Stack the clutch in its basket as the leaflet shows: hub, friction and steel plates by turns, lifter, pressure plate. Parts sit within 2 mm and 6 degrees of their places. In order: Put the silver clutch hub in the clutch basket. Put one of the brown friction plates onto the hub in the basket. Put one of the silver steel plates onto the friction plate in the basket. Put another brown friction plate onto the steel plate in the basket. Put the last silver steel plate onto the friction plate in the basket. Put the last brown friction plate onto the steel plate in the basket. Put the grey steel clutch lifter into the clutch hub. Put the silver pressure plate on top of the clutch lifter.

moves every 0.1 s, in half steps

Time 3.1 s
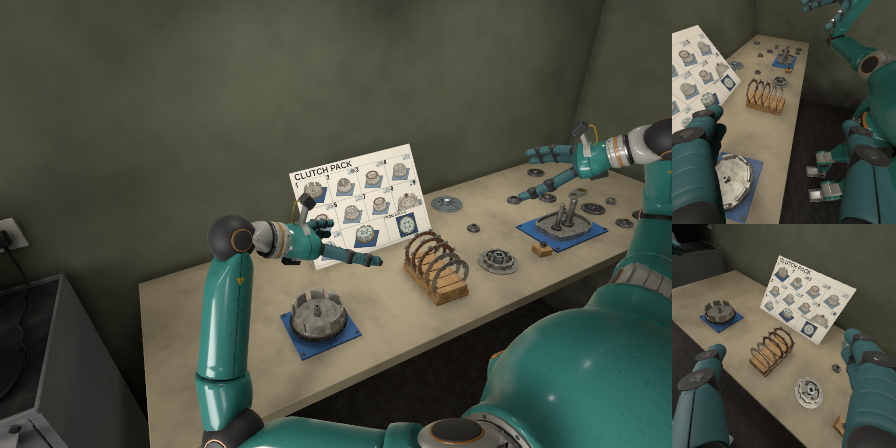C533 R599598448427548548545481587126t500425646i512574647m488574647e679630445 L499607407574545549557495418126t500575645i512426647m488426647e452641336

hold
R502492499 L502492499
R504474495501500502500e496480501 L502472496501500502500e504472495
R505454494504500502500e496464498 L504452495502500503500e509448488
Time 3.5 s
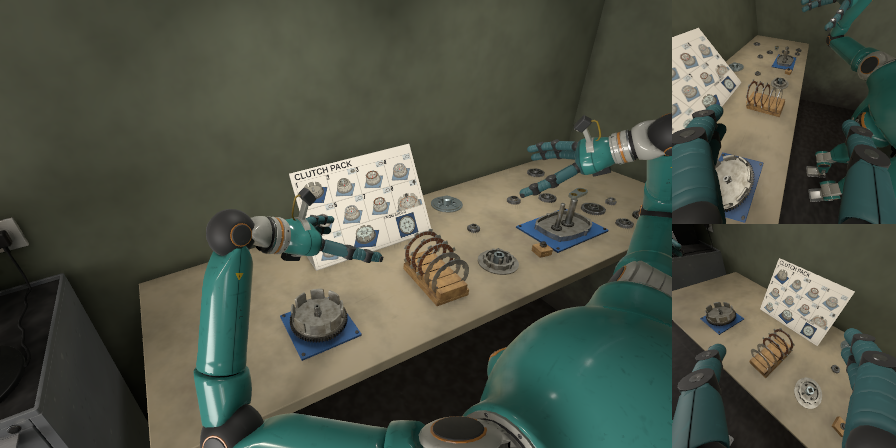C533 R600594447426546549545480587126t500425646i512574647m488574647e679628445 L499602406574546550557497418126t500575645i512426647m488426647e452639336

R505442494e500452493 L505438494504500502500e513436485
R503446498500500500500e506450488 L503444498e516438485
R500450500e509452483 L500448500e518438484
R497462502e513462480 L497464502e521448481
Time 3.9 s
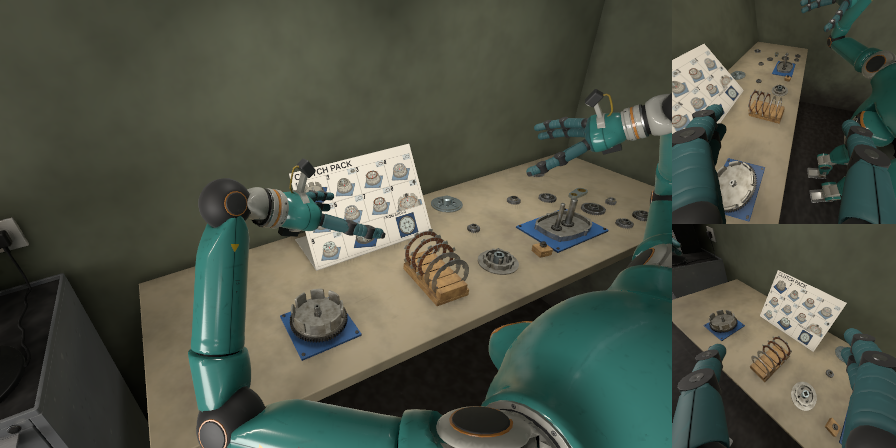C533 R600582447426546549545480587126t500425646i512574647m488574647e680617443 L500590406574545550557498418126t500575645i512426647m488426647e456625332

R495482506499500498500e511476479 L495486506496500498500e524462479
R493502510496500498500 L493508510e515486486
R495510509
L496512505
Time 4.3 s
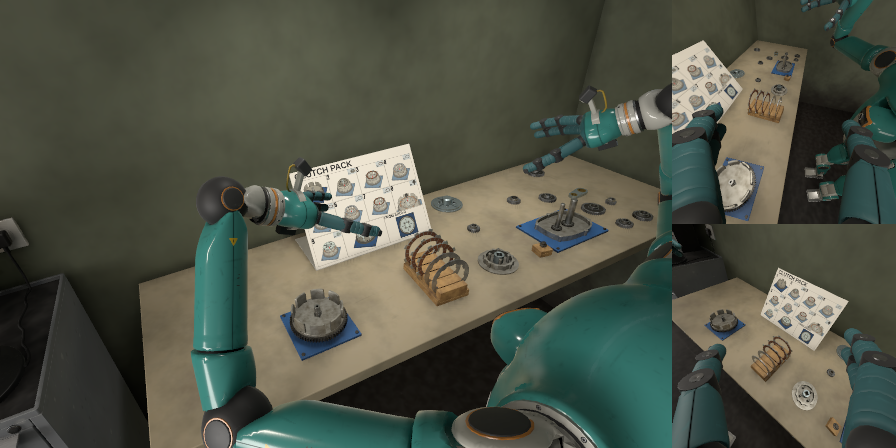C533 R599583449426548548545482587126t500425646i512574647m488574647e681615440 L499591407574546549557495418126t500575645i512426647m488426647e459621330

hold
L502492496500500500500
R502500499500500497500t500505500i500495500m500495500 L498498497498498501500
R502514506500496493500t500512500i500488500m500488500 L483510498495492506500
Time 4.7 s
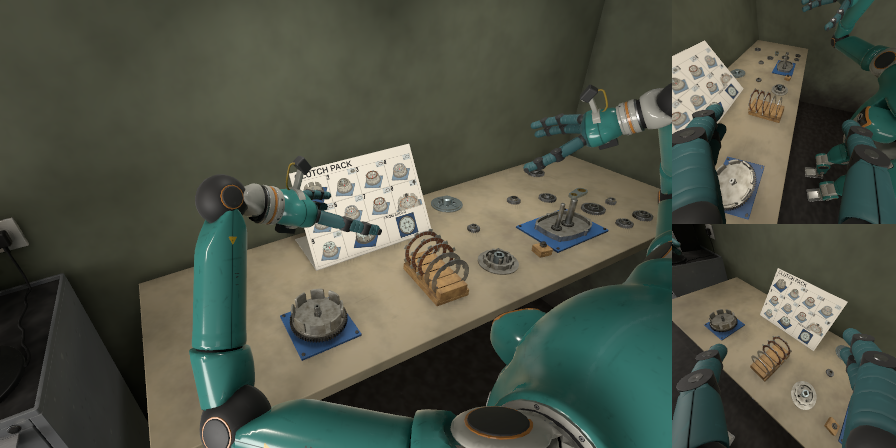C533 R599583448427548548544480587125t500428646i512570647m488570647e681614440 L498591407573547550558495419126t500575645i512426647m488426647e459620330

R503528513500492490500t500511500i500489500m500489500 L466524496490486513500
R505542519499490486500t500510499i500490499m500490499 L452534494486482518500
R508550524501488482500t500507499i500490499m500490499e512528486 L445538494484480522500
R508554527501486479500t500506500i500489500m500489500e523524480 L441540495484478522500
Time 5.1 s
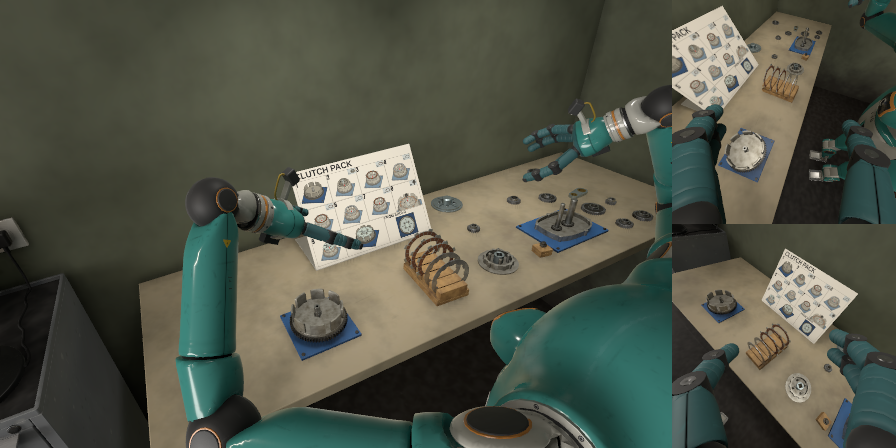C533 R600592453429557542534476591097t500441645i512556646m488556646e682620439 L487599406559561553569496428126t500575645i512426647m488426647e457618324

R508556527500484480500t500506500i500488500m500488500e515522483 L441542495483478523500
R505558526499484478500t500506500i500487500m500487500e504524492 L441544495483476523500
R506556528500486477500t500507500i500488500m500488500 L441540495484476525500
R506556528501486479500t500508500i500488500m500488500 L441542495484478525500
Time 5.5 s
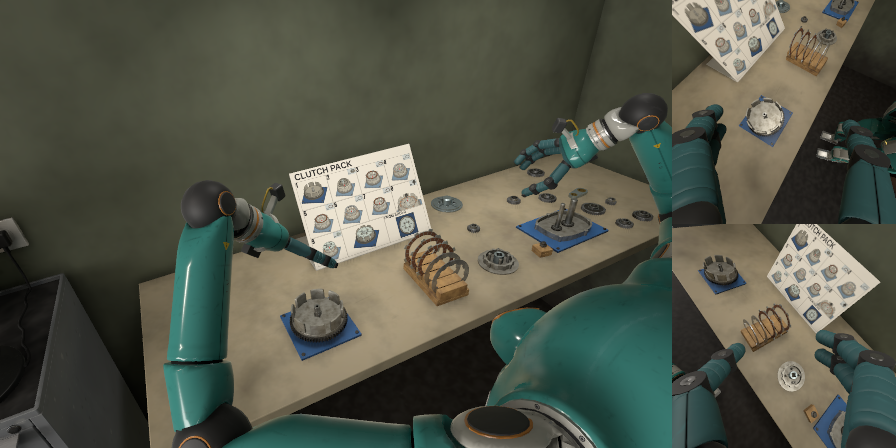C533 R602605458435568534519471594076t500449646i512541647m488541647e683625436 L474608405538576553581501441126t500575645i512426647m488426647e455614318

R507560525499486478500t500509500i500488500m500488500e515506486 L441544495483478523500
R507558525499486478500t500509500i500489500m500489500e524492482 L441540495484476522500
R508556527501484479500t500509500i500495500m500495500e517492487 L442542497484476522500
R506556528501484479500t500510500i500496500m500496500 L441544495483478523500
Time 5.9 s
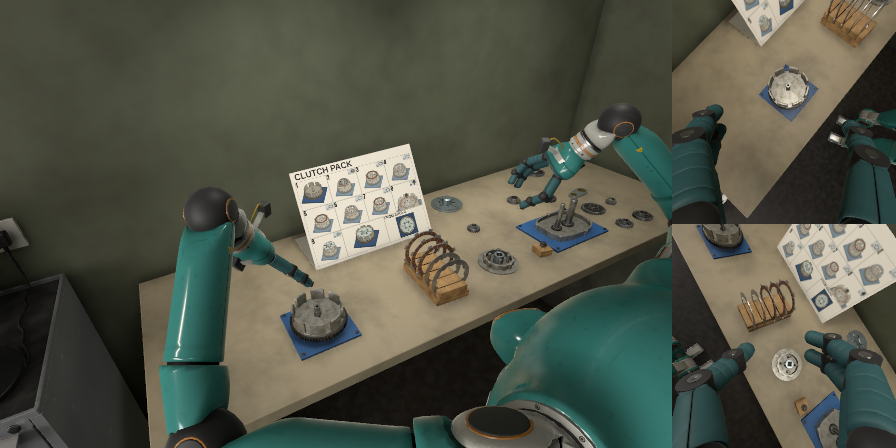C533 R603618464443578527503470595054t500459646i512531647m488531647e687625433 L461618404516587547589508455126t500575645i512426647m488426647e455611316

R506558528499486478500t500512500 L442544497483478523500
R506556528500486480500t500503500i500496500m500496500 L440540498483478523500
R505558526500486480500t500511498i500490498m500490498 L440544498483478523500
R505558526501486479500t500503500i500498500m500498500 L442544497483476523500
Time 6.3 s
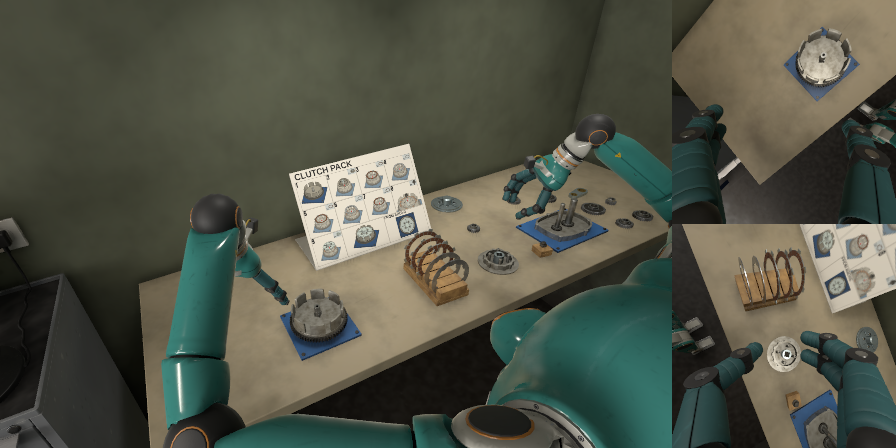C533 R605631470453586520489471595037t500470645i512524646m488524646e687626433 L447628403494593536593519468126t500575645i512426647m488426647e455610316

R505556526500484477500t500512498i500494499m500494499 L444544495484478522500
R505556526500484477500t500499501i500505501m500505501 L449542496487480520500
R505556526500486480500 L459540499489484516500
R508558527500486480500 L474532500491490512500
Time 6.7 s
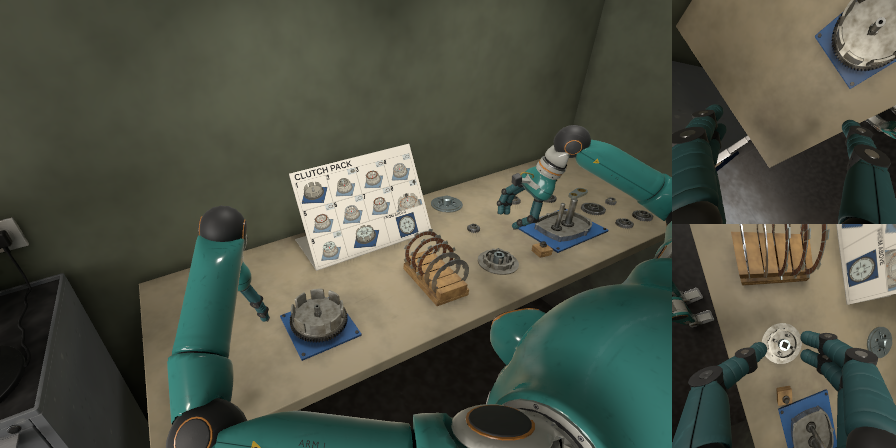C533 R606643475465592516473474593038t500472645i512527647m488527647e686623435 L437637402477594525593528478126t500575645i512426647m488426647e455611318

R508558527500486480500e484504512 L487524500
R505558526501486479500e481506515 L496512501500498503500
R504558525501484479500e479506516
R505558526501484479500e477508515
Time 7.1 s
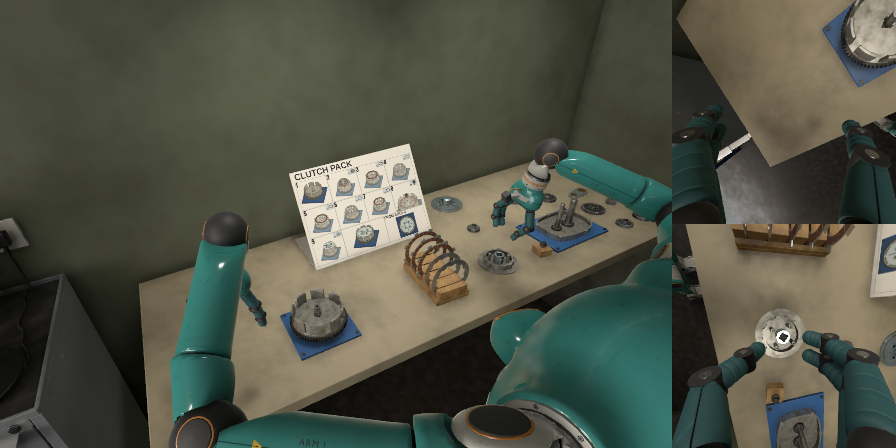C533 R607654480477596513461479589041t500471646i512528647m488528647e682624438 L436639402475594524593530479126t500575645i512426647m488426647e455612318

R505558526500486480500
R505554524500488480500 L500500500
R505552519499488483500
R504542515500490487500
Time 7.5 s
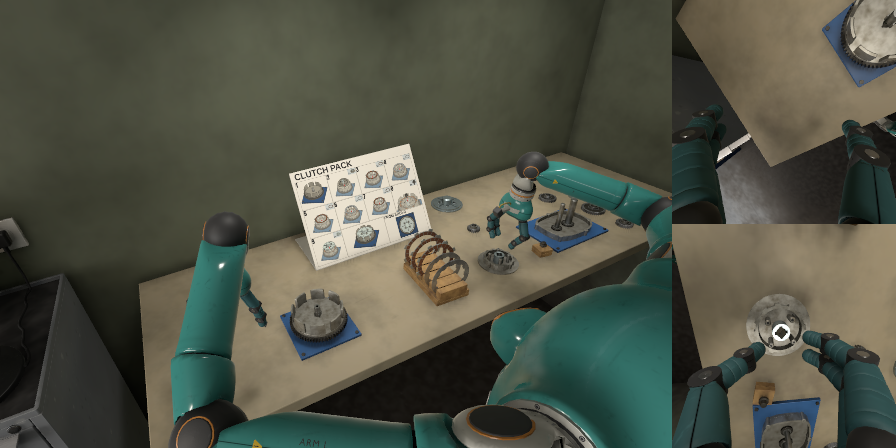C533 R609668486490599511448486584041t500471646i512528647m488528647e677627441 L436639402475594524593530479126t500575645i512426647m488426647e455612318

R503534510501494492500
R502524506 L502498499
R500516503
R500508500500500500500
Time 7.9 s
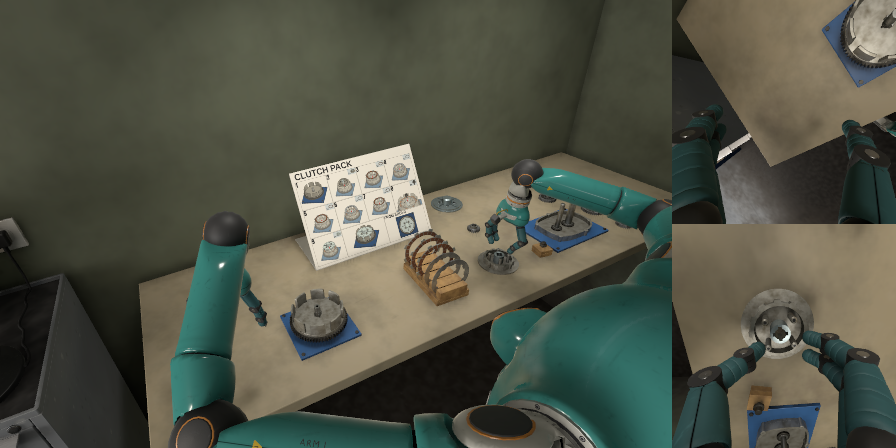C533 R609672487493599511446487583041t500471646i512528647m488528647e675629441 L436639402475594524593530479126t500575645i512426647m488426647e455611318

hold
hold
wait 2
R496514501499498498500
R491526502
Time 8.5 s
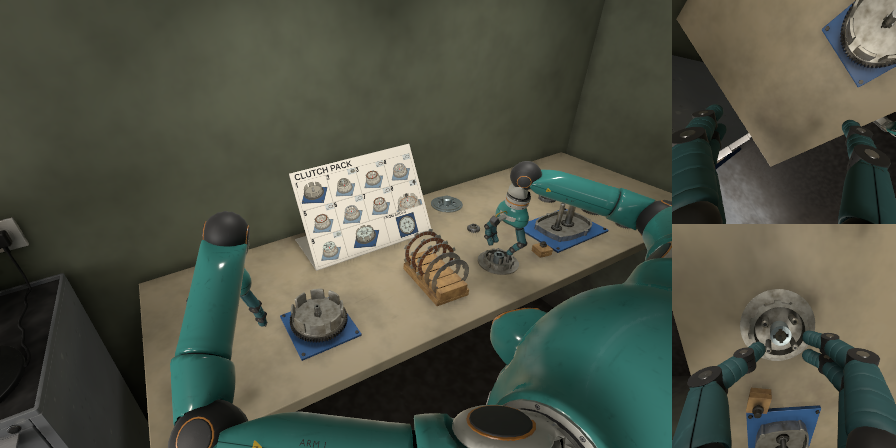C533 R609675487494599510446488583041t500471646i512528647m488528647e675629441 L436639402475594524593530479126t500575645i512426647m488426647e455611318

R492532499
R494528499
R499526498
R500520500
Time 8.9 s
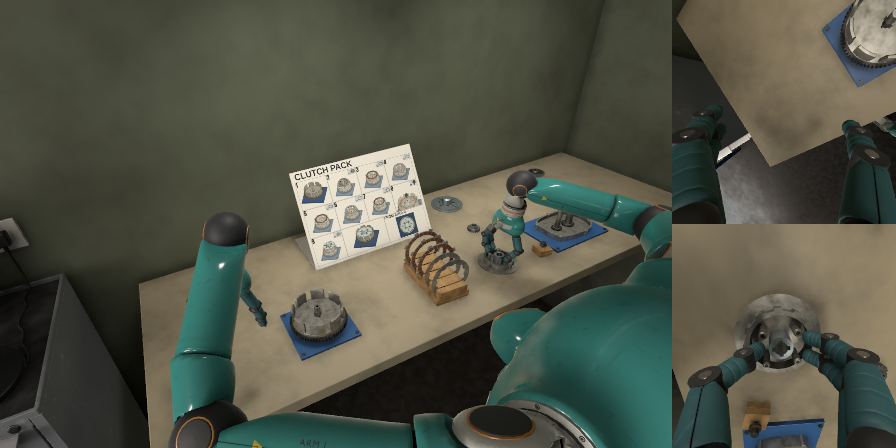C533 R608680487493599510445488583041t500471646i512528647m488528647e674632441 L436639402475594524593530479126t500575645i512426647m488426647e455611318

hold
hold
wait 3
Rt500505500i500495500m500495500
hold
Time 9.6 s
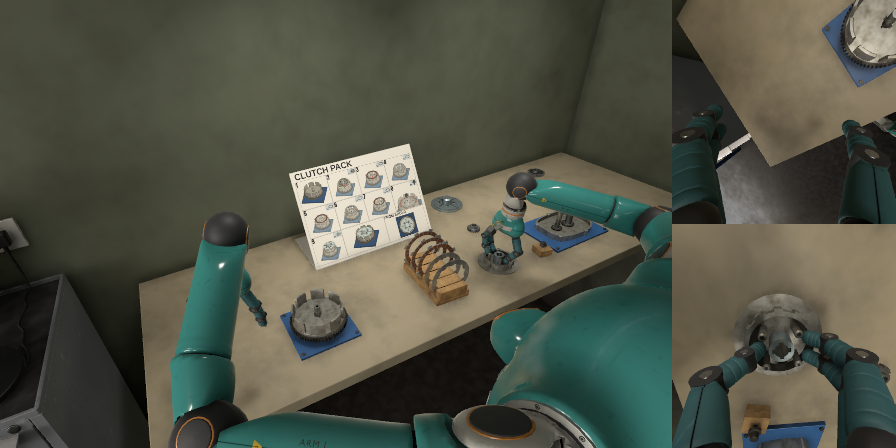C533 R608681487493599510445488583036t500473646i512526647m488526647e674632441 L436639402475594524593530479126t500575645i512426647m488426647e455611318

Rt500505500i500495500m500495500
Rt500505500i500499500m500495500
Rt500502500i500499500m500499500
R500502500t500505498i500495499m500496499
Rt500509497i500492498m500493498
Rt500511496i500490497m500491497
R500500500
Rt500511497
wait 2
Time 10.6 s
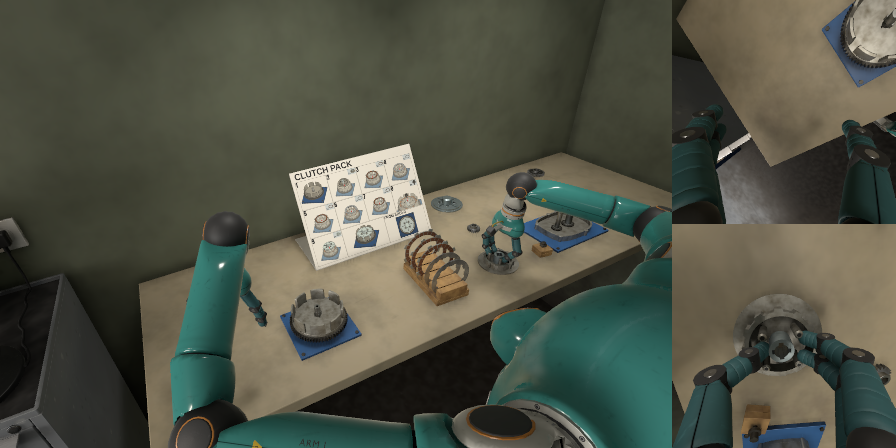C533 R608681487493599510445488583030t500476645i512524646m488522646e674633441 L436639402475594524593530479126t500575645i512426647m488426647e455611318

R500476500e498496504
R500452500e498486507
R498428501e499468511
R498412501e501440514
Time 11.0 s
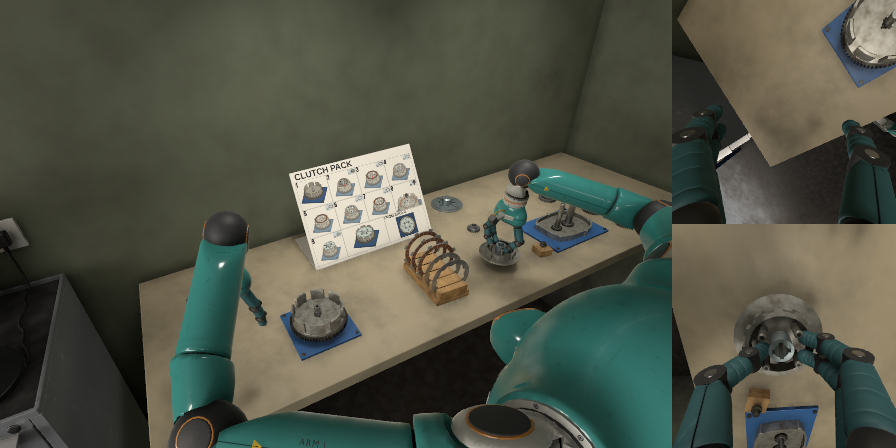C533 R608670487493599510445488583030t500476646i512524646m488522646e674629442 L436639402475594524593530479126t500575645i512426647m488426647e455611318

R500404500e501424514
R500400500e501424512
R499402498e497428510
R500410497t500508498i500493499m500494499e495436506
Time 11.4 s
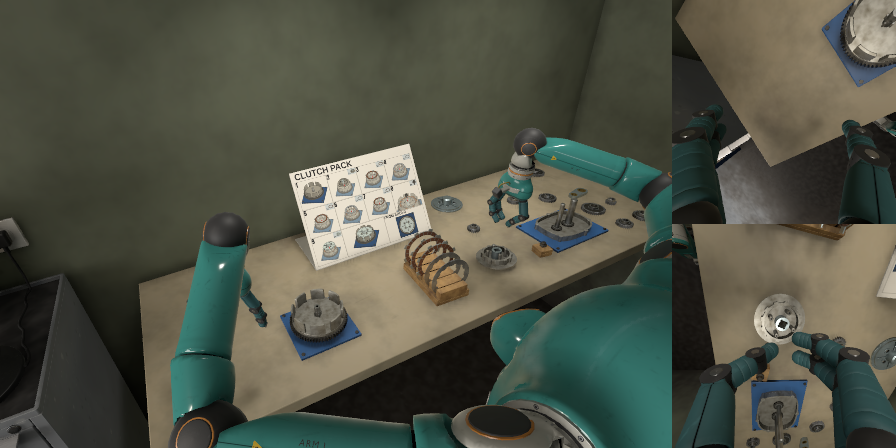C533 R608652487494599510445488583014t500485643i512517644m488516644e674614445 L436640402475594524593530479126t500575645i512426647m488426647e455612318

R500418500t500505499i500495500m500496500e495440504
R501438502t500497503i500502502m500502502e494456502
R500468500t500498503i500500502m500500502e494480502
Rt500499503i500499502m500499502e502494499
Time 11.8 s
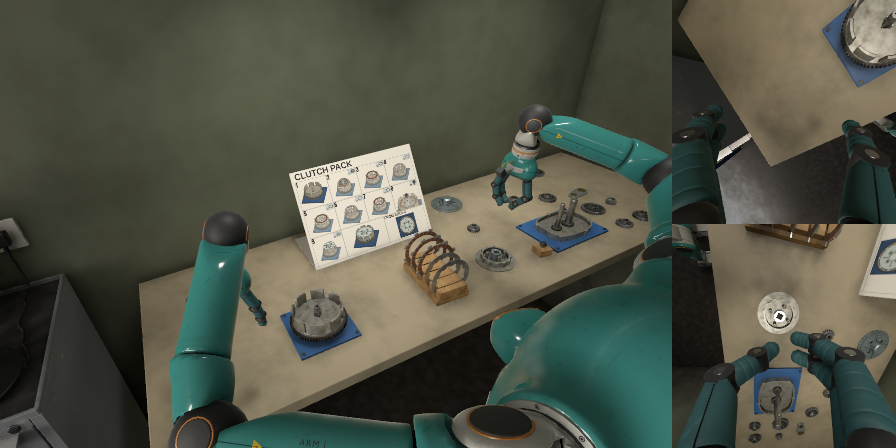C533 R608638487494599510445488583012t500486645i512515646m488515646e673604445 L436639402475594524593530479126t500575645i512426647m488426647e455611318

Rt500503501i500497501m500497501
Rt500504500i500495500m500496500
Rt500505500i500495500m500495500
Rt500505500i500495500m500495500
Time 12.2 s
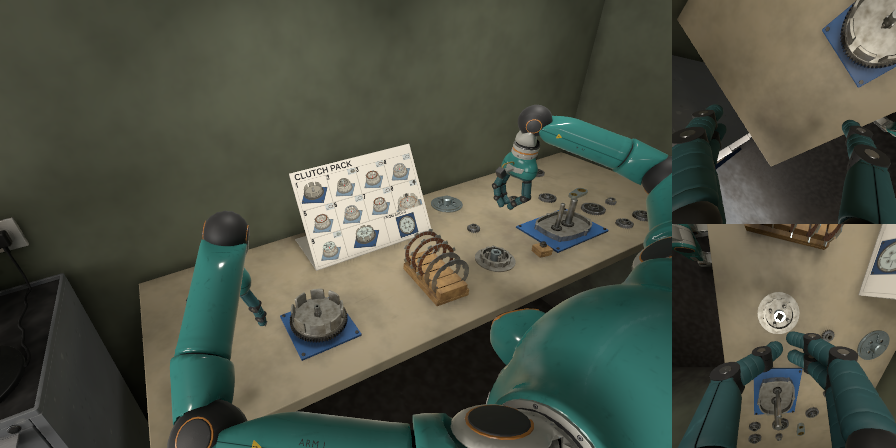C533 R608638487494599510445488583002t500491646i512510647m488510647e673604445 L436639402475594524593530479126t500575645i512426647m488426647e455612318

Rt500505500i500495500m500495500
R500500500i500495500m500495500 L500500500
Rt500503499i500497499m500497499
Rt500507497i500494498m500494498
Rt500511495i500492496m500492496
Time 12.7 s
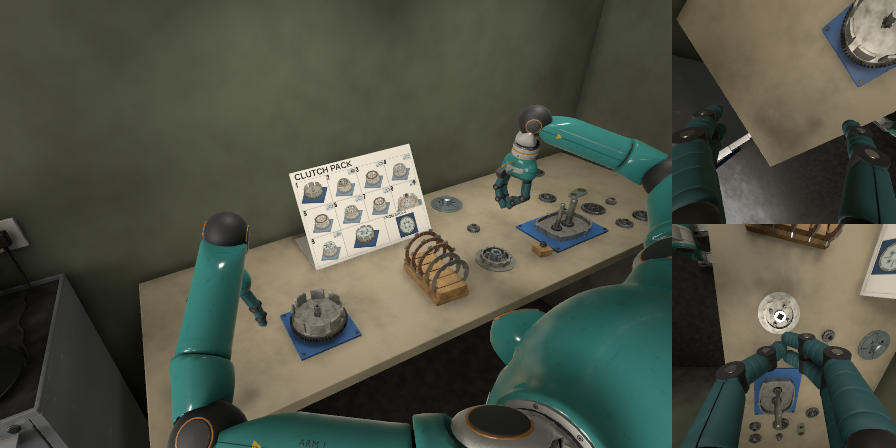C533 R608638487494599510445488583000t500495645i512505647m488506646e673604445 L436639402475594524593530479126t500575645i512426647m488426647e455612318

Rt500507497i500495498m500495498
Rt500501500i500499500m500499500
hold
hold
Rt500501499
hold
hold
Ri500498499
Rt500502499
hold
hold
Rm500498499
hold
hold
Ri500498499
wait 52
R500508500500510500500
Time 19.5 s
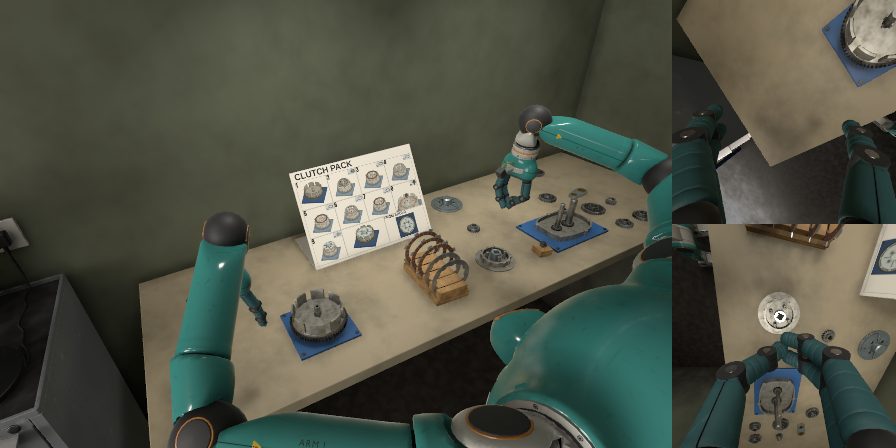C533 R608638487494599510445488583000t500496645i512504646m488505646e673604445 L436639402475594524593530479126t500575645i512426647m488426647e455612318

R500518503500522500500t500496500i500505500m500505500
R500526503500530500500t500484501i500516501m500516501
R500528503500536500500t500480501i500521501m500521501
R500530503500538500500t500480500i500519500m500519500
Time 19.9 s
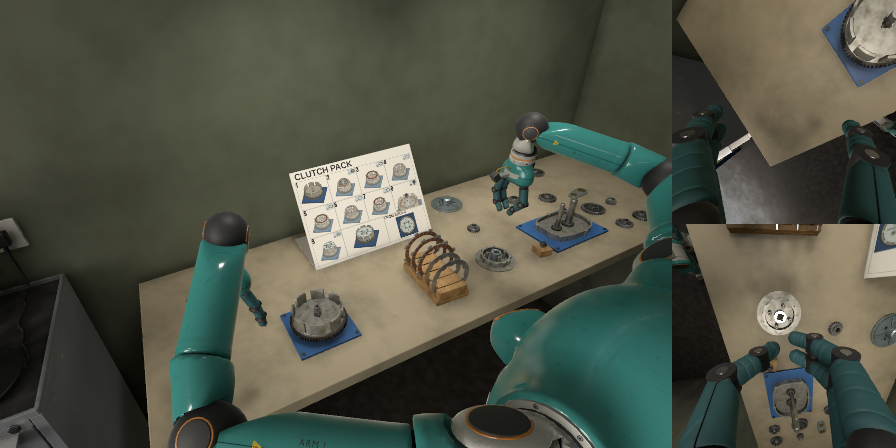C533 R608643487496599511464488592017t500483646i512517647m488517647e673606446 L436639402475594524593530479126t500575645i512426647m488426647e455612318

R500532503501538502500
R500532503501538502500
R500530503500538500500t500497500
R498530504500538500500
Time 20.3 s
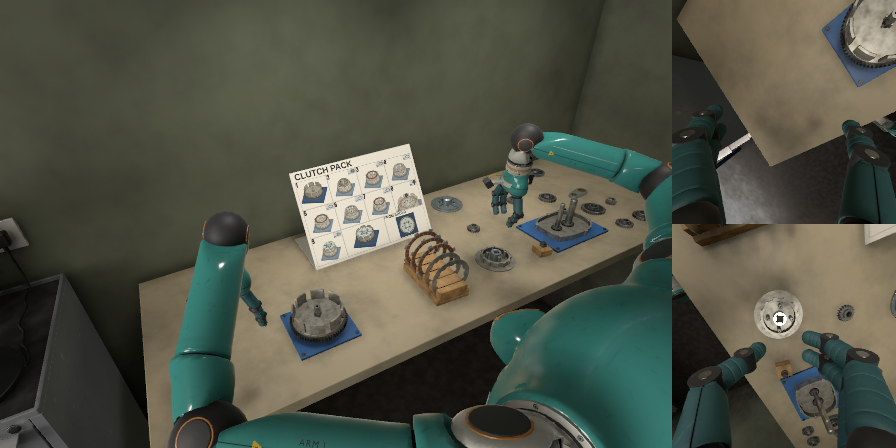C533 R608650488499599512491488599040t500471645i512528646m488528646e672608446 L436639402475594524593530479126t500575645i512426647m488426647e455612318

R500532503500538500500
R501532504500536500500
R501530504500536500500
R500530503502538499500
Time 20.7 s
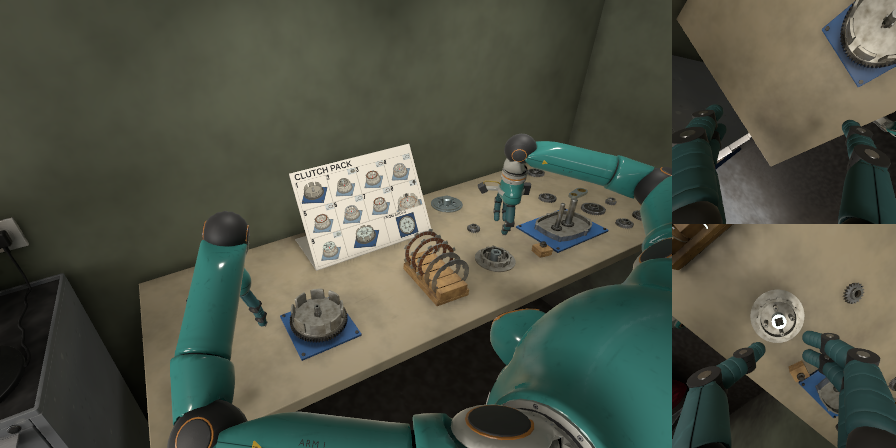C533 R608656489502599512519488597041t500470645i512528646m488528646e671611447 L436639402475594524593530479126t500575645i512426647m488426647e455612318

R500530503502538499500
R500530503500538500500
R500532503500538500500
R500532503500536500500
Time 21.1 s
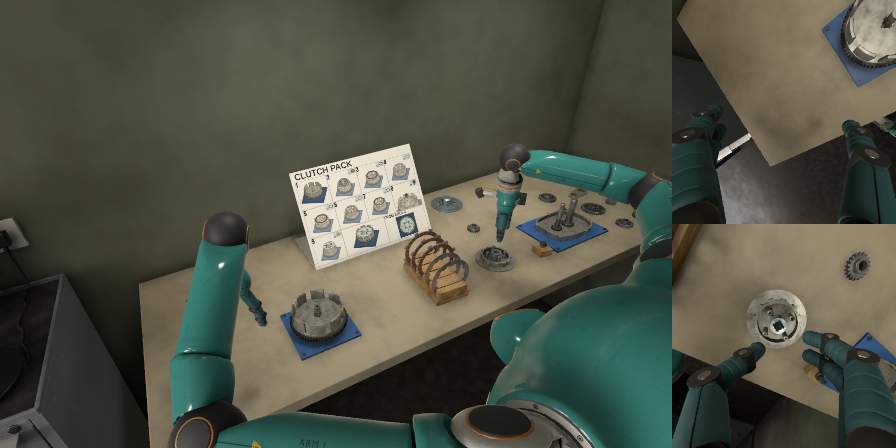C533 R608663489506599511546488588041t500470645i512528646m488528646e669615447 L436639402475594524593530479126t500575645i512426647m488426647e455612318

R501530504500536500500
R498530504501534502500
R500530503501528502500
R501528502500518500500
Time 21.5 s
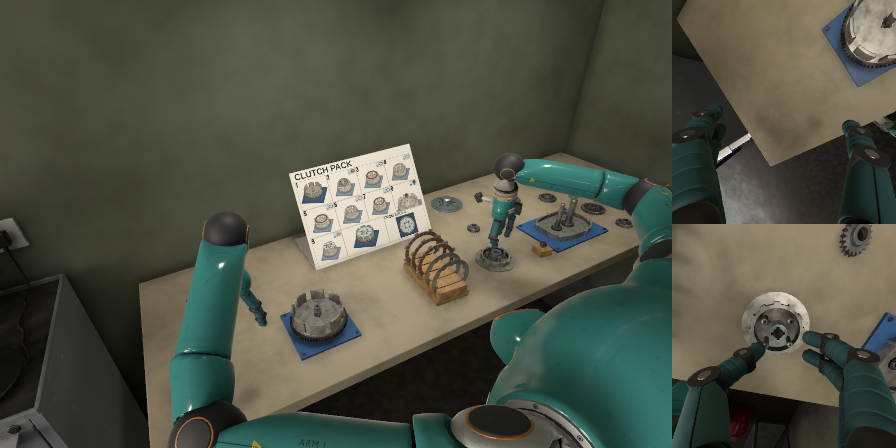C533 R608670490508599509566488574041t500470645i512528646m488528646e668619448 L436639402475594524593530479126t500575645i512426647m488426647e455612318

R500524500500510500500
R498516501
R500506500
hold
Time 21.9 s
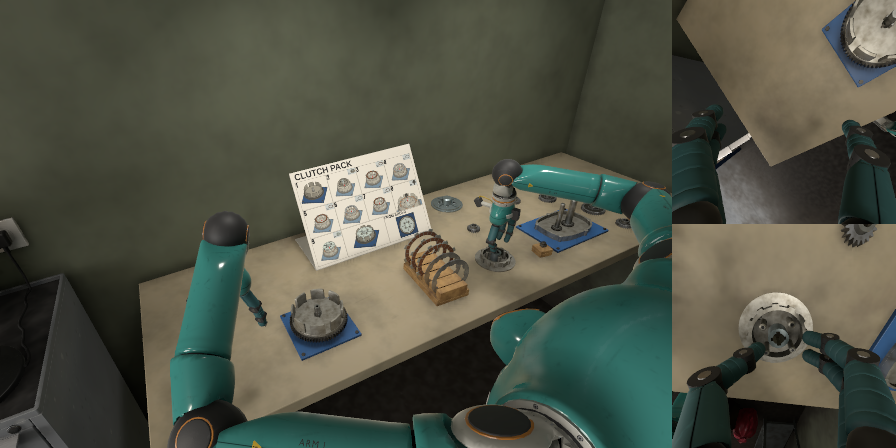C533 R608673490508599509569488571041t500470645i512528646m488528646e668620448 L436639402475594524593530479126t500575645i512426647m488426647e455612318

hold
hold
R498512501
R497524500
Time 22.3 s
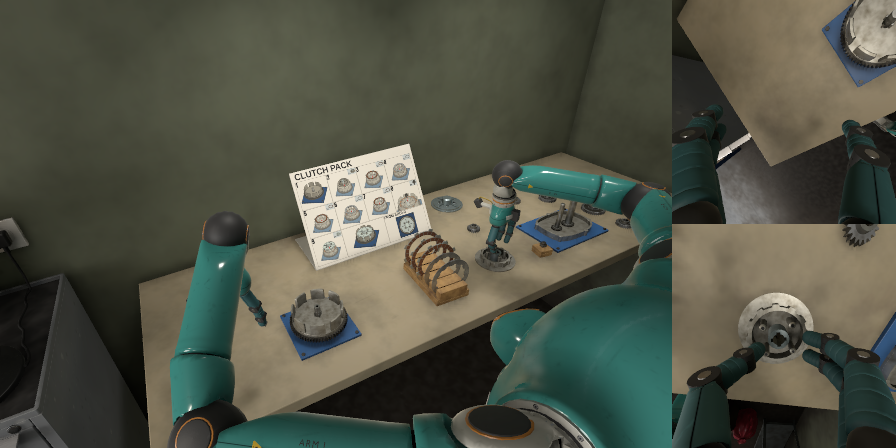C533 R607674490508599509569488571041t500470645i512528646m488528646e668621448 L436639402475594524593530479126t500575645i512426647m488426647e455612318

R499530498
R500528500
R500524500
R500518500
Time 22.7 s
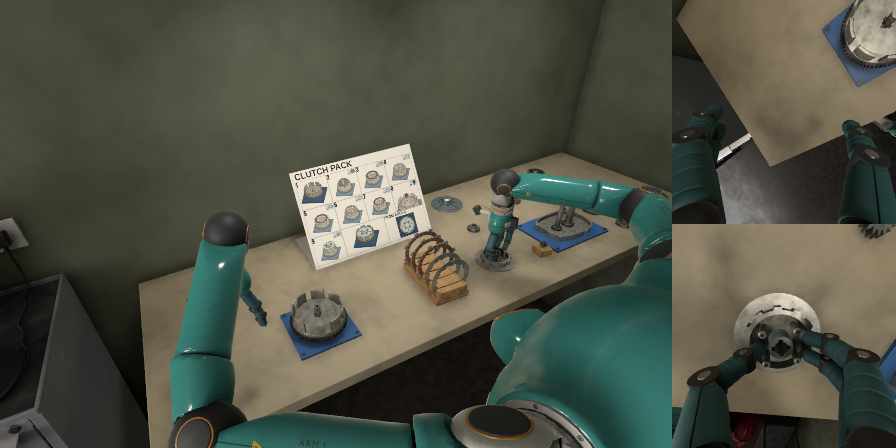C533 R607680490508599509569488571041t500470645i512528646m488528646e667623447 L436639402475594524593530479126t500575645i512426647m488426647e455612318

hold
hold
R500500500
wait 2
Rt500505500i500495500m500495500
hold
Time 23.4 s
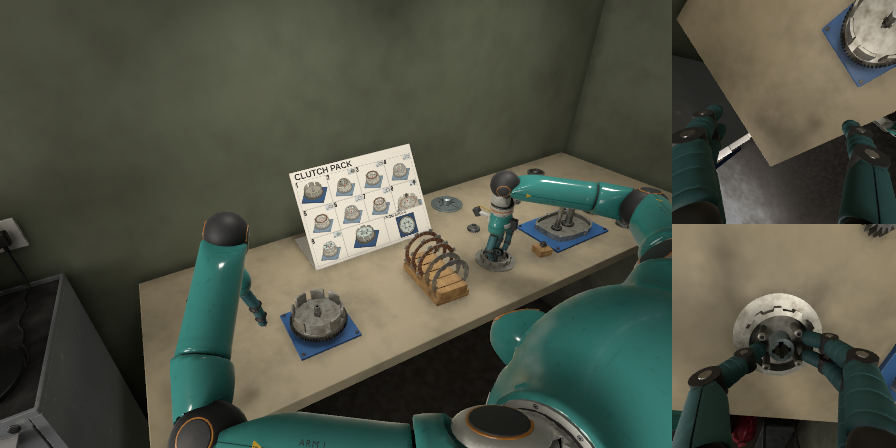C533 R607681490508599509569488571037t500473645i512526646m488526646e667624447 L436639402475594524593530479126t500575645i512426647m488426647e455612318

Rt500505500i500495500
Rt500505500i500495500m500495500
Rt500502500i500499500m500499500
Rt500506498i500496499m500496499
Rt500510497i500493498m500493498
Rt500511496i500491497m500492497
Rt500511496i500490497m500491497
Rm500491498
Rt500511497i500491498
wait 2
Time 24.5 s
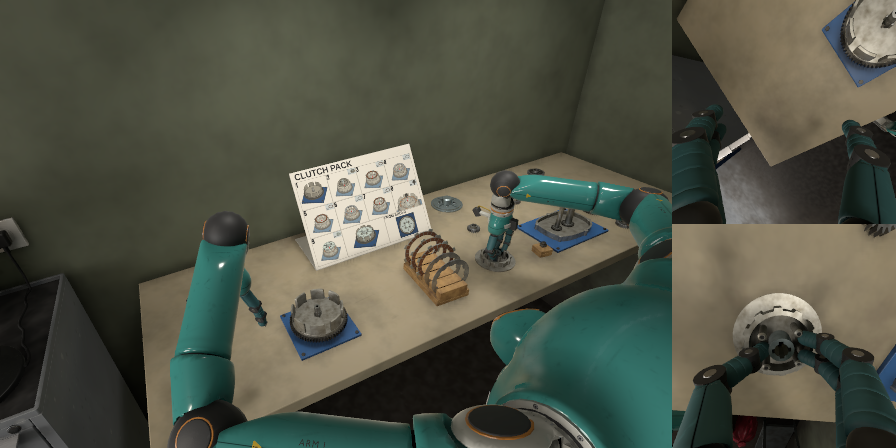C533 R607681490508599509569488571030t500476645i512523647m488523646e667624447 L436639402475594524593530479126t500575645i512426647m488426647e455612318

R500476500
R499452498
R498428501500502500500
R499414498
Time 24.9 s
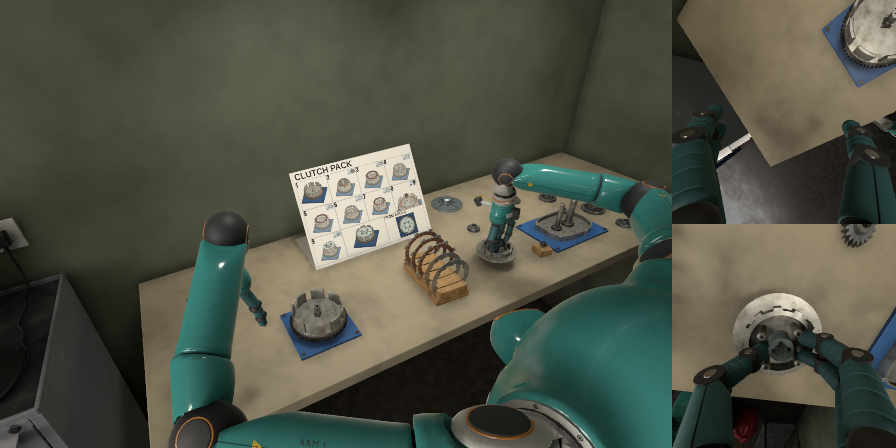C533 R607670490508599509570488571030t500476645i512523647m488523646e667620448 L436639402475594524593530479126t500575645i512426647m488426647e455612318

R500402500 L500500500
R500402500e495444506
R500402500e495430504
R500406500e496428501
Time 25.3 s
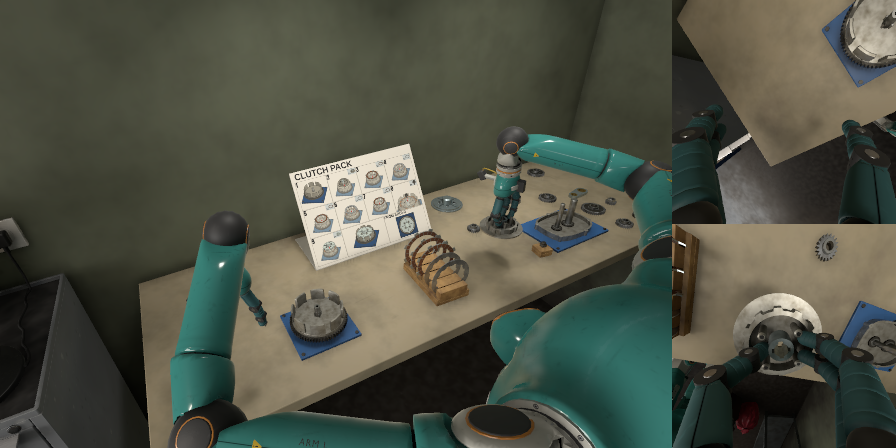C533 R607649490508599509569488571030t500476645i512523647m488523646e667608449 L436639402475594524593530479126t500575645i512426647m488426647e455611318

R499418498e494442499
R499436498e494456499
R500452500e496466498
R500470500e499482498
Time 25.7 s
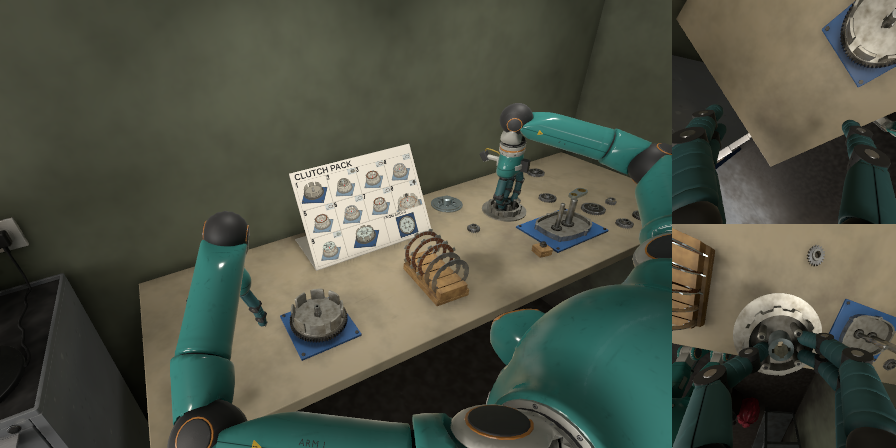C533 R607638490509599509569488571030t500476645i512523647m488523646e665598449 L436639402475594524593530479126t500575645i512426647m488426647e455612318

R501482502e499490498
R500494500
hold
hold
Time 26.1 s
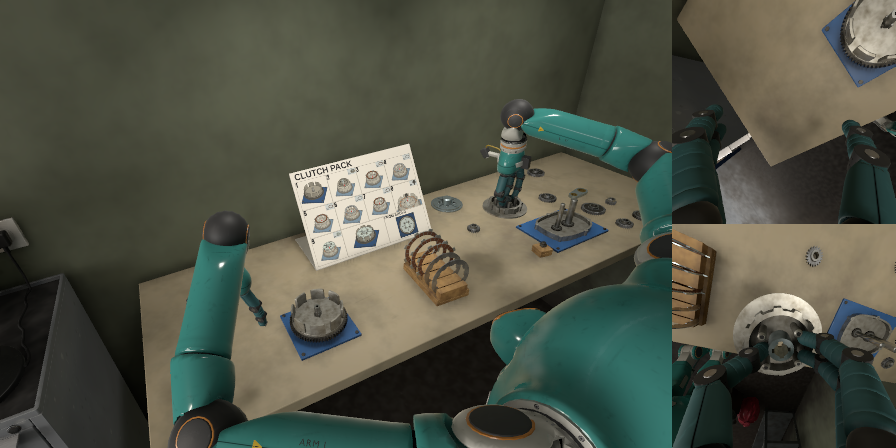C533 R607636490509599509569488571030t500476645i512523647m488523646e665596449 L436639402475594524593530479126t500575645i512426647m488426647e455611318

hold
hold
B501499504
B506498517
B512496535
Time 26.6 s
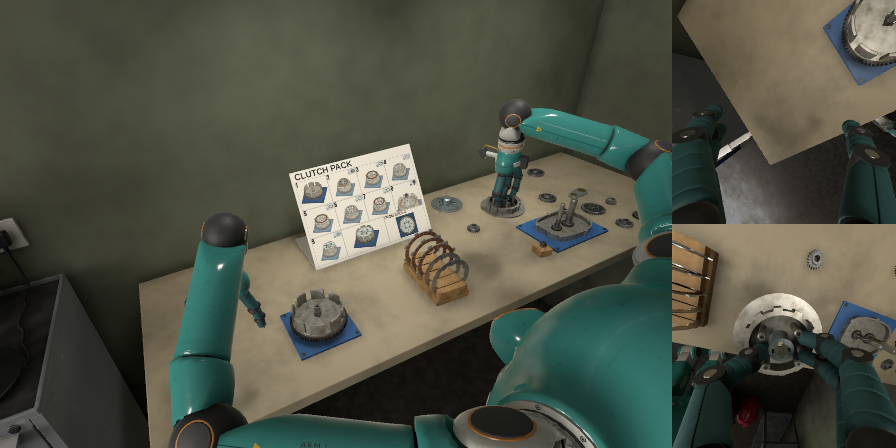C533 R606635490509599509569488571030t500476645i512523647m488523646e663596451 L435639401475594524593530480126t500575645i512426647m488426647e455611316

B517495551
B521493561
B522493565
B521493563
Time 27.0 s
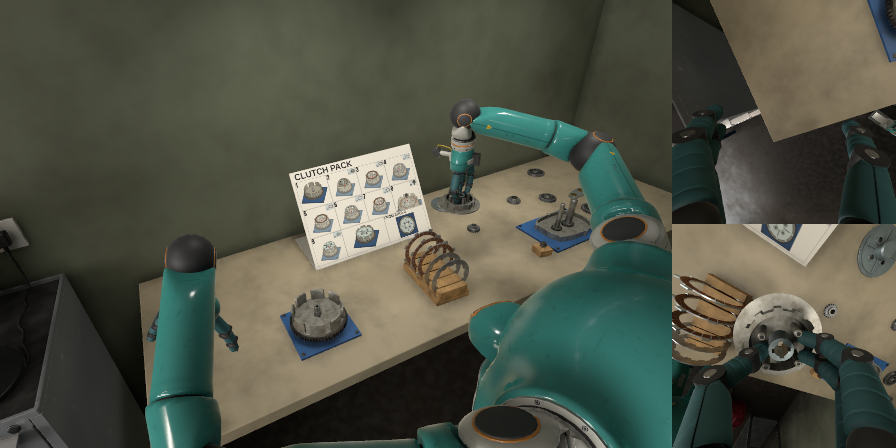C533 R574636500507599510555488583030t500476645i512523647m488523646e639597470 L422639381471594519595530497126t500575645i512426647m488426647e457611302

B518494555
B514496542
B508498524
hold
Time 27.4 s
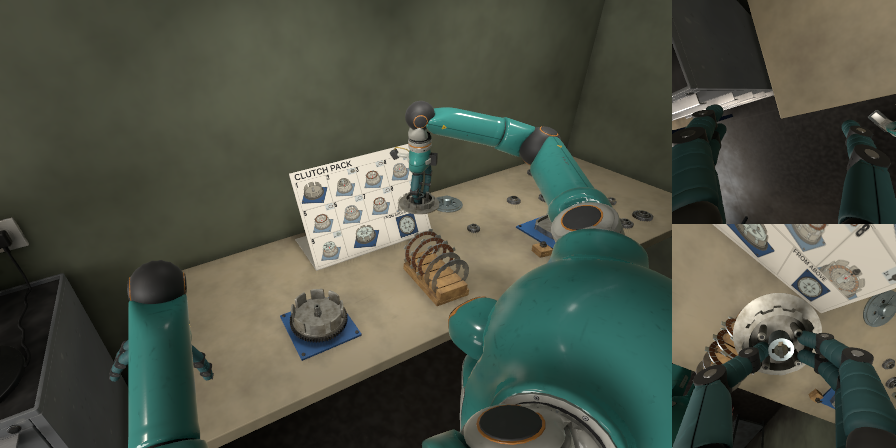C533 R550636503506599511544488589030t500476645i512523647m488523646e618597482 L415639366469594515595530509126t500575645i512426647m488426647e460611292

hold
hold
hold
hold
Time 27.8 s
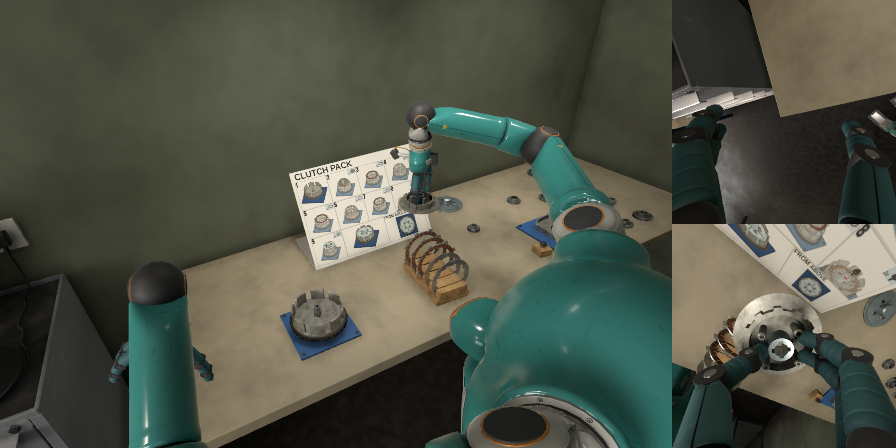C533 R551635502506599511544488589030t500476645i512523647m488523646e619596482 L416639365469594515595530509126t500575645i512426647m488426647e460611292

hold
hold
hold
hold
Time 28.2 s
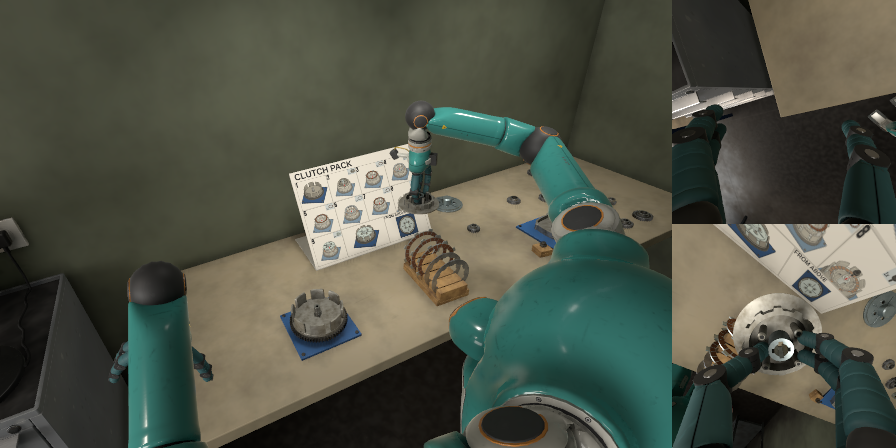C533 R551635502506599511544488589030t500476645i512523647m488523646e619596482 L416639365469594515595530509126t500575645i512426647m488426647e460611292

hold
R482504483502494503500
R462510464503486508500
R446516446506478511500
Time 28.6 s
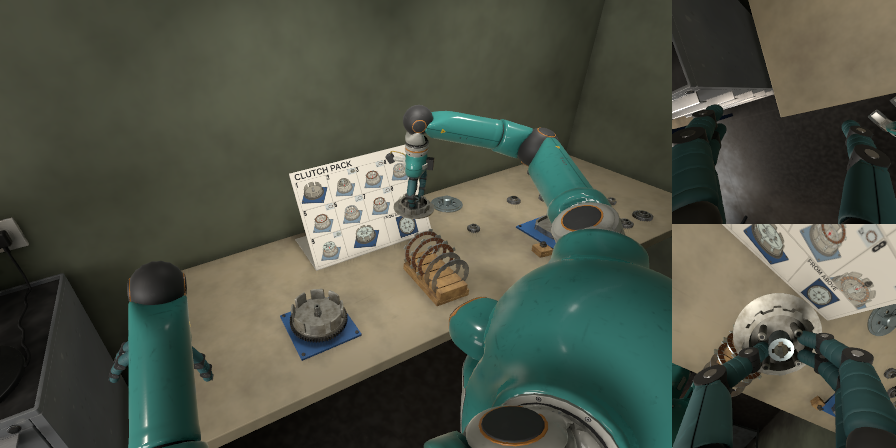C533 R546637498501599513538487592030t500476645i512523647m488523646e617597482 L416639365469594515595530509126t500575645i512426647m488426647e460611292

R434518437507474512500
R429520431507474512500
R426520430505474514500
R428522432504474512500
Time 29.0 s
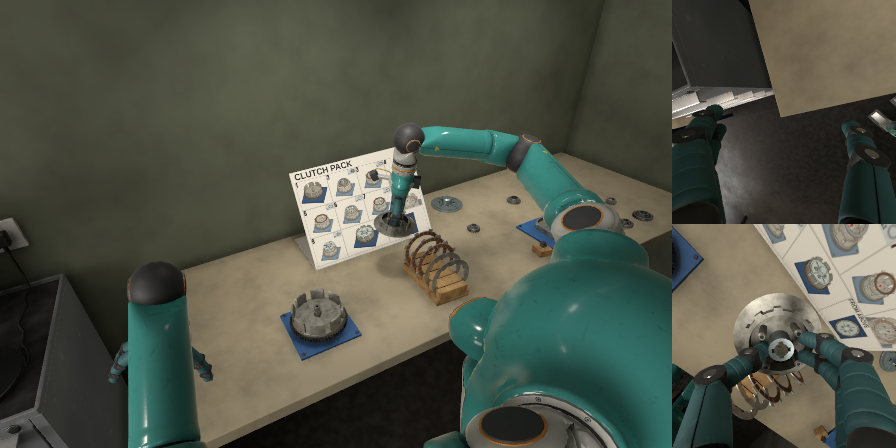C533 R530642483489598517521486597030t500476645i512523647m488523646e610601483 L416639365469594515595530509126t500575645i512426647m488426647e460611292

R429522431506474511500
R429520431506474508500
R428520432505474506500
R428520432504474505500
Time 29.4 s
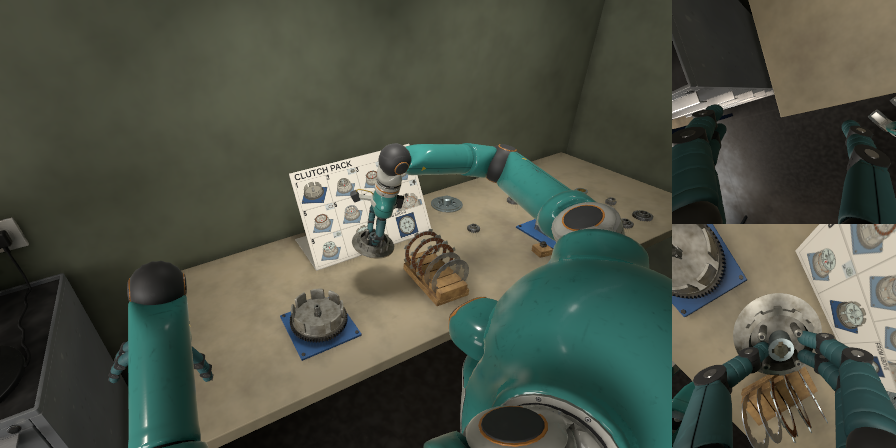C533 R515647468481596518503482598030t500476645i512523647m488523646e597607482 L416639365469594515595530509126t500575645i512426647m488426647e460611292

R428520432504474505500
R428520432504474502500
R428522432503474498500
R428520432504476495500
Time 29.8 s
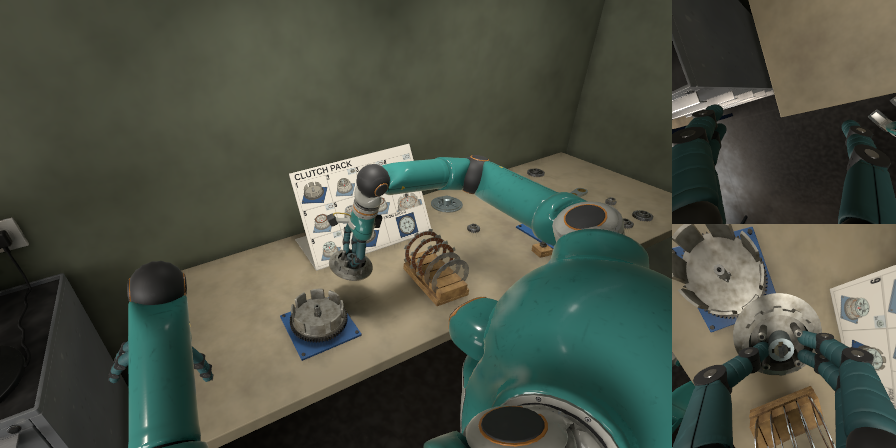C533 R499651453478596516484480597030t500476645i512523647m488523646e580611478 L416639365469594515595530509126t500575645i512426647m488426647e460611292

R428520432502476493500
R428520432502478493500
R430520435502478493500
R440520445502480493500
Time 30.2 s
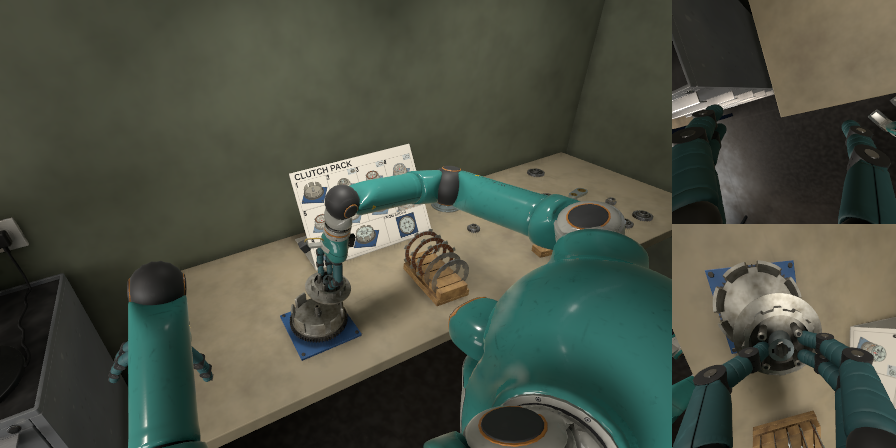C533 R484656439481597515467480592030t500476645i512523647m488523646e561612468 L416639365469594515595530509126t500575645i512426647m488426647e460611292

R454520457501484494500
R471520472500490497500
R485518487
R494510495
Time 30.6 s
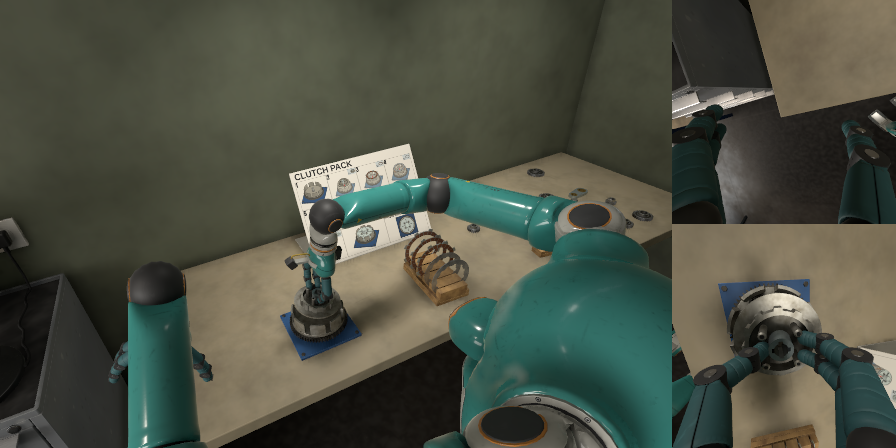C533 R478660434482597514461480590030t500476645i512523647m488523646e554613462 L416639365469594515595530509126t500575645i512426647m488426647e460611292

hold
hold
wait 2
R502500499500498500500
R502504496
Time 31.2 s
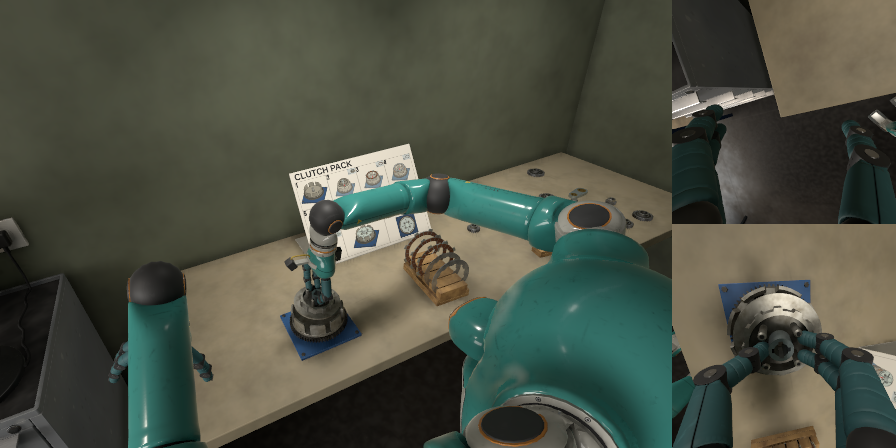C533 R478660434482597514460480590030t500476645i512523647m488523646e554614462 L416639365469594515595530509126t500575645i512426647m488426647e460611292

R500508497499498498500
R500510497
R499508498
R500508500
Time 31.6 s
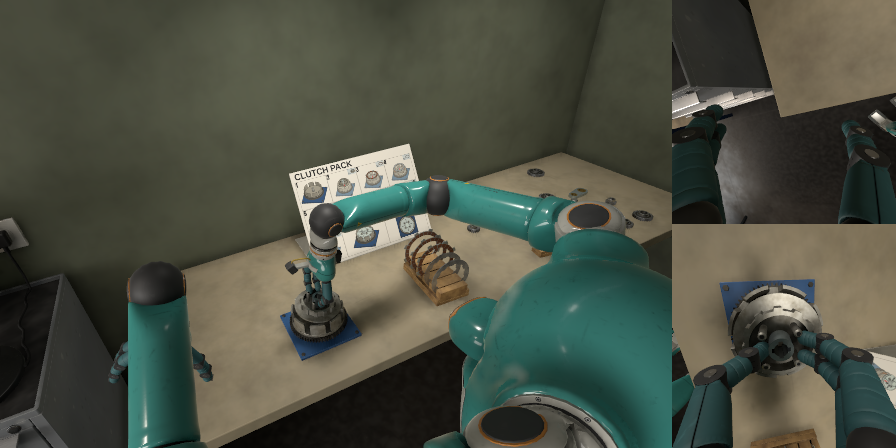C533 R478662433483598513459481589030t500476645i512523647m488523646e554615462 L416639365469594515595530509126t500575645i512426647m488426647e460611292

R500506500
R498502501
R496500501
R496502501
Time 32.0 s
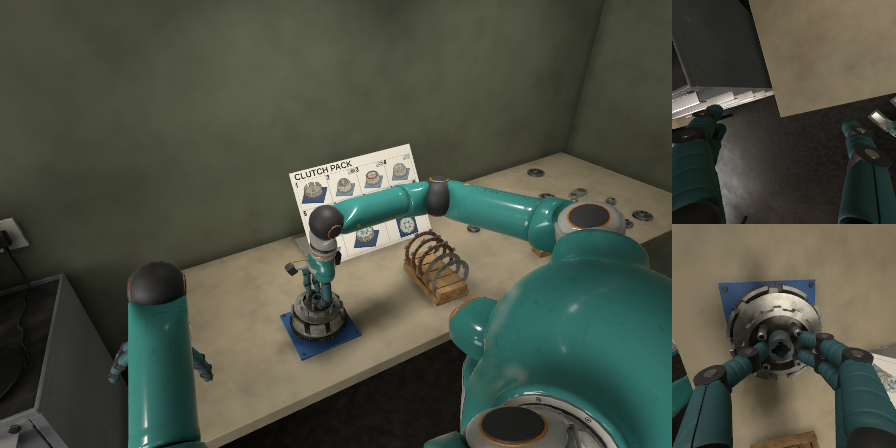C533 R478663433483598513459481589030t500476645i512523647m488523646e553615461 L416639365469594515595530509126t500575645i512426647m488426647e460611292

hold
R498502501500500497500
R498502501500500493500
R497502500497500490500
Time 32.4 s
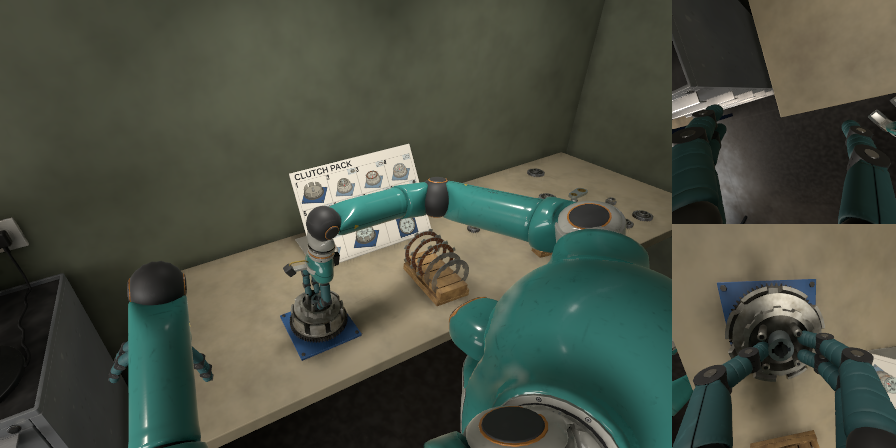C533 R478664433485598513459482589030t500476645i512523647m488523646e552615460 L416639365469594515595530509126t500575645i512426647m488426647e460611292

R496504501497500487500
R496504501497500487500
R497506500497500490500
R500508500498500494500
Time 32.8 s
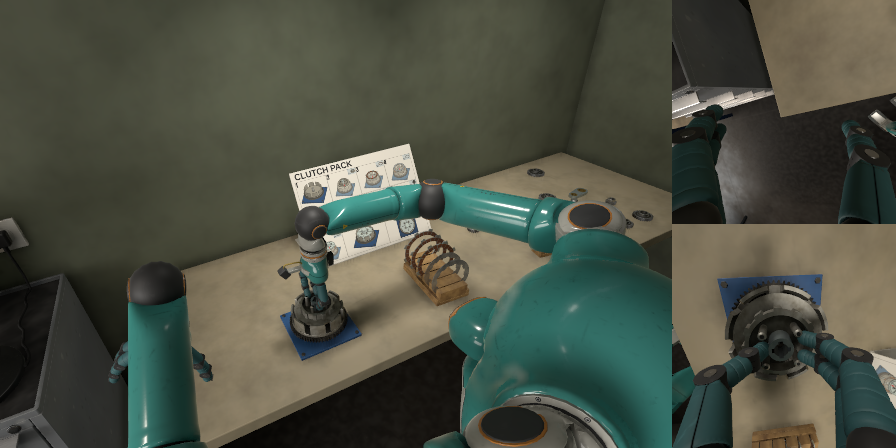C533 R477665434494599511458488590030t500476645i512523647m488523646e549614457 L416639365469594515595530509126t500575645i512426647m488426647e460611292

R500510500
R500510500
R500512500
R500510500
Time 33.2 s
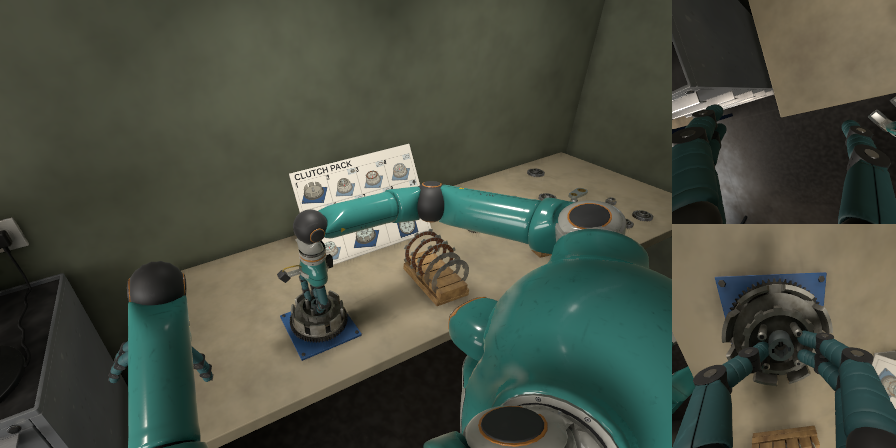C533 R477668434495599511457488590030t500476645i512523647m488523647e549616457 L416639365469594515595530509126t500575645i512426647m488426647e460611292

R500510500
R500510500
R500510500
R500510500
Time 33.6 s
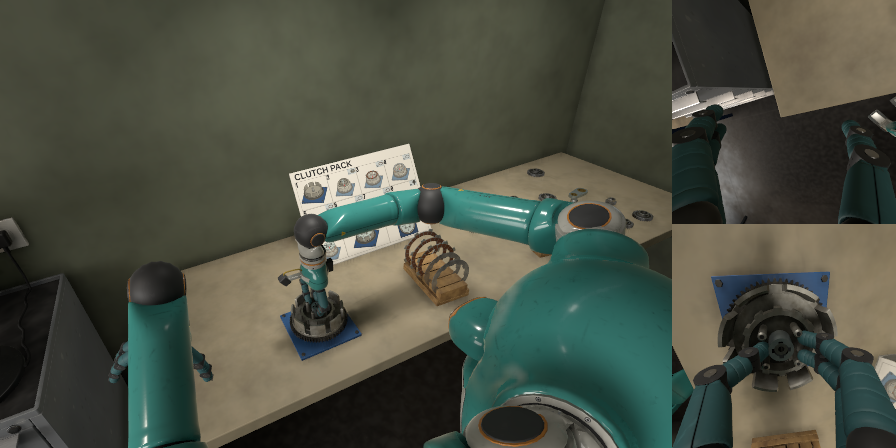C533 R477670434495599511457488590030t500476645i512523647m488523647e549617456 L416639365469594515595530509126t500575645i512426647m488426647e460611292

R502506499
R502502499
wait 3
R500498500
hold
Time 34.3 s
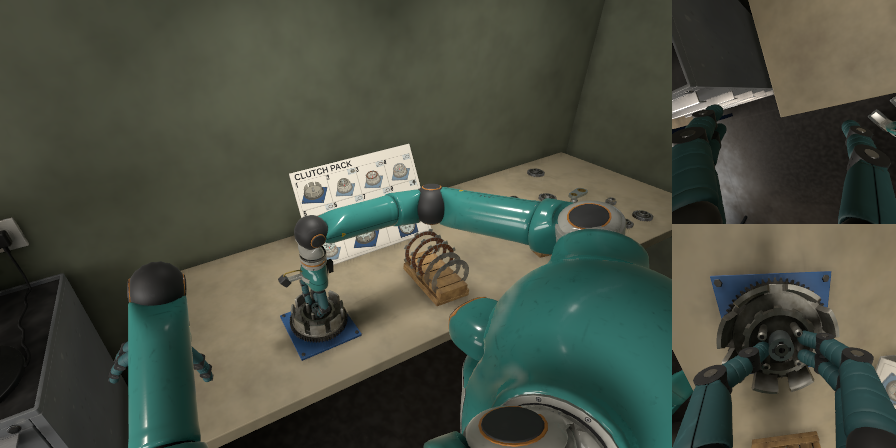C533 R477671433495599511457488590030t500476645i512523647m488523647e549617456 L416639365469594515595530509126t500575645i512426647m488426647e460611292

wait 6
R500500500t500508497i500494498m500494498
Rt500502500i500498500m500498500
Rt500499500i500501500m500501500
Rt500498500i500502500m500502500
Rt500497500i500503500m500503500
Rt500497500i500504500m500504500
Ri500503500m500503500
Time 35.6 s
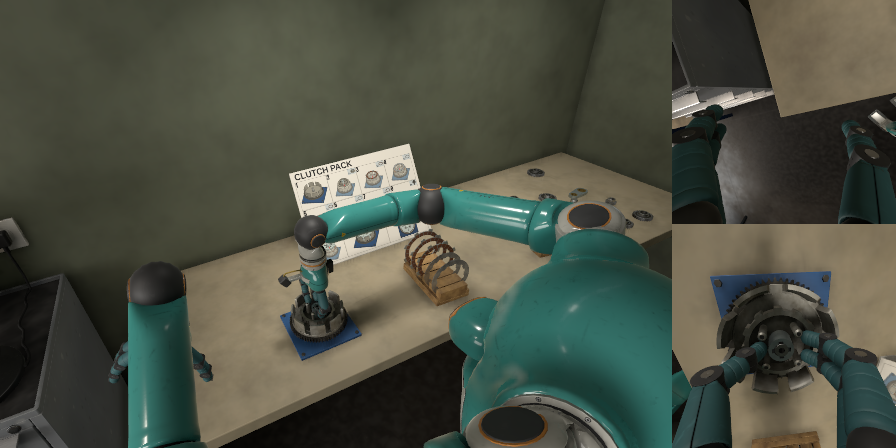C533 R477671433495599511457488590038t500472646i512527647m488527647e549617456 L416639365469594515595530509126t500575645i512426647m488426647e460611292

hold
R500496500t500499500
R500482500
R500468500
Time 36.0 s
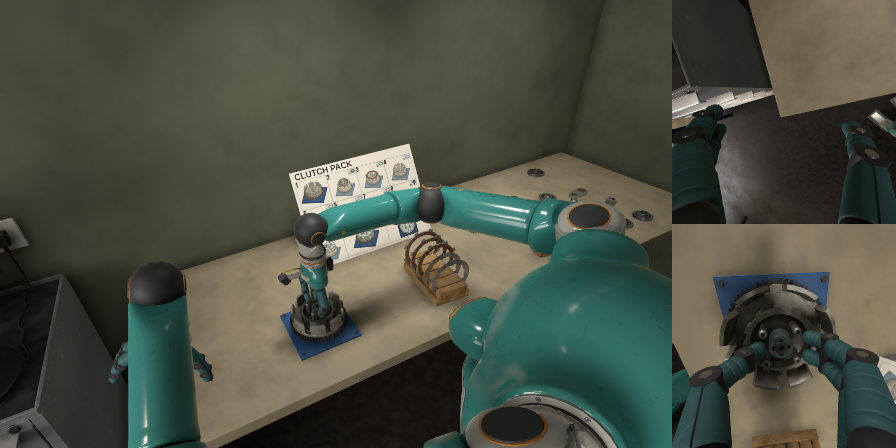C533 R477668433495599511457488590040t500471646i512528647m488528647e549616456 L416639365469594515595530509126t500575645i512426647m488426647e460611292

R500460500
R500462500
R500470500
R500480500
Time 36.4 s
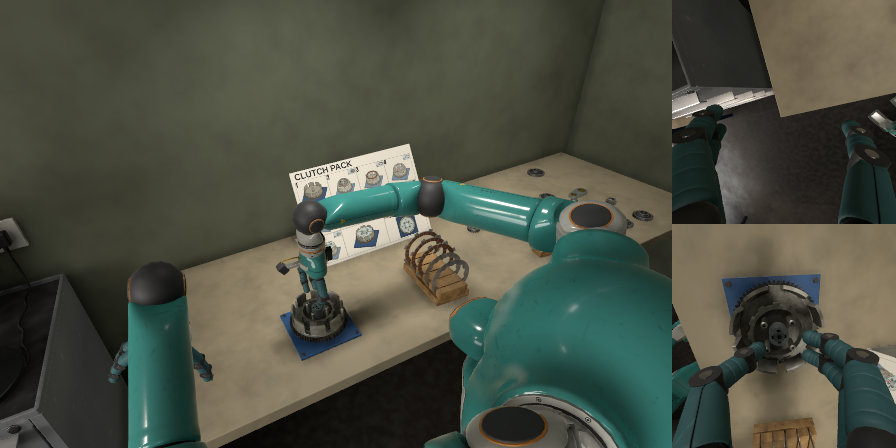C533 R477661433495599511457488590040t500471646i512528647m488528647e548612457 L416639365469594515595530509126t500575645i512426647m488426647e460611292

hold
hold
R500500500
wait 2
R499480498
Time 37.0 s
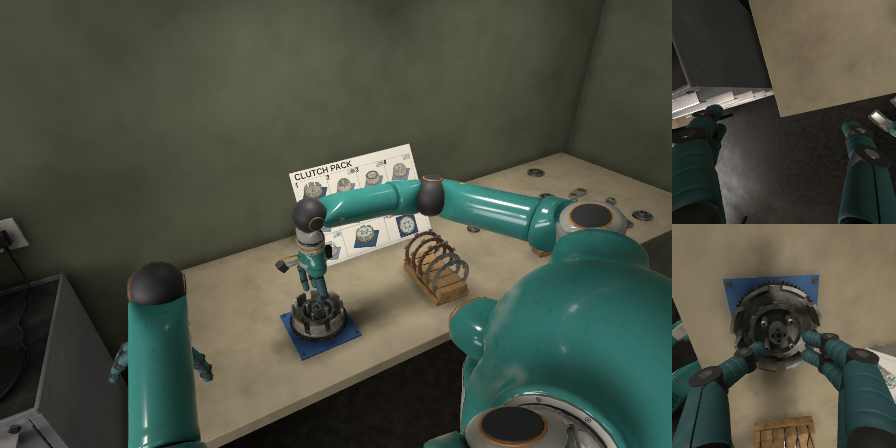C533 R477660434495599511457488590040t500471646i512528647m488528647e548611457 L416639365469594515595530509126t500575645i512426647m488426647e460611292

R499462498
R500462500
R501474502
R501486502
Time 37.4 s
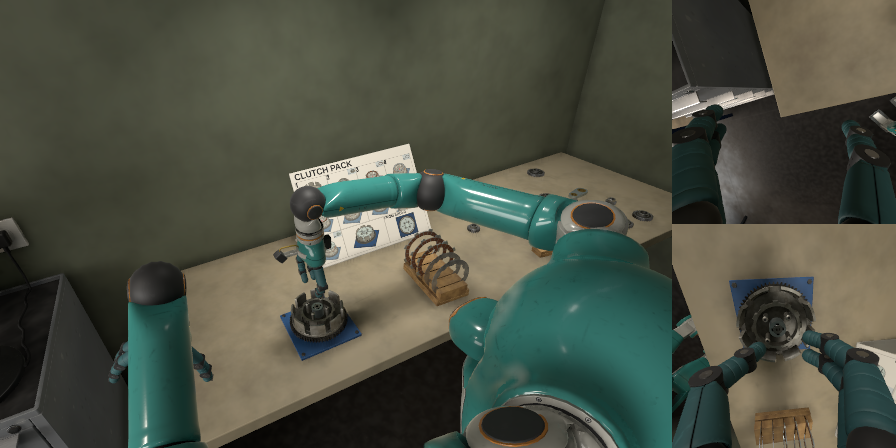C533 R477653433495599511457488590040t500471646i512528647m488528647e548608456 L416639365469594515595530509126t500575645i512426647m488426647e460611292

hold
hold
B500500499
B500496492
B500489479
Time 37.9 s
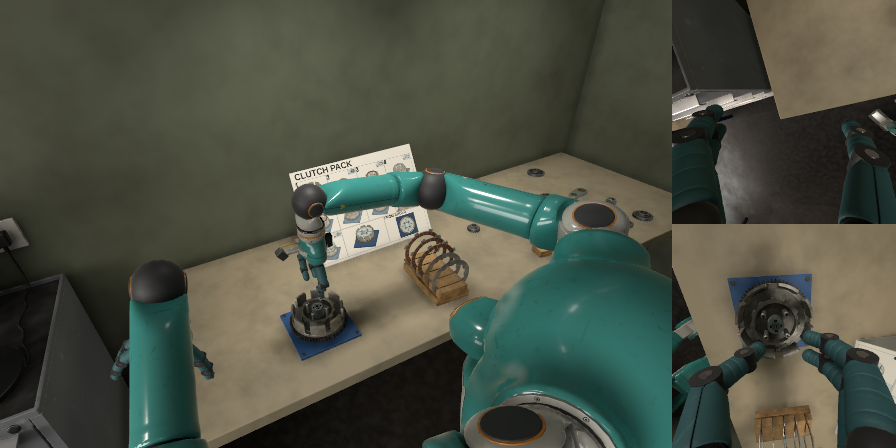C533 R479653435495599511459488590040t500471646i512528647m488528647e549607457 L416639368469594516595530508126t500575645i512426647m488426647e460611293

B499481464
B498474451
B497470443
B497468439
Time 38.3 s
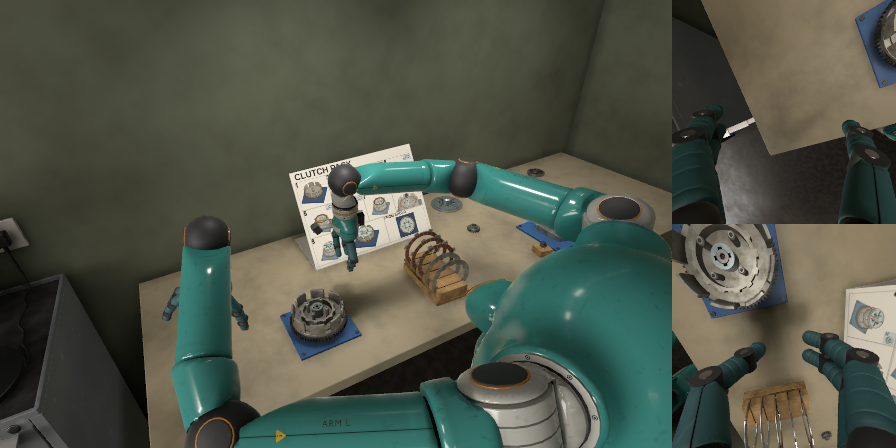C533 R497653456497599511471488595040t500471646i512528647m488528647e570607468 L427639397471594519595530496126t500575645i512426647m488426647e460611317

B498468439
B498471443
B498475452
B499482464
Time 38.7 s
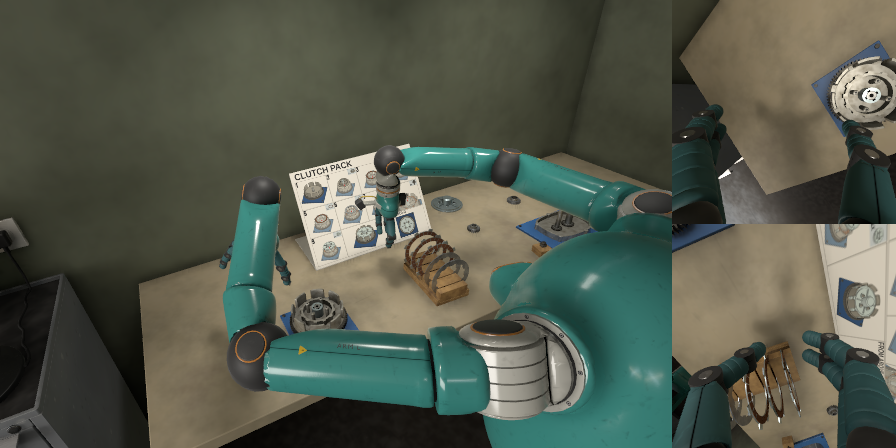C533 R527653480498599511488488599040t500471646i512528647m488528647e599607478 L447639434475594524593530478126t500575645i512426647m488426647e465611348

B499489479
R495500496
hold
hold
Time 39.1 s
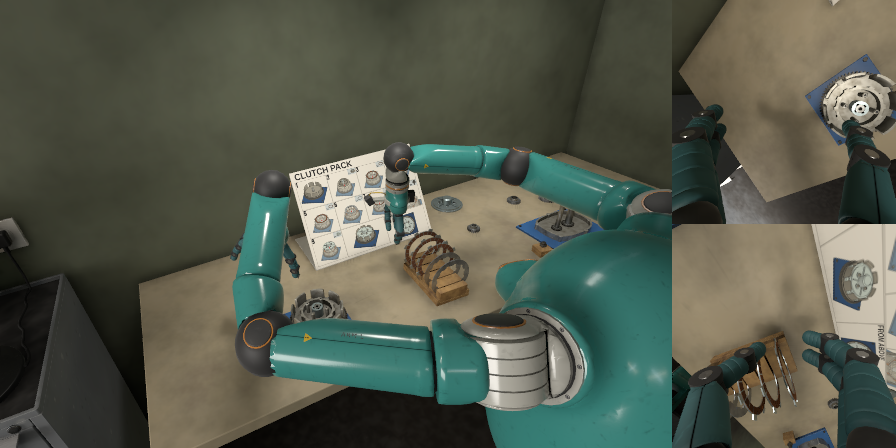C533 R531653482499599512491488599040t500471646i512528647m488528647e606607479 L450639438476594525592530476126t500575645i512426647m488426647e467611354

hold
hold
hold
hold
hold
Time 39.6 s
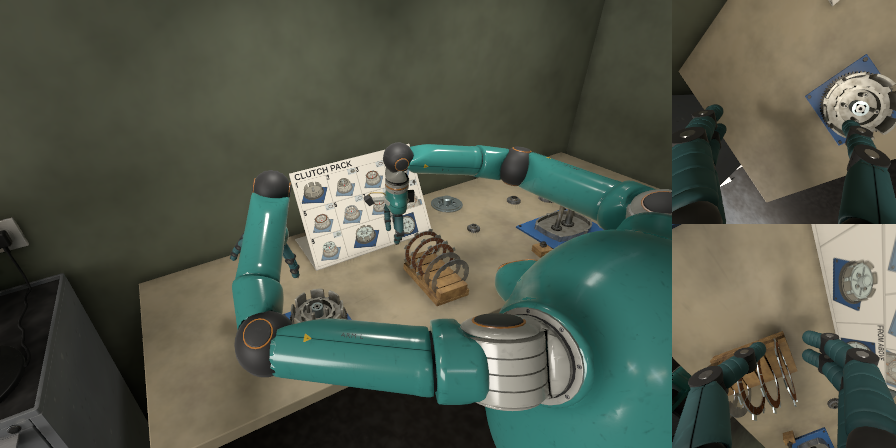C533 R531653482499599512491488599040t500471646i512528647m488528647e605607479 L450639438476594525592530476126t500575645i512426647m488426647e467611354

R521486504498494507500t500507500i500493500m500493500 L510502497501508494500t500498501i500502501m500502501
R543472510494488512500t500513500i500487500m500487500 L525504493503516488500t500494502i500504502m500504502
R562464515492484519500i500487500m500487500 L535504490505522484500t500498501i500502501m500502501
R573466517490480520500t500504499i500496499m500497499 L540504490507526482500t500495502i500504501m500504501
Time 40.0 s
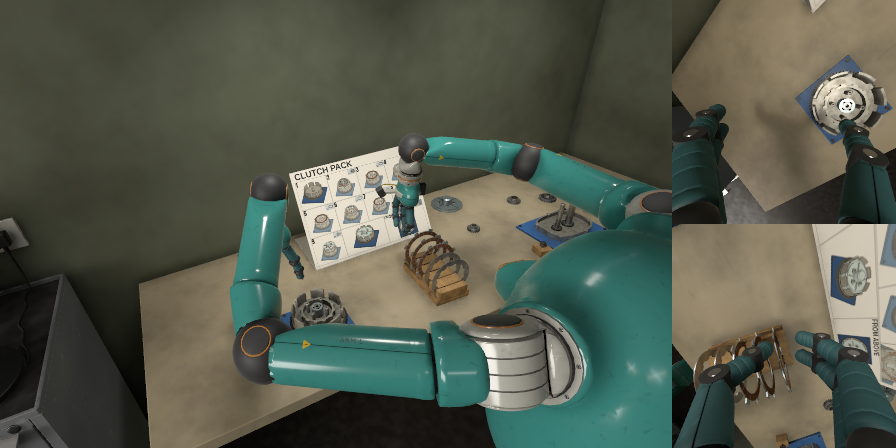C533 R538648483490599508484491598020t500481646i512518647m488518647e617607484 L455640437486595529592524468126t500571647i512429648m488429648e466613351

R577478519489478521500t500503500i500496500m500497500 L540506490505528481500t500492503i500506502m500506502
R576494517489478521500t500504499i500497499m500497499 L541506488504530479500t500492502
R568512516490480520500t500508497i500494498m500493498 L543508490506530478500i500504501m500504501
R554522514492484516500t500501500i500498500m500499500 L541508491506528478500
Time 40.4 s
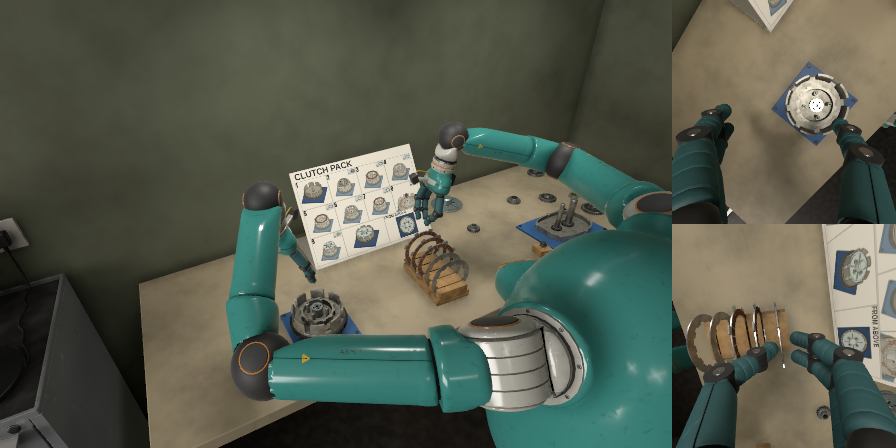C533 R554646487474596498470494595010t500486645i512514646m488514646e641611488 L464641435507594534585512449113t500564649i512434650m488434650e466616347

R535524509495490509500t500498501i500501501m500500501 L540508490504528479500t500510496i500493497m500493497
R515520503496496505500i500502501 L538508491505528481500
R504514502 L535512490504524482500
L530514492503520485500
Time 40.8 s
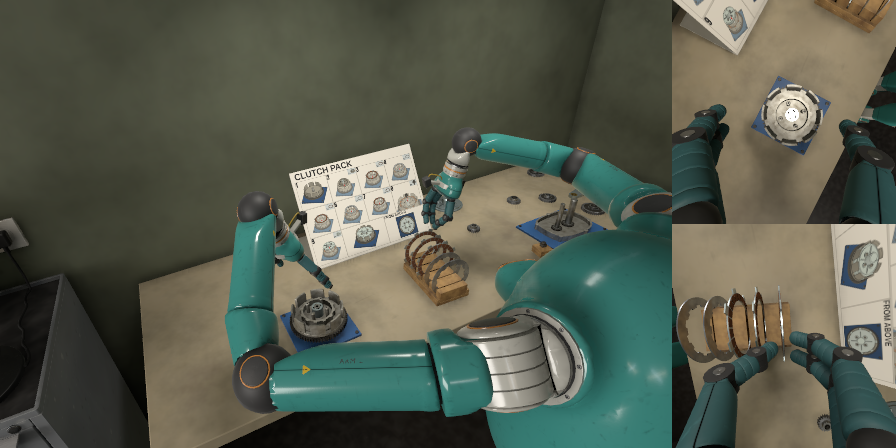C533 R559650488469595494466495594012t500485645i512514647m488514647e649615488 L473643433526590534575503434126t500573646i512428647m488428647e466619345

L519516495503514490500
L510518497502508493500
hold
hold
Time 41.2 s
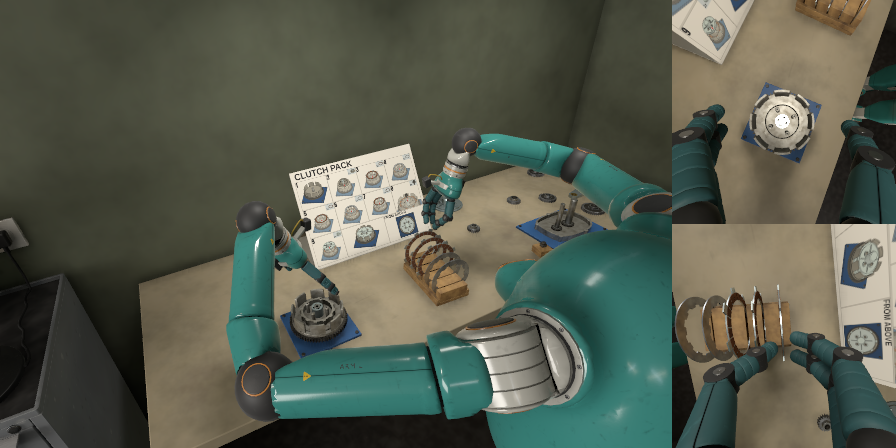C533 R559650488469595494466495594013t500485645i512514647m488514647e649615488 L476646432534588533570500428126t500574645i512427647m488427647e467622344

L500500500
hold
hold
R495510496500498500500
R490520493500496500500
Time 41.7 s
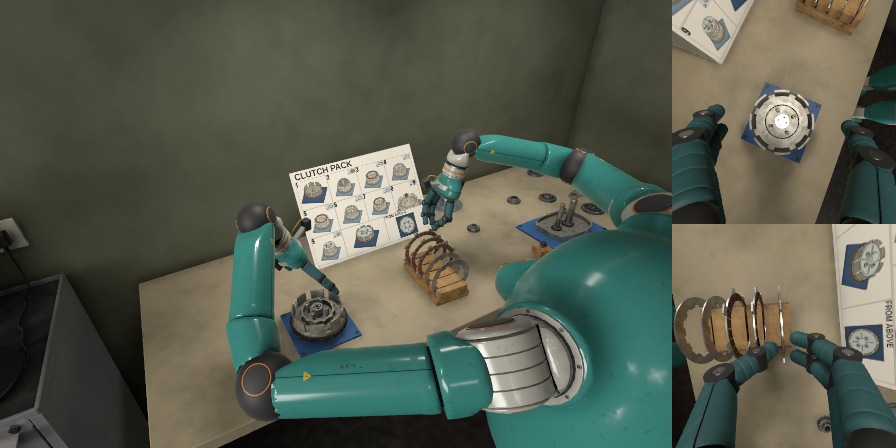C533 R558651488469595494466495594013t500485645i512514647m488514647e649615488 L476646432534588533570500429126t500574645i512427647m488427647e467622344

R488526494
R489526496
R492522496
R496516498
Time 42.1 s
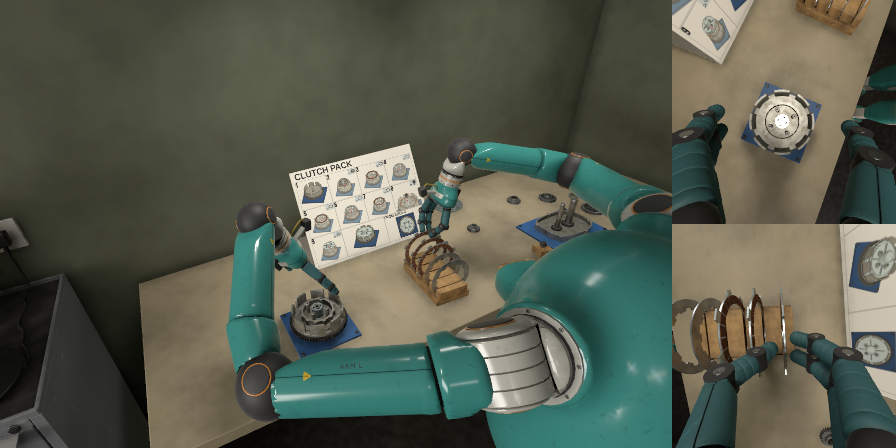C533 R556657486469595493464495593013t500485645i512514647m488514647e647618488 L476646432534588533570500429126t500574645i512427647m488427647e467622344

R497508500
hold
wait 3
Rt500505500i500495500m500494500
hold
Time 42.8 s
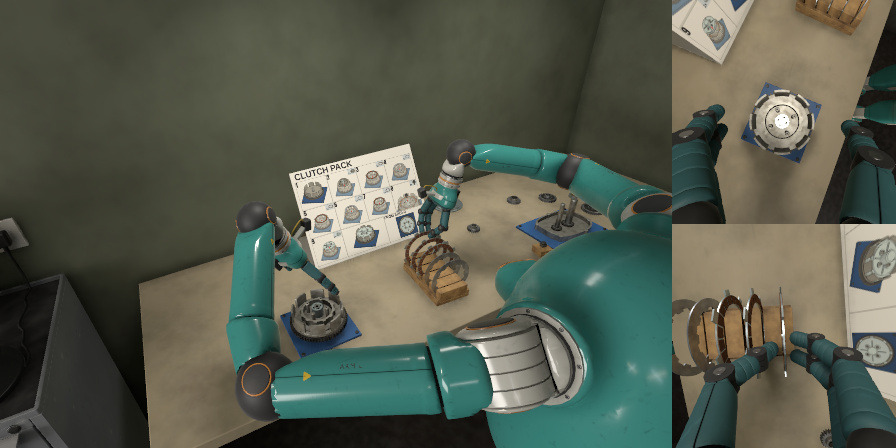C533 R556657486469595493464495593010t500486645i512514647m488513647e647618488 L476646432534588533570500429126t500574645i512427647m488427647e467622344

Rt500505500i500495500m500494500
Rt500505500i500495500m500494500
Rt500505500i500495500
Rt500501500i500499500m500498499
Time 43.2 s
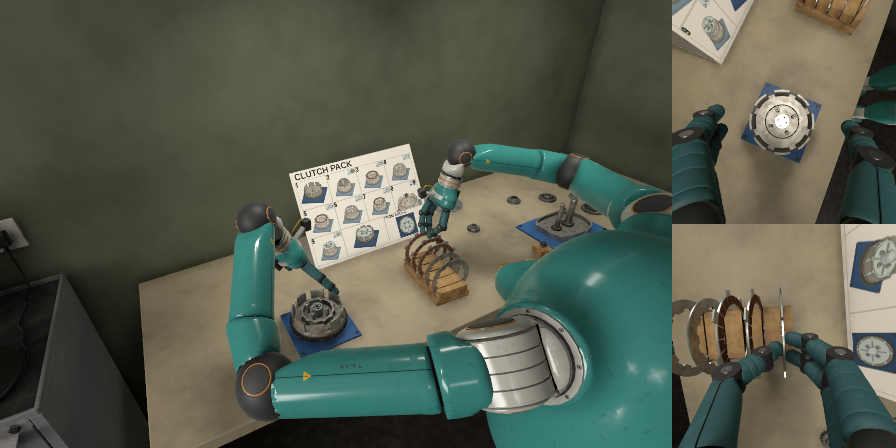C533 R556657486469595493464495593000t500491646i512508647m488508648e647618488 L476646432534588533570500429126t500574645i512427647m488427647e467622344

Rt500509495i500493496m500491495
Rt500519489i500486492m500484491
Rt500525485i500481490m500479489
hold
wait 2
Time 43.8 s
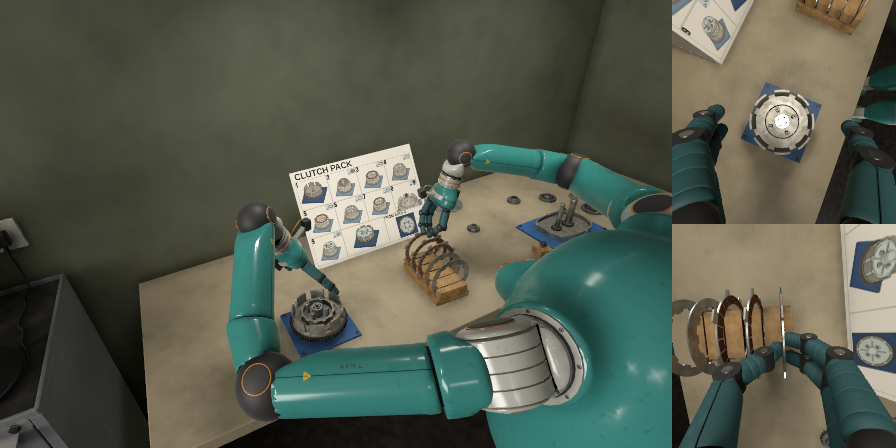C533 R556657486469595493464495593000t500493645i512507646m488506646e647618488 L476646432534588533570500429126t500574645i512427647m488427647e467622344

R500472500
R500442500
R500418500
R500410500499500498500
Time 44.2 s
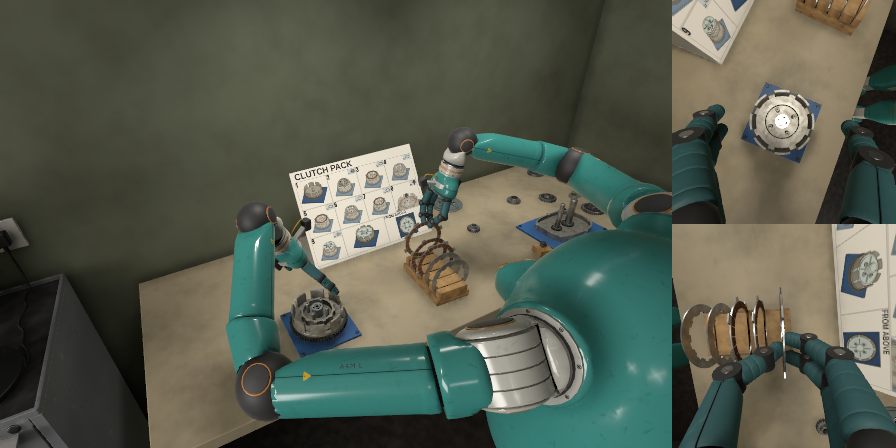C533 R556647486469595493464495593000t500493645i512507646m488506646e646613488 L476646432534588533570500429126t500574645i512427647m488427647e467622344

R495402496496502498500
R487402493493506500500
R472408484484512499500
R457416477476516498500
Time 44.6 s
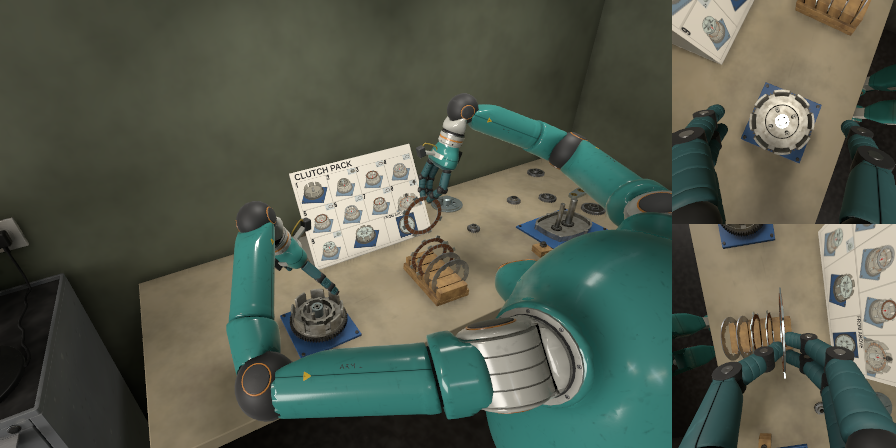C533 R553626485469595489469501595000t500493645i512507646m488506646e639603488 L476646432534588533570500429126t500574645i512427647m488427647e467622344

R448432472473520498500
R447450470472522499500
R447474470472524499500
R445492471470524500500
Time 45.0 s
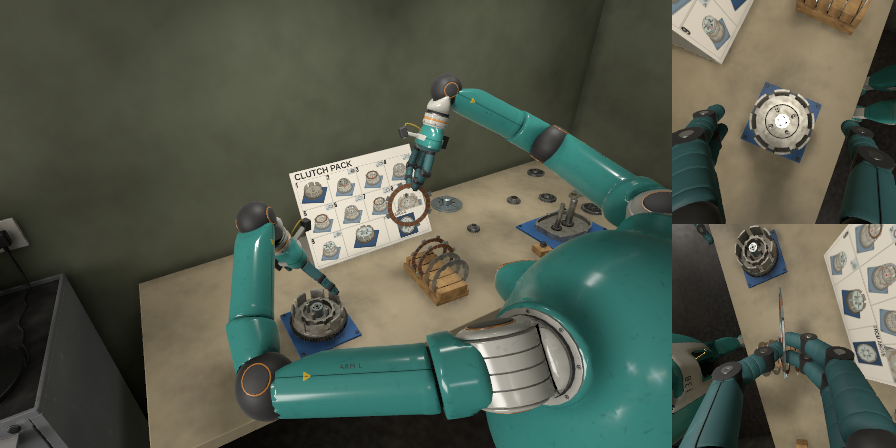C533 R542615478468591475484521596000t500493645i512507646m488506646e626598486 L476646432534588533570500429126t500574645i512427647m488427647e467622344

R444508470470522500500
R445516471470522500500
R445526471472524499500
R447530470472524499500
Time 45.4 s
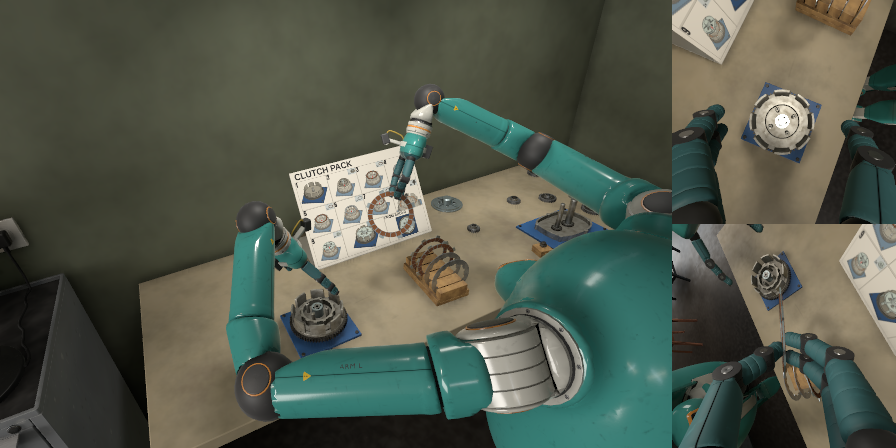C533 R530618471463584461501542591000t500493645i512507646m488506646e618602484 L476646432534588533570500429126t500574645i512427647m488427647e467622344

R447536470469522499500
R447538470469522499500
R446542469472524499500
R446544469472524499500
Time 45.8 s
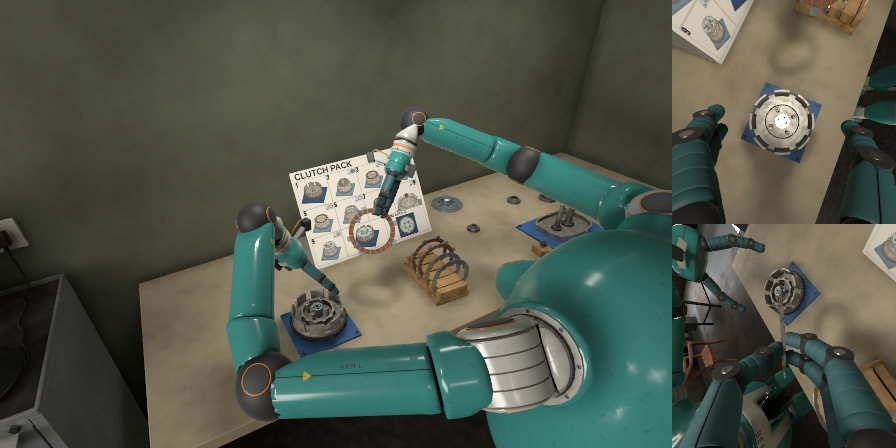C533 R519625465458576451514559579000t500493645i512507646m488506646e612610482 L476646432534588533570500429126t500574645i512427647m488427647e467622344

R447544470470524500500
R447544470470524500500
R447544470470524500500
R446546469472522499500
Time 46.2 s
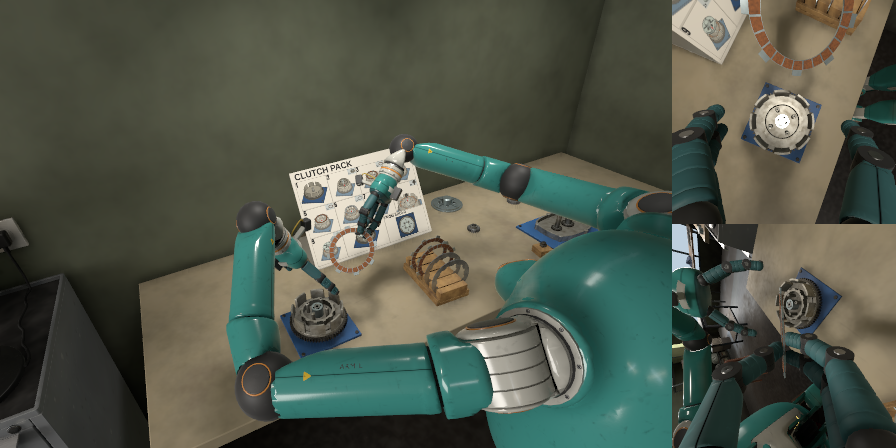C533 R506635457448563443529576558000t500493645i512507646m488506646e607620479 L476646432534588533570500429126t500574645i512427647m488427647e467622344

R443546465472522499500
R444546463474522500500
R448542462482516499500
R454534463488508501500
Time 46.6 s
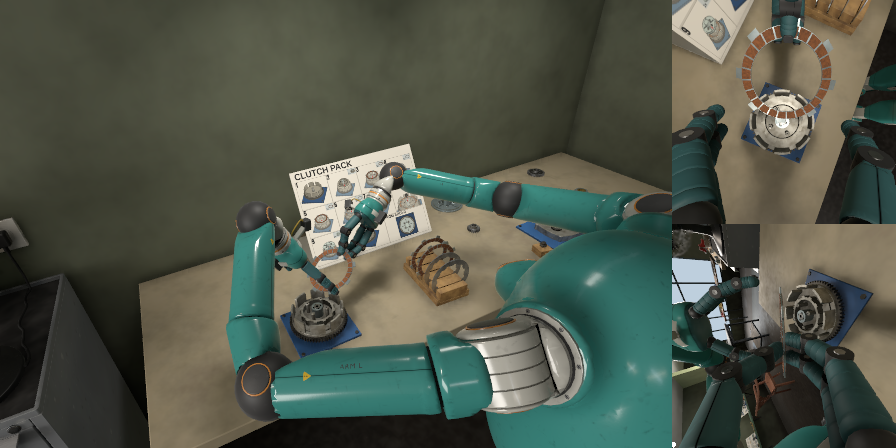C533 R494644449440553440537585539000t500493645i512507646m488506646e602628473 L476646432534588533570500429126t500574645i512427647m488427647e467622344

R464526470496504501500
R477518480
R490506490
hold
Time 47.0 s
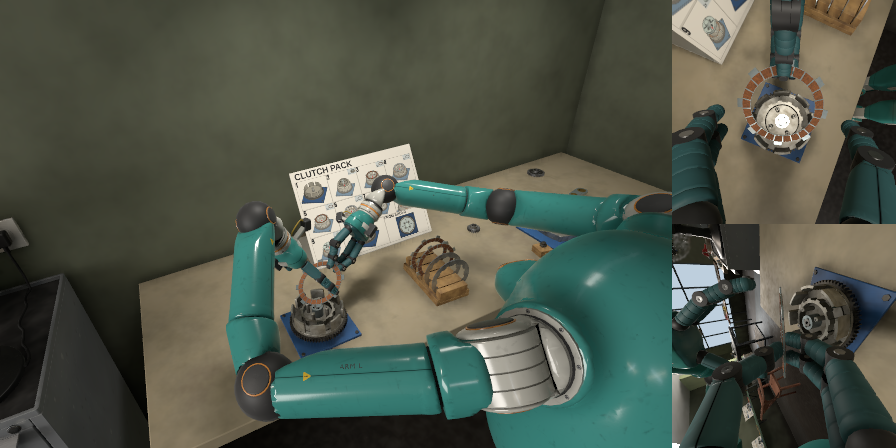C533 R489648445439552440537586536000t500493645i512507646m488506646e598630470 L476646432534588533570500429126t500574645i512427647m488427647e467622344

hold
R500500500
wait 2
L502506503495492496500
L506512508490482493500
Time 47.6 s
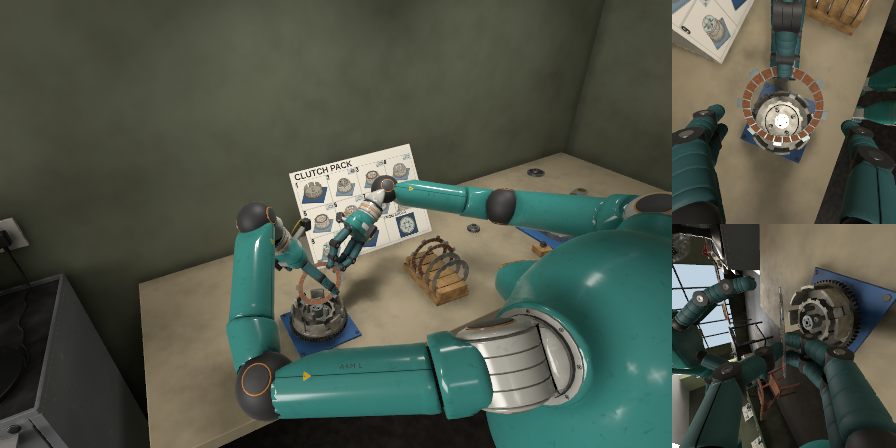C533 R489648444439552440537586536000t500493645i512507646m488506646e598630470 L477646432534588533572498430126t500574645i512427647m488427647e467622345

L509516511488476491500
L509518511487474490500
L509520511489476489500
L509522511491480492500
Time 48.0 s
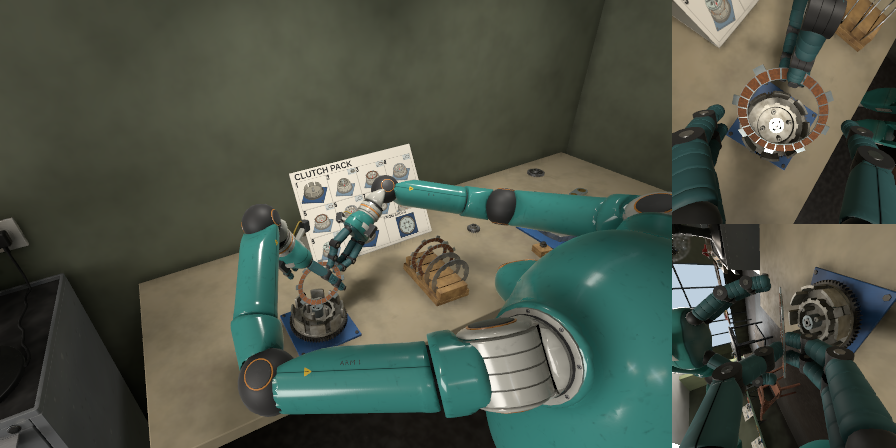C533 R489648444439552440537586536000t500493645i512507646m488506646e598630470 L478650435535589531582487445126t500574645i512427647m488427647e467624347

L509524508495488496500
L509522508
hold
L501504502
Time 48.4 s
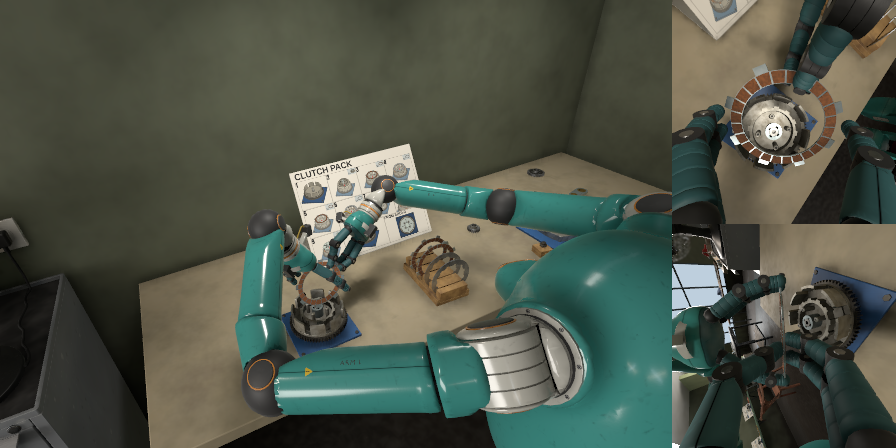C533 R489648444439552440537586536000t500493645i512507646m488506646e598630470 L480654436535589530585484450126t500574645i512427647m488427647e468626348

L500500500
hold
Lt500495500i500504500m500504500
Lt500487500i500512500m500512500
Lt500488500
Lt500490500i500511500m500511500
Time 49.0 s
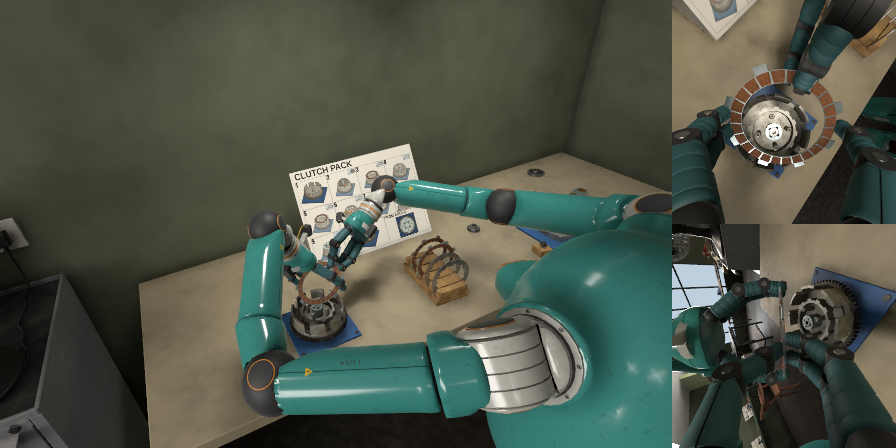C533 R489648444439552440537586536000t500493645i512507646m488506646e598630470 L480654436535589530585484449110t500564645i512437647m488437647e468626348

Lt500500501i500499500m500499500
Lt500500502i500501501m500501501
Lt500499502
Lt500496501i500505501m500505501
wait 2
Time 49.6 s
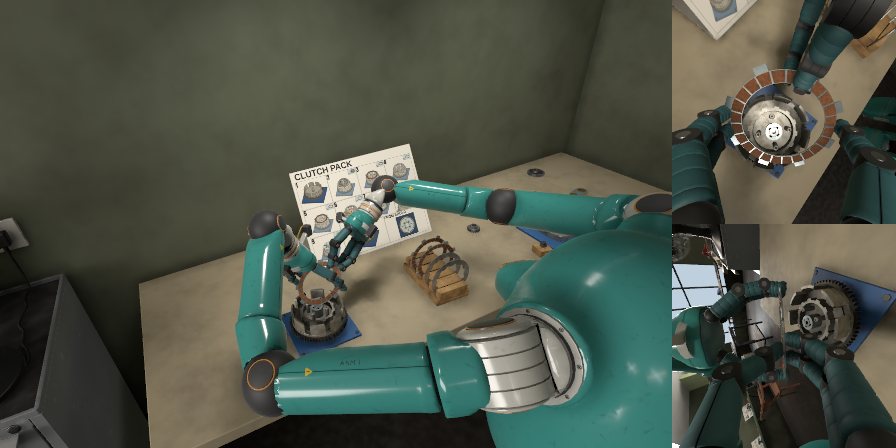C533 R489648444439552440537586536000t500493645i512507646m488506646e598630470 L480654436535589530585484450110t500565646i512437647m488438647e468626348

Rt500513493i500491496m500489495
Rt500500501i500499500m500499500
Rt500499500i500501500m500501500
Rt500498500i500503500m500503500
Rt500497499i500504499m500504499
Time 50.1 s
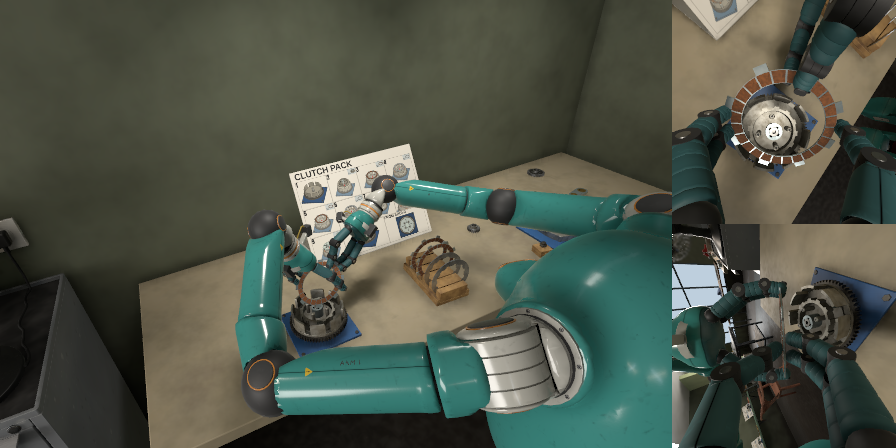C533 R489648445439552440537586536002t500490645i512509646m488509647e598630470 L480654436535589530585484450110t500565646i512437647m488438647e468626348

Rt500495500i500505500m500506500
Rt500495500m500505500
hold
hold
hold
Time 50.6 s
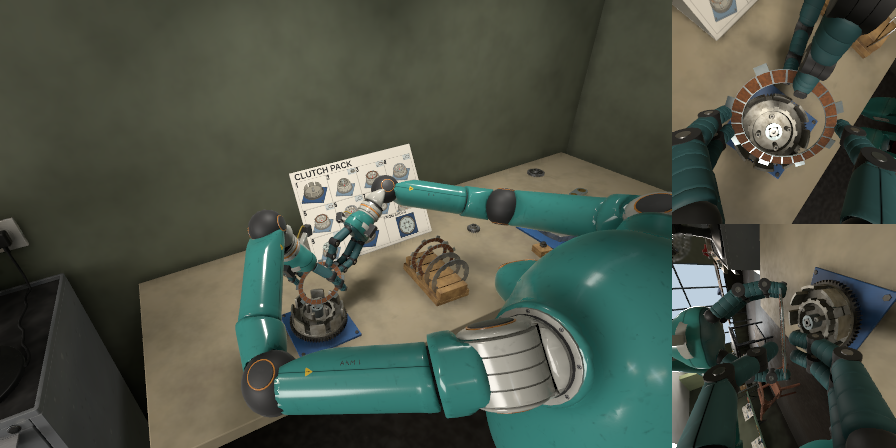C533 R489648444439552440537586536012t500485645i512513646m488514647e598630470 L480654436535589530585484449110t500565646i512438647m488438647e468626348

R510492510
R527478525
R548474533506494501500
R565480528517486502500
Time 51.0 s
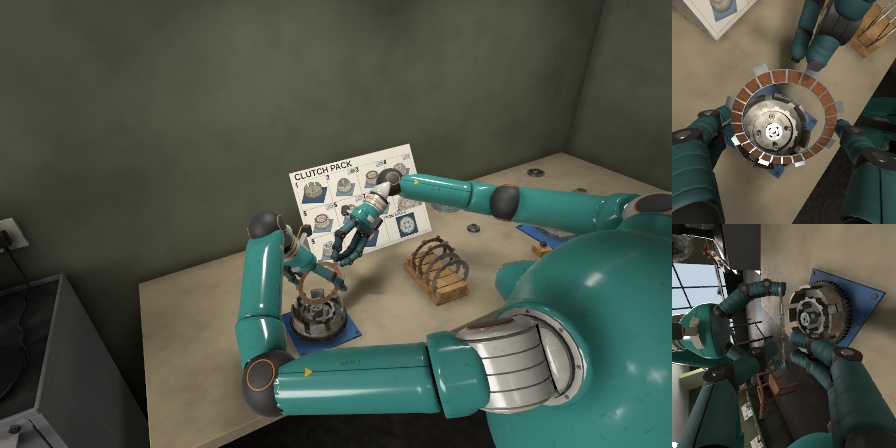C533 R492645448439552440537585537012t500485645i512514646m488514647e602629473 L480654436535589530585484449110t500565646i512438647m488438647e468626348

R573490517526480500500 L499504498498502504500
R573498510530478500500 L498510497491506512500
R570502506531476501500 L498518497485512519500
R571504504531474501500 L498522497482516526500
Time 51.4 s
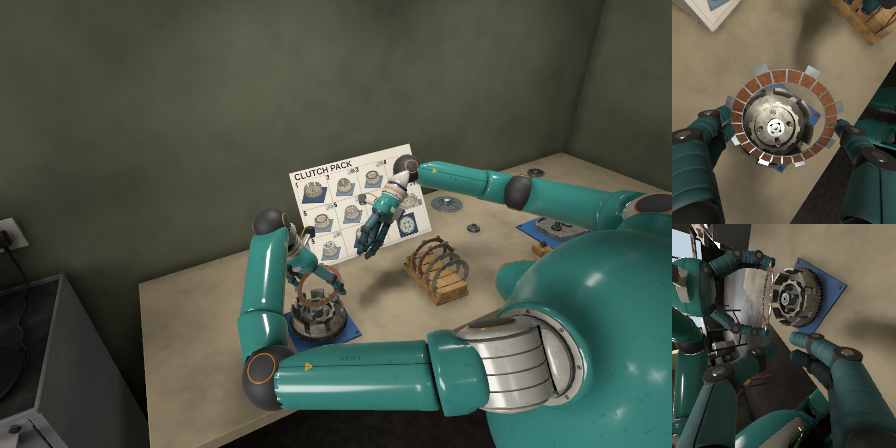C533 R508644452447563443529577557012t500485645i512514646m488514647e612626480 L480656436530592526584487447110t500565646i512438647m488438647e468624350

R571504504530474500500 L496524495482518529500
R570504502530476500500 L496524495480518530500
R570504502530476500500 L496524495481516527500
R571504504530476500500 L498522497483514523500
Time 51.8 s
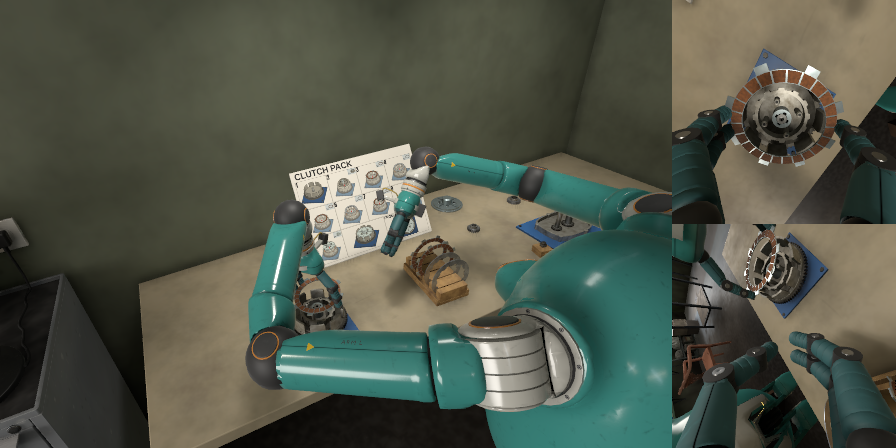C533 R525645453457576451514559579012t500485645i512514646m488514647e622622484 L478662434510599508578497437110t500565646i512438647m488438647e468622357

R569504505530476500500 L498518497487510520500e503486520
R570504502531476501500 L498512497491508515500e500482513
R570504502531474501500 L499506498495504509500e500486507
R570504502528474501500
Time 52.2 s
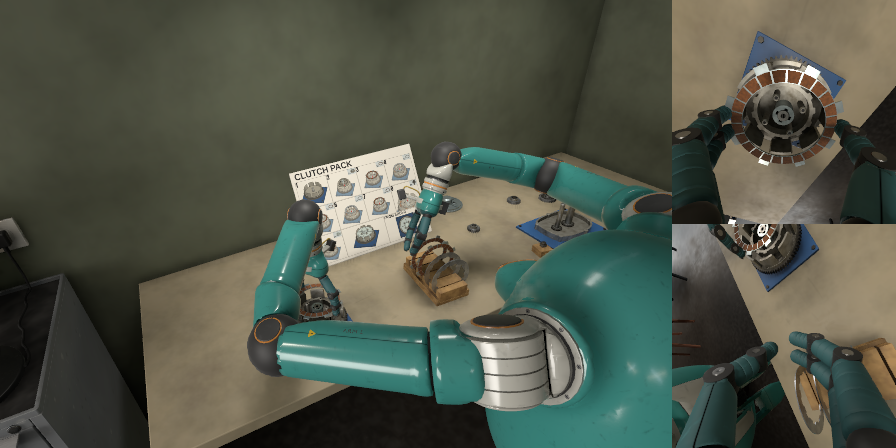C533 R541647454464586463498539592012t500485645i512514646m488514647e633619487 L477665433500600500574500432110t500565646i512438647m488438647e469619360

R571502504530476500500
R571506504530476500500
R570504502530476500500
R570504502530476500500
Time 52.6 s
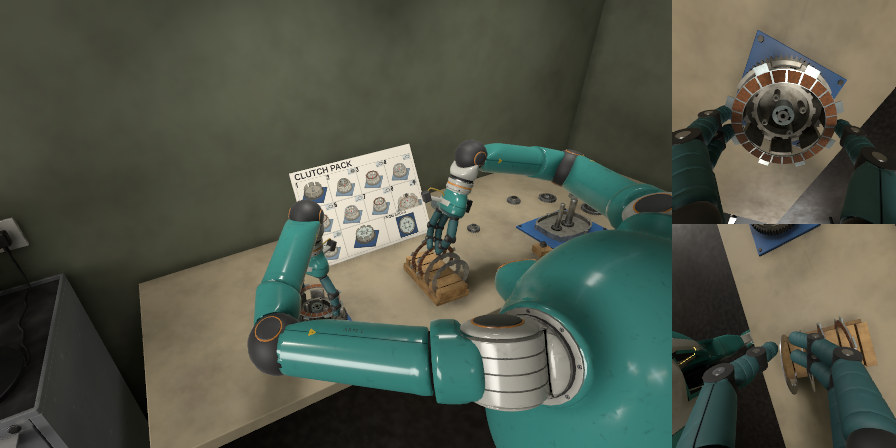C533 R556648455468592477481517597012t500485645i512514646m488514647e644615488 L477665434499600500574500432110t500565646i512438647m488438647e469619360

R567506502528478501500
R560510502526480500500
R547512502520484500500
R528516501512490499500
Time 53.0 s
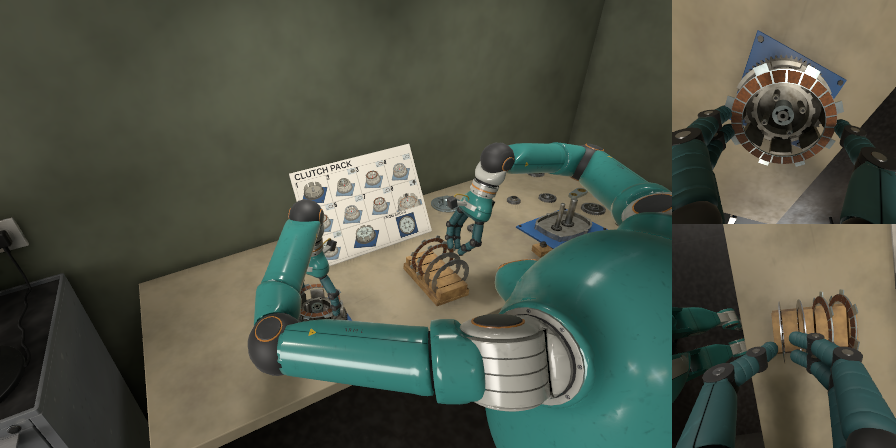C533 R569649456470595491467499594012t500485645i512514646m488514647e654612487 L478665434499600500574500433110t500565646i512438647m488438647e469619360

R513516500504494499500
R504508499502498499500
hold
hold
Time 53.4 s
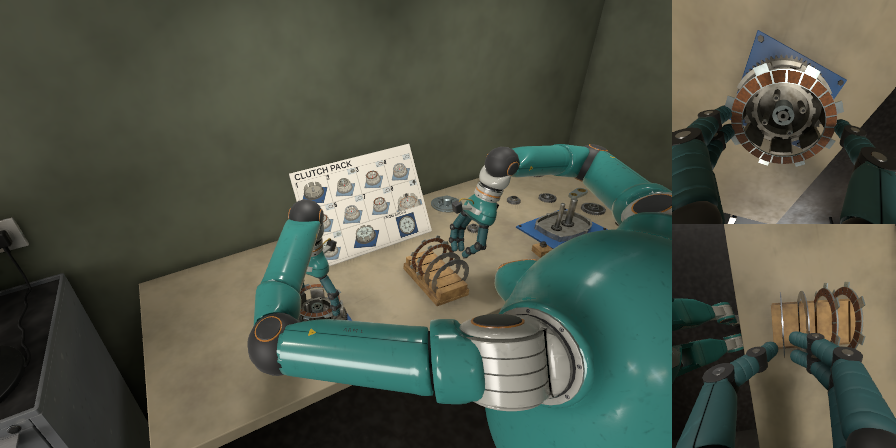C533 R571651456470595492465497593012t500485645i512514646m488514647e656613487 L477665433499600500574500433110t500565646i512438647m488438647e469619360

hold
hold
R496512498501500502500 L500506500500502500500
R493524498 L498514501500504497500
R492528496501500502500 L498516501
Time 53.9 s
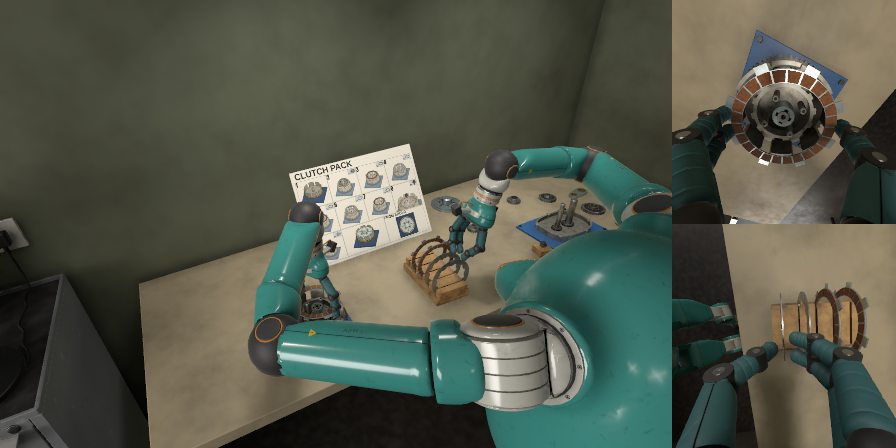C533 R570653455470595493465496593012t500485645i512514646m488514647e655614487 L477666434499600500573500432110t500565646i512438647m488438647e469620360

R492524499 L498512501
R493520498 L500506500
R496516498
R497510500
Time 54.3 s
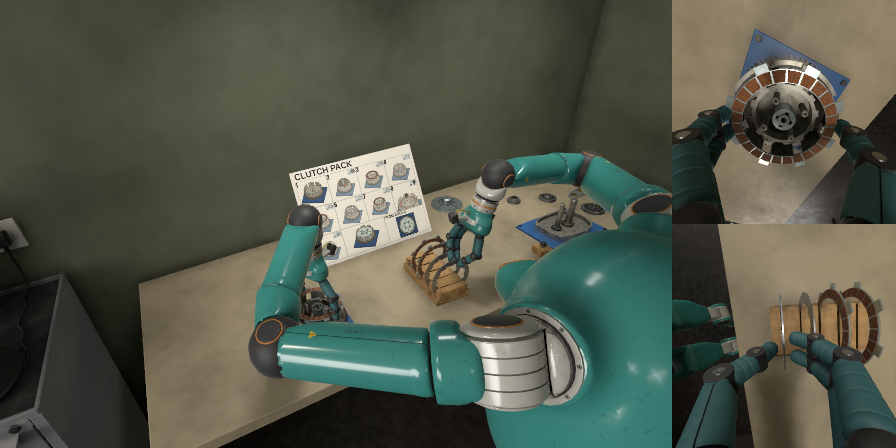C533 R568658455469595493465495593012t500485645i512514646m488514647e654617487 L477668434500600500573499431110t500565646i512438647m488438647e469620360

hold
R500500500
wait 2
Rt500503500i500497500m500496500 Li500502500m500502500
Rt500504500i500496500m500495500 Lt500499500i500501500m500501500
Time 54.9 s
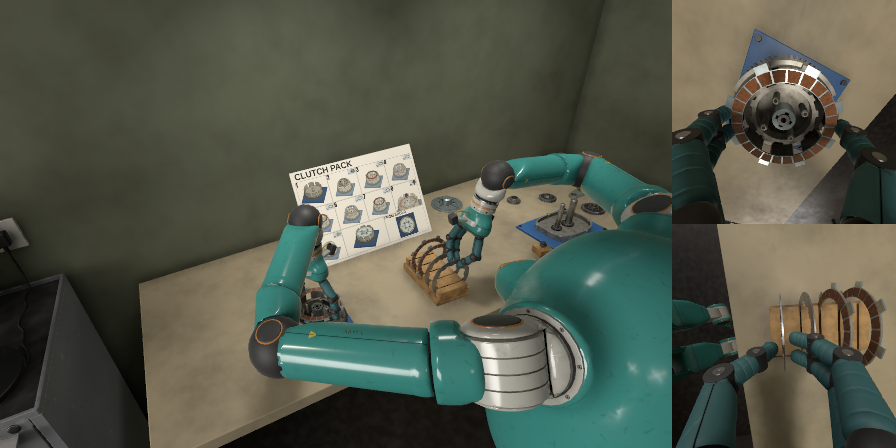C533 R568659455469595493465495593011t500485645i512513646m488514647e654617487 L477668434501600500573499431110t500565646i512438647m488438647e469620360

Rt500504500i500496500m500495500 Lt500501500i500499500m500499500
Rt500504500i500496500m500495500 Lt500502500i500498500m500498500
Rt500504500i500496500m500495500 Lt500503500i500496500m500496500
Rt500504500i500496500m500495500 Lt500504500i500495500m500495500
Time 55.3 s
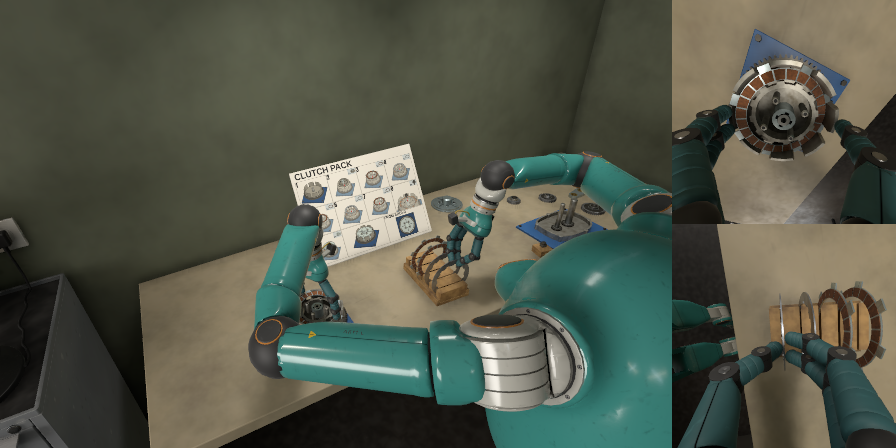C533 R568659455469595493465495593001t500490645i512508646m488508647e654617487 L477668434501600500573499431115t500567646i512435647m488435647e469620360

Rt500504500i500496500 Lt500506500i500493500m500493500
Rt500508496i500494497m500493496 Lt500505500
Rt500517490i500487493m500486492 Li500497500m500497500
Rt500524485i500482490m500480489 Lm500499500
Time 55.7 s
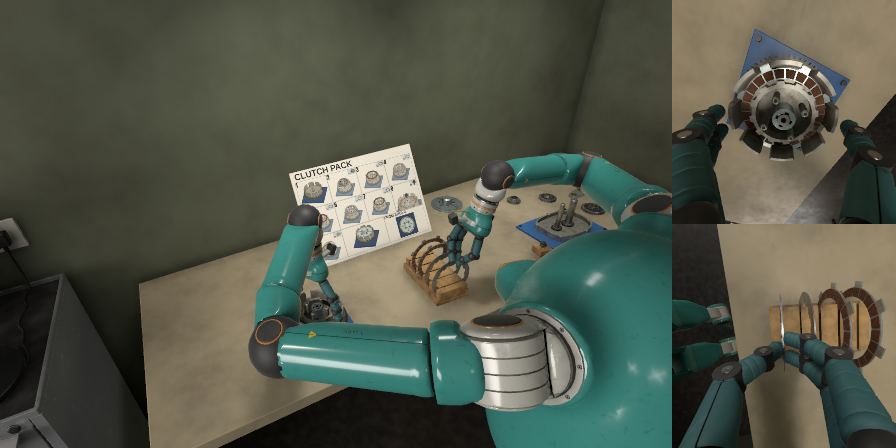C533 R568659455469595493465495593000t500492645i512506646m488506646e654617487 L477668434501600500573499431126t500573646i512428647m488428647e469620360

Rm500481490
Ri500482491
hold
hold
R500476500 L500478500502500499500
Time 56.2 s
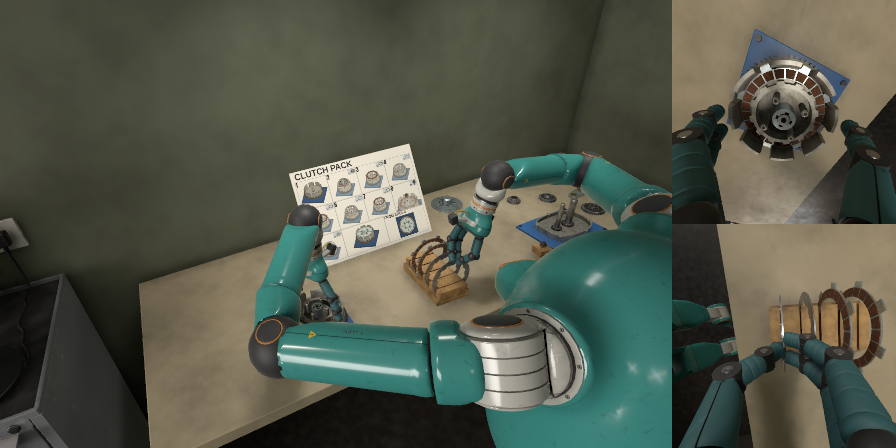C533 R568659455469595493465495593000t500493644i512506646m488506646e654617487 L477668434501600500573499431126t500574646i512428646m488428647e469620360

R499450498 L500456500506500495500
R492436499497504500500 L499448498513502487500
R482442499492508499500 L499456496518502481500
R462464499482512499500 L498458497523502477500
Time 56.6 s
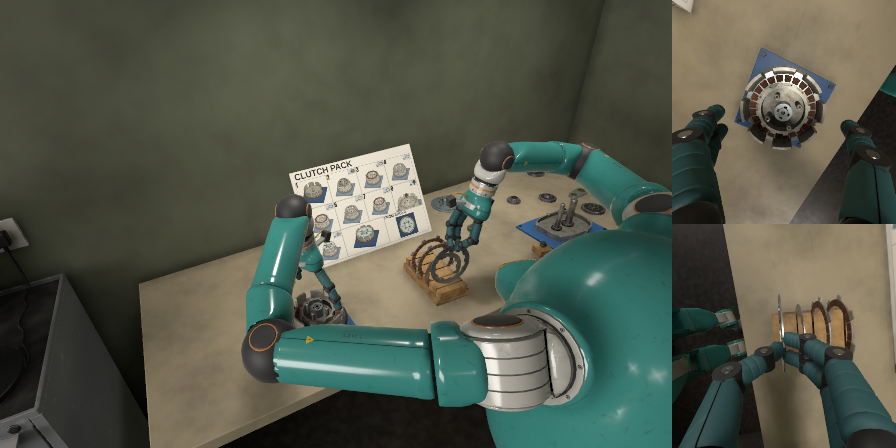C533 R565646455469595490468499595000t500493644i512506646m488506646e651612488 L477657434511599511572500431126t500574646i512428647m488428647e468617356

R444486500474518500500 L499458498525502476500
R436498499472522499500 L499458498523502477500
R434498500472522499500 L499460498521502479500
R436498499472522499500 L499470498520502480500
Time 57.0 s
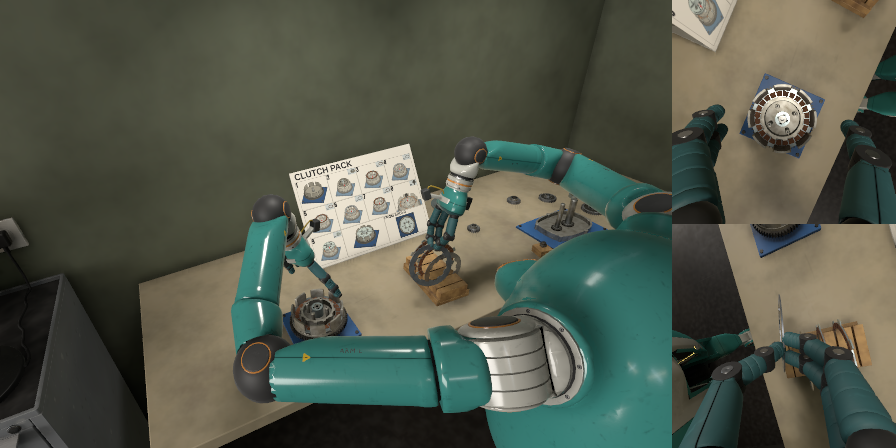C533 R552645454468591475484520597000t500493644i512506646m488506646e641614488 L478648434527593527571500429126t500574646i512428647m488428647e466617348

R436500499472522499500 L499480498516502485500
R438500498470522500500 L499494498510502490500
R438500498470524500500 L498504501506502495500
R436500499472524499500 L500508500503500498500
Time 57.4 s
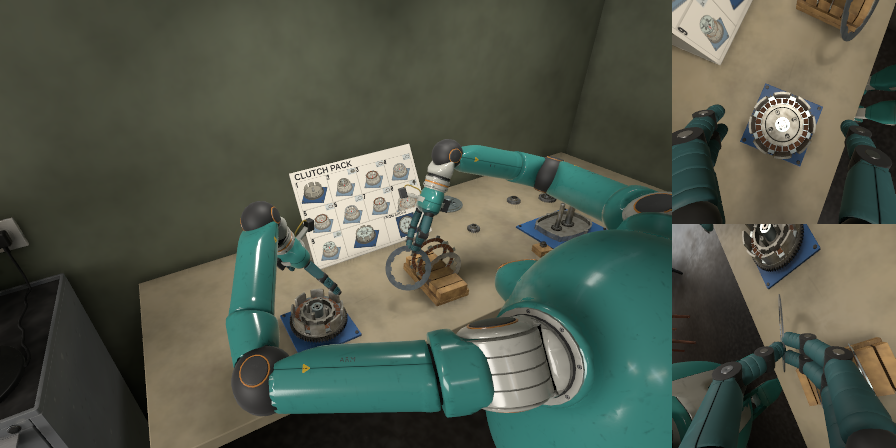C533 R538645453463585462500541591000t500493644i512506646m488506646e631619486 L478647434533589533570500428126t500574646i512428647m488428647e466619344

R436500499472522499500
R438498498472522499500
R439500499472522499500
R437500500473522501500
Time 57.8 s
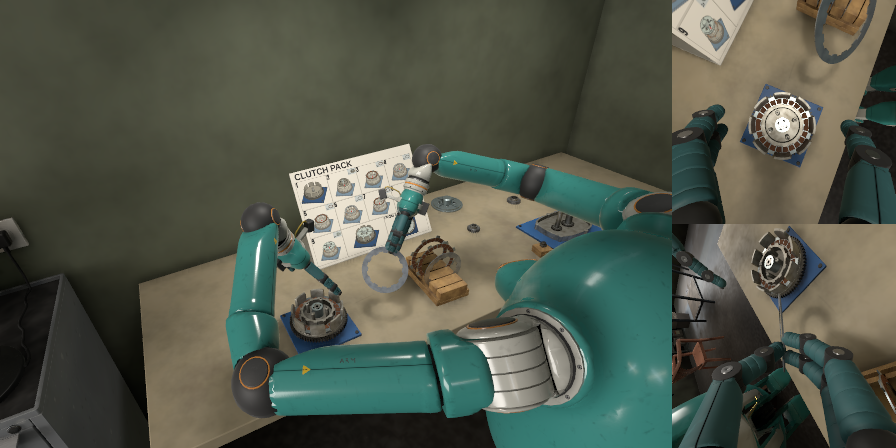C533 R526645453459577452513557581000t500493644i512506646m488506646e622622484 L478647434533588533570500429126t500574646i512428647m488428647e466619344

R438500498473524501500
R438498498472524499500
R438500498470522500500
R438500498470522500500
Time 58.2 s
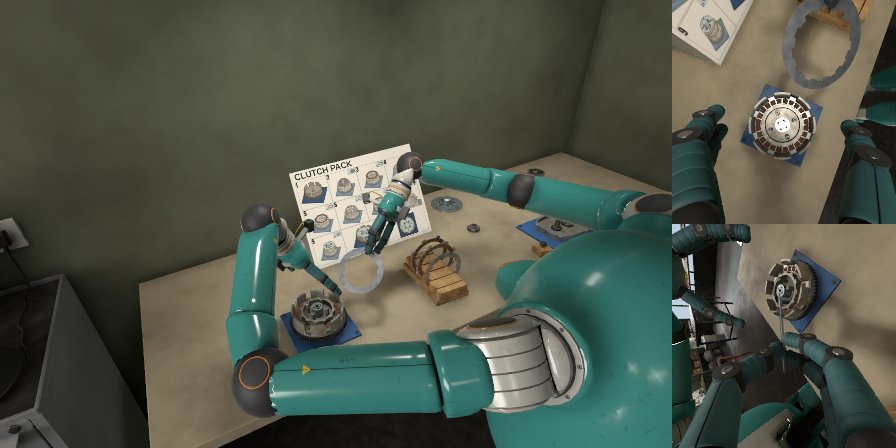C533 R512644452451566444526573564000t500493644i512506646m488506646e613626480 L478647434533588533570500429126t500574646i512428647m488428647e466619344

R436500496472524499500
R434500493473524501500
R433506488474520500500
R439514479480516500500
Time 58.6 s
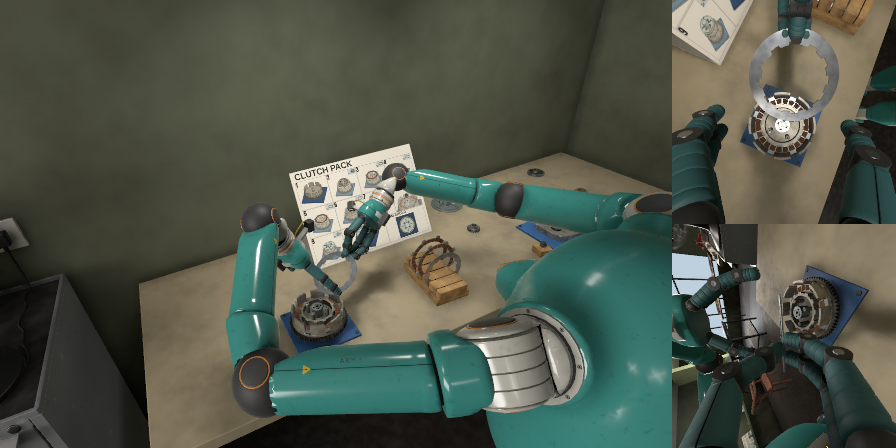C533 R496645449441554440536584540000t500493644i512506646m488506646e604629475 L478648434533588533570500429126t500574646i512428647m488428647e466619344

R446518473488510501500
R462518474
R477512480500502500500
R490506490
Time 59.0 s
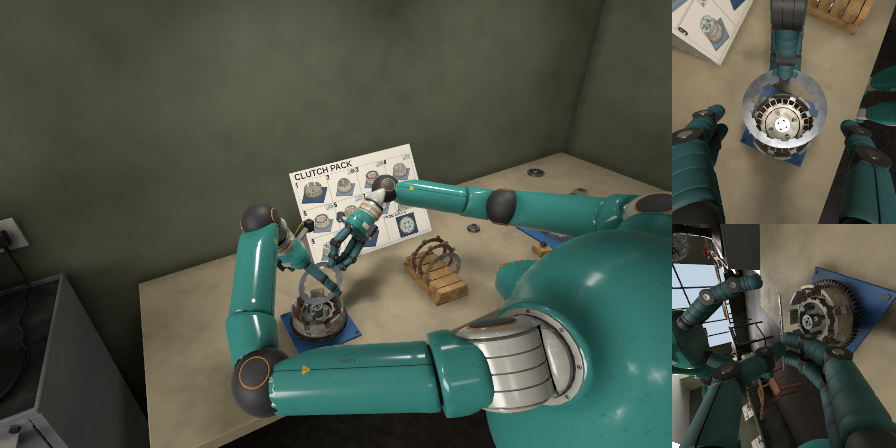C533 R489648444439552440537586536000t500493644i512506646m488506646e598630470 L478648434533588533570500429126t500574646i512428647m488428647e466619344

hold
hold
hold
hold
L504518505499502498500
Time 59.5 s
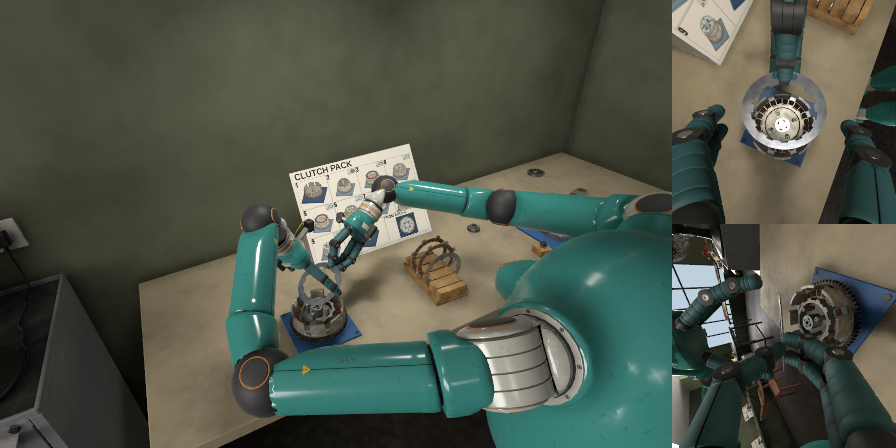C533 R489648444439552440537586536000t500493644i512506646m488506646e598630470 L478648434533588533570500429126t500574646i512428647m488428647e466619344

L510532510496502498500
L510534510
L509524508
L505514504
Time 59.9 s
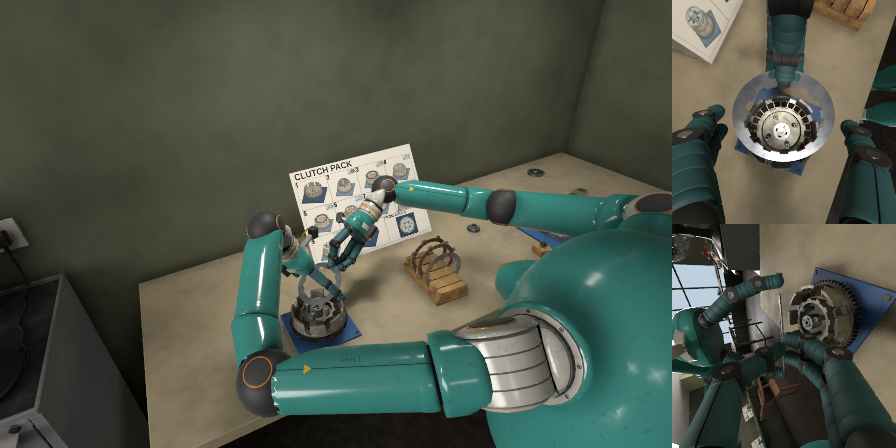C533 R489648444439552440537586536000t500493644i512506646m488506646e598631470 L480654436534589531569498428126t500574646i512428647m488428647e467622346

hold
hold
Rt500522487i500481490 Lt500496500i500504500m500504500
Lt500488500i500512500m500512500
Li500512500m500512500
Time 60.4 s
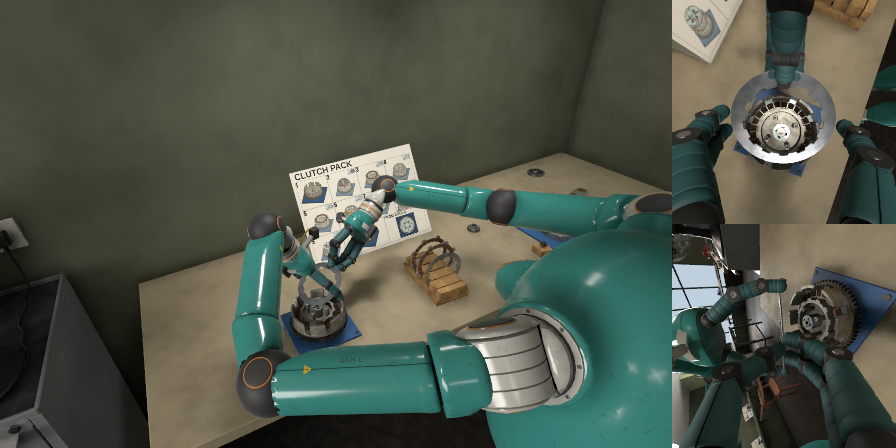C533 R489648444439552440537586536000t500493644i512506646m488506646e598630470 L480654436534589531570498428112t500566646i512436647m488436647e467622346

Lt500491500i500511500m500511500
Lt500497500i500500499m500499500
Lt500502501i500501501m500501501
Lt500500501i500502501m500502501
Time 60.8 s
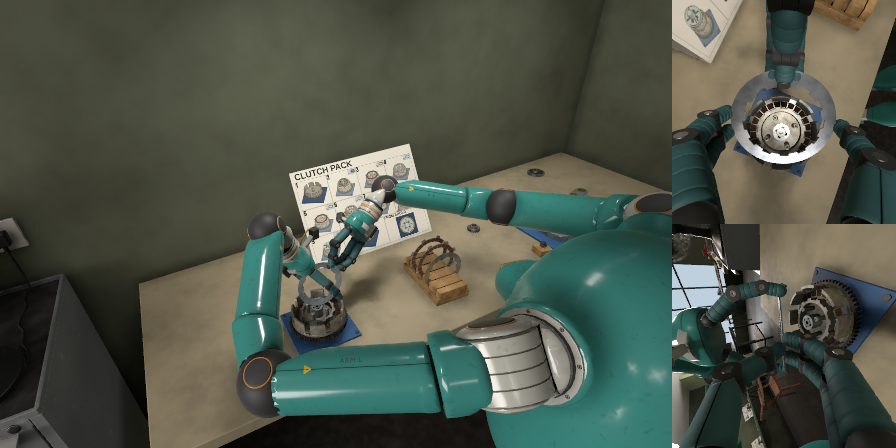C533 R489648444439552440537586536000t500493644i512506646m488506646e598630470 L480654436534589531570498428109t500564646i512438646m488438647e467622346

Lt500498501i500506501m500506501
Lt500496500
hold
Lm500504500
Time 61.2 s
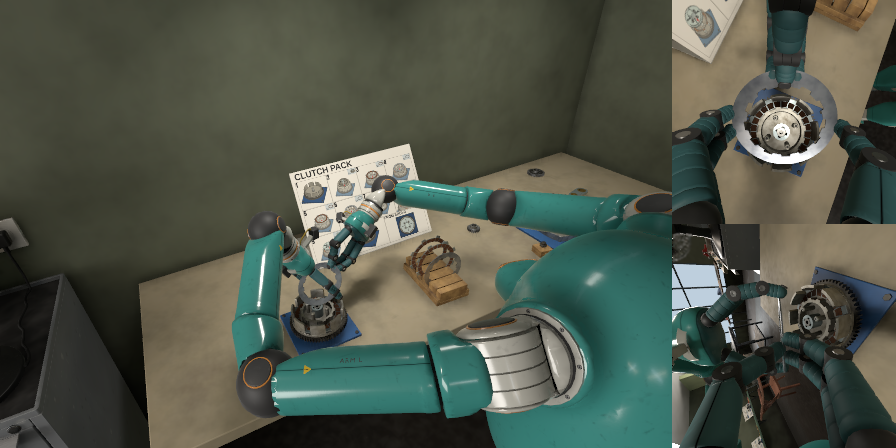C533 R489648444439552440537586536000t500493644i512506646m488506646e598630470 L480654436534589531570498428107t500564646i512441647m488440647e467622346

Lt500496501
hold
Rt500517491i500486493m500485493
Rt500506497i500495498m500495498
Rt500499500i500501500m500501500
Rt500498500i500502500m500502500
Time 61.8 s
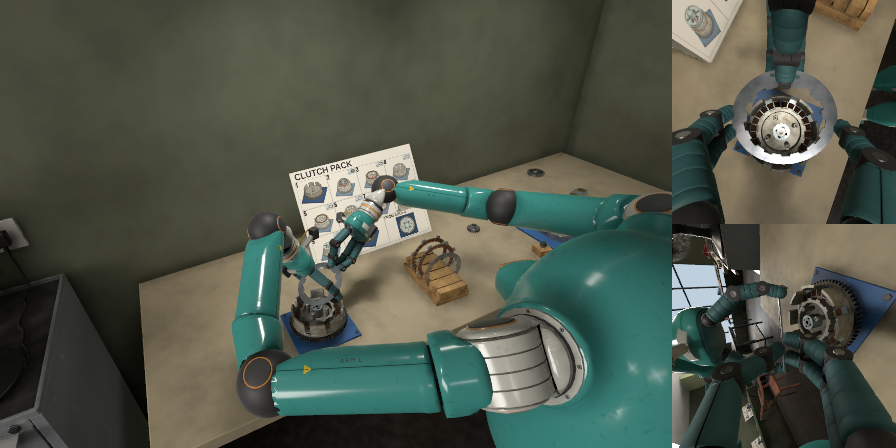C533 R489648444439552440537586536000t500491645i512507646m488507647e598630470 L480654436534589531570498428107t500564646i512441647m488440647e467622346

Rt500497500i500503500m500503500
Rt500496500i500504500m500504500
Rt500494500i500506500m500506500
Rt500496500
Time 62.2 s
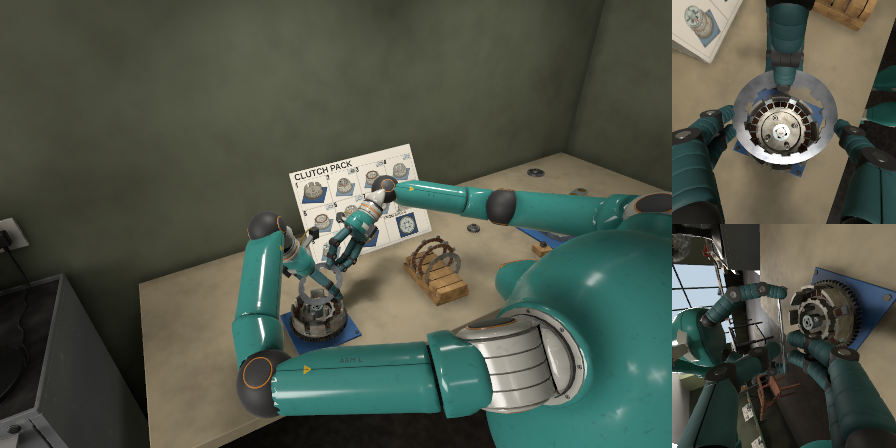C533 R489648444439552440537586536007t500487645i512511646m488511646e598631470 L480654436534589531569498428107t500564646i512441647m488441647e467622346

hold
hold
R504498502
R518486517t500499501
R534474532502498499500
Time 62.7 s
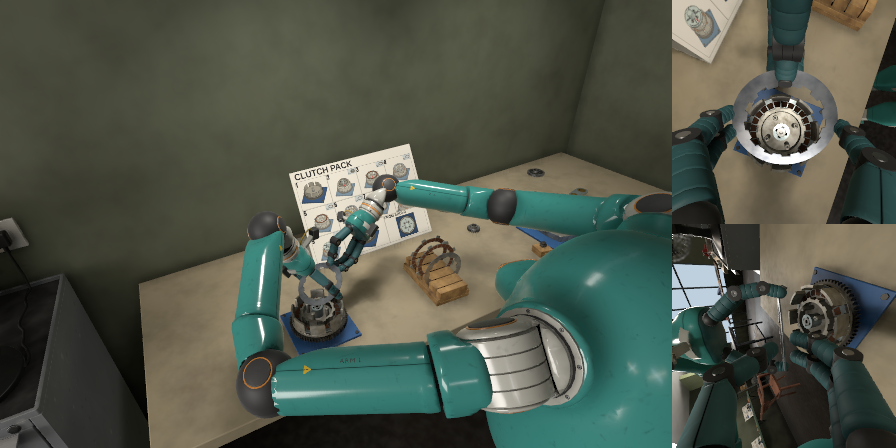C533 R490647446439552440537586536012t500485645i512514646m488514647e599630471 L480654436534589531569498428107t500564646i512441647m488441647e467623346

R550474535509490498500
R559482531519480495500 L500500500498500501500
R558492523525476493500 L499508498492498506500
R553498517526474495500 L497514500485496514500
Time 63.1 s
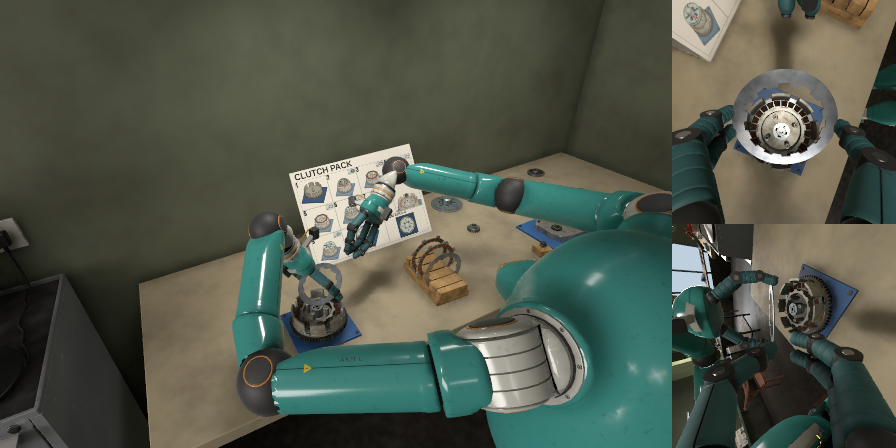C533 R502643452447561440534579550013t500484646i512514646m488514647e605625476 L480655436532590529570498429107t500564646i512441647m488441647e467622346

R552500515528474494500 L499522498480494520500
R552500515528474494500 L498524497477492523500
R554500514528472494500 L495526496475490524500
R554502514527472492500 L496526498475490524500
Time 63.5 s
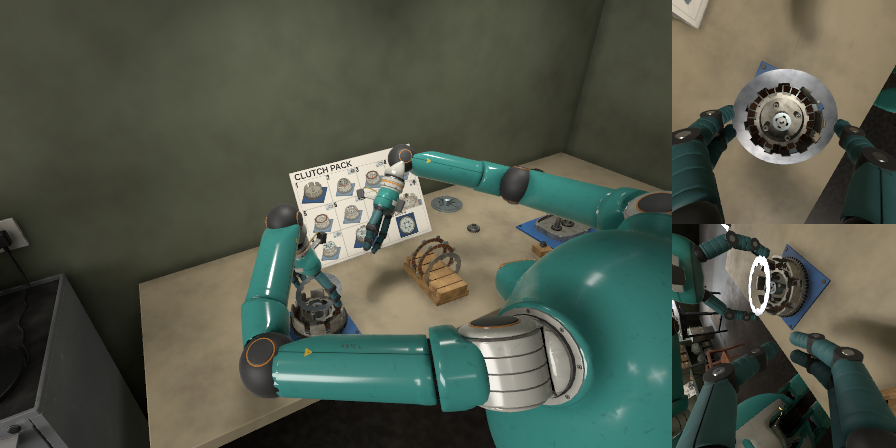C533 R512644455459573445527568569013t500484646i512514646m488514647e608619479 L479659435519597517573498432107t500564646i512441647m488441647e467620352

R552500515527474492500 L496522498477492523500
R551500514528474494500 L496518498482494519500
R553502513528474494500 L499514498487496513500
R553502513527474492500 L499510498492498509500
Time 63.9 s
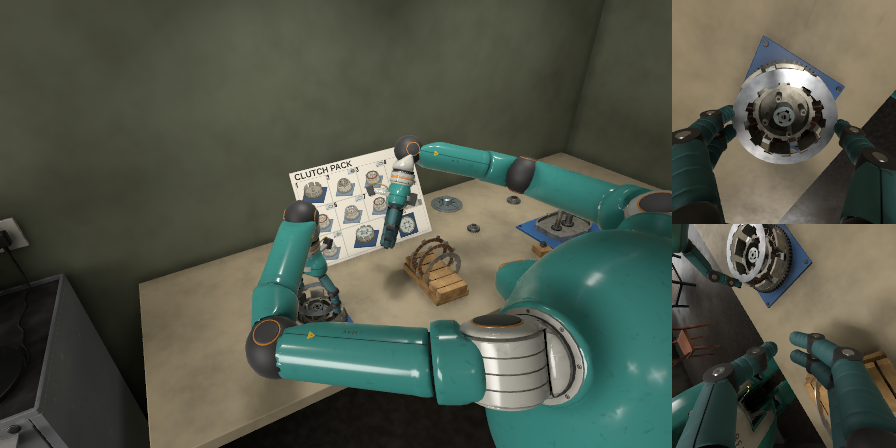C533 R525644459474586456512548587013t500484646i512514646m488514647e612614482 L477664434502600502577499437107t500564646i512441647m488441647e469619359

R554500514527474492500 L500504500
R553500513528474494500 L500500500498500501500
R553502513528474494500
R553502513528474494500
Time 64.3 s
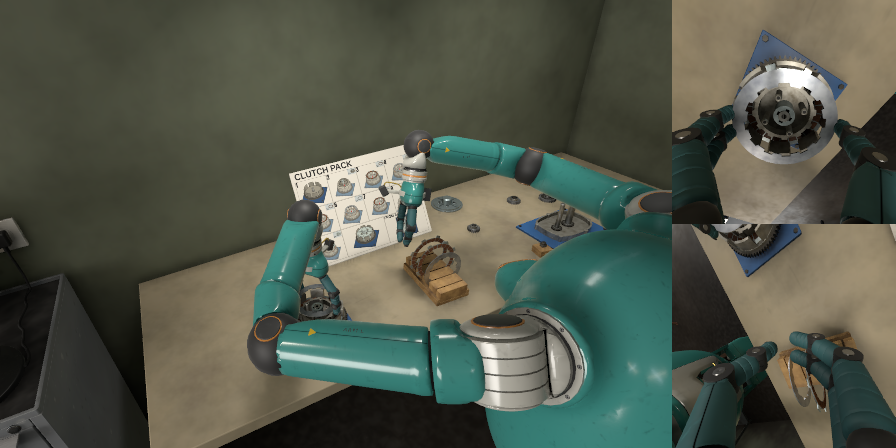C533 R537645463486595471496529596013t500484646i512514646m488514647e617610484 L477665434500600500578500437107t500564646i512441647m488441647e469619360

R553500513527474492500
R553502513527474492500
R554502514527474492500
R553502513526474495500
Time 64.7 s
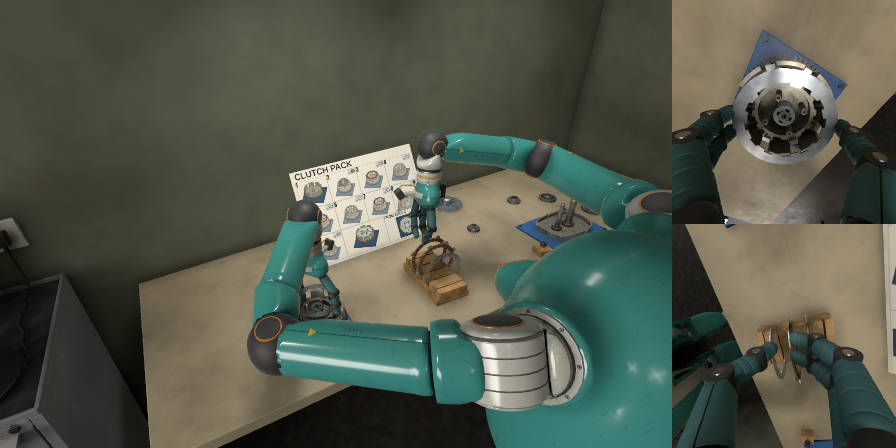C533 R549646466494599489478510597013t500484646i512514646m488514647e623606486 L477665434500600500578500437107t500564646i512441647m488441647e469619360

R547506512524476495500e533470507
R540510510521480494500e529472505
R528512506515488496500
R515516503508492497500
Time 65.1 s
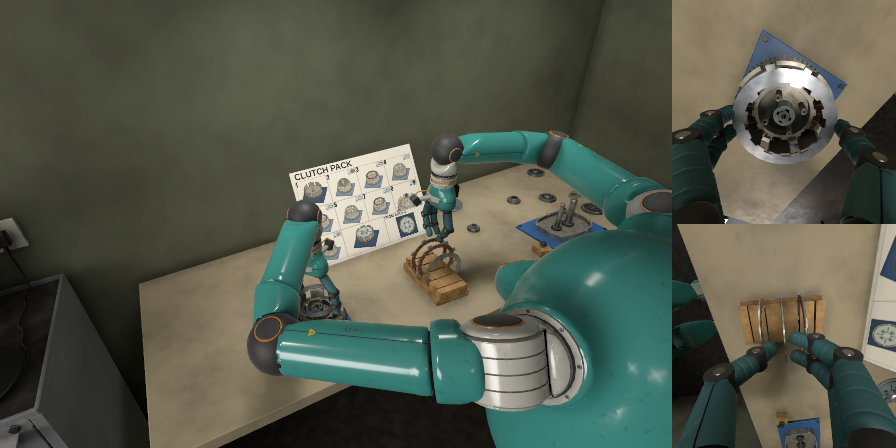C533 R557647468498600504465496593013t500484646i512514646m488514647e630602487 L477665434500600500578500437107t500564646i512441647m488441647e469619360

R507512502
hold
hold
hold
hold
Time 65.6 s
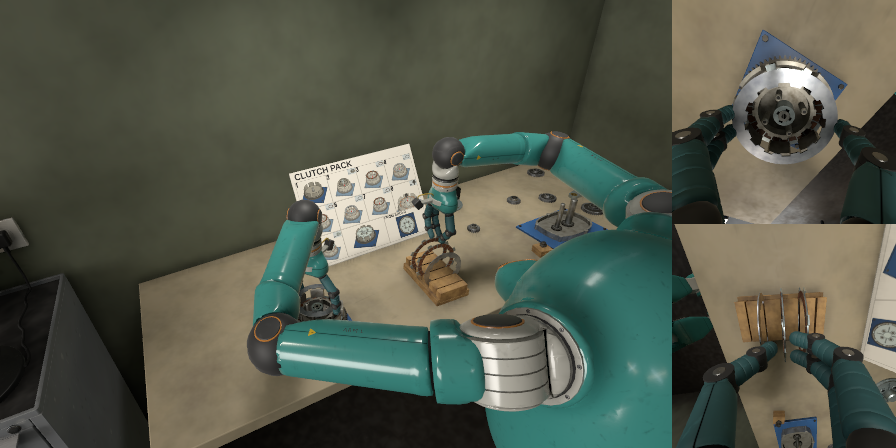C533 R558649469499600505463495593013t500484646i512514646m488514647e630602487 L477665434500600500578500437107t500564646i512441647m488441647e469619360

R498514501 L500506500500502497500
R498526501 L498514501
R498530501500502500500 L498516501500502497500
R498526501 L498510501500502497500
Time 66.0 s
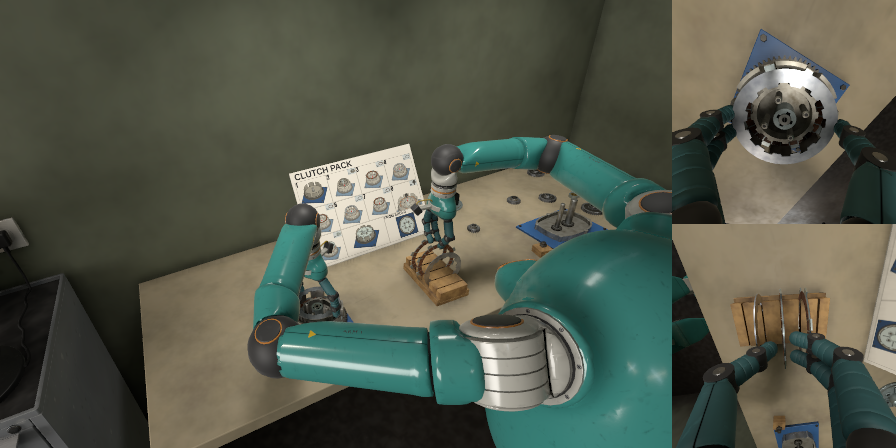C533 R558654469499600505464495593013t500484646i512514646m488514647e630605487 L477668434502600500577498436107t500564646i512441647m488441647e469620360

R500522500 L500506500
R500518500
hold
hold
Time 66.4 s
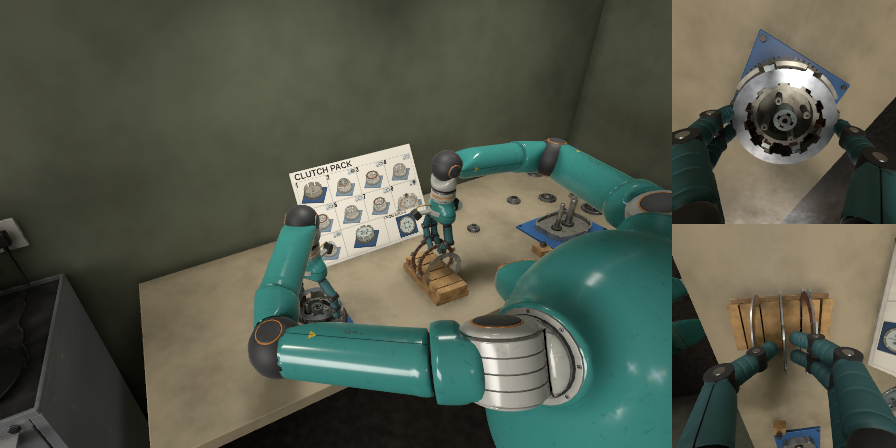C533 R558657469498600504464495593013t500484646i512514646m488514647e630607487 L477668434503600501577498436107t500564646i512440647m488440647e469620360

hold
Ri500501501
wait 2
Rt500506500i500495500m500495500 Lt500498500i500502500m500502500
Ri500494500 Lt500501500i500501500m500501500
Rt500506500i500494500m500495500 Lt500502500i500498500m500498500
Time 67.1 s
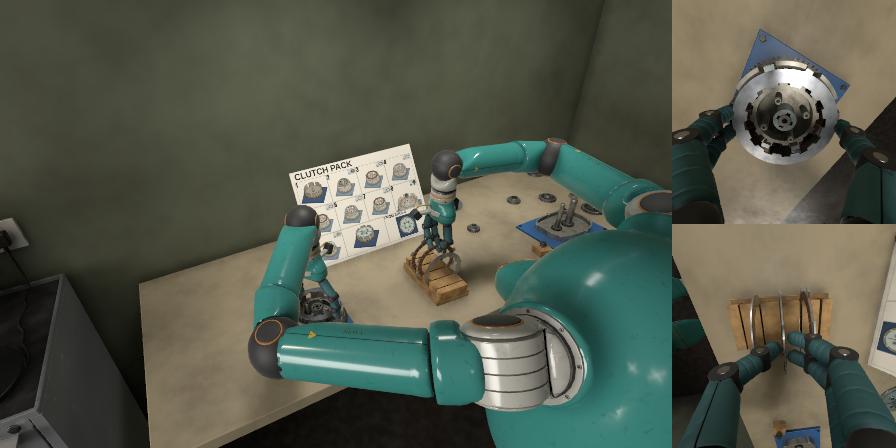C533 R558657469498600505464495593005t500489646i512511647m488510647e630607487 L477668434503600501577498436108t500566646i512440646m488440646e469620360

Rt500506500i500494500m500495500 Lt500503500i500497500m500497500
Rt500505500i500494500m500495500 Lt500503500i500496500m500496500
Rt500501499i500498499m500499499 Lt500507500i500491500m500491500
Rt500510494i500492495m500493496 Lt500506500i500490500m500491501
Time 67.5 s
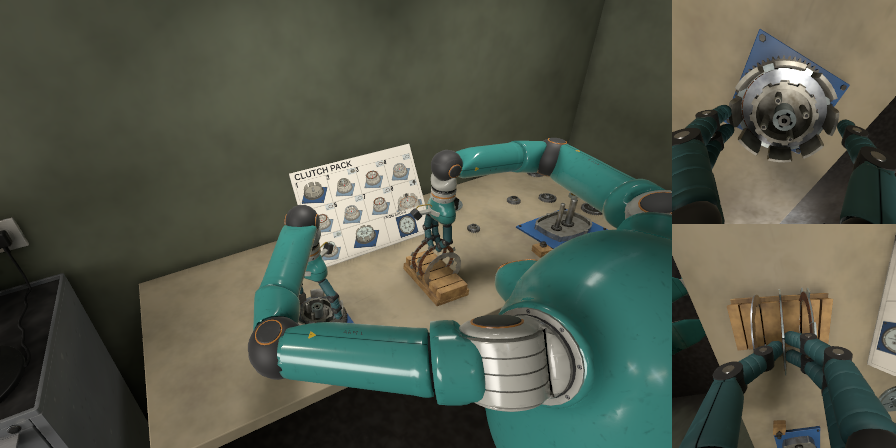C533 R558657469498600505464495593000t500491646i512508647m488508647e630607487 L477668434503600500577498436122t500571646i512432647m488433646e469620360

Rt500520488i500485491m500486492 Lm500489500
Rt500526484i500480489m500481490 Lm500496500
R500500500t500524485i500481490
Rt500524486 Lm500502500
hold
Rt500523486
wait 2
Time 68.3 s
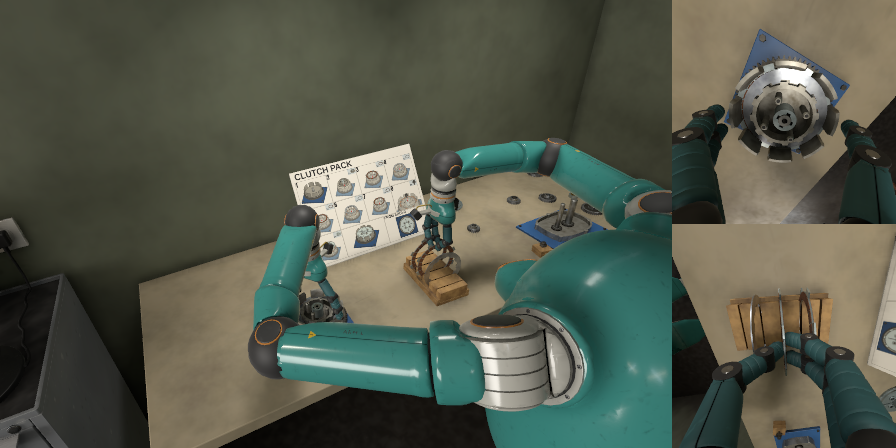C533 R558657469498600505464495593000t500493644i512507646m488507646e630607487 L477668434503600500577498436126t500574646i512427646m488428647e469620360

R500474500 L499474498505500496500
R500444500 L499448498510502493500
R500422500 L499438496517504487500
R499418498498500501500e498442494 L501448494524508479500
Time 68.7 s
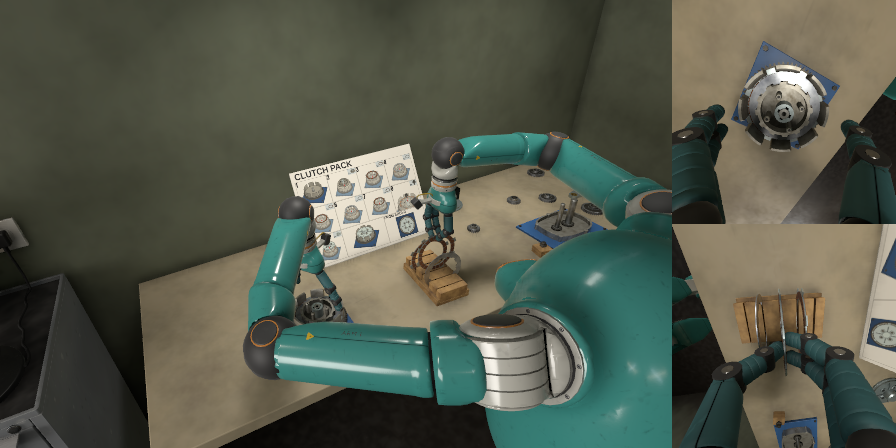C533 R558647469498600505464495593000t500493644i512507646m488507646e630601487 L477659434508599507576499434126t500574646i512428646m488428647e468617356

R486414495491506502500e491434492 L499450496529508475500
R472412494485514504500e479444489 L498452497529508475500
R460420490478520504500 L498462497525506476500
R450424488474524505500 L498468497523506480500
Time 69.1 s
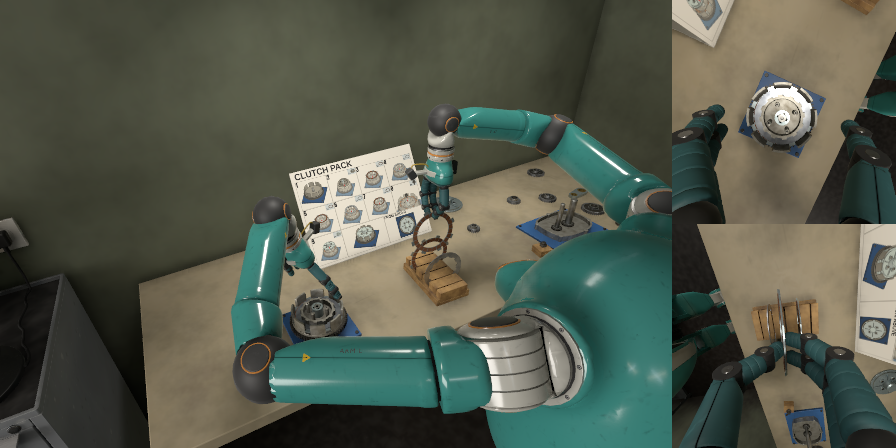C533 R553629468496600495472504596000t500493644i512507646m488507646e626590485 L477649433526593526572499430126t500574646i512428646m488428647e466617347

R447444487474526505500 L499486498515504486500
R447466487474526505500 L499502498510502493500
R447484487473524508500
R447498487473524508500 L500502500502500499500
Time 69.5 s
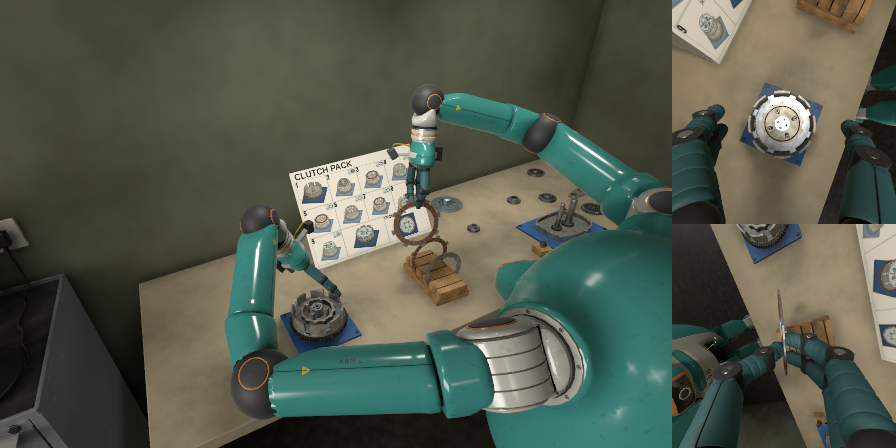C533 R541620464489597476490523597000t500493644i512507646m488507646e618589482 L477648433533588533570500429126t500574646i512428646m488428647e466619343

R447510487472526506500
R447514487472526506500
R447520487475526507500
R449526486475526507500
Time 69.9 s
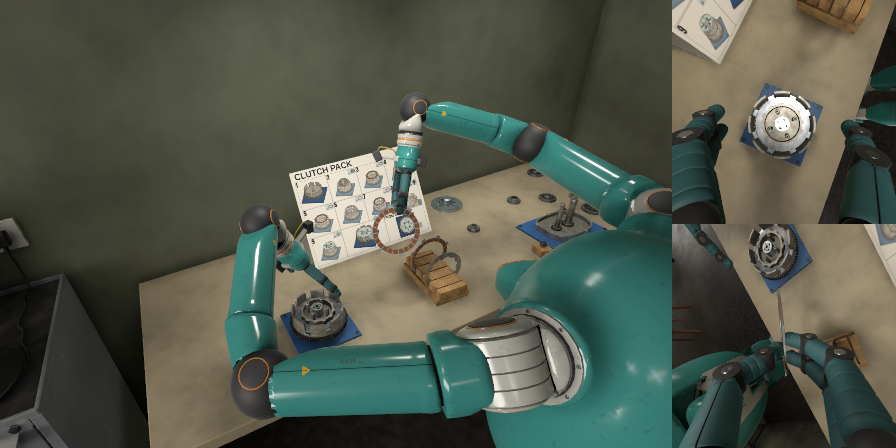C533 R529622461479590460507542591000t500493644i512507646m488507646e612595481 L477648433533588533570500429126t500574646i512428646m488428647e466619343

R449530486472526506500
R447532487472526506500
R447534487473526508500
R449536486473526508500
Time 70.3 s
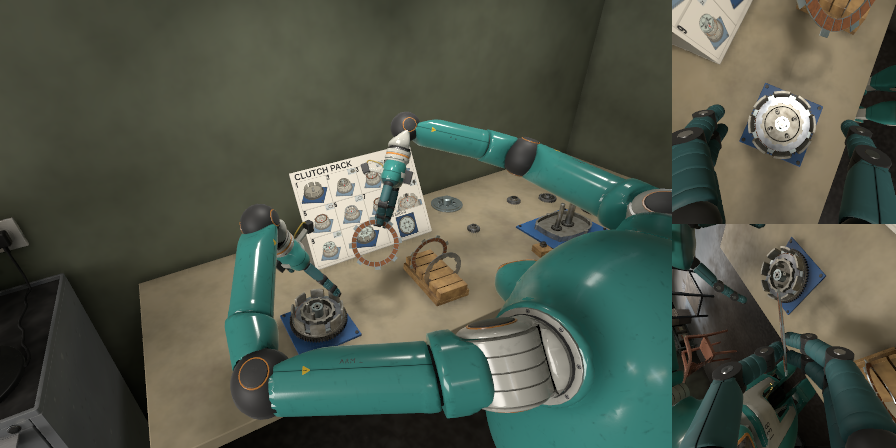C533 R518629458467579448521559578000t500493644i512507646m488507646e609603481 L477648433533588533570500429126t500574646i512428646m488428647e466619343

R449536486472526506500
R449536486474526505500
R448538485475526507500
R448538485473526508500
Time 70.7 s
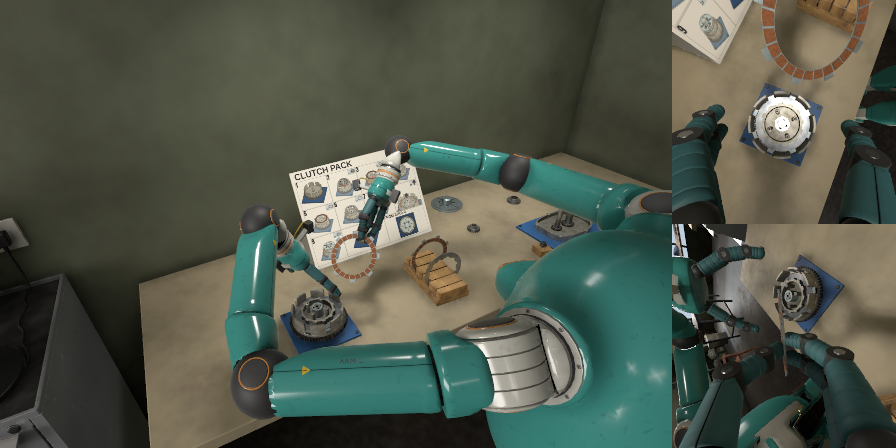C533 R506636454453566441532574559000t500493644i512507646m488507646e606613479 L477648433533588533570500429126t500574646i512428646m488428647e466619343

R447538483473526508500
R444540480475526507500
R445538471481518505500
R450534465490510503500
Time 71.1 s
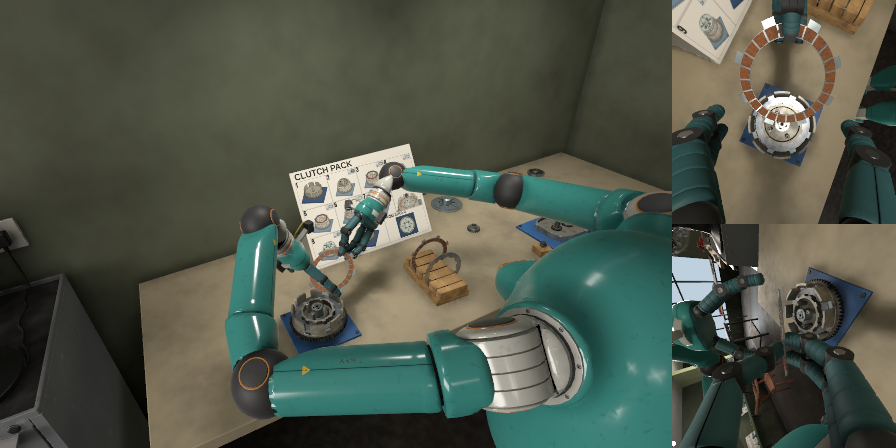C533 R494644449441553439537585539000t500493644i512507646m488507646e603623475 L477648433533588533570500429126t500574646i512428646m488428647e466619343

R464524470496506501500 L500500500
R479516479
R490508490
hold
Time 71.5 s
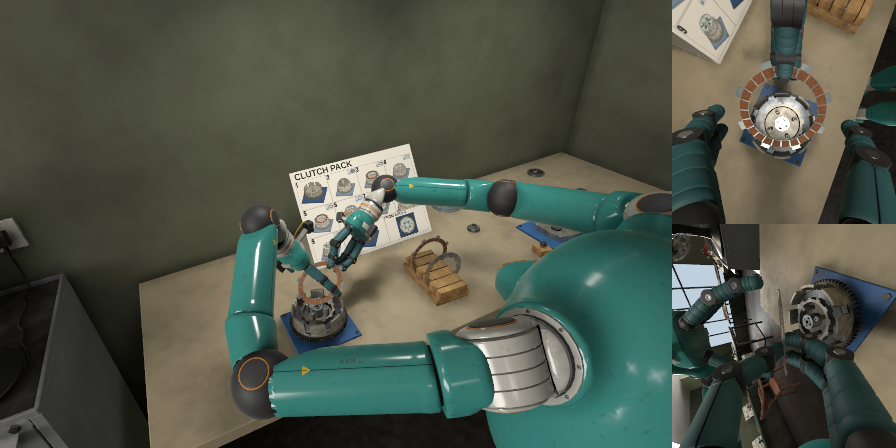C533 R489648444439552440537585536000t500493644i512507646m488507646e599625472 L477648433533588533570500429126t500574646i512428646m488428647e466619343

hold
R500500500
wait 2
Rt500523487m500481490 L506514508500502503500
L514528515501504504500
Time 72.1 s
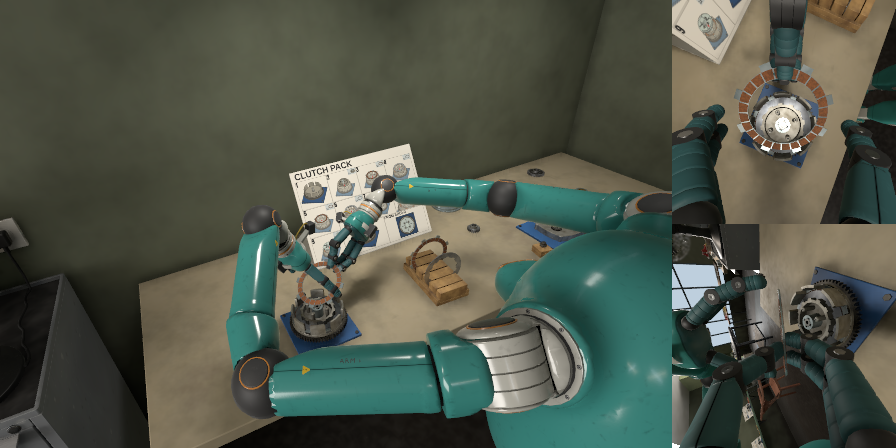C533 R489648444439552440537585536000t500493644i512507646m488507646e599625472 L478650434533589533569501428126t500574646i512428646m488428647e466619343

L514532515
L510524510
L506512505
L501504502
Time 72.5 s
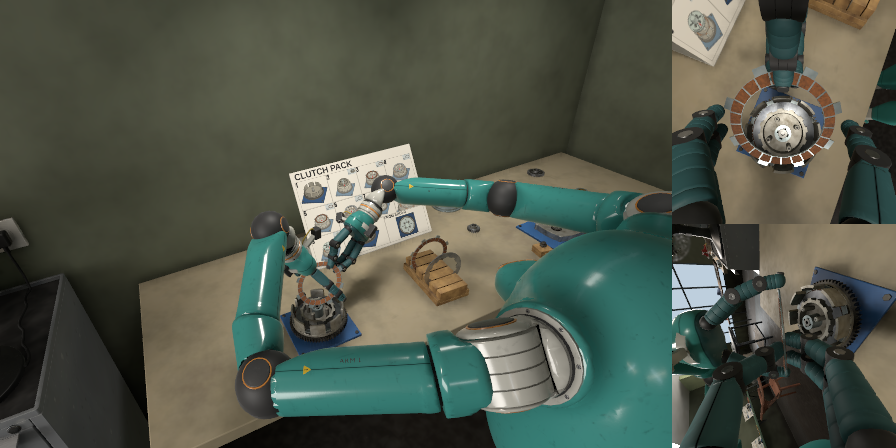C533 R489648444439552440537585536000t500493645i512507646m488507646e599625472 L480654436532589533569502428126t500574646i512428646m488428647e467622345

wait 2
Lt500496500i500504500m500504500
Lt500488500i500512500m500512500
Li500512500m500512500
Lt500491500i500511500m500511500
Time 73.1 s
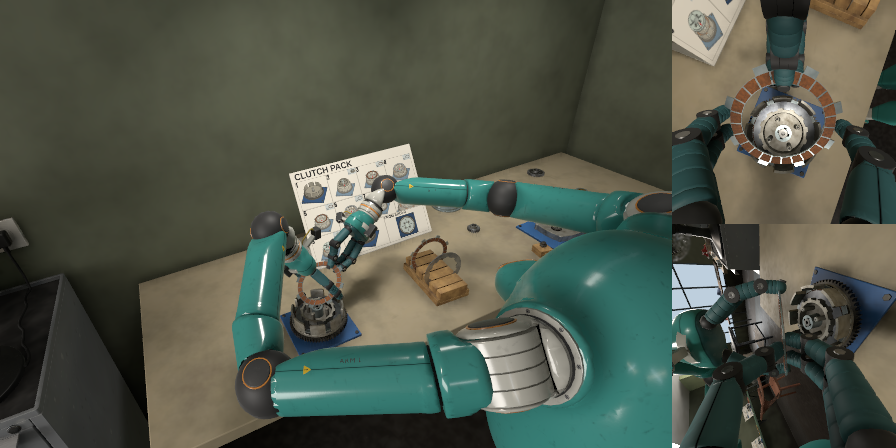C533 R489648444439552440537585536000t500493645i512507646m488507646e599625472 L480654436532589533569502428111t500565646i512437647m488437647e467622345

Lt500499500i500505500m500499500
Lt500501501i500502501m500501501
Lt500498502i500503501m500503501
Li500503501
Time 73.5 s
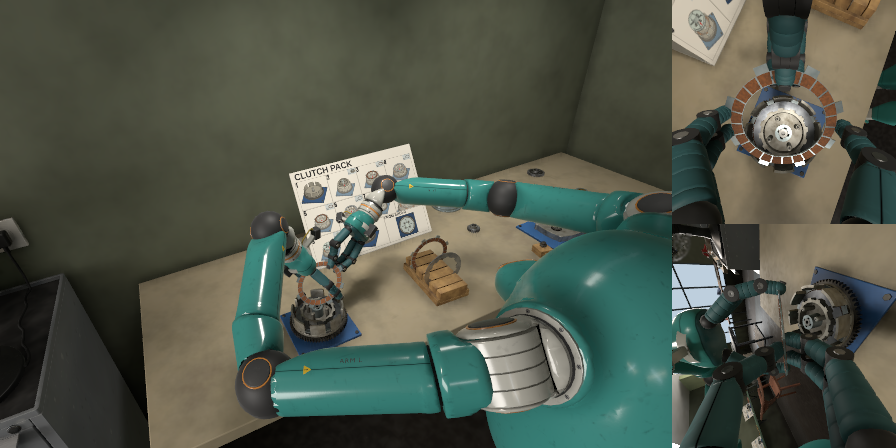C533 R489648444439552440537585536000t500493645i512507646m488507646e599625472 L480654436532589533569502428111t500566646i512437646m488438647e467622345

Lt500495501i500505501m500505501
Lt500496500m500505500
hold
Li500505501
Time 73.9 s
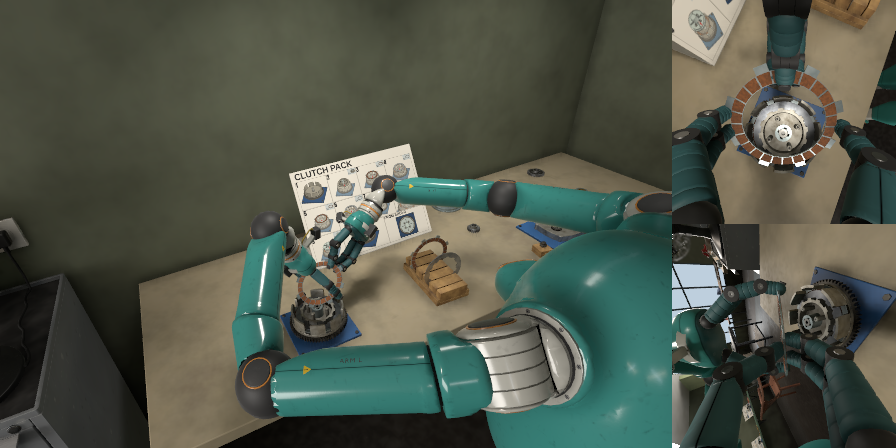C533 R489648444439552440537585536000t500493645i512507646m488507646e599625472 L480654436532589533569502428110t500565646i512438647m488438646e467622345

Lt500496501i500506501
Rt500517491i500485494m500485493 Lm500505501
Rt500506497i500495498m500495498
Rt500499500i500501500m500501500
Rt500498500i500502500m500502500
Rt500497500i500503500m500503500
Rt500496500i500504500m500504500
Rt500495500i500504500m500505500
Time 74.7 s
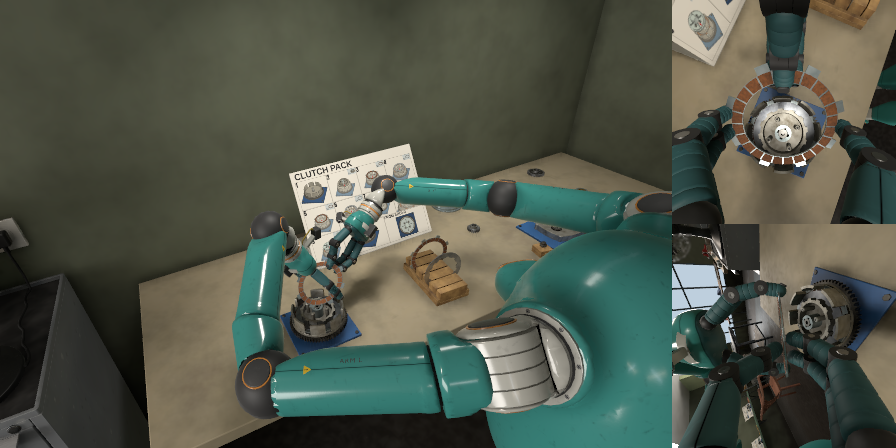C533 R489648444439552440537585536005t500489645i512510646m488511646e599626472 L480654436532589533569502428110t500566646i512439647m488439646e467622345

Ri500504500m500503500
Rt500497500
hold
R502498503
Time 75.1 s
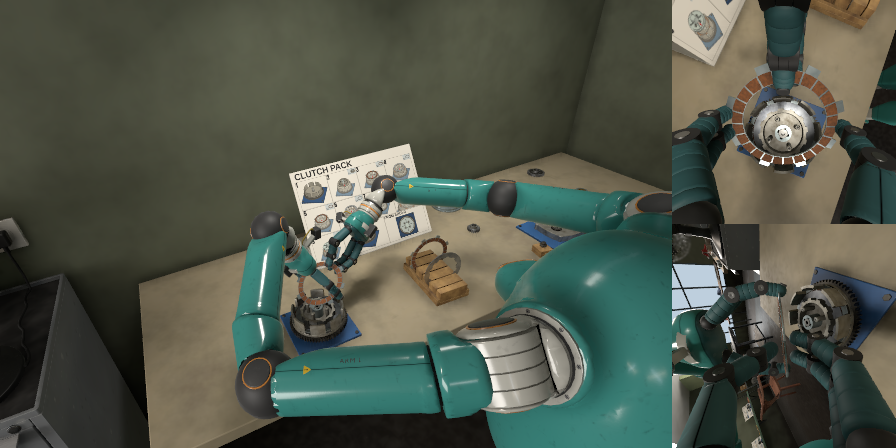C533 R489648444439552440537585536012t500485645i512514646m488514646e599625472 L480654436532589533569502428110t500566646i512439647m488439647e467622345

R518486517
R537474532503498500500
R557476535511490501500
R569484528521482501500 L500500500498500501500
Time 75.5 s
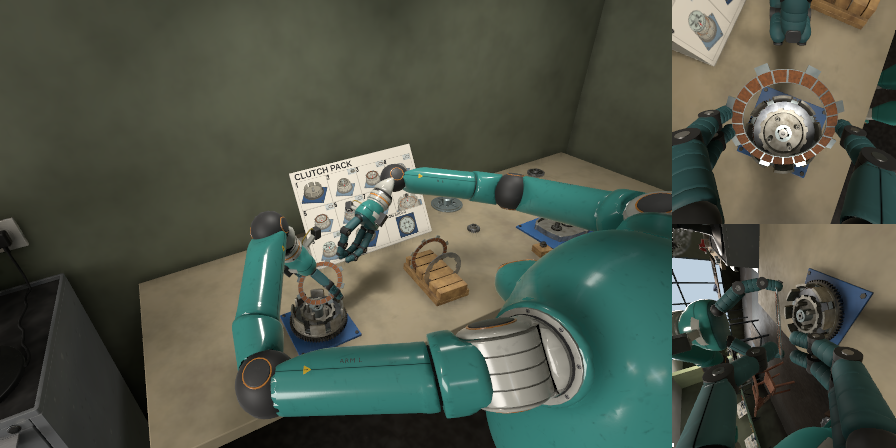C533 R496644450440554440536584540012t500485645i512514647m488514646e604623476 L480654436532589533569502428110t500566646i512439647m488439647e467622345

R572494518528478501500 L499506498493498508500
R568500513531476501500 L498514497485498514500
R567504512530476500500 L498522497479496519500
R567504512530476500500 L496526498476496521500
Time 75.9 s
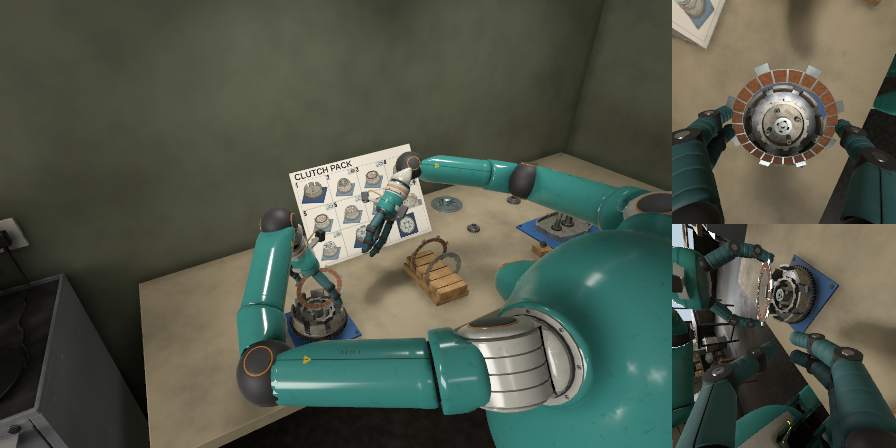C533 R513644454450567445525571565012t500485645i512514647m488514646e614619482 L479658435522595523570501429109t500566646i512439647m488439647e467621348

R567504512531476501500 L495528496474496522500
R569504510531476501500 L495526496475496524500
R569504510530476500500 L496522495479496521500
R567504512530474500500e545472513 L498518497481496517500
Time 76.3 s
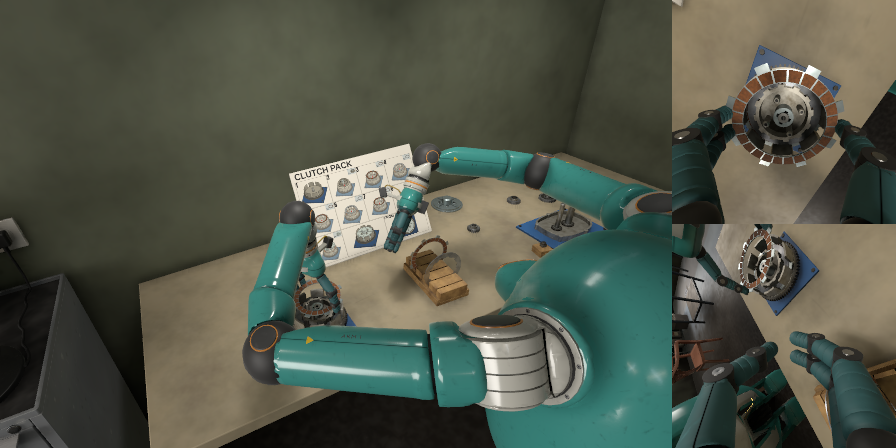C533 R528646456459579454511554583012t500485645i512514647m488514646e624615486 L478663434506600506572500431109t500566646i512439647m488439647e468619356

R566504510530474500500 L499514498487496513500
R567504509530476500500 L499510498492498509500
R567504509531476501500
R569504510531476501500 L500500500498500501500
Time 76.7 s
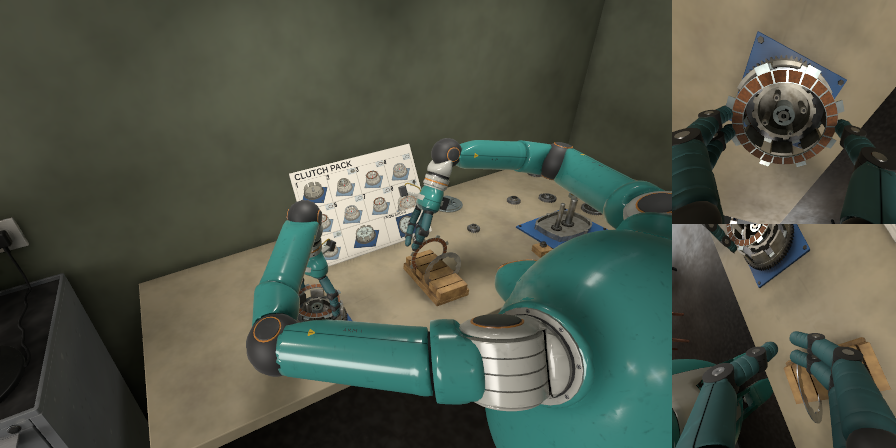C533 R542647459465587467494533594012t500485645i512514647m488514646e635610488 L477665434500600501573500432109t500566646i512439647m488439647e469619360

R569504510530476500500
R569504510530476500500
R567504509531476501500
R566506510531476501500
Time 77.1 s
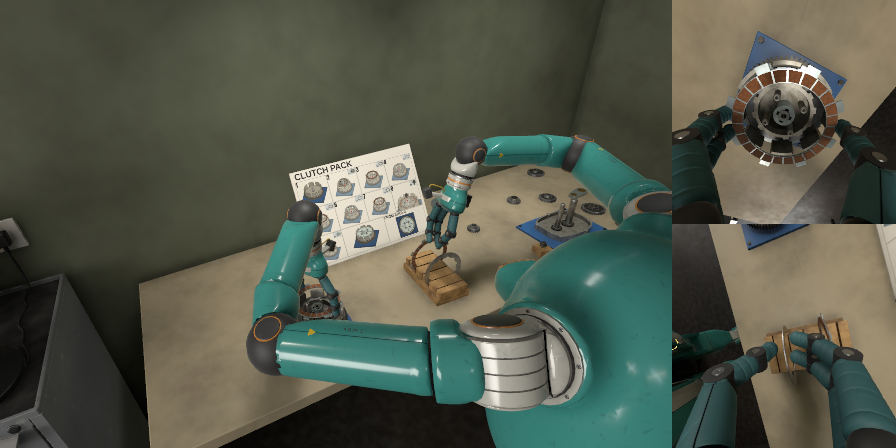C533 R557648462468593482477511597012t500485645i512514647m488514646e647606488 L477665434500600500573500432109t500566646i512439647m488439647e469619360

R560508509527478499500
R552510508524482499500
R536516505517488499500
R521518501509494498500
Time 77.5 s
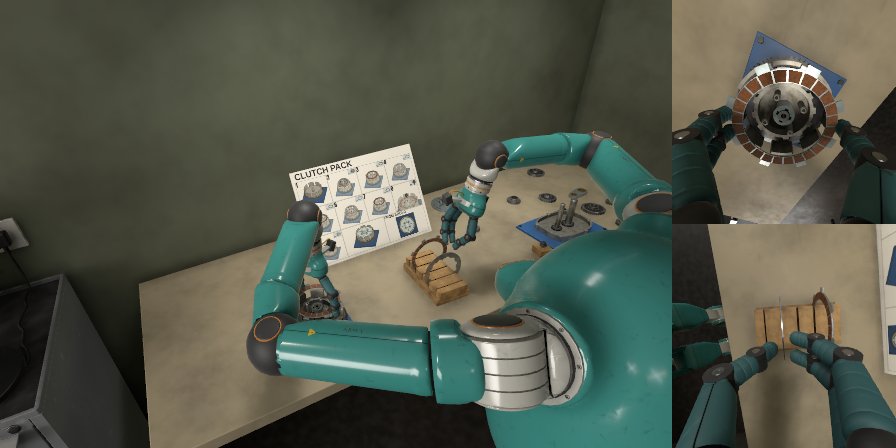C533 R567651463469595493466496594012t500485645i512514647m488514646e656604487 L477665434500600500573500432109t500566646i512439647m488439647e469619360

R508512501
R500504500500498500500
hold
R500500500
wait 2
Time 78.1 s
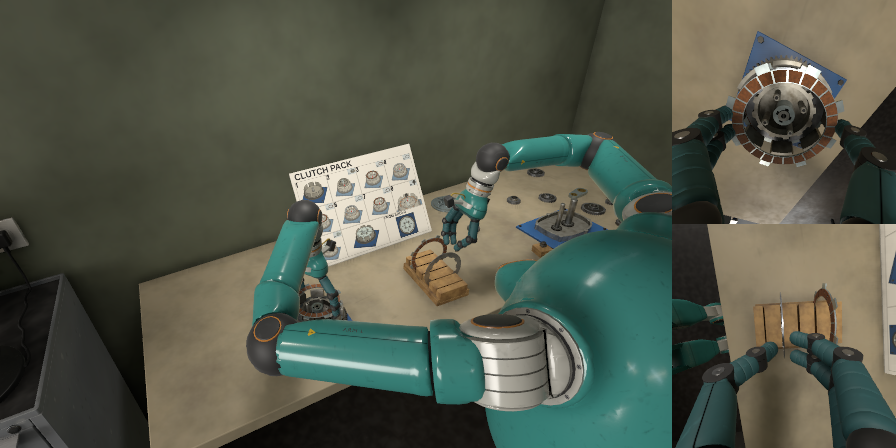C533 R567652463470595493464495593012t500485645i512514647m488514646e657605487 L477665434500600500573500432109t500566646i512439647m488439647e469619360

hold
R498512497 L498508501499502498500
R494522495503502500500 L500514503
R492526496 L500516503500500497500
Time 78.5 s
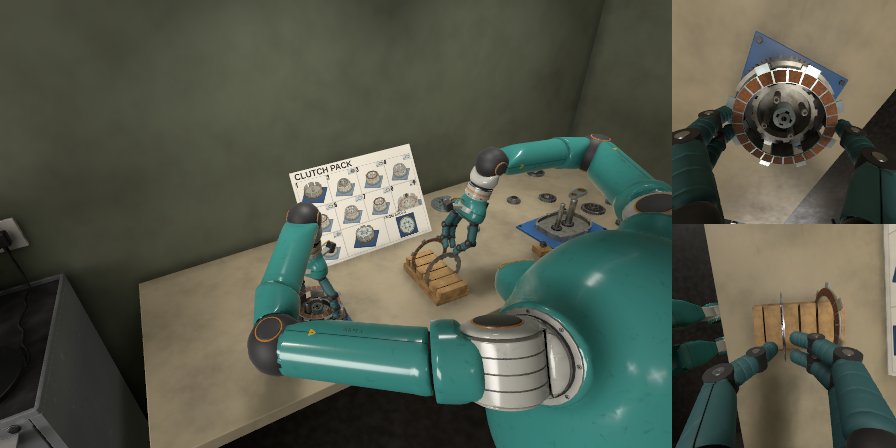C533 R567654463470595494465495594012t500485645i512514647m488514646e656606487 L477667434501600500573499431109t500566646i512439647m488439647e469619360

R492524496 L498510501
R493522498 L499506498
R496516501
R498508501 L500500500
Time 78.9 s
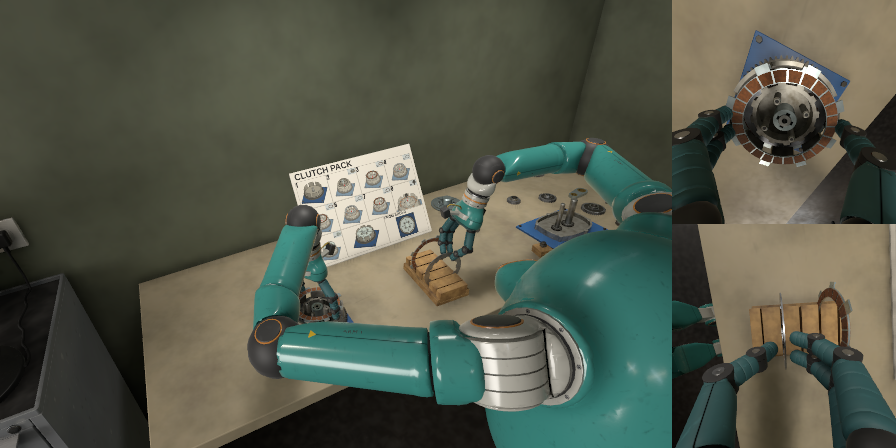C533 R565659463469595494465494594012t500485645i512514647m488514646e655609488 L477668434502600500573499431109t500566646i512439647m488439647e469620360

hold
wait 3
Rt500504500i500495500m500496500 Lt500498500i500502500m500502500
Lt500499500i500500501m500500501
Rt500504500i500495500 Lt500501500i500498500m500498500
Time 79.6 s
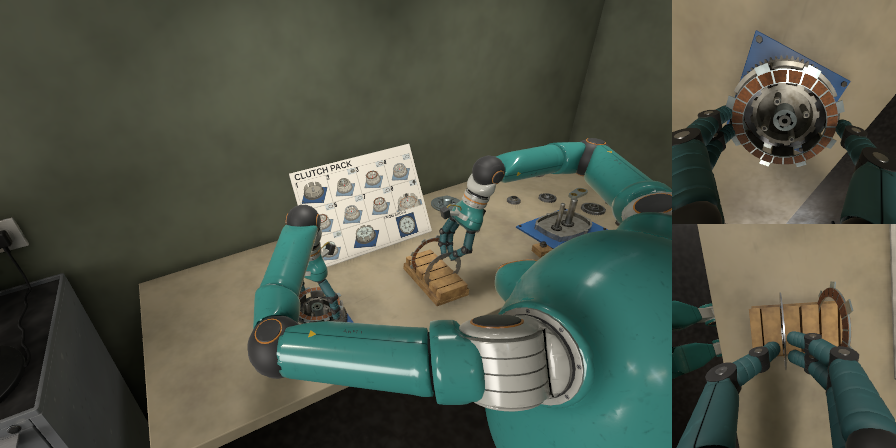C533 R565659463469595494465494594007t500487645i512511647m488512646e655609488 L477668434502600500573499431111t500566646i512438647m488439647e469620360

Rt500504500i500495500m500496500 Lt500503500i500497500m500497500
Rt500504500i500495500m500496500 Lt500504500i500496500m500496500
Rt500504500i500495500m500496500 Lt500507500i500491500m500490500
Rt500499500i500499499m500496500 Lt500505500i500492500
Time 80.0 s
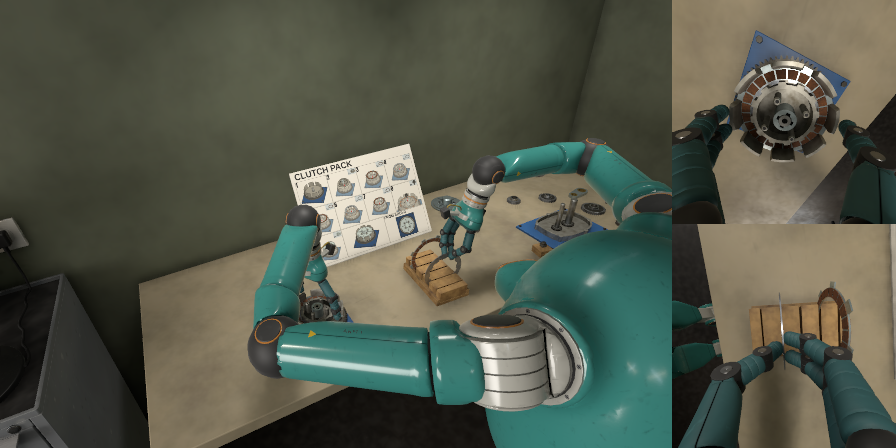C533 R565659463469595494465494594000t500491646i512507647m488508646e655609488 L477668434502600500573499431125t500573646i512430647m488430647e469620360

Rt500504498i500496498m500497499
Rt500514493i500488494m500491495
Rt500523487i500482491m500485491
Rt500524486i500481490m500483491
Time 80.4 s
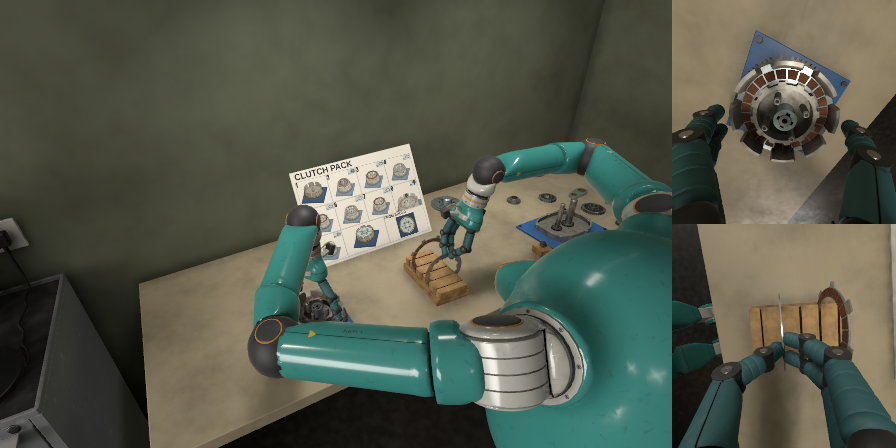C533 R565659463469595494465494594000t500493644i512505646m488506645e655609488 L477668434502600500573499431126t500574646i512427647m488427647e469620360

hold
hold
R499476498i500481490 L500474500503502498500
R499450498 L499448498508502491500
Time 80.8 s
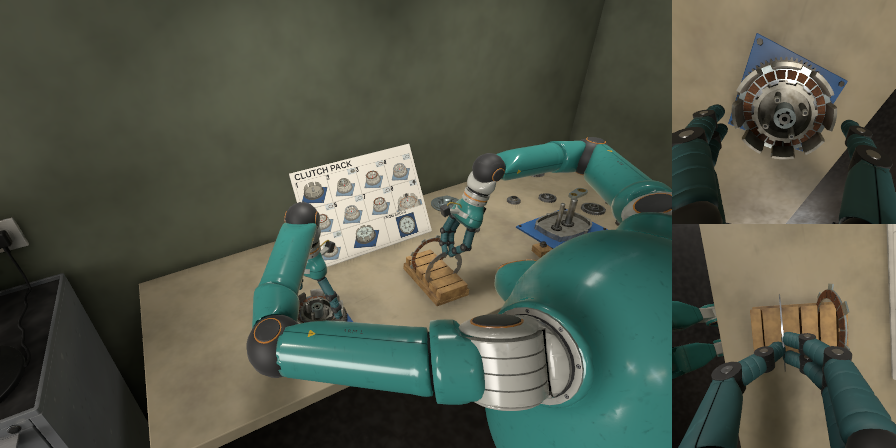C533 R565657463469595494465494594000t500493644i512506646m488506645e655608488 L477666434503600501572499431126t500574646i512427647m488427647e469619360

R492436499496502501500 L498438497518502484500
R482442496490506500500e481470502 L499446496525502476500
R462464494482512499500e465484504 L499450496528502474500
R445486494476520498500e452506504 L498452497528502474500
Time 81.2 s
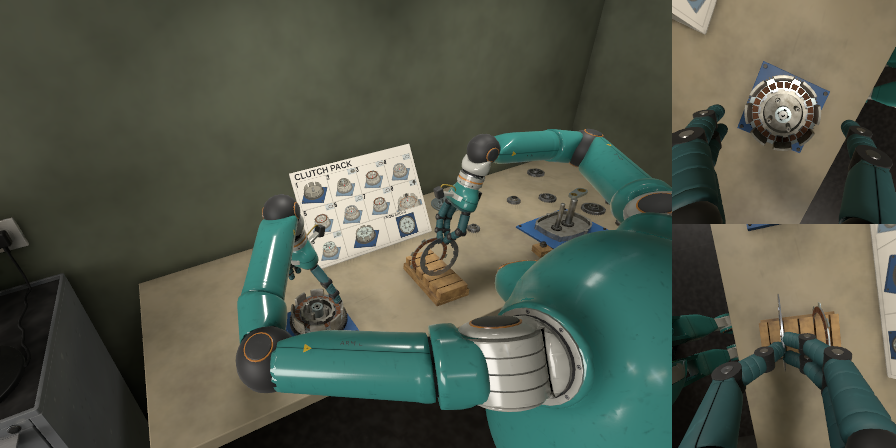C533 R560646461469594487472504596000t500493644i512505646m488506645e651603488 L477653434520596519571500430126t500574646i512427647m488427647e467617352

R440498494472522499500e448518502 L499458498525502476500
R438498492470522500500 L499466498521502479500
R438500492470522500500 L499488498516502485500
R438498492472522499500 L499502498510500493500
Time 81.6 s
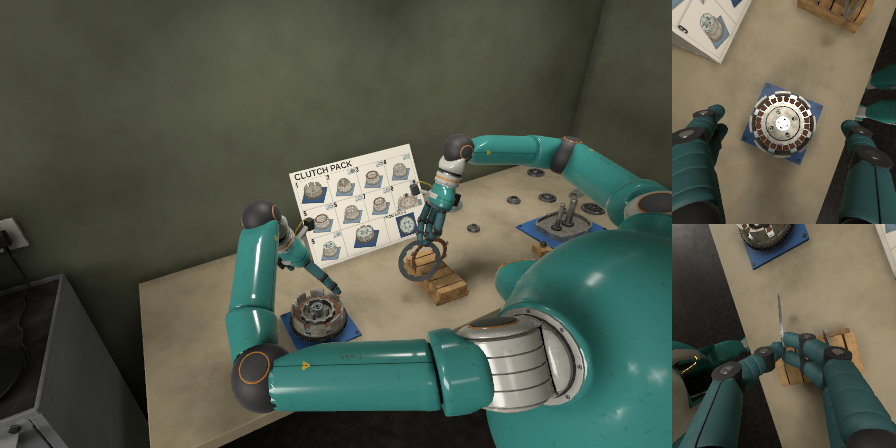C533 R546645459467590472488525596000t500493644i512505646m488506645e639607488 L477647434532589532570500429126t500574646i512427647m488427647e466618344

R438498492472522499500
R438500492472522499500 L500502500502500499500
R440500494472522499500
R441500492470524500500
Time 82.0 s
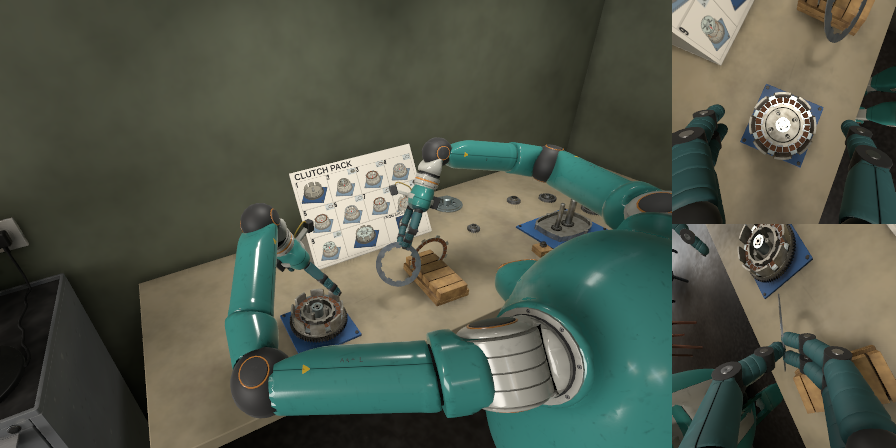C533 R533645457463583459504545589000t500493644i512505646m488506645e629611487 L477648434533588533570500429126t500574646i512427647m488427647e466619343

R440500491470524500500
R441500492472522499500
R438498492473522501500
R438500492473522501500
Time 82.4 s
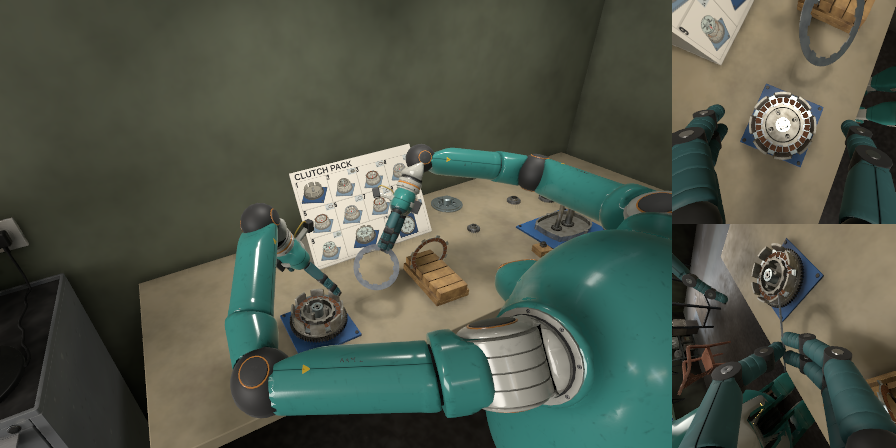C533 R520645455455574449518563576000t500493644i512505646m488506645e620615484 L477648434533588533570500429126t500574646i512427647m488427647e466618343

R440500491470522500500
R441500492470524500500
R440500491472524499500
R440500491472522499500
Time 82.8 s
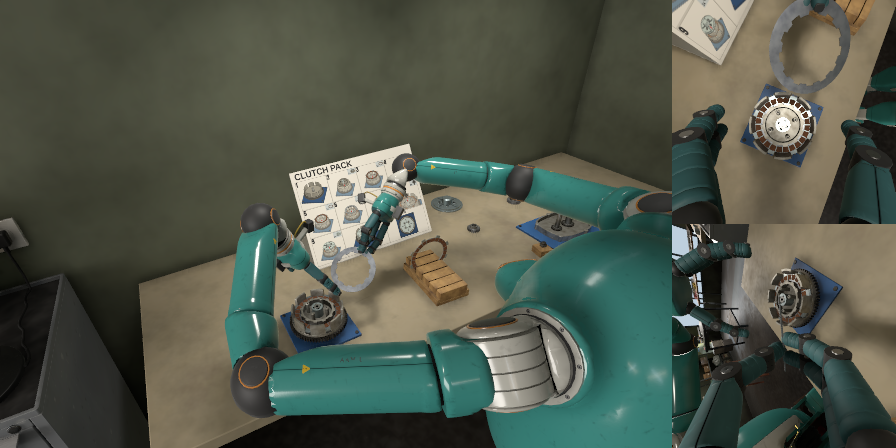C533 R508644453448564443529576559000t500493644i512505646m488506645e612620481 L477648434533588533570500429126t500574646i512427647m488427647e466618343

R437502488472522499500
R435506484473522501500
R439512474480516500500
R447518467488510501500
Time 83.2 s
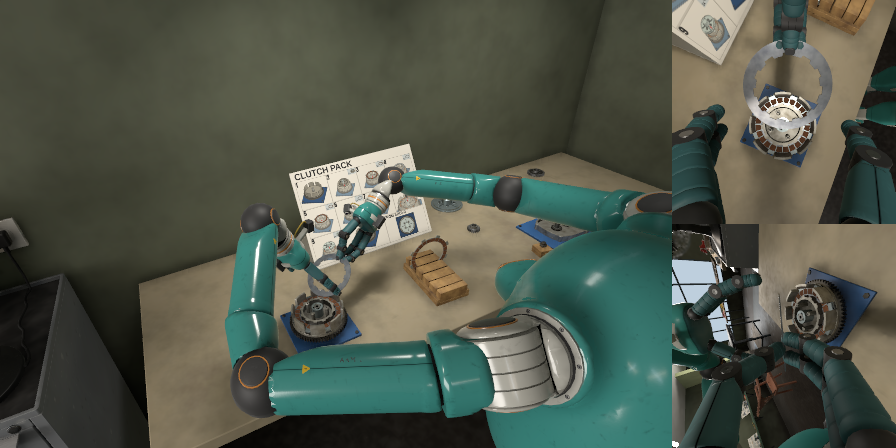C533 R493646448440553440537585537000t500493644i512505646m488506645e603624475 L477648434533588533570500429126t500574646i512427647m488427647e466618343

R462516471496504501500
R477514480
hold
hold
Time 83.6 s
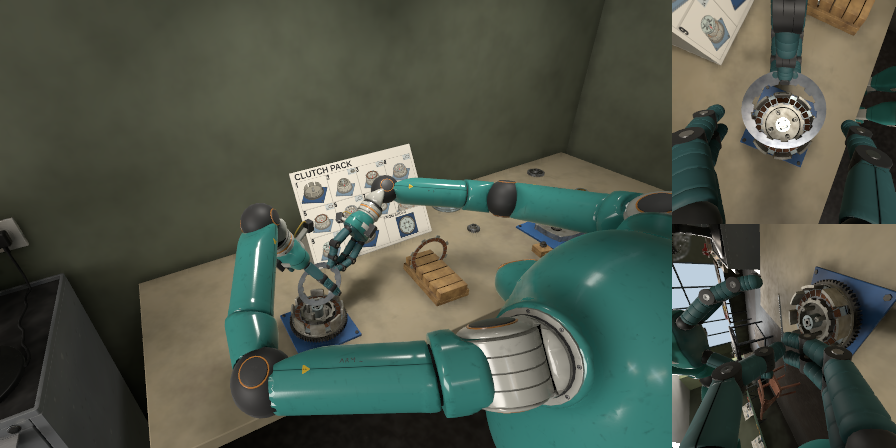C533 R489648444439552440537586536000t500493644i512505646m488506645e598626472 L477648434533588533570500429126t500574646i512427647m488427647e466618343

R500500500
hold
hold
hold
L506516505
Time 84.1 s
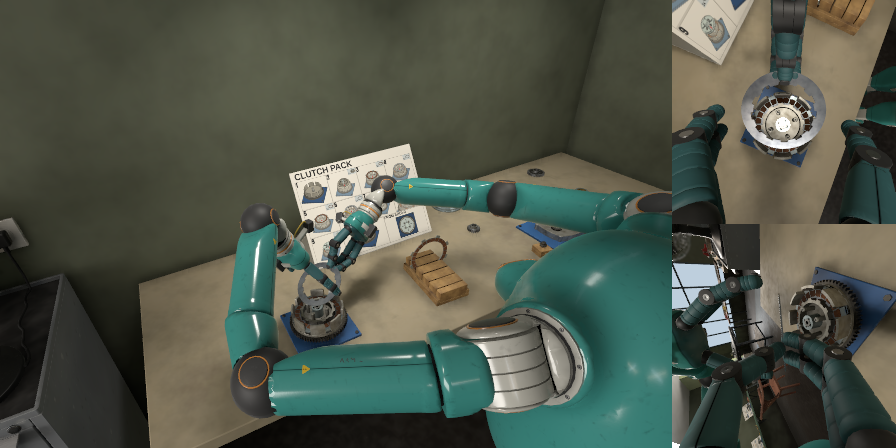C533 R489648444439552440537586536000t500493644i512505646m488506645e598626472 L477648434533588533570500429126t500574646i512427647m488427647e466619343

L511532511
L511534511
L509524508
L506514505
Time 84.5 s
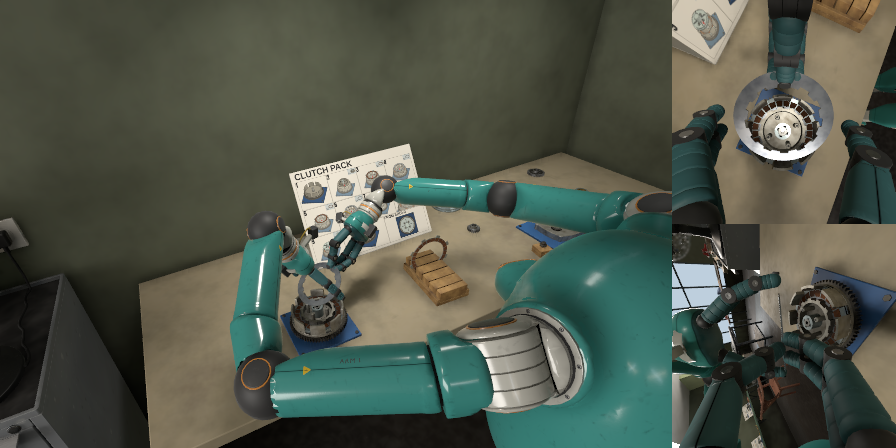C533 R489648444439552440537586536000t500493644i512505646m488506645e598626472 L479654436533588533570500429126t500574646i512427647m488427647e467622344

hold
hold
hold
Lt500491500i500508500m500508500
Lt500488500i500512500m500512500
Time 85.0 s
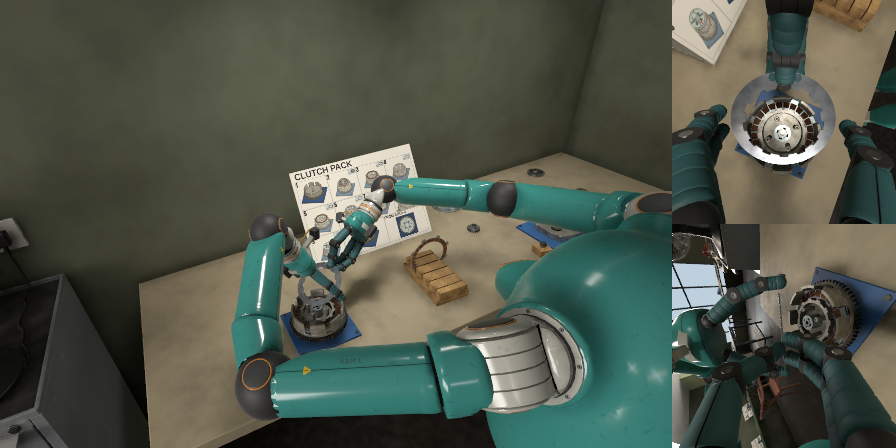C533 R489648444439552440537586536000t500493644i512505646m488506645e598626472 L480654436533588533570500429119t500569646i512432647m488432647e467622344

Lt500489500i500511500m500511500
Lt500492499i500509499m500510499
Lt500503500i500500499m500499500
Lt500502501i500501500m500501500
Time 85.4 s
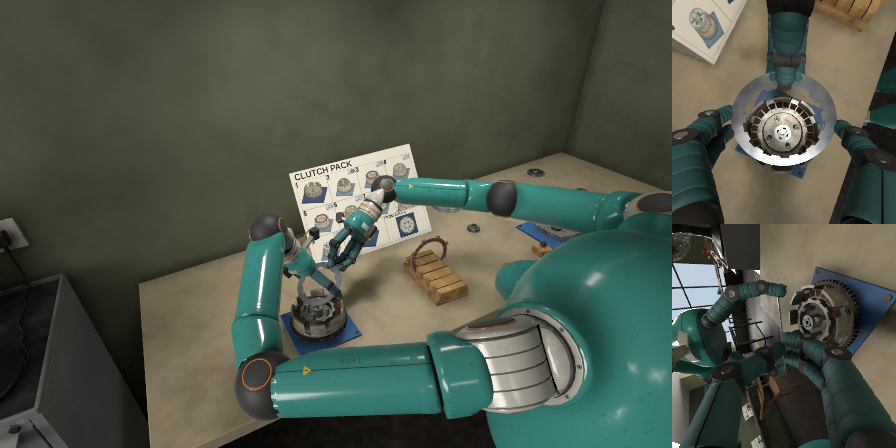C533 R489648444439552440537586536000t500493644i512505646m488506645e598626472 L480654436533588533570500429109t500565645i512439646m488438646e467622344

Lt500499502i500501501m500502501
Lt500497501i500505501m500507501
Lt500495501i500505501
hold
Lt500495500
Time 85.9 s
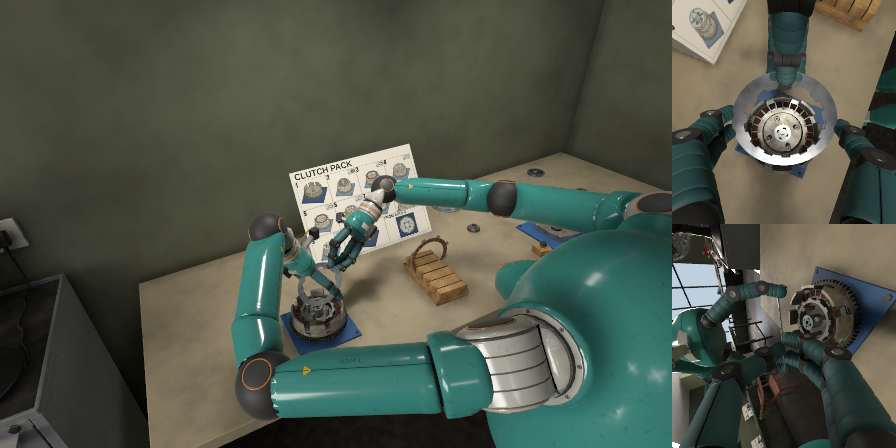C533 R489648444439552440537586536000t500493644i512505646m488506645e598626472 L480654436533588533570500429107t500564646i512441647m488440647e467622344

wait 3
Rt500517491i500485493m500487494
Rt500506497i500495498m500495498
Rt500499500i500501500m500501500
Rt500498500i500502500m500502500
Rt500497500i500503500m500503500
Rt500496500i500504500m500504500
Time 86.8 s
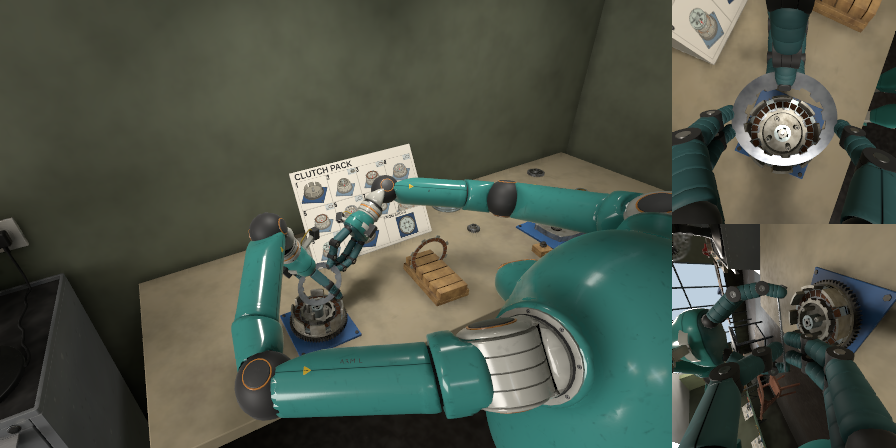C533 R489648444439552440537586536000t500491645i512508646m488508646e598626472 L480654436533588533570500429107t500564646i512441647m488440647e467622344

Rt500495500i500506500m500505500
hold
Rt500497501i500504500m500503501
hold
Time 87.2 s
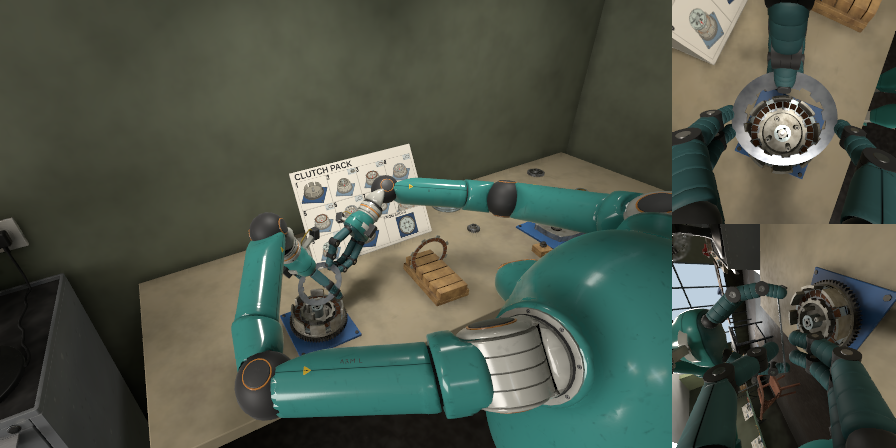C533 R489648444439552440537586536012t500485645i512514646m488513646e598626472 L480654436533588533570500429107t500564646i512441647m488440647e467622344

R502498503
R517486515
R533474530503500500500
R549466538510494500500
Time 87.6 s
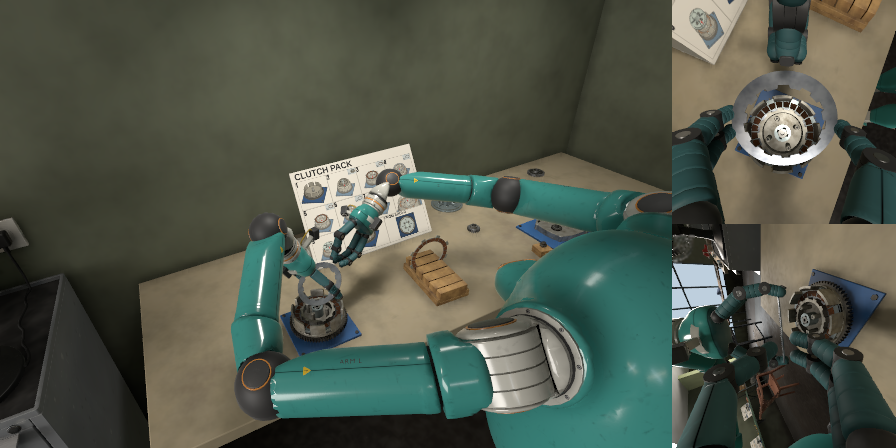C533 R492646448439552440537585537013t500484646i512514646m488514647e602624474 L480654436533588533570500429107t500564646i512441647m488440647e467622344

R559466538518486501500 L500500500500500503500
R562470531524480502500 L499506498493498508500
R559478525527478499500 L498514497484496512500
R557484525528478501500 L498520497478494517500
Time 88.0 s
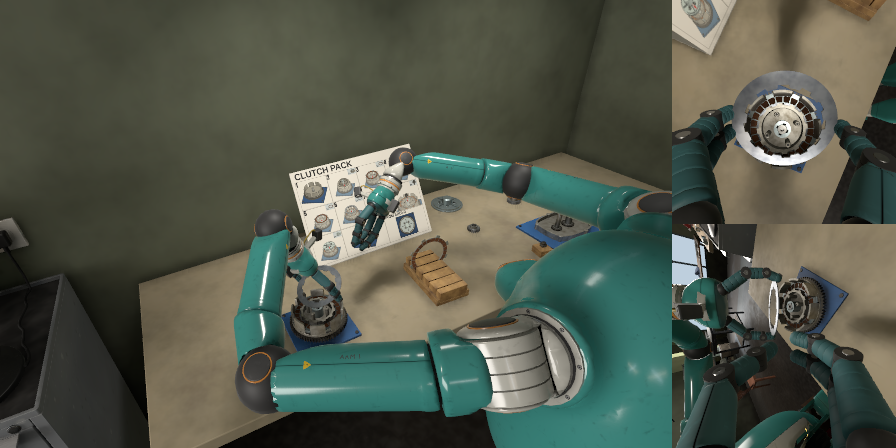C533 R505640455446562443530578555013t500484646i512514646m488514647e610618480 L479656436528591529571500430107t500564646i512441647m488440647e467621346

R557490525528478501500 L496524498474492522500
R558498523530476500500 L496528498473492524500
R557500522530476500500 L496526498473492524500
R555504523528478501500 L496522495476492521500
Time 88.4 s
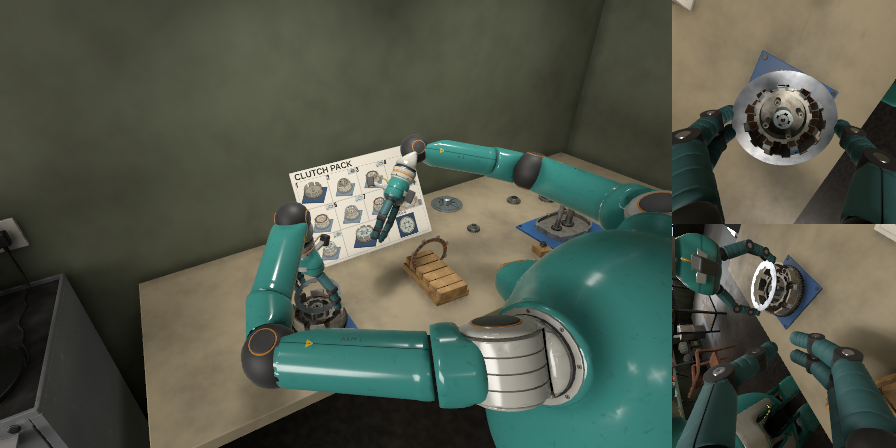C533 R519639461455574450517562577013t500484646i512514646m488514647e617613483 L478662434509599509576499435106t500564646i512441647m488440647e467619355

R555504523528478501500 L498518497481494517500
R557506522530478500500 L499514498485496514500
R557508522530478500500 L499508498489498509500
R557510522528478501500 L500504500
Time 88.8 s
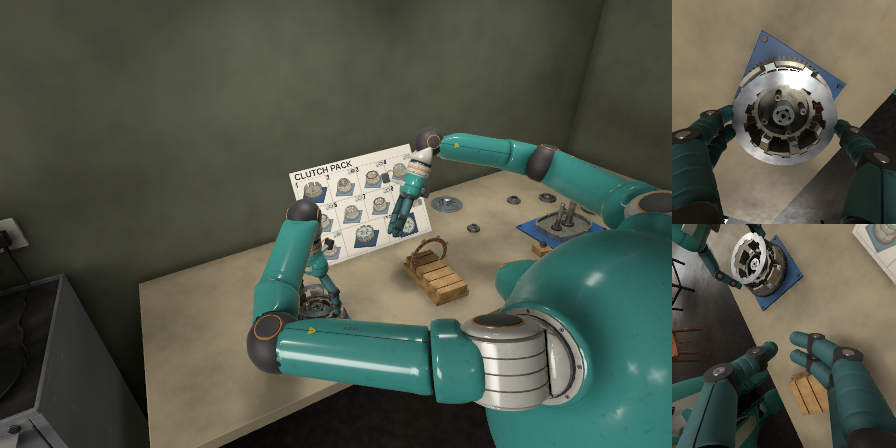C533 R531641466462584461503543590013t500484646i512514646m488514647e625610486 L477665434501600499577499437106t500564646i512441647m488440647e469618360

R559512521528478501500
R557512522530478500500e546482507 L500500500
R557512522530478500500e548480506
R558510523528478501500
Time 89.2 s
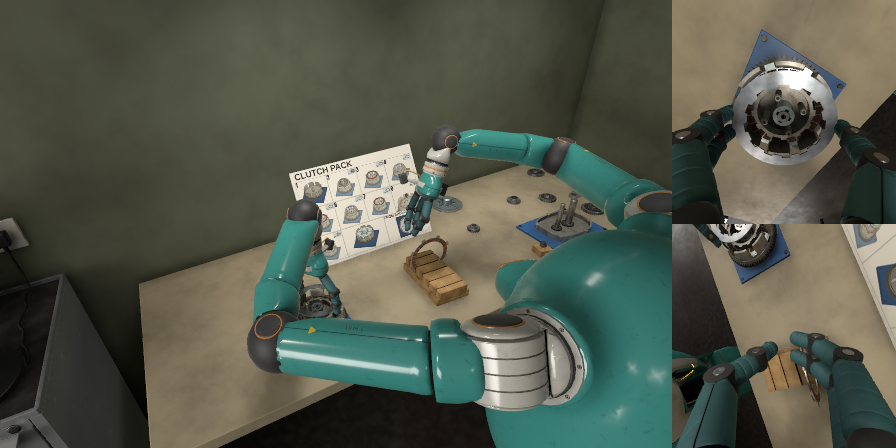C533 R544643471466591474487522597013t500484646i512514646m488514647e635607488 L477665434501600499577499437106t500564646i512441647m488440647e469618361

R560512522528478501500
R557512522530478500500
R556512520529478498500
R550514519524480499500
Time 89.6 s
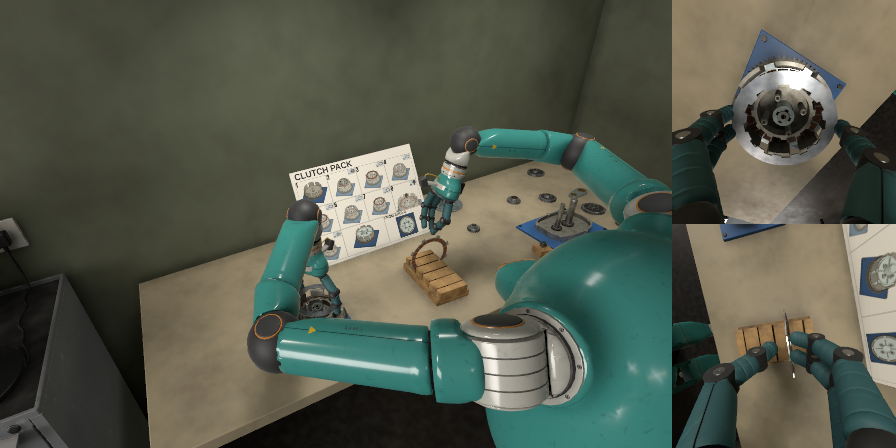C533 R556646476469594489471502596013t500484646i512514646m488514647e647605488 L477665434501600499577499437106t500564646i512441647m488440647e469618361

R542516516520484500500
R529518511513490500500
R515518506508494501500
R507514502
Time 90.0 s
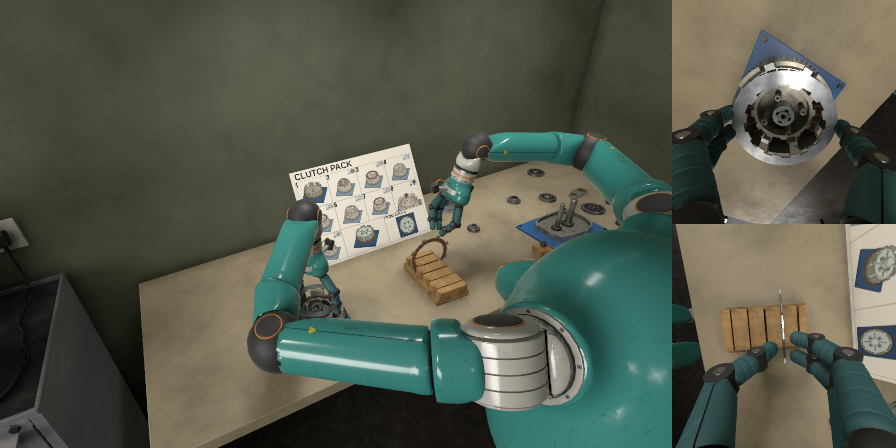C533 R561650478468595495465493593013t500484646i512514646m488514647e654605488 L477665434501600499577499437106t500564646i512441647m488440647e469618361

hold
hold
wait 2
R496510501 L498508501500502500500
R492522499 L498514501502504499500
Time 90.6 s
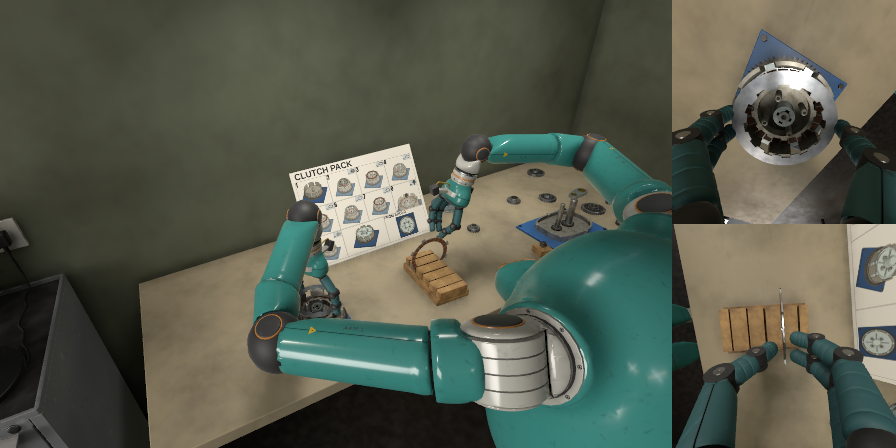C533 R561652478468595495465493593013t500484646i512514646m488514647e654606488 L477666434501600499577499436106t500564646i512441647m488440647e469618361

R492528499 L498516501502504499500
R492524499502500499500 L498512501
R493520500
R494516499
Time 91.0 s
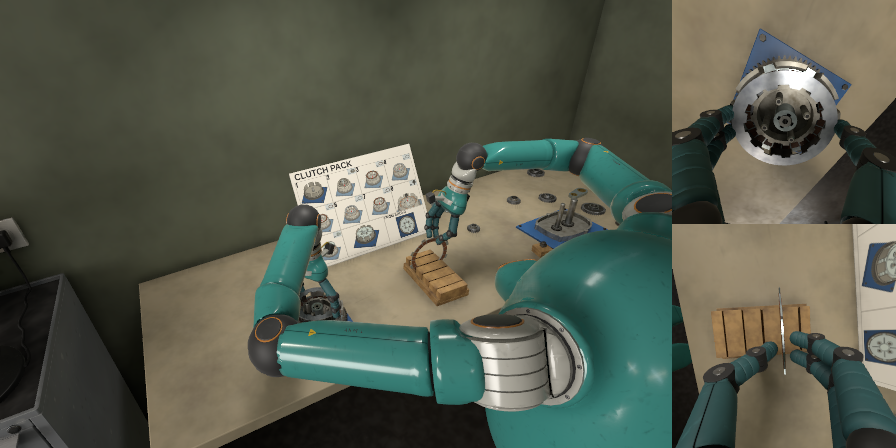C533 R559657478469595496465492593013t500484646i512514646m488514647e652609488 L477668434501600500576499435107t500564646i512441647m488440647e469620360

R497510500
hold
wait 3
Rt500505500i500495500m500495500 Lt500498501i500502500m500502500
Lt500501500i500501500m500500501
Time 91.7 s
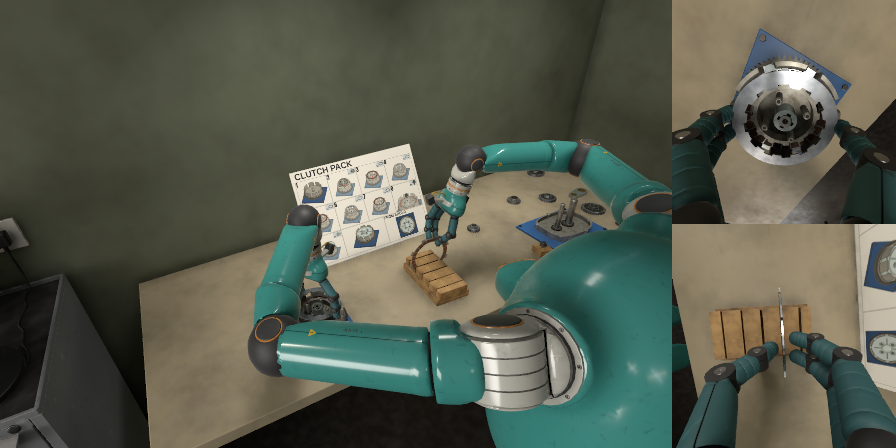C533 R559657478469595496465492593009t500487646i512513647m488512647e651609488 L477668434501600500576499435107t500565646i512441647m488440647e469620360

Rt500506500i500495500m500494500 Lt500501500i500498500m500498500
Rt500505500i500495500m500494500 Lt500502500i500497500m500497500
Rt500505500i500495500m500494500 Lt500504500i500495500m500496500
Rt500501500i500495500m500499500 Lt500507500i500491500m500491500
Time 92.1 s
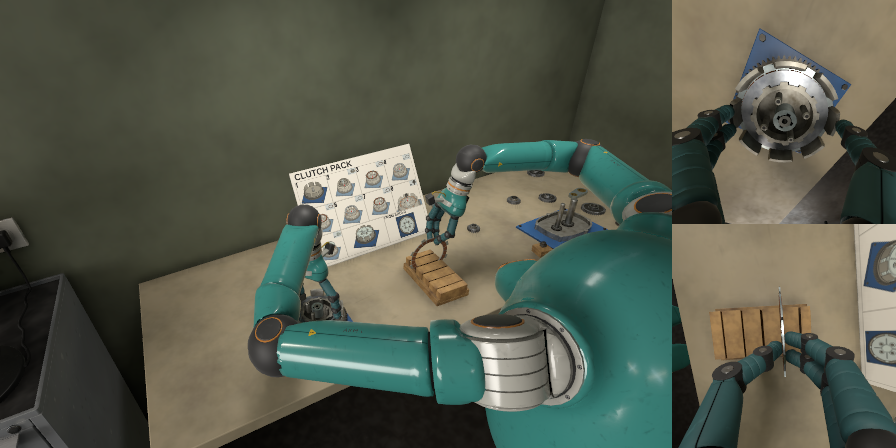C533 R559657478469595496465492593000t500491646i512508647m488508648e651609488 L477668434501600500576499435115t500569645i512437647m488436647e469620360

Rt500510495i500494497m500492496 Lt500506500i500490500m500488499
Rt500520489i500487493m500485492 Lt500504500
Rt500526483i500482489m500480488 Li500497500m500497500
Rt500525484m500480489
Rt500525485i500481490 Lm500502501
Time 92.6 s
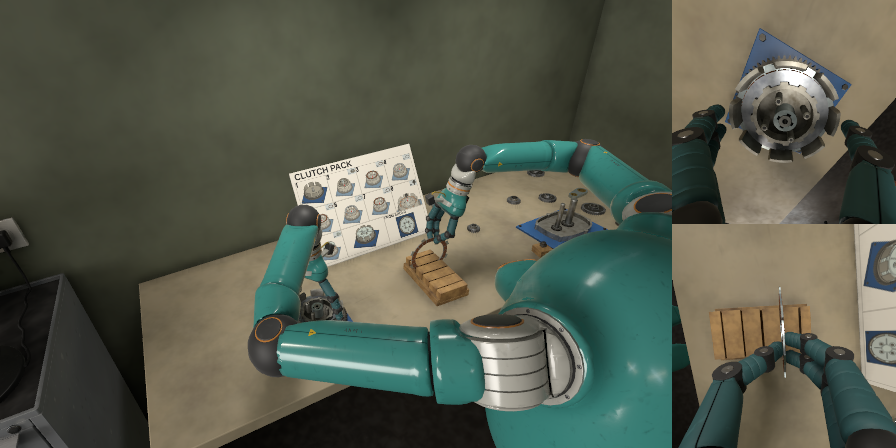C533 R559657478469595496465492593000t500493645i512507646m488507646e651609488 L477668434501600500576499435126t500574645i512428647m488427646e469620360

Rt500524486
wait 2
R500474500 L502474499505502496500
R499450498 L500448497510504490500
R492438496496504501500 L499438496518504484500
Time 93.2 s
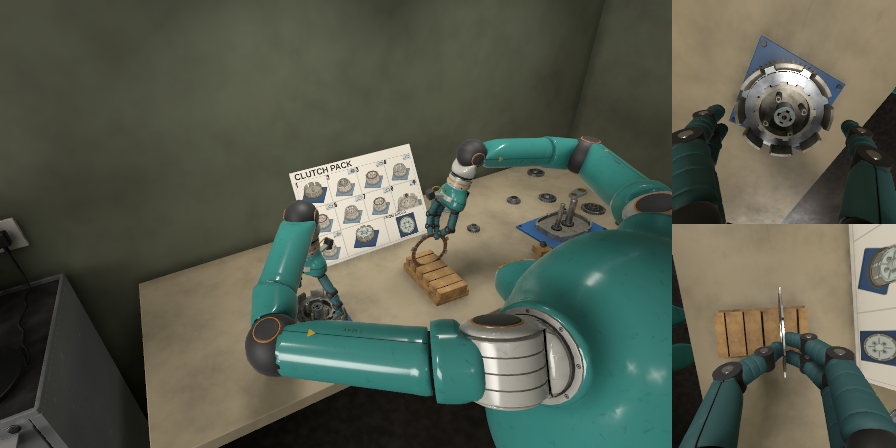C533 R559652478469595496465492593000t500493645i512507646m488507646e651607488 L477663434504600504575499434126t500574645i512428647m488428647e468618358

R484444492489508499500 L499448496523506477500
R465464487482512499500 L498450497528506474500
R450486481474518500500 L496450495529506475500
R443500478472522499500 L499458496526506478500
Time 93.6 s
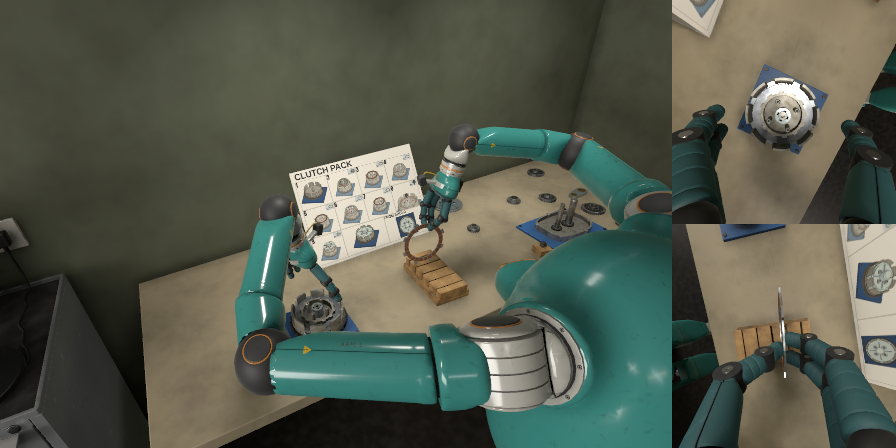C533 R552644475469594487474505596000t500493645i512507646m488507646e644605488 L477651434522595522572499431126t500574645i512428647m488428647e466616349

R443500478470522500500 L499468496523504480500
R446500479470522500500 L499486498516504485500
R446500479470522500500 L499500498508502491500
R443500478472522499500 L500506500504500495500
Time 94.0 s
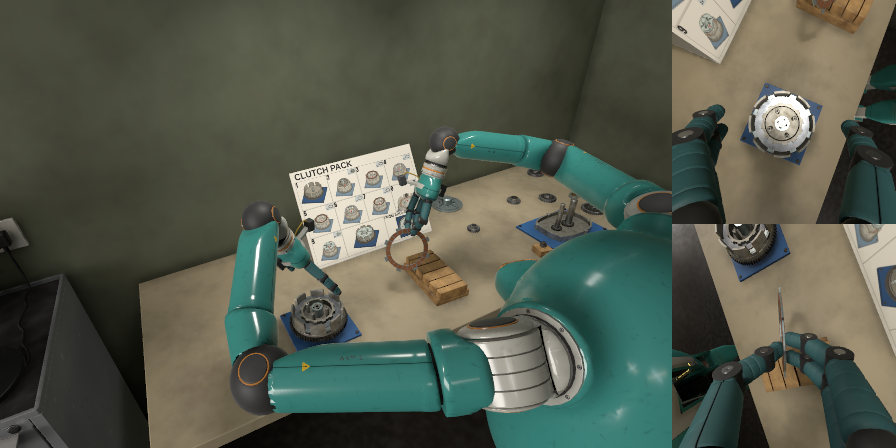C533 R542644471467590474488524596000t500493645i512507646m488507646e633608488 L477647433532589532570500429126t500574645i512428647m488428647e466618343

R443502478470522498500
R446502479472522499500 L500500500
R446502479470522500500
R446500479470524500500
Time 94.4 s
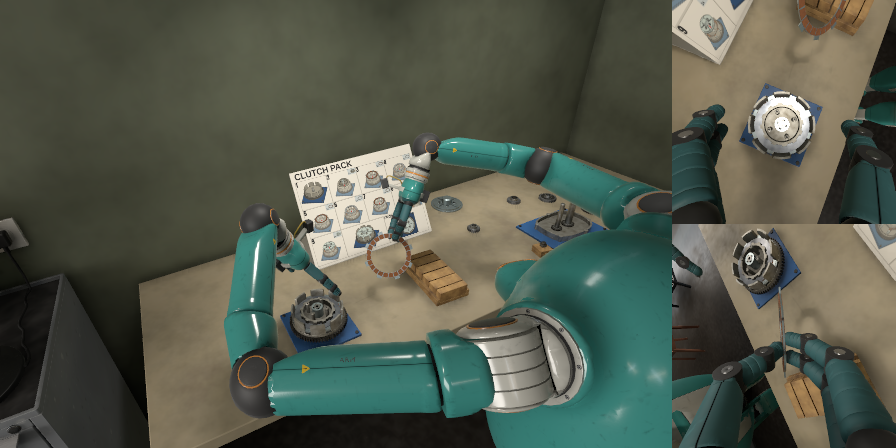C533 R528644465462582458505547588000t500493645i512507646m488507646e624612486 L477648433534588533570500429126t500574645i512428647m488428647e466618343

R443502478470524500500
R445502477472522499500
R445502477472522499500
R445500477470522500500
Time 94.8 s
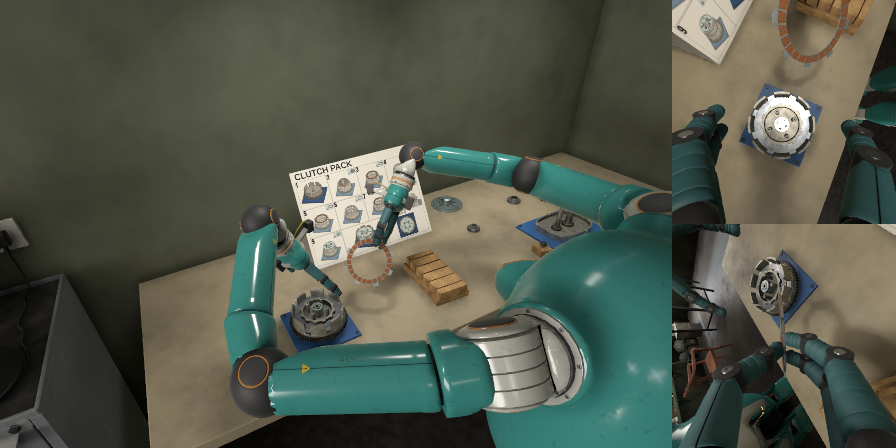C533 R517644460456574450518563576000t500493645i512507646m488507646e616617483 L477648433534588533570500429126t500574645i512428647m488428647e466618343

R446502479470522500500
R446500479472522499500
R445502477472524499500
R442504474470524500500
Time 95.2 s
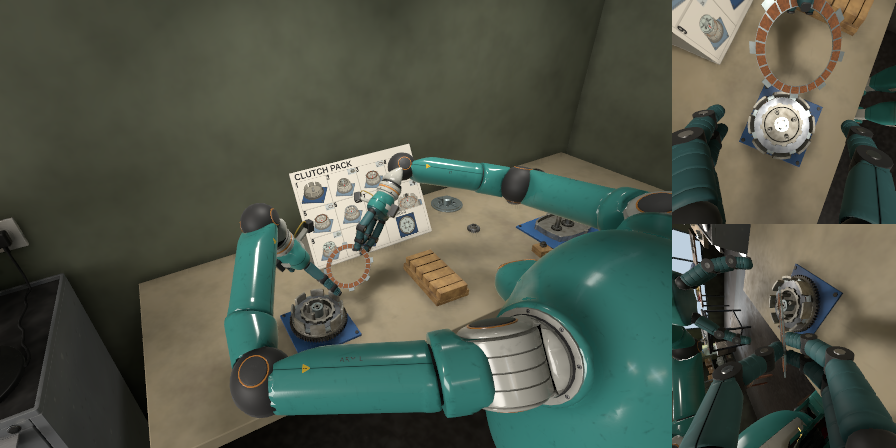C533 R505644455448563442530577556000t500493645i512507646m488507646e608621479 L478648433534588533570500429126t500574645i512428647m488428647e466618343

R441508469473520501500
R443514465480514500500
R449520463490510500500
R464518470496506501500
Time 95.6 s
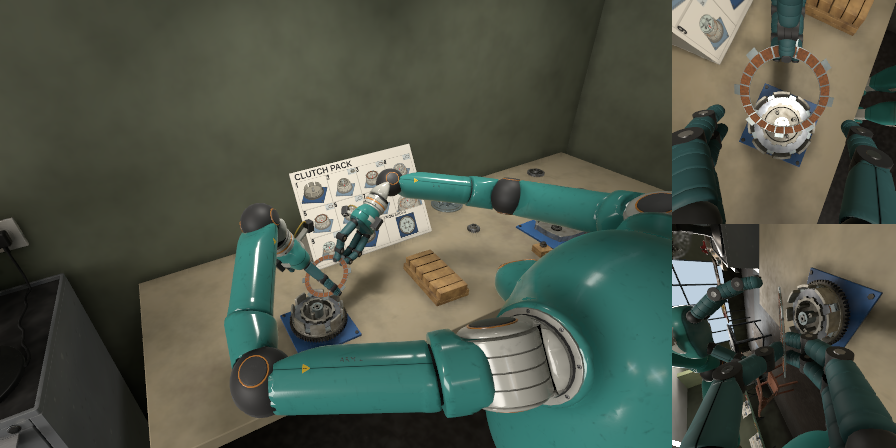C533 R493646448440552439537585538000t500493645i512507646m488507646e601626473 L478648433534588533570500429126t500574645i512428647m488428647e466618343

R477512480
R490506490
R498502497
hold
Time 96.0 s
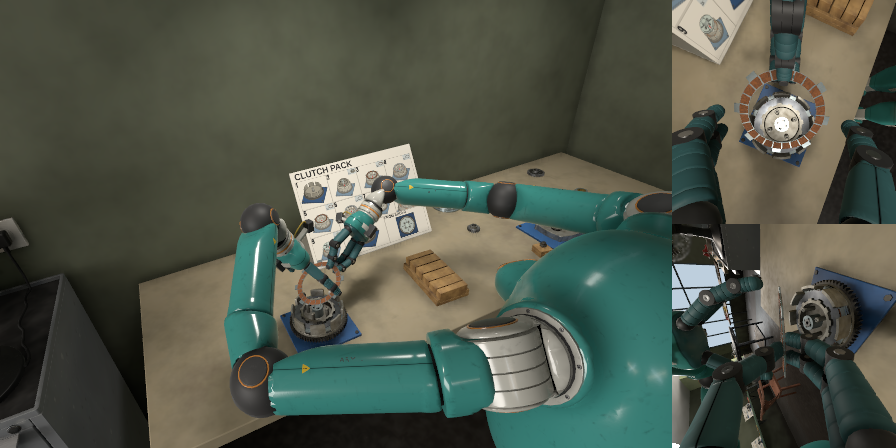C533 R489648444439552440537586536000t500493645i512507646m488507646e598626472 L478648433534588533570500429126t500574645i512428647m488428647e466618343

hold
hold
L501504502496492498500
L502508503491484495500
L503510508488478491500
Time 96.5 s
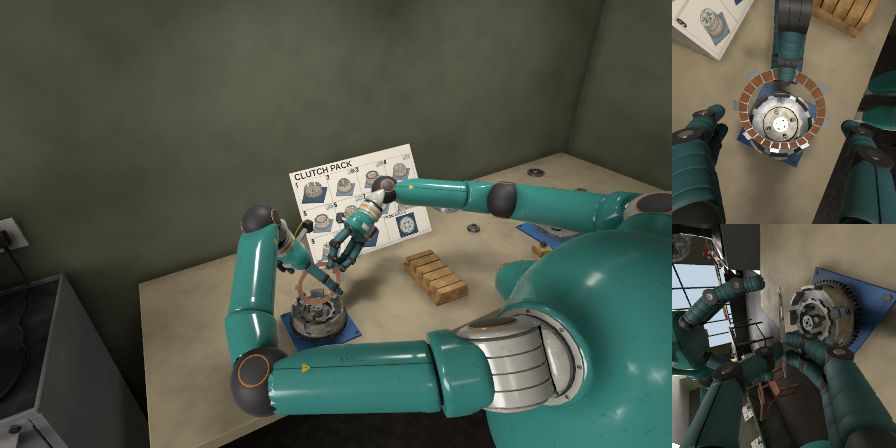C533 R489648444439552440537586536000t500493645i512507646m488507646e598627472 L478648434533589532574496433126t500574645i512428647m488428647e466618344

L503512508488474491500
L503514508490476493500
L505516506491480495500
L506520508495488496500
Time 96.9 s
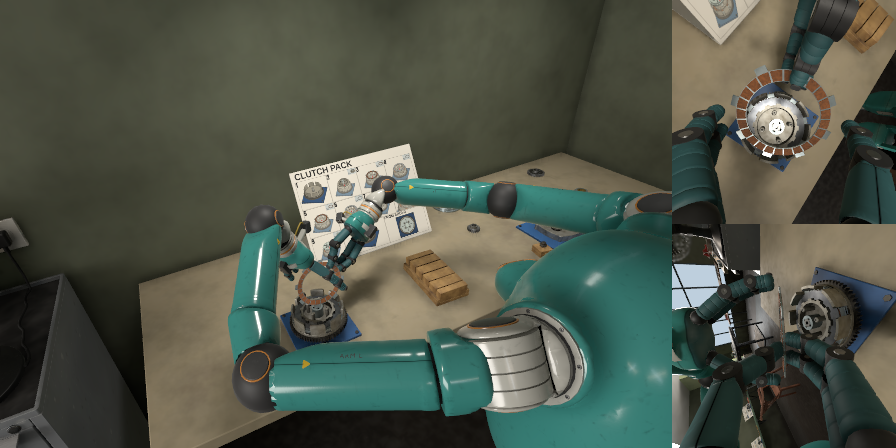C533 R489648444439552440537586536000t500493645i512507646m488507646e599627472 L478651435533589531583488446126t500574645i512428647m488428647e466619345

L508522507
L505514504
hold
hold
Lt500495500i500504500m500504500
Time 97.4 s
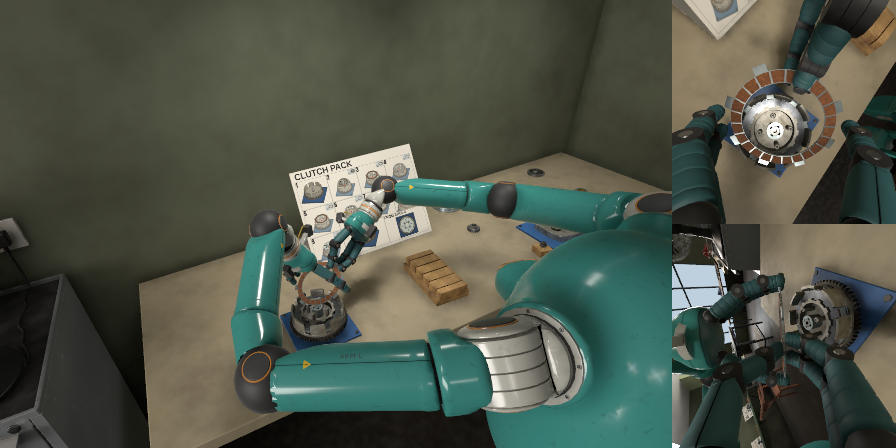C533 R489648444439552440537586536000t500493645i512507646m488507646e599626472 L480654436533589531585486449126t500574645i512428647m488428647e466620346

Lt500488500i500512500m500512500
Lt500488500i500512500
Lt500491500i500511500m500510500
Lt500500501i500500501m500499500
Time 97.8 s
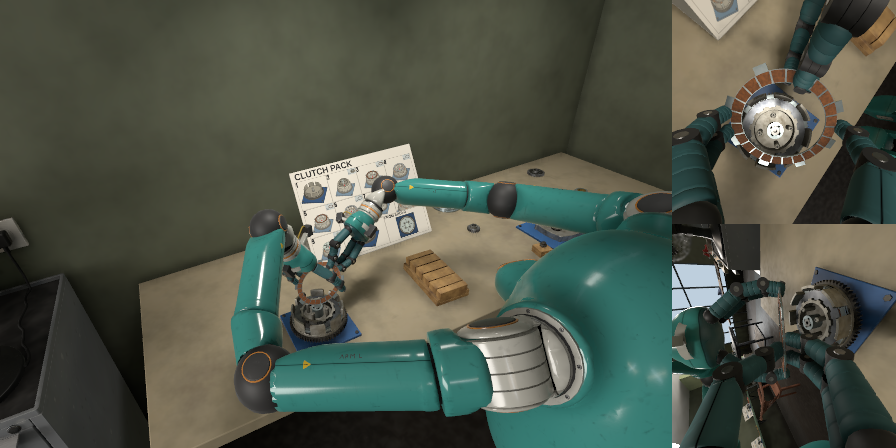C533 R489648444439552440537586536000t500493645i512507646m488507646e599627472 L480654436533589531585486449110t500564645i512438646m488438647e466620346

Li500502501m500501501
Lt500499502m500502501
Lt500497501i500505501m500505501
Lm500504500
hold
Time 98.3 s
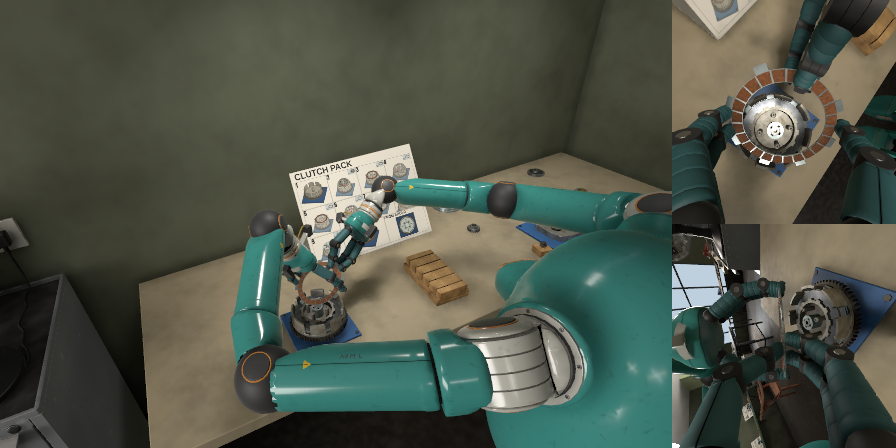C533 R489648444439552440537586536000t500493645i512507646m488507646e599627472 L480654436533589531585486449110t500565647i512438647m488438647e466620346

Lt500497500
Lt500496500
Li500505500
Rt500518491i500485493m500484493 Lm500504501
Rt500506497i500495498m500494498
Rt500499500i500501500m500501500
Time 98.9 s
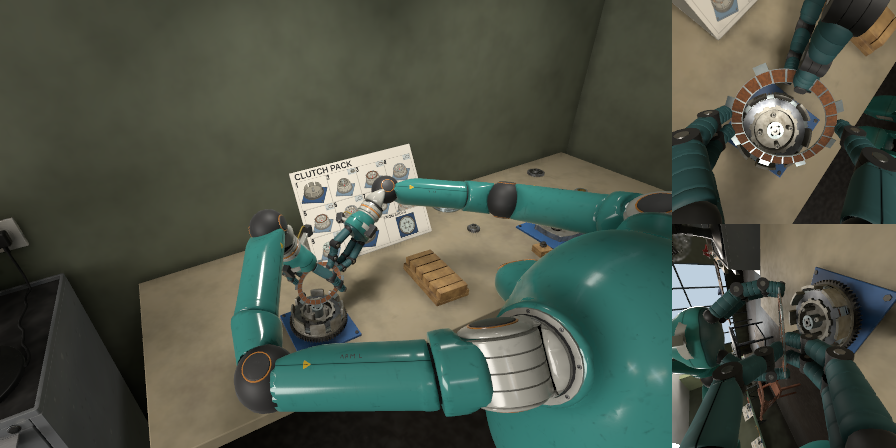C533 R489648444439552440537586536000t500492645i512507646m488507647e599627472 L480654436533589531585486449110t500565646i512438646m488438647e466620346

Rt500498500i500502500m500502500
Rt500497500i500503500m500503500
Rt500497500i500504500m500504500
Rt500490500i500509500m500509500
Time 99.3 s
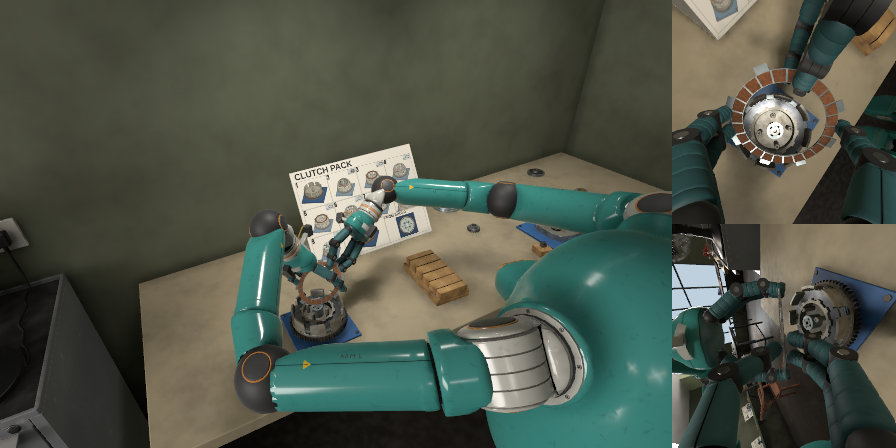C533 R489648444439552440537586536006t500488645i512511646m488511647e599627472 L480654436533589531585486449110t500565646i512438646m488439647e466620346

Rt500492500
Rm500506500
hold
R502498503t500499500
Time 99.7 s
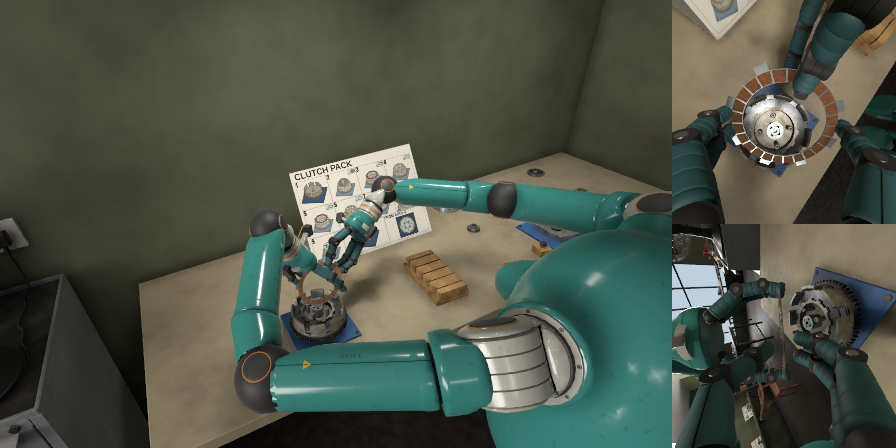C533 R489648444439552440537586536020t500481645i512518646m488518647e599627472 L480654436533589531585486449110t500565646i512438646m488439647e466620346

R518486517
R537476532500502497500
R563480540501506492500e563480542
R585490538502512486500e583478549 L500502500498500501500
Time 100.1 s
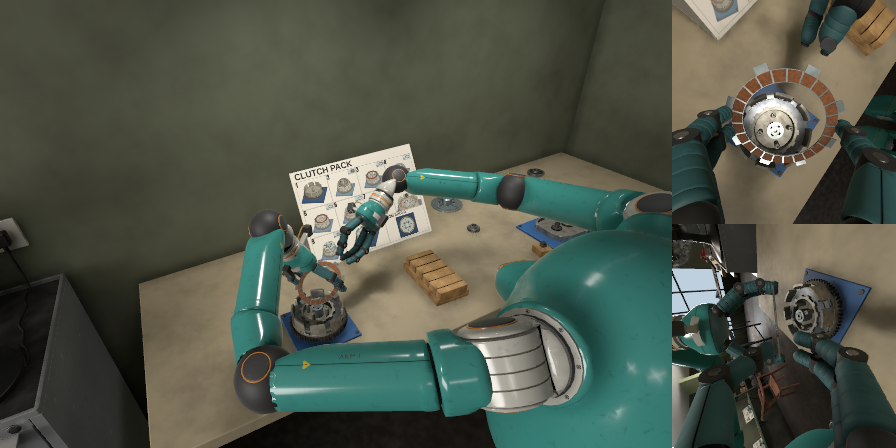C533 R499645451439554443541584536021t500480645i512518646m488518647e606624477 L480654436533589531585486449110t500565646i512438646m488439647e466620346

R597502534504516482500 L500506500493504508500
R602510530504520479500 L499512498489510516500
R603516529502520476500 L498522497484514522500
R602516528503520475500 L495526496482516526500
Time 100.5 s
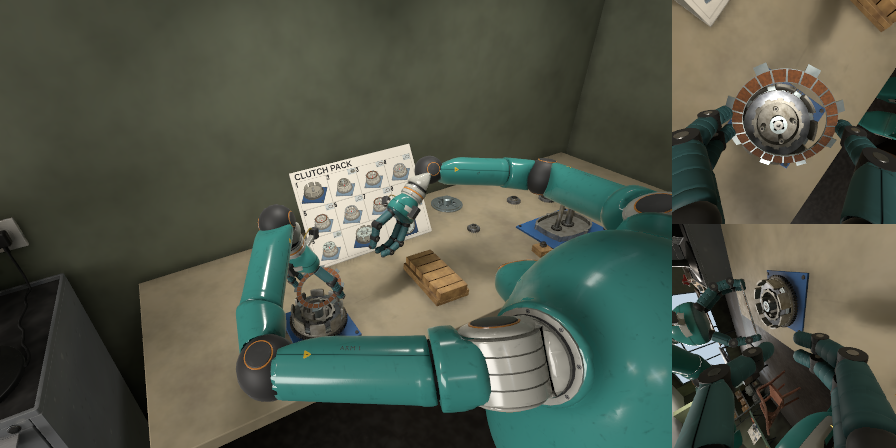C533 R518647457440564452557576531021t500480645i512518646m488518647e627619486 L479657435525594522583491445110t500565646i512438646m488439647e467619350

R600514529505520476500 L496526495481518527500
R602514528505520476500 L496526495481518527500
R602516528503520478500 L498522497482514526500
R600514529502520476500 L498520497484512522500
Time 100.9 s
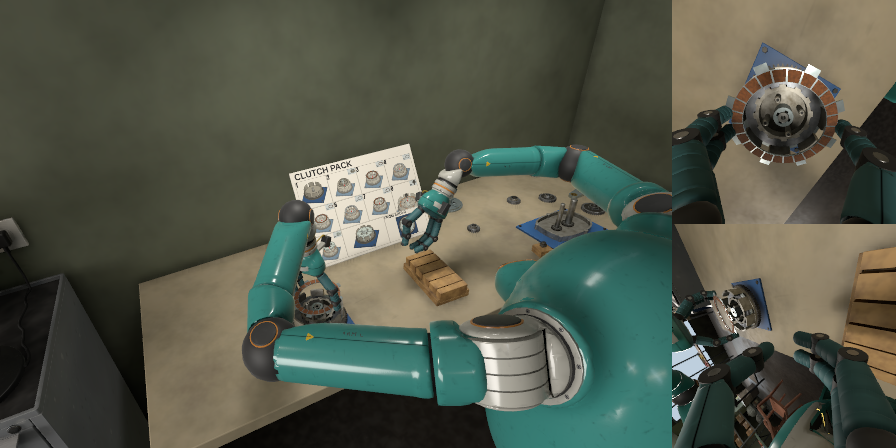C533 R540650464445575463573565523021t500480645i512518646m488518647e646613488 L478663434508599507576498435110t500565646i512438646m488439647e468618357

R600514529503520475500 L499514498489510516500
R602516528505520476500 L499510498493506510500
R602516528505520476500 Lt500495501i500505501m500503500
R600516529503520475500e571462481 L500500500498502501500
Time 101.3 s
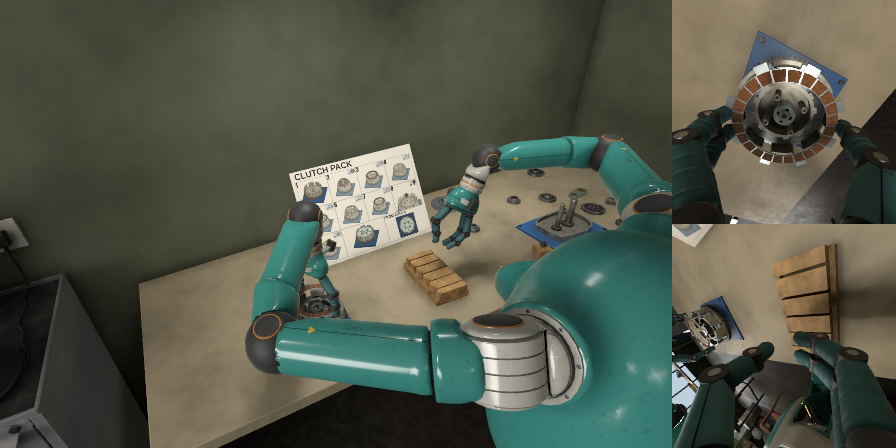C533 R564654471455586475587548511021t500480645i512518646m488518647e664606486 L477665434499600500573501432109t500565646i512439646m488439647e468617360

R600514529503520475500
R600514529503520478500 L500500500
R600516529503520478500
R600516529505520476500
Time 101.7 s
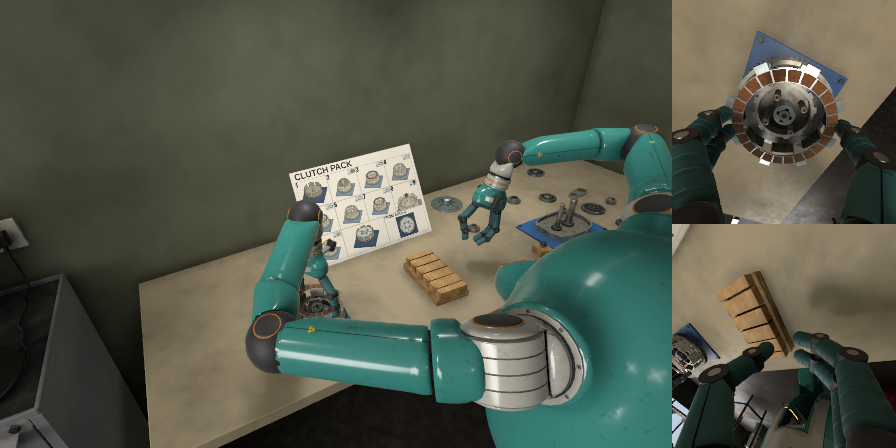C533 R586658478467593483594533498021t500480645i512518646m488518647e678599480 L477665434500600500573500431109t500565646i512439646m488439646e468617360

R600516529503520475500
R600514529503520475500 L500500500
R602516530505520476500
R602516530505520476500
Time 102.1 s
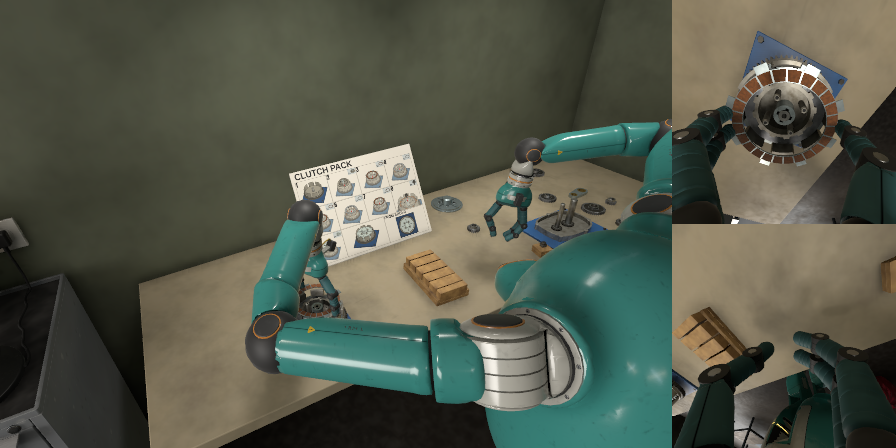C533 R606661484480597489597518486021t500480645i512518646m488518647e690594473 L477665434500600500573500431109t500565646i512439646m488439646e468617360

R600516529505520476500
R599516530505520476500
R600516529505520476500
R598516528503520478500
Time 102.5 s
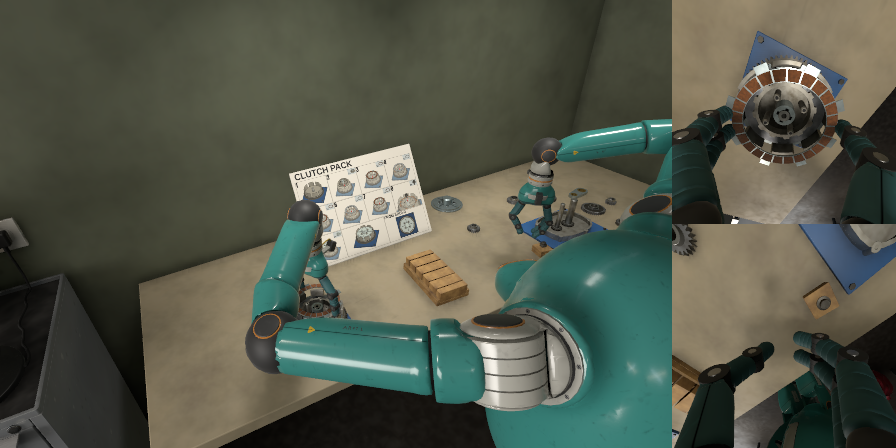C533 R630665491498600495595501470021t500480645i512518646m488518647e698590465 L477665434500600500573500431109t500565646i512439646m488439646e468617360

R584518524503518480500
R569518520504514482500
R544520514503510488500
R523520507
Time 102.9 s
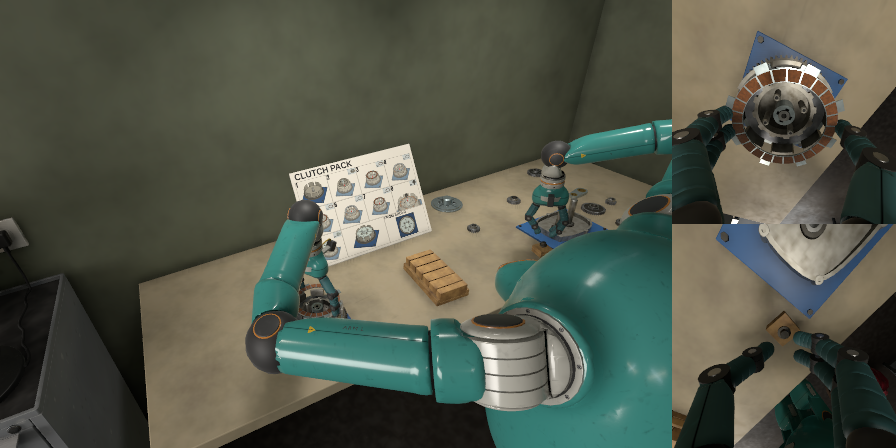C533 R643669495508600496591491461021t500480645i512518646m488518647e701588462 L477665434500600500573500431109t500565646i512439646m488439646e468617360

R510512503500502497500
hold
hold
R497500500
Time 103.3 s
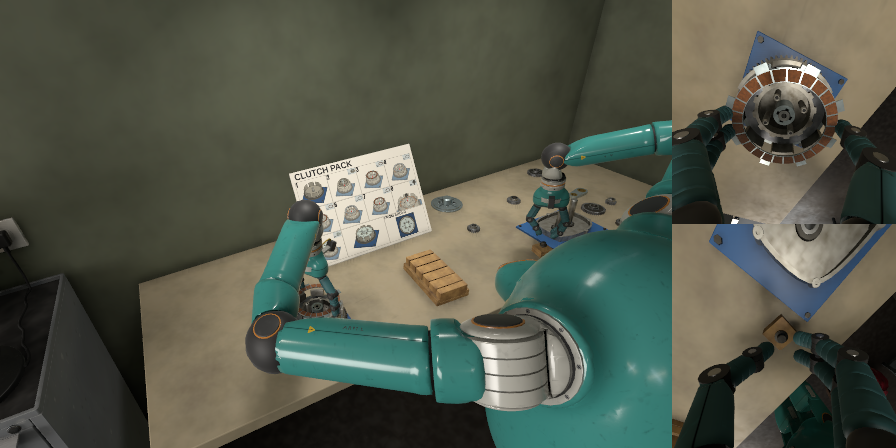C533 R644670495508600496591491460021t500480645i512518646m488518647e701588462 L477665434500600500573500431109t500565646i512439646m488439646e468617360

hold
hold
hold
R497514500 L500506500
R496526498 L498514501
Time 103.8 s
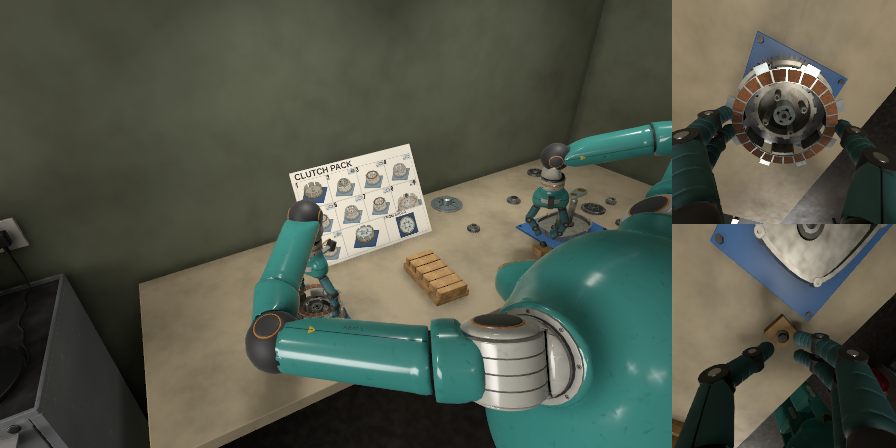C533 R643671495508600496591491460021t500480645i512518646m488518647e700589462 L477665434500600500573501431109t500565646i512439646m488439646e468617360

R496530498 L498516501499500498500
R499526498501500502500 L500512500
R499522498
R499518498
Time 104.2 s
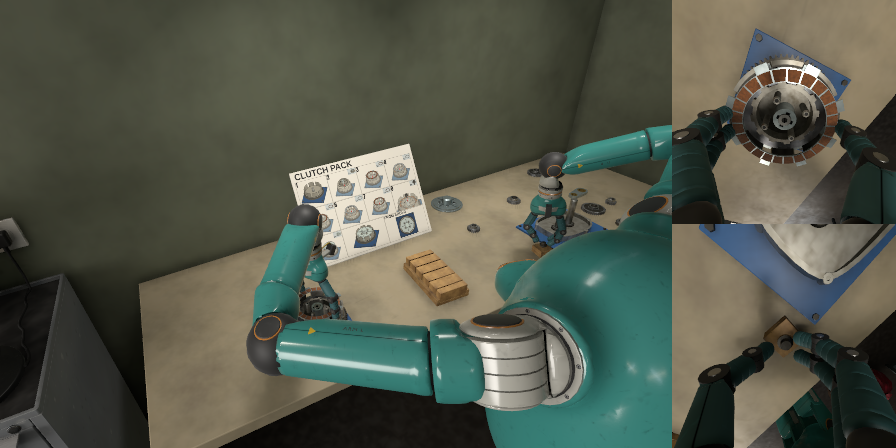C533 R643677495508600497591492460021t500480645i512518646m488518647e700591463 L477668434500600500573500431109t500565646i512439646m488439646e469619360

R500510500
hold
hold
R500500500
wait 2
Rt500505500i500496500m500494500 Lt500497500i500503500m500501500
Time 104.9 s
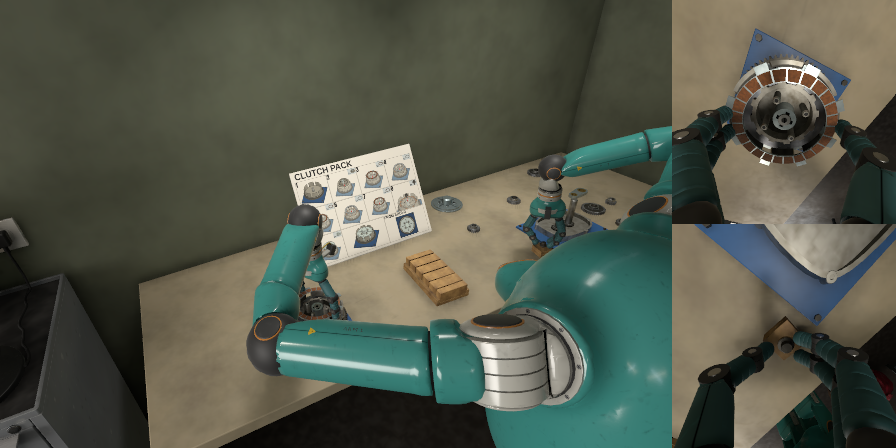C533 R643678495508600497591492460021t500480645i512518646m488518647e700591464 L477668434500600500573500431109t500565646i512439646m488439646e469619360

Lt500501500i500500501m500500501
Rt500505500i500496500m500494500 Lt500502500i500498500m500498500
Rt500505500i500496500m500494499 Lt500503500i500497500m500497500
Rt500505500i500496500m500494500 Lt500504500i500496500m500496500
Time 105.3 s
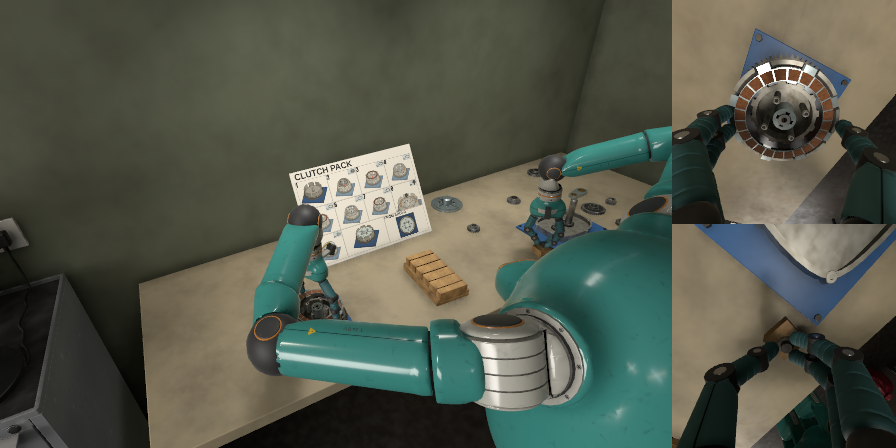C533 R643678495508600497591492460009t500486645i512514646m488512647e700591464 L477668434500600500573500431113t500567645i512437647m488437647e469619360

Rt500505500i500496500m500495500 Lt500507500i500491500m500491500
Rt500499500i500496500m500499500 Lt500505500i500492500m500492500
Rt500501499i500499500m500498499
Rt500505498i500498499m500495498
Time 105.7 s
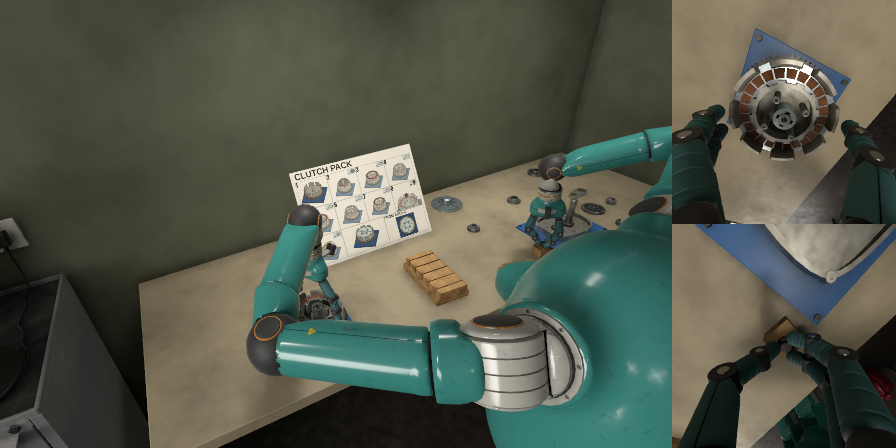C533 R643678495508600497591492460006t500487646i512511647m488510647e700591464 L477668434500600500573500431126t500574645i512427646m488428647e469619360

Rm500496499
L500490500
Rm500495498 L500474500
Ri500497499 L500460500
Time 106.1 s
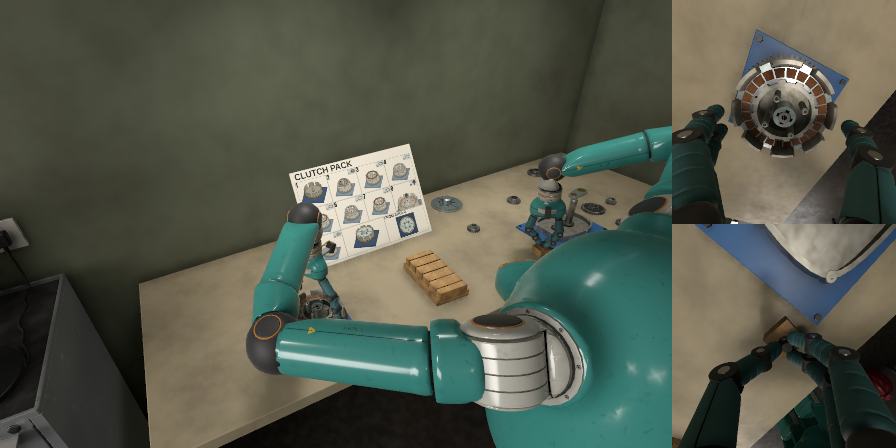C533 R643678495508600497591492460005t500489645i512512647m488510647e699591464 L477665434500600500573500431126t500574645i512427646m488427647e468618360

L500456500
L500462500
L500472500
L498484501
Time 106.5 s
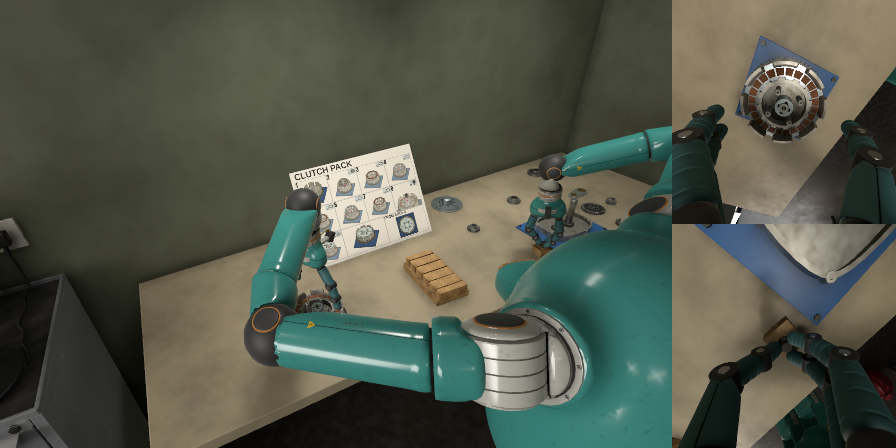C533 R643678495508600497591492460004t500489645i512512647m488510647e700591464 L477658434500600500573500431126t500574645i512427646m488427647e468614361

L498494501
L500498500
hold
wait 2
L478492494504494502500t500499500i500501500
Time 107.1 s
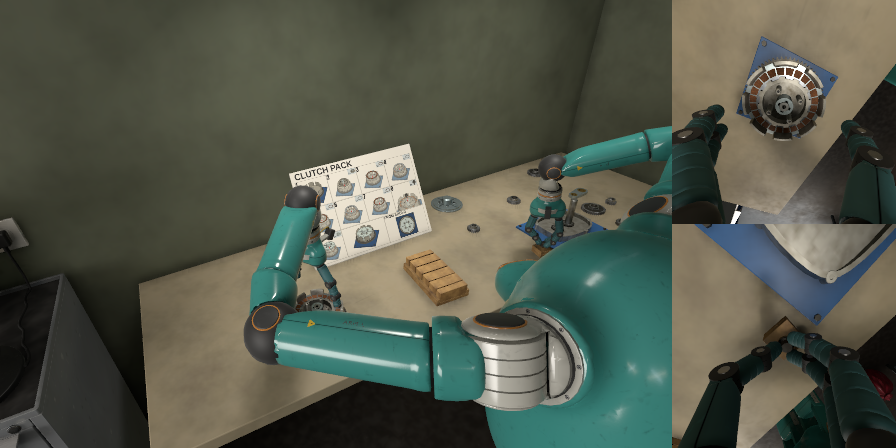C533 R643678495508600497591492460004t500489645i512512647m488510647e700591464 L477657434500600500573500431126t500574645i512427646m488427647e468613361

L455482487508488507500
L434474480510480510500
L423470479513476510500
L416466476513474510500
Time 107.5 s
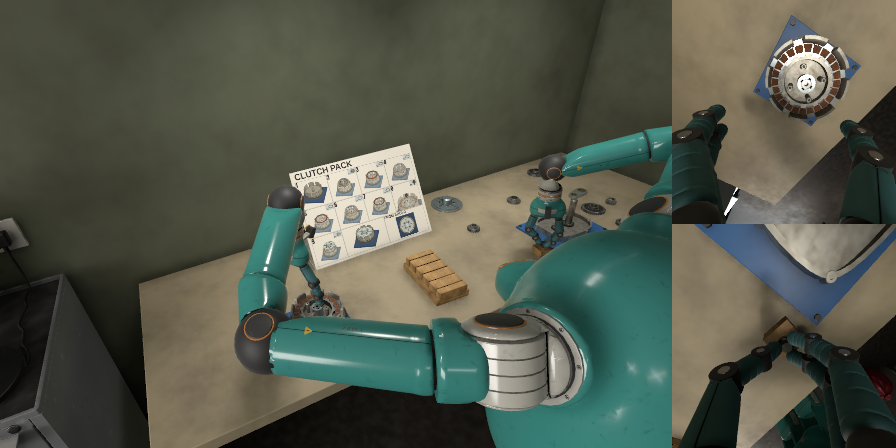C533 R643678495508600497591492460004t500489645i512512647m488510647e700591464 L464652430494600507581509442126t500573645i512428647m488427647e466610353

L415466475514474512500
L413464476514474512500
L413466476513472513500
L415466475513472513500
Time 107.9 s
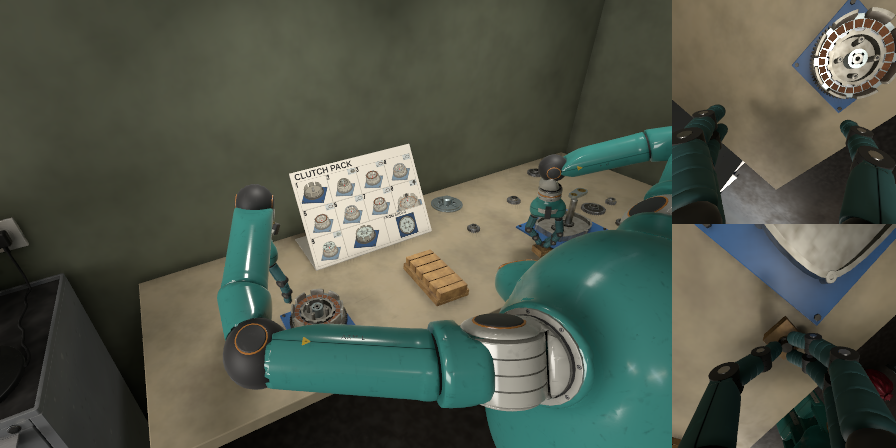C533 R643678495508600497591492460004t500489645i512512647m488510647e700591464 L448645426485598513588519458126t500573645i512428646m488427647e465606345

L420468478513476510500
L431476480510480510500
L444486483509482508500
L461498489506488505500
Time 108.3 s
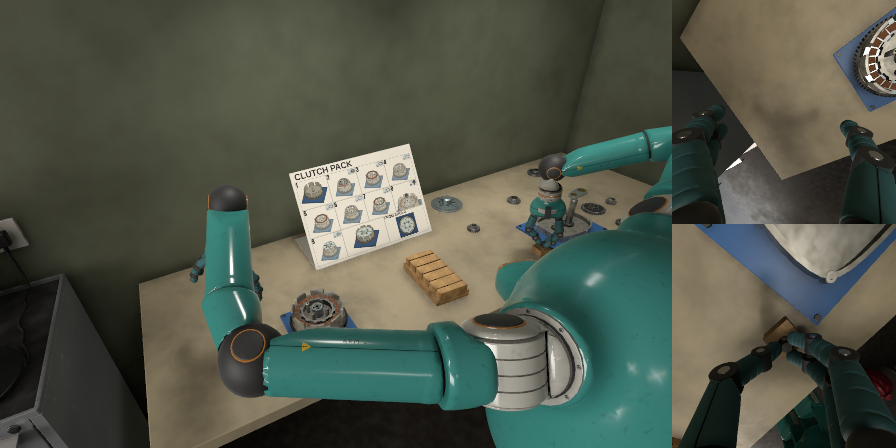C533 R643678495508600497591492460004t500489645i512512647m488510647e700591464 L430639420474595518593530477126t500573645i512428646m488427647e465604341

L479508496504494505500
L492508499
hold
hold
hold
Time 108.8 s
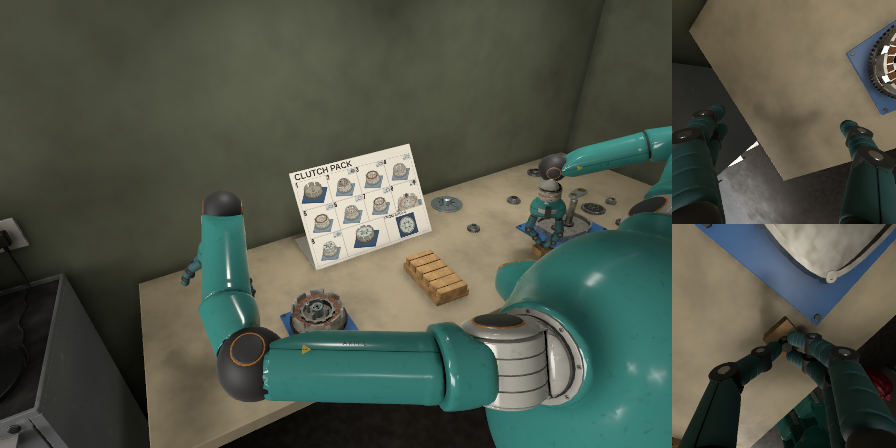C533 R643678495508600497591492460004t500489645i512512647m488510647e700591464 L427640420472594519593532480126t500573645i512428646m488427647e465604340

hold
R497476500
R492450496501500502500
R465438487509500505500
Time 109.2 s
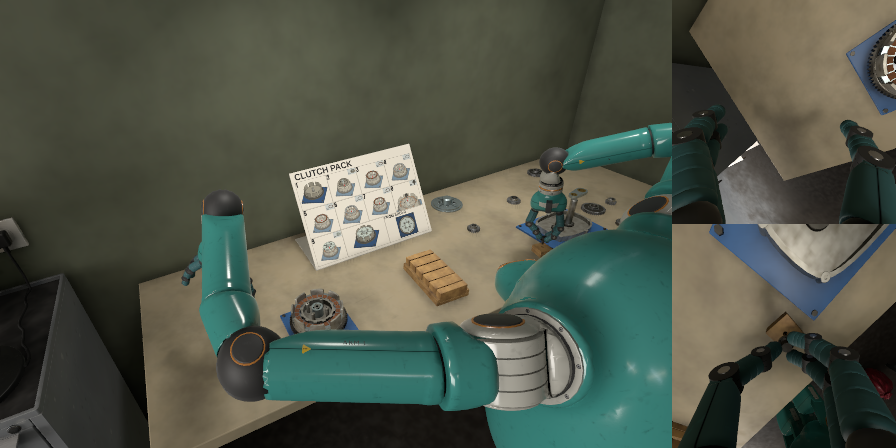C533 R641671494507600498591493460004t500489645i512512647m488510647e700589463 L427640420472594519593532480126t500573645i512428646m488427647e465604340

R436440476517500512500
R418444469522502516500
R412448467523502517500
R410452465522500516500e475500524
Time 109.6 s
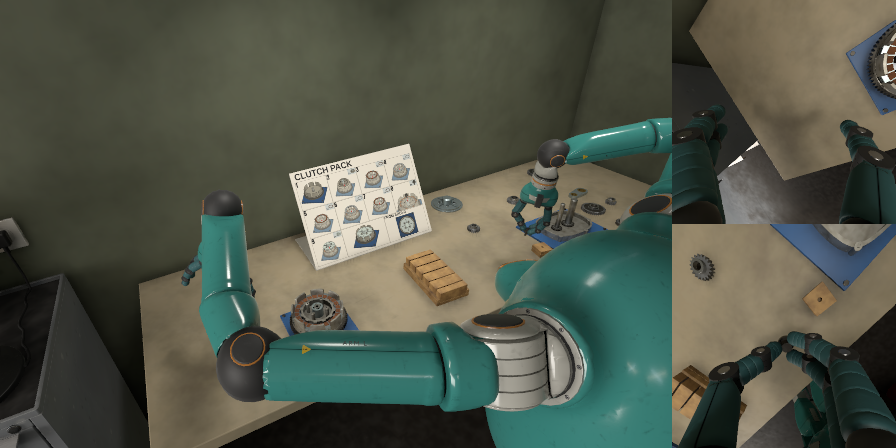C533 R626661489497599512591508459004t500489645i512512647m488510647e699588463 L427640420472594519593532480126t500573645i512428646m488427647e465604340

R414452467521500517500
R422456471519502515500
R436466476515502513500
R454476483512500509500
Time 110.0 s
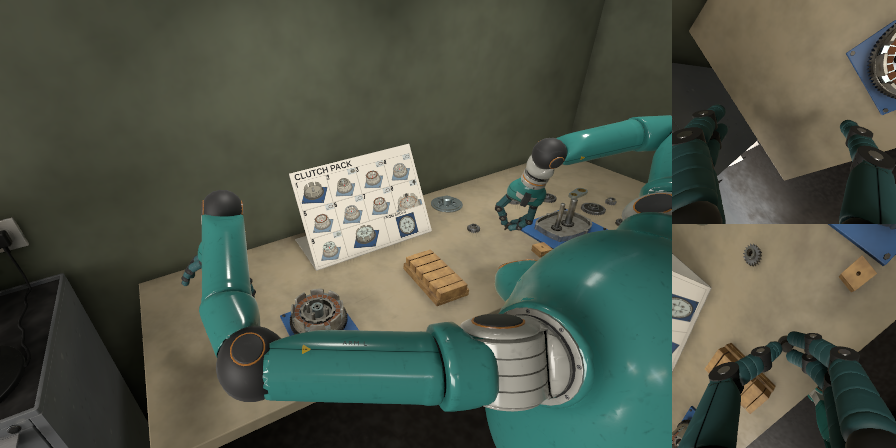C533 R609651483487596526589523461004t500489645i512512647m488510647e692589470 L427640420472594519593532480126t500573645i512428646m488427647e465604340

R470484490508500507500
R485492494
hold
R500500500 L500500500500498500500
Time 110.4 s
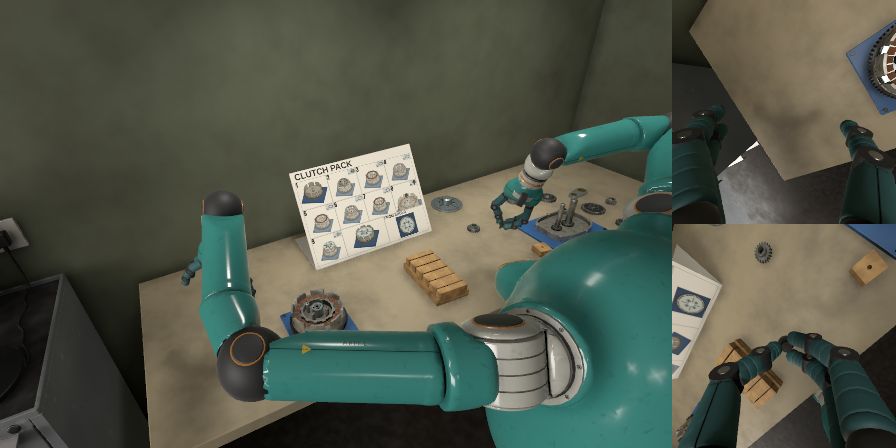C533 R605649481484594530588527462004t500489645i512512647m488510647e689589472 L427640420472594519593532480126t500573645i512428646m488427647e465604340

hold
L500500500
B500501501
B504503509
B511508525
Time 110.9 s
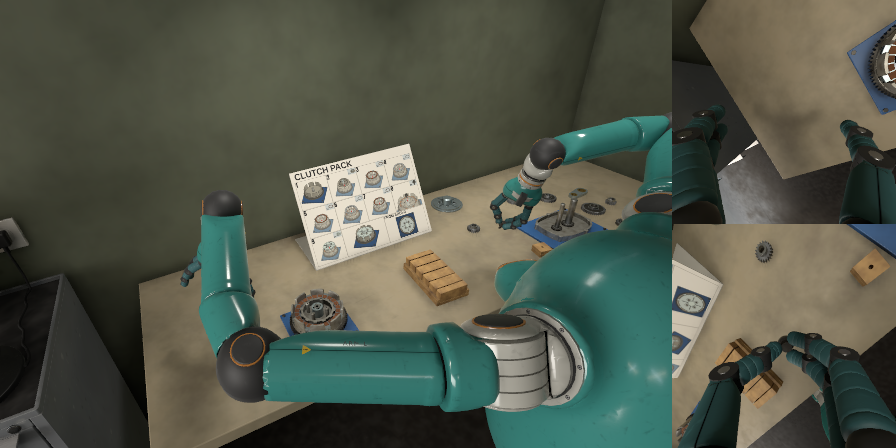C533 R604649481484594529589527462004t500489645i512512647m488510647e688589473 L426640418471594519593532482126t500573645i512428646m488427647e465604339

B519515542
B524521555
B528524564
B529525567
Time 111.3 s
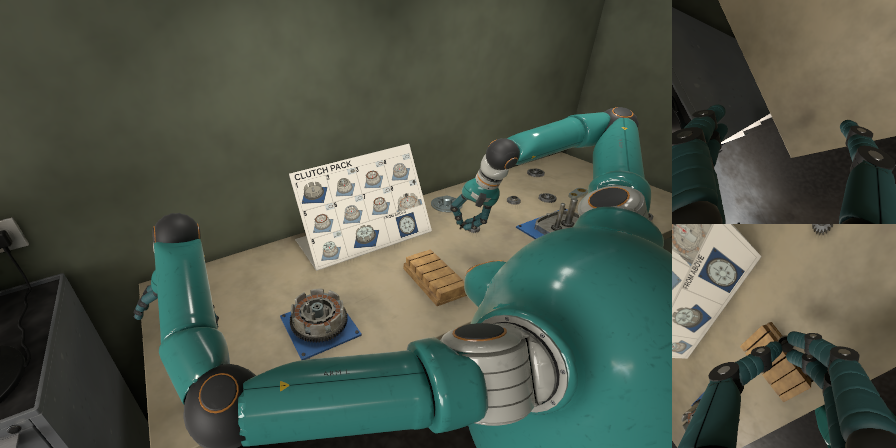C533 R579649484480594527593527474004t500489645i512512647m488510647e658589488 L411640399469594515594532494126t500573645i512428646m488427647e459604321

B527523564
B523520555
B518515543
B511509526
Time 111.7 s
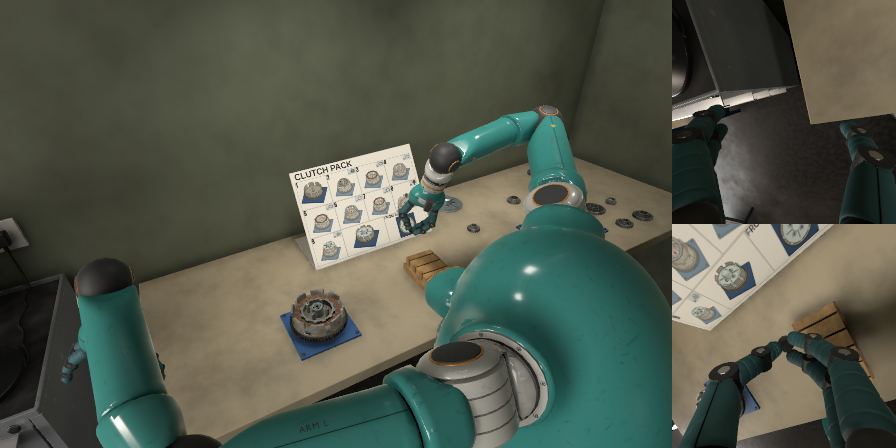C533 R544649481476594523596527491004t500489645i512512647m488510647e624589499 L393640368467594509594532511126t500573645i512428646m488427647e455604301

R504500499501500502500 B504504510
hold
hold
hold
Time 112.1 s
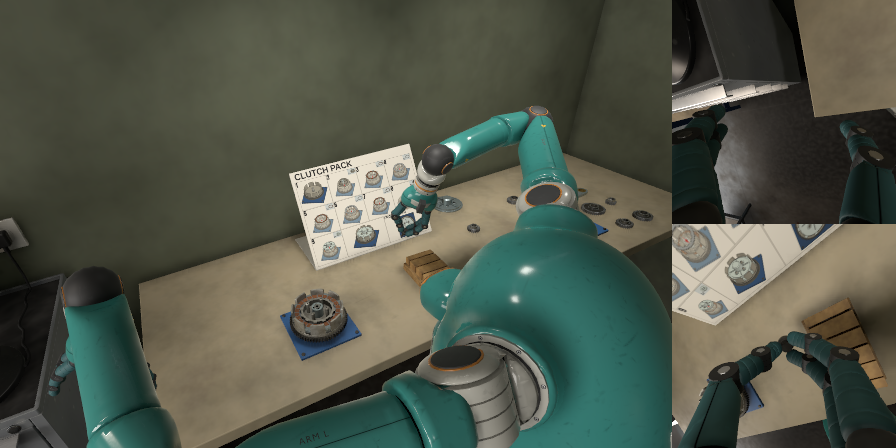C533 R539649480475594523596527494004t500489645i512512647m488510647e620589500 L392640362467594508594532513126t500573645i512428646m488427647e455604299

hold
R498500501
hold
hold
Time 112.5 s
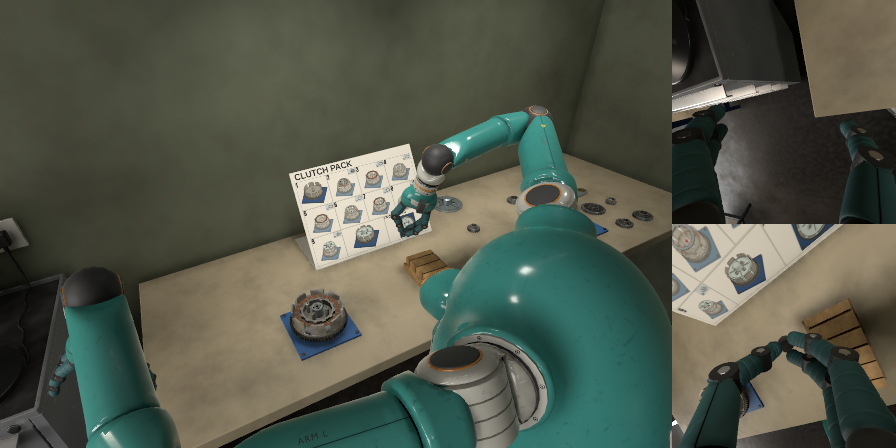C533 R538649480475594523596527494004t500489645i512512647m488510647e620589500 L392640362467594508594532513126t500573645i512428646m488427647e455604299

hold
hold
R477504483497504502500
R452506464491510505500
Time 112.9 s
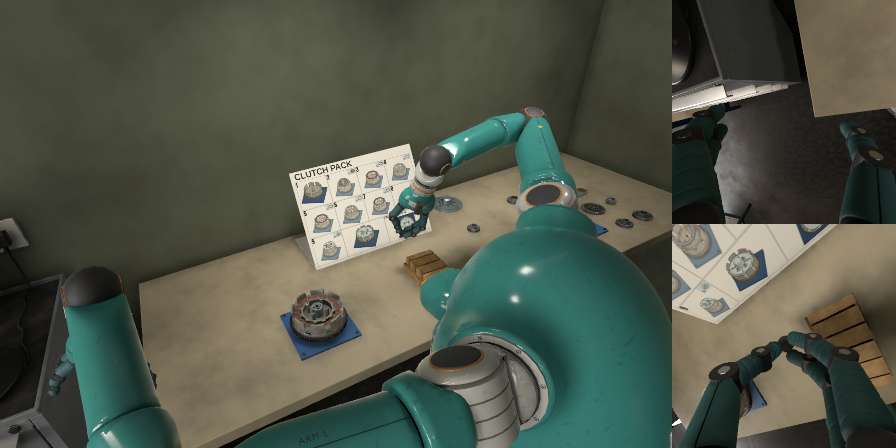C533 R535650477474594521596528491004t500489645i512512647m488510647e618590500 L392640362467594508594532513126t500573645i512428646m488427647e455604299

R431510450486516505500
R419512441486518505500
R412512434485520504500
R412512434485520504500e378528495
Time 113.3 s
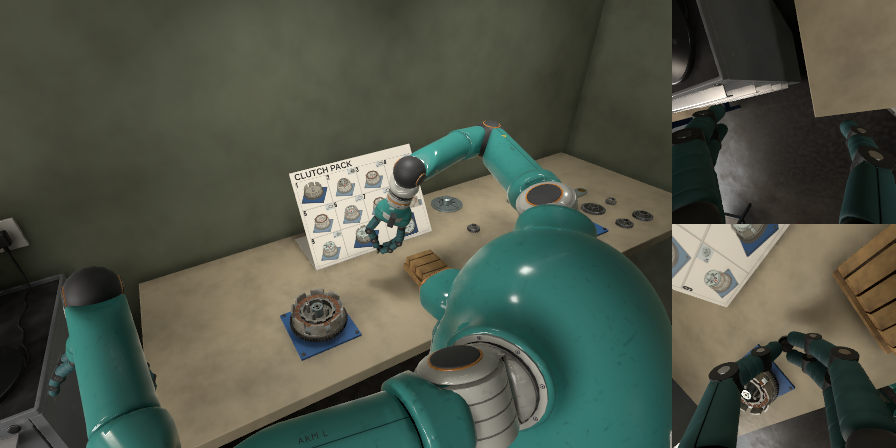C533 R518652464474595515592529475004t500489645i512512647m488510647e594598504 L391640362467594508594532513126t500573645i512428646m488427647e455604299

R412512434484520502500e382522485
R412512434484520499500e385522475
R412514434484520495500e386522464
R412512434483522491500
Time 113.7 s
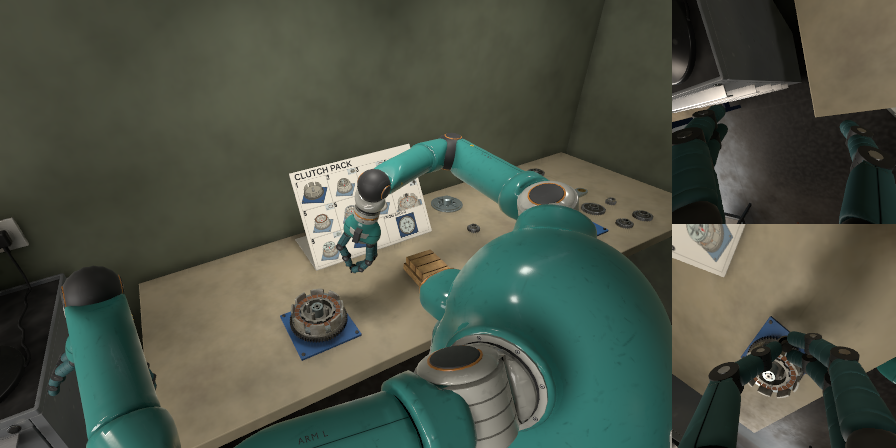C533 R501655452477597509589524460004t500489645i512512647m488510647e569603498 L392640362467594508594532514126t500573645i512428646m488427647e455604299

R412512434485522487500
R414514437485520484500
R425514444486518485500
R437516455489516489500
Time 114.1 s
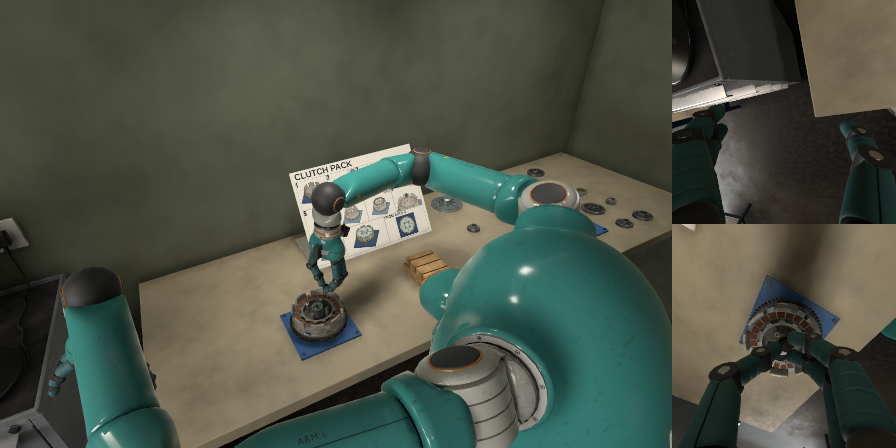C533 R482658437491600499582507444004t500489645i512512647m488510647e548606486 L391640362467594508594532513126t500573645i512428646m488427647e455604299

R460518470492510493500
R478520484495506496500
hold
R497504500
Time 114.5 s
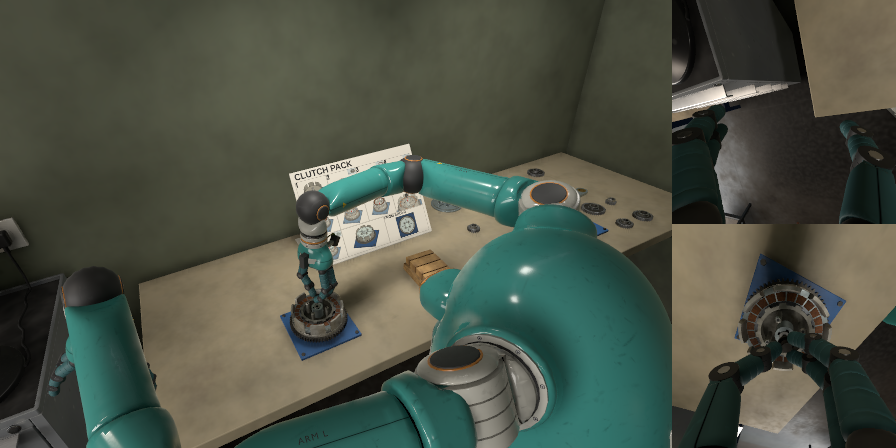C533 R478661434494600497580503440004t500489645i512512647m488510647e542609480 L392640362467594508594532513126t500573645i512428646m488427647e455604299

hold
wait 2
R500502500498500501500
R497506500494500502500
R497506500491500502500
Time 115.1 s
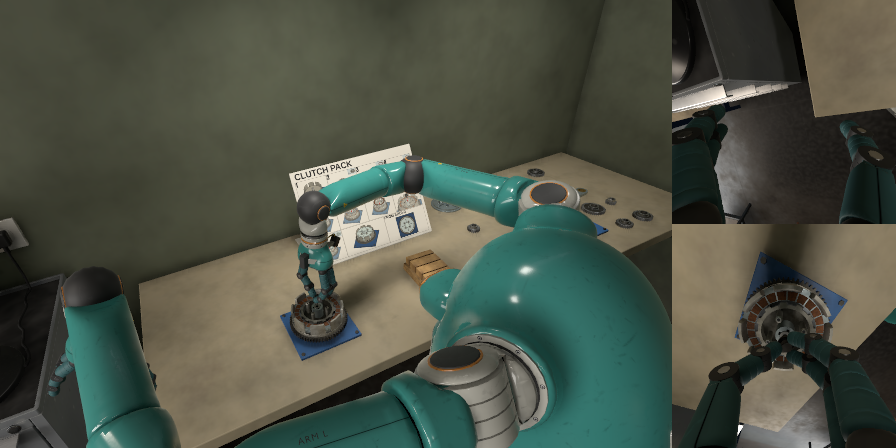C533 R478662434493600495580503440004t500489645i512512647m488510647e542609481 L392640362467594508594532513126t500573645i512428646m488427647e455604299

R498506501
R500506500
R500506500
R502504499
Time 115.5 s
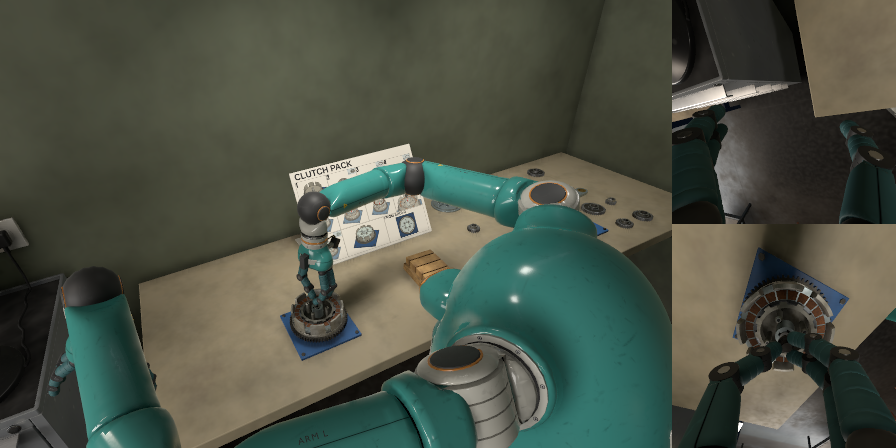C533 R477663434492599492580501440004t500489645i512512647m488510647e543611481 L392640362467594508594532513126t500573645i512428646m488427647e455604299

hold
R502502499
R500502500500500497500
R500502500500500493500
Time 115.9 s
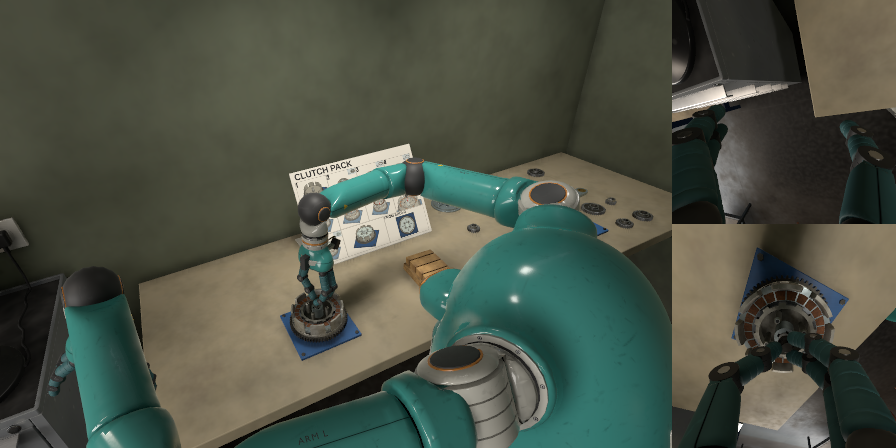C533 R478663434493599492580501440004t500489645i512512647m488510647e543611481 L392640362467594508594532513126t500573645i512428646m488427647e455604299

R497502500500500490500
R496506501499500488500
R494508502499500488500
R496510501499500488500
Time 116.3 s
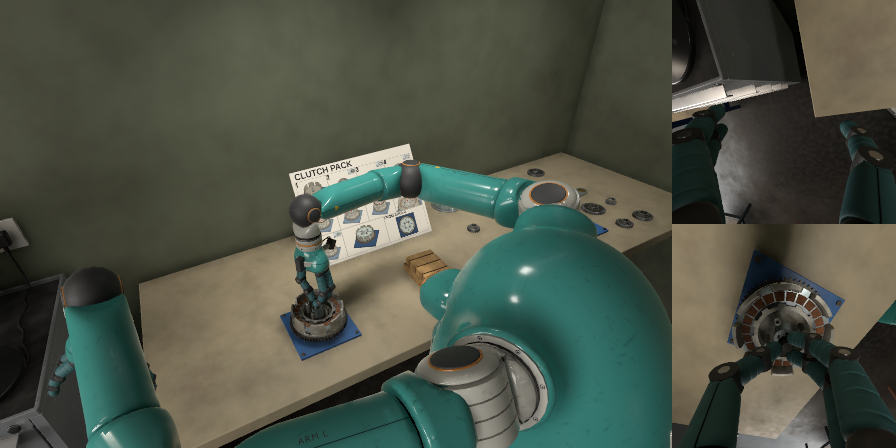C533 R477665434501600492580494440004t500489645i512512647m488510647e540611478 L391640362467594508594532513126t500573645i512428646m488427647e455604299

R496510501500500490500t500503499i500498499m500496498
R497510500500500493500
R498510501500500497500
R500508500
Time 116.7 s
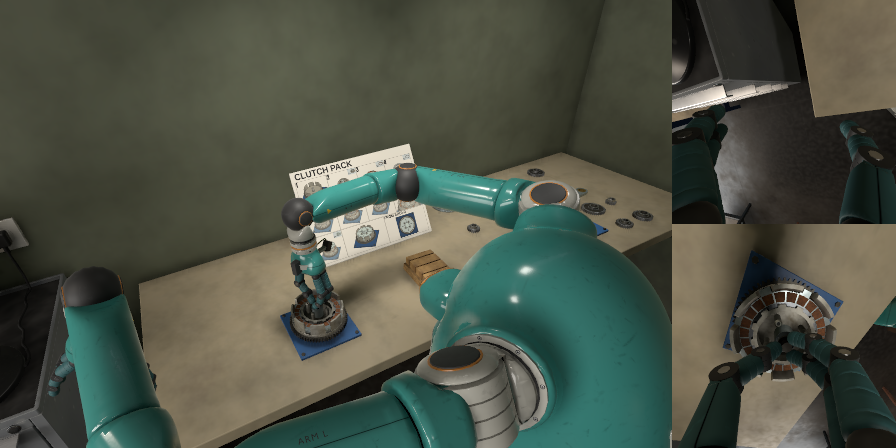C533 R476667434507599491580490440004t500489645i512512647m488509647e538612476 L391640362467594508594532513126t500573645i512428646m488427647e455604299

hold
hold
Rt500502499i500499499m500498499
Rt500501500i500500501m500501500
Rt500498500i500502500m500502500
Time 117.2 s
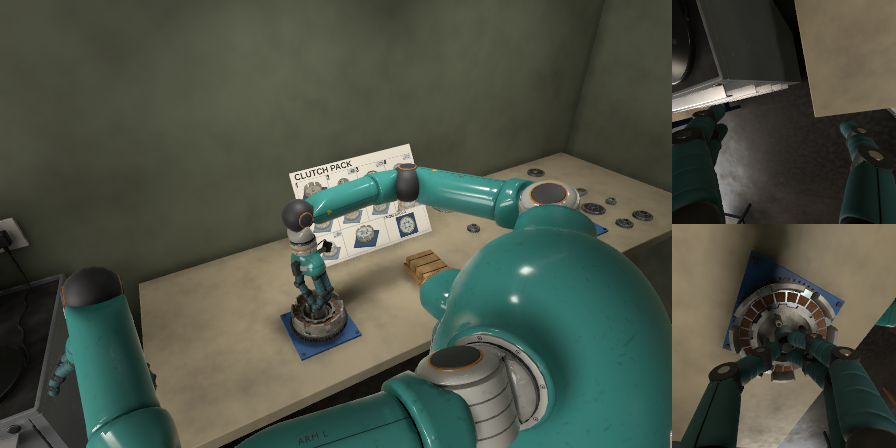C533 R476667434506599491580490440005t500489645i512512647m488510647e538612476 L391640362467594508594532513126t500573645i512428646m488427647e455604299

Rt500497500i500503500m500503500
Rt500495500i500504500m500504500
Rt500496500i500504500m500504500
Rt500497500i500501500
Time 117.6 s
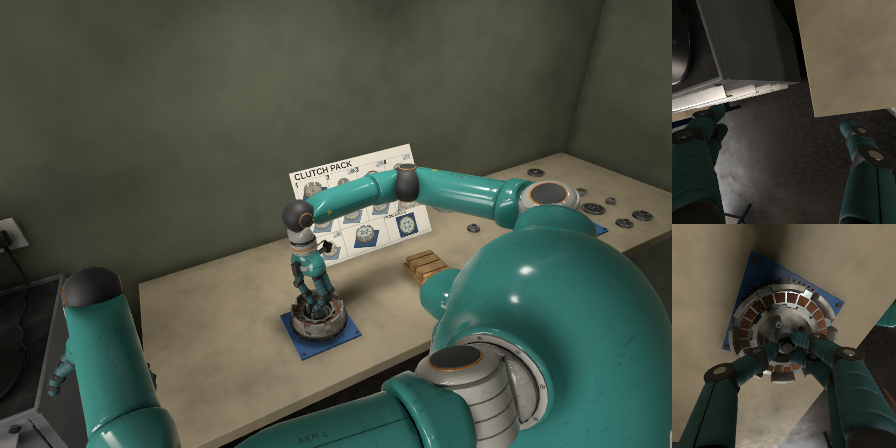C533 R477667434506599492580490441012t500486645i512516647m488513647e538612476 L392640362467594508594532513126t500573645i512428646m488427647e455604299

Rm500503500
R500490500t500497501
R500474500m500501500
R499462498t500499500
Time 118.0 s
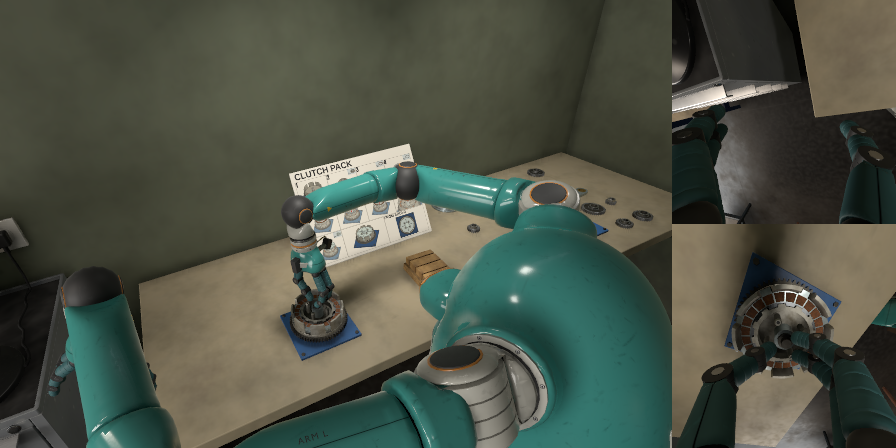C533 R477665434506599492580490440016t500483646i512516647m488516647e538611476 L391640362467594508594532513126t500573645i512428646m488427647e455604299

R499458498
R500464500
R500474500
R500486500
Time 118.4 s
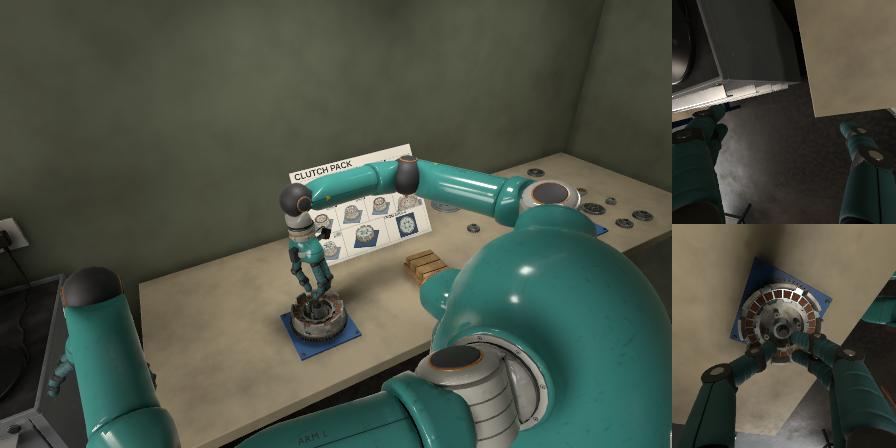C533 R477657433506599492580490441016t500483645i512516647m488516647e537607476 L392640362467594508594532513126t500573645i512428646m488427647e455604299

R498494501
hold
hold
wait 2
R521492517503500500500t500491500i500508500m500508500
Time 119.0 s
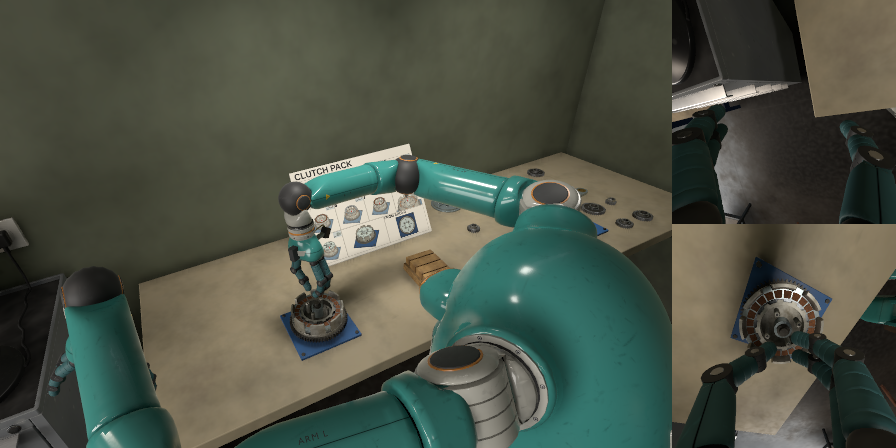C533 R476656434506599492580490440016t500483645i512516647m488516647e537606476 L392640362467594508594532513126t500573645i512428646m488427647e455604299

R544484537504498502500t500485500i500515500m500515500
R561476556507498502500
R573474565510498503500
R578472569510496503500
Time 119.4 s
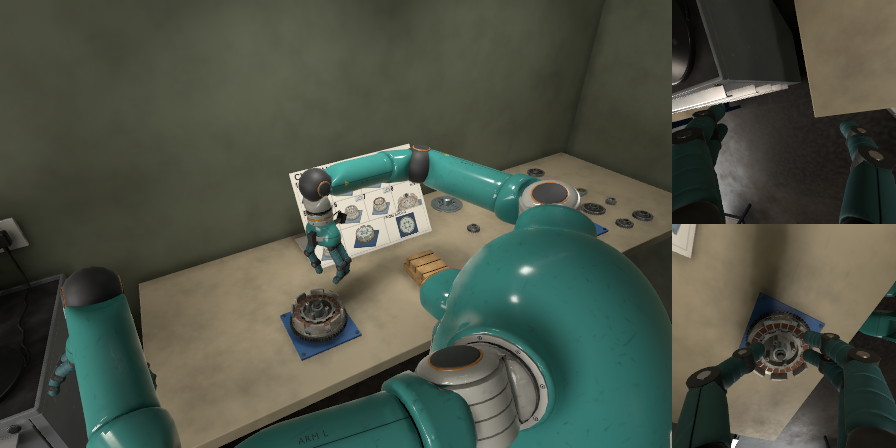C533 R488652445504600497581495441043t500469645i512530647m488530647e548603486 L392640362467594508594532513126t500573645i512428646m488427647e455604299

R578470569508496501500
R578470569508498501500
R579470570510498503500
R578470571510498503500
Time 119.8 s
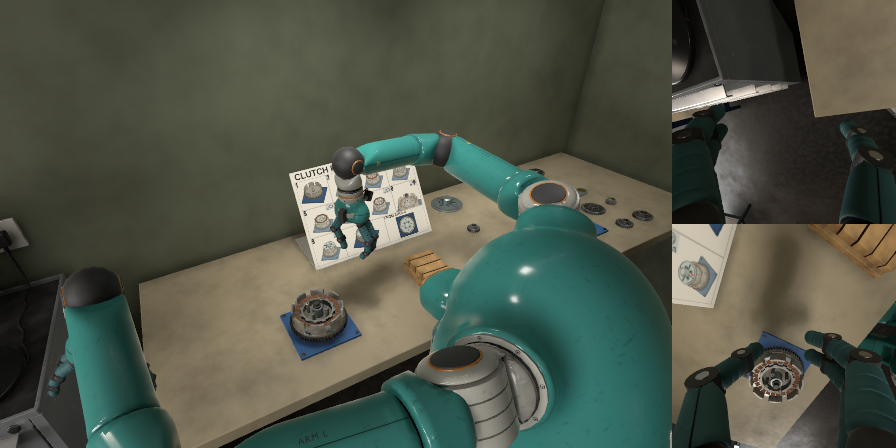C533 R505646460501600504582501443045t500468645i512531647m488531647e567599497 L391640362467594508594532513126t500573645i512428646m488427647e455604299

R576470570510496503500
R578472569508496501500
R579472570508498501500
R578472571510498503500
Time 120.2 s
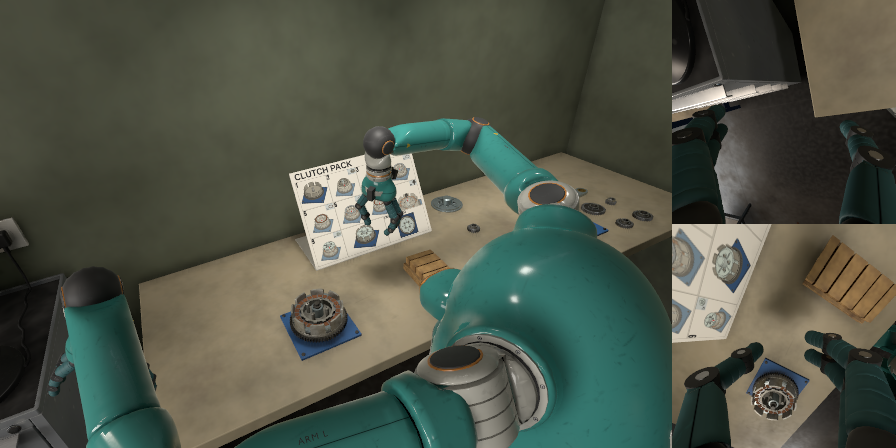C533 R521639475499599510583507445045t500468645i512531647m488531647e588595503 L391640362467594508594532513126t500573645i512428646m488427647e455604299

R578474571510498503500
R576476573508498501500
R577478574508498501500
R577482574508496501500
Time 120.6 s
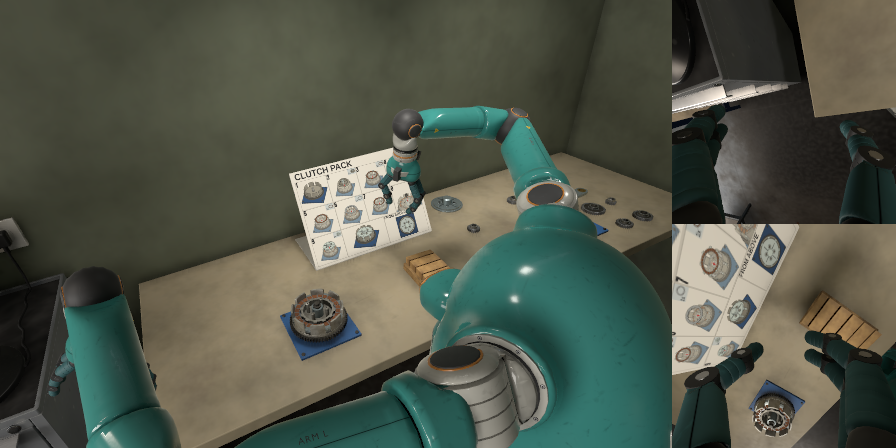C533 R538634491496599517584512447045t500468645i512531647m488531647e611590502 L391640362467594508594532513126t500573645i512428646m488427647e455604299

R576484576510496500500
R574486577510498500500
R574490580507498500500
R573496582507498500500
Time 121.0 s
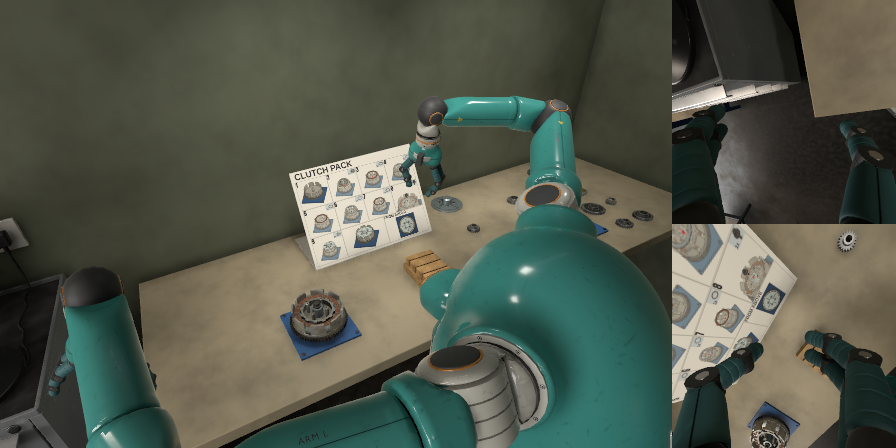C533 R554631508496597522585516450045t500468645i512531647m488531647e631584495 L392640362467594508594532513126t500573645i512428646m488427647e455604299

R572500584506498498500
R569506583506496498500
R566512583506496498500
R565520584505498496500
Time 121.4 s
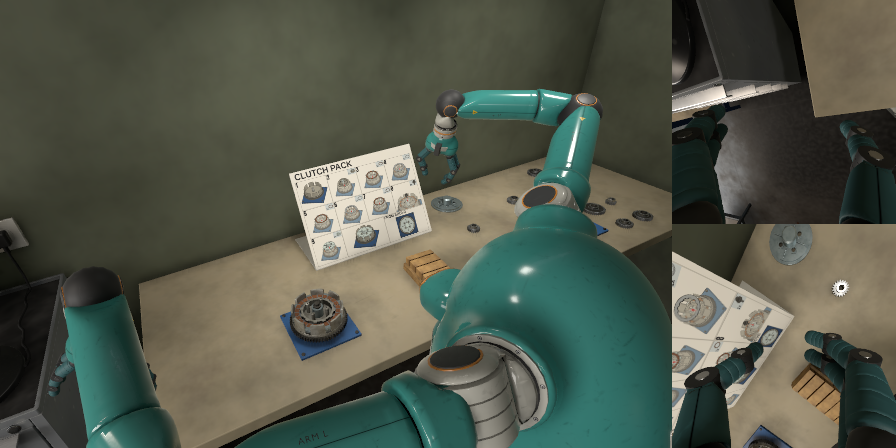C533 R567632524496597526586516452045t500468645i512531647m488531647e642579487 L392640362467594508594532513126t500573645i512428646m488427647e455604299

R559528586504498495500
R551540587502498493500
R546548586501498492500
R539558584500498490500
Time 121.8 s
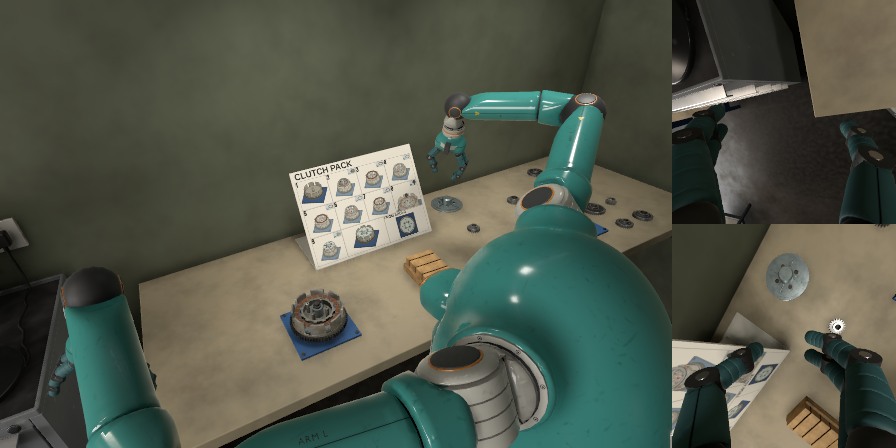C533 R580640545500596527588513454045t500468645i512531647m488531647e642580487 L392640362467594508594532513126t500573645i512428646m488427647e455604299

R534564580498498491500
R531566580497498490500
R529564581499498488500
R530568575500498490500e457538533
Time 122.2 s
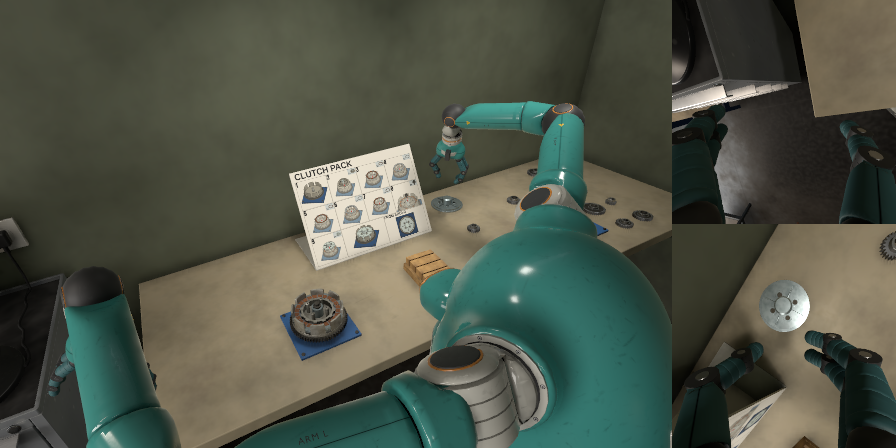C533 R587654562507597525589505455045t500468645i512531647m488531647e634589494 L392640362467594508594532513126t500573645i512428646m488427647e455604299

R527568568498500491500
R517564552500500493500
R513564533
R505550516
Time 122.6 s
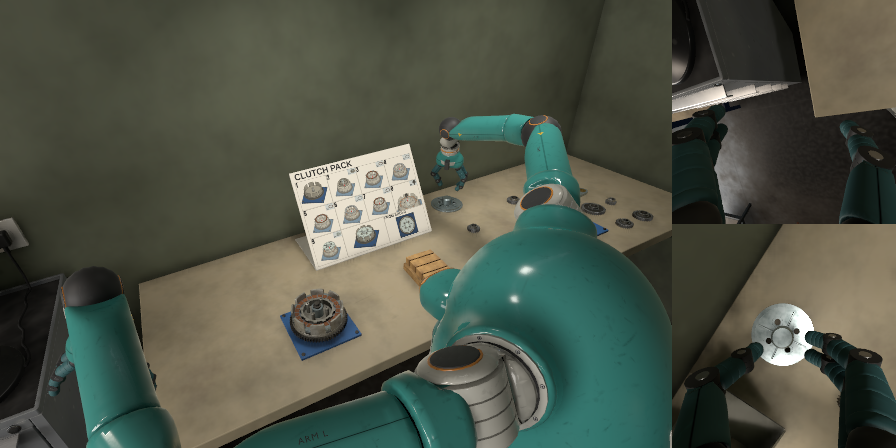C533 R592668574512597523590500455045t500468645i512531647m488531647e626597499 L391640362467594508594532513126t500573645i512428646m488427647e455604299

R502534506
R498518501
hold
hold
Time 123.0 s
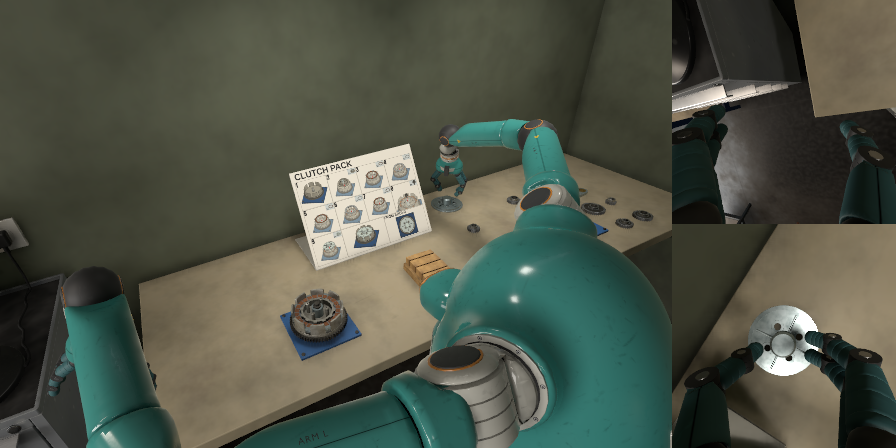C533 R592673575512596524589500455045t500468645i512531647m488531647e625599500 L392640362467594508594532513126t500573645i512428646m488427647e455604299

hold
hold
R497512500
R494526499499500498500
R494532499
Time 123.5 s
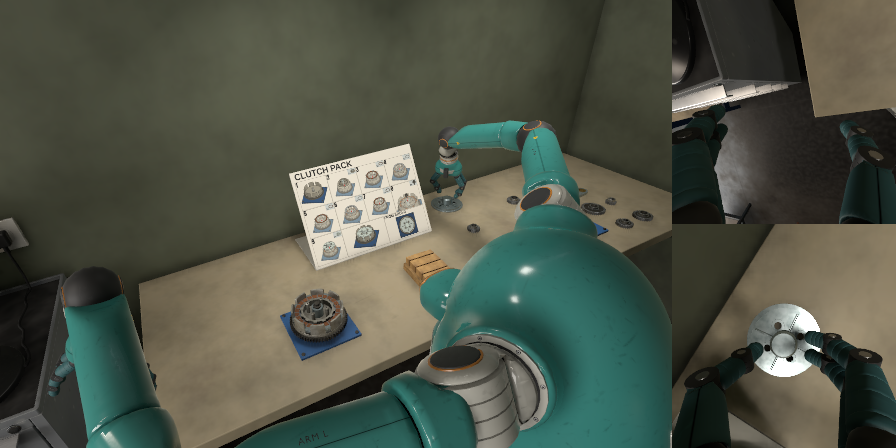C533 R592676574512596524589500455045t500468645i512531647m488531647e624600500 L392640362467594508594532513126t500573645i512428646m488427647e455604299

R497528500
R499524498
R499520498
R500512500
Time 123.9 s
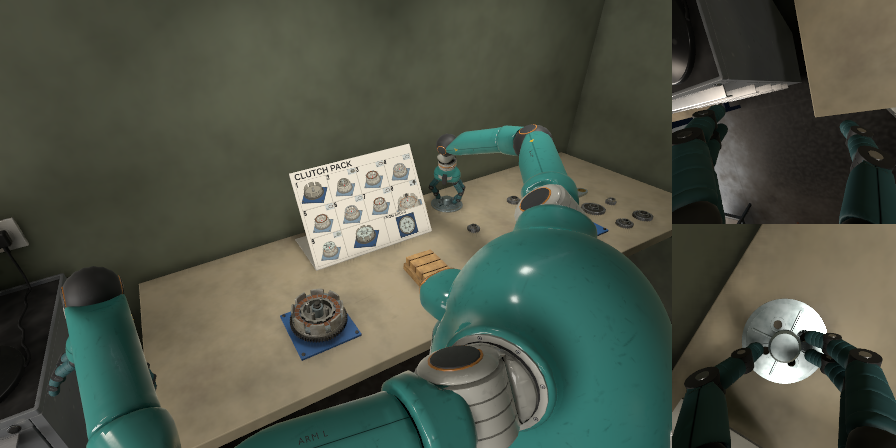C533 R591681574512596523590499455045t500468645i512531647m488531647e623602501 L392640362467594508594532513126t500573645i512428646m488427647e455604299

hold
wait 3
Rt500505500i500495500m500495500
hold
Rt500505500i500495500m500495500
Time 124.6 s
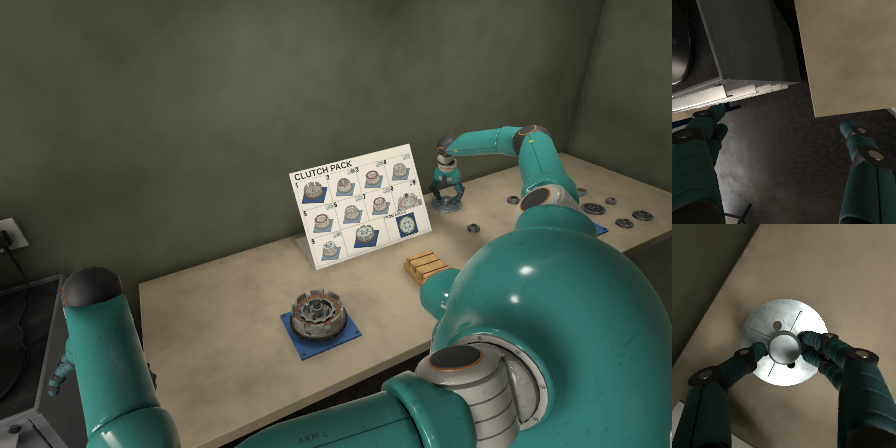C533 R591682574512596524589499455038t500472645i512527647m488528647e623602501 L392640362467594508594532513126t500573645i512428646m488427647e455604299

Rt500505500i500495500m500494500
Rt500505500i500495500m500494500
Rt500499500i500495500
Ri500498500m500499500
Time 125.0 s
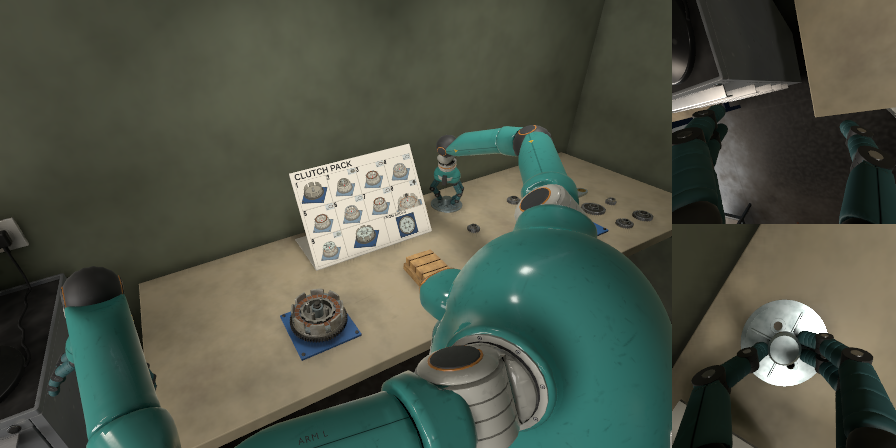C533 R591682574512596524590499455033t500473646i512523647m488524647e623602501 L392640362467594508594532513126t500573645i512428646m488427647e455604299

Rt500507498i500496498m500495498
Rt500514496i500492497m500491497
Rt500517495i500489496m500488496
Rt500513496i500490497m500490497
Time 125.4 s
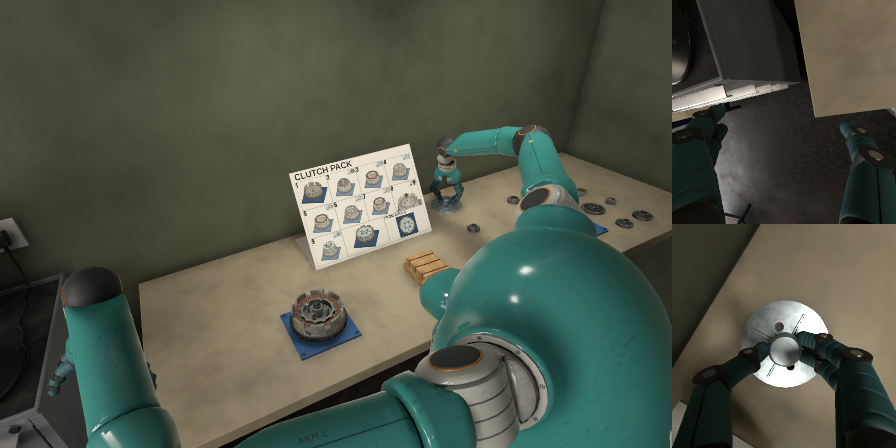C533 R591682574512596523590499455029t500476645i512522646m488523646e623602501 L391640362467594508594532513126t500573645i512428646m488427647e455604299

Rt500510497i500492498m500492498
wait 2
R500472500
R500444500
R500420497500498500500m500491498
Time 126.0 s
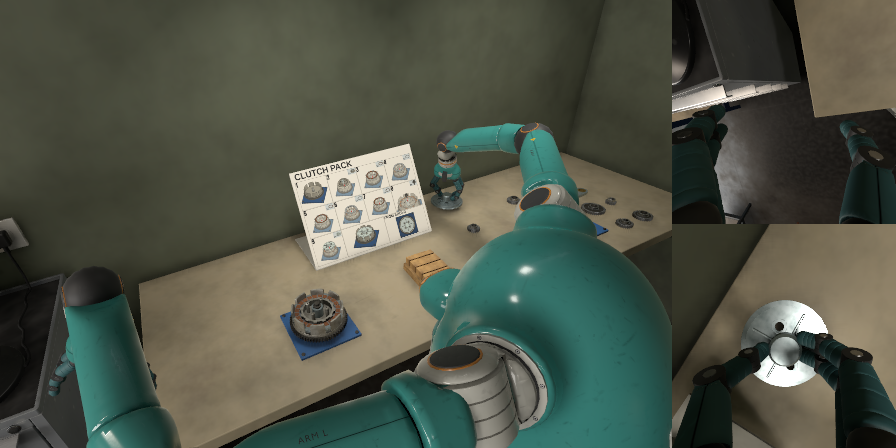C533 R591676575512596524589500455029t500476645i512522646m488523647e624600500 L392640362467594508594532513126t500573645i512428646m488427647e455604299

R498414491500496500500
R491408479500492500500t500512496i500490497m500490497
R485410464500488500500t500514496i500489497m500489497
R481410452500484500500t500514495m500488496
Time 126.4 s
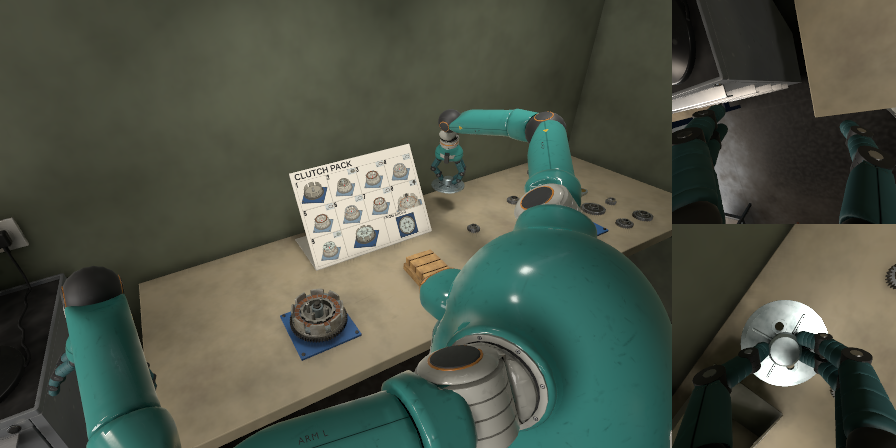C533 R590660571511596524591500459029t500476645i512521646m488523647e629592497 L392640362467594508594532513126t500573645i512428646m488427647e455604299

R480410445500480500500
R478412441500478500500
R472418438498478501500
R459432430497478500500
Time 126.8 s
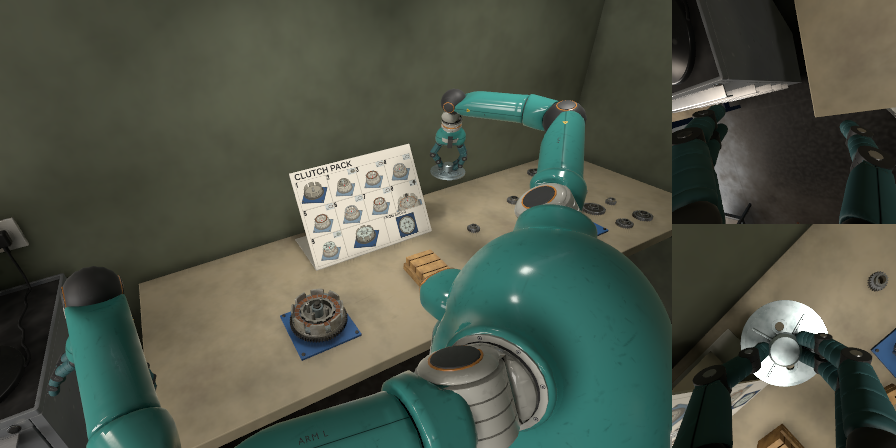C533 R585639558507596527597500475028t500477645i512521646m488523647e636584492 L392640362467594508594532513126t500573645i512428646m488427647e455604299

R449448423499476498500
R442464418500476500500
R438476416498476501500
R434486417497476500500
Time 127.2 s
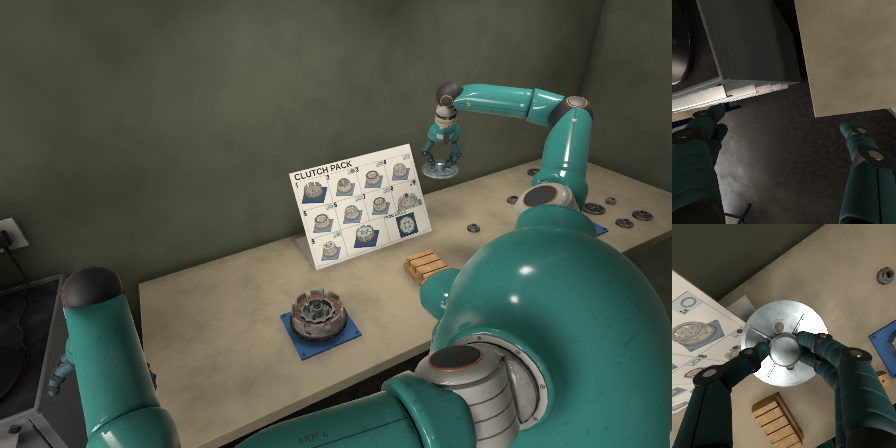C533 R573630540502596528600500493028t500477645i512521646m488523647e638582490 L392640362467594508594532513126t500573645i512428646m488427647e455604299

R432492418497476500500
R429498418498476501500
R429502418500478500500
R429506418500478500500e459508522
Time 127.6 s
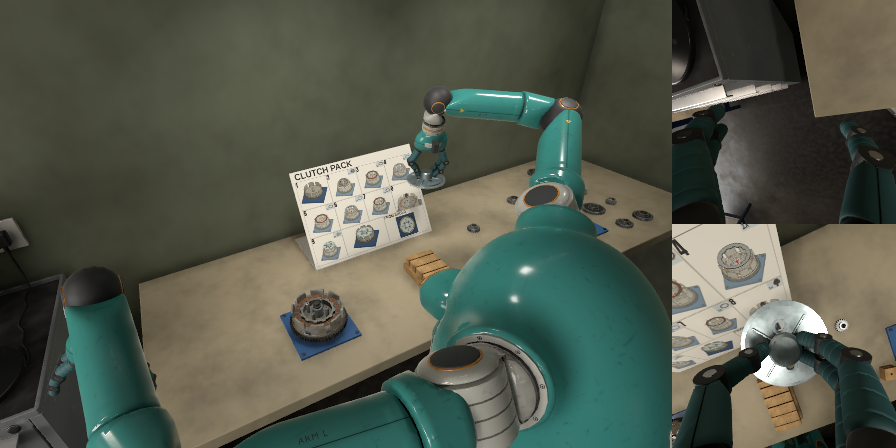C533 R558629523498596527599499510028t500477645i512521646m488523647e632584494 L392640362467594508594532513126t500573645i512428646m488427647e455604299

R429508421498478501500
R429510421498478501500
R429516421499478498500
R429516421500478500500
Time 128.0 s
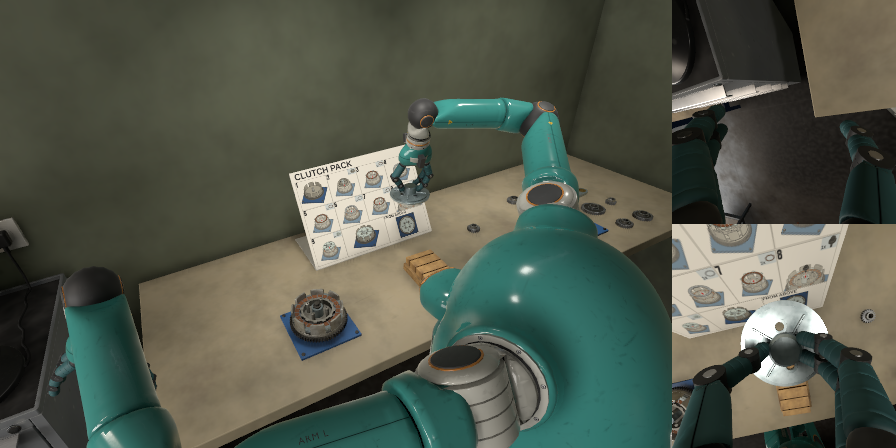C533 R543632505494596527596499526028t500477645i512521646m488523647e620587499 L392640362467594508594532513126t500573645i512428646m488427647e455604299

R429516421498480501500
R429518421498480501500e417514516
R427520422498478501500
R427520422500478500500
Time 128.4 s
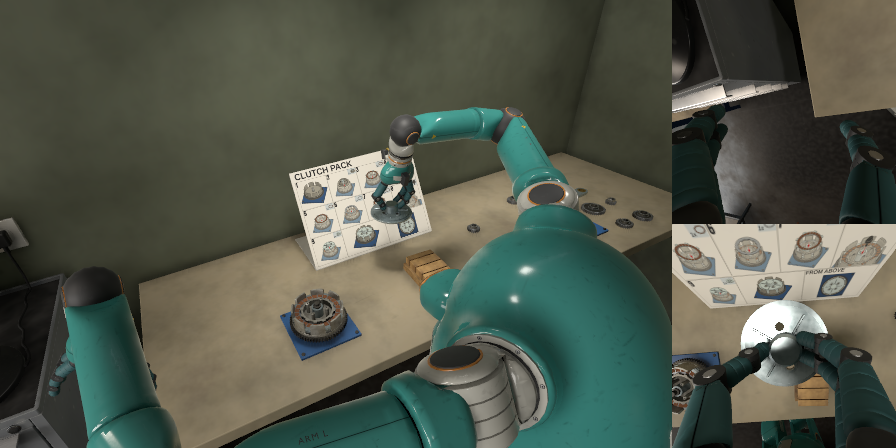C533 R528636488489596525591500541028t500477645i512521646m488523647e602591503 L392640362467594508594532513126t500573645i512428646m488427647e455604299

R429518421500480500500
R429520421500480500500
R429520421498480501500
R429520424498480501500
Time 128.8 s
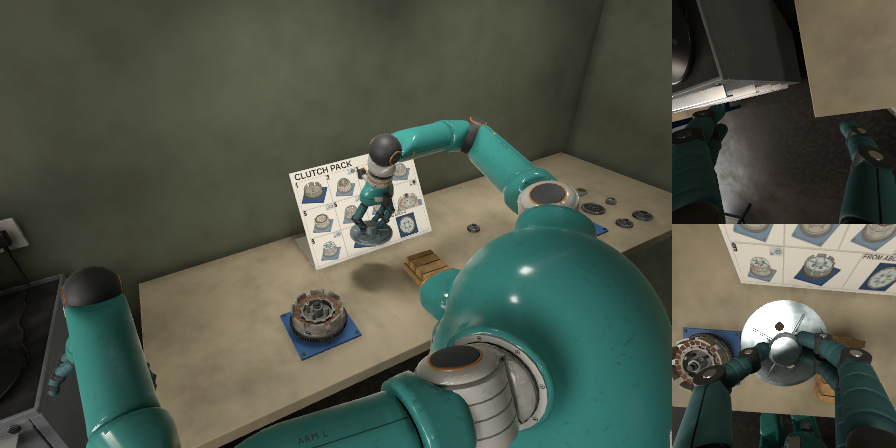C533 R512640471486596523584499554028t500477645i512521646m488523647e581595501 L392640362467594508594532513126t500573645i512428646m488427647e455604299

R429520424500480500500
R430520422500480500500e410508465
R429518421500478503500
R429518421500478503500
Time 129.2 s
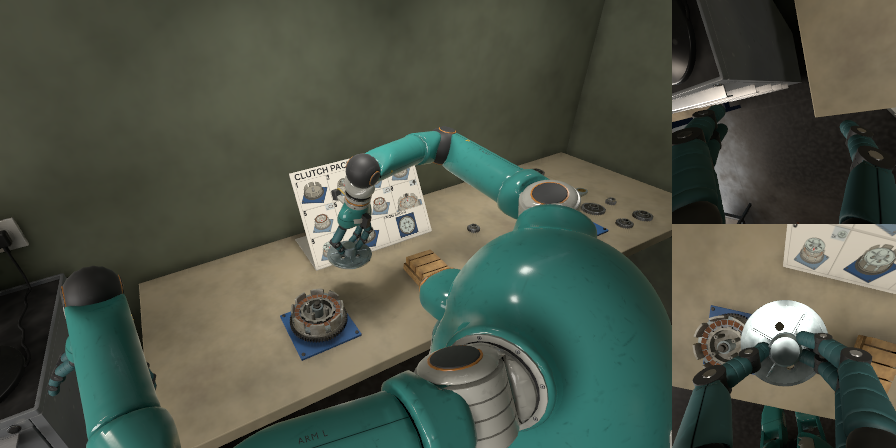C533 R497644454482596520575500566028t500477645i512521646m488523647e561597494 L391640362467594508594532514126t500573645i512428646m488427647e455604299

R430522422500480500500
R431522427500480500500
R436526430498482501500
R450538445498486501500
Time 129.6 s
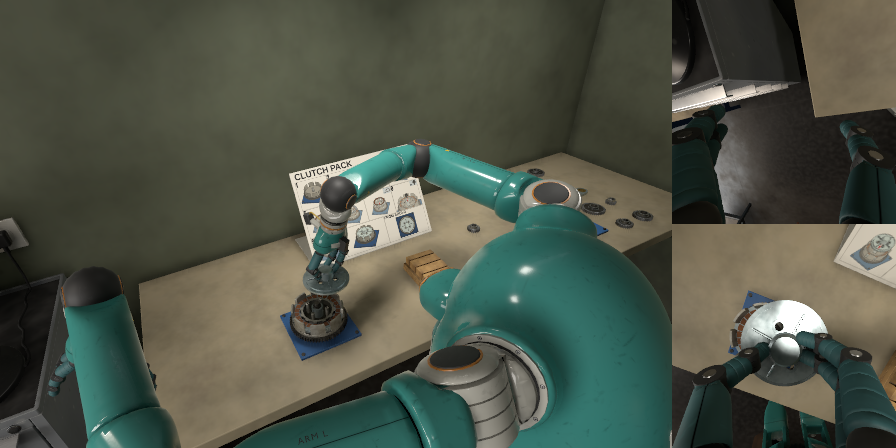C533 R483650438480596517564500577028t500477645i512521646m488523647e545601483 L391640362467594508594532513126t500573645i512428646m488427647e455604299

R466546463501490502500
R483542481501494502500
R495530494
R500514500
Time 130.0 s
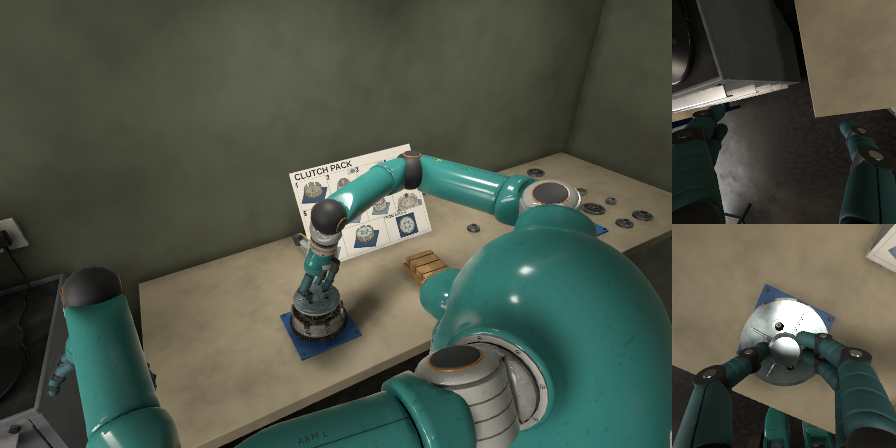C533 R478658433479596517560499580028t500477645i512521646m488523647e540605479 L391640362467594508594532513126t500573645i512428646m488427647e455604299

hold
R500500500
hold
hold
hold
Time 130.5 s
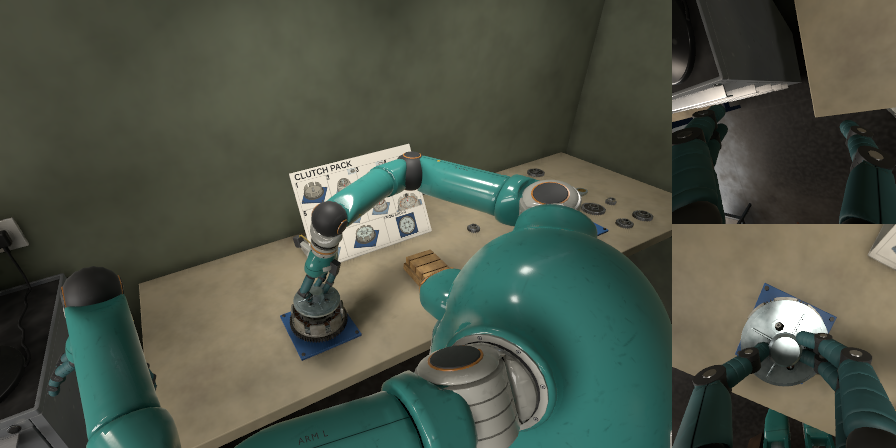C533 R478659433478596517560500580028t500477645i512521646m488523647e540606479 L391640362467594508594532513126t500573645i512428646m488427647e455604299

R500500500499496498500
R497502500499490496500
R496506501499488496500
R497508500500490497500
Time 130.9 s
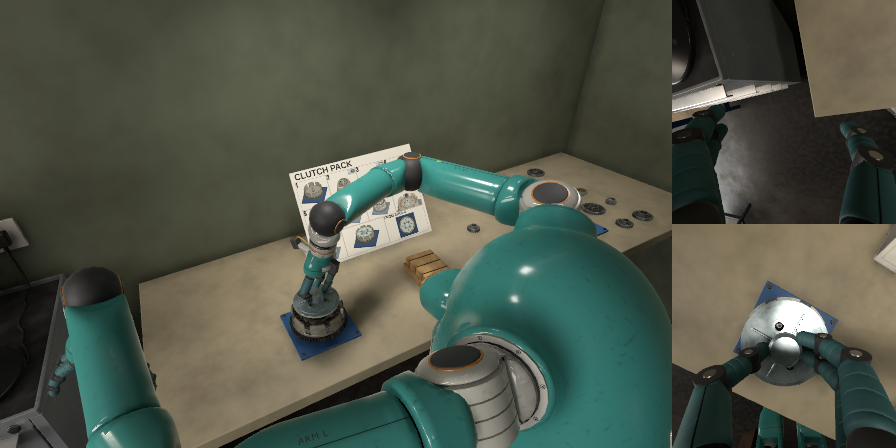C533 R477660433480597515555499583028t500477645i512521646m488523647e540606479 L391640362467594508594532513126t500573645i512428646m488427647e455604299

R500508500
R500508500
R500510500
R500512500
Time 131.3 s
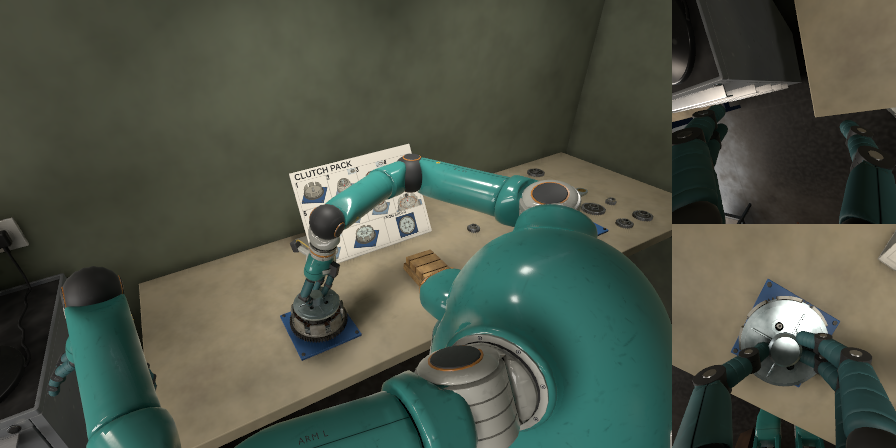C533 R477662433480597515554498584028t500477645i512521646m488523647e540607479 L392640362467594508594532513126t500573645i512428646m488427647e455604299

R500512500
R500510500
R500510500
R500510500
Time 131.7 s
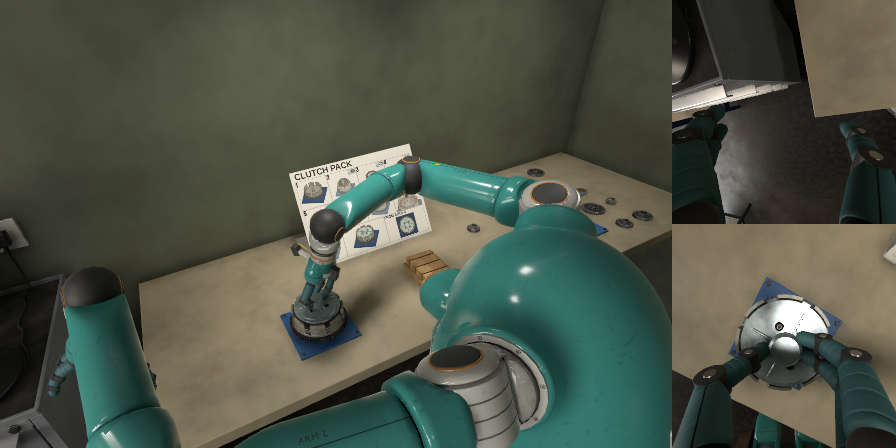C533 R477664433480597515554498584028t500477645i512521646m488523647e540608479 L392640362467594508594532513126t500573645i512428646m488427647e455604299

R500510500
R500510500
R500510500
R500510500
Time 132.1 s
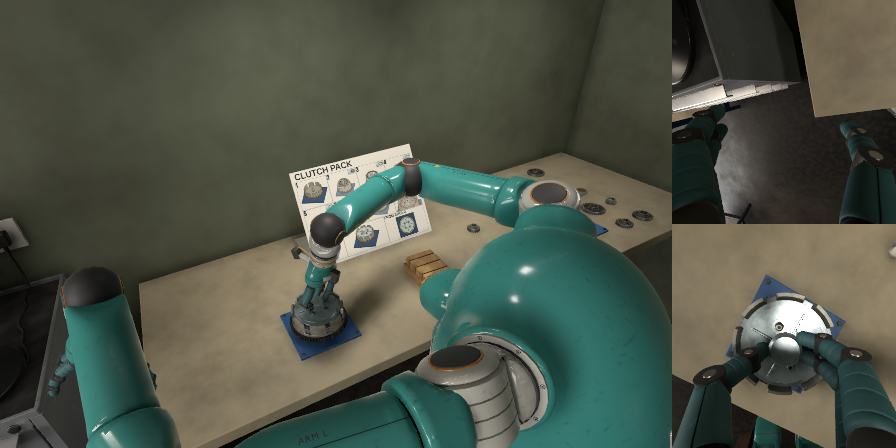C533 R477667433480597515554498584028t500477645i512521646m488523647e540610479 L391640362467594508594532513126t500573645i512428646m488427647e455604299

R500510500
R500506500
hold
hold
R500500500
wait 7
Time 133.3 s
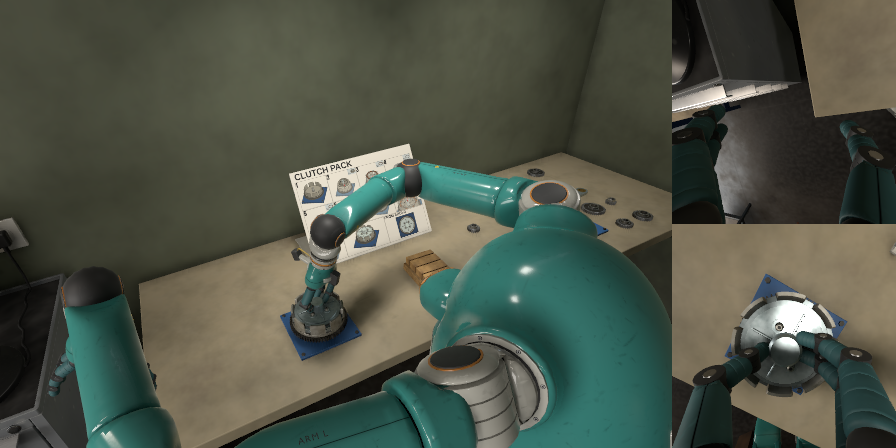C533 R477667433480597515554498584030t500476645i512522646m488524647e540610479 L392640362467594508594532513126t500573645i512428646m488427647e455604299

Rt500513496i500490497m500489497
Rt500506499i500496499m500495499
Rt500499500i500501500m500501500
Rt500498500i500502500m500502500
Rt500497500i500503500m500503500
Rt500497500i500504500m500504500
Rt500497500i500503500m500503500
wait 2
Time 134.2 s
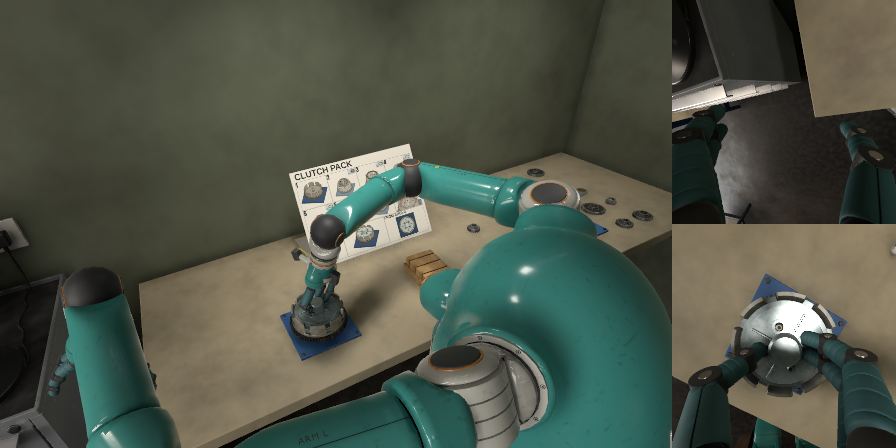C533 R477668433480597515554498584039t500471645i512526647m488528647e540610479 L392640362467594508594532513126t500573645i512428646m488427647e455604299

R500482500i500502500
R500458500
R503432498
R505416494
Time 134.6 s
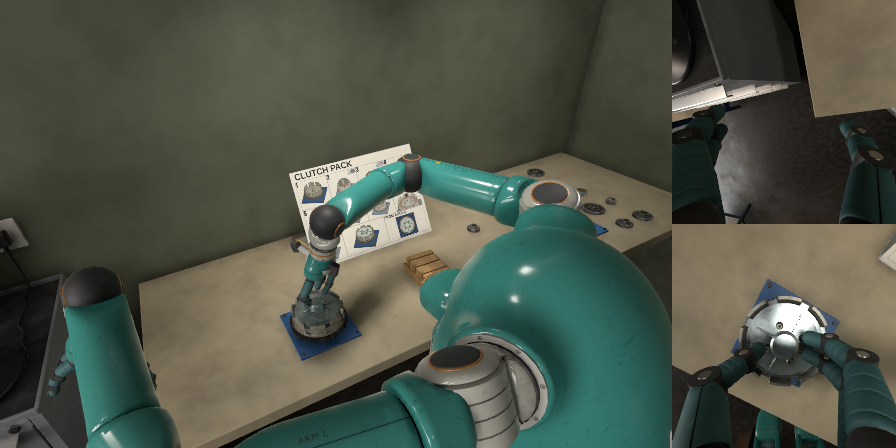C533 R477659433480597515554498584040t500471645i512528647m488528647e540606479 L391640362467594508594532513126t500573645i512428646m488427647e455604299

R507414492t500499500
R506422495
R505440496
R503460498
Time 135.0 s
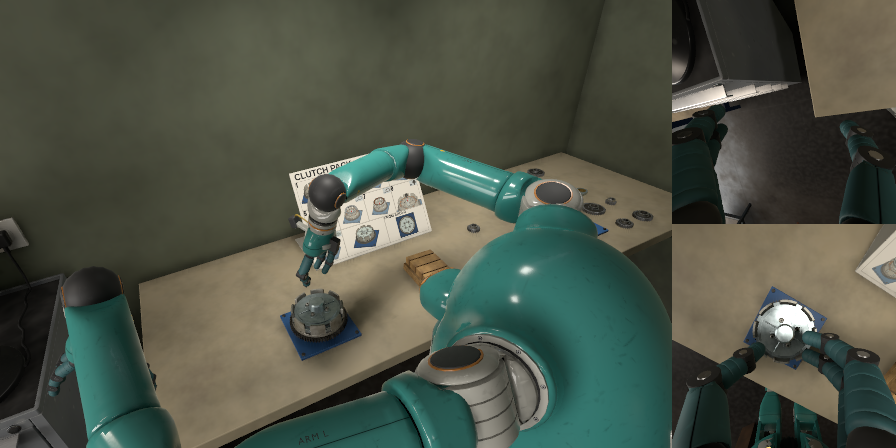C533 R479643432479597515554498584041t500470645i512528647m488528647e540597478 L392640362467594508594532513126t500573645i512428646m488427647e455604299

R502480499
R502492499
R500498500
hold
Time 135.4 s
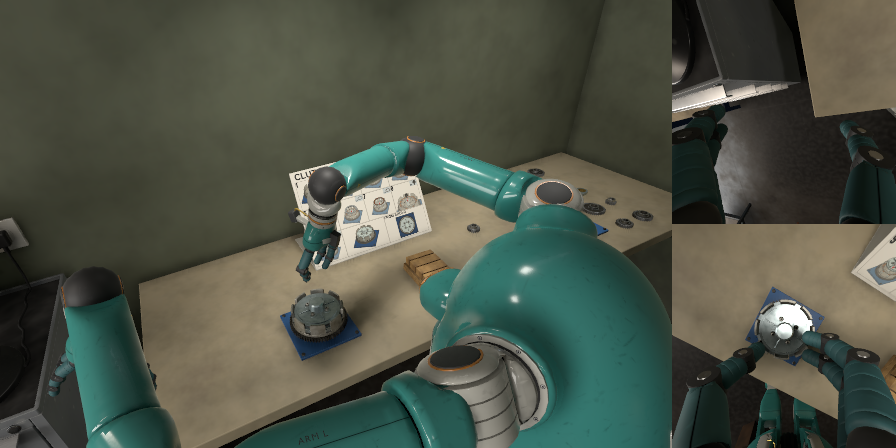C533 R479640431480597515554498584041t500470645i512528647m488528647e540595478 L392640362467594508594532513126t500573645i512428646m488427647e455604299

hold
hold
hold
hold
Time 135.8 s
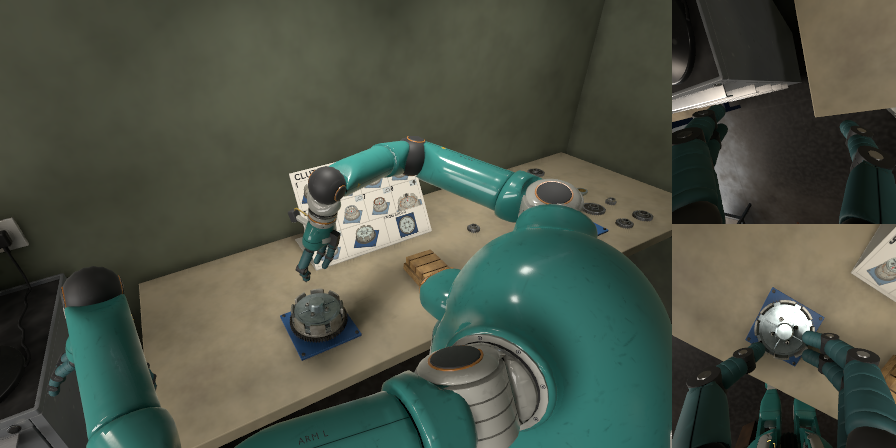C533 R479640432480597515554498584041t500470645i512528647m488528647e540595478 L392640362467594508594532513126t500573645i512428646m488427647e455604299

hold
hold
hold
hold
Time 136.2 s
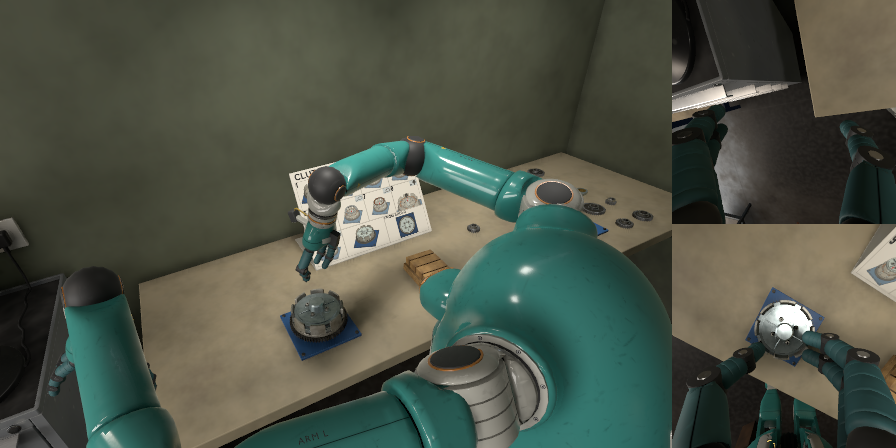C533 R479640432480597515554498584041t500470645i512528647m488528647e540595478 L392640362467594508594532513126t500573645i512428646m488427647e455604299

done
